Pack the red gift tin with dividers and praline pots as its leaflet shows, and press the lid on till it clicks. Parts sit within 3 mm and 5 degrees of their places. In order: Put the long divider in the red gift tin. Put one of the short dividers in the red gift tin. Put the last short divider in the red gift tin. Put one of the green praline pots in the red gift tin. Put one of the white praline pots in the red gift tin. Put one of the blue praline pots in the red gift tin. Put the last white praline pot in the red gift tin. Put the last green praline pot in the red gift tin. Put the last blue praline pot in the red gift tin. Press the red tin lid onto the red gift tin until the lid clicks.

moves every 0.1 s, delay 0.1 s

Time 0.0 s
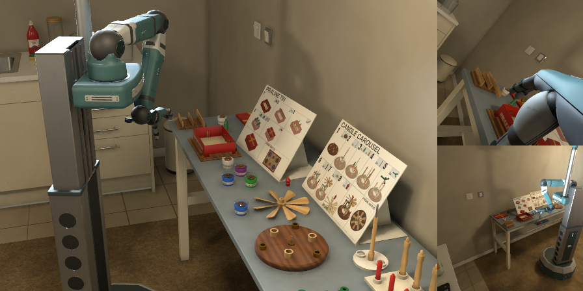C524 R439715790515588545535452581096t515488623i524605624m506606625e439602777

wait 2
Ri501500500
Ri502500500m501500500
Rm502500500
Rm502500500
hold
Ri501500500
hold
Rt500501500i501499500m500499500
R503499503t500511501i500485501m500488500
R507498507500501500500t500512501i500485501
R514496514500502500500t500515501i500487500m500488500
R521493521500503500500t500513500i500489500m500488500
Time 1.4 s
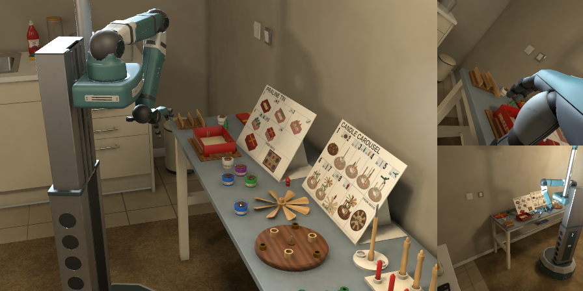C524 R442714794516588545537452580078t515500624i524590625m506595625e440599776

R529486518500506503500t500513500i500488500m500488500
R535477507500510506500t500512500i500488500m500488500
R539475494502513507500t500512500i500488500m500488500
R542480483503515506500t500510500i500488500m500488500
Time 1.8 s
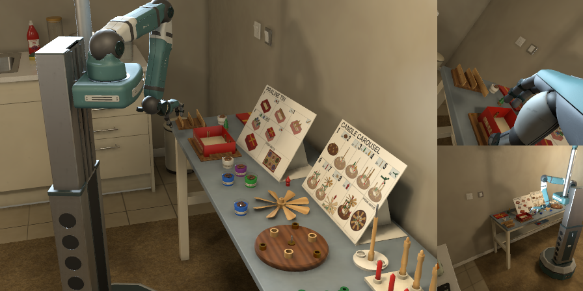C524 R456706798516589544550455574048t515515624i524576625m506580625e447587771

R542488474505516505500t500509500i500488500m500488500
R541493469506516503500t500509500m500488500
R539497465506516501500t500510500i500494500m500495500
R537500462507516500500t500505500m500494500
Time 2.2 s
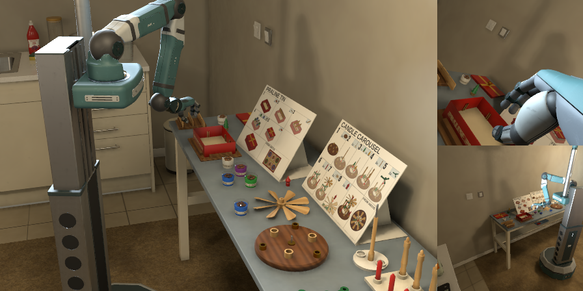C524 R473702786521586546568453556025t515526625i524565625m506566626e460586762

R534502459507516499500t500504500i500498500
R530503457507516498500t500503499i500497499m500497499
R526504455508515496500t501515496i499492498m500493497
R522505453508515495500t500505499i499497500m500497499
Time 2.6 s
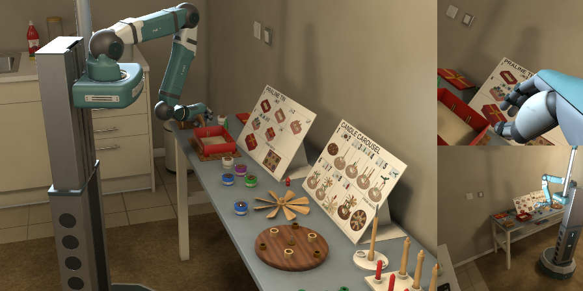C524 R486703769534580549577446534014t515533624i524560625m506562624e473594751

R518505455507514496500t501511497i499495499m500494498
R513504461506512496500t499494502i501505501m500503502
R508503470504509497500
R505503480503506498500t499492502i501505501
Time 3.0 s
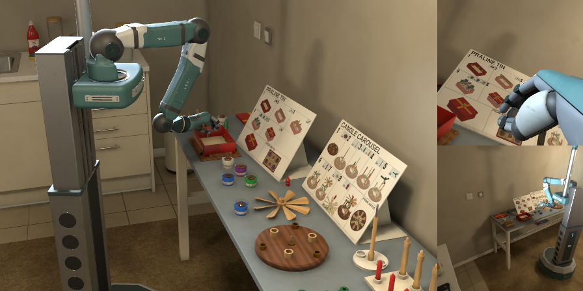C524 R492704753547574549579440515011t515535624i524561625m506561625e482604740

R503502489502503498500
hold
hold
hold
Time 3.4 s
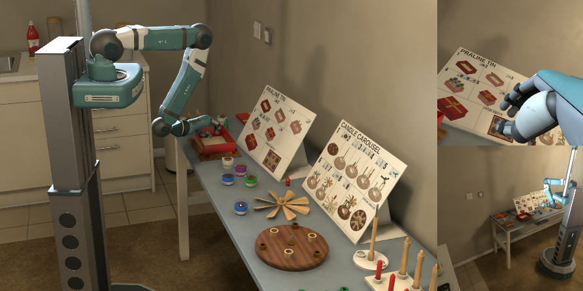C524 R493705751549572549578439512016t515531624i524562625m506562626e483607738

B497500504
B489500514
R499499500 B478499529
B467499543
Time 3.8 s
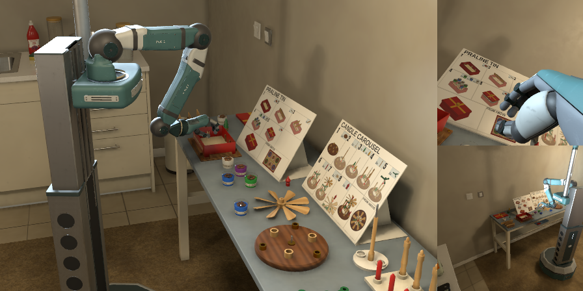C524 R487705755547572551578439515016t515531624i524562625m506562626e477607742

R496499501 B458498554
B450497564
B445496571
R499499500 B442496574
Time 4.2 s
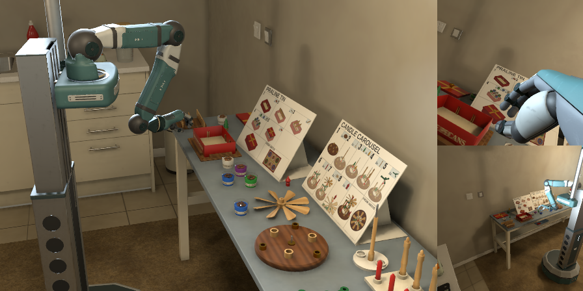C524 R455705770537572559573439529016t515531624i524562625m506562626e447607755

B442496574
B443496573
B447496569
B453497560
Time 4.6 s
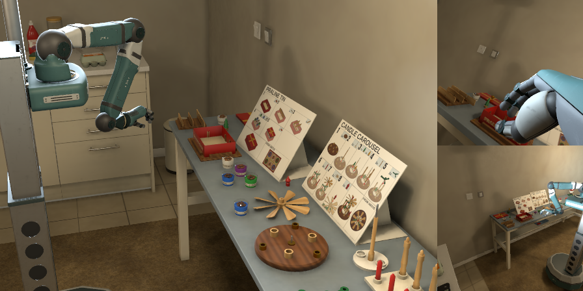C524 R409705781522572566564439546016t515531624i524562625m506562626e409607764

B460498549
R502500499 B470499537
B481499525
B492499511
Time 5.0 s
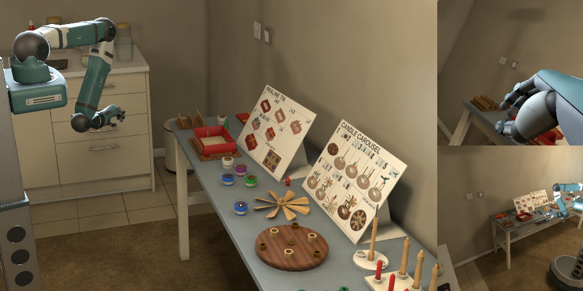C524 R390704781516572568560438551016t515531624i524562625m506562626e388607765

R503501501 B503499507
B512500513
B519500526
R499500501 B526500536
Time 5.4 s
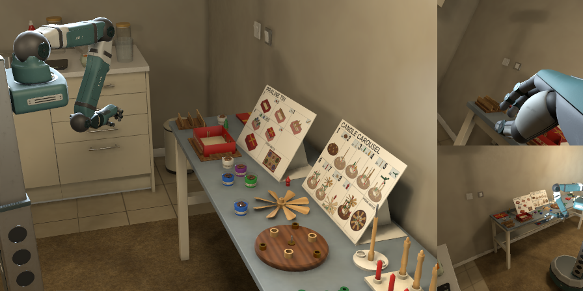C524 R391705785514572568558439553016t515531624i524562625m506562626e389607769

B534501546
B541502555
B547502562
B553503568
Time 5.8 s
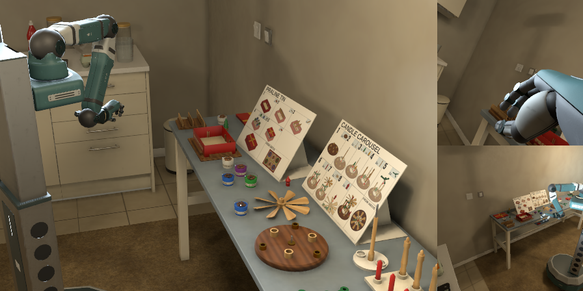C524 R389705802503572569550439561016t515531624i524562625m506562626e390607785

B557504574
B561505579
B563505581
R499500501 B565505583
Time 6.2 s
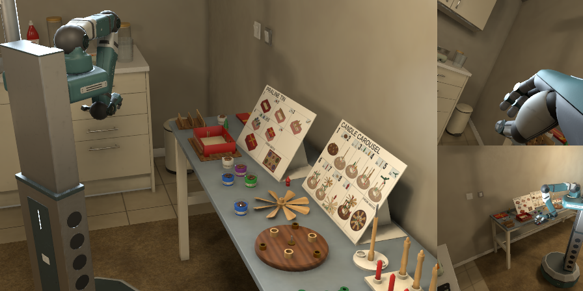C524 R381705826488572568535439571016t515531624i524562625m506562626e386607810

B566506583
R499500500 B567506584
B566506581
B564505578
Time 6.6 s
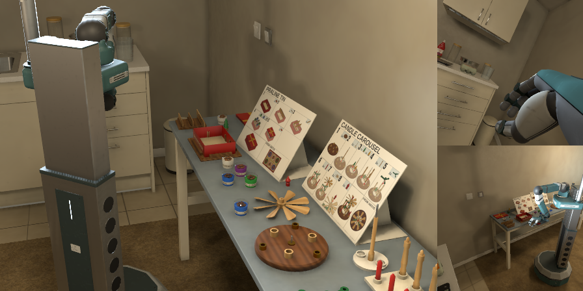C524 R367705850471572563516439577016t515531624i524562625m506562626e375607836

B561505574
B557504570
B552504564
B547503557
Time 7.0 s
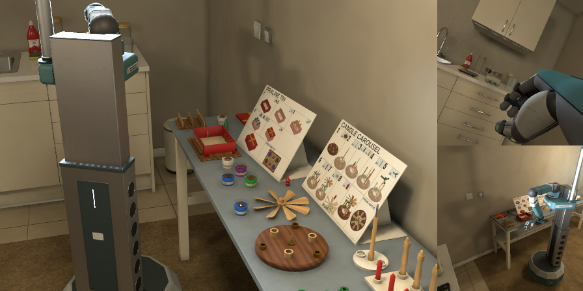C524 R348705870457572555497439579016t515531624i524562625m506562626e361607856

B540503549
R501500500 B533502540
B526502531
B519502521
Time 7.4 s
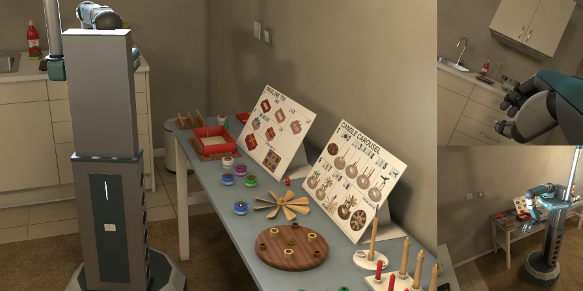C524 R338705878452572549489439578016t515531624i524562625m506562626e351607867

B511501513
R501499499500500500500
hold
hold
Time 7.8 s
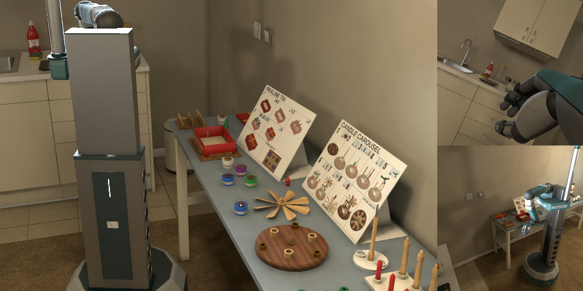C524 R337705879451572549488439578016t515531624i524562625m506562626e350607869

hold
hold
hold
hold
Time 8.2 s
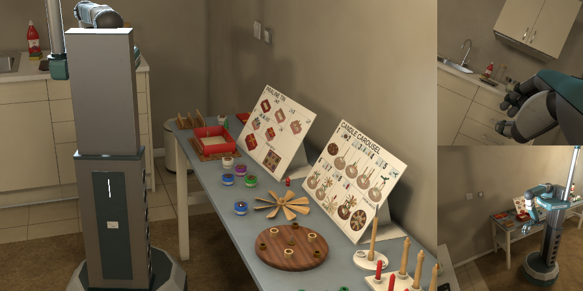C524 R337705879451572549488439578016t515531624i524562625m506562626e350607869

hold
hold
R507501502499502500500 B500500500
R516502504499505501500
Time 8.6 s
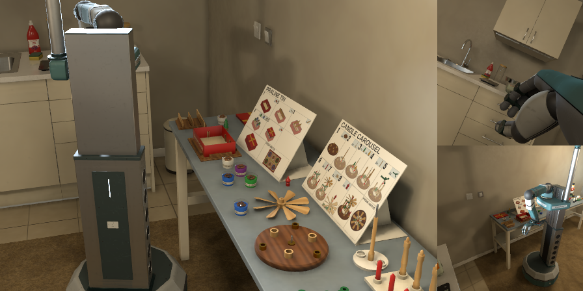C524 R339705879452573549489439579016t515531624i524562625m506562626e350607869

R529504507498509501500
R539506509497512501500
R547506510496515502500
R552506510496517502500
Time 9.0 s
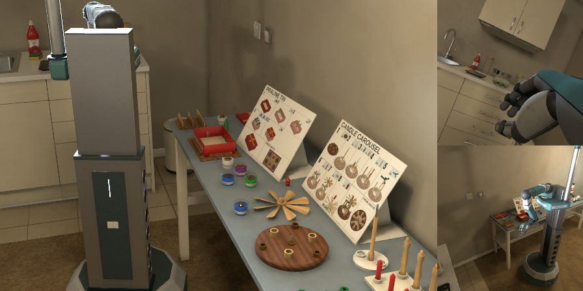C524 R353707883458573554503442582016t515531624i524562625m506562626e363609874

R555505510495518502500
R556505509495518503500
R556504508495519503500
R556504507495518503500
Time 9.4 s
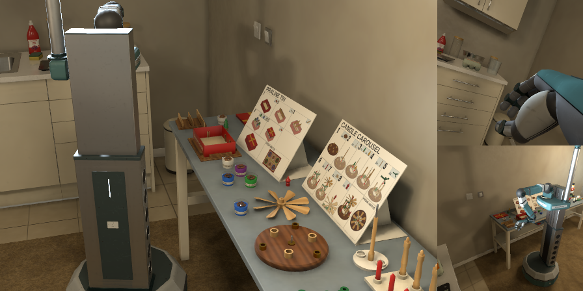C524 R376709887470576558527449582016t515531624i524562625m506562626e383609879

R556504506495518503500
R556504505495518504500
R557504504495518504500
R557504503494518504500
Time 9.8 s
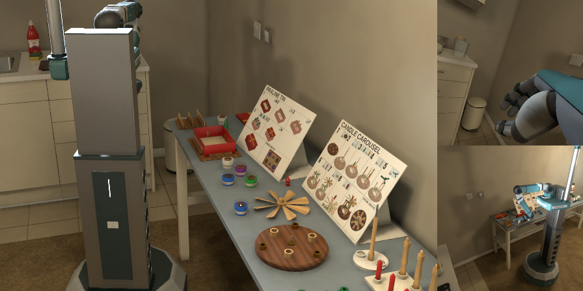C524 R399711890481579558551457575016t515531624i524562625m506562626e404605878

R557505501494518504500
R557505500495517505500
R557506499495517505500
R557507499495516505500
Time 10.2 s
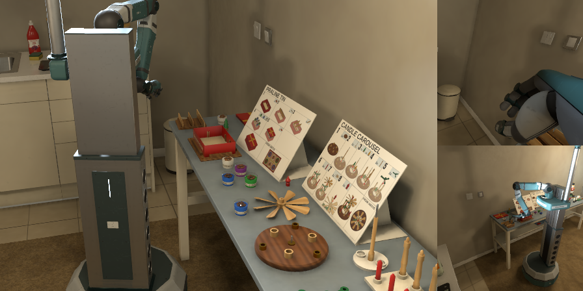C524 R422714891489582556571467562016t515531624i524562625m506562626e423599872

R557509497495516506500
R556510496495515506500
R556511495495515506500
R556512494495514506500
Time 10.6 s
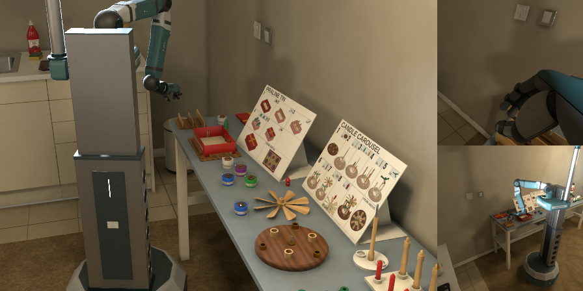C524 R445718890494585552586478547016t515531624i524562625m506562626e437595864

R556513493495514506500
R554514492495513507500
R549514492496511506500
R542513493496509505500
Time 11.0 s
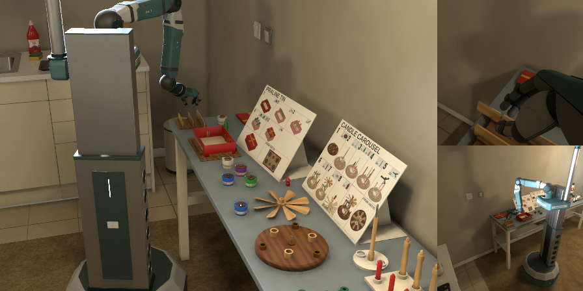C524 R467725888495588547595489531016t515531624i524562625m506562626e448595856

R530510494497507504500
R519506496499504502500
R510502497499502500500
hold
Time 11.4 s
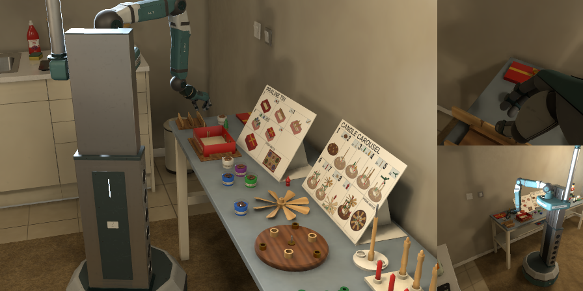C524 R476728887494589546597494525016t515531624i524562625m506562626e452596852

R501500499500500500500
hold
hold
R499505500501501500500
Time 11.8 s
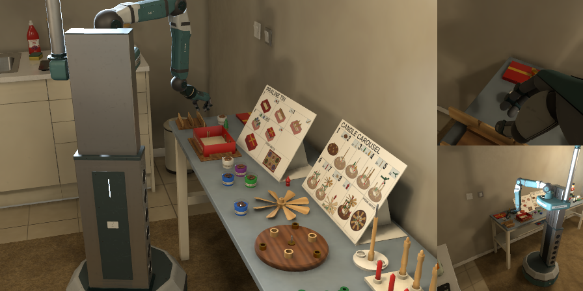C524 R476728887494589545597494524016t515531624i524562625m506562626e452596852

R497510500503502501500
R496515501504503501500
R496518501504503501500
R498517501
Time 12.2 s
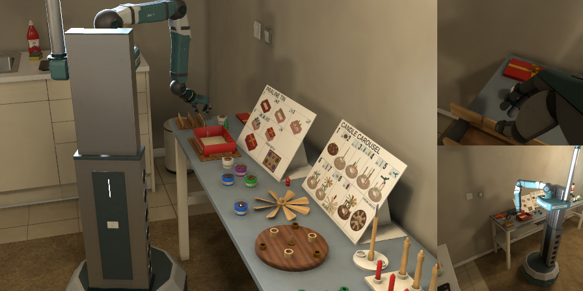C524 R475733887494586550598494521016t515531624i524562625m506562626e452603853

R499513500501501500500
R500510500
R500508499
R500504500
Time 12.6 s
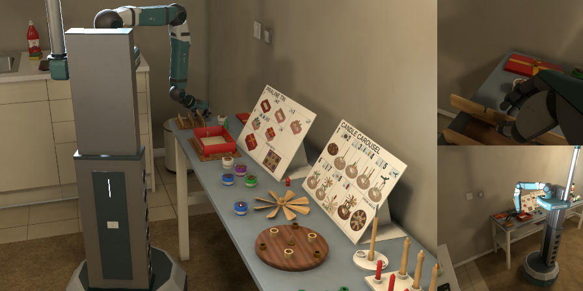C524 R475738887495586551598494520016t515531624i524562625m506562626e452608853

hold
hold
Rt500505500i500495500m500495500
hold
Ri500495500m500494500
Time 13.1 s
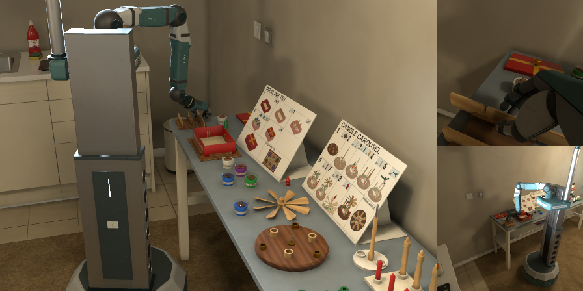C524 R475738887495586551598494520008t515535624i524558625m506558626e452608853

Rt500504500i500494500m500494500
Rt500504500i500495500m500499499
R500501500500500500500i500494500
Rt500504500
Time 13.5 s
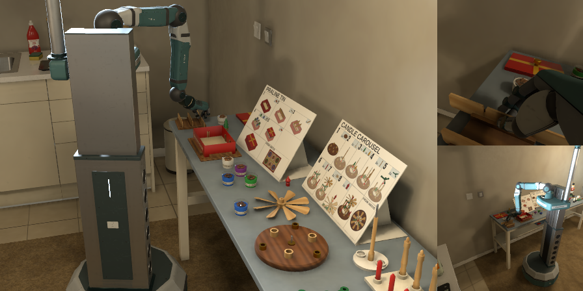C524 R475739887495586551598494520002t515538624i525554626m506557625e452609853

R500500500t500502499i499498499m500496499
Rt501507498i498496498m500494499
Rt501509496m500494498
Rt501508497
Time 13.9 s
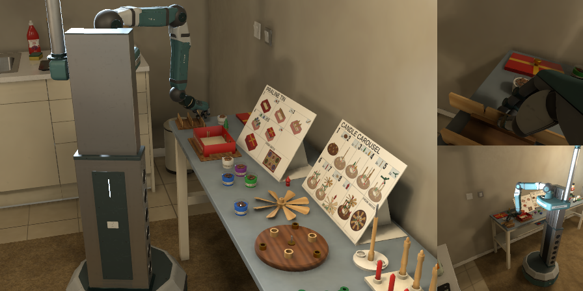C524 R475739887495586551598494520000t515539624i524553626m506553625e452609853

Rt501509497i499495498m500496499
hold
R500499500
R500496500
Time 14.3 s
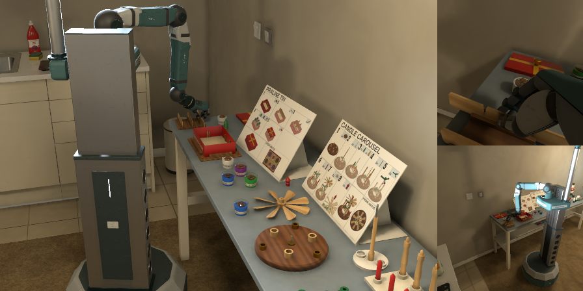C524 R475738887495586551598494520000t515539624i524553625m507553625e452608853

R500490500
R500482500
R502475500
R511468499500502500500
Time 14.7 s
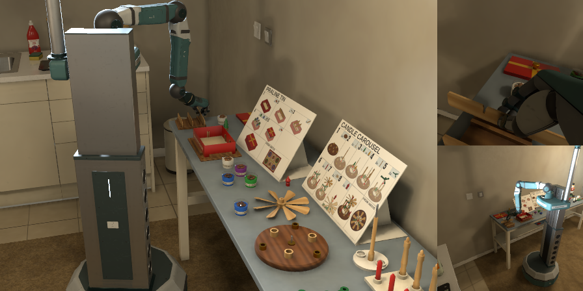C524 R475732887495586551598494520000t515539624i524553625m507553625e452602853

R521463497500504500500
R528465495500505500500
R528471494500505500500
R522480496500504500500
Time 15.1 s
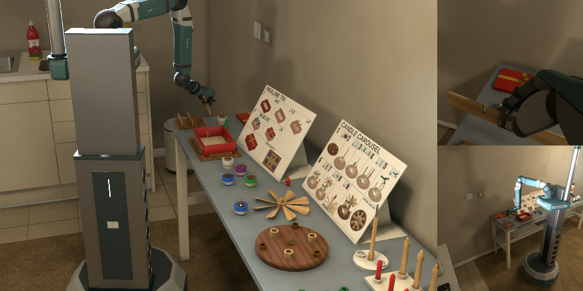C524 R485718885498586551599494514000t515539624i524553625m507553625e454588848

R515488497
R507495499500501500500
hold
hold
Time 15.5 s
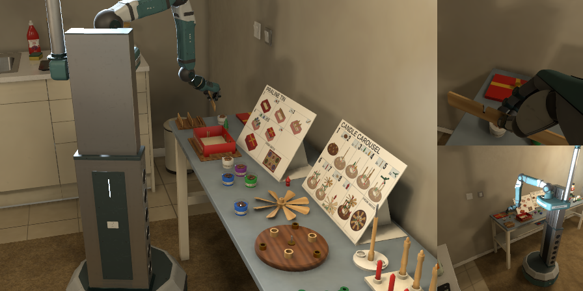C524 R489714885499586551599494511000t515539624i524553625m507553625e454585846

R500500499
B494500501
B484500503
B472500505
B461500508
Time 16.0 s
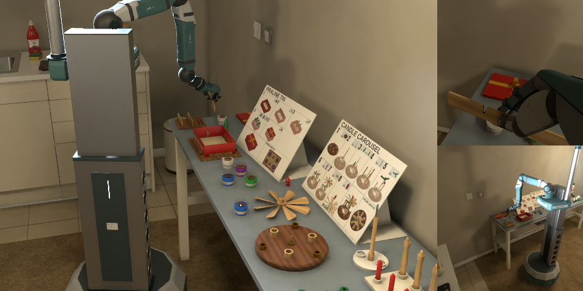C524 R489714877499586551599494512000t515539624i524553625m507553625e454585840

B451499510
B443499511
B438499510
B434499510
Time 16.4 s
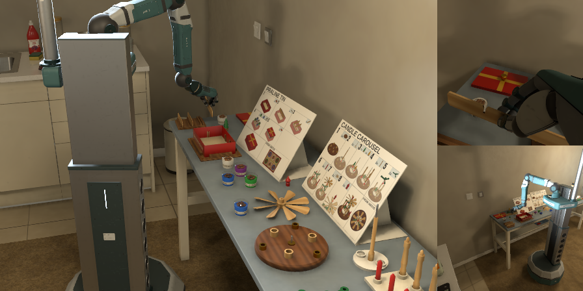C524 R485714859498586551599494515000t515539624i524553625m507553625e452585819

B432499511
B433499511
B436499511
B441499509
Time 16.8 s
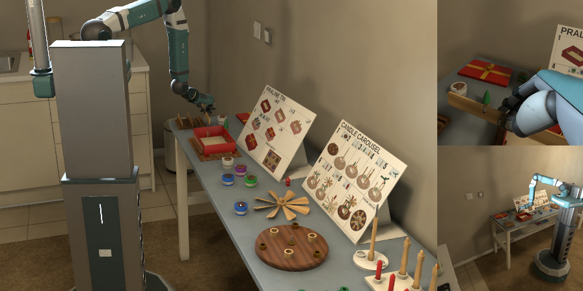C524 R482714834496586551598494518000t515539624i524553625m507553625e450585793

B447500508
Ri499496499m499495498 B457500506
B468500506
B479500504
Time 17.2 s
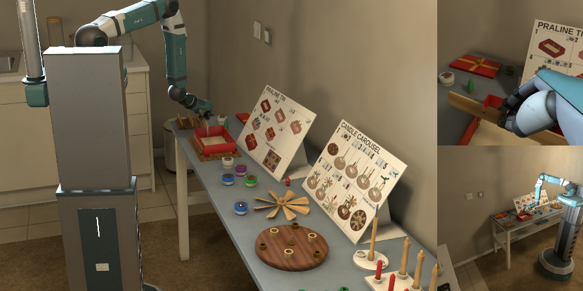C524 R481714816495586551598494520000t515539624i524553626m506553625e450585775

B490500501
hold
hold
hold
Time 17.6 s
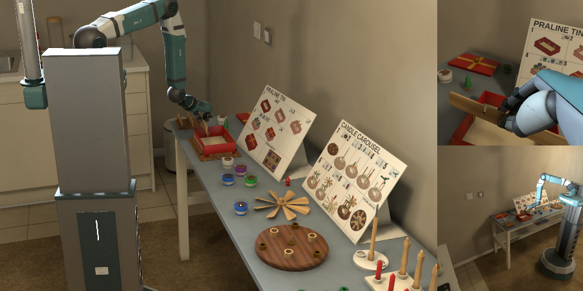C524 R481714815495586551598494520000t515539624i524553626m506552625e450585773

hold
R504502499
R508506499499500500500
R515511498498501499500
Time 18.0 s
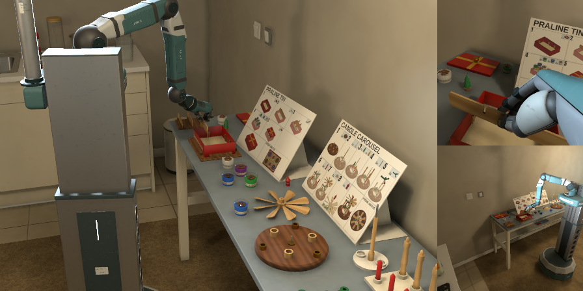C524 R482716814495586550598494520000t515539624i524553626m506552625e450586772

R520514498497501499500
R521515497497501499500
R520513497497501499500
R515510497
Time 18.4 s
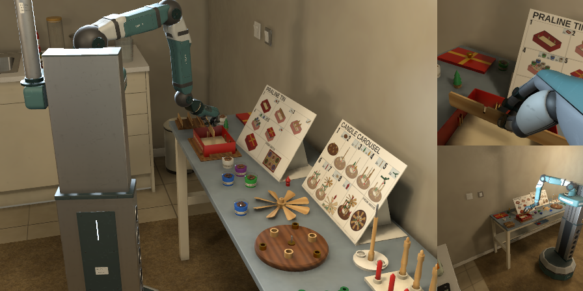C524 R491722814496588547598494519000t515539624i524553626m506552625e454592770

R509506498499500499500
R504503498
hold
hold
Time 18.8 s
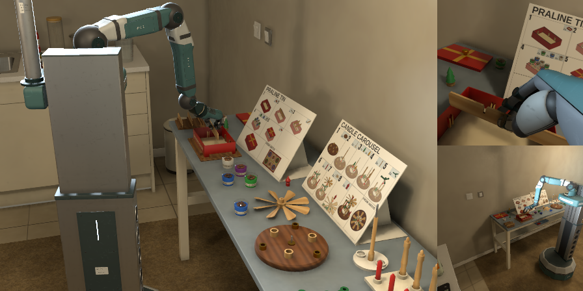C524 R493723813497589546598493519000t515539624i524553626m506552625e455594770

hold
R500500500500499499500
R500500500500498497500
R499500500500497495500
R498499500500496494500
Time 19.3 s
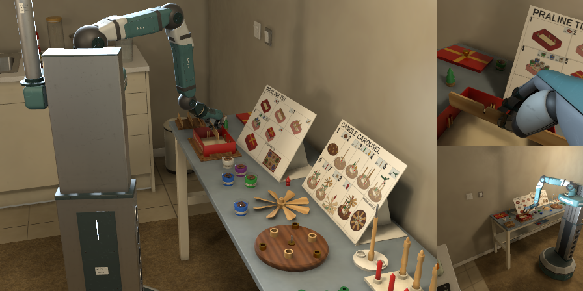C524 R493723813500589546597489522000t515539624i524553626m506552625e455594770

R499500500500497495500
R499501500500498497500
R500501500500499498500
R500500500
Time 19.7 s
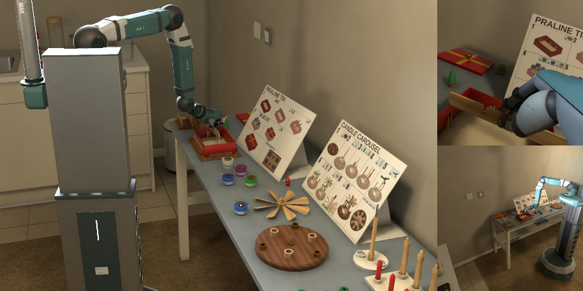C524 R493724813503589546596484525000t515539624i524553626m506552625e455596770

hold
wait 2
R499500500500499499500
R499503500
R499506500
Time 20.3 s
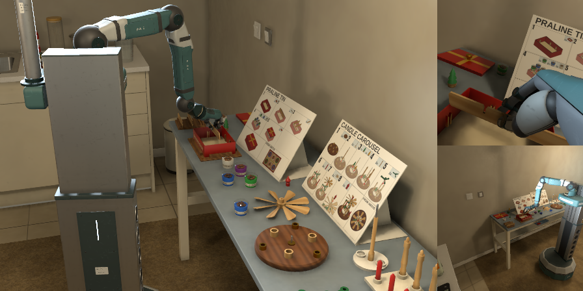C524 R493724813504589546595483526000t515539624i524553626m506552625e455596770

R500508500
R500508500
R500508500
R500506500
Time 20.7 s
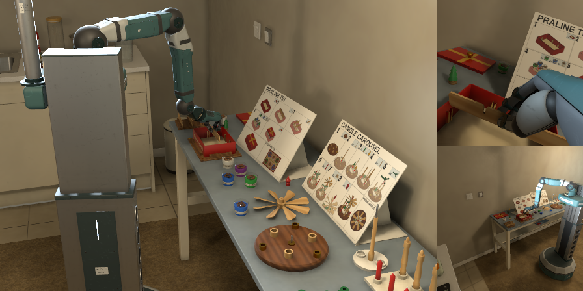C524 R493727813504589546595483526000t515539624i524553626m506552625e455600770

R500504500
R500502501
hold
R499500501
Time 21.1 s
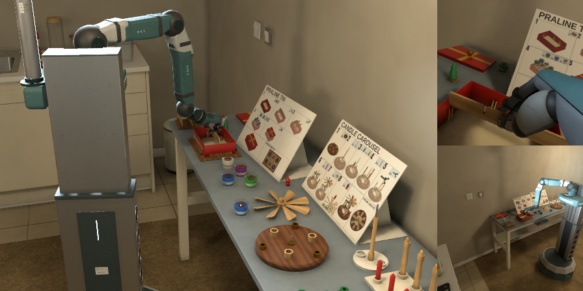C524 R493728813504589546595483526000t515539624i524553626m506552625e455601771

R499500501
hold
Rt500508497m500496497
R500500500
hold
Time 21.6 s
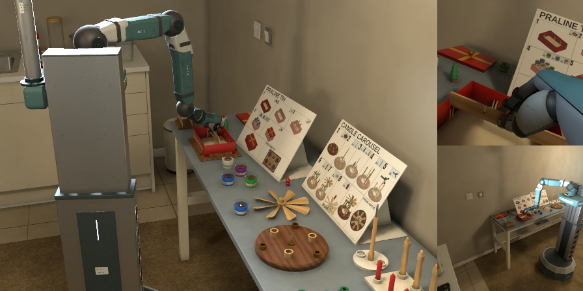C524 R492728814504589546595483526000t515539624i524553626m506552625e455601771

hold
R500496499
R500492499
R500490500
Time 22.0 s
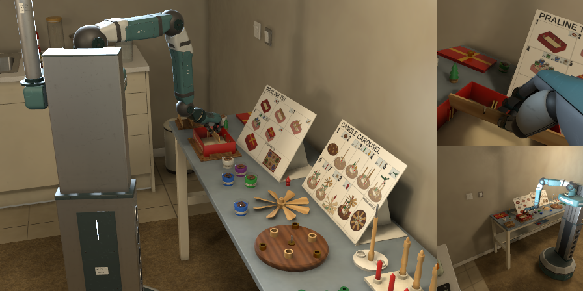C524 R492727813504589546595483526000t515539624i524553626m506552624e455599771

R500490500
R500491500
R500493500
hold
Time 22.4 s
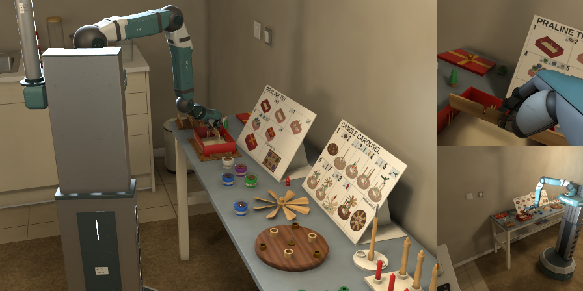C524 R493723813504589546595483526000t515539624i524553626m506552624e454596770

hold
R500500500
hold
R500499500
R500499500501500500500
R500500500
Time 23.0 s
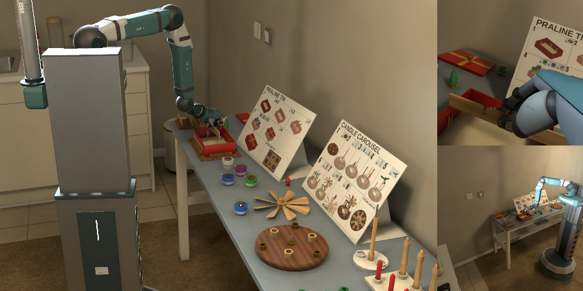C524 R493723814504589546595483526000t515539624i524553626m506552624e454595770

R499503500501500500500
R500505500
R500507500
R500507500
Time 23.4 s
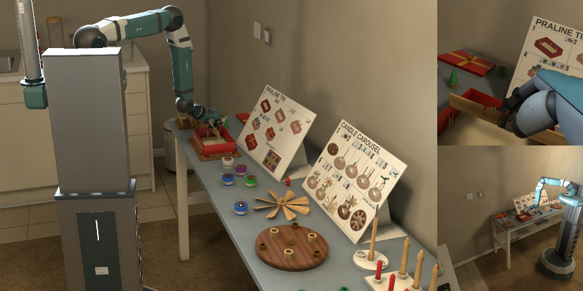C524 R493724814504588547595482525000t515539624i524553626m506552624e454598771

R499507500
R500507500
R500506500
R500505500
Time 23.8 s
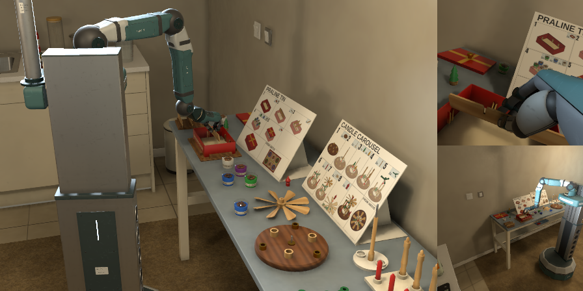C524 R492727814504588547595482525000t515539624i524553626m506552624e455600771

R500503500
R500501501
hold
R499500502
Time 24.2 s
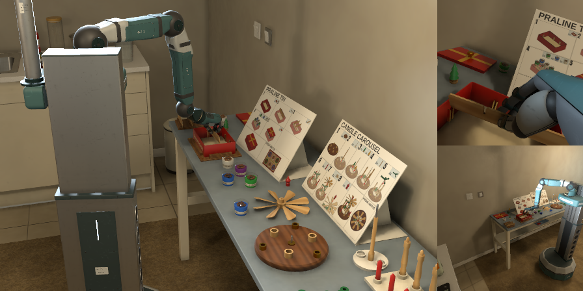C524 R492728814504588547595482525000t514539624i524552626m506552624e455601771

Rt502508498i499496498m500497499
hold
hold
R501501500
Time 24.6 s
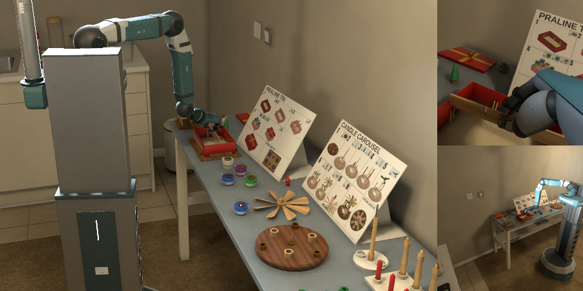C524 R492728814504588547595482525000t514539624i524552625m507553625e454601771

hold
hold
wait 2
R499501501500500502500
R499502502499501503500
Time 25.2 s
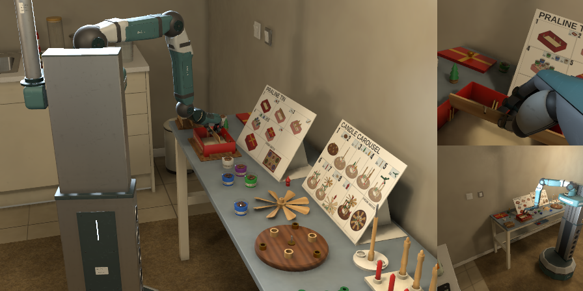C524 R492729814504588547595483525000t514539624i524553625m507553625e455601771

R500503502499501503500
R500505502
R500506501
R500506501t503508497m499495498
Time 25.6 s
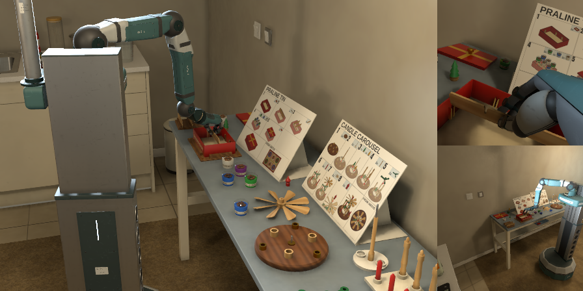C524 R492730814501589546596486524000t514539624i524552625m507553625e454602771

R500506500
R500506500
R500506500
R500506500
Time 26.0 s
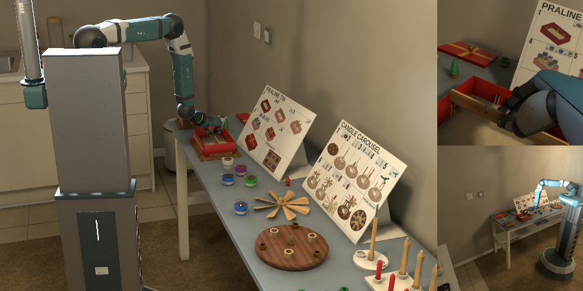C524 R492733814501589546596486524000t515539624i524552625m506553625e455605771

R500506500
R500506500
R500506500
R501506500
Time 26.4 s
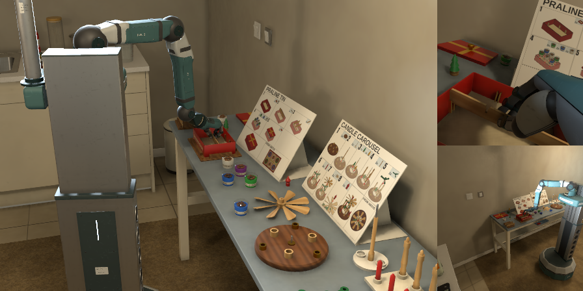C524 R492735814501589546596486524000t515539624i524552625m506552625e455607771

R501506500
R500506499
R500505500
R500505500
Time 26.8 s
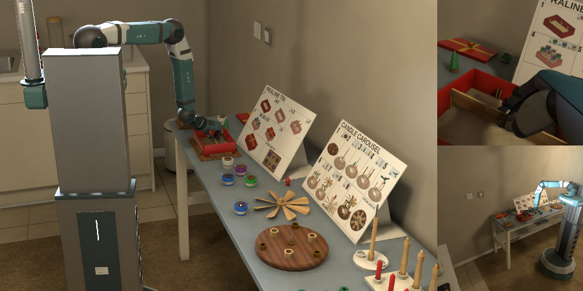C524 R493738814501589546596486524000t515539624i524552625m506552625e455610771

R500504500
R500504499
hold
R500501500
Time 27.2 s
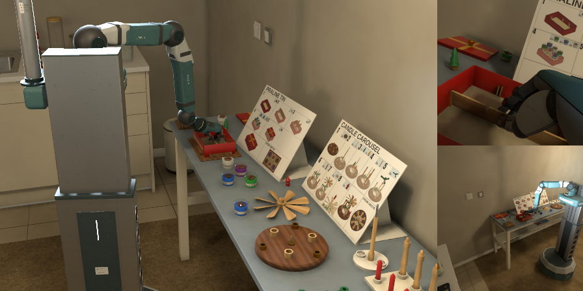C524 R493739814501589546596486524000t516539624i524553625m506552625e455611771

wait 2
Rt501506498i499497499m500497498
Rt500502500i500499500m500499500
Rt500499500i500501500m500501500
Rt500497500i500503500m500503500
Rt500495500i500506500m500505500
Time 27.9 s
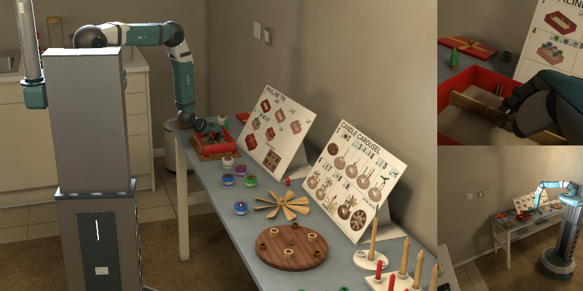C524 R493740814501589546596486524003t515537624i524555625m506555625e455611771

Rt500493500i500509500m500509500
Rt500496500i500506500m500507500
Rm500504500
R500499500
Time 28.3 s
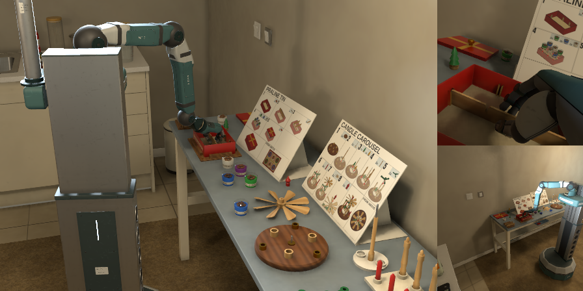C524 R493740814501589546596486524015t515532624i524562625m506562625e455611771

R500494500
R500488500
R500482500
R501477498500501500500i500501500
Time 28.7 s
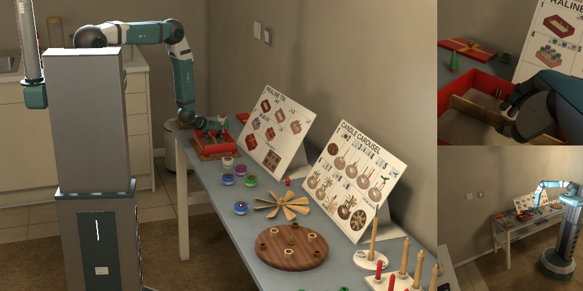C524 R493735814501589546596486524015t515532624i524562625m506562625e455607771

R505472490503504500500t500499500
R509469480506508499500
R513473468509511498500
R516480461510512496500
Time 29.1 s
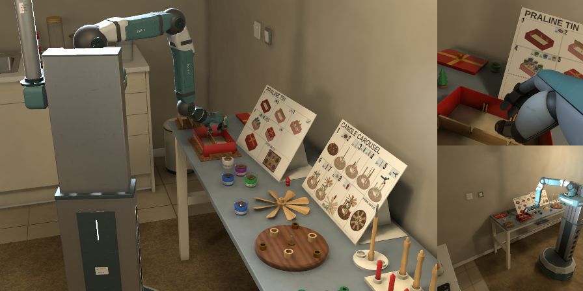C524 R497723807508585552598483513016t515531624i524562625m506562625e458597767

R517487461509512495500
R515492466507510495500
R511496475505507496500
R507498484503504497500
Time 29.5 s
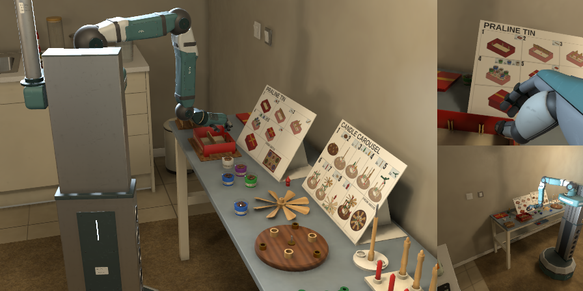C524 R503718793521578559597476497017t515531624i524562625m506562625e463598759

R503500492501502498500
hold
hold
hold
B502500504
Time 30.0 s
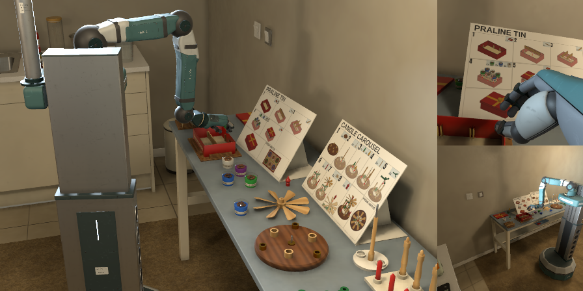C524 R504718791523577560597475495017t515531624i524562625m506562625e464599758

B510500513
B521501527
R499501503500500500500 B533501542
B542502553
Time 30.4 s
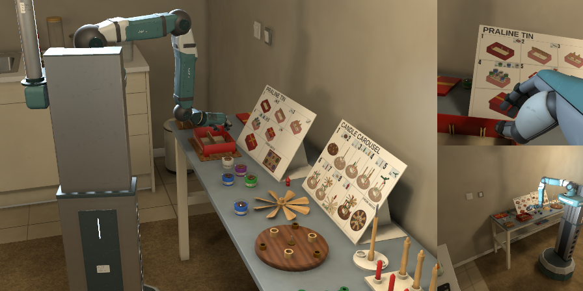C524 R496718807518577561597475502017t515531624i524562625m506562625e458599771

B550503563
B555503570
R499499501 B558504573
B559504575
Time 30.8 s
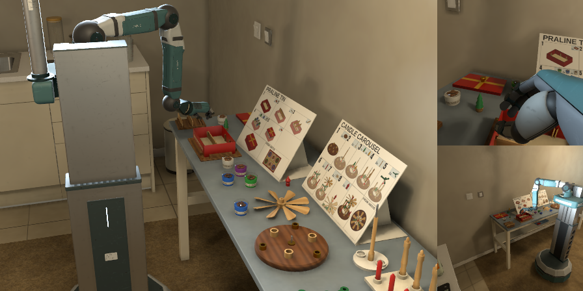C524 R469718848506577564594475522017t515531624i524562625m506562625e439599805

B557504573
B553503567
B546503559
B538502548
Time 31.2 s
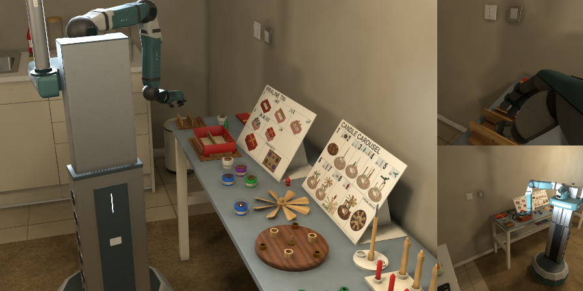C524 R438718880494577564589475538017t515531624i524562625m506562625e413599835

B528501535
R501500498 B518501521
R502500498
hold
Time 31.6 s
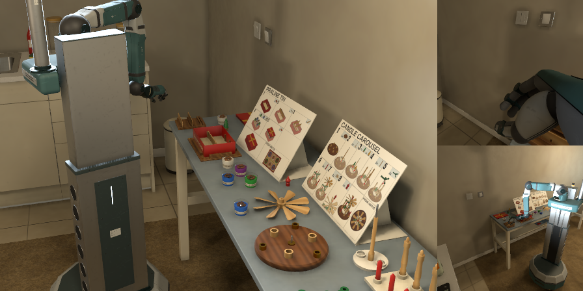C524 R420718894489577563585475546017t515531624i524562625m506562625e403599845

R501499499
hold
hold
hold
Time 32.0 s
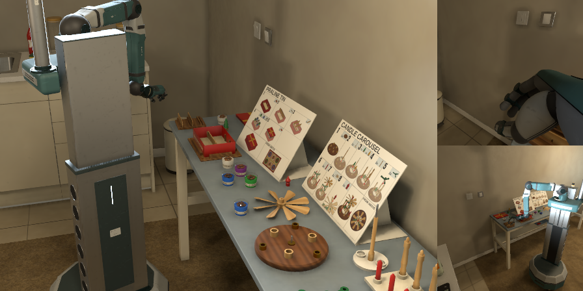C524 R420718894489577563585475546017t515531624i524562625m506562625e403599844

hold
R505501497499501501500
R510502493499503501500
R519503488498505502500
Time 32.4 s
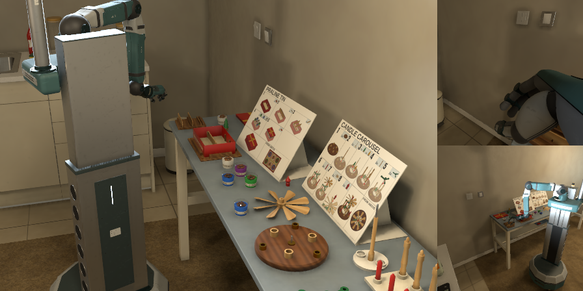C524 R422718893489577563586476545017t515531624i524562625m506562625e404599844

R527504483497507503500
R533505480496509504500
R537508477495510505500
R539510476494510505500
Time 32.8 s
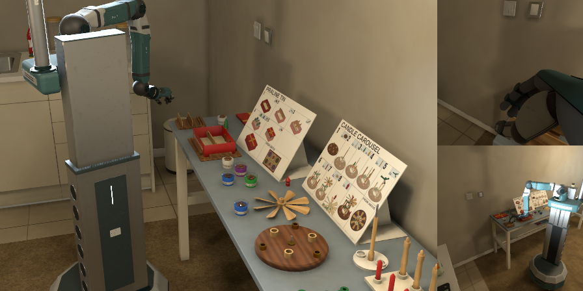C524 R433721886492580560591482536017t515531624i524562625m506562625e412598839

R539511476494510505500
R534510478495509505500
R528509482496507504500
R519507487497505503500
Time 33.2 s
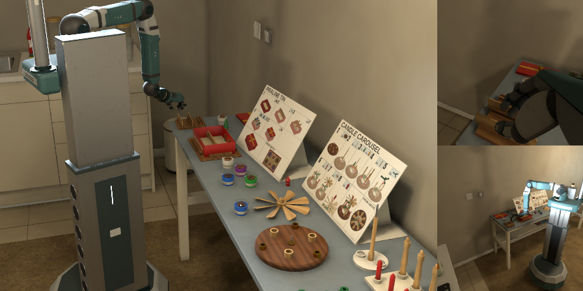C524 R448725877493583555597491525017t515531624i524562625m506562625e420598832

R512505492498503502500
R506502495
hold
hold
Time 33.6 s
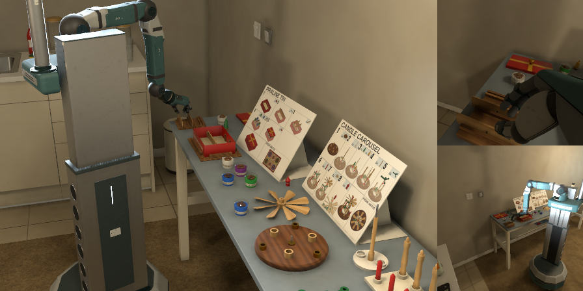C524 R452727874493584553598494521017t515531624i524562625m506562625e422598831

hold
R500505502501500500500
R498511503
R497516504502501501500
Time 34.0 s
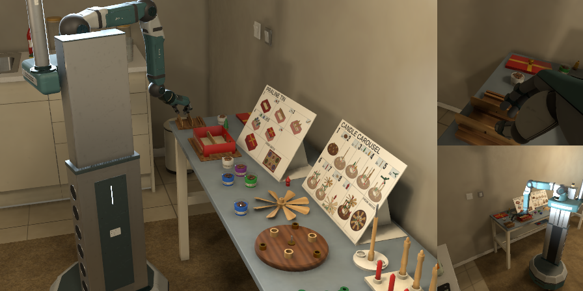C524 R452728875494584554598494521017t515531624i524562625m506562625e422601831

R497519504503501501500
R498517503
R499514501
R500511500
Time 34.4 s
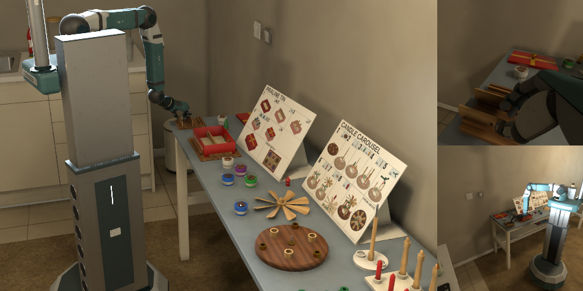C524 R451736876493583556598494520017t515531624i524562625m506562625e421609832

R500509500
R500505500
hold
hold
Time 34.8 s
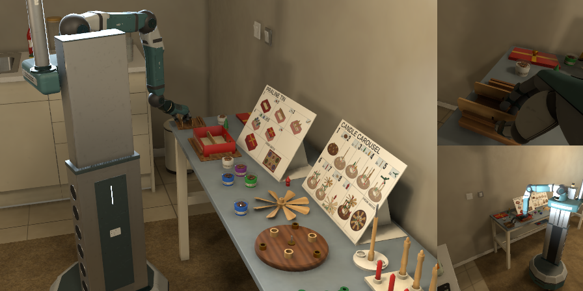C524 R451739876493583556598494520017t515531624i524562625m506562625e421611832

Rt500504500i500495500m500496500
hold
Ri499494500m500495500
Rt500503500i499494500m500495500
Rt500503500i500494500m500498500
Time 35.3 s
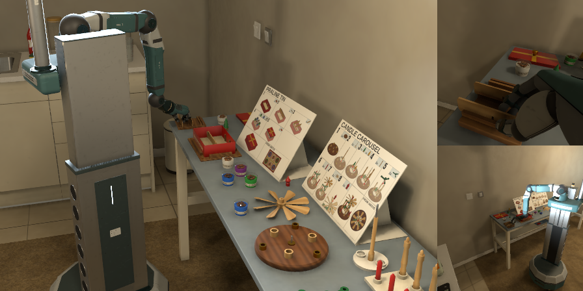C524 R451739876493583556598494520007t516535624i524556626m506558626e421611832

Rt500503501i500494500m500501500
Rt499503500
Rt499504500m500501500
Rt500503499i499496499m500497499
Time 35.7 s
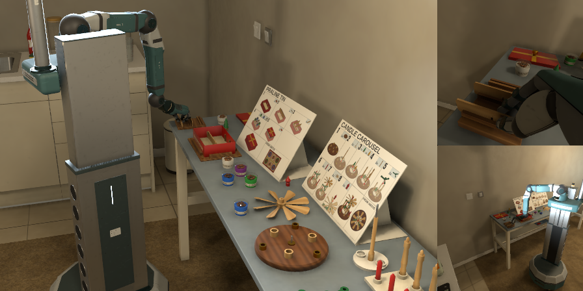C524 R451739876493583556598494520004t515537625i524552626m506558626e421611832

Rt501507498i499495498m500495499
Rt501509497i498494498m500494498
Rm500495498
Rt501510497i498493498
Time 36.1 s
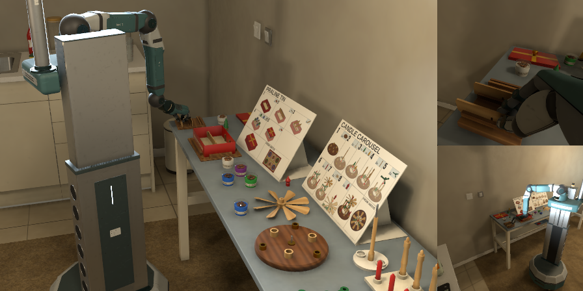C524 R451739876493583556598494520000t515538624i524552626m507555625e421611832

Ri498492497
Rm499496498
Ri499494498
hold
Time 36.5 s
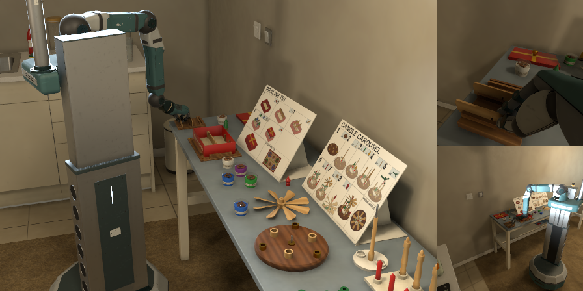C524 R451739876493583556598494520000t515537625i524550625m506553624e421611832

Ri499496498m500499500
hold
R500497500
R500494500
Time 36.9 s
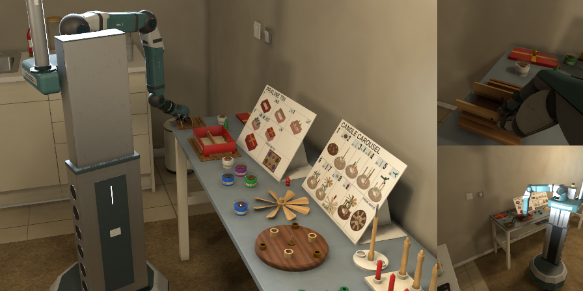C524 R451739876493583556598494520000t515537625i524550625m506552624e421611832

R500488500
R500481500
R505474498500501500500
R511469494500503500500
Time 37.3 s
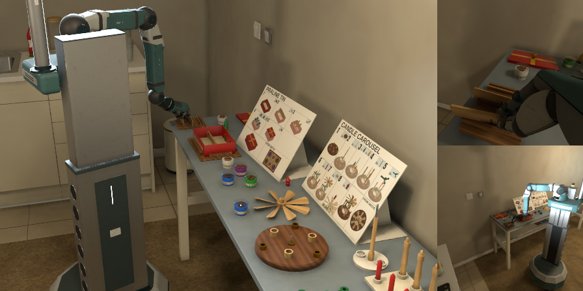C524 R451732876494583556598494520000t514537625i524548625m506554625e422603831

R520468488500505500500
R529470483500507500500
R532475480500507500500
R529480481500507500500
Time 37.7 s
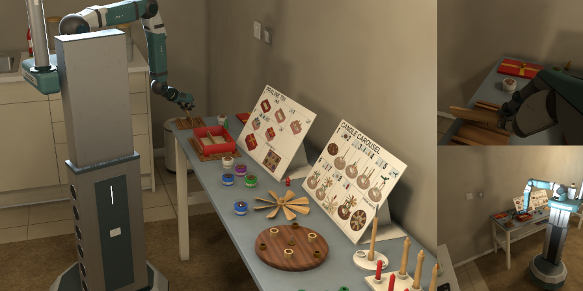C524 R461719871498582557599494512000t514537625i524548625m506554625e426591825

R522486485500505500500t503511496i500498499m500497498
R515491490500503500500
R509495494500502500500
hold
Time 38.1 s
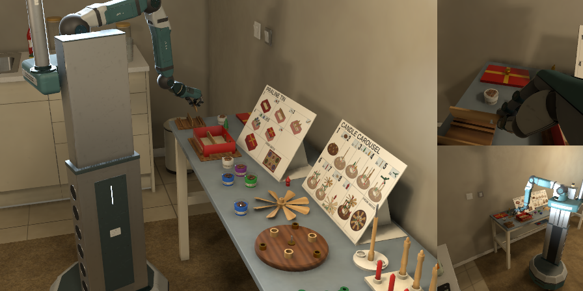C524 R470714865502582557600494505000t514537624i524548625m506554624e428587821

hold
hold
B501500499
B504500496
B510500491
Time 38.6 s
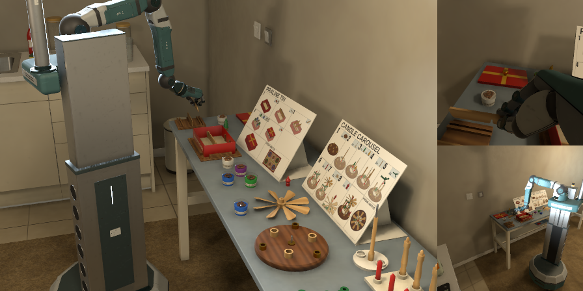C524 R470714865502582557600494505000t514537624i524548625m507554624e428587821

B517500484
B524499475
Rt504511497 B530499467
R500500500 B536498461
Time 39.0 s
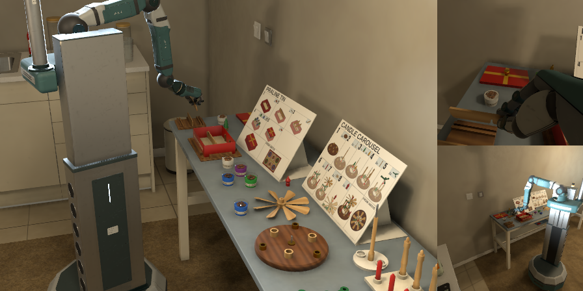C524 R469714869504582557600494501000t515537624i524548625m507554624e425587827

B542498456
R500500500 B548497452
B553496449
R501500500 B557495445
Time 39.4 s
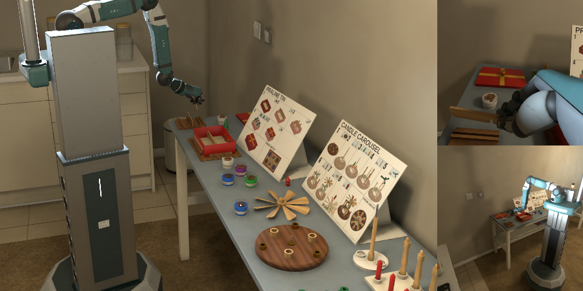C524 R471714872510582556599494490000t515537625i524548625m507554624e423587836

B562495444
B566495444
B569495442
B571494441
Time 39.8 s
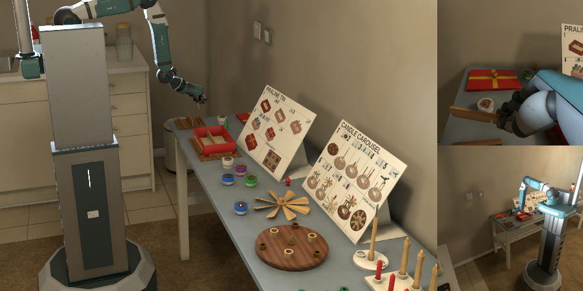C524 R475714877519582553596494474000t515537625i524548625m507554624e421587849

B573494440
B575494441
B576494441
B575494441
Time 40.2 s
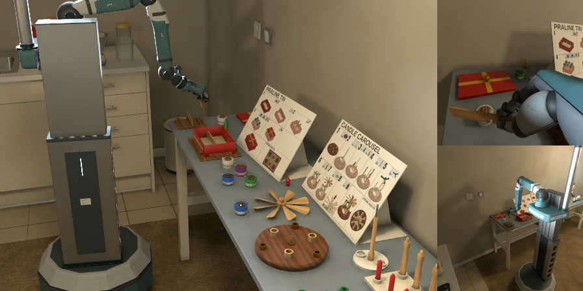C524 R480714882529582549590494457000t515537625i524548625m507554624e422587866

B574495442
B573495443
B571495444
B569495445
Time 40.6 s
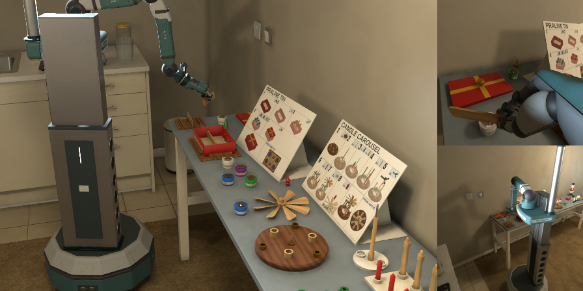C524 R485714888537582543581494441000t515537625i524548625m507554624e425587882

B566496449
B562496452
B558497454
B554497459
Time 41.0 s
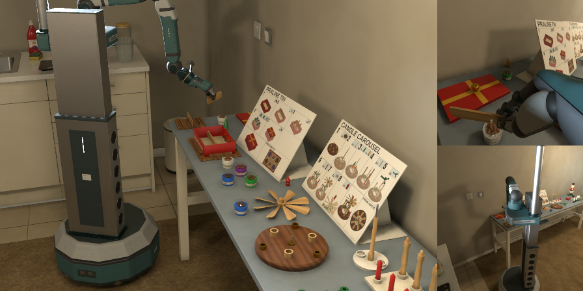C524 R491714892544582535569494428000t515537625i524548625m507554624e431587895

R500500500 B549498464
B543498468
B538498473
B531499478
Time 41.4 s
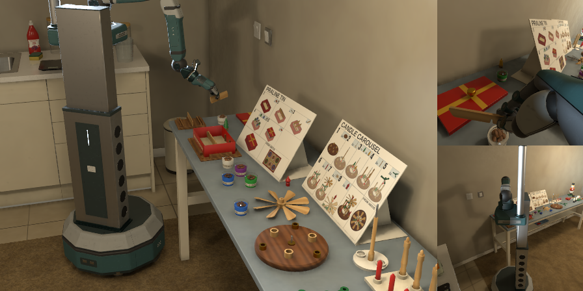C524 R495714894548582531561494421000t515537625i524548625m507554624e436587904

B525499485
R500500501 B518499489
B512499494
hold
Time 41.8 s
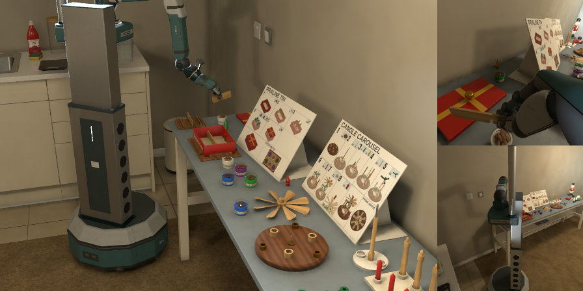C524 R498714896549582528557494418000t515537625i524548625m507554624e438587908

R499500499 B501500496
B499500486
B500500474
R500500500 B500500465
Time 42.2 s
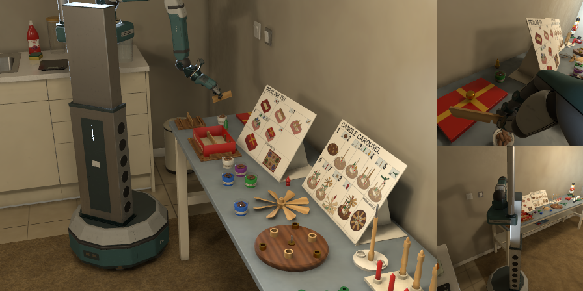C524 R497714893550582527555494417000t515537625i524548625m507554624e438588906

B500500457
R500500499 B499499450
B500499442
Rt504512496m499496498 B500499436
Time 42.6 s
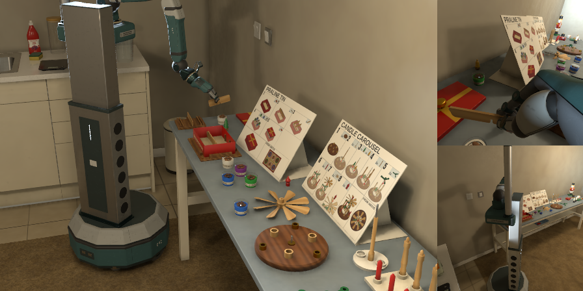C524 R492714875553582521544494410000t515537625i524548625m507554624e435588894

R500499500 B500499430
R500499500500500500500 B499499425
R499500499 B499499421
B499499418
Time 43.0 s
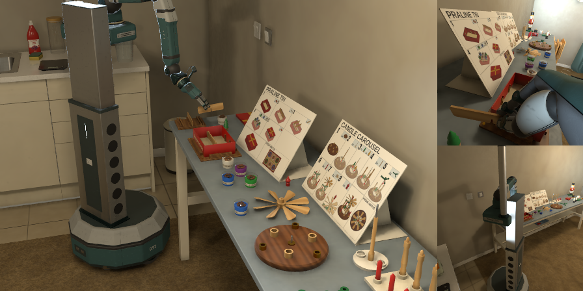C524 R479714847556582509524494403000t515537624i524549625m506554624e426587878

B499499417
B499499417
B499499418
B499499418
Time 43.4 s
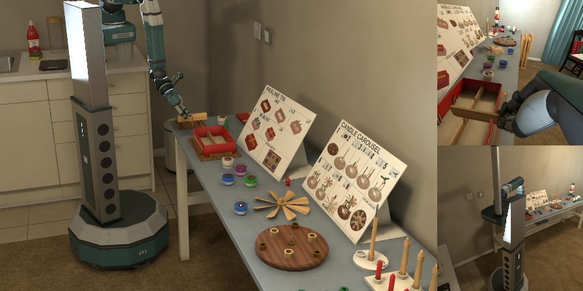C524 R457714819556582495500494400000t515537624i524549625m506554624e413587861

B499499422
B499499426
B499499432
B499499438
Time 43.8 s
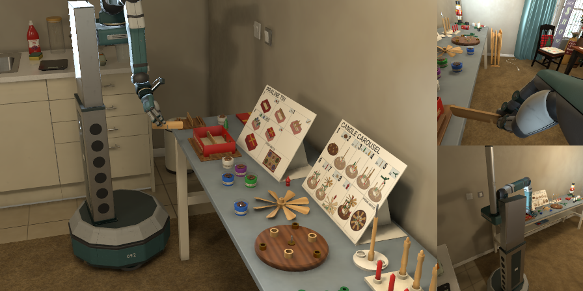C524 R431714799554582483478494403000t515537624i524549625m506554624e398587850

B499499445
B499499453
B499499461
R501500500 B499499470
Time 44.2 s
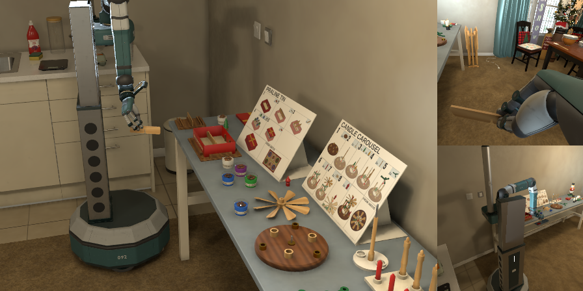C524 R411714788551582475463494407000t515537624i524549625m506554624e387587845

B499499480
B499499490
R501499501
hold
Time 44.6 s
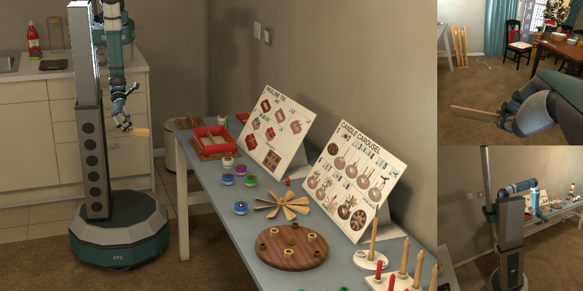C524 R404714786549582472458494409000t515537624i524549625m506554624e384587843

hold
R501500500 B500500500
R507500501501499500500
R516500502501497500500
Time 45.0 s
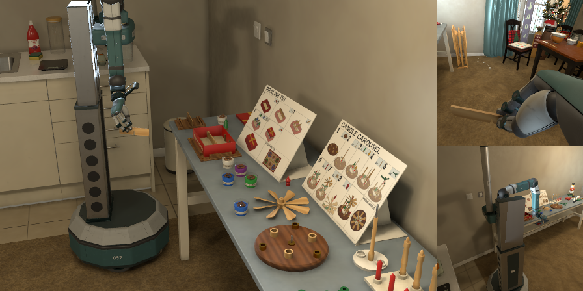C524 R406714786550583473459495409000t515537624i524549625m506554624e385587844

R529500504502494500500
R540500506503492500500
R549500507504491500500
R554500508504490501500
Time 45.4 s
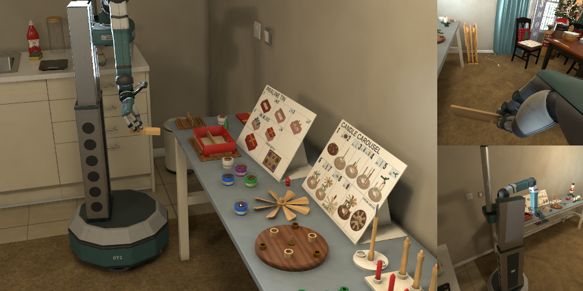C524 R420714789552584481468498405000t515537624i524549625m506554624e393587846

R556500508504490501500
R556500508504490501500
R556501509504490501500
R556502510504490501500
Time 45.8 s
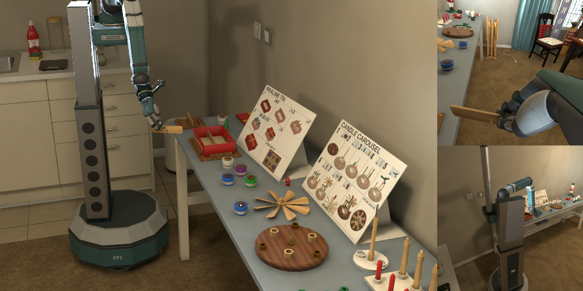C524 R443714792552585494483504402000t515538624i524549625m506554624e405587850

R556504510505491501500
R555505510505491502500
R555508510504491502500
R554510511504492501500
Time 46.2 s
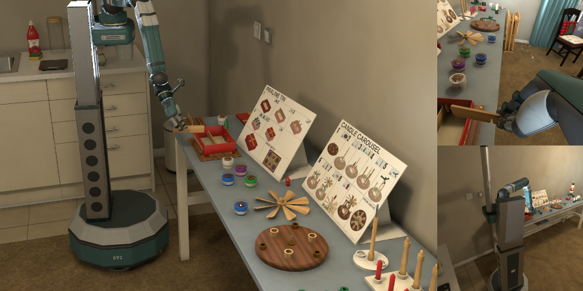C524 R469718798549587508497511401000t515538624i524549625m506554624e416592856

R548511510503493501500
R540512508503494501500
R528510505502496501500
R517506503501498501500
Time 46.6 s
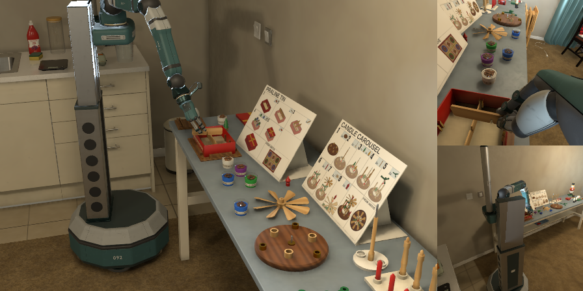C524 R483722801547587514504514401000t515538624i524549625m506554624e423600860

R508502502
hold
R500499501500500500500
hold
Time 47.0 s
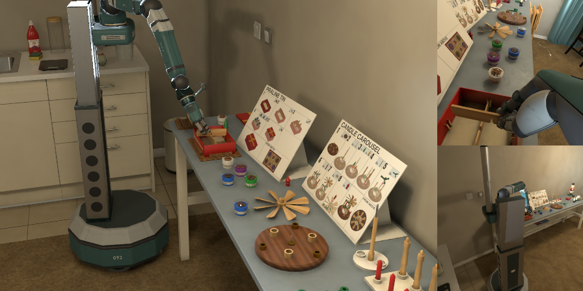C524 R485723802546587515505515401000t515538624i525549625m506554624e424601860

R501500500
R506501503498499498500
R512501507497498497500
R512504507497498497500
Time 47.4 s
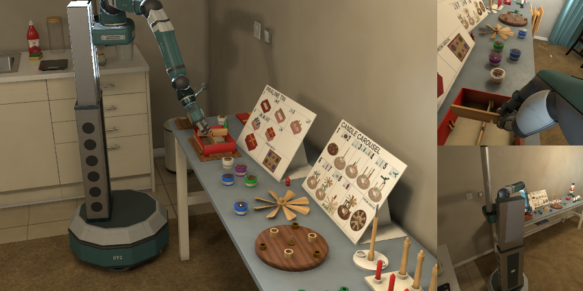C524 R489723803548586514507512401000t515538624i525549625m506554624e425602861

R509505505497499497500
R504505504
hold
R500500500500500500500
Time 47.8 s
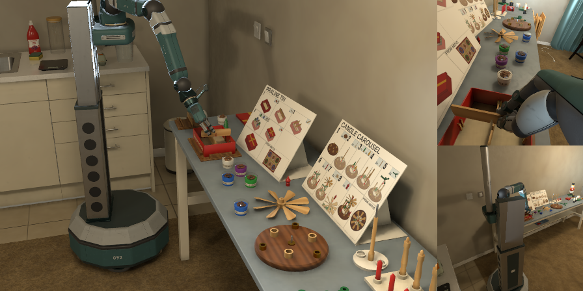C524 R490724804550586513508510401000t515538624i525549625m506554624e426604862

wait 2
R501500500
R501501500t502512496i498496498
R500504500
R500507500500500501500
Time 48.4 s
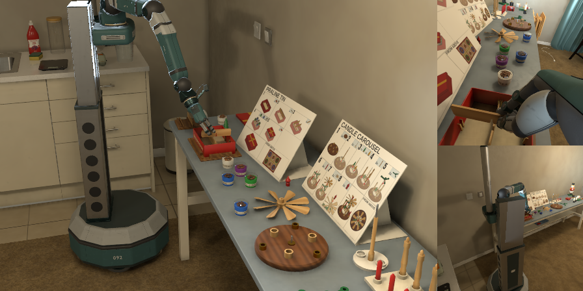C524 R490725804550586513508510401000t515538624i524549625m506554624e426605862

R500508500
R500508500
R499504500
R498502500
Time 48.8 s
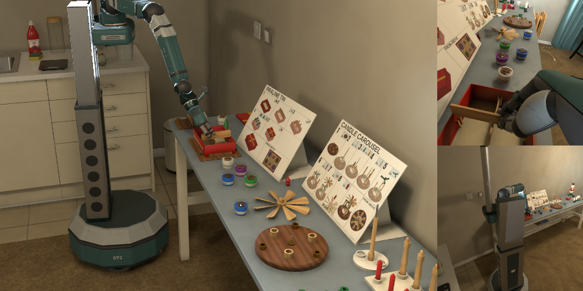C524 R490728804550586513508510401000t514538624i524548625m506554624e426608862

hold
R499501499
R499500499
hold
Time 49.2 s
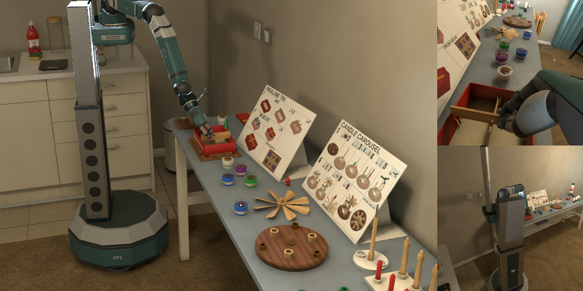C524 R490728804549586513508510401000t514537624i524548625m506554624e426608862

hold
R501500500
hold
hold
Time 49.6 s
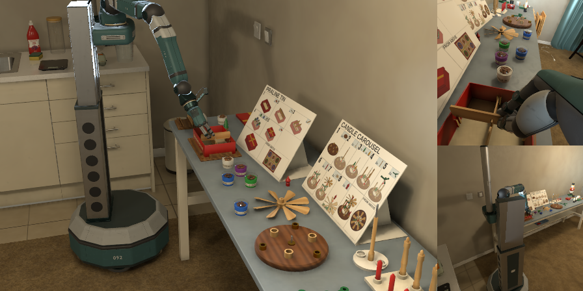C524 R490728804549586513508510401000t514537624i524548625m506554624e426608862

hold
R500501500501501500500
R499502500502502500500
R499504500502502500500
R500505500502501500500
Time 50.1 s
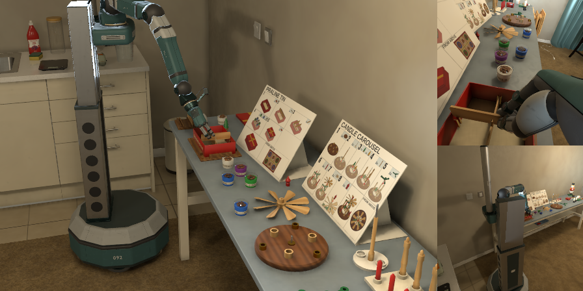C524 R490729804550586514507512401000t514537624i524548625m506554624e426609862

R500505500
R500504500
R500505500500500500500
R500506500
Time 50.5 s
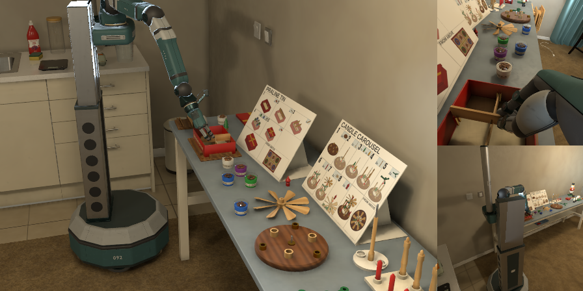C524 R490731804550586515506513401000t514537624i524548625m506554624e426611862

R500506500
R499506500
R499507500
R500500500
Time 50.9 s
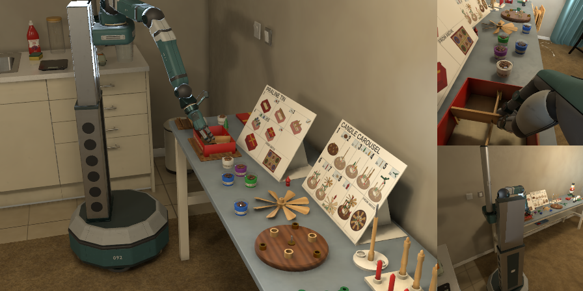C524 R490733804550586514506513401000t515537624i524548625m506553624e426613862

hold
Ri499498499
hold
hold
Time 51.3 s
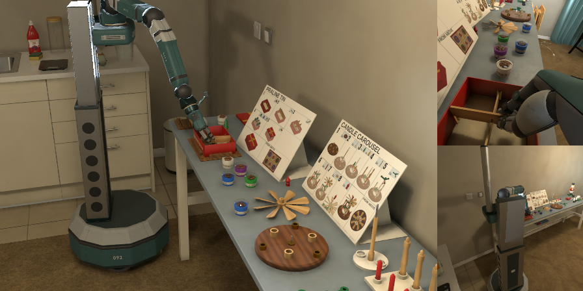C524 R490733804550586515506514401000t515537624i524549625m506553624e426613862

hold
R499495500
R499491500
R500490500
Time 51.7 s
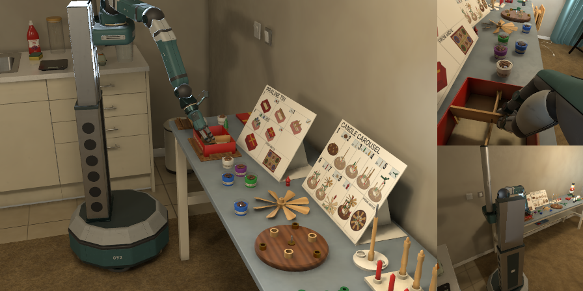C524 R490731804550586514506513401000t515537624i523549625m506553624e426611862

R500493500
R500495500
hold
hold
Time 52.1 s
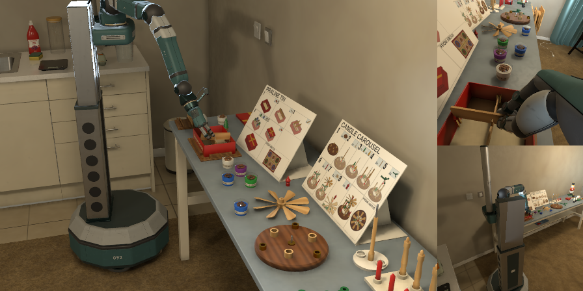C524 R490729804550586514506513401000t515537624i523549625m506554624e426608862

hold
R500501501499500499500
R500502501498500498500
R499503502498500497500
R499504502498500498500
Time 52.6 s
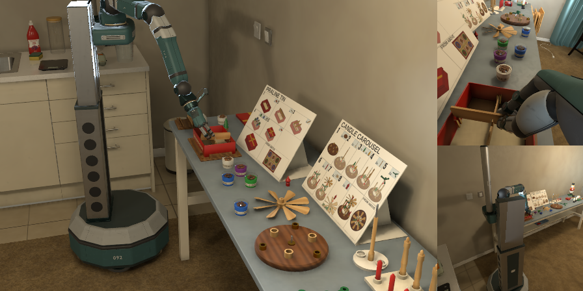C524 R490729804552585512506511401000t515537624i523549625m506554624e426609862

R500506501
R500506500499500499500
R500506500
R500506500
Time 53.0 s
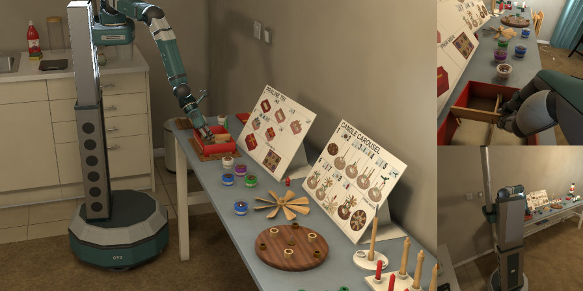C524 R490732805553584511506510401000t515537624i523549625m506554624e426612862

R500505500
R500505499
R500506500
R500508500
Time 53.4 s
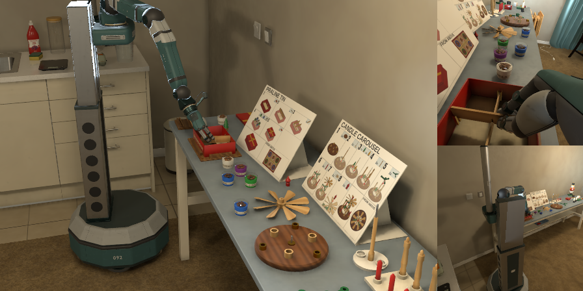C524 R490733804553584511506509401000t515537624i523549625m506553624e426614862

R500500500
hold
hold
hold
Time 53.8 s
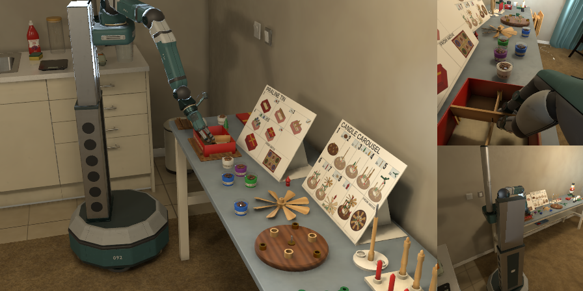C524 R490733804553584511506509401000t515537624i523549625m506553624e426614862

hold
hold
R500496500
R499491501
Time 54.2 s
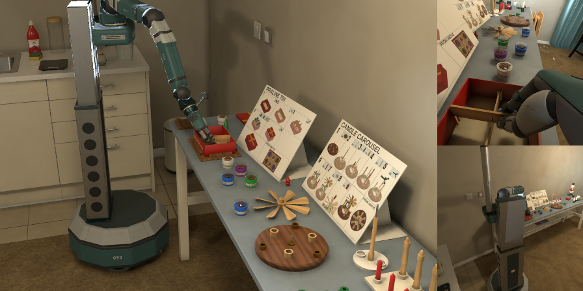C524 R490733804553584511506510401000t515537624i523549625m506553624e426613862

R500489500
R500491500
R500495500
Rt501512496
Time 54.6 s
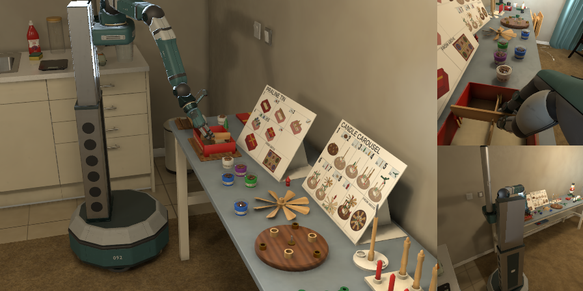C524 R490729805553584511506510401000t515537624i523549625m506553624e426609862

hold
hold
R500496500
R500493500
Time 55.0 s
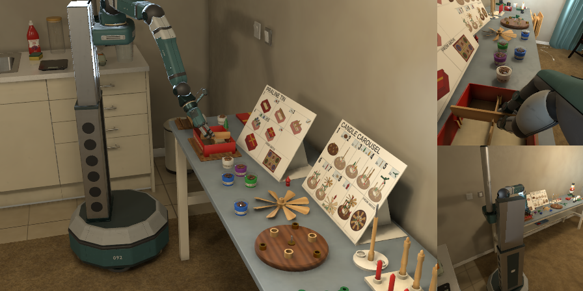C524 R490729804553584511506510401000t515537624i523549625m506553624e426609862

R500491500
R500493501
R500495500
hold
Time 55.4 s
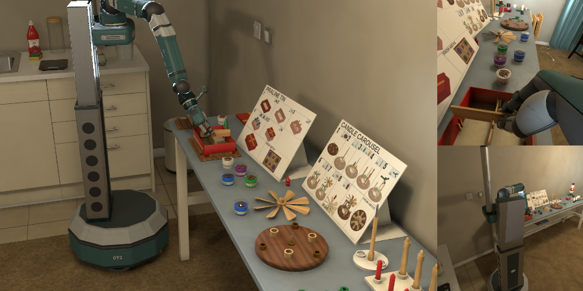C524 R490726804553584511506509401000t515537624i523549625m506553624e426606862

hold
hold
R501500501499500499500
R501501501497500498500
R501501501497499498500
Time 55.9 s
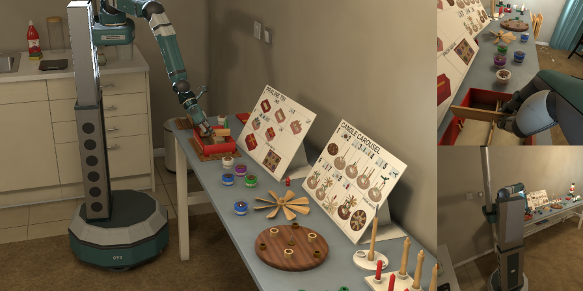C524 R490726804554584510506508400000t515537624i523549625m506553624e426606862

R501501501497499498500
R501503500
R501505500
R500506500
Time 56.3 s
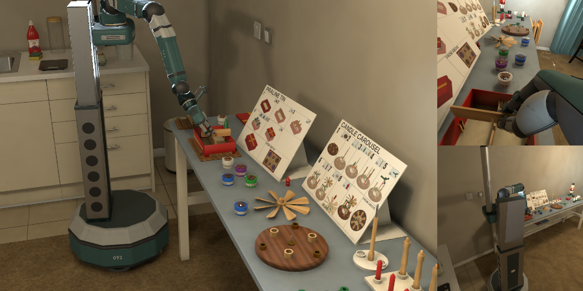C524 R490727805555583508507505400000t515537624i523549625m506553624e426608862

R500507500
R500506500
R500505500
R499503500
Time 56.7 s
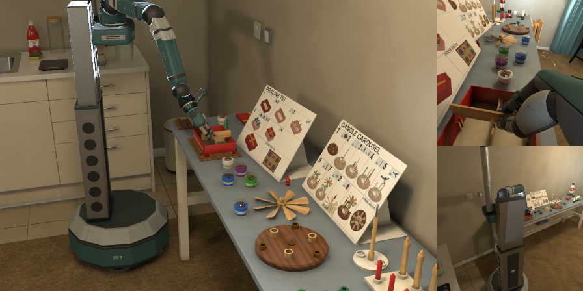C524 R490729805555583508507505400000t514537624i523549625m506553624e426610862

R498502500
R498501500500501500500
R498501499
hold
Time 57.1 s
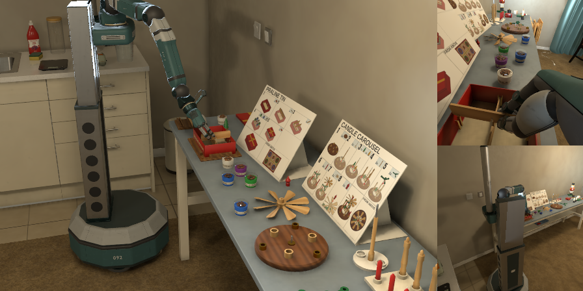C524 R490730805556583508507505400000t514537624i523549625m506553624e426611862

R499500500
hold
R501500500
R501500500
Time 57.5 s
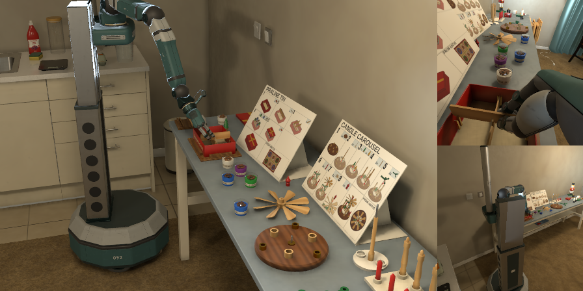C524 R490730804556583508507505400000t514537624i523549625m506553624e426611862

hold
hold
R500501500500500501500
R501502499502500502500
R501503499502500502500
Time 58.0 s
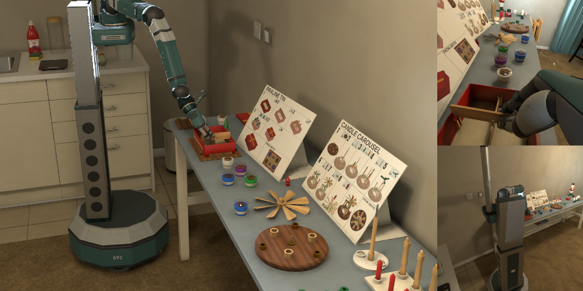C524 R490731804555583509507506400000t514537624i523549625m506553624e426611862

R501504499501500502500
R500505500501500501500
R500505500
R500505500
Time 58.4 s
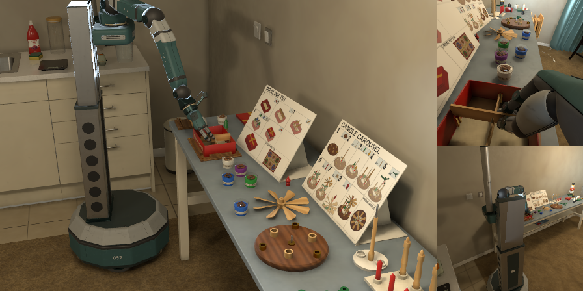C524 R490733804553584510507508401000t514537624i523549625m506553624e426613862

R500506500
R500506500
R500506500
R500506500
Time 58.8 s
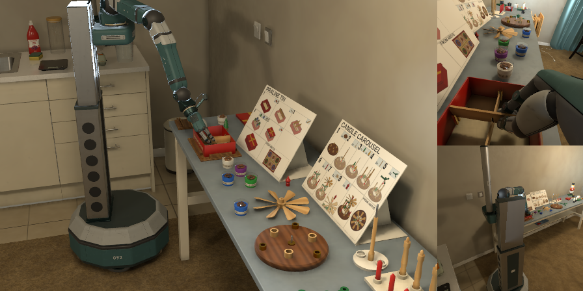C524 R490735804553584510507508401000t514537624i523549625m506554624e426616862

R499506500
R499506500
R500506500
R500505500
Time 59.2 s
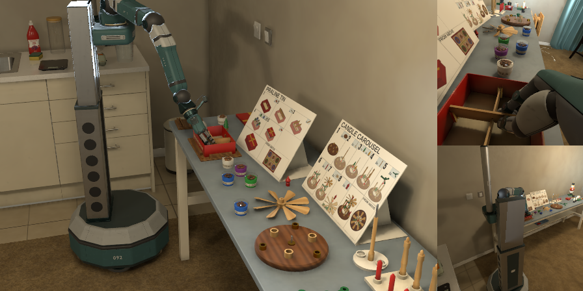C524 R490737804553584510507508401000t514537624i523549625m506554624e425619863

R500505500
R499506500
R499506500
R500505500
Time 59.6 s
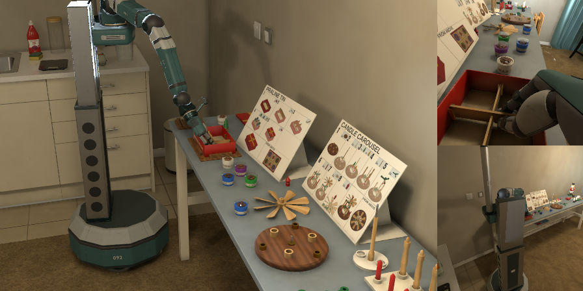C524 R490740804553584510507508401000t514538624i523549625m506554624e425621863

R500505500
hold
R500503501
R500500500500500500500
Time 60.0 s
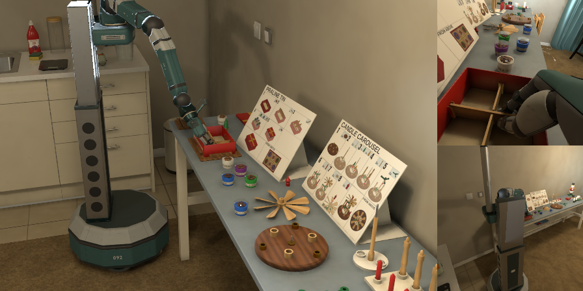C524 R490740804553584510507507401000t514537624i523549625m506553624e425622863

hold
hold
hold
Rt503512496
hold
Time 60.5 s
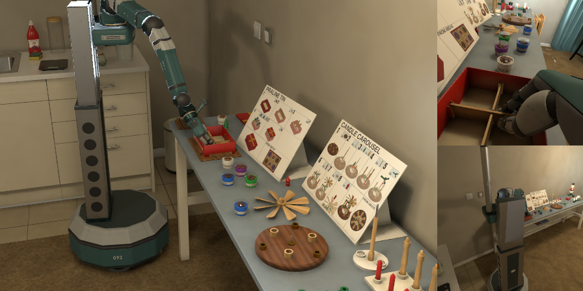C524 R490740803553585510508507401000t515537624i523549625m506553624e425622863

R500500500500500500500
hold
hold
R500500500
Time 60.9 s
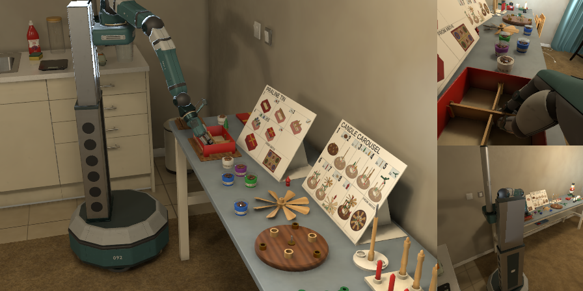C524 R490740803552585510508506401000t515536625i524549625m506553624e425622863

Rt502510497i500498499m500497499
Rt501504499i500499500m500499500
Rt500499500i500501500m500501500
Rt500497500i500503501m500503500
Rt500496500i501506501m500506500
Rt500494499i500515501m500510500
Ri500514500m500511501
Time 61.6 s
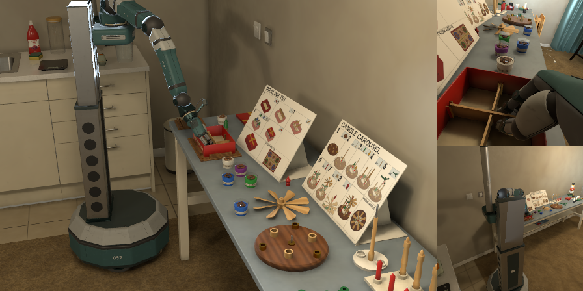C524 R490740803552585510508506401008t515532625i524553627m506558624e425622863

Rt500499500i500510500m500510502
Ri500503499m500508501
Rm500506501
hold
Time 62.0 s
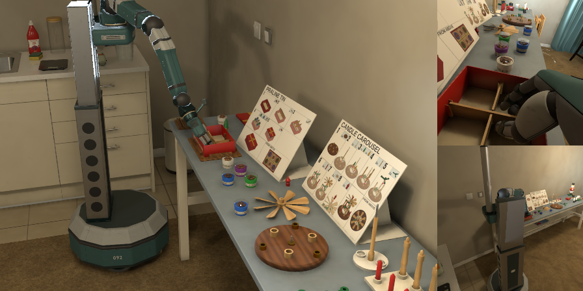C524 R490740803552585510508506401019t515531625i523562625m507568625e425622863

R501496502501501499500m499502501
R501490503502502499500m499500501
R501482502
R501477501500500499500m500496500
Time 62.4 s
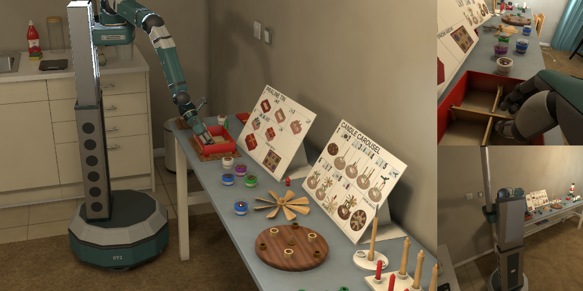C524 R490736804553584510507508401019t515531625i523562625m506568626e425617862

R501478501496497500500m500495499
R501484502491493501500m500495499
R501489502488490502500
R501493503486489503500
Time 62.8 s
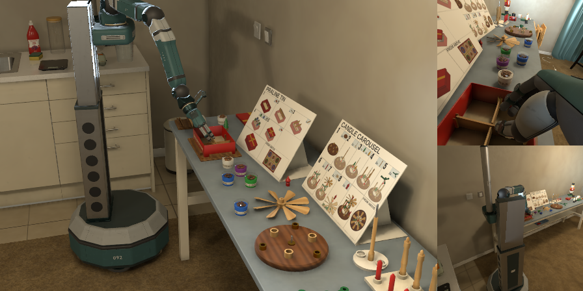C524 R490729804551586505515497401016t515531625i523562625m506563625e426610862

R501495503485489503500
R500495503485490503500
R500495504486490504500
R501493505485491504500
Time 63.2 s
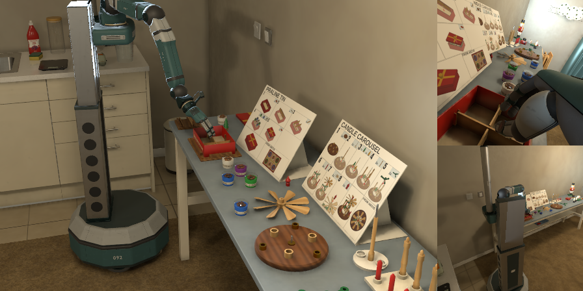C524 R490727805546588492532475409016t515531625i523562625m506563625e427610862

R501493506485491504500
R500493506485491505500
R500492507485491506500
R500491509485491506500
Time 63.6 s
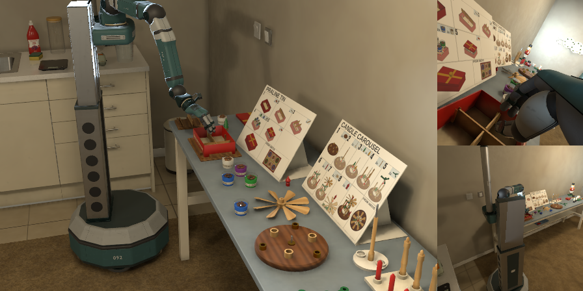C524 R489723807542588478546458422016t515531625i523562625m506563625e428608863

R500491510485491506500
R500490510485492506500
R500490510487493505500
R500492509489494505500
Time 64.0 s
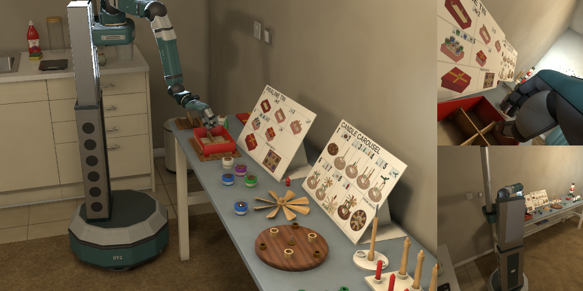C524 R489719810538586466557449436016t515531625i523562625m506563625e429606865

R500495507492496504500
R501496505495497502500
hold
hold
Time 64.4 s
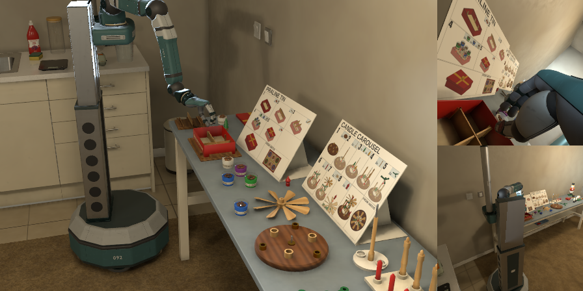C524 R489717812537584460562446443016t515531625i523562625m506563625e430605865

R500500500500500500500
hold
B499500501
B493500509
R499500500 B481500524
R499499501 B467499542
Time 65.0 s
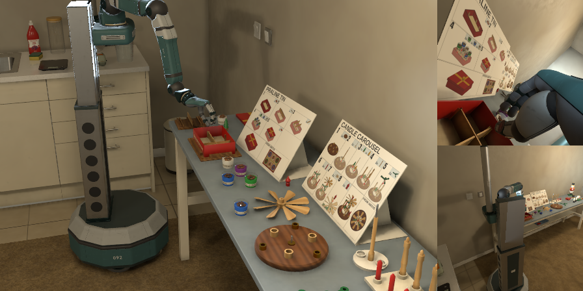C524 R489718814537584461563446444016t515531625i523562625m506563625e428605867

B456498557
B449497565
R500500500 B448497565
B452497559
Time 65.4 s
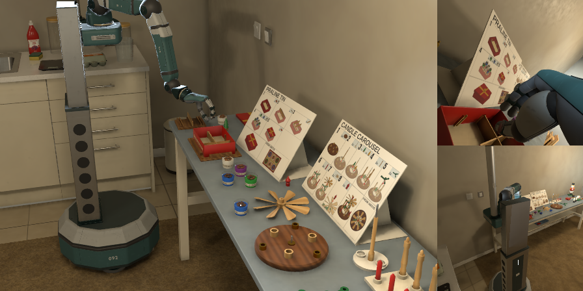C524 R486717837545584469572446458016t515531625i523562625m506563625e417605877

B461498548
B474499532
R501501500 B488500513
R501502499
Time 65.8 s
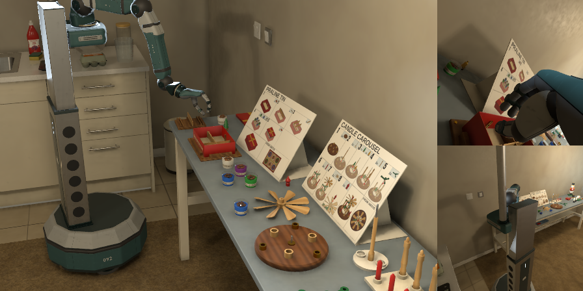C524 R482717849548584474576446465016t515531625i523562625m506563625e410605882

hold
R500500500
hold
hold
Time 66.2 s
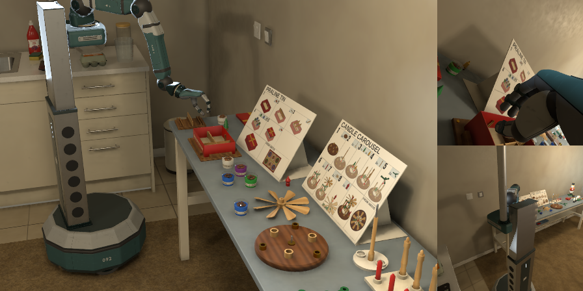C524 R482718848547584473576446465016t515531625i523562625m506563625e410605881

hold
R499501503499499501500
R496501507497498503500
R493502513495496505500
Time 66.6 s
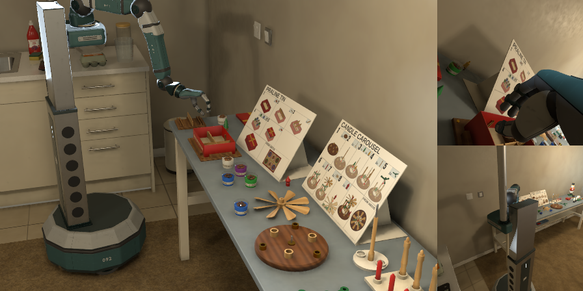C524 R481718850546584472578447467016t515531625i523562625m506563625e410604882

R491503518493494507500
R489505522491492509500
R488505523490491510500
R489505522490490511500
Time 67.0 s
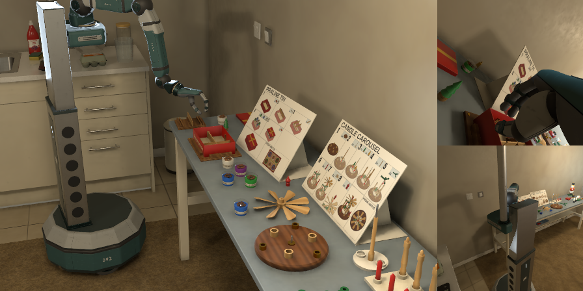C524 R477719857540585467585452480016t515531625i523562625m506563625e412601885

R490505522491490511500
R491506521491490511500
R490507519492490512500
R491507519492490512500
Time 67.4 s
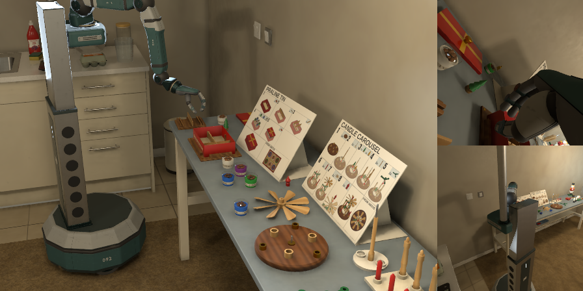C524 R472722865532586460594465499016t515531625i523562625m506563625e413598889

R491507518492490511500
R491507518492489511500
R492507517493489511500
R493507515494491510500
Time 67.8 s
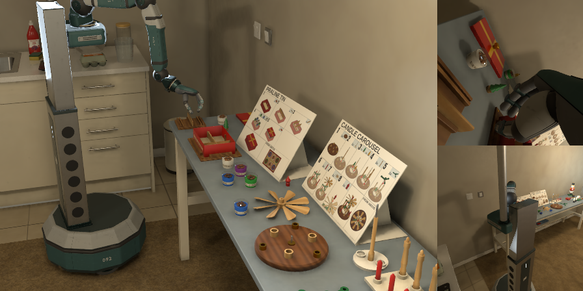C524 R468725873524585453597484519016t515531625i523562625m506563625e414596893

R494506512496492508500
R496504508497495506500
R497503505498497504500
hold
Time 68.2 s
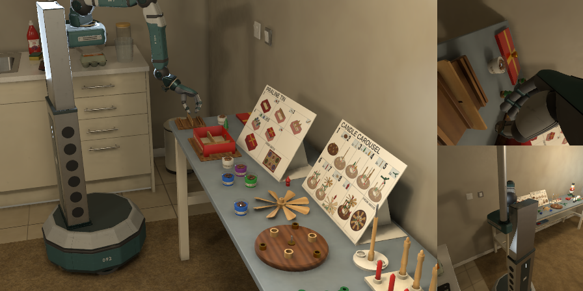C524 R466727876520585451596493528016t515531625i523562625m506563625e415595895

hold
R500500501500500500500
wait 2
R499505501
R497511501
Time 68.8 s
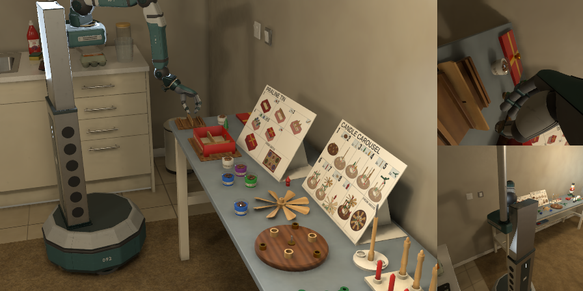C524 R465727877520585451596494529016t515531625i523562625m506563625e415596895

R496516502
R497518502501500500500
R498517502
R499514501
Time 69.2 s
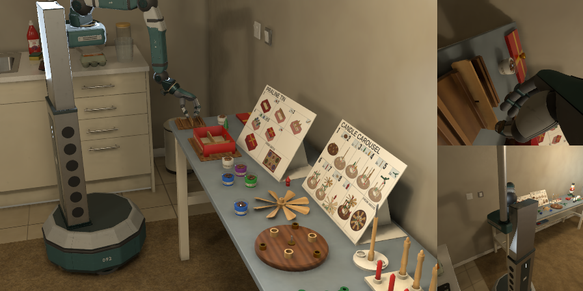C524 R464735878520585451596494528016t515531625i523562625m506563625e415603895

R500510501
R499508501500500500500
R500504500
R500502500
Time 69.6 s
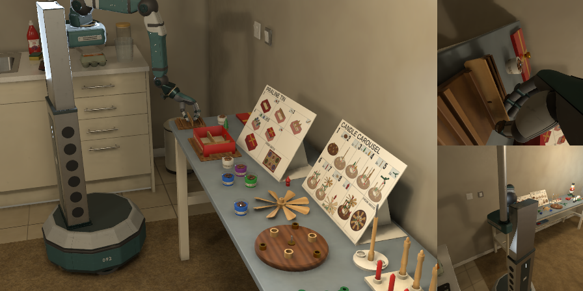C524 R464739878520585451596494528016t515531625i523562625m506563625e416606895

hold
Rt500506500i500495500m500495500
hold
Ri500495500
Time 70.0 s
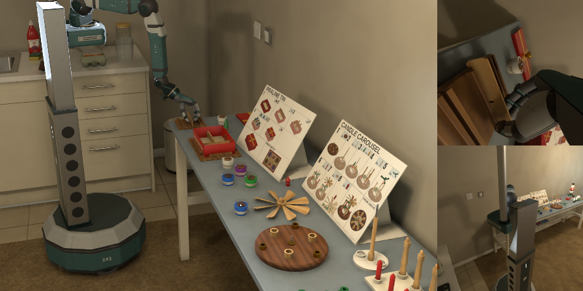C524 R464739878520585451596494528012t515534625i524560626m506560625e416606895

Rt500506500i500494500m500495500
Rt500505500i500495500m500495500
Rt500505500i500494500
Rt500501499i500499499
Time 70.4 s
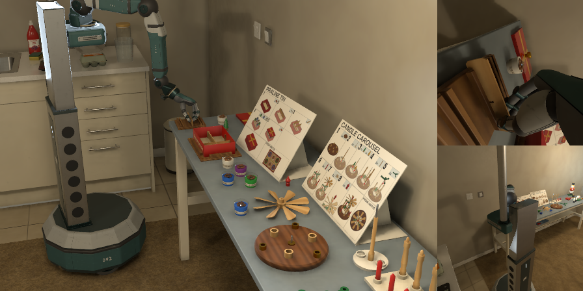C524 R464739878520585451596494528001t515539625i524555626m506555626e416606895

Rt501506498i499496498m500499499
Rt501510496i499495497m500497498
Rt501512496i499494498
Rm500496498
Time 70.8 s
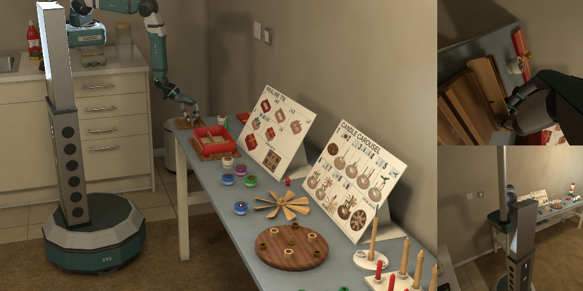C524 R464739878520585451596494528000t515540624i524554626m506555625e416606895

Rt501510497
Ri498494498
hold
hold
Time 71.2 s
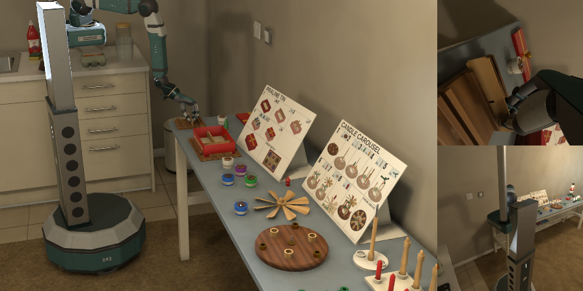C524 R464739878520585451596494528000t515541624i524554626m506555625e416606895

R500496500
R500491500
R500486500
R501482500
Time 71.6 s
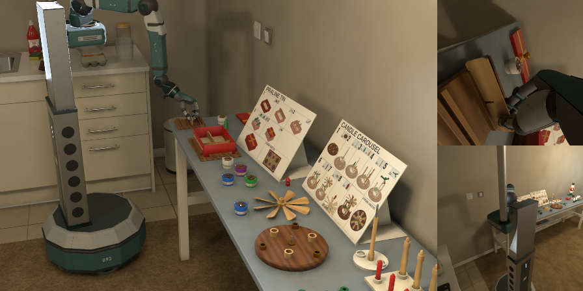C524 R464736878520585451596494528000t515541624i524554626m506555625e416603895

R505476501
R511470503500499500500
R521467505500498500500
R528469507500497500500
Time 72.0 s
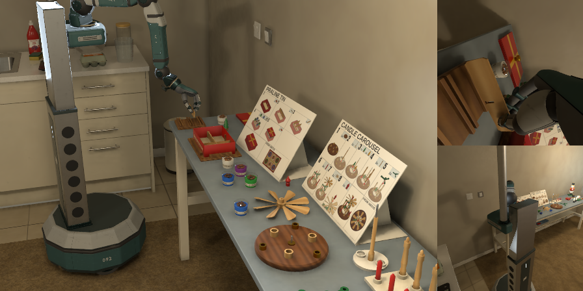C524 R468724879521585452595494530000t515541624i524554626m506555625e415592897

R530475508500497500500
R526481507500497500500
R519487506500498500500
R511493504
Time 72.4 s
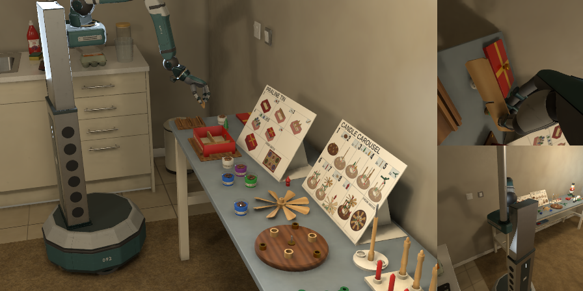C524 R479715882523585452594494534000t515541624i524554626m506555625e415586901

R505497502500499500500
hold
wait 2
B500500501
B500500507
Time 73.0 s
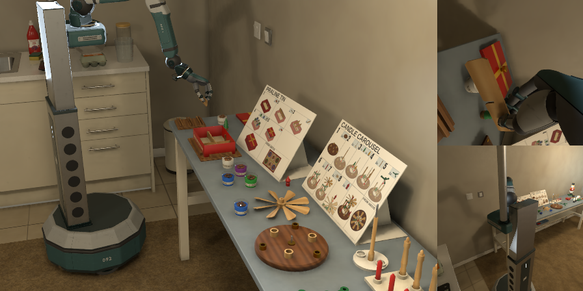C524 R480715883523585452594494534000t515541624i524554626m506555625e415586901

B500500515
B500500523
R500500501 B500500530
B500500538
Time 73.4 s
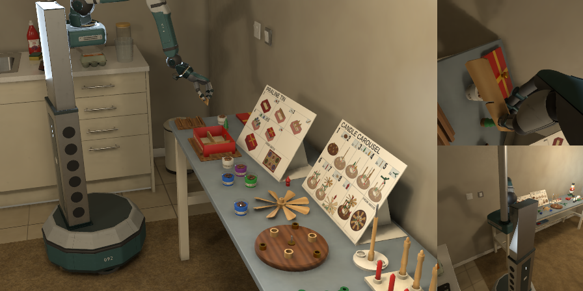C524 R482715890525585454592494539000t515541624i524554626m506555625e415586907

B500500545
R500499501 B500500552
B500500558
B500500563
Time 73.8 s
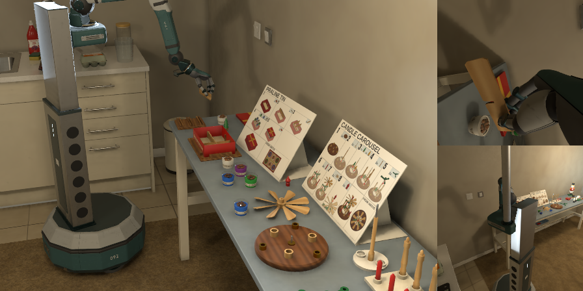C524 R484714913531585458586494551000t515541624i524554626m506555625e415586921

B500500568
B500500573
R500500501t502509497m499495497 B500500577
B500500580
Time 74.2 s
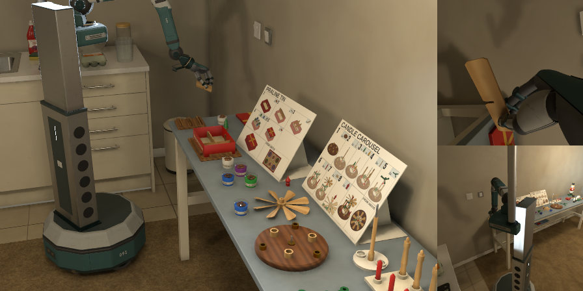C524 R480714947539585465573494568000t515541624i524554626m506555625e412586941

B500500583
B500500585
B500500586
B500500586
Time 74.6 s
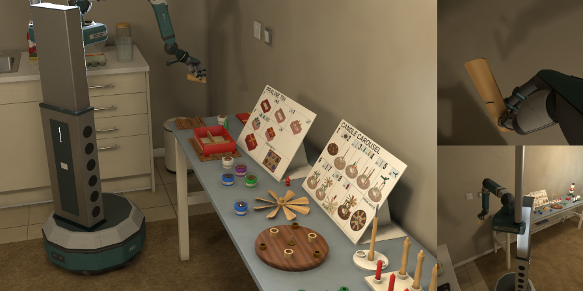C524 R465714990547585477552494585000t515541624i524554626m506554625e402586963

B500500586
B500500585
B500500583
B500500580
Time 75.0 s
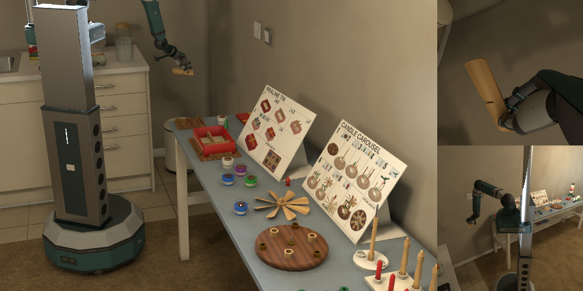C524 R445714999551585488532494595000t515541624i524554626m506554625e387586982

B500500577
B500500574
B500500569
B500500563
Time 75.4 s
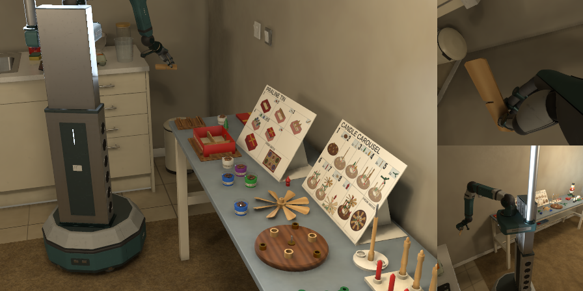C524 R418714999553585500510494599000t515540624i524554626m506554625e371586995

R500500500 B500500558
B500500552
R500500500 B500500545
B500500538
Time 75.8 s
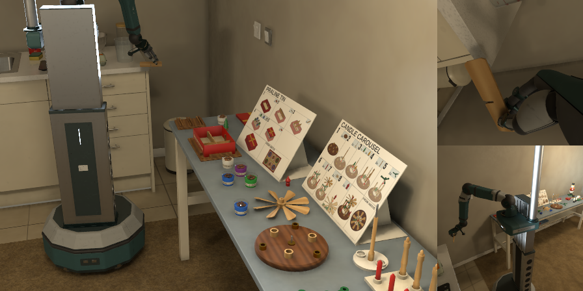C524 R395714999552585509494494600000t515540624i524554626m506554625e358586999

B500500531
R501500500m500496499 B500500523
B500500515
R501500499 B500500507
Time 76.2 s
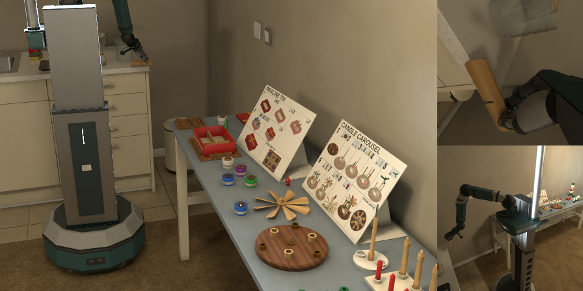C524 R383714999551585513485494599000t515541624i524554626m506555625e351586999

B500500503
B500500502
B500500503
B500500505
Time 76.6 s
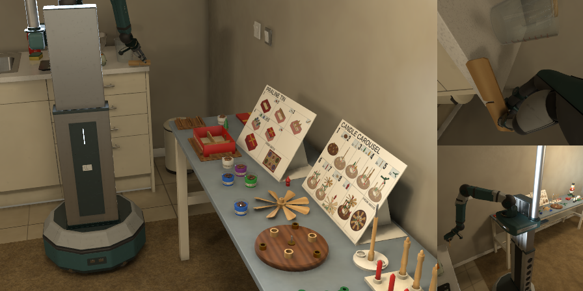C524 R382715999551585513484494599000t515541624i524554626m506555625e351586999

B500500507
B500500509
B500500510
B500500512
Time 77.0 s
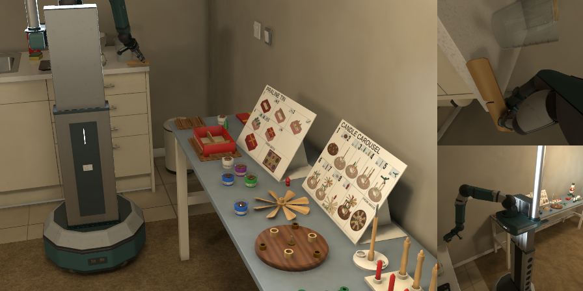C524 R378715999551585514482494598000t515541624i524554626m506555625e348586999

B500500513
B500500514
B500500515
B500500516
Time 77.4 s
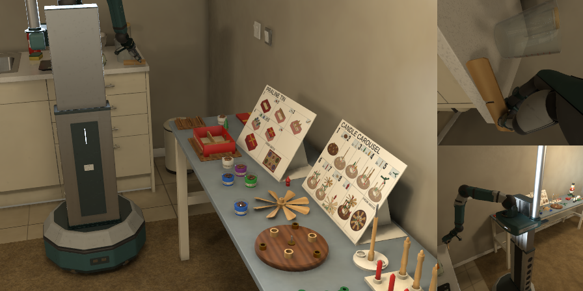C524 R372715999550585516478494597000t515541624i524554626m506555625e345586999

B500501517
B500501517
B500501518
B500501518
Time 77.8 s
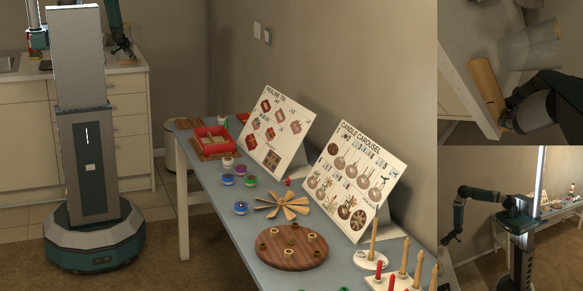C524 R364715999549585519474494596000t515541624i524554626m506555625e340586999

B500501518
B500501518
B500501518
B500501517
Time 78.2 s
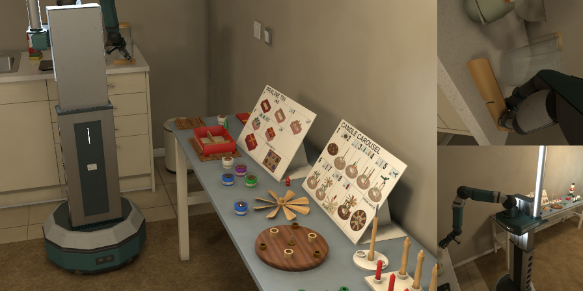C524 R355715999548585522468494594000t515541624i524554626m506555625e335586999

B500501517
B500501516
B500501515
B499501513
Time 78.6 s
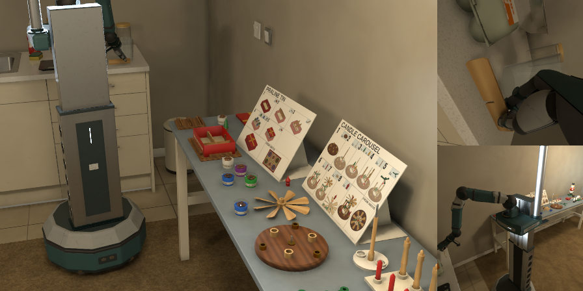C524 R348715999547585524464494593000t515541624i524554626m506555625e330586999

B499501512
B500501512
B500501510
B500501508
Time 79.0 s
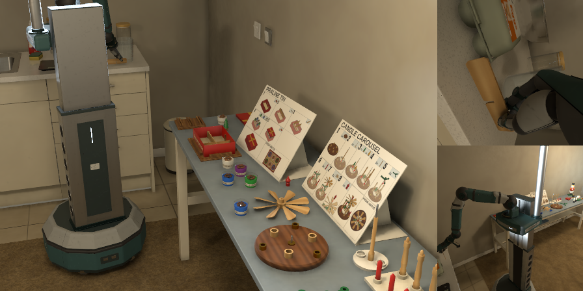C524 R342714999546585526460494592000t515541624i524554626m506555625e327586999

B500501506
B500501505
B500501503
hold
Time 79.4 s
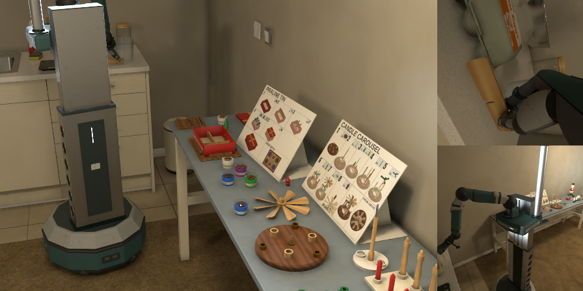C524 R340715999546585526459494591000t515541624i524554626m506555625e326586999

B500501501
B500501502
B500501504
B500501505
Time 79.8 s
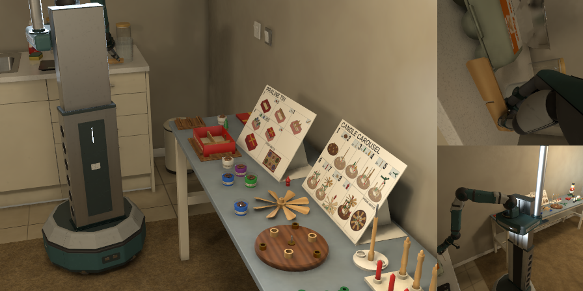C524 R339715999546585527458494591000t515541624i524554626m506555625e325586999

B500501506
Rt501509497m500495497 B500501508
B500501509
B500501508
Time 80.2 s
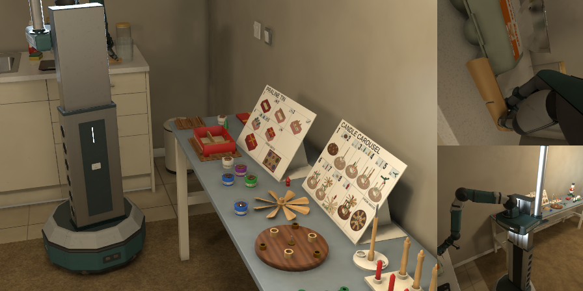C524 R335715999545585528457494590000t515540624i524554626m506554625e323586999

B500501508
B500501508
B500501507
B500501505
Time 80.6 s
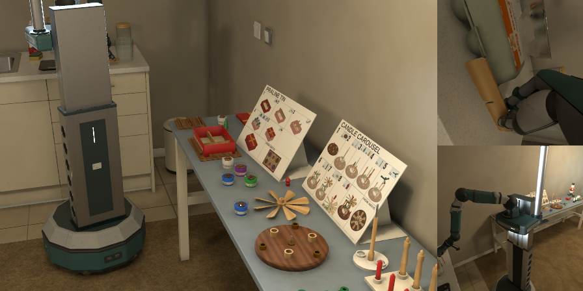C524 R331715999544585529454494589000t515540625i524554626m506554625e321586999

B500501504
hold
hold
hold
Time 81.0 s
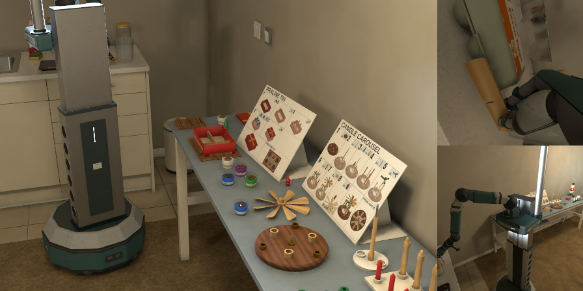C524 R330715999544585529454494588000t515540625i524553626m506554625e320586999

B500500500
hold
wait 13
B499500500
B494500500
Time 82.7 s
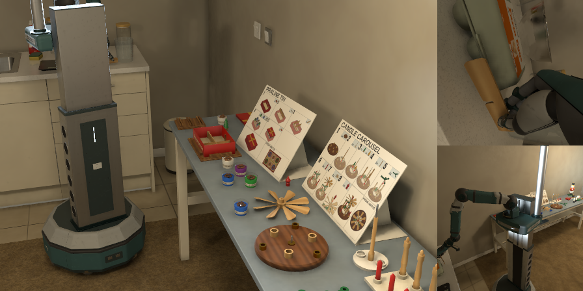C524 R330715999544585529454494588000t515540625i524553626m506554625e320586999

B486500500
B476500502
B468500504
B460499505
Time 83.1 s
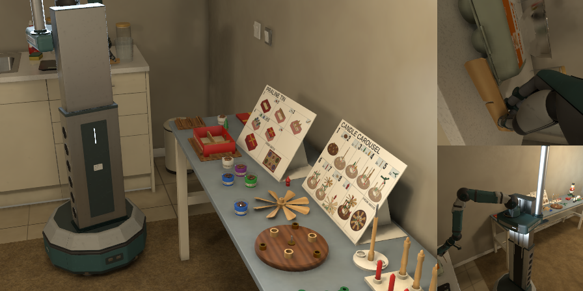C524 R336715999545585528455494589000t515540625i524553626m506554625e326586999

B454499505
B447499503
B441499501
B436499501
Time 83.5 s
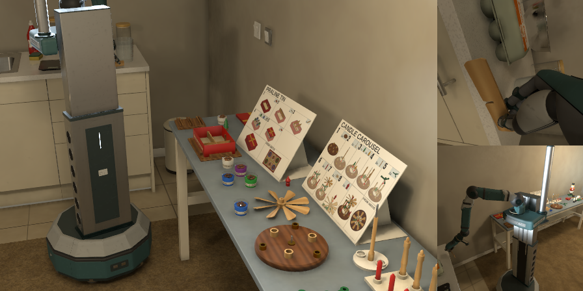C524 R346715999545585528455494589000t515540625i524553626m506554625e338586983

Rm500496499 B433499500
B430499499
B428499498
B427499497
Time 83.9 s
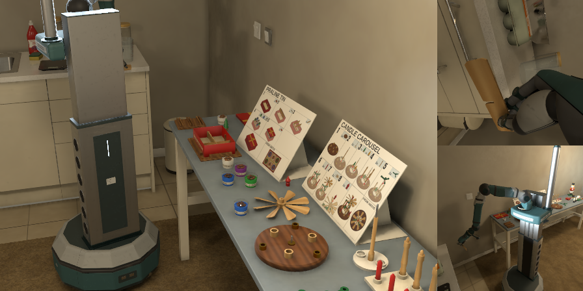C524 R362715999545585528455494589000t515540625i524553626m507555625e353586958

B428499496
B430500496
B433500496
B436500497
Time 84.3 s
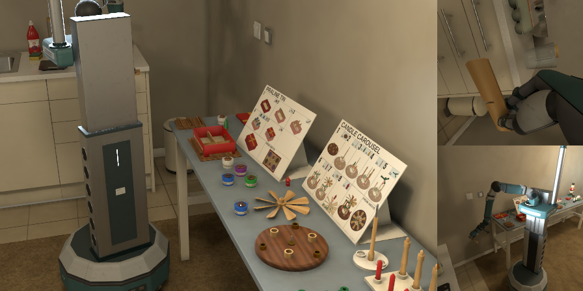C524 R381714999545585528455494589000t515540625i524553626m507555626e370586933

B441499498
B446500498
B453500497
B460500497
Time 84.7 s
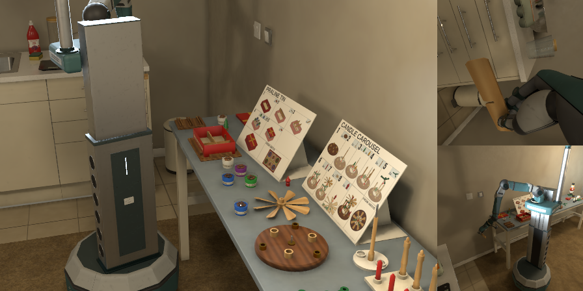C524 R393714982545585528456494590000t515540625i524553626m507555626e383586913

B468500499
B476500499
B484500500
hold
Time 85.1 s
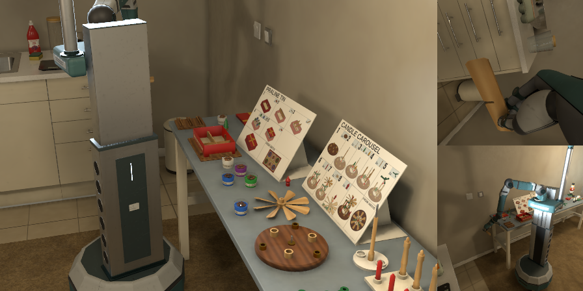C524 R400714971545585528456494590000t515540625i524553626m507555626e388586904

B496500499
B493500498
Rm499495497 B485500497
B478500496
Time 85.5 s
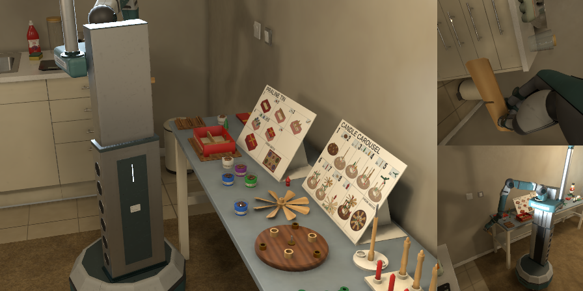C524 R401715969545585527456494590000t515540625i524553626m507555626e391586901

B472500495
B466500494
B460500493
B454500492
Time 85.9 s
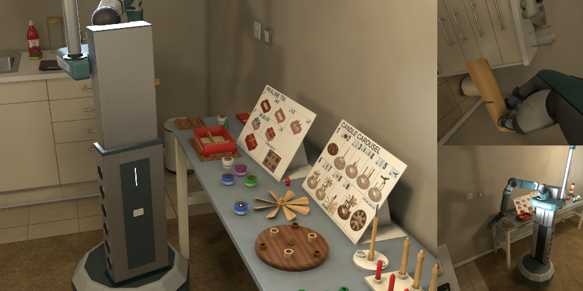C524 R410715958546585527458494590000t515540625i524553626m506554625e399586888

B449500491
B444500490
B440500489
B436500488
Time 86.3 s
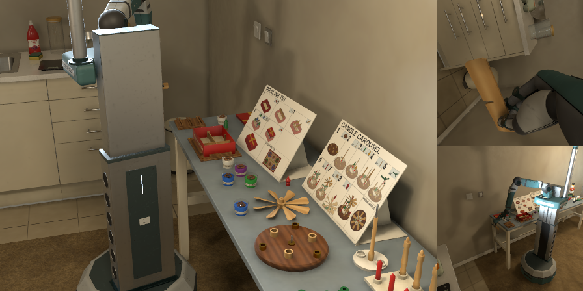C524 R425715938546585526460494591000t515540625i524553626m506554625e413586868

B433500488
B430501487
B428501487
B426501488
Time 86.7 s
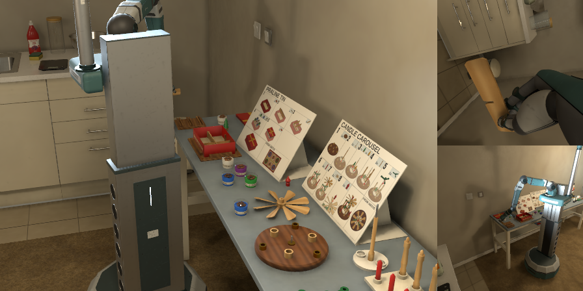C524 R447715908547585524464494593000t515540625i524553626m506554625e430586842

B425501488
B425501487
B425501488
B426501488
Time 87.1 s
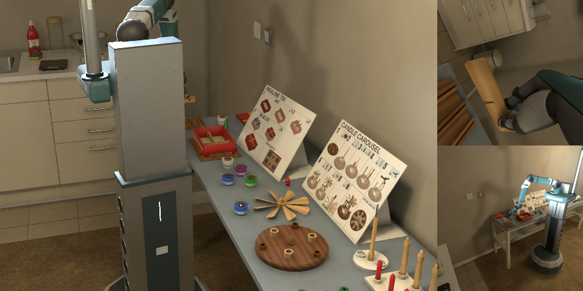C524 R464715882548585522467494594000t515540625i524553626m506554625e447586813

B427501488
B429501489
B432501489
B435501489
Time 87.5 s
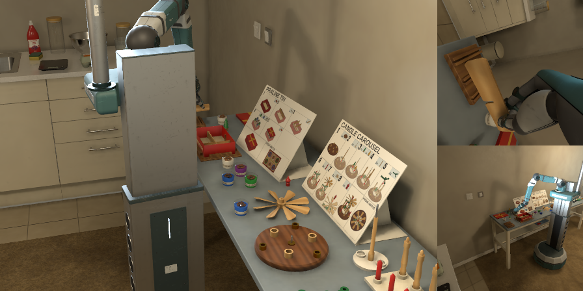C524 R482714852549585521470494595000t515540625i524553626m506554625e462586784

B438500490
B443500491
B447500491
B452500491
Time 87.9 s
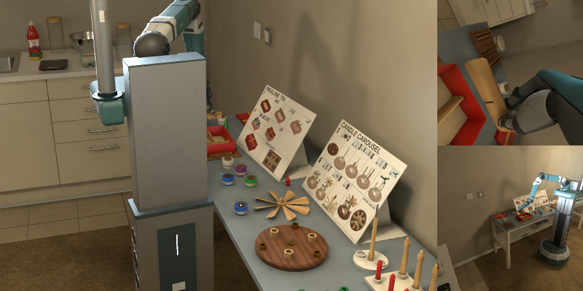C524 R496714827549585519473494596000t515540625i524553626m506554625e474586761

B457500492
B464500493
B470500494
B476500496
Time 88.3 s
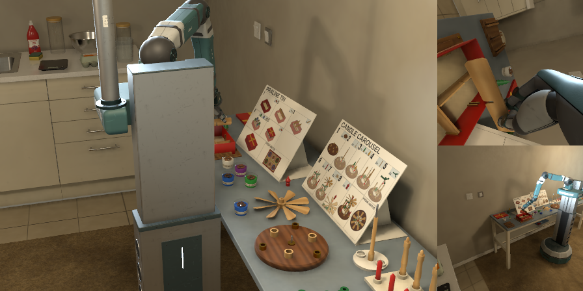C524 R506714809550585518475494597000t515540625i524553626m506554625e481586745

B482500497
B489500498
hold
hold
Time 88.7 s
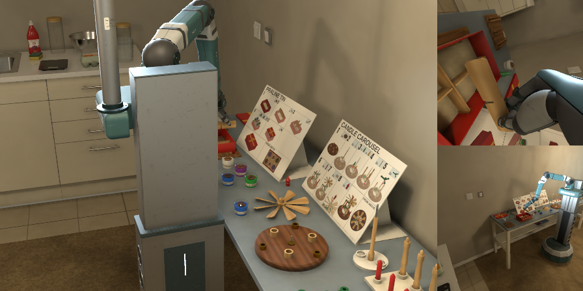C524 R509714803550585518476494597000t515540625i524553626m506554625e484586740

hold
hold
hold
hold
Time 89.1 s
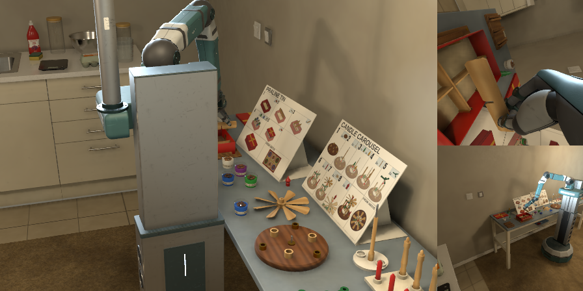C524 R509714804550585518476494597000t515540625i524553626m506554625e484586740

hold
R497503506
R493506513501498501500
R486511524501497501500
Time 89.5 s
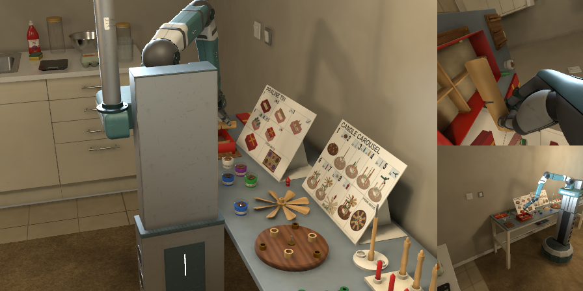C524 R508715806549585518475494597000t515540625i524553626m506554625e483588741

R481515532501496501500
R480516535501496501500
R481514532502497501500
R485510524502498501500
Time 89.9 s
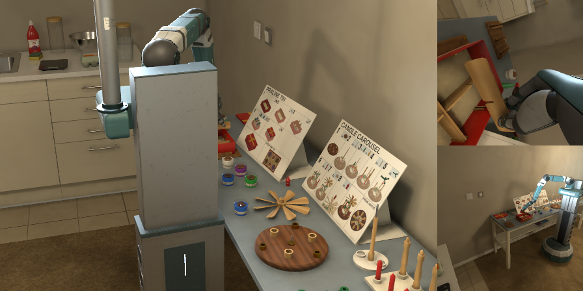C524 R501721819547585522470492595000t515540625i524553626m506554625e478598744

R490506515501499501500
R494502507
hold
hold
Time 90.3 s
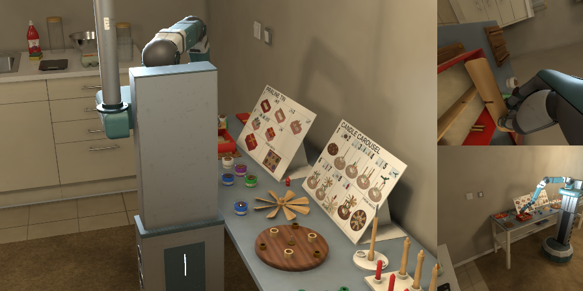C524 R497724824546586524469491595000t515540625i524553626m506554625e476602745

R499500500m500496498
hold
R500503500501500500500
R500506499502500500500
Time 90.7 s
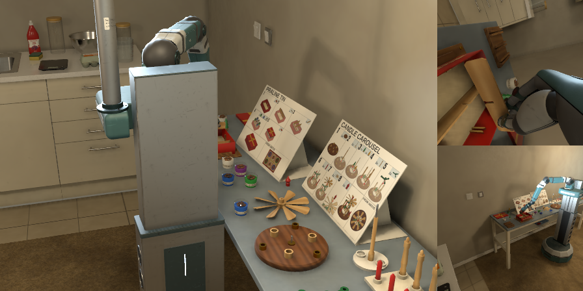C524 R497725824546586524469490595000t515540625i524553626m507554625e476602745

R500508499
R500508500
R500508500
R500507500
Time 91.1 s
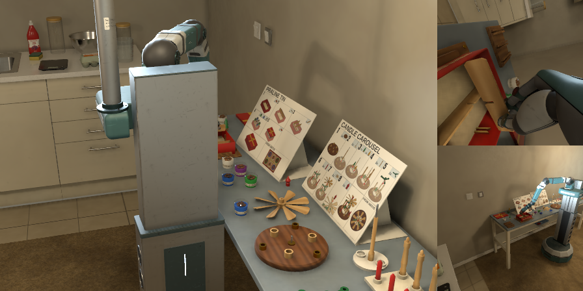C524 R497727824546585525469489594000t515540625i524553626m507554625e476606745

R501504500
R501502500
R501500500500500500500
R501500500
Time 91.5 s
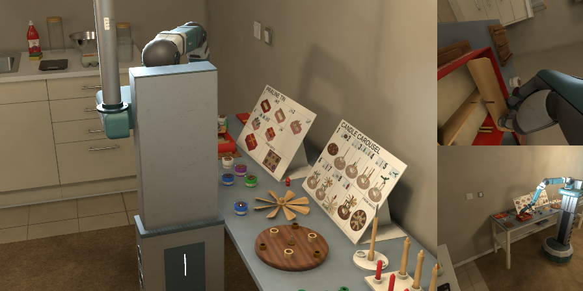C524 R498729824546585525469489595000t515540625i524553626m507554625e476607745

R502500500
hold
R500500500
R499500500
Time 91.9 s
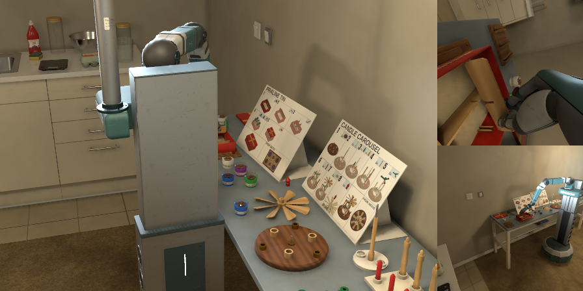C524 R498729824546585525469489595000t515540625i524553626m507554625e476607745

hold
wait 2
R500501499501501501500
R500502499502502501500
R501504499502501501500
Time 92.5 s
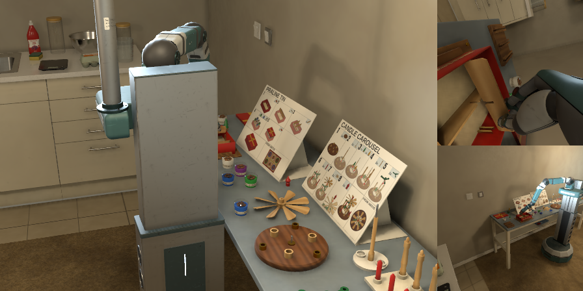C524 R498729824546585525470488595000t515540625i524553626m507554625e476608745

R501505499
R500506500
R500506500
R500505500
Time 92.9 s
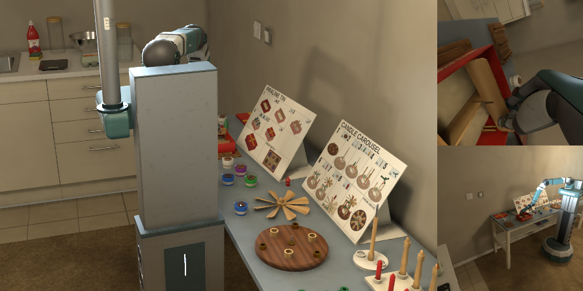C524 R498731824545585526471486595000t515540625i524553626m507554625e476610745

R500505500
R500506500
R500506500
R500505500
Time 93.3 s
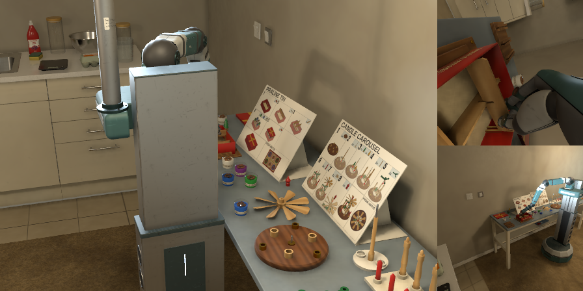C524 R498734824545585526471487595000t515540625i524553626m507554625e476613745

R500505500
R499506500
R499506500
R500505500
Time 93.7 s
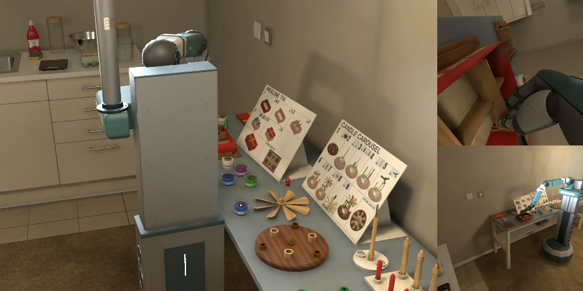C524 R498736824545585526471486595000t515540625i524553626m507554625e476615744

R500505500
R500505500
R500506500
R500505500
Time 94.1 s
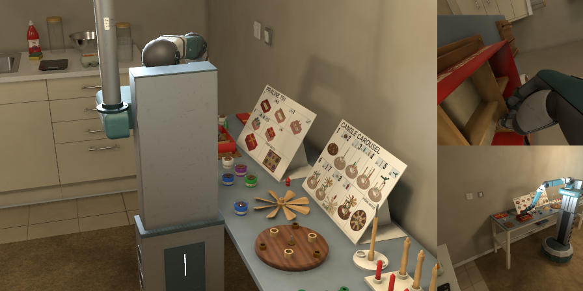C524 R498739824545585526471486595000t515540625i524553626m507554625e476618744

R500504500
R500502500
hold
hold
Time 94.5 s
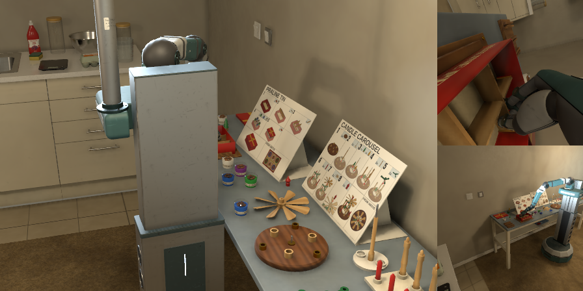C524 R498740824545585526471486595000t515540625i524554626m507555625e476619744

Rt501505499i500497499m500498499
Rt501500500i500501500m500499500
Rt500498500i500502500m500502500
Rt500496500i500504500m500504500
Rt500492500i500509500m500509500
Ri500508500
Ri500505499m500503500
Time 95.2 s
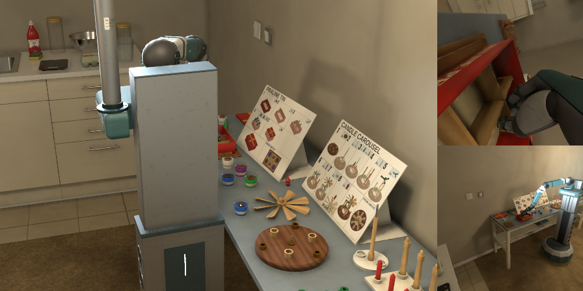C524 R498740824545585526471486595011t515534625i524560626m507561625e476619744

Rt500499500i500501500
Ri500499500
hold
R500497500
R500492500
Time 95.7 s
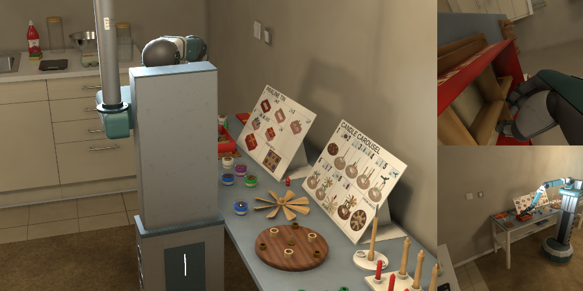C524 R498740824545585526471486595015t515532625i524562626m507562625e476618744

R500487500
R500483500
R500478500
R500474500
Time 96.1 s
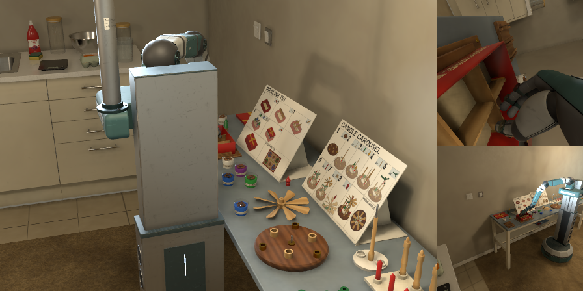C524 R498732824545585526471486595015t515532625i524562626m507562625e476611745

R500476500
R500482500
R501490500
R501496500
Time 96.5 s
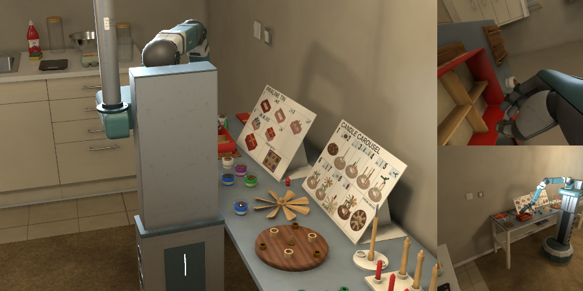C524 R498724824545585526471486595015t515532625i524562626m507562625e476603745

hold
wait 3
Rt500495501i499507502m499497498
Rt500482502i498521503m498486486
Rt500467501i496534501m499480467
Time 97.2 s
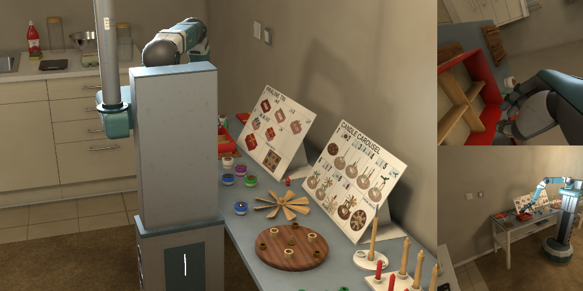C524 R498724824545585526471486595018t515530625i524565627m506560624e476603745

Rt501462498i493535497m500488459
Rt501471496i495524495m501497467
Ri495512496m501501482
Rt500494498m501499492
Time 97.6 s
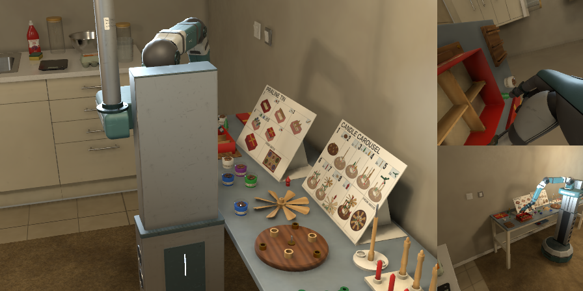C524 R498724824545585526471486595067t515491624i517601625m506545580e476603745

Rm500499496
R500499499500501501500t499505501i499493501
R502497495501502502500t500517501i500487501
R506494488502504503500i500488500
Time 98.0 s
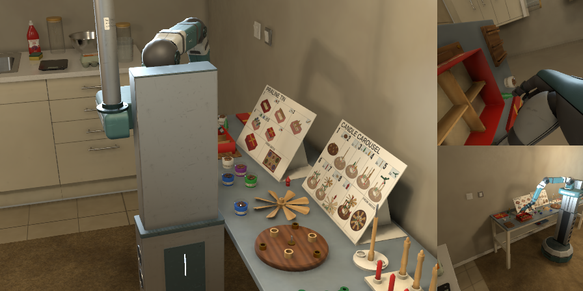C524 R498724823545586526472486595062t515494624i515597626m506544574e477602745

R510489478504507504500t500513500i500493499
R514486469506510506500i500499499
R518485461507512508500t500503500i500499500
R520486457506514509500t500507500i500494500m500500499
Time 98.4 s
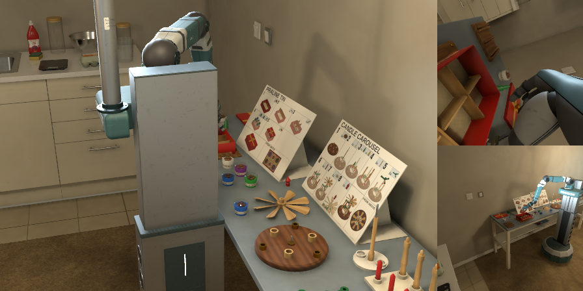C524 R503719811540587527487476596045t515507624i515590625m506544574e481594743

R520488455506514510500t500502500i500495500m501500500
R520491453506515510500t500504500
R519493453506515510500t500498500m500500501
R519495453505515510500
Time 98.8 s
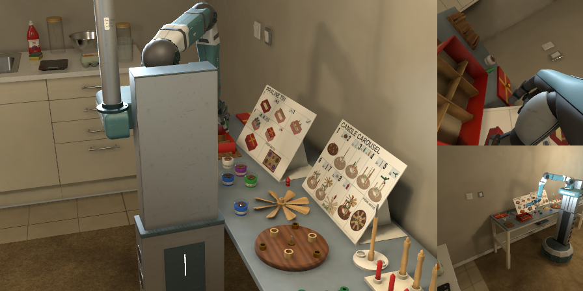C524 R511714792533590527511468594039t515510624i515585625m507544574e489587739

R518497453505515510500
R516500454504515510500
R515501455504515509500
R514502456504515509500
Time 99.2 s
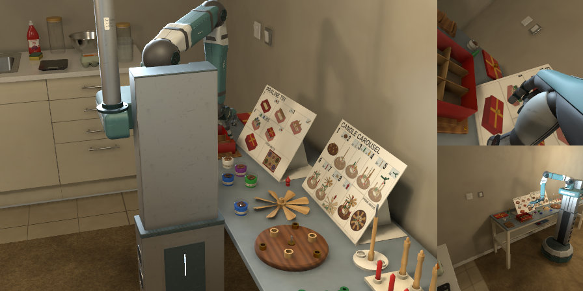C524 R516714775526593527533465588041t515508624i515585625m506544575e498586734

R513503456504515510500
R511503457503515510500
R510504458503515510500
R509505460503515510500
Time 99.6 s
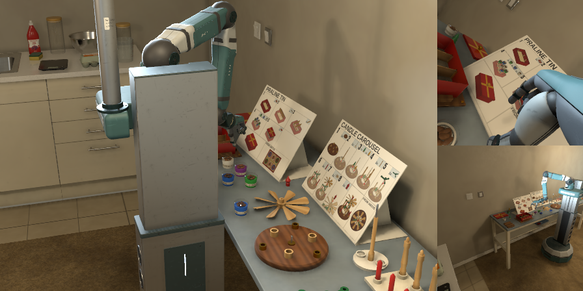C524 R521715755517595527559468574041t515508624i515585625m506544575e506587729

R508506461502515510500
R507505462502515510500
R507505464502516510500
R506505465502516510500
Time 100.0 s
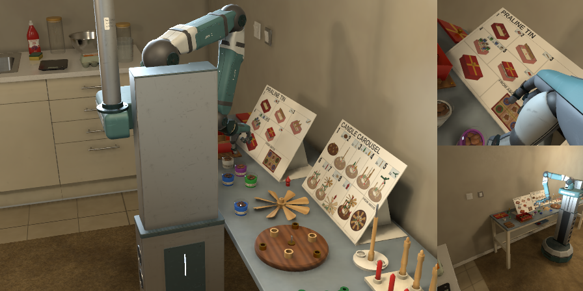C524 R524717739509596528579476557041t515508624i515585625m506544575e514589722

R505505466501515510500
R504505468501515510500
R503505469501515510500
R503504471501515510500
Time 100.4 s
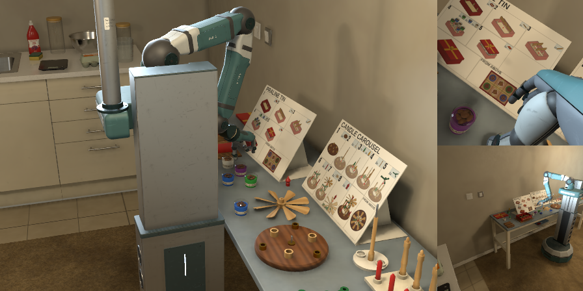C524 R525719728502596529591487540041t515508624i515585625m506544575e521589715

R503503474501514509500
R503502479501512508500
R502502486500508505500
R502501491500505503500
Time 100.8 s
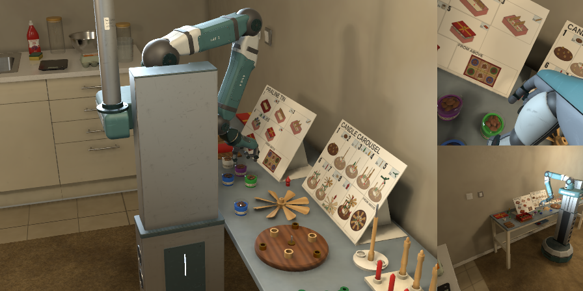C524 R526720718495595531598498522041t515508624i515585625m506544575e526589709

hold
hold
hold
R502505502
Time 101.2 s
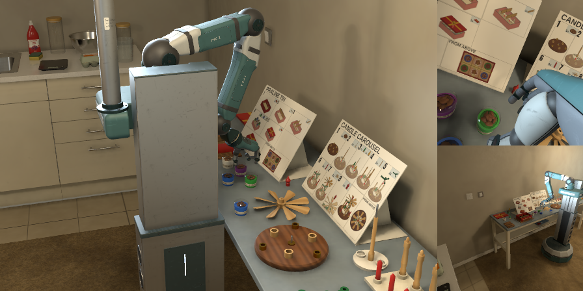C524 R526720717494595531598500519041t515508624i515585625m506544575e526588708

R505510504
R509517507500499500500
R510522509
R510523509
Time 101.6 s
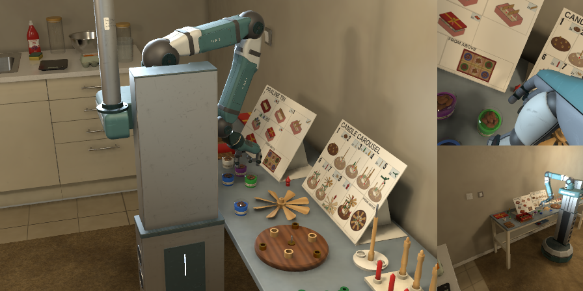C524 R528726719494595530598500520041t515508624i515585625m506544575e527594709

R508522507t500505500i500495500
R504518504500499500500
R501515502t500505500i500495500
R501511502t500504500i500495500
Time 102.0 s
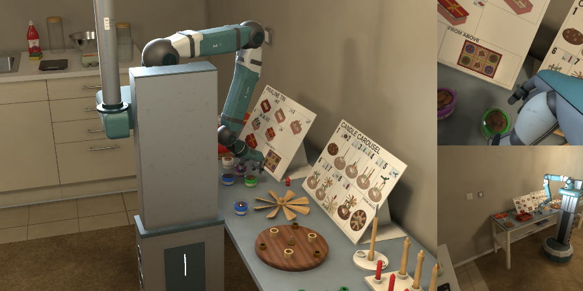C524 R531734722494595530598500521035t515512624i515581625m506544575e527601710

R500509501t500504500i500495500
Ri500495500
Rt500504500i500495500
Rt500501500i500498500
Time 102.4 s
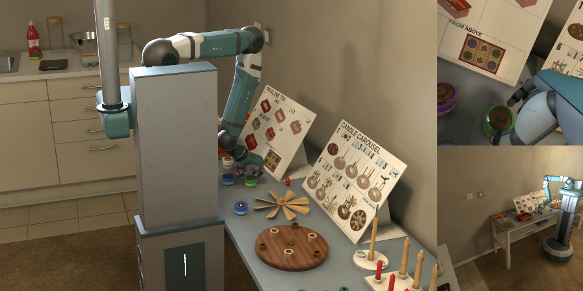C524 R531738722494595530598500521030t515515624i515576625m506544575e527604710

Rt500505499i500495499m500500498
Rt501509499i501491499m500500497
R500495500t501510499m500500497
R500489500t501511499i501489499m500500497
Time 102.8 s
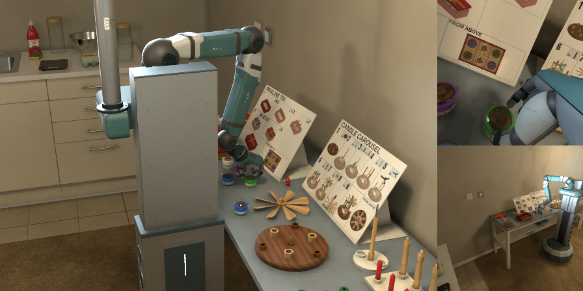C524 R531737722494595530598500521028t515516624i515575625m506544572e527603710

R500480502500499500500t501511499i501489498m500500497
R499472506500498500500m500500497
R495468517500495500500m500500497
R492467530500492500500
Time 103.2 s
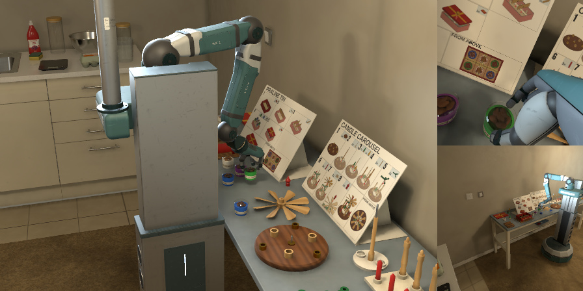C524 R530724727492595530597500526028t515516624i515574625m506544568e524592712

R490471541500489500500t501512498m500500497
R487476546500488500500
R485481549500488500500m500500497
R483484550500488501500
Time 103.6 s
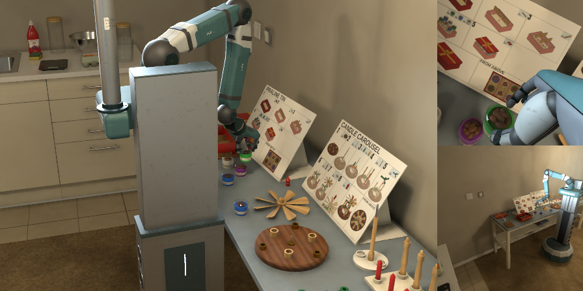C524 R525716743488595528592500540028t515517624i515575625m506544565e513579720

R481487550500488501500t500511499m500501498
R480489551500488500500
R478491550500488500500
R477492549501489500500
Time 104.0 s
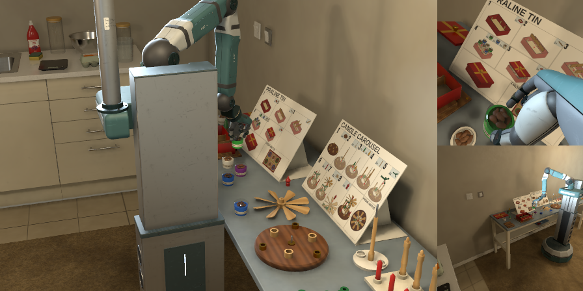C524 R517711764483595525583500556028t515517624i515575625m506545564e501574727

R475495549501490500500
R474497549500490500500
R473499548500490500500
R472500547500490500500
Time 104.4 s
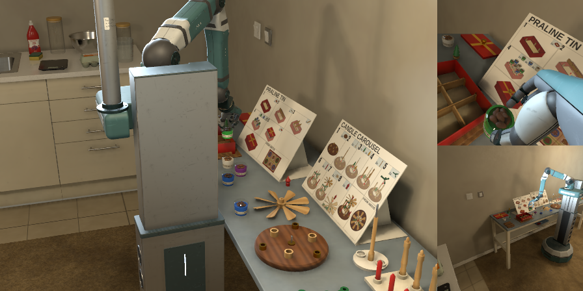C524 R506710784479595522574500568028t515517624i515575625m506545564e491574734

R472502546500491500500
R472504546501491500500
R472506546501492500500
R471509545500492500500
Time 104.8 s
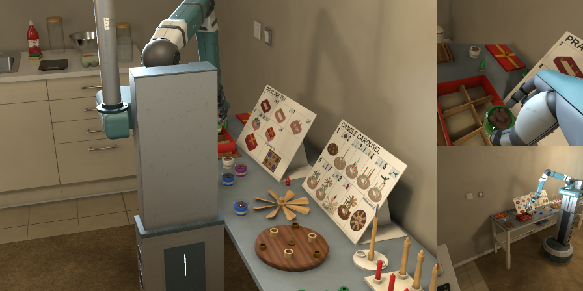C524 R493712805476595519563500578028t515517624i515575625m506545564e482580739

R472511545500493500500
R475513544501494500500
R479513539501495500500
R483513533501496500500
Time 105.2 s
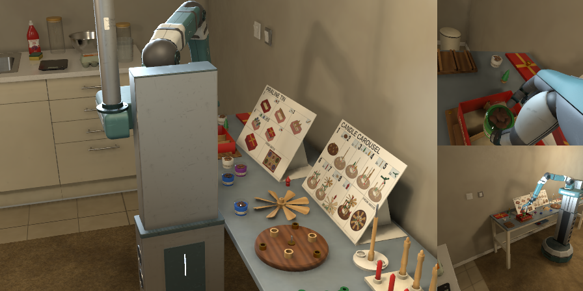C524 R484717821475595517557500582028t515517624i515575625m506545564e474591744

R489509523501497500500
R493506514
R497503506
hold
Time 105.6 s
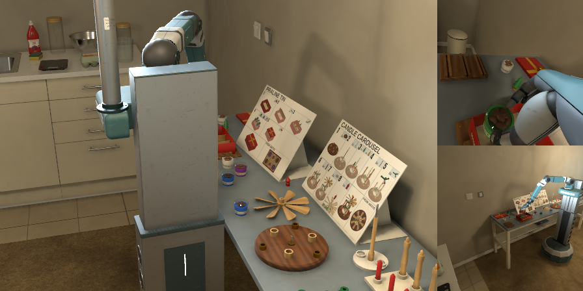C524 R480720828474595517554500584028t515517624i515575625m506545564e472597745

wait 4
R501499500
hold
hold
hold
R503506498
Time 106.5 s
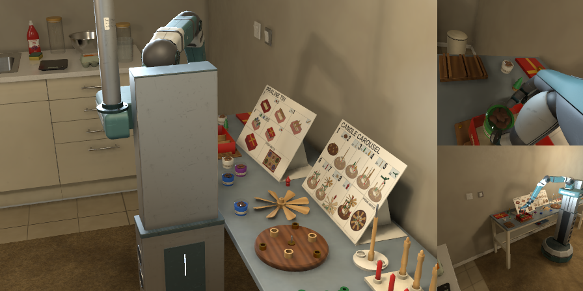C524 R480720828474595517554500584028t515517624i515575625m506545564e472597745

R505513497500501500500
R504521498
R501525499
R500525499
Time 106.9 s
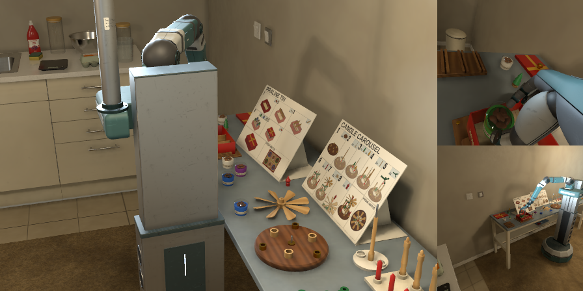C524 R482726827474595517555500583028t515517624i515575625m506545564e473605746

R500522500
R500515500
R500509500t501509499i501492499m500500499
Rt500503500i500497500m500500499
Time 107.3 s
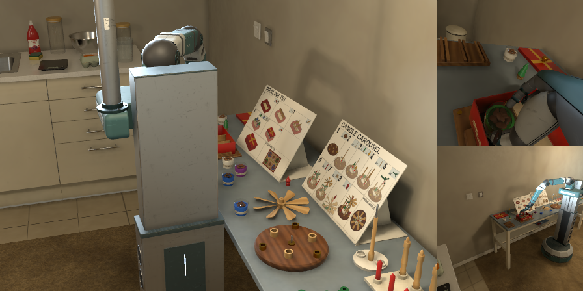C524 R481735827474595517555500584028t515517624i515575625m506545563e473612745

Rt500499500i500501500m500500501
Rt500497500i500503500m500500501
Ri500502500
hold
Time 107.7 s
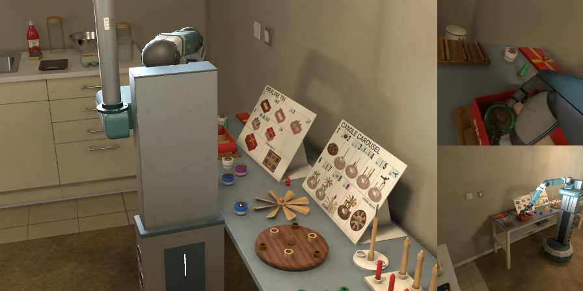C524 R481735827474595517555500584032t515514625i515578625m506545564e473612745

Rm500500501
Rt500501500m500499505
Ri500501500m500500506
Rm500500506
Rm500500506
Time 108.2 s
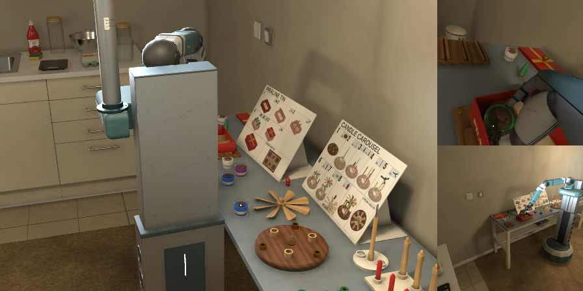C524 R481735827474595517555500583032t515514625i515578625m506544570e473612745

R500499500m500499504
R500495500
R500489500
R501481499
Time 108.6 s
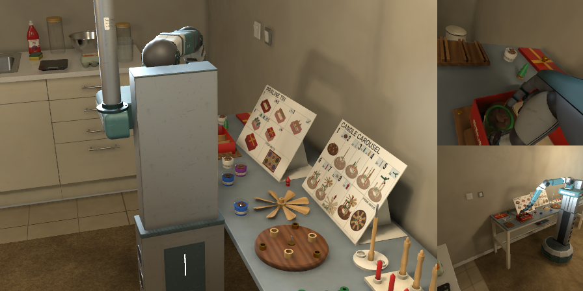C524 R482733827474595517555500583032t515515625i515579625m506543573e473610746

R502476496500501501500t500494500i500506500
R506473486503505503500i500507500m500500501
R510473474507509504500
R515478464510511504500
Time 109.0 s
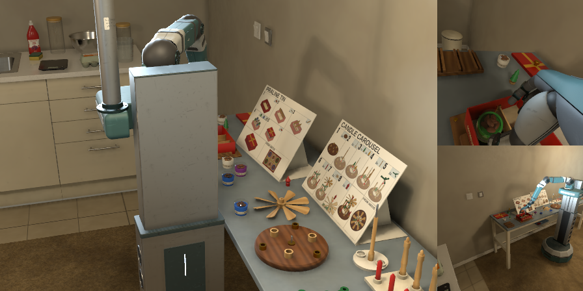C524 R485720820473592526562496578040t515509625i515585625m506543574e475596745

R519485457511512504500
R521492454511512503500
R521496453511511502500
R521499453512511501500
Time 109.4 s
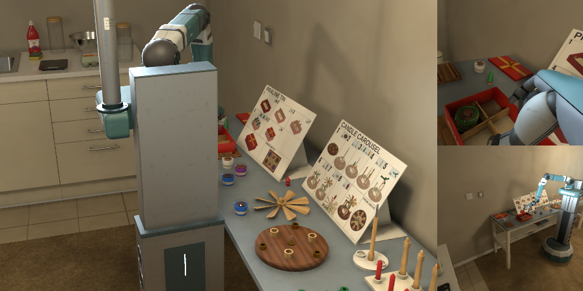C524 R494716802475585546575487565041t515509625i515585625m506543574e482590742

R521502454512511500500
R519503460511509500500
R516503467510508500500
R511503477507506500500
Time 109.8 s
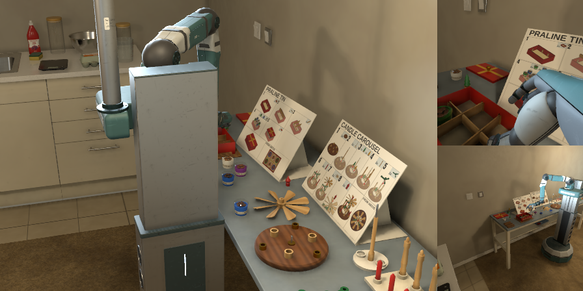C524 R501716788481578560582479554041t515509625i515585625m506543574e490595740

R506502485504503500500
R503502493
hold
R501500500500500500500
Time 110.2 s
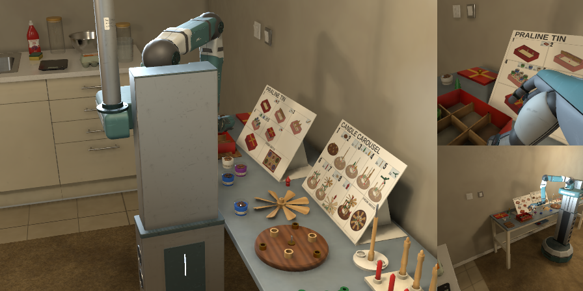C524 R503717784483576563583477550041t515509625i515585625m506543574e492598739

hold
hold
B504500500
B511500501
B519500503
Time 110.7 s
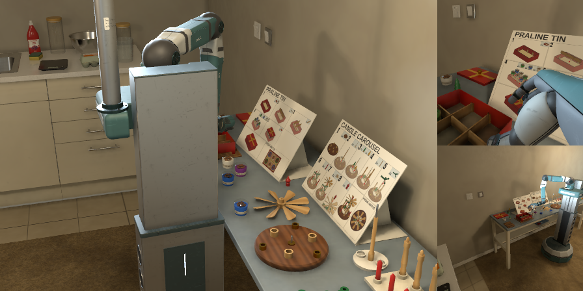C524 R502717786483576563583477550041t515509625i515585625m506543574e491597741

B527500505
B535500507
B542500508
B548501509
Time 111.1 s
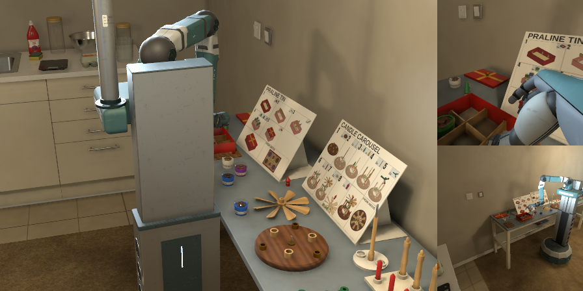C524 R494717802482576562582477552041t515509625i515585625m506543574e485597755

B554501510
B560501510
B564501509
B568501511
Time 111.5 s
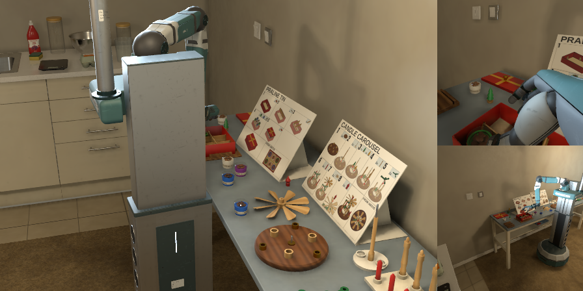C524 R482717824480576562581477554041t515509625i515585625m506543574e473597779

B570501511
B572501512
B574501512
B574501512
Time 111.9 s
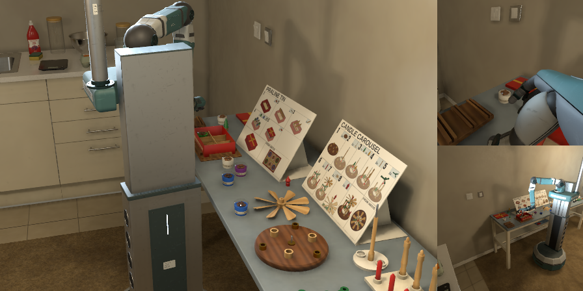C524 R465717853478576561579477557041t515509625i515585625m506543574e458597807

B572501512
B570501511
B568501511
B565500510
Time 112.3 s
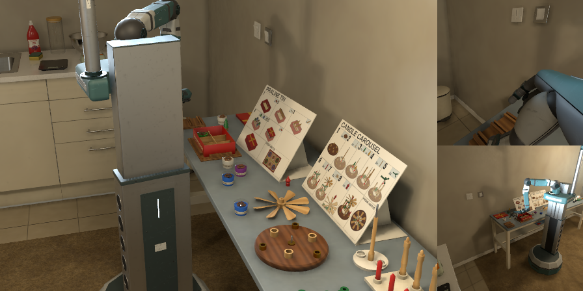C524 R448717881476576560577477560041t515509625i515585625m506543574e442597835

B560500510
R500500499 B556500510
B549501510
B543500508
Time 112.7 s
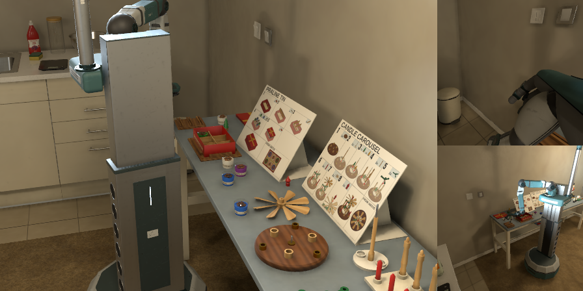C524 R433717904474576559575477562041t515509625i515585625m506543574e428597857

B536500505
B529500504
B520500505
B512500503
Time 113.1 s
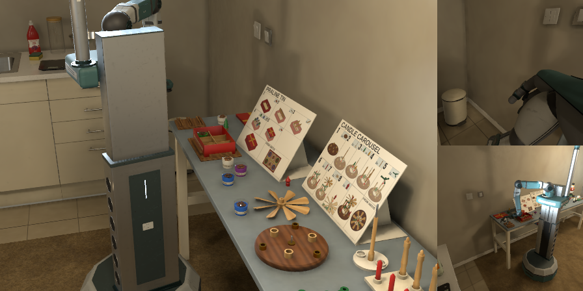C524 R424717916473576559574477563041t515509625i515585625m506543574e421597869

B506500500
B505500493
B509500480
R500500501 B516500466
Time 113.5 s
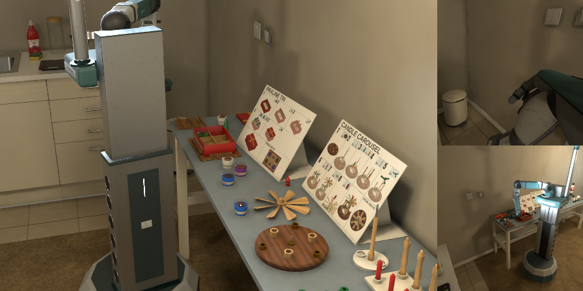C524 R427717917474576560576477561041t515509625i515585625m506543574e422597871

B524499453
R501501501 B529499442
B533498434
B537498427
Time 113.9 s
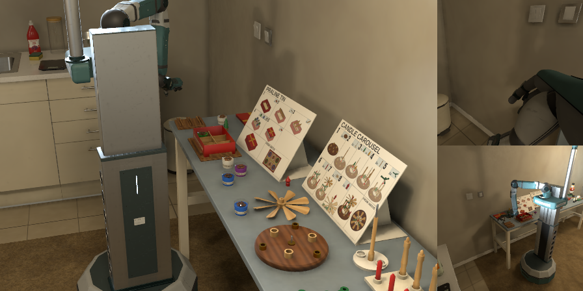C524 R444717922484576563584477548041t515509625i515585625m506543574e432597878

R501500500500500500500 B539497423
B540497422
B539497423
B537497428
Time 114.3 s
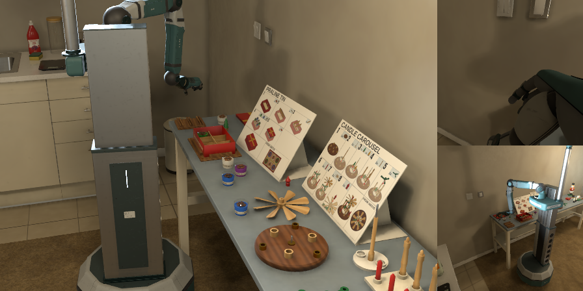C524 R474717925501576565594477525041t515509625i515585625m506543574e449597884

B534498433
B531498442
B526499451
B519499463
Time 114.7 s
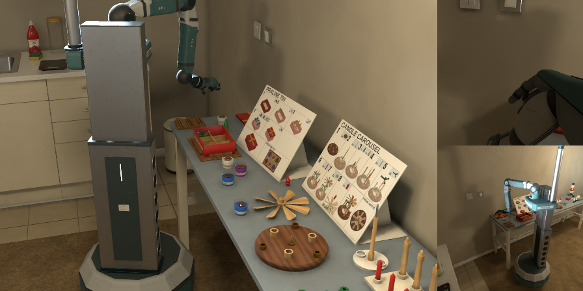C524 R491717924511576564597477511041t515509625i515585625m506543574e462597887

R499499499 B512499476
R499499499 B505500489
R499499500
hold
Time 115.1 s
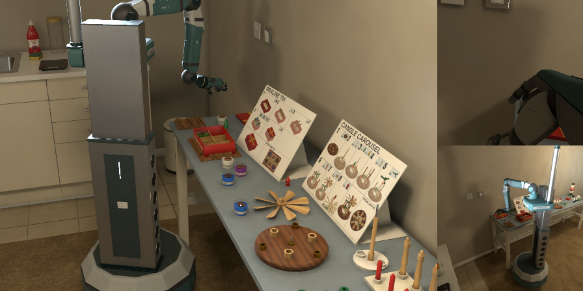C524 R496717922513576564597477507041t515509625i515585625m506543574e466597887

hold
hold
R500501494500501501500
R499501487499502502500
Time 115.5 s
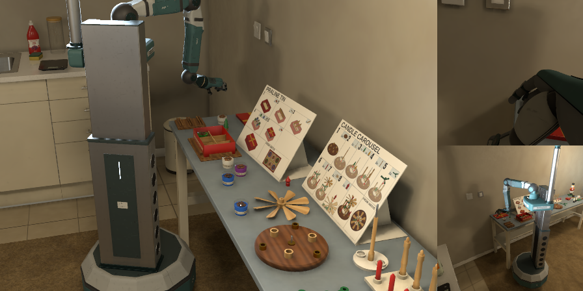C524 R496717921513576563597478506041t515509625i515585625m506543574e466597887

R499502477498504503500
R499503468498506504500
R499504461498508506500
R499505455497510507500
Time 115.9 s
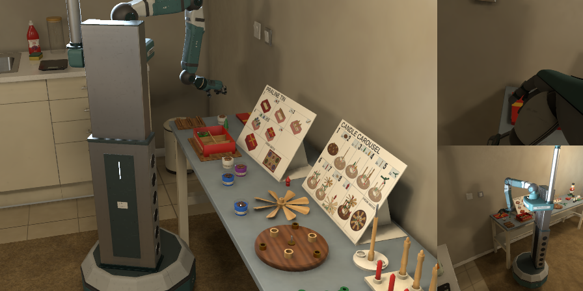C524 R496718909514579560599484499041t515509625i515585625m506543574e470596881

R499505453496511509500
R499505453496511509500
R499505459497510508500
R499504467498508507500
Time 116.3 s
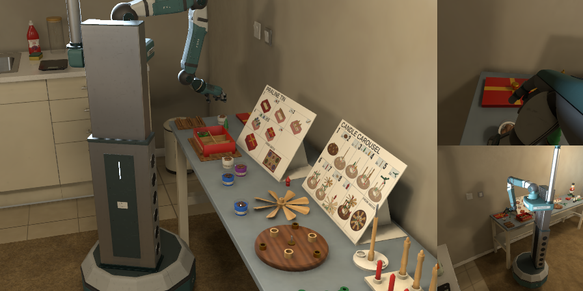C524 R495721890513583554599495484041t515509625i515585625m506543574e475594871

R500502477498506505500
R500501485499504503500
R500501492
hold
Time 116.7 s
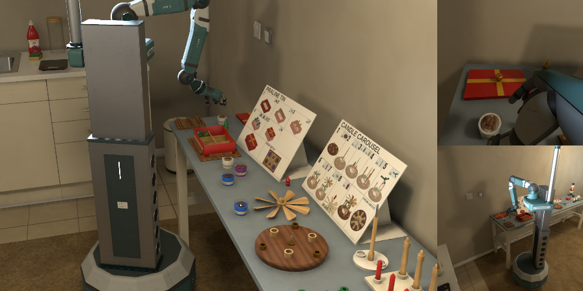C524 R495722883512584552597500478041t515509625i515585625m506543574e477593867

hold
hold
R503504503
R506509507500499500500
R510515512499498500500
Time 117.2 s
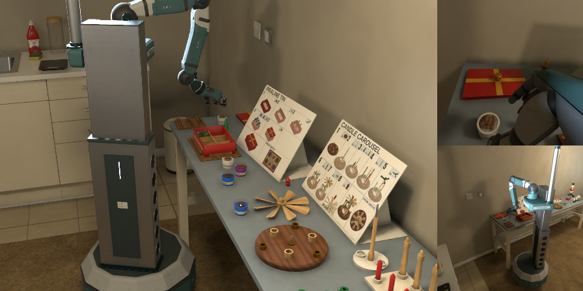C524 R496723884512585552598500478041t515509625i515585625m506543574e477594867

R513519515499497500500
R512521514500498500500
R510520512500498500500t500506500i500495500
R507518509
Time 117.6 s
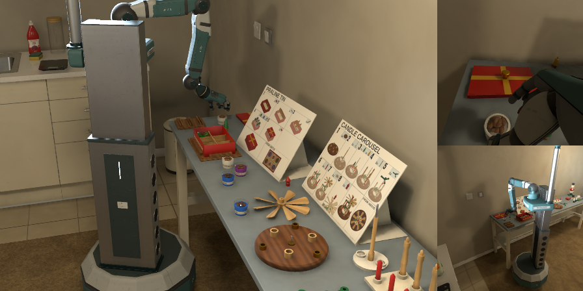C524 R501732890510585552598500482040t515510625i515585625m506543574e477602870

R504515506500499500500
R501512503t500504500i500495500
R501508501i500495500
R500504500t500503500i500495500
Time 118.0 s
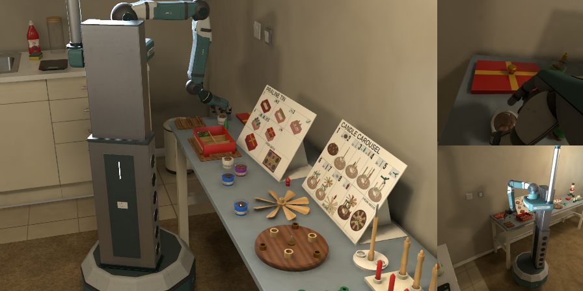C524 R502737892509585552598500483030t515516625i515578626m506543574e476607871

R500501500t500504500i500495500
Rt500502500i500497500
Rt501506499i501494499m500500498
Rt501510498i501490498m500500497
Rm500500497
Rt501511498i501489498m500500497
R500500501m500500497
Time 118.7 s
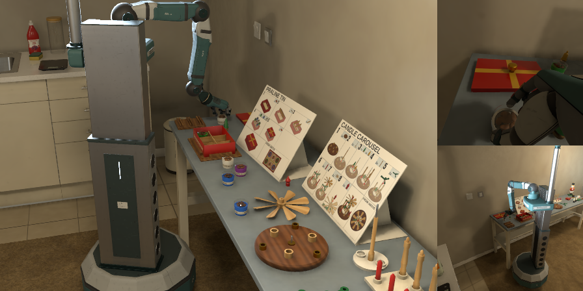C524 R502738892509585552598500483027t515517624i515575625m506543571e476607871

Rm500500497
Rm500500497
hold
Rt500511499m500500497
R499497500
R499492500m500500497
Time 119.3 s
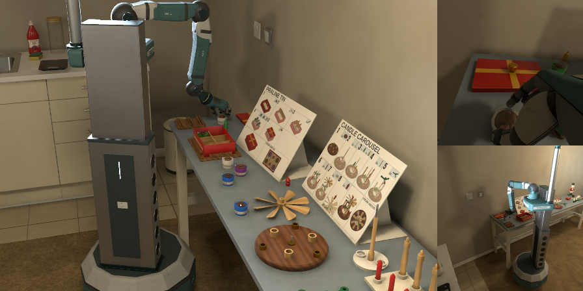C524 R502738892509585552599500483027t515517624i516575625m506544566e476607871

R500485499
R500477498
R499470490500502500500m500501498
R497466477500505500500
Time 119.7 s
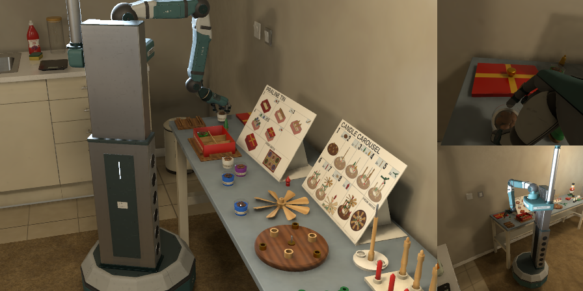C524 R502728891510585552598500482028t515517624i516575625m506544564e476598870

R496468465500508500500
R494474457500510500500
R492480452500511500500
R491485451500512500500
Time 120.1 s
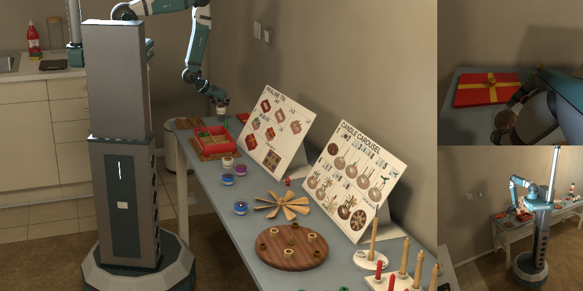C524 R500718876516585551596500470028t515517624i516575625m506545562e479587858

R490488450500513500500
R488490449500514500500
R486493449500514500500
R484497449500515500500
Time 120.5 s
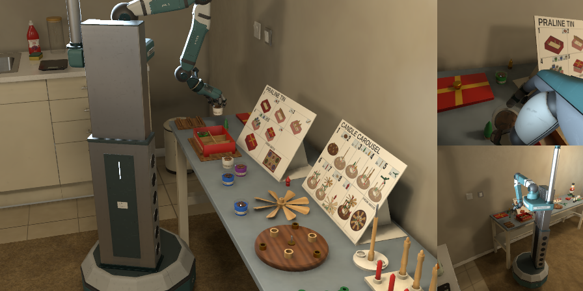C524 R496712855525585547588500453028t515517624i516575625m506545562e482585842

R483500449500515500500
R483502449500516500500
R482506449500516500500
R482510450499516500500
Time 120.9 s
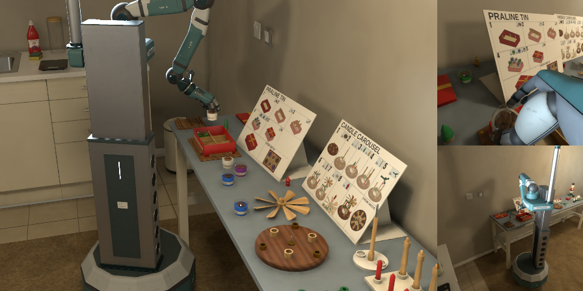C524 R489713831536585539573500432028t515517624i516575625m506545562e482589823

R483513454499515500500
R486515460500514500500
R490513470500511500500
R494509480500507500500
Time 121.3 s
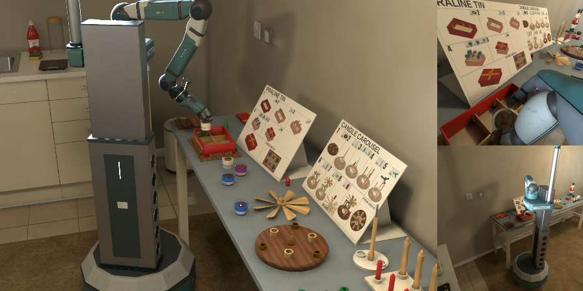C524 R484718816543584532560500420028t515517624i516575625m506545562e480597807

R497505488
hold
hold
R500500499500500500500
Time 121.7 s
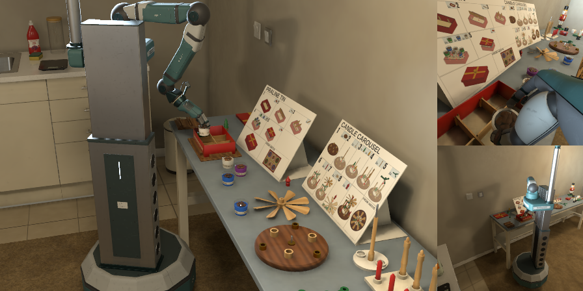C524 R483720812544585530556500417028t515517624i516575625m506545562e479598804

hold
R502501500
R506504500t502511499
R507511500500499500500
R504517500
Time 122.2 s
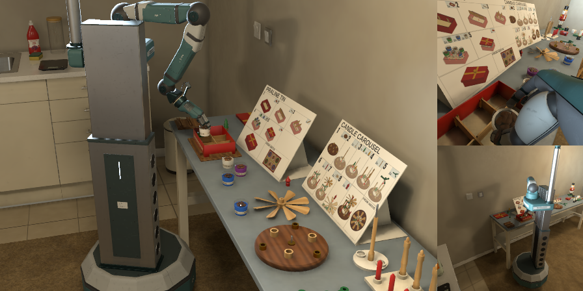C524 R484721812544585530556500417028t515517625i516575625m506545562e479600805

R501521500
R500522500
R500521500
R500517499
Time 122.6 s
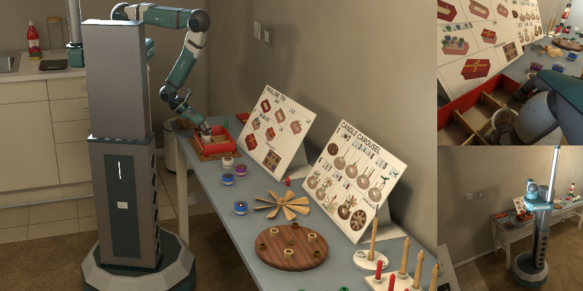C524 R485731812544585530557500417028t516517625i516575625m506545562e479609805

R500512499
R499507499
R499504500t500506499i500495499
Rt499500500i500499500
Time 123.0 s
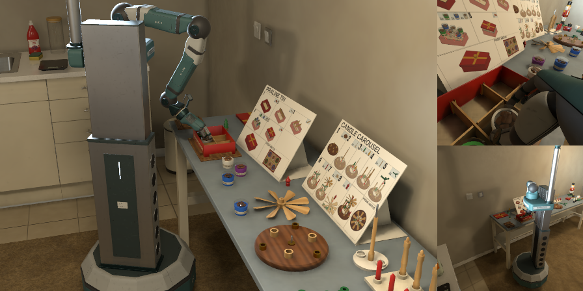C524 R485735812544585530556500417028t516517625i516575625m506545562e479612805

Rt500498500i500502500
Rt499497500i500502500
Rt500497500
hold
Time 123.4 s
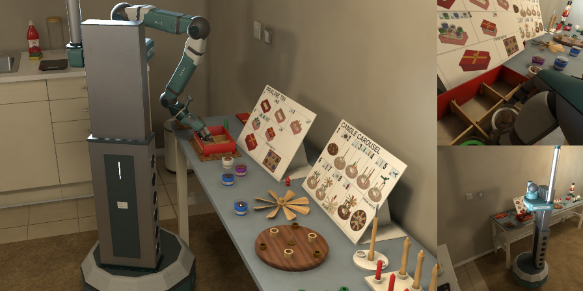C524 R485735812544585530556500417030t516517625i515578625m506545562e479612805

hold
Rt499497500
Rt499496500
hold
Rt499495500
R500497500
R500491500
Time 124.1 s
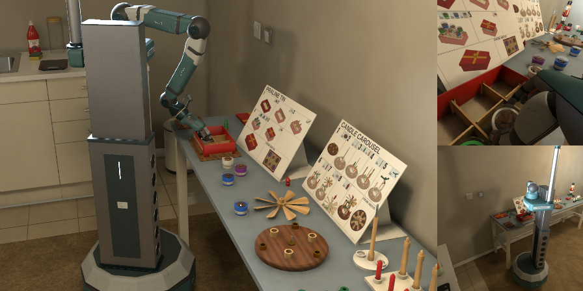C524 R485735812544585530556500417032t516515624i515578625m506545562e479612805

R501483500t499496500
R502475500501500499500t500500501m500500502
R511469501502501496500t500496500i500506500m500499506
R524466503504502491500i500507500
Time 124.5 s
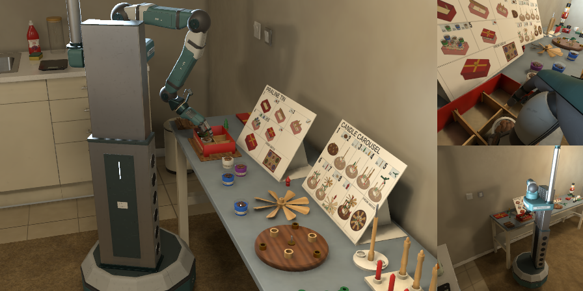C524 R487725812546583531556500417036t515511625i515579625m506544565e479603805

R532469505505502489500m500500506
R534475505504501490500t500499500m500500506
R528482504502500492500m500500505
R520489503501499494500m500500504
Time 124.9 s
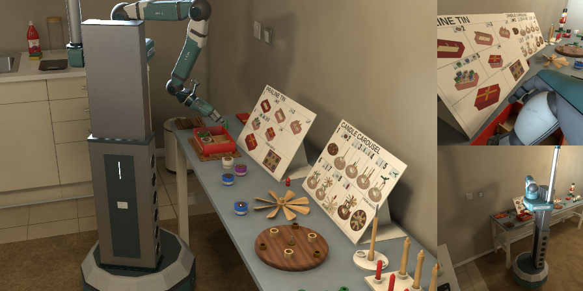C524 R500713814557574534554497416041t515508625i515585625m506543572e480594810

R511494502
hold
hold
R500500500
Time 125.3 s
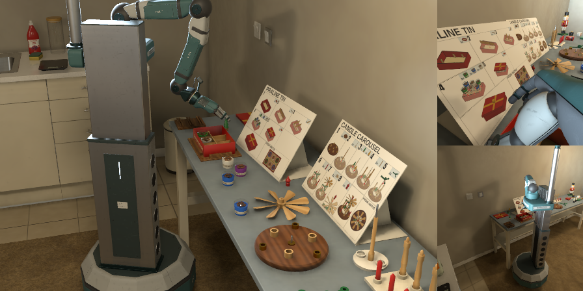C524 R503712814559573535554496416041t515508625i515585625m506544574e480593811

hold
B499500497
B496500489
B491500477
R499500498 B486500464
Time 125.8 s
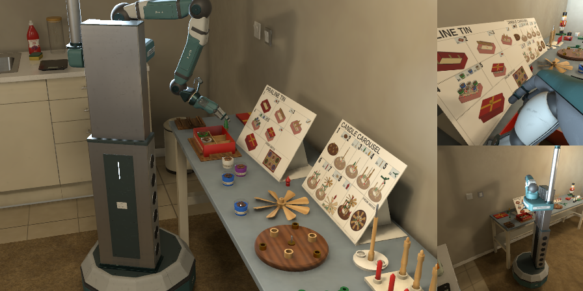C524 R503712809560573533552495415041t515508625i515585625m506544574e480593807

B482501452
B479501442
R500500500500500499500 B476501435
B473502429
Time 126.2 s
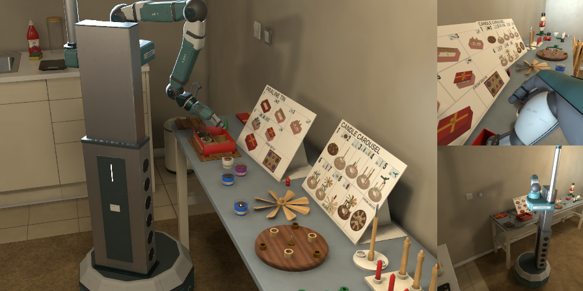C524 R498712784565573522537495407041t515508625i515585625m506544574e475593785

R500500499 B471502424
B470502423
B470502422
B471502422
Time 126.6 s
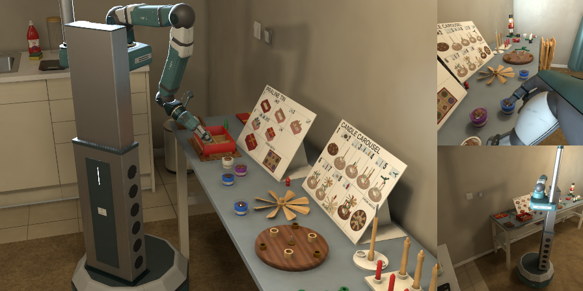C524 R484712749569572507515495401041t515508625i515585625m506544574e462593756

B472502427
B474502434
B478501441
B481501450
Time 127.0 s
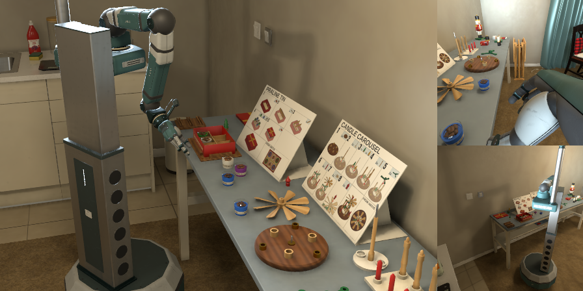C524 R466712723569572493495495400041t515508625i515585625m506544574e445593734

B485501461
R500500501 B490501473
B495501485
hold
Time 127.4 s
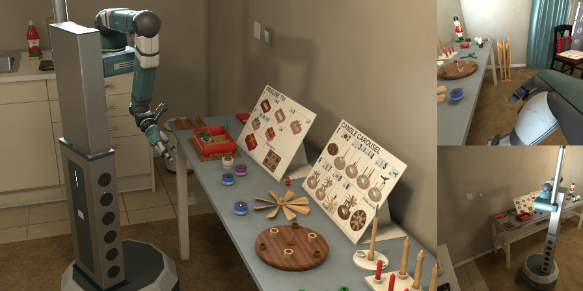C524 R456712713568572487486495401041t515508625i515585625m506544574e437593726

R501500501
hold
hold
hold
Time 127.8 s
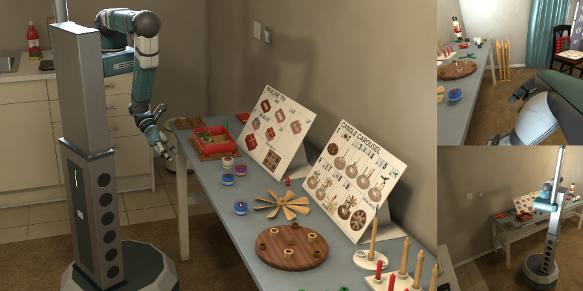C524 R456712713568572487486495401041t515508625i515585625m506544574e437593726

R500502500 B500500500
R500507500e500507500
R500515500e500515500
R500522500e500522500
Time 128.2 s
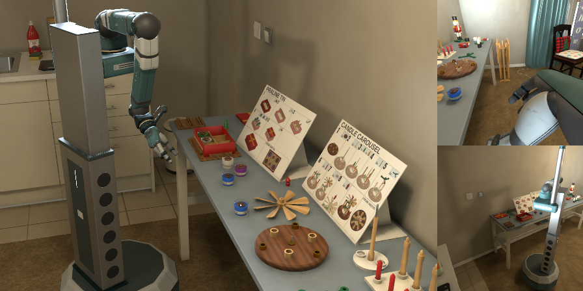C524 R456715713568572487486495401041t515508625i515585625m506544574e437597726

R500527500e500527500
R500526500e500526500
R500523500e500524500
R500522500e500522500
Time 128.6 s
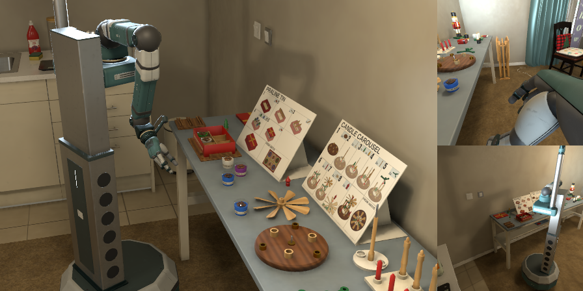C524 R456726713568572487486495401041t515508625i515585625m506544574e437608725

R500523500e500523500
R500523500e500523500
R500521500e500521500
R500516500e500516501
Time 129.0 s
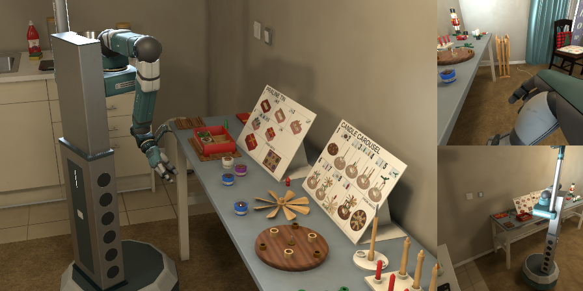C524 R456736713568572487486495401041t515508625i515585625m506544574e437617725

R500508500
hold
R500500500
hold
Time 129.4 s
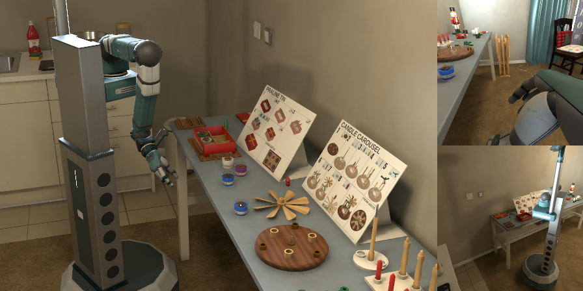C524 R456738713568572487486495401041t515508625i515585625m506544574e437619726

hold
R504498496
R510495491500499500500
R518491485501499500500
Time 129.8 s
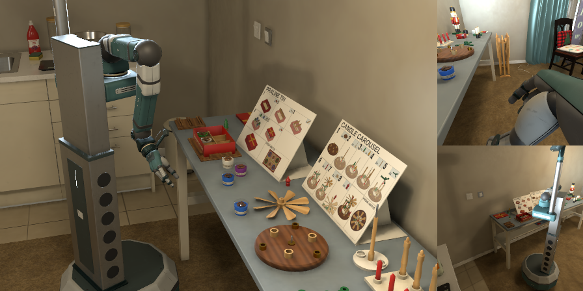C524 R458737711568572487487495401041t515508625i515585625m506544574e437617726

R525488479501498499500
R531485474501498499500
R534483471501498500500
R536483470501498500500
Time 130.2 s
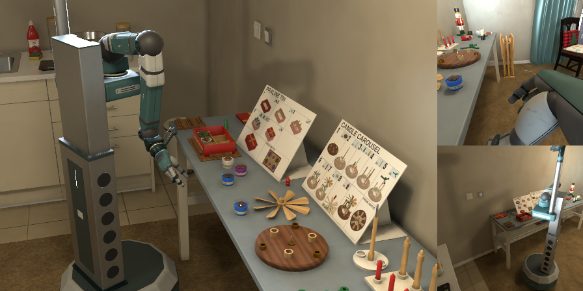C524 R471731701569572491490497401041t515508625i515585625m506544574e439608729

R537483470501498499500
R538485470501498499500
R539487470501498500500
R539491471501498500500
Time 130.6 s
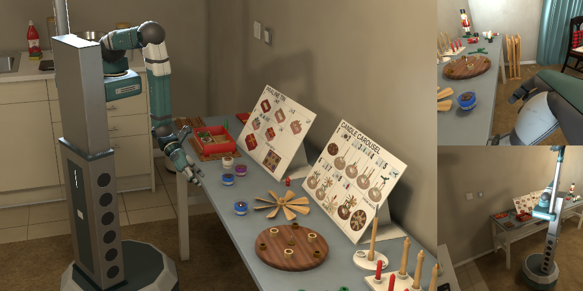C524 R487725689570571494493499400041t515508625i515585625m506544574e441603733

R538493471501498499500
R534496475
R528499479500499500500
R519500485500499500500
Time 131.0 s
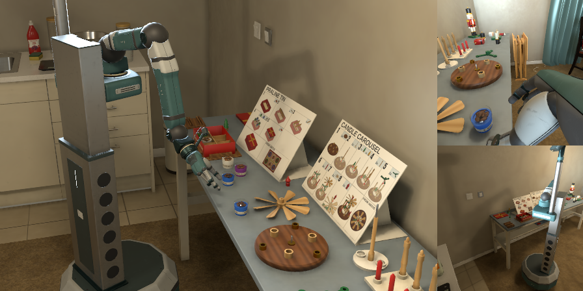C524 R504723677570571497495500400041t515508625i515585625m506544574e443606734

R511500491
R504500496
hold
hold
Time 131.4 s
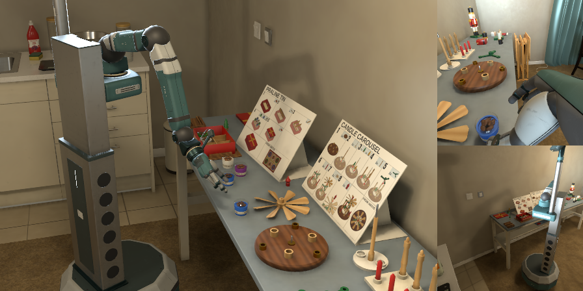C524 R505723676571571497495500400041t515508625i515585625m506544574e444608734

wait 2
R505504498
R510508496500499500500
R516513494
R520517492500498500500
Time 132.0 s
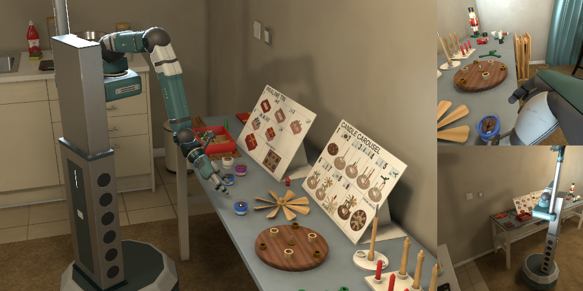C524 R508725675571571497496500400041t515508625i515585625m506544574e445612733

R521519492
R519519493500499500500t500503500i500494501
R513517495500499500500
R508515497t500503500i500495500
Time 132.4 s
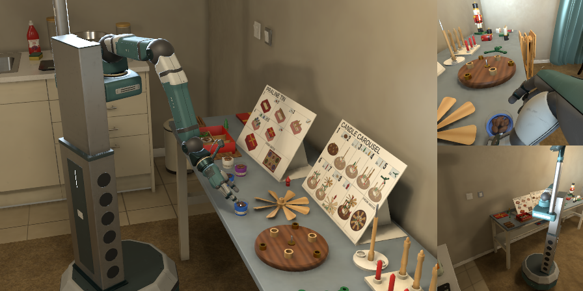C524 R517734672571571499499500400038t515510625i515581626m506544574e448623734

R504512499t500503500i500495500
R503509499t500503500i500495500
Rt500503500i500495500
R500501500t500504500i500494500
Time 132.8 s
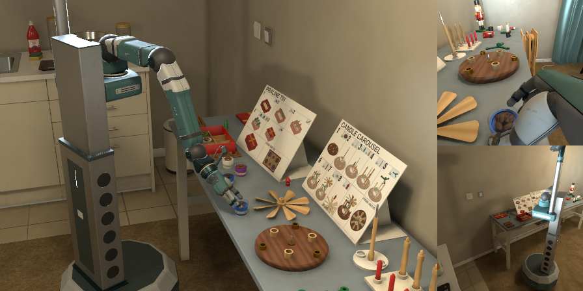C524 R519738671571571500499500400033t515513625i515576626m506544574e449628734

Rt500500499i500498500
Rt500504499i500495499m500500499
Rt501508499i501491498m500500497
R500495500500500500500t501511499i501490498
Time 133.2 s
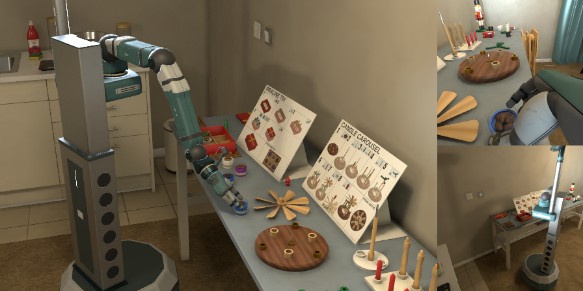C524 R519738671571571500499500400031t515513624i515574625m506544573e449628734

R500488501m500500497
R500479502t501513499i501490498m500500497
R501472506500499500500m500500497
R502468519500497500500m500500497
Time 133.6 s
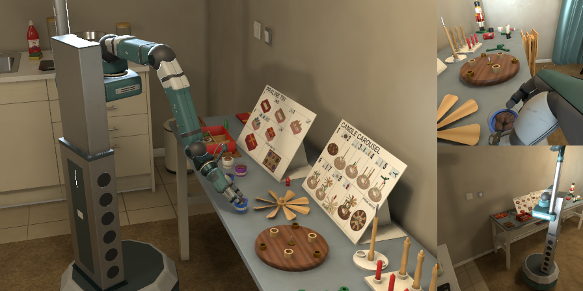C524 R519732672571571500499500400030t515514624i515573625m506544570e448620734

R504468533500496500500t500511499m500500497
R506472542500494500500
R507478548500493500500m500500497
R507482551500493500500
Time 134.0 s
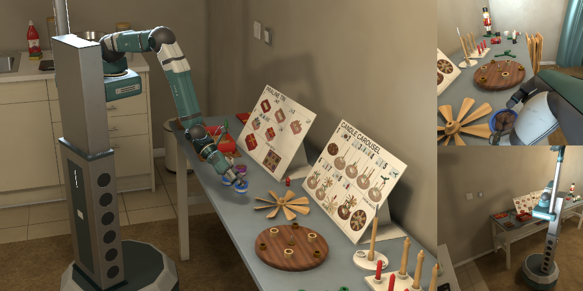C524 R520719686571571504506500400030t515514624i515574625m506544566e450605741

R507485553500492500500m500500497
R506487553500492500500
R505489554501492500500
R504490554501492500500m500501499
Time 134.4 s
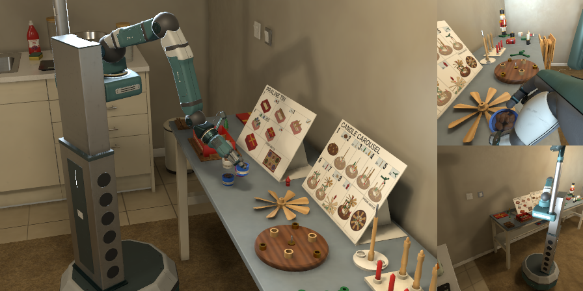C524 R521713707570571511516499401030t515514624i515574625m506544563e453595750

R502491554500492500500
R501492555500491500500
R500493555500491500500
R498494555501491500500
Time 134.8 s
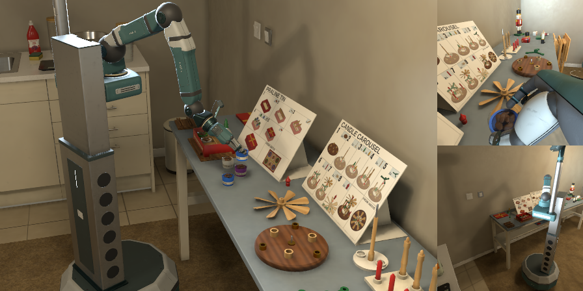C524 R521709733567571521530499405030t515514624i515574625m506545563e455589759

R497495555501491500500
R496496555500490500500
R494497554500490500500
R492498554500490500500
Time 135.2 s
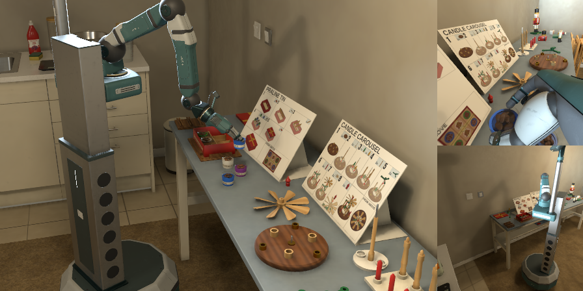C524 R518708752564571529541500409030t515514624i515573625m506545563e457585769

R491499554501490500500
R490500554501489500500
R490501554500489500500
R489503554500488500500
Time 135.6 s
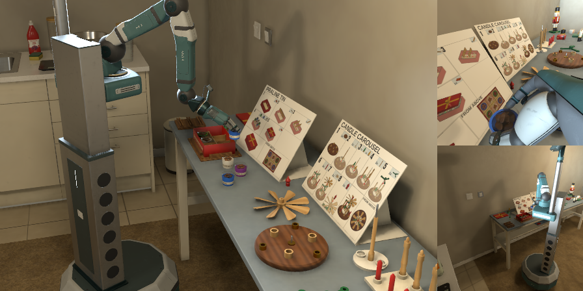C524 R513707774559571538554500416030t515514624i515573625m506545563e460584780

R487505553501488500500
R486506553501488500500
R486507553501488500500
R486509553500487500500
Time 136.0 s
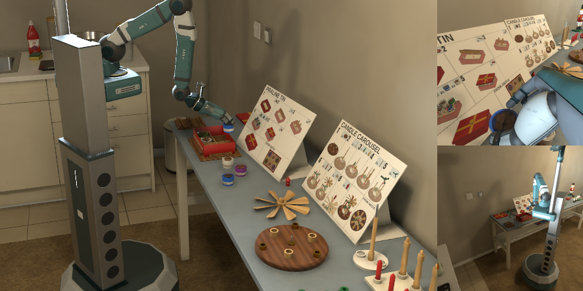C524 R507709796552571547567500426030t515514624i515573625m506545563e463587792

R487511552500487499500
R487514551501487500500
R488515550501487500500
R490515545500488500500
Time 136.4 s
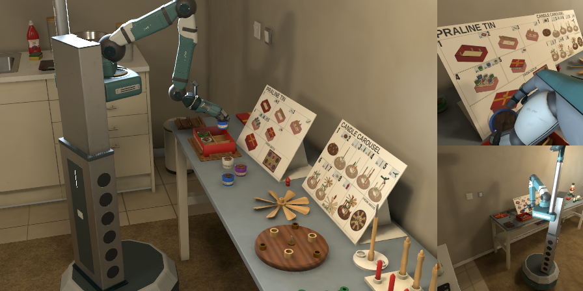C524 R501714817542571556580500440030t515514624i515573625m506545563e466593806

R492513538500490500500
R495509528501493500500
R497506518501496500500
hold
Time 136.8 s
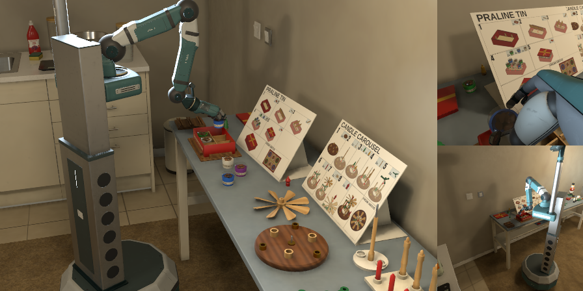C524 R498719831535571561587500450030t515514624i515573625m506545563e467598815

R499501503500499500500
hold
hold
R497506499
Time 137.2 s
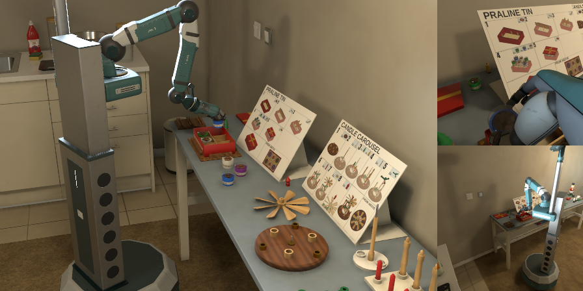C524 R497720832534571562587500452030t515514624i515573625m506545563e467598815

R494512497
R496520497
R499525499
R500526500
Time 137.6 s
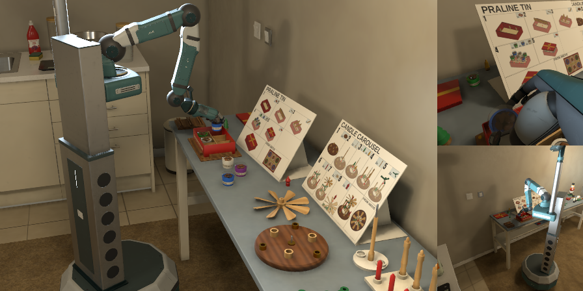C524 R496728832535571562587500451030t515514624i515573625m506545563e470607816

R500522500
R499515499
R500508499t501509499i500492499
R500504499t500503500i500497500
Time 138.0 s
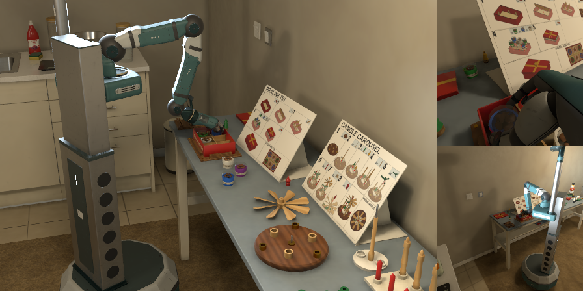C524 R496734832534571562587500451030t515514624i515573625m506545563e472614816

R500501499500500500500t500499500i500501500
Rt500497500i501502500
hold
hold
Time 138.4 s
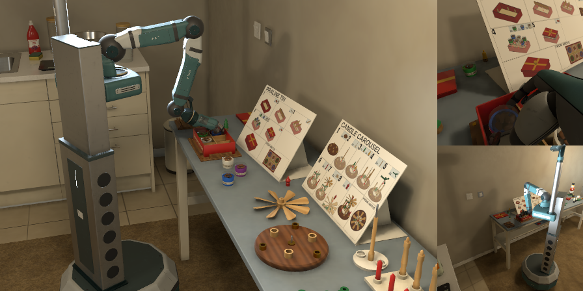C524 R496735832535571562587500451034t515512624i515576625m506545563e472614816

Rt500501500
Rt500502500i500503500m500499505
Rt500503500m500499506
Rt500502500m500500506
Rm500500505
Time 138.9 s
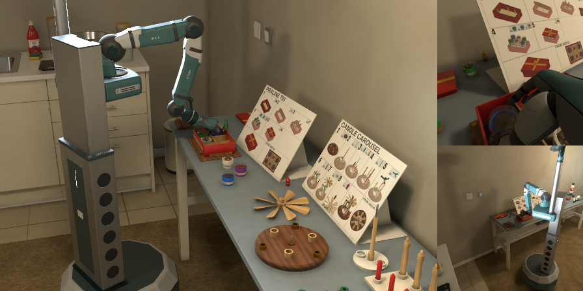C524 R496735832535571562587500451033t515513624i516579625m506544568e472614816

hold
R500498500
R500492500
R500485499
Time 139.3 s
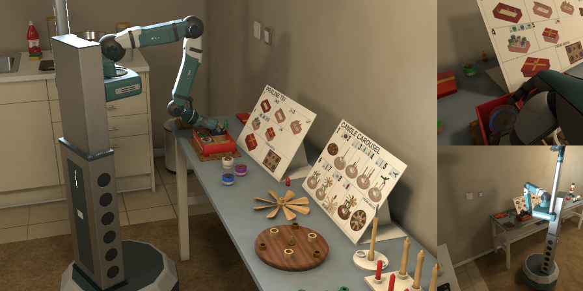C524 R496734832535571562587500451033t515514624i516579625m506544571e471613816

R500478497500501500500m500500501
R500474489500503500500t500495500i500506500m500500502
R500474473500507500500m500500502
R499479459500511500500t500495500m500500502
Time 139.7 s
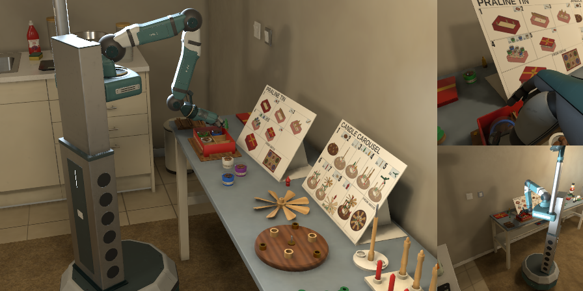C524 R496725828537571560586500449036t515512624i516582625m506544573e469602811

R499487450500513499500
R499494448500514499500
R498498447500515500500i499501500
R497500446500515500500
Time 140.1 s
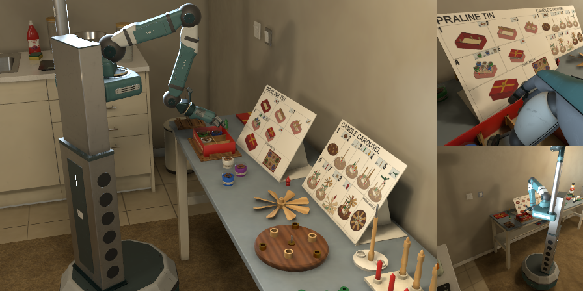C524 R496720805549570551573500431041t515508624i516585625m506544574e470600796

R497502445500515500500
R497504445500515500500
R497505445500515500500
R496505448500514500500
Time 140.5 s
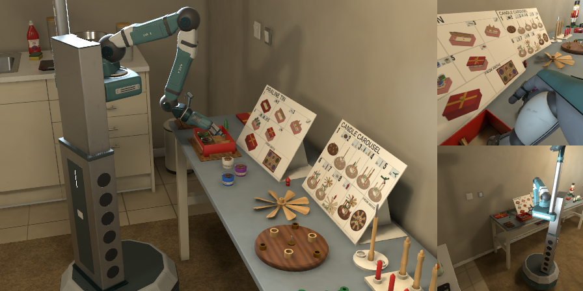C524 R496721785558570541558500419042t515508624i515585625m506544574e469601779

R495505454500512501500
R495505462499510501500
R497503473499507500500
R498502484
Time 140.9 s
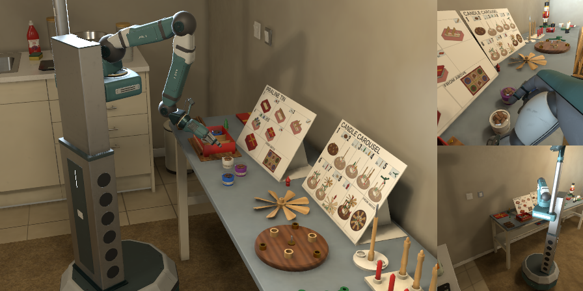C524 R495723767563571532544500410042t515508624i515585625m506544574e466602768

R499501493500502500500
hold
hold
hold
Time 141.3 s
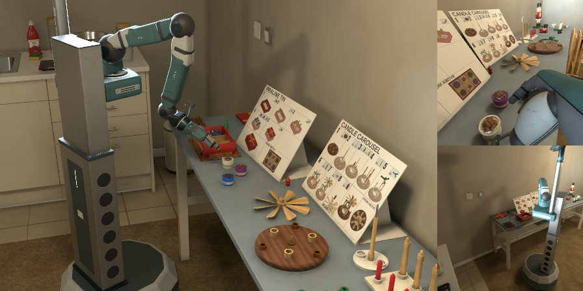C524 R495723764564570530542500409042t515508624i515585625m506544574e465602766

R504503500
R510508500500499500500
R516514500500498500500
R520517500500498500500
R521519501500498500500
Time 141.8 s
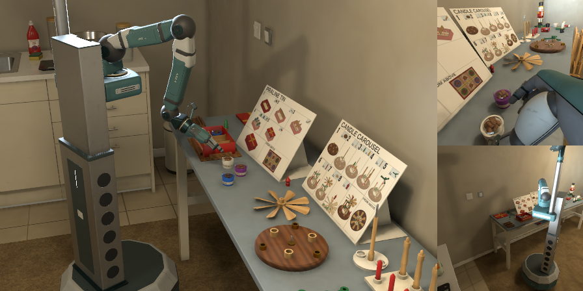C524 R499727764564570531544500410042t515508624i515585625m506544574e467607767

R519518501500498500500t500505500i501495500
R513517501500498501500
R507515501i500495500
R504511501500499500500t500504500i500495500
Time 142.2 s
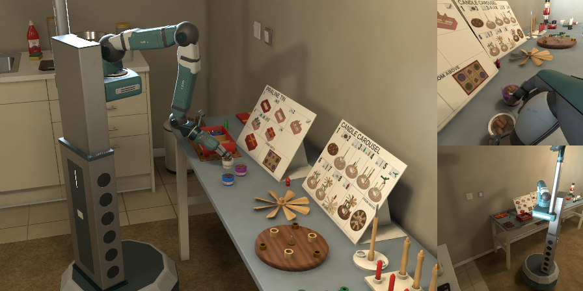C524 R506735765563571533546500411036t515512624i516581625m506544574e469613769

R503508501i500495500
Rt500503500i500495500
R500502500t500504500i500495500
Rt500502500i500497500
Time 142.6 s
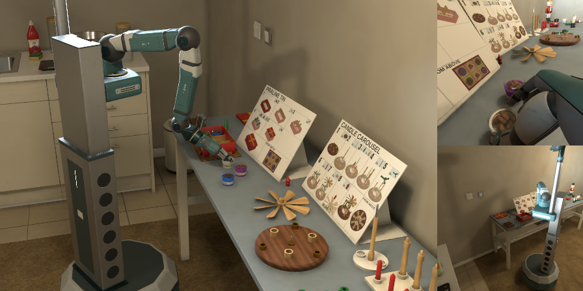C524 R507738766563571533547500412031t515514624i515577626m506544574e470615769

Rt500506499i500494499m500500498
R500499500t500510499i501490499m500500497
R500495500m500500497
R500489500t500512499i501489499m500500497
R499480502i501489498m500500497
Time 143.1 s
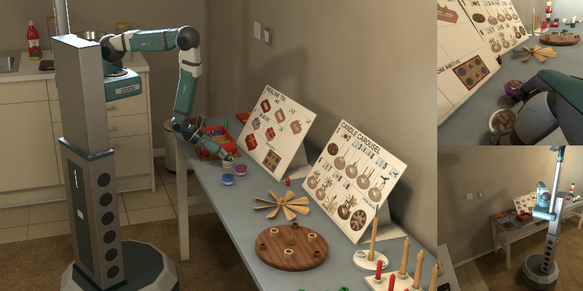C524 R507737766562571533547500412029t515515624i515575626m506544571e470613769

R499472505500499500500m500500497
R499467517500496500500m500500497
R499465530500493500500
R498470541500490500500m500500497
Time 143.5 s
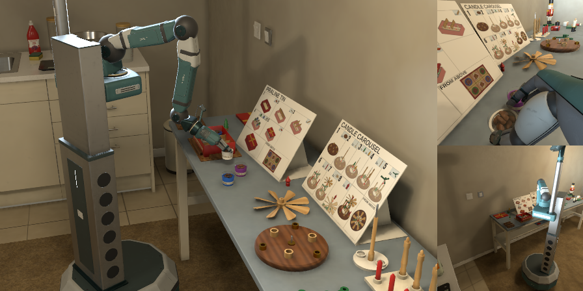C524 R507725770561571535550500413029t515516625i515575625m506544567e467600774

R497477547500489500500
R496484550500488499500m500500497
R495489552500487499500
R494496554500487500500
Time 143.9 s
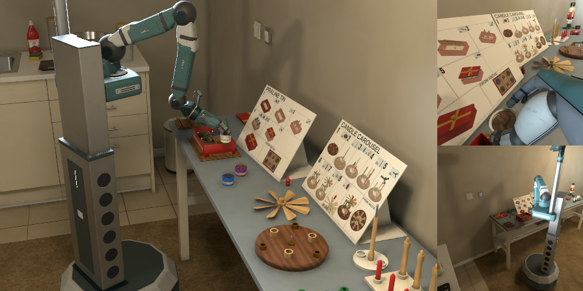C524 R505716789555571544563500422029t515516625i515575625m506544564e466593787

R494503553501487500500t501512498m500501499
R495509547501488500500
R497511539500490500500
R498510527500493500500
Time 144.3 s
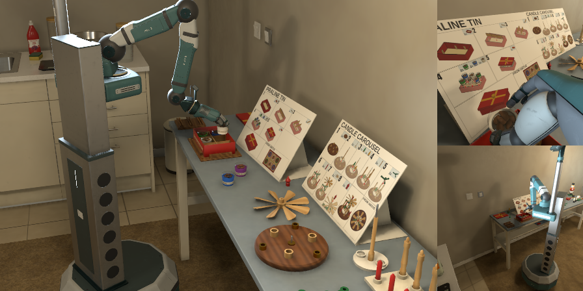C524 R502717810546571553576500435029t515516624i515575625m506545563e468596800

R498506517501496500500
R498503509501498500500
hold
hold
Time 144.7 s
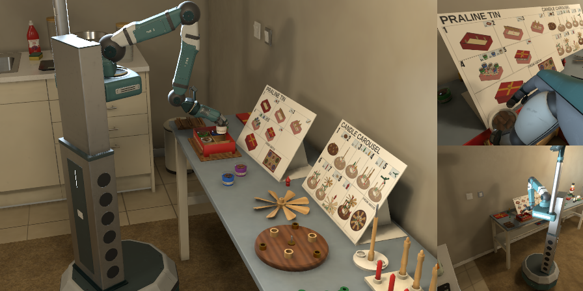C524 R501720816543571556579500439029t515516624i515575625m506545563e469598804

hold
R500506498
R500514497
R500521497500500500500
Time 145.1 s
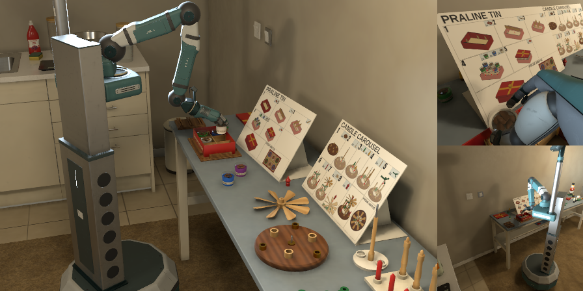C524 R501722816543571556579500439029t515516624i515575625m506545563e470601804

R500525499
R500525500500500500500
R500522500
R500515499
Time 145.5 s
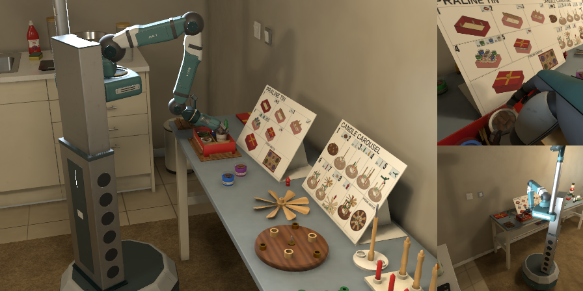C524 R501732816544571556579500439029t515516624i515575625m506545563e473612804

R500508499t501508499i501491499
R500503499t500503500i500497500
Rt500499500i500501500
Rt500497500i500503500
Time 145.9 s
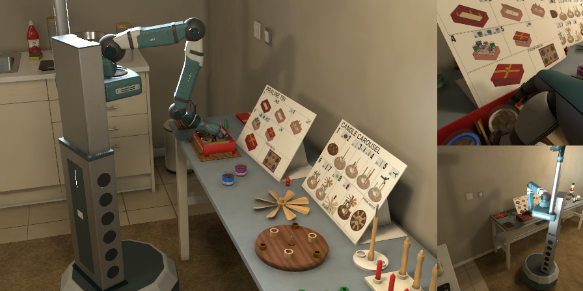C524 R501735815544571556579500438032t515514624i515577626m506545563e474614804

Rt500498500i500502500
hold
Rt500501500i500501500m500500502
Rm500499505
Rm500500506
Rm500500506
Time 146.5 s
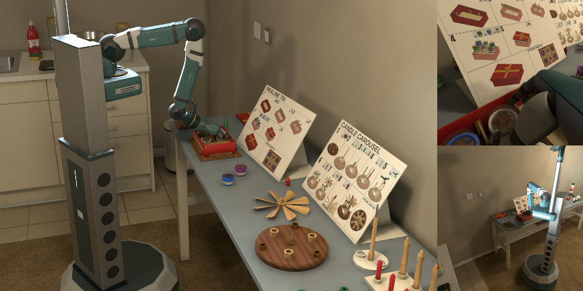C524 R501735815544571556579500438033t515514624i515579626m506544567e474614804

Rm500499505
Rt500505500i500495500m500499505
hold
Rt500505500i500494500
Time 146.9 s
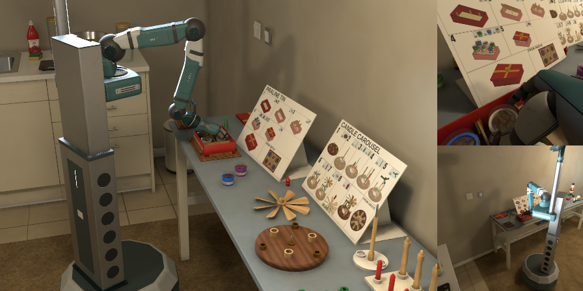C524 R501735815544571556579500438030t515516625i515577626m506543574e474614804

Rt500503499i500496499
Rt501507499i501493499m500500498
Rt500511498i501489498m500500497
R499500500m500500497
R498500500t501512499i501489498m500500497
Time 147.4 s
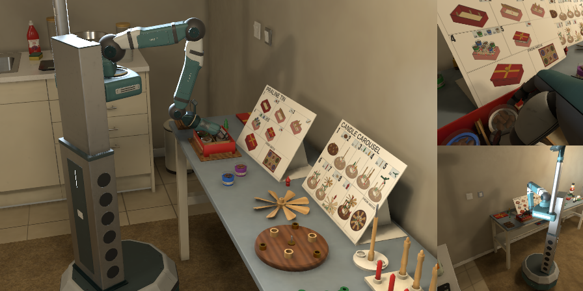C524 R501735815544571556579500438029t515516624i515576625m506543571e474614804

R498500500t501508499i501492499
Rt500503500i500497500m500500501
Rt500499500i500501500
Rt500498500i500502500
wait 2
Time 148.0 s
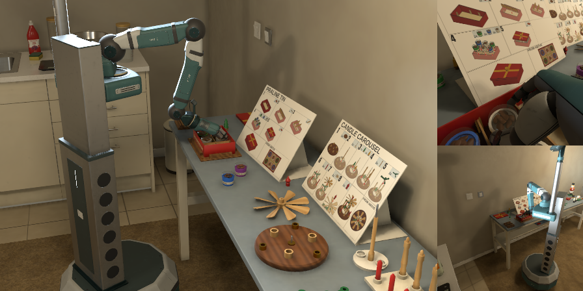C524 R500735815544571556579500438032t515514624i515578625m506543571e474614804

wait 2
R500494500
R500487500
R500480500499499499500
R499477500497498499500t500495500i500506500m500500501
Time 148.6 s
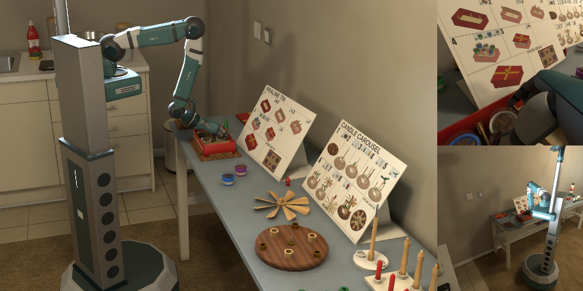C524 R500730815544571555579499439032t515514624i515578625m506543571e473609803

R500481502492494497500t500494500i500507500m500500502
R502488503488491495500m500500502
R503492505486490494500m500500502
R503492506486489494500
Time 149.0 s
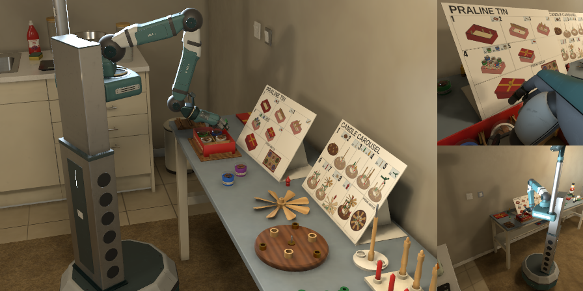C524 R501724816543575550584488447040t515509624i515585625m506543573e471604804

R503492507486489495500
R504492508485489495500
R505492509485489495500
R506493510485489496500
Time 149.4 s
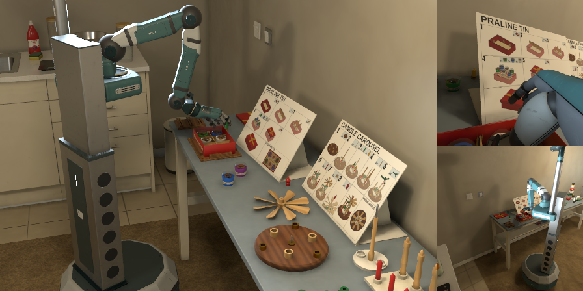C524 R502721818542582540589471466041t515508624i515585625m506543574e470601806

R507493511486489496500
R507494511486489496500
R508494512485489497500
R509494513485489497500
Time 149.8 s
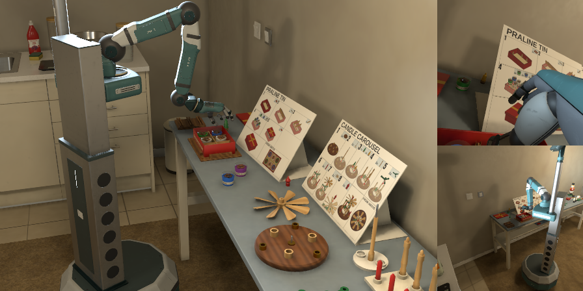C524 R505719822541587528591461488041t515508624i515585625m506543574e468597810

R510495514485489497500
R511496515485489497500
R512496516485489498500
R513497516485489498500
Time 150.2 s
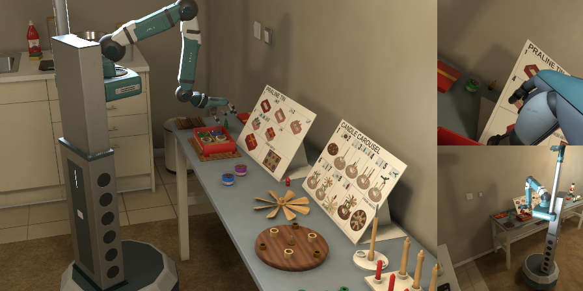C524 R510717828542590514589457515041t515508624i515585625m506543574e465594813

R515497517485489498500
R515498518485489498500
R516499518485488499500
R518500518485489499500
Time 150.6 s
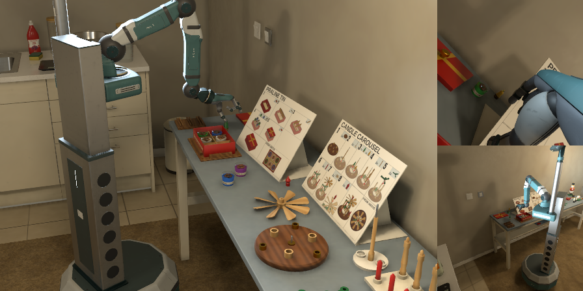C524 R516716834543590502584459537041t515508624i515585625m506543574e463592817

R520501519486488499500
R521501520486488499500
R522502521486488499500
R523503521485488500500
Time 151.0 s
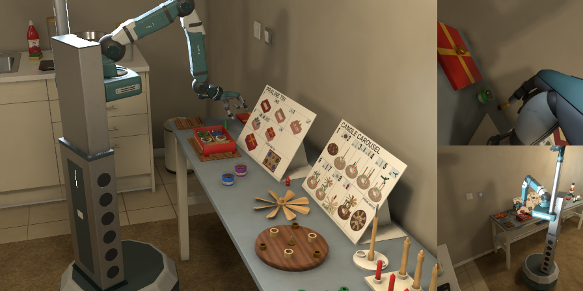C524 R526717843546588489573469561041t515508624i515585625m506543574e462592821

R525504521485488500500
R527505522486488500500
R528506522486488500500
R529507522486488501500
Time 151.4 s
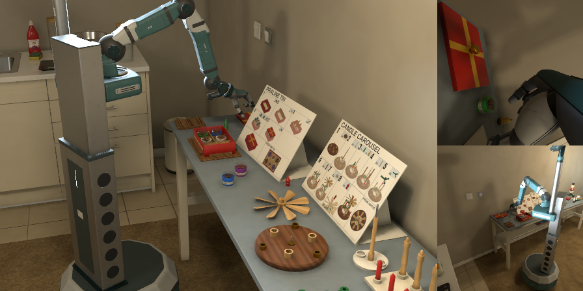C524 R537719851549585478561485578041t515508624i515585625m506543574e463596824

R528506520488489501500
R524506517490491501500
R517504512493494500500
R511502508496496500500
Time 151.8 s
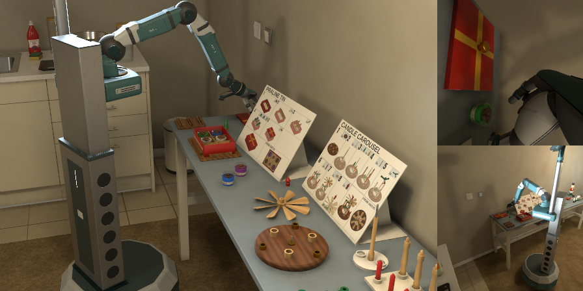C524 R547721857551582472551498586041t515508624i515585625m506543574e465603827

R505501504498498500500
R501500502
hold
hold
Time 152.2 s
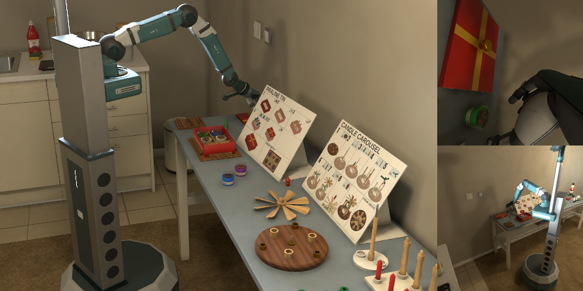C524 R549722859552581471549500587041t515508624i515585625m506543574e465604828

R504504500
R508510501
R513516501500501500500
R517519501
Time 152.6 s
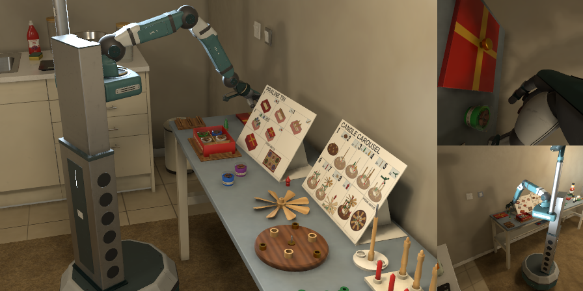C524 R551725859551581471549500587041t515508624i515585625m506543574e467609828

R517521501500501500500
R514521501t500506500i500495500
R509518500
R505514499i500495500
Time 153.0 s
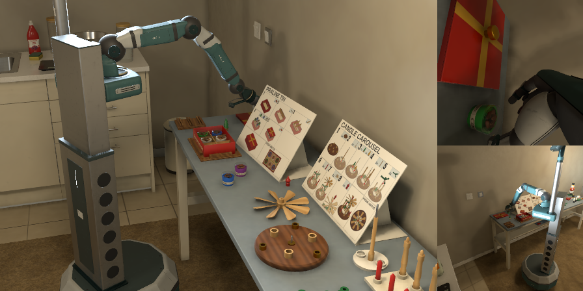C524 R558733859551581470550500587038t515511624i515583625m506543574e469620828

R503510499t500504500i500495500
R502508499t500503500i500495500
R501505500t500503500i500495500
Rt500503500i500495500
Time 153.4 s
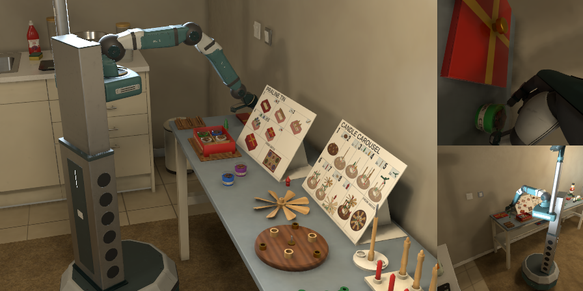C524 R559738859551581470550500586030t515515624i515577625m506543574e470624828

R500500500500500500500t500501500i500498500
Rt501506499i501494499m500500498
R500499500t501510499i501491498m500500497
R500496500t501510499i501490498m500500497
R500490500t501511499i501489499m500500497
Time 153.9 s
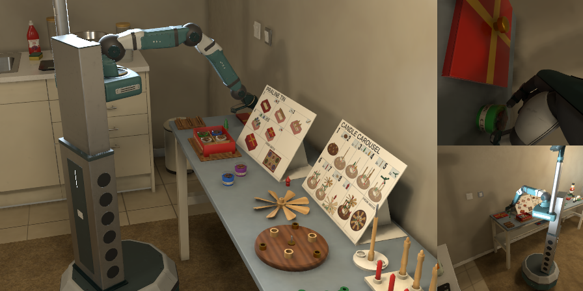C524 R559738859551581470550500587028t515516624i515575625m506543572e469623828

R499482500m500500497
R497475501m500500497
R491467504500499500500i501489498m500500497
R484462508500498500500
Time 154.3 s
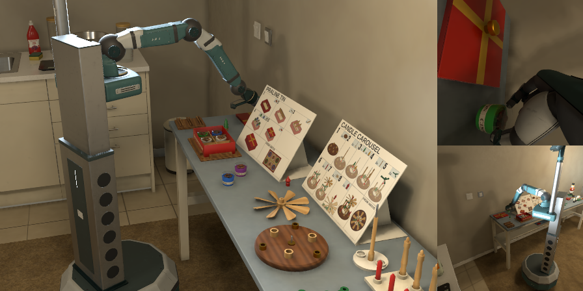C524 R558729859551581471550500587028t515517624i515575626m506543568e468613828

R477462512500497500500m500500497
R472466514500496501500
R473472514500496501500i501490498m500500497
R477477512500497500500
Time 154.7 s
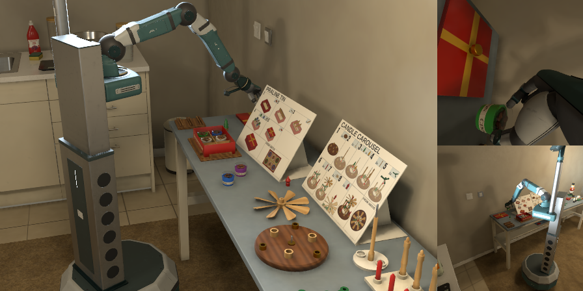C524 R548714864553581473546500589028t515516624i515574626m506544565e461597829

R484484508500498500500
R490491505500499501500m500501499
R495496503
hold
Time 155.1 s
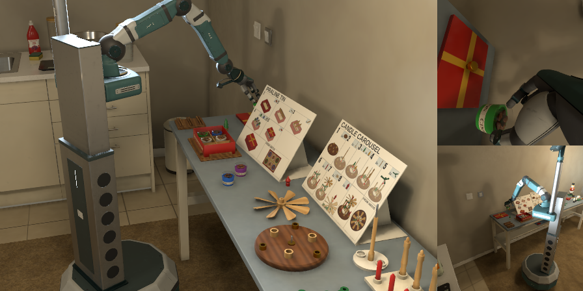C524 R542708868553581475543500590028t515516624i515574625m506544563e458592830

hold
hold
B497500500
B488500500
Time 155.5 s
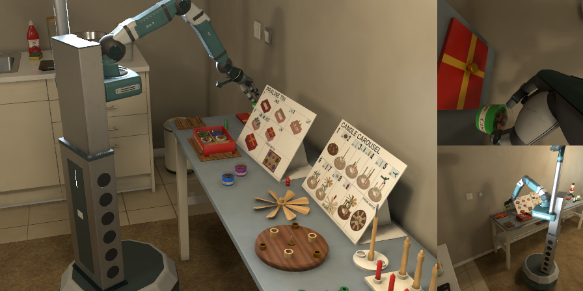C524 R541708867553581475543500590028t515516624i515574625m506544563e458592830

B474500500
B461500500
B450500500
B442500499
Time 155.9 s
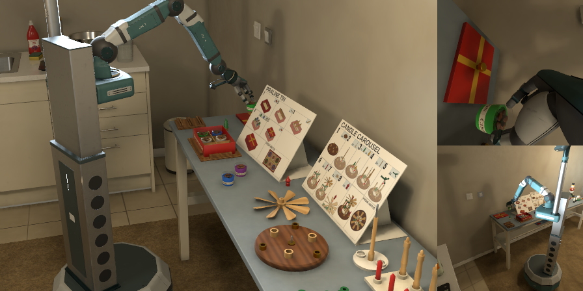C524 R530708857553581475543500590028t515516624i515574625m506544563e447592820

B437500499
B436500500
B438500500
B442500500
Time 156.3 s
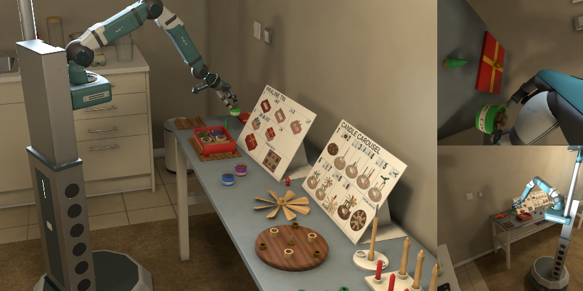C524 R510708840553581475543500590028t515516624i515574625m506544563e427592802

B450500500
B461500500
B474500499
B487500500
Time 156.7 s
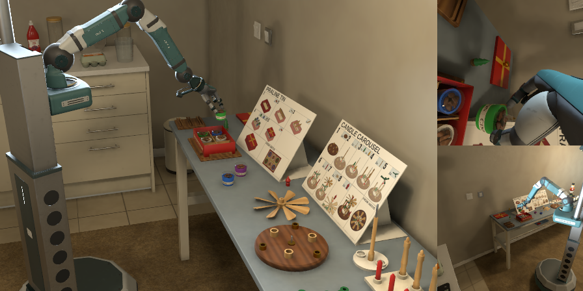C524 R496708827553581475543500590028t515516624i515574625m506544563e414592791

hold
hold
hold
hold
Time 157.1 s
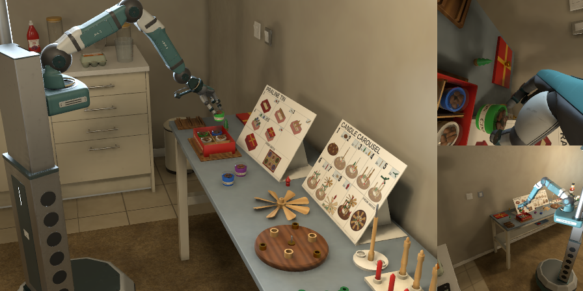C524 R497708828553581475543500590028t515516624i515574625m506544563e413592790

R501502494500501500500
R504505488500502500500
R507509478500504500500
R509512469500505500500
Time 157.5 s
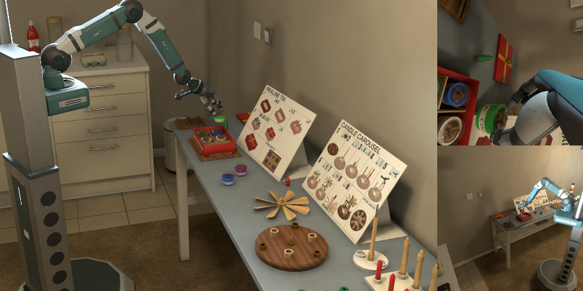C524 R498710823552581473546500589028t515516624i515574625m506544563e415593789

R511515462500507500500
R513517458500507500500
R512516461500507500500
R510513467500506499500
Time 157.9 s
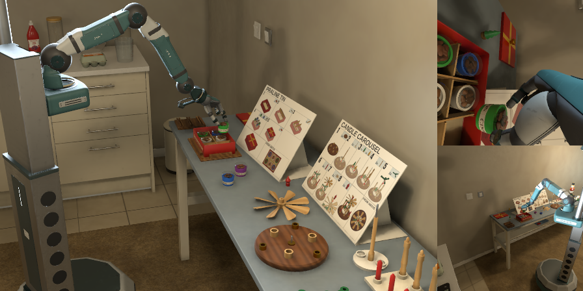C524 R503717807549581468555500584028t515516624i515574625m506544563e420597782

R507509477
R504505486499502500500t499511498
R502502493
hold
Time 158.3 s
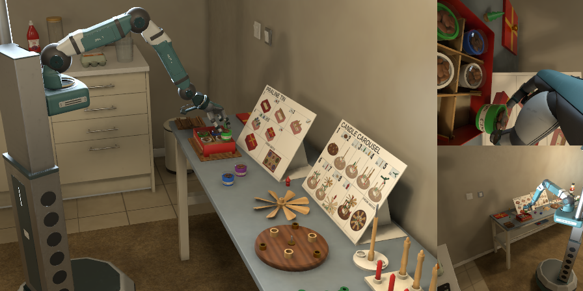C524 R505720800548581466558500582028t514517624i515575625m506544563e422600779

hold
hold
R498506503
R496512505500499500500
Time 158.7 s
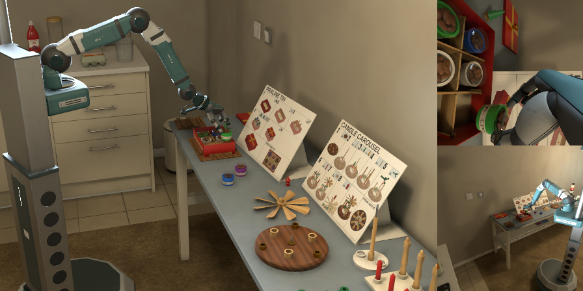C524 R505720800548581466558500582028t514517624i515575625m506544563e422600780

R496520504
R499525502
R500526501t501511499
R500523500
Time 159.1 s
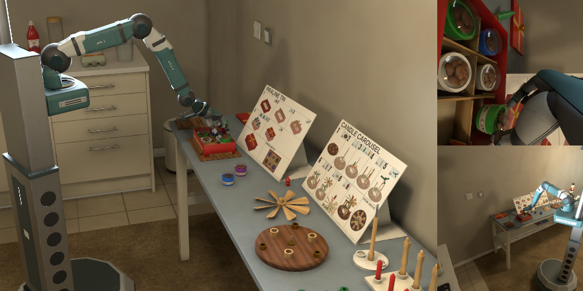C524 R504730801548581466557500582028t514517624i515575625m506544563e424608781

R499515500
R499509500t501508499i501492499
R500503501t500503500i500497500
Rt500499500i500501500
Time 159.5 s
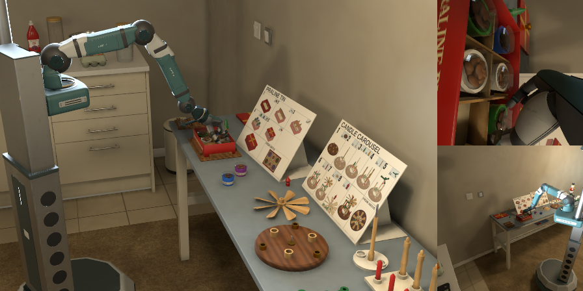C524 R504735801548581466557500582029t514516624i515575625m506544563e425612781

Rt500497500i500503500
Ri500502500
Rt500499500
Rt500501500i500501500m500500502
Rm500499506
Rt501501500m500500506
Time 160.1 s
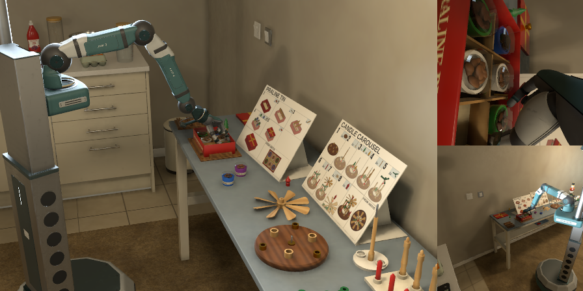C524 R504735801548581466557500582032t514514624i515578626m506544565e425612781

Rm500500506
Rm500500504
R500499500
R500494500
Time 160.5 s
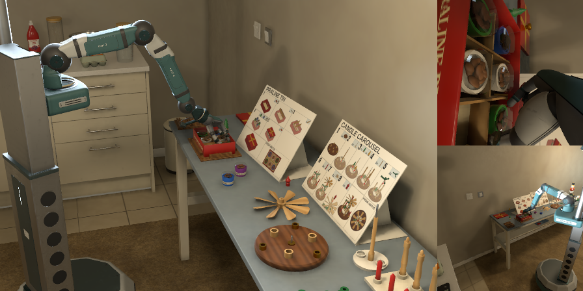C524 R504734801548581466557500582031t515515624i515578626m506544572e425612781

R500487500
R500478499502501500500m500500501
R500473496504504500500t500495500i500506500m500500502
R501474491507508500500t500494500i500507500
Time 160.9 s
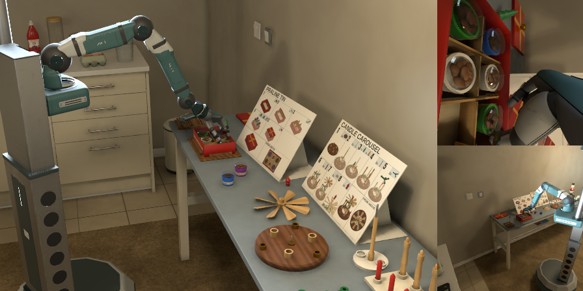C524 R504727801547582467559498581032t515514624i515579626m506544573e423605780

R501478486511511501500t500494500
R502481480512514501500m500500501
R502484475512515502500
R501487470512515502500
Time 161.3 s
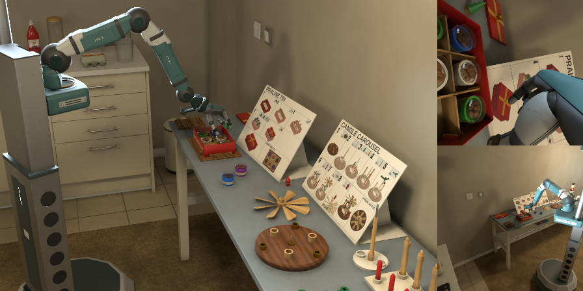C524 R504719794540588473573487567041t515508624i515585626m506544574e422598775

R501490468511515502500
R501492465511516503500
R501494463511516504500
R500496461510516504500
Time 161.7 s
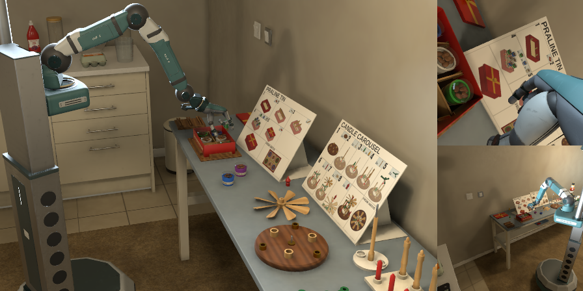C524 R504715778529594481589481542041t515508624i515585626m506544574e421594768

R500497460510516504500
R499499459509516504500
R499501458509516504500
R498502457509516505500
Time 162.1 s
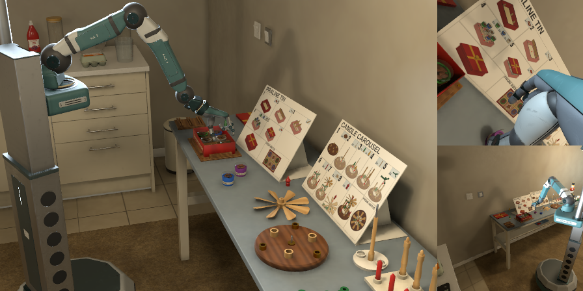C524 R504715761520597488597482518041t515508624i515585626m506544574e421592759

R498502457509517505500
R497503457509517505500
R497505457509516505500
R497506457508516505500
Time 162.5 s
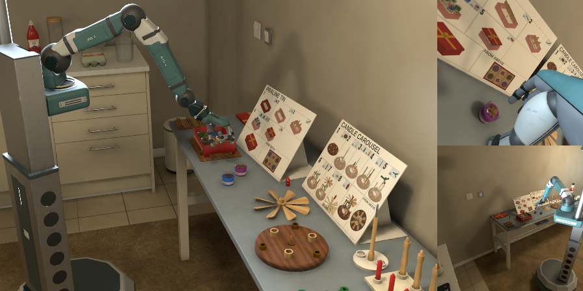C524 R503716747511599497599488495041t515508624i515585626m506544574e421592750

R496506458508516505500
R497505462507515505500
R497505468506512504500
R498504477504509503500
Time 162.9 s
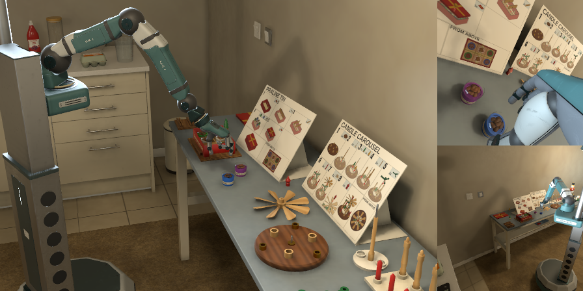C524 R501719732505600506596497473041t515508624i515585626m506544574e421595742

R498503485503506502500
R499501493
hold
hold
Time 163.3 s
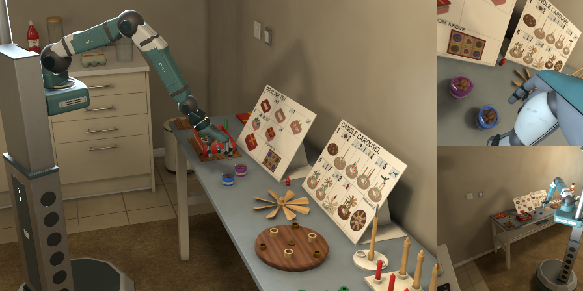C524 R501720728503600508595500468041t515508624i515585626m506544574e421595740

R500500499
hold
hold
R503505500
R507511500
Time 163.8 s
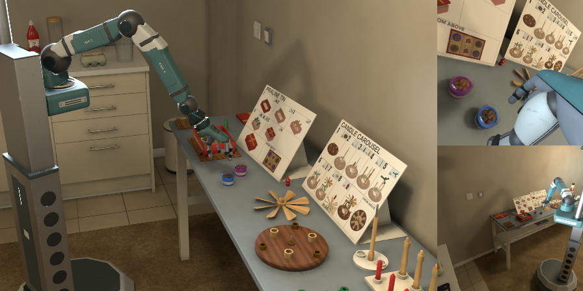C524 R502721728503600508595500468041t515508624i515585626m506544574e422596740

R512518500
R515523500500499500500
R514524500
R511523500t500505500i500496500
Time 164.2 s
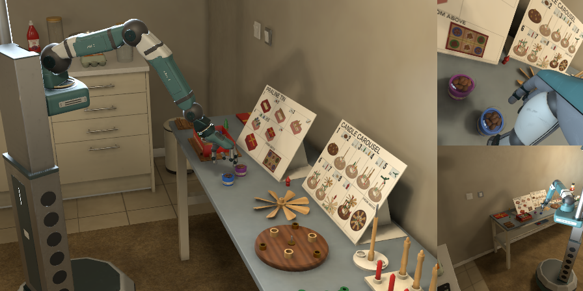C524 R507729728503600508595500469041t515508624i515585626m506544574e426606740

R506519501
R503516501t500505500i500496500
R501512500t500504500i500495500
R500509500t500503500i500495500
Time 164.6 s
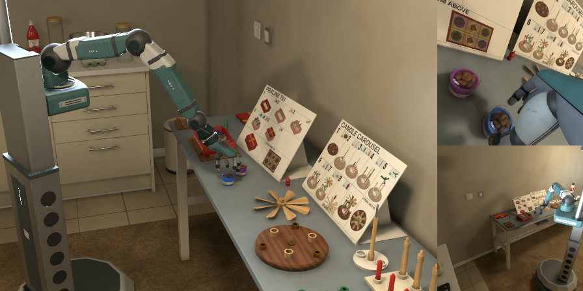C524 R509736728503600508595500469034t515514624i515580626m506544574e427613740

Rt500503500i500495500
Rt500504500i500494500
R500500500t501500500i500499500
Rt501504499i501495499m500500499
R500499500t501508499i501492499m500500497
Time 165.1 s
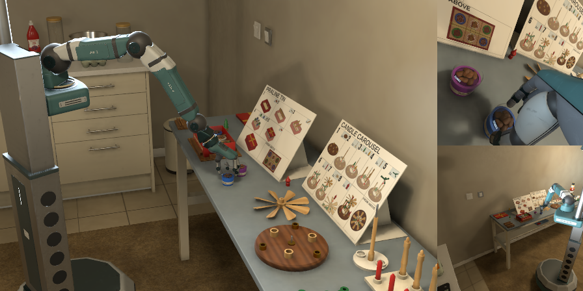C524 R509737728503600508595500469031t515515625i515577626m506544574e428614740

R500495500t500511499i501490499
R499488500m500500497
R497478499t500512499i501489498m500500497
R493470498i501488498m500500497
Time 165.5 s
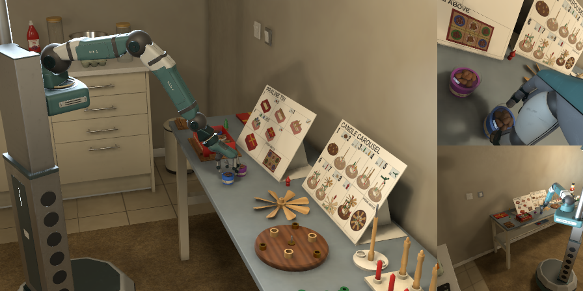C524 R509734728503600508595500469029t515516624i515576626m506544571e427610740

R480467493500502500500m500500497
R467467487500504501500m500500497
R458472483500505501500
R453477482500505501500i501489498m500500497
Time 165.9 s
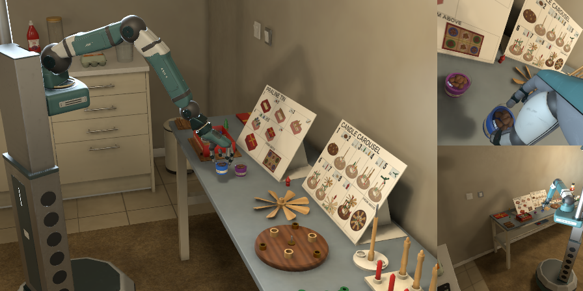C524 R499720724504600508594499465028t515516625i515575626m506544567e420593738

R451482480500506501500
R450484479500507500500m500500497
R449486480500507500500
R450487480500508501500
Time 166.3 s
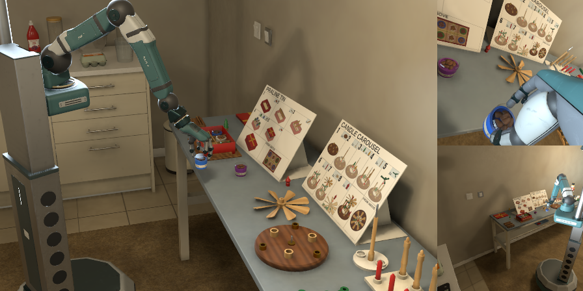C524 R478713716505600508590499457029t515516625i515575625m506544564e410580733

R454490482500507501500m500501499
R460492485500506501500
R471495489500505501500
R483497492500503501500
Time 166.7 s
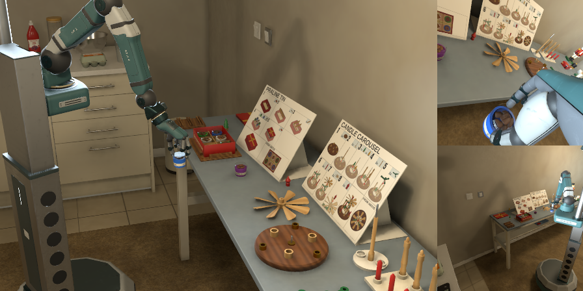C524 R460708709505600507585499448029t515516625i515575625m506545563e403574730

R492499495
hold
R499500499
hold
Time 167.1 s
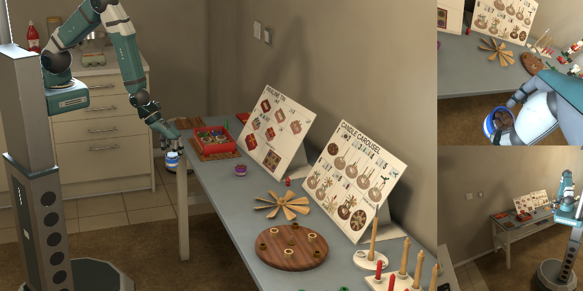C524 R457708708505600507585500447029t515516625i515575625m506545563e402573729

hold
hold
B502500501
B510500505
B521500512
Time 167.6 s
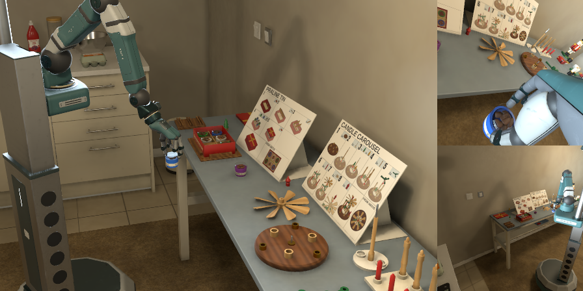C524 R458708709505600507585500447029t515516625i515575625m506545563e403573730

B532501519
B541501525
R501500501 B550501528
B557502532
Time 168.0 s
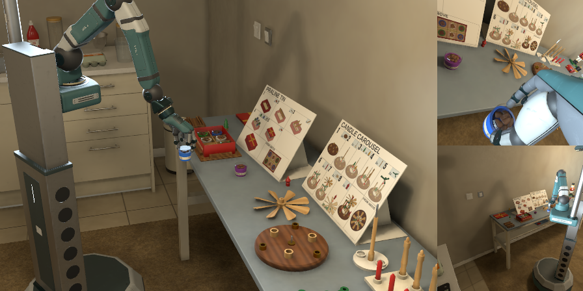C524 R473708729504600508588500453029t515516625i515575625m506545563e416573746

B563502536
R500500501 B567502537
B569502538
B569503540
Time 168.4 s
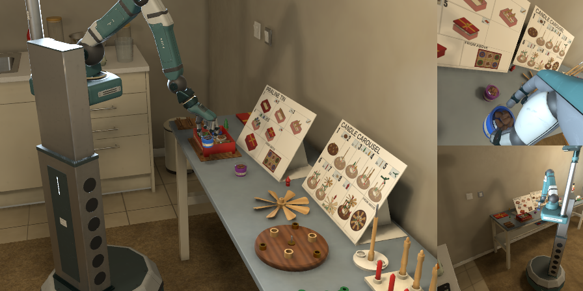C524 R494708764503600508593500463029t515516625i515575625m506545563e435573775

B567503538
B563502535
B558502531
B551502529
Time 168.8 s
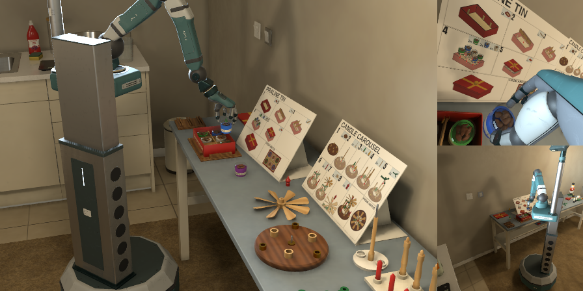C524 R512708803502600508597500474029t515516625i515575625m506545563e451573804

B542501524
B532501517
R499499498 B522500511
B511500506
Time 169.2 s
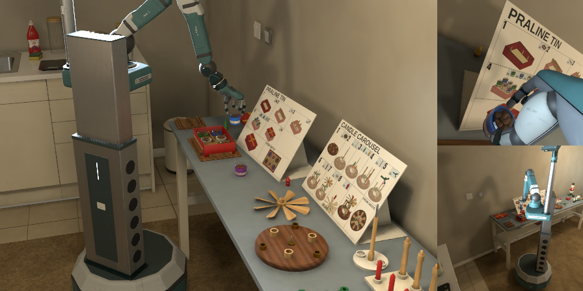C524 R518708820502600508598500478029t515516625i515575625m506545563e458573821

hold
hold
hold
hold
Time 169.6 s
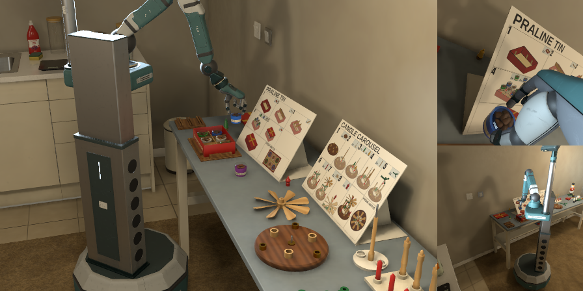C524 R518708820502600508598500479029t515516625i515575625m506545563e458573822

hold
hold
R495501496500501500500
R490503492500502500500
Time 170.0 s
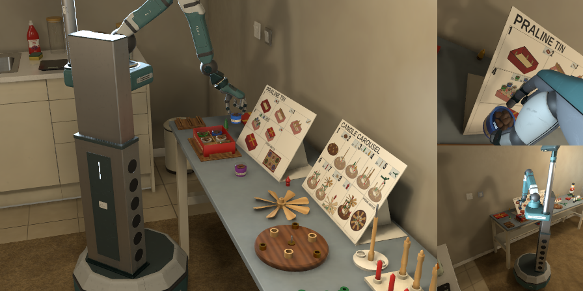C524 R517708820502600508598500478029t515516625i515575625m506545563e458573821

R483505485500504500500
R476507479500506500500
R470510473500508500500
R466512470500510500500
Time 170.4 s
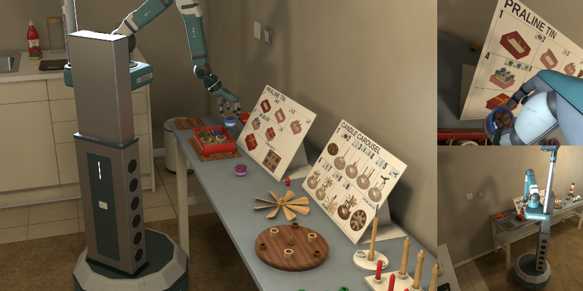C524 R508711812503600508596500470029t515516625i515575625m506545563e458573816

R464514469500510500500
R465515470500510500500
R469514474500509500500
R475512478500508500500
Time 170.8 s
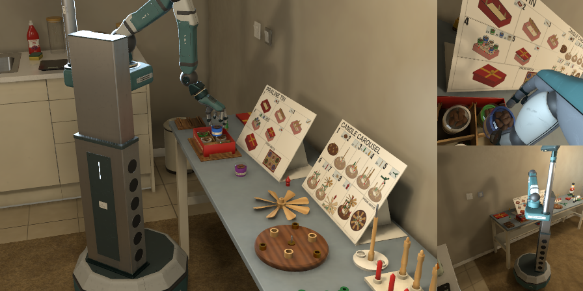C524 R493718799504600508590500456029t515516625i515575625m506545563e459577807

R482509484500506501500
R489505490
R494502495500501500500
R498501498500501500500
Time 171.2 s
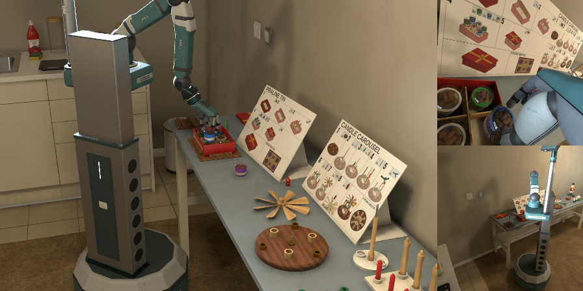C524 R489720796504600508588500452029t515516625i515575625m506545563e459579802

hold
hold
hold
hold
R502506500
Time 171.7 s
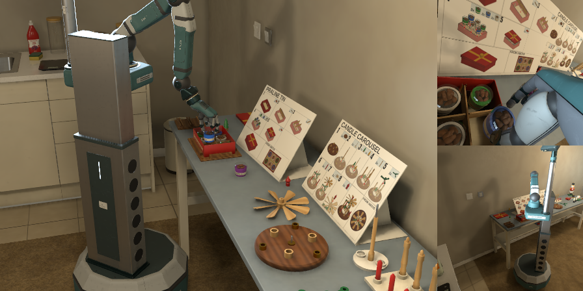C524 R489720795504600508587500451029t515516625i515575625m506545563e459579802

R504513501499499500500
R503520501
R501524501
R500524500500500500500
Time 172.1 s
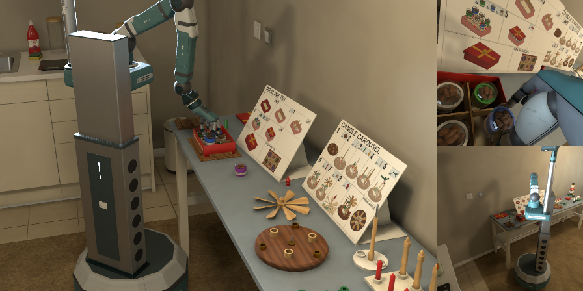C524 R490728796504600508588500452029t515516625i515575625m506545563e464587801

R500521500
R500514500
R500508500t501509499i501492499
R500503500t500503500i500497500
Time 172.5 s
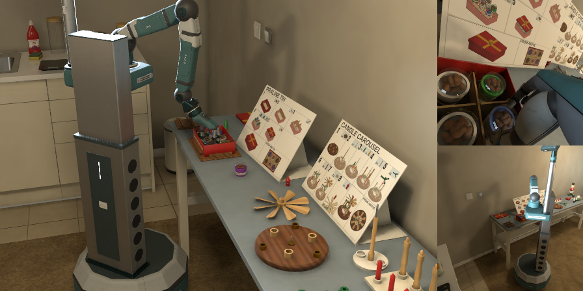C524 R490734796504600508588500452029t515516625i515575625m506545563e468594799

R500501500t500499500i500501500
Rt500497500i500503500
Ri500502500
hold
Rt500501500i500501500m500499502
Rm500499506
Rm500498507
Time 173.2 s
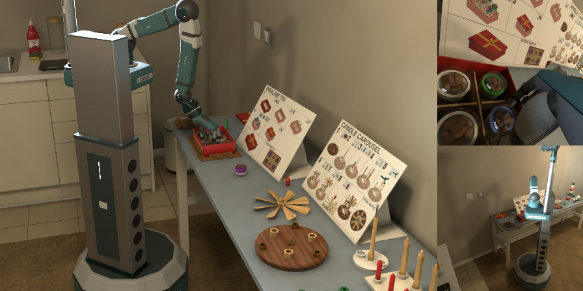C524 R490734796504600508588500452033t515514625i515578626m506544564e468594799

Rm500499507
Rm500500505
R500499500
R500494500
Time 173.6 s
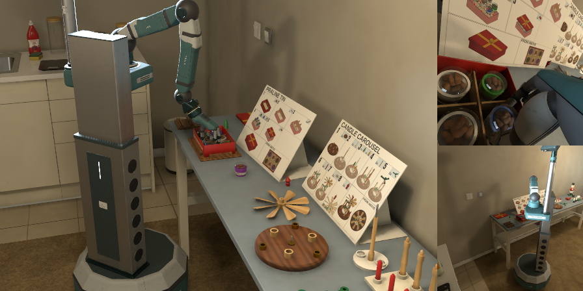C524 R490734796504600508588500452032t515514625i515579626m506543572e468594799

R500487500
R500479501501501499500
R502473505502502498500t500501500i500499500m500500502
R508468516505504495500t500505499i500495499m500500501
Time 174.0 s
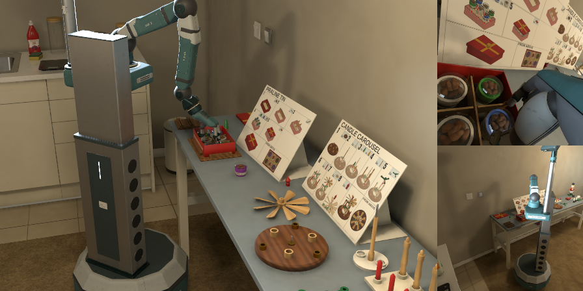C524 R490726796506599509587499451032t515514625i515579626m506543573e464586801

R514468527508505492500t500501500i500499500m500500501
R520475537510505491500t500501500
R524483543511503491500
R525490546511500491500
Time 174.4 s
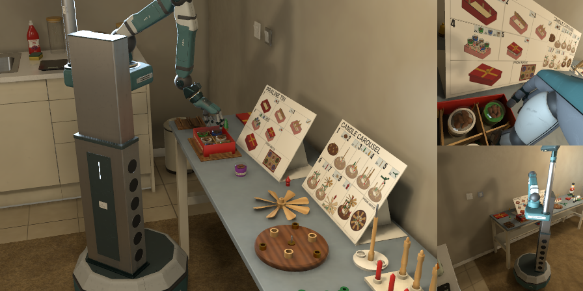C524 R497716808517597520584497446029t515516624i515577626m506543574e462579812

R525495547510499492500
R525500548510498493500
R526503548510497494500
R525505548509496494500
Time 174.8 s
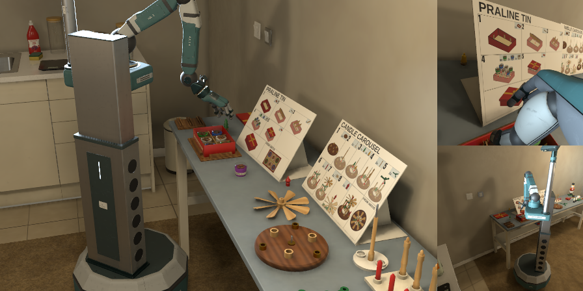C524 R508714828526590534584496447029t515516624i515577626m506543574e466582824

R524506549509496494500
R523508549509496495500
R524509549509496496500
R523510548509497496500
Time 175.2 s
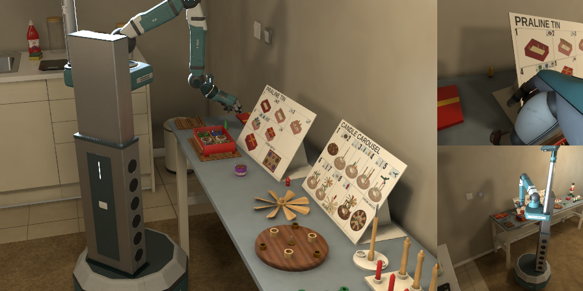C524 R518717849530583546587496451029t515516624i515577626m506543574e470589837

R523511548509497497500
R523511548508496497500
R522511546508497497500
R519511542507497498500
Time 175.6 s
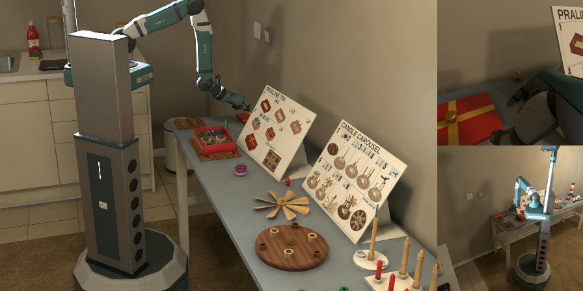C524 R529722872531574559589499455029t515516624i515577626m506543574e473598848

R516510535506498498500
R512507525504499498500
R508504515503499499500
R503501507
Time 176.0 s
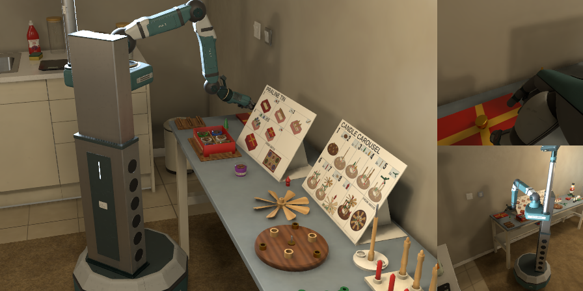C524 R534725883531570565590500457029t515516624i515577626m506543574e473604853

hold
hold
hold
hold
R504504503
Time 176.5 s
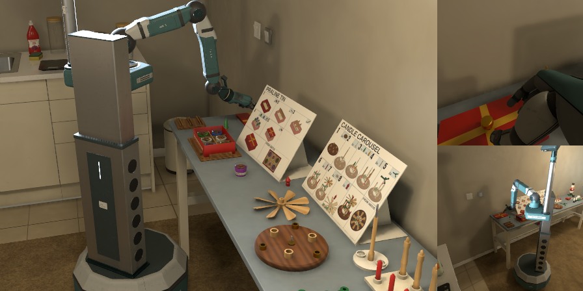C524 R534725884531569565590500457029t515516624i515577626m506543574e473605854

R509508507500499500500
R514514512
R517517516500498500500
R517519517500498500500
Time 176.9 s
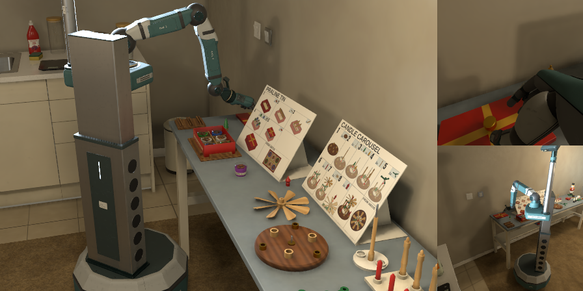C524 R538729888530569566591500459029t515516624i515577626m506543574e474611856

R515519515500498500500t500505500i500495500
R510518510
R506516506i500494500
R503512504t500504500i500494500
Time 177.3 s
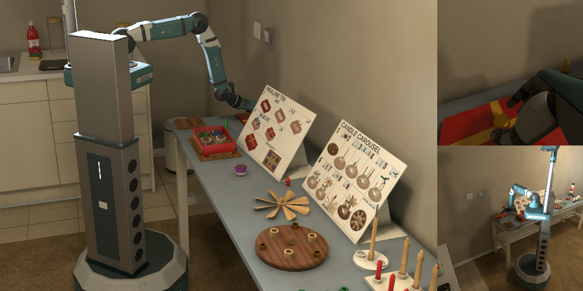C524 R544738894528569566592500461023t515521624i515573626m506543574e475620858

R502509503500499500500t500504500i500494500
Rt500504500i500494500
Rt500504500i500494500
R500500499500500500500t500505500i500499500
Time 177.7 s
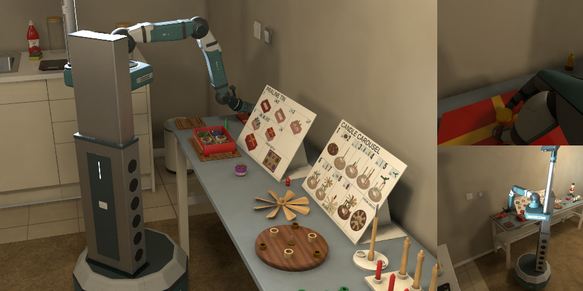C524 R544740895528569566592500461016t515524625i515567626m506543574e476623858

Rt500505500
Rt500501499i500496499
Rt501514496i502482495m500500499
Rt502527490i505469488m500500497
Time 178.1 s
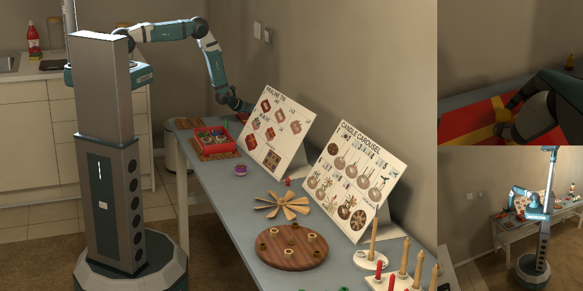C524 R544740895528570566592500461012t515527624i515565626m506543574e476623858

Rt504537484i507463481
R499499500i507465482m500500497
R499496500t504537484i507465482m500500497
R500490500m500500497
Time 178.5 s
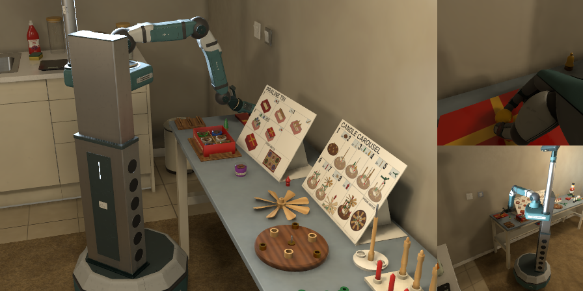C524 R544740894528570566592500461010t515528624i516563625m506543570e476622858

R500482500m500500497
R499475500
R492468499m500500497
R484465497
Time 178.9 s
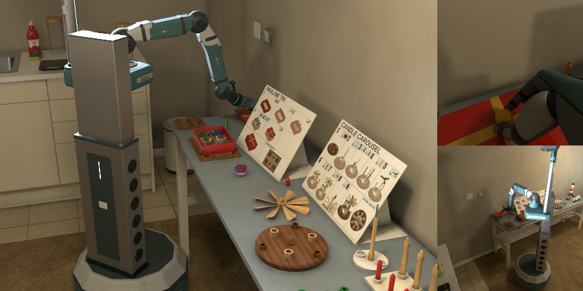C524 R543730894528570566592500461010t515528624i515563625m507543567e474613858

R473465494500499500500
R463469493m500501498
R457474492500498500500
R455478492
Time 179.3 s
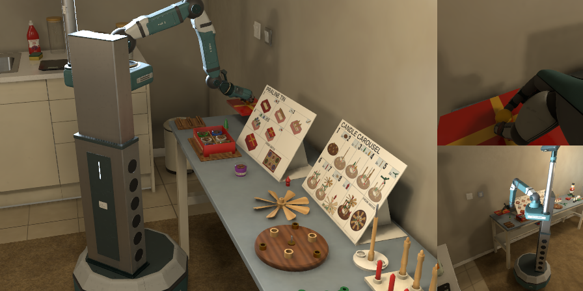C524 R529717890527570567593500462011t515528624i515563625m507544564e469597857

R459483493
R465487495500498500500
R475492498
R485495499
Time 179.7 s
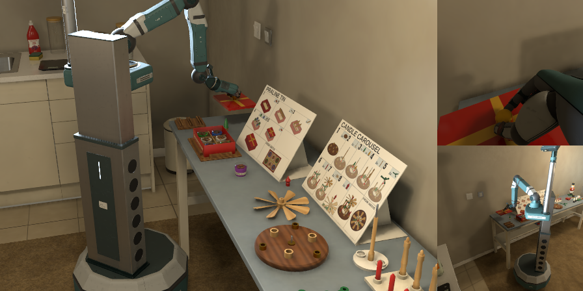C524 R515711887526570567593499464011t515528624i515563625m507544564e465589856

R493498500
hold
R499500501
hold
hold
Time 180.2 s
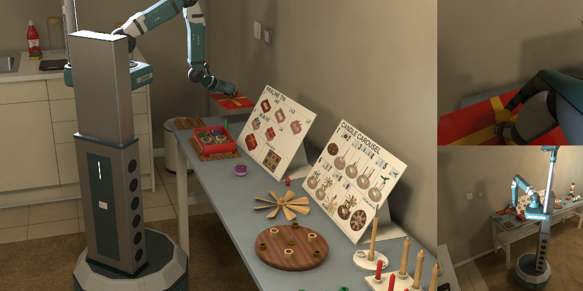C524 R513710887526570567594500465011t515528624i515563625m507544564e464588857

B494500500
Rm500501499 B484500500
B472500500
B462500499
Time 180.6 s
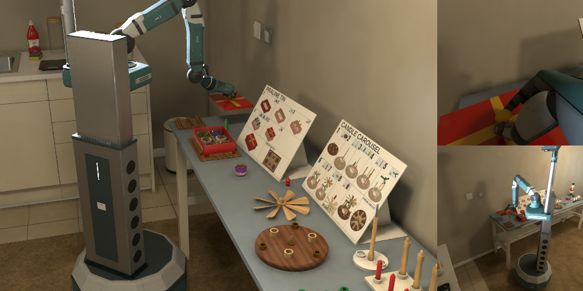C524 R509710880525570567594500465011t515528624i515563625m507545563e461588851

B452500499
B444500500
B438500501
B434500501
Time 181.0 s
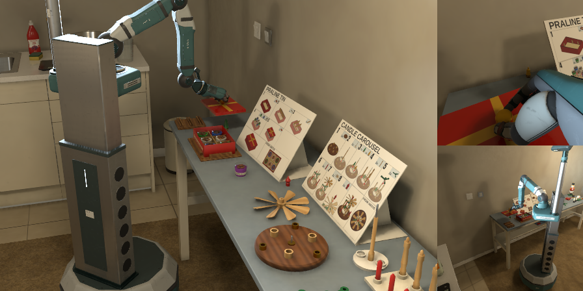C524 R499710862525570567594500465011t515528624i515563625m507545563e451588832

B432500500
B433500500
B435500501
B440500501
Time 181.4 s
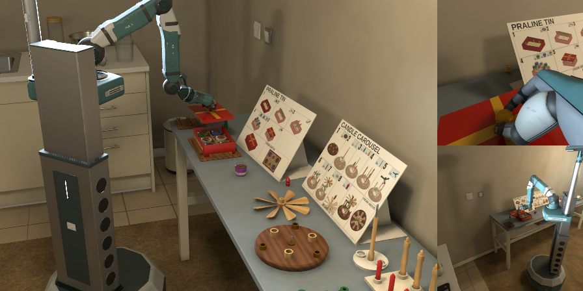C524 R485710837525570567594500465011t515528624i515563625m507545563e437588807

B446500501
B455500500
B464500500
B476500500
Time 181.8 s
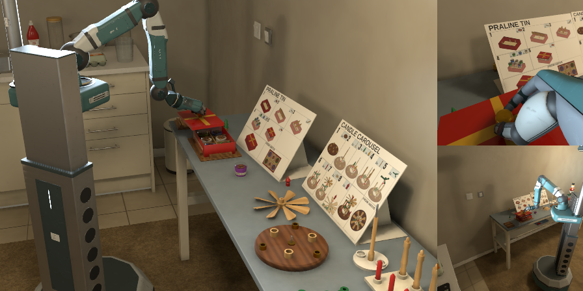C524 R476710820525569567594500465011t515528624i515563625m507545563e428588790

B487500500
hold
hold
hold
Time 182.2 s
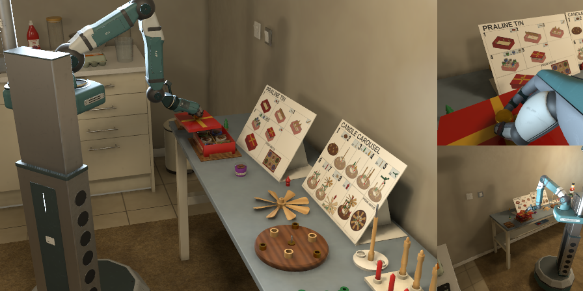C524 R474710817525570567594500465011t515528624i515563625m507545563e426588787

hold
R500499498
R500501494500501500500
R500502488500503500500t505537483
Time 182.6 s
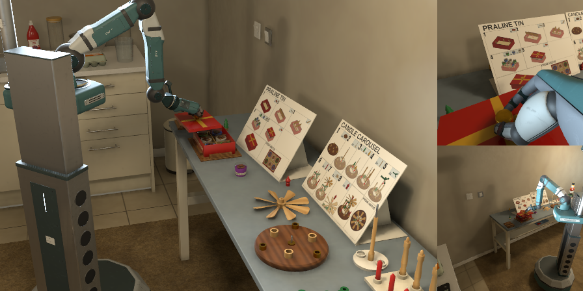C524 R474711816526570567593500464011t515528624i515563625m507545563e426588786

R500504477501505500500
R500506468501507500500
R500509460501509500500
R500511456501510501500
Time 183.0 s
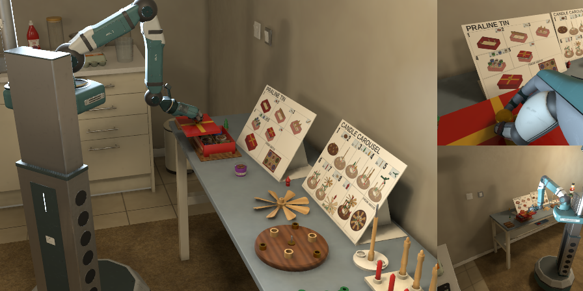C524 R475713804532569565589500455011t515528624i515563625m507545563e430591780

R501511460501510501500
R502510466500508500500
R502508476500506500500
R501505485
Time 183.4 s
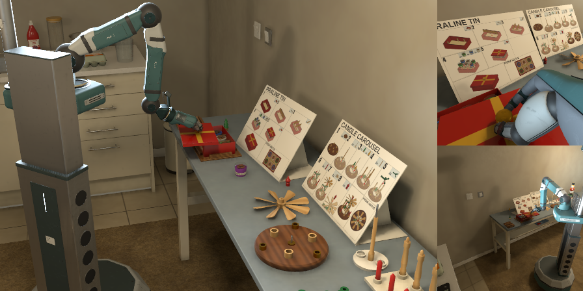C524 R476717789540568561583501445011t515528624i515563625m507545563e434595773

R500503493500502500500
hold
hold
hold
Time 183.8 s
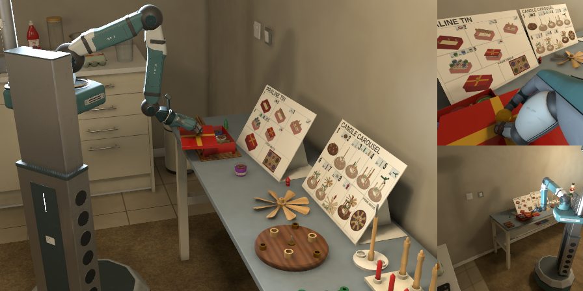C524 R476718788540568561583501444011t515528624i515563625m507545563e435596772

hold
R504499505500499500500
R509499512500497500500
R516500522500496500500
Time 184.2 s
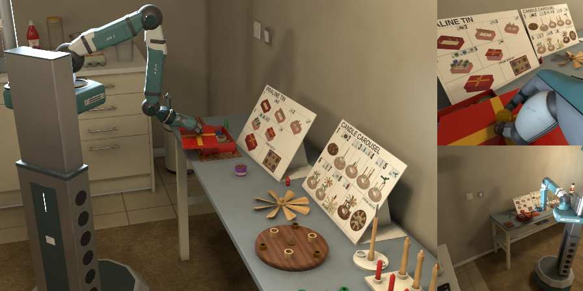C524 R478718791539568561584501445011t515528624i515563625m507545563e434596773

R520500529500495500500
R523500534500494500500
R524500535501494500500
R523502533501495500500
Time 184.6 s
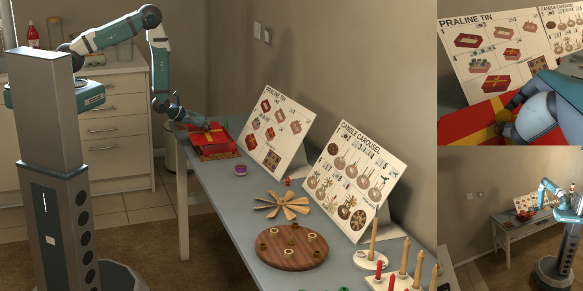C524 R487718804534568565588502452011t515528624i515563625m507545563e433597779

R520505528500496500500
R512508518500497500500
R505509508
R500506501
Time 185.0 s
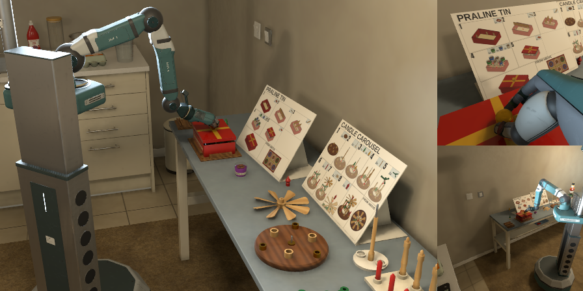C524 R492722813531568566590502456011t515528624i515563625m507545563e434601783

hold
hold
R500500500
hold
R500502500
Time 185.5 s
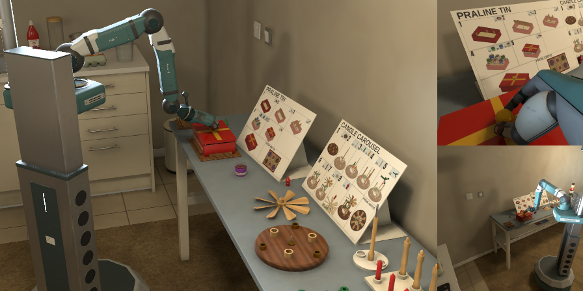C524 R492722813531568566590502456011t515528624i515563625m507545563e434602783

R500504500501500500500
R500505501
R500505501
R500505500500500500500
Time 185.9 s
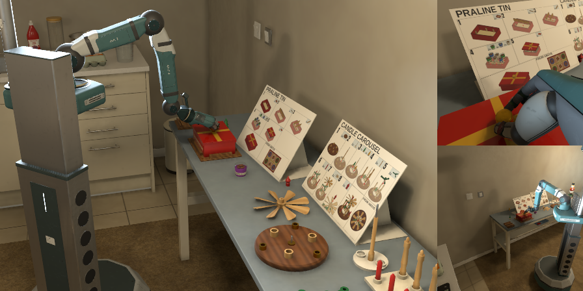C524 R492724813531567567590502456011t515528624i515563625m507545563e435604784

R500505499
R500506499
R500506500
R500506500
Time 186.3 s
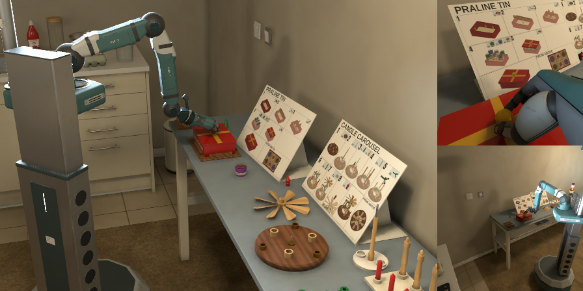C524 R493727813531567567590502456011t515528624i515563625m507545563e435606784

R499506500t506536484
R499508500
R500510500
R500511501
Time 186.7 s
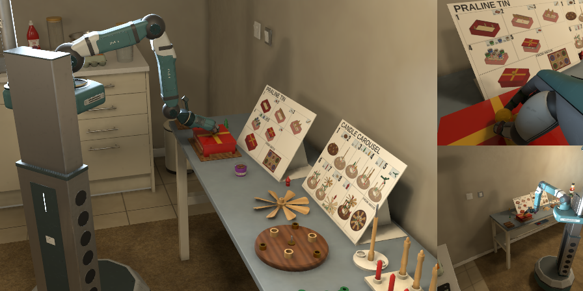C524 R492727813532567567590501456011t517528624i516563625m507545563e436608784

R500513501t503536483i507464481
R501501501500500501500
hold
R501502500
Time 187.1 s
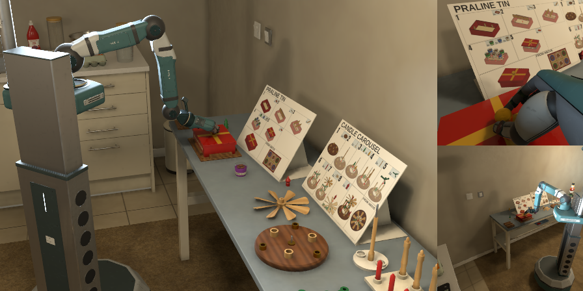C524 R493727813532567567590501456011t515528624i515563625m507545563e436607784

hold
hold
hold
R499500500500500501500
R499498500
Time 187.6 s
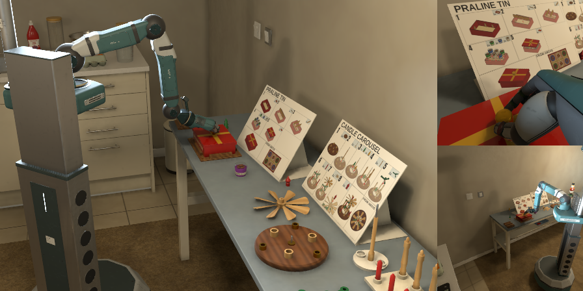C524 R493727813532567567590501456011t515528624i515563625m507545563e436607784

R499497500500500501500
R499496500
hold
R500496500
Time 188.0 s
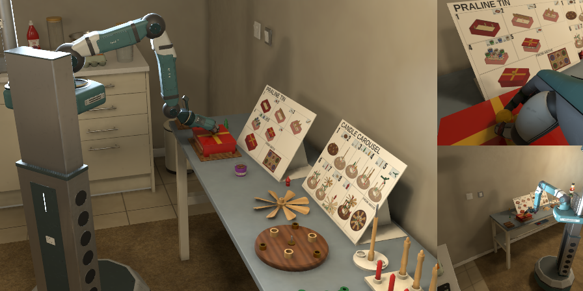C524 R492727813531568567590502456011t514528624i515563625m507545563e435606784

hold
hold
hold
R499501500t507537484i507464482
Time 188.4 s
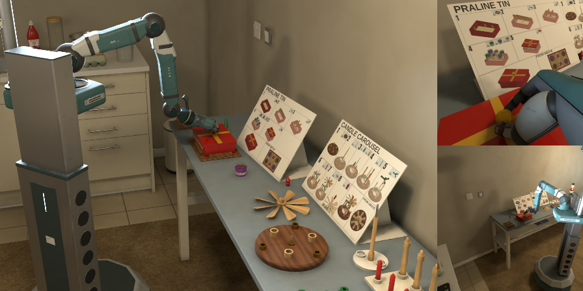C524 R493726813531567567590502456011t514528624i515563625m507545563e435605784

R499502500
R499502500
R500501500t505528490i505472488
R500501500t501510498i501490497
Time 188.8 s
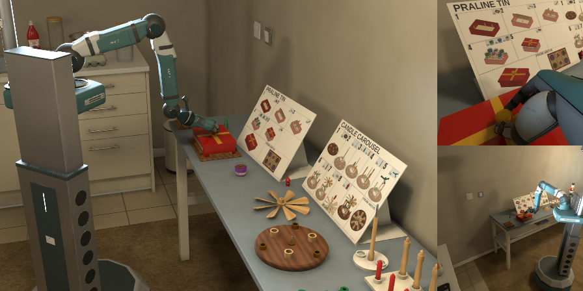C524 R492727813532567567590502456011t515528624i516563625m507545563e435606784

Rt499499500i499501500
Rt500497500i500503500
Rt500496500i500505500
Rt500489500i500513500m500498503
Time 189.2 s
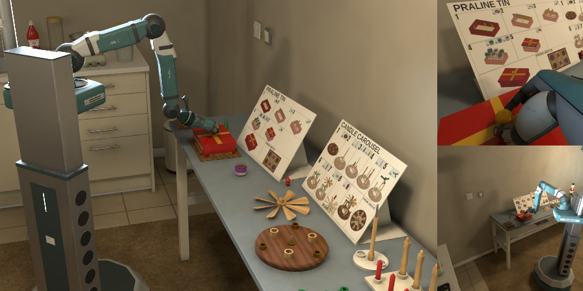C524 R492727813532567567590502456016t515525624i515566626m507545563e435607784

Rt500491500i500513500m500499504
Rt500494500i500508500m500499508
Rt500499500i500501500m500499507
Rm500500506
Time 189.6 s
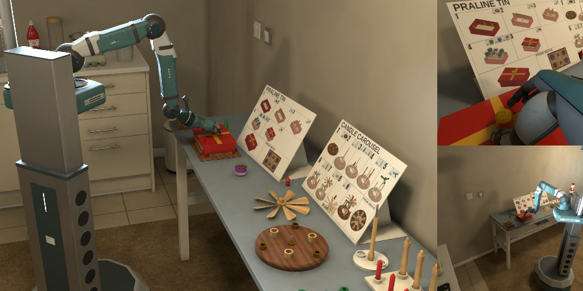C524 R492727813531567567590502456029t515516624i515577626m507544570e435607784

R500499500m500500504
R500493500
R499485500
R493477498
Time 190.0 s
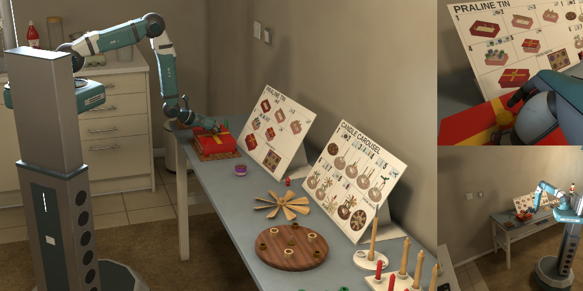C524 R492724813532567567590502456028t515517624i515576626m507543574e435604784

R485472496
R477471493
R470472491
R469475491
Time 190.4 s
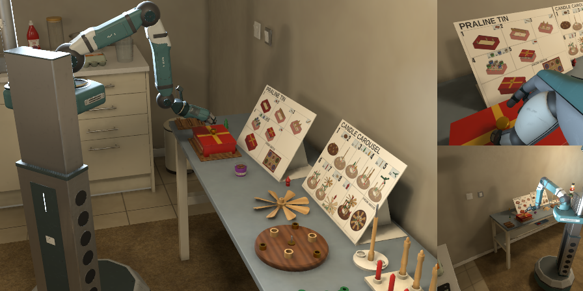C524 R483712809532567567590502456028t515517624i515576626m507544574e430591782

R471478492
R479484494
R487489497
R494495500
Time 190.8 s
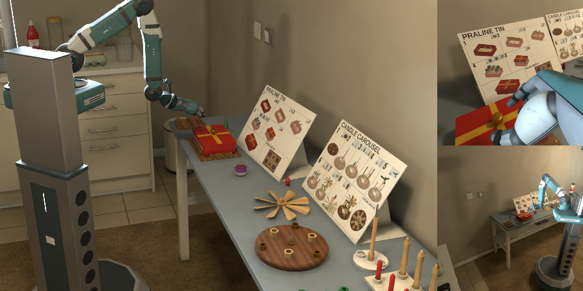C524 R474705806532567567590502455028t515517624i515576626m507544574e425583780

hold
hold
hold
R500500500
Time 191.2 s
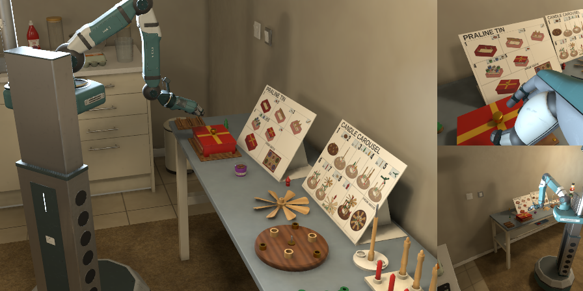C524 R474705807531567567590502456028t515517624i515576626m507544574e425583780

hold
hold
hold
hold
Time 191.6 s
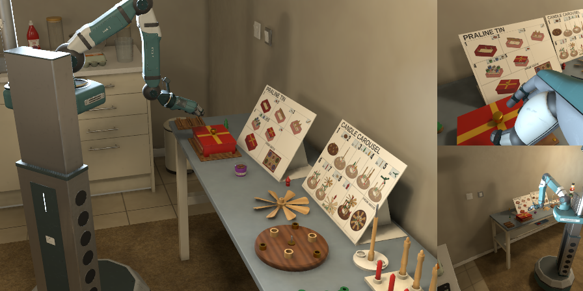C524 R474705807531567567590502456028t515517624i515576626m507544574e425583780

hold
hold
hold
hold
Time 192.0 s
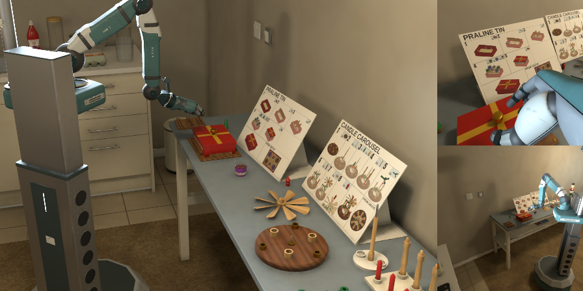C524 R474705807531567567590502456028t515517624i515576626m507544574e425583780

done
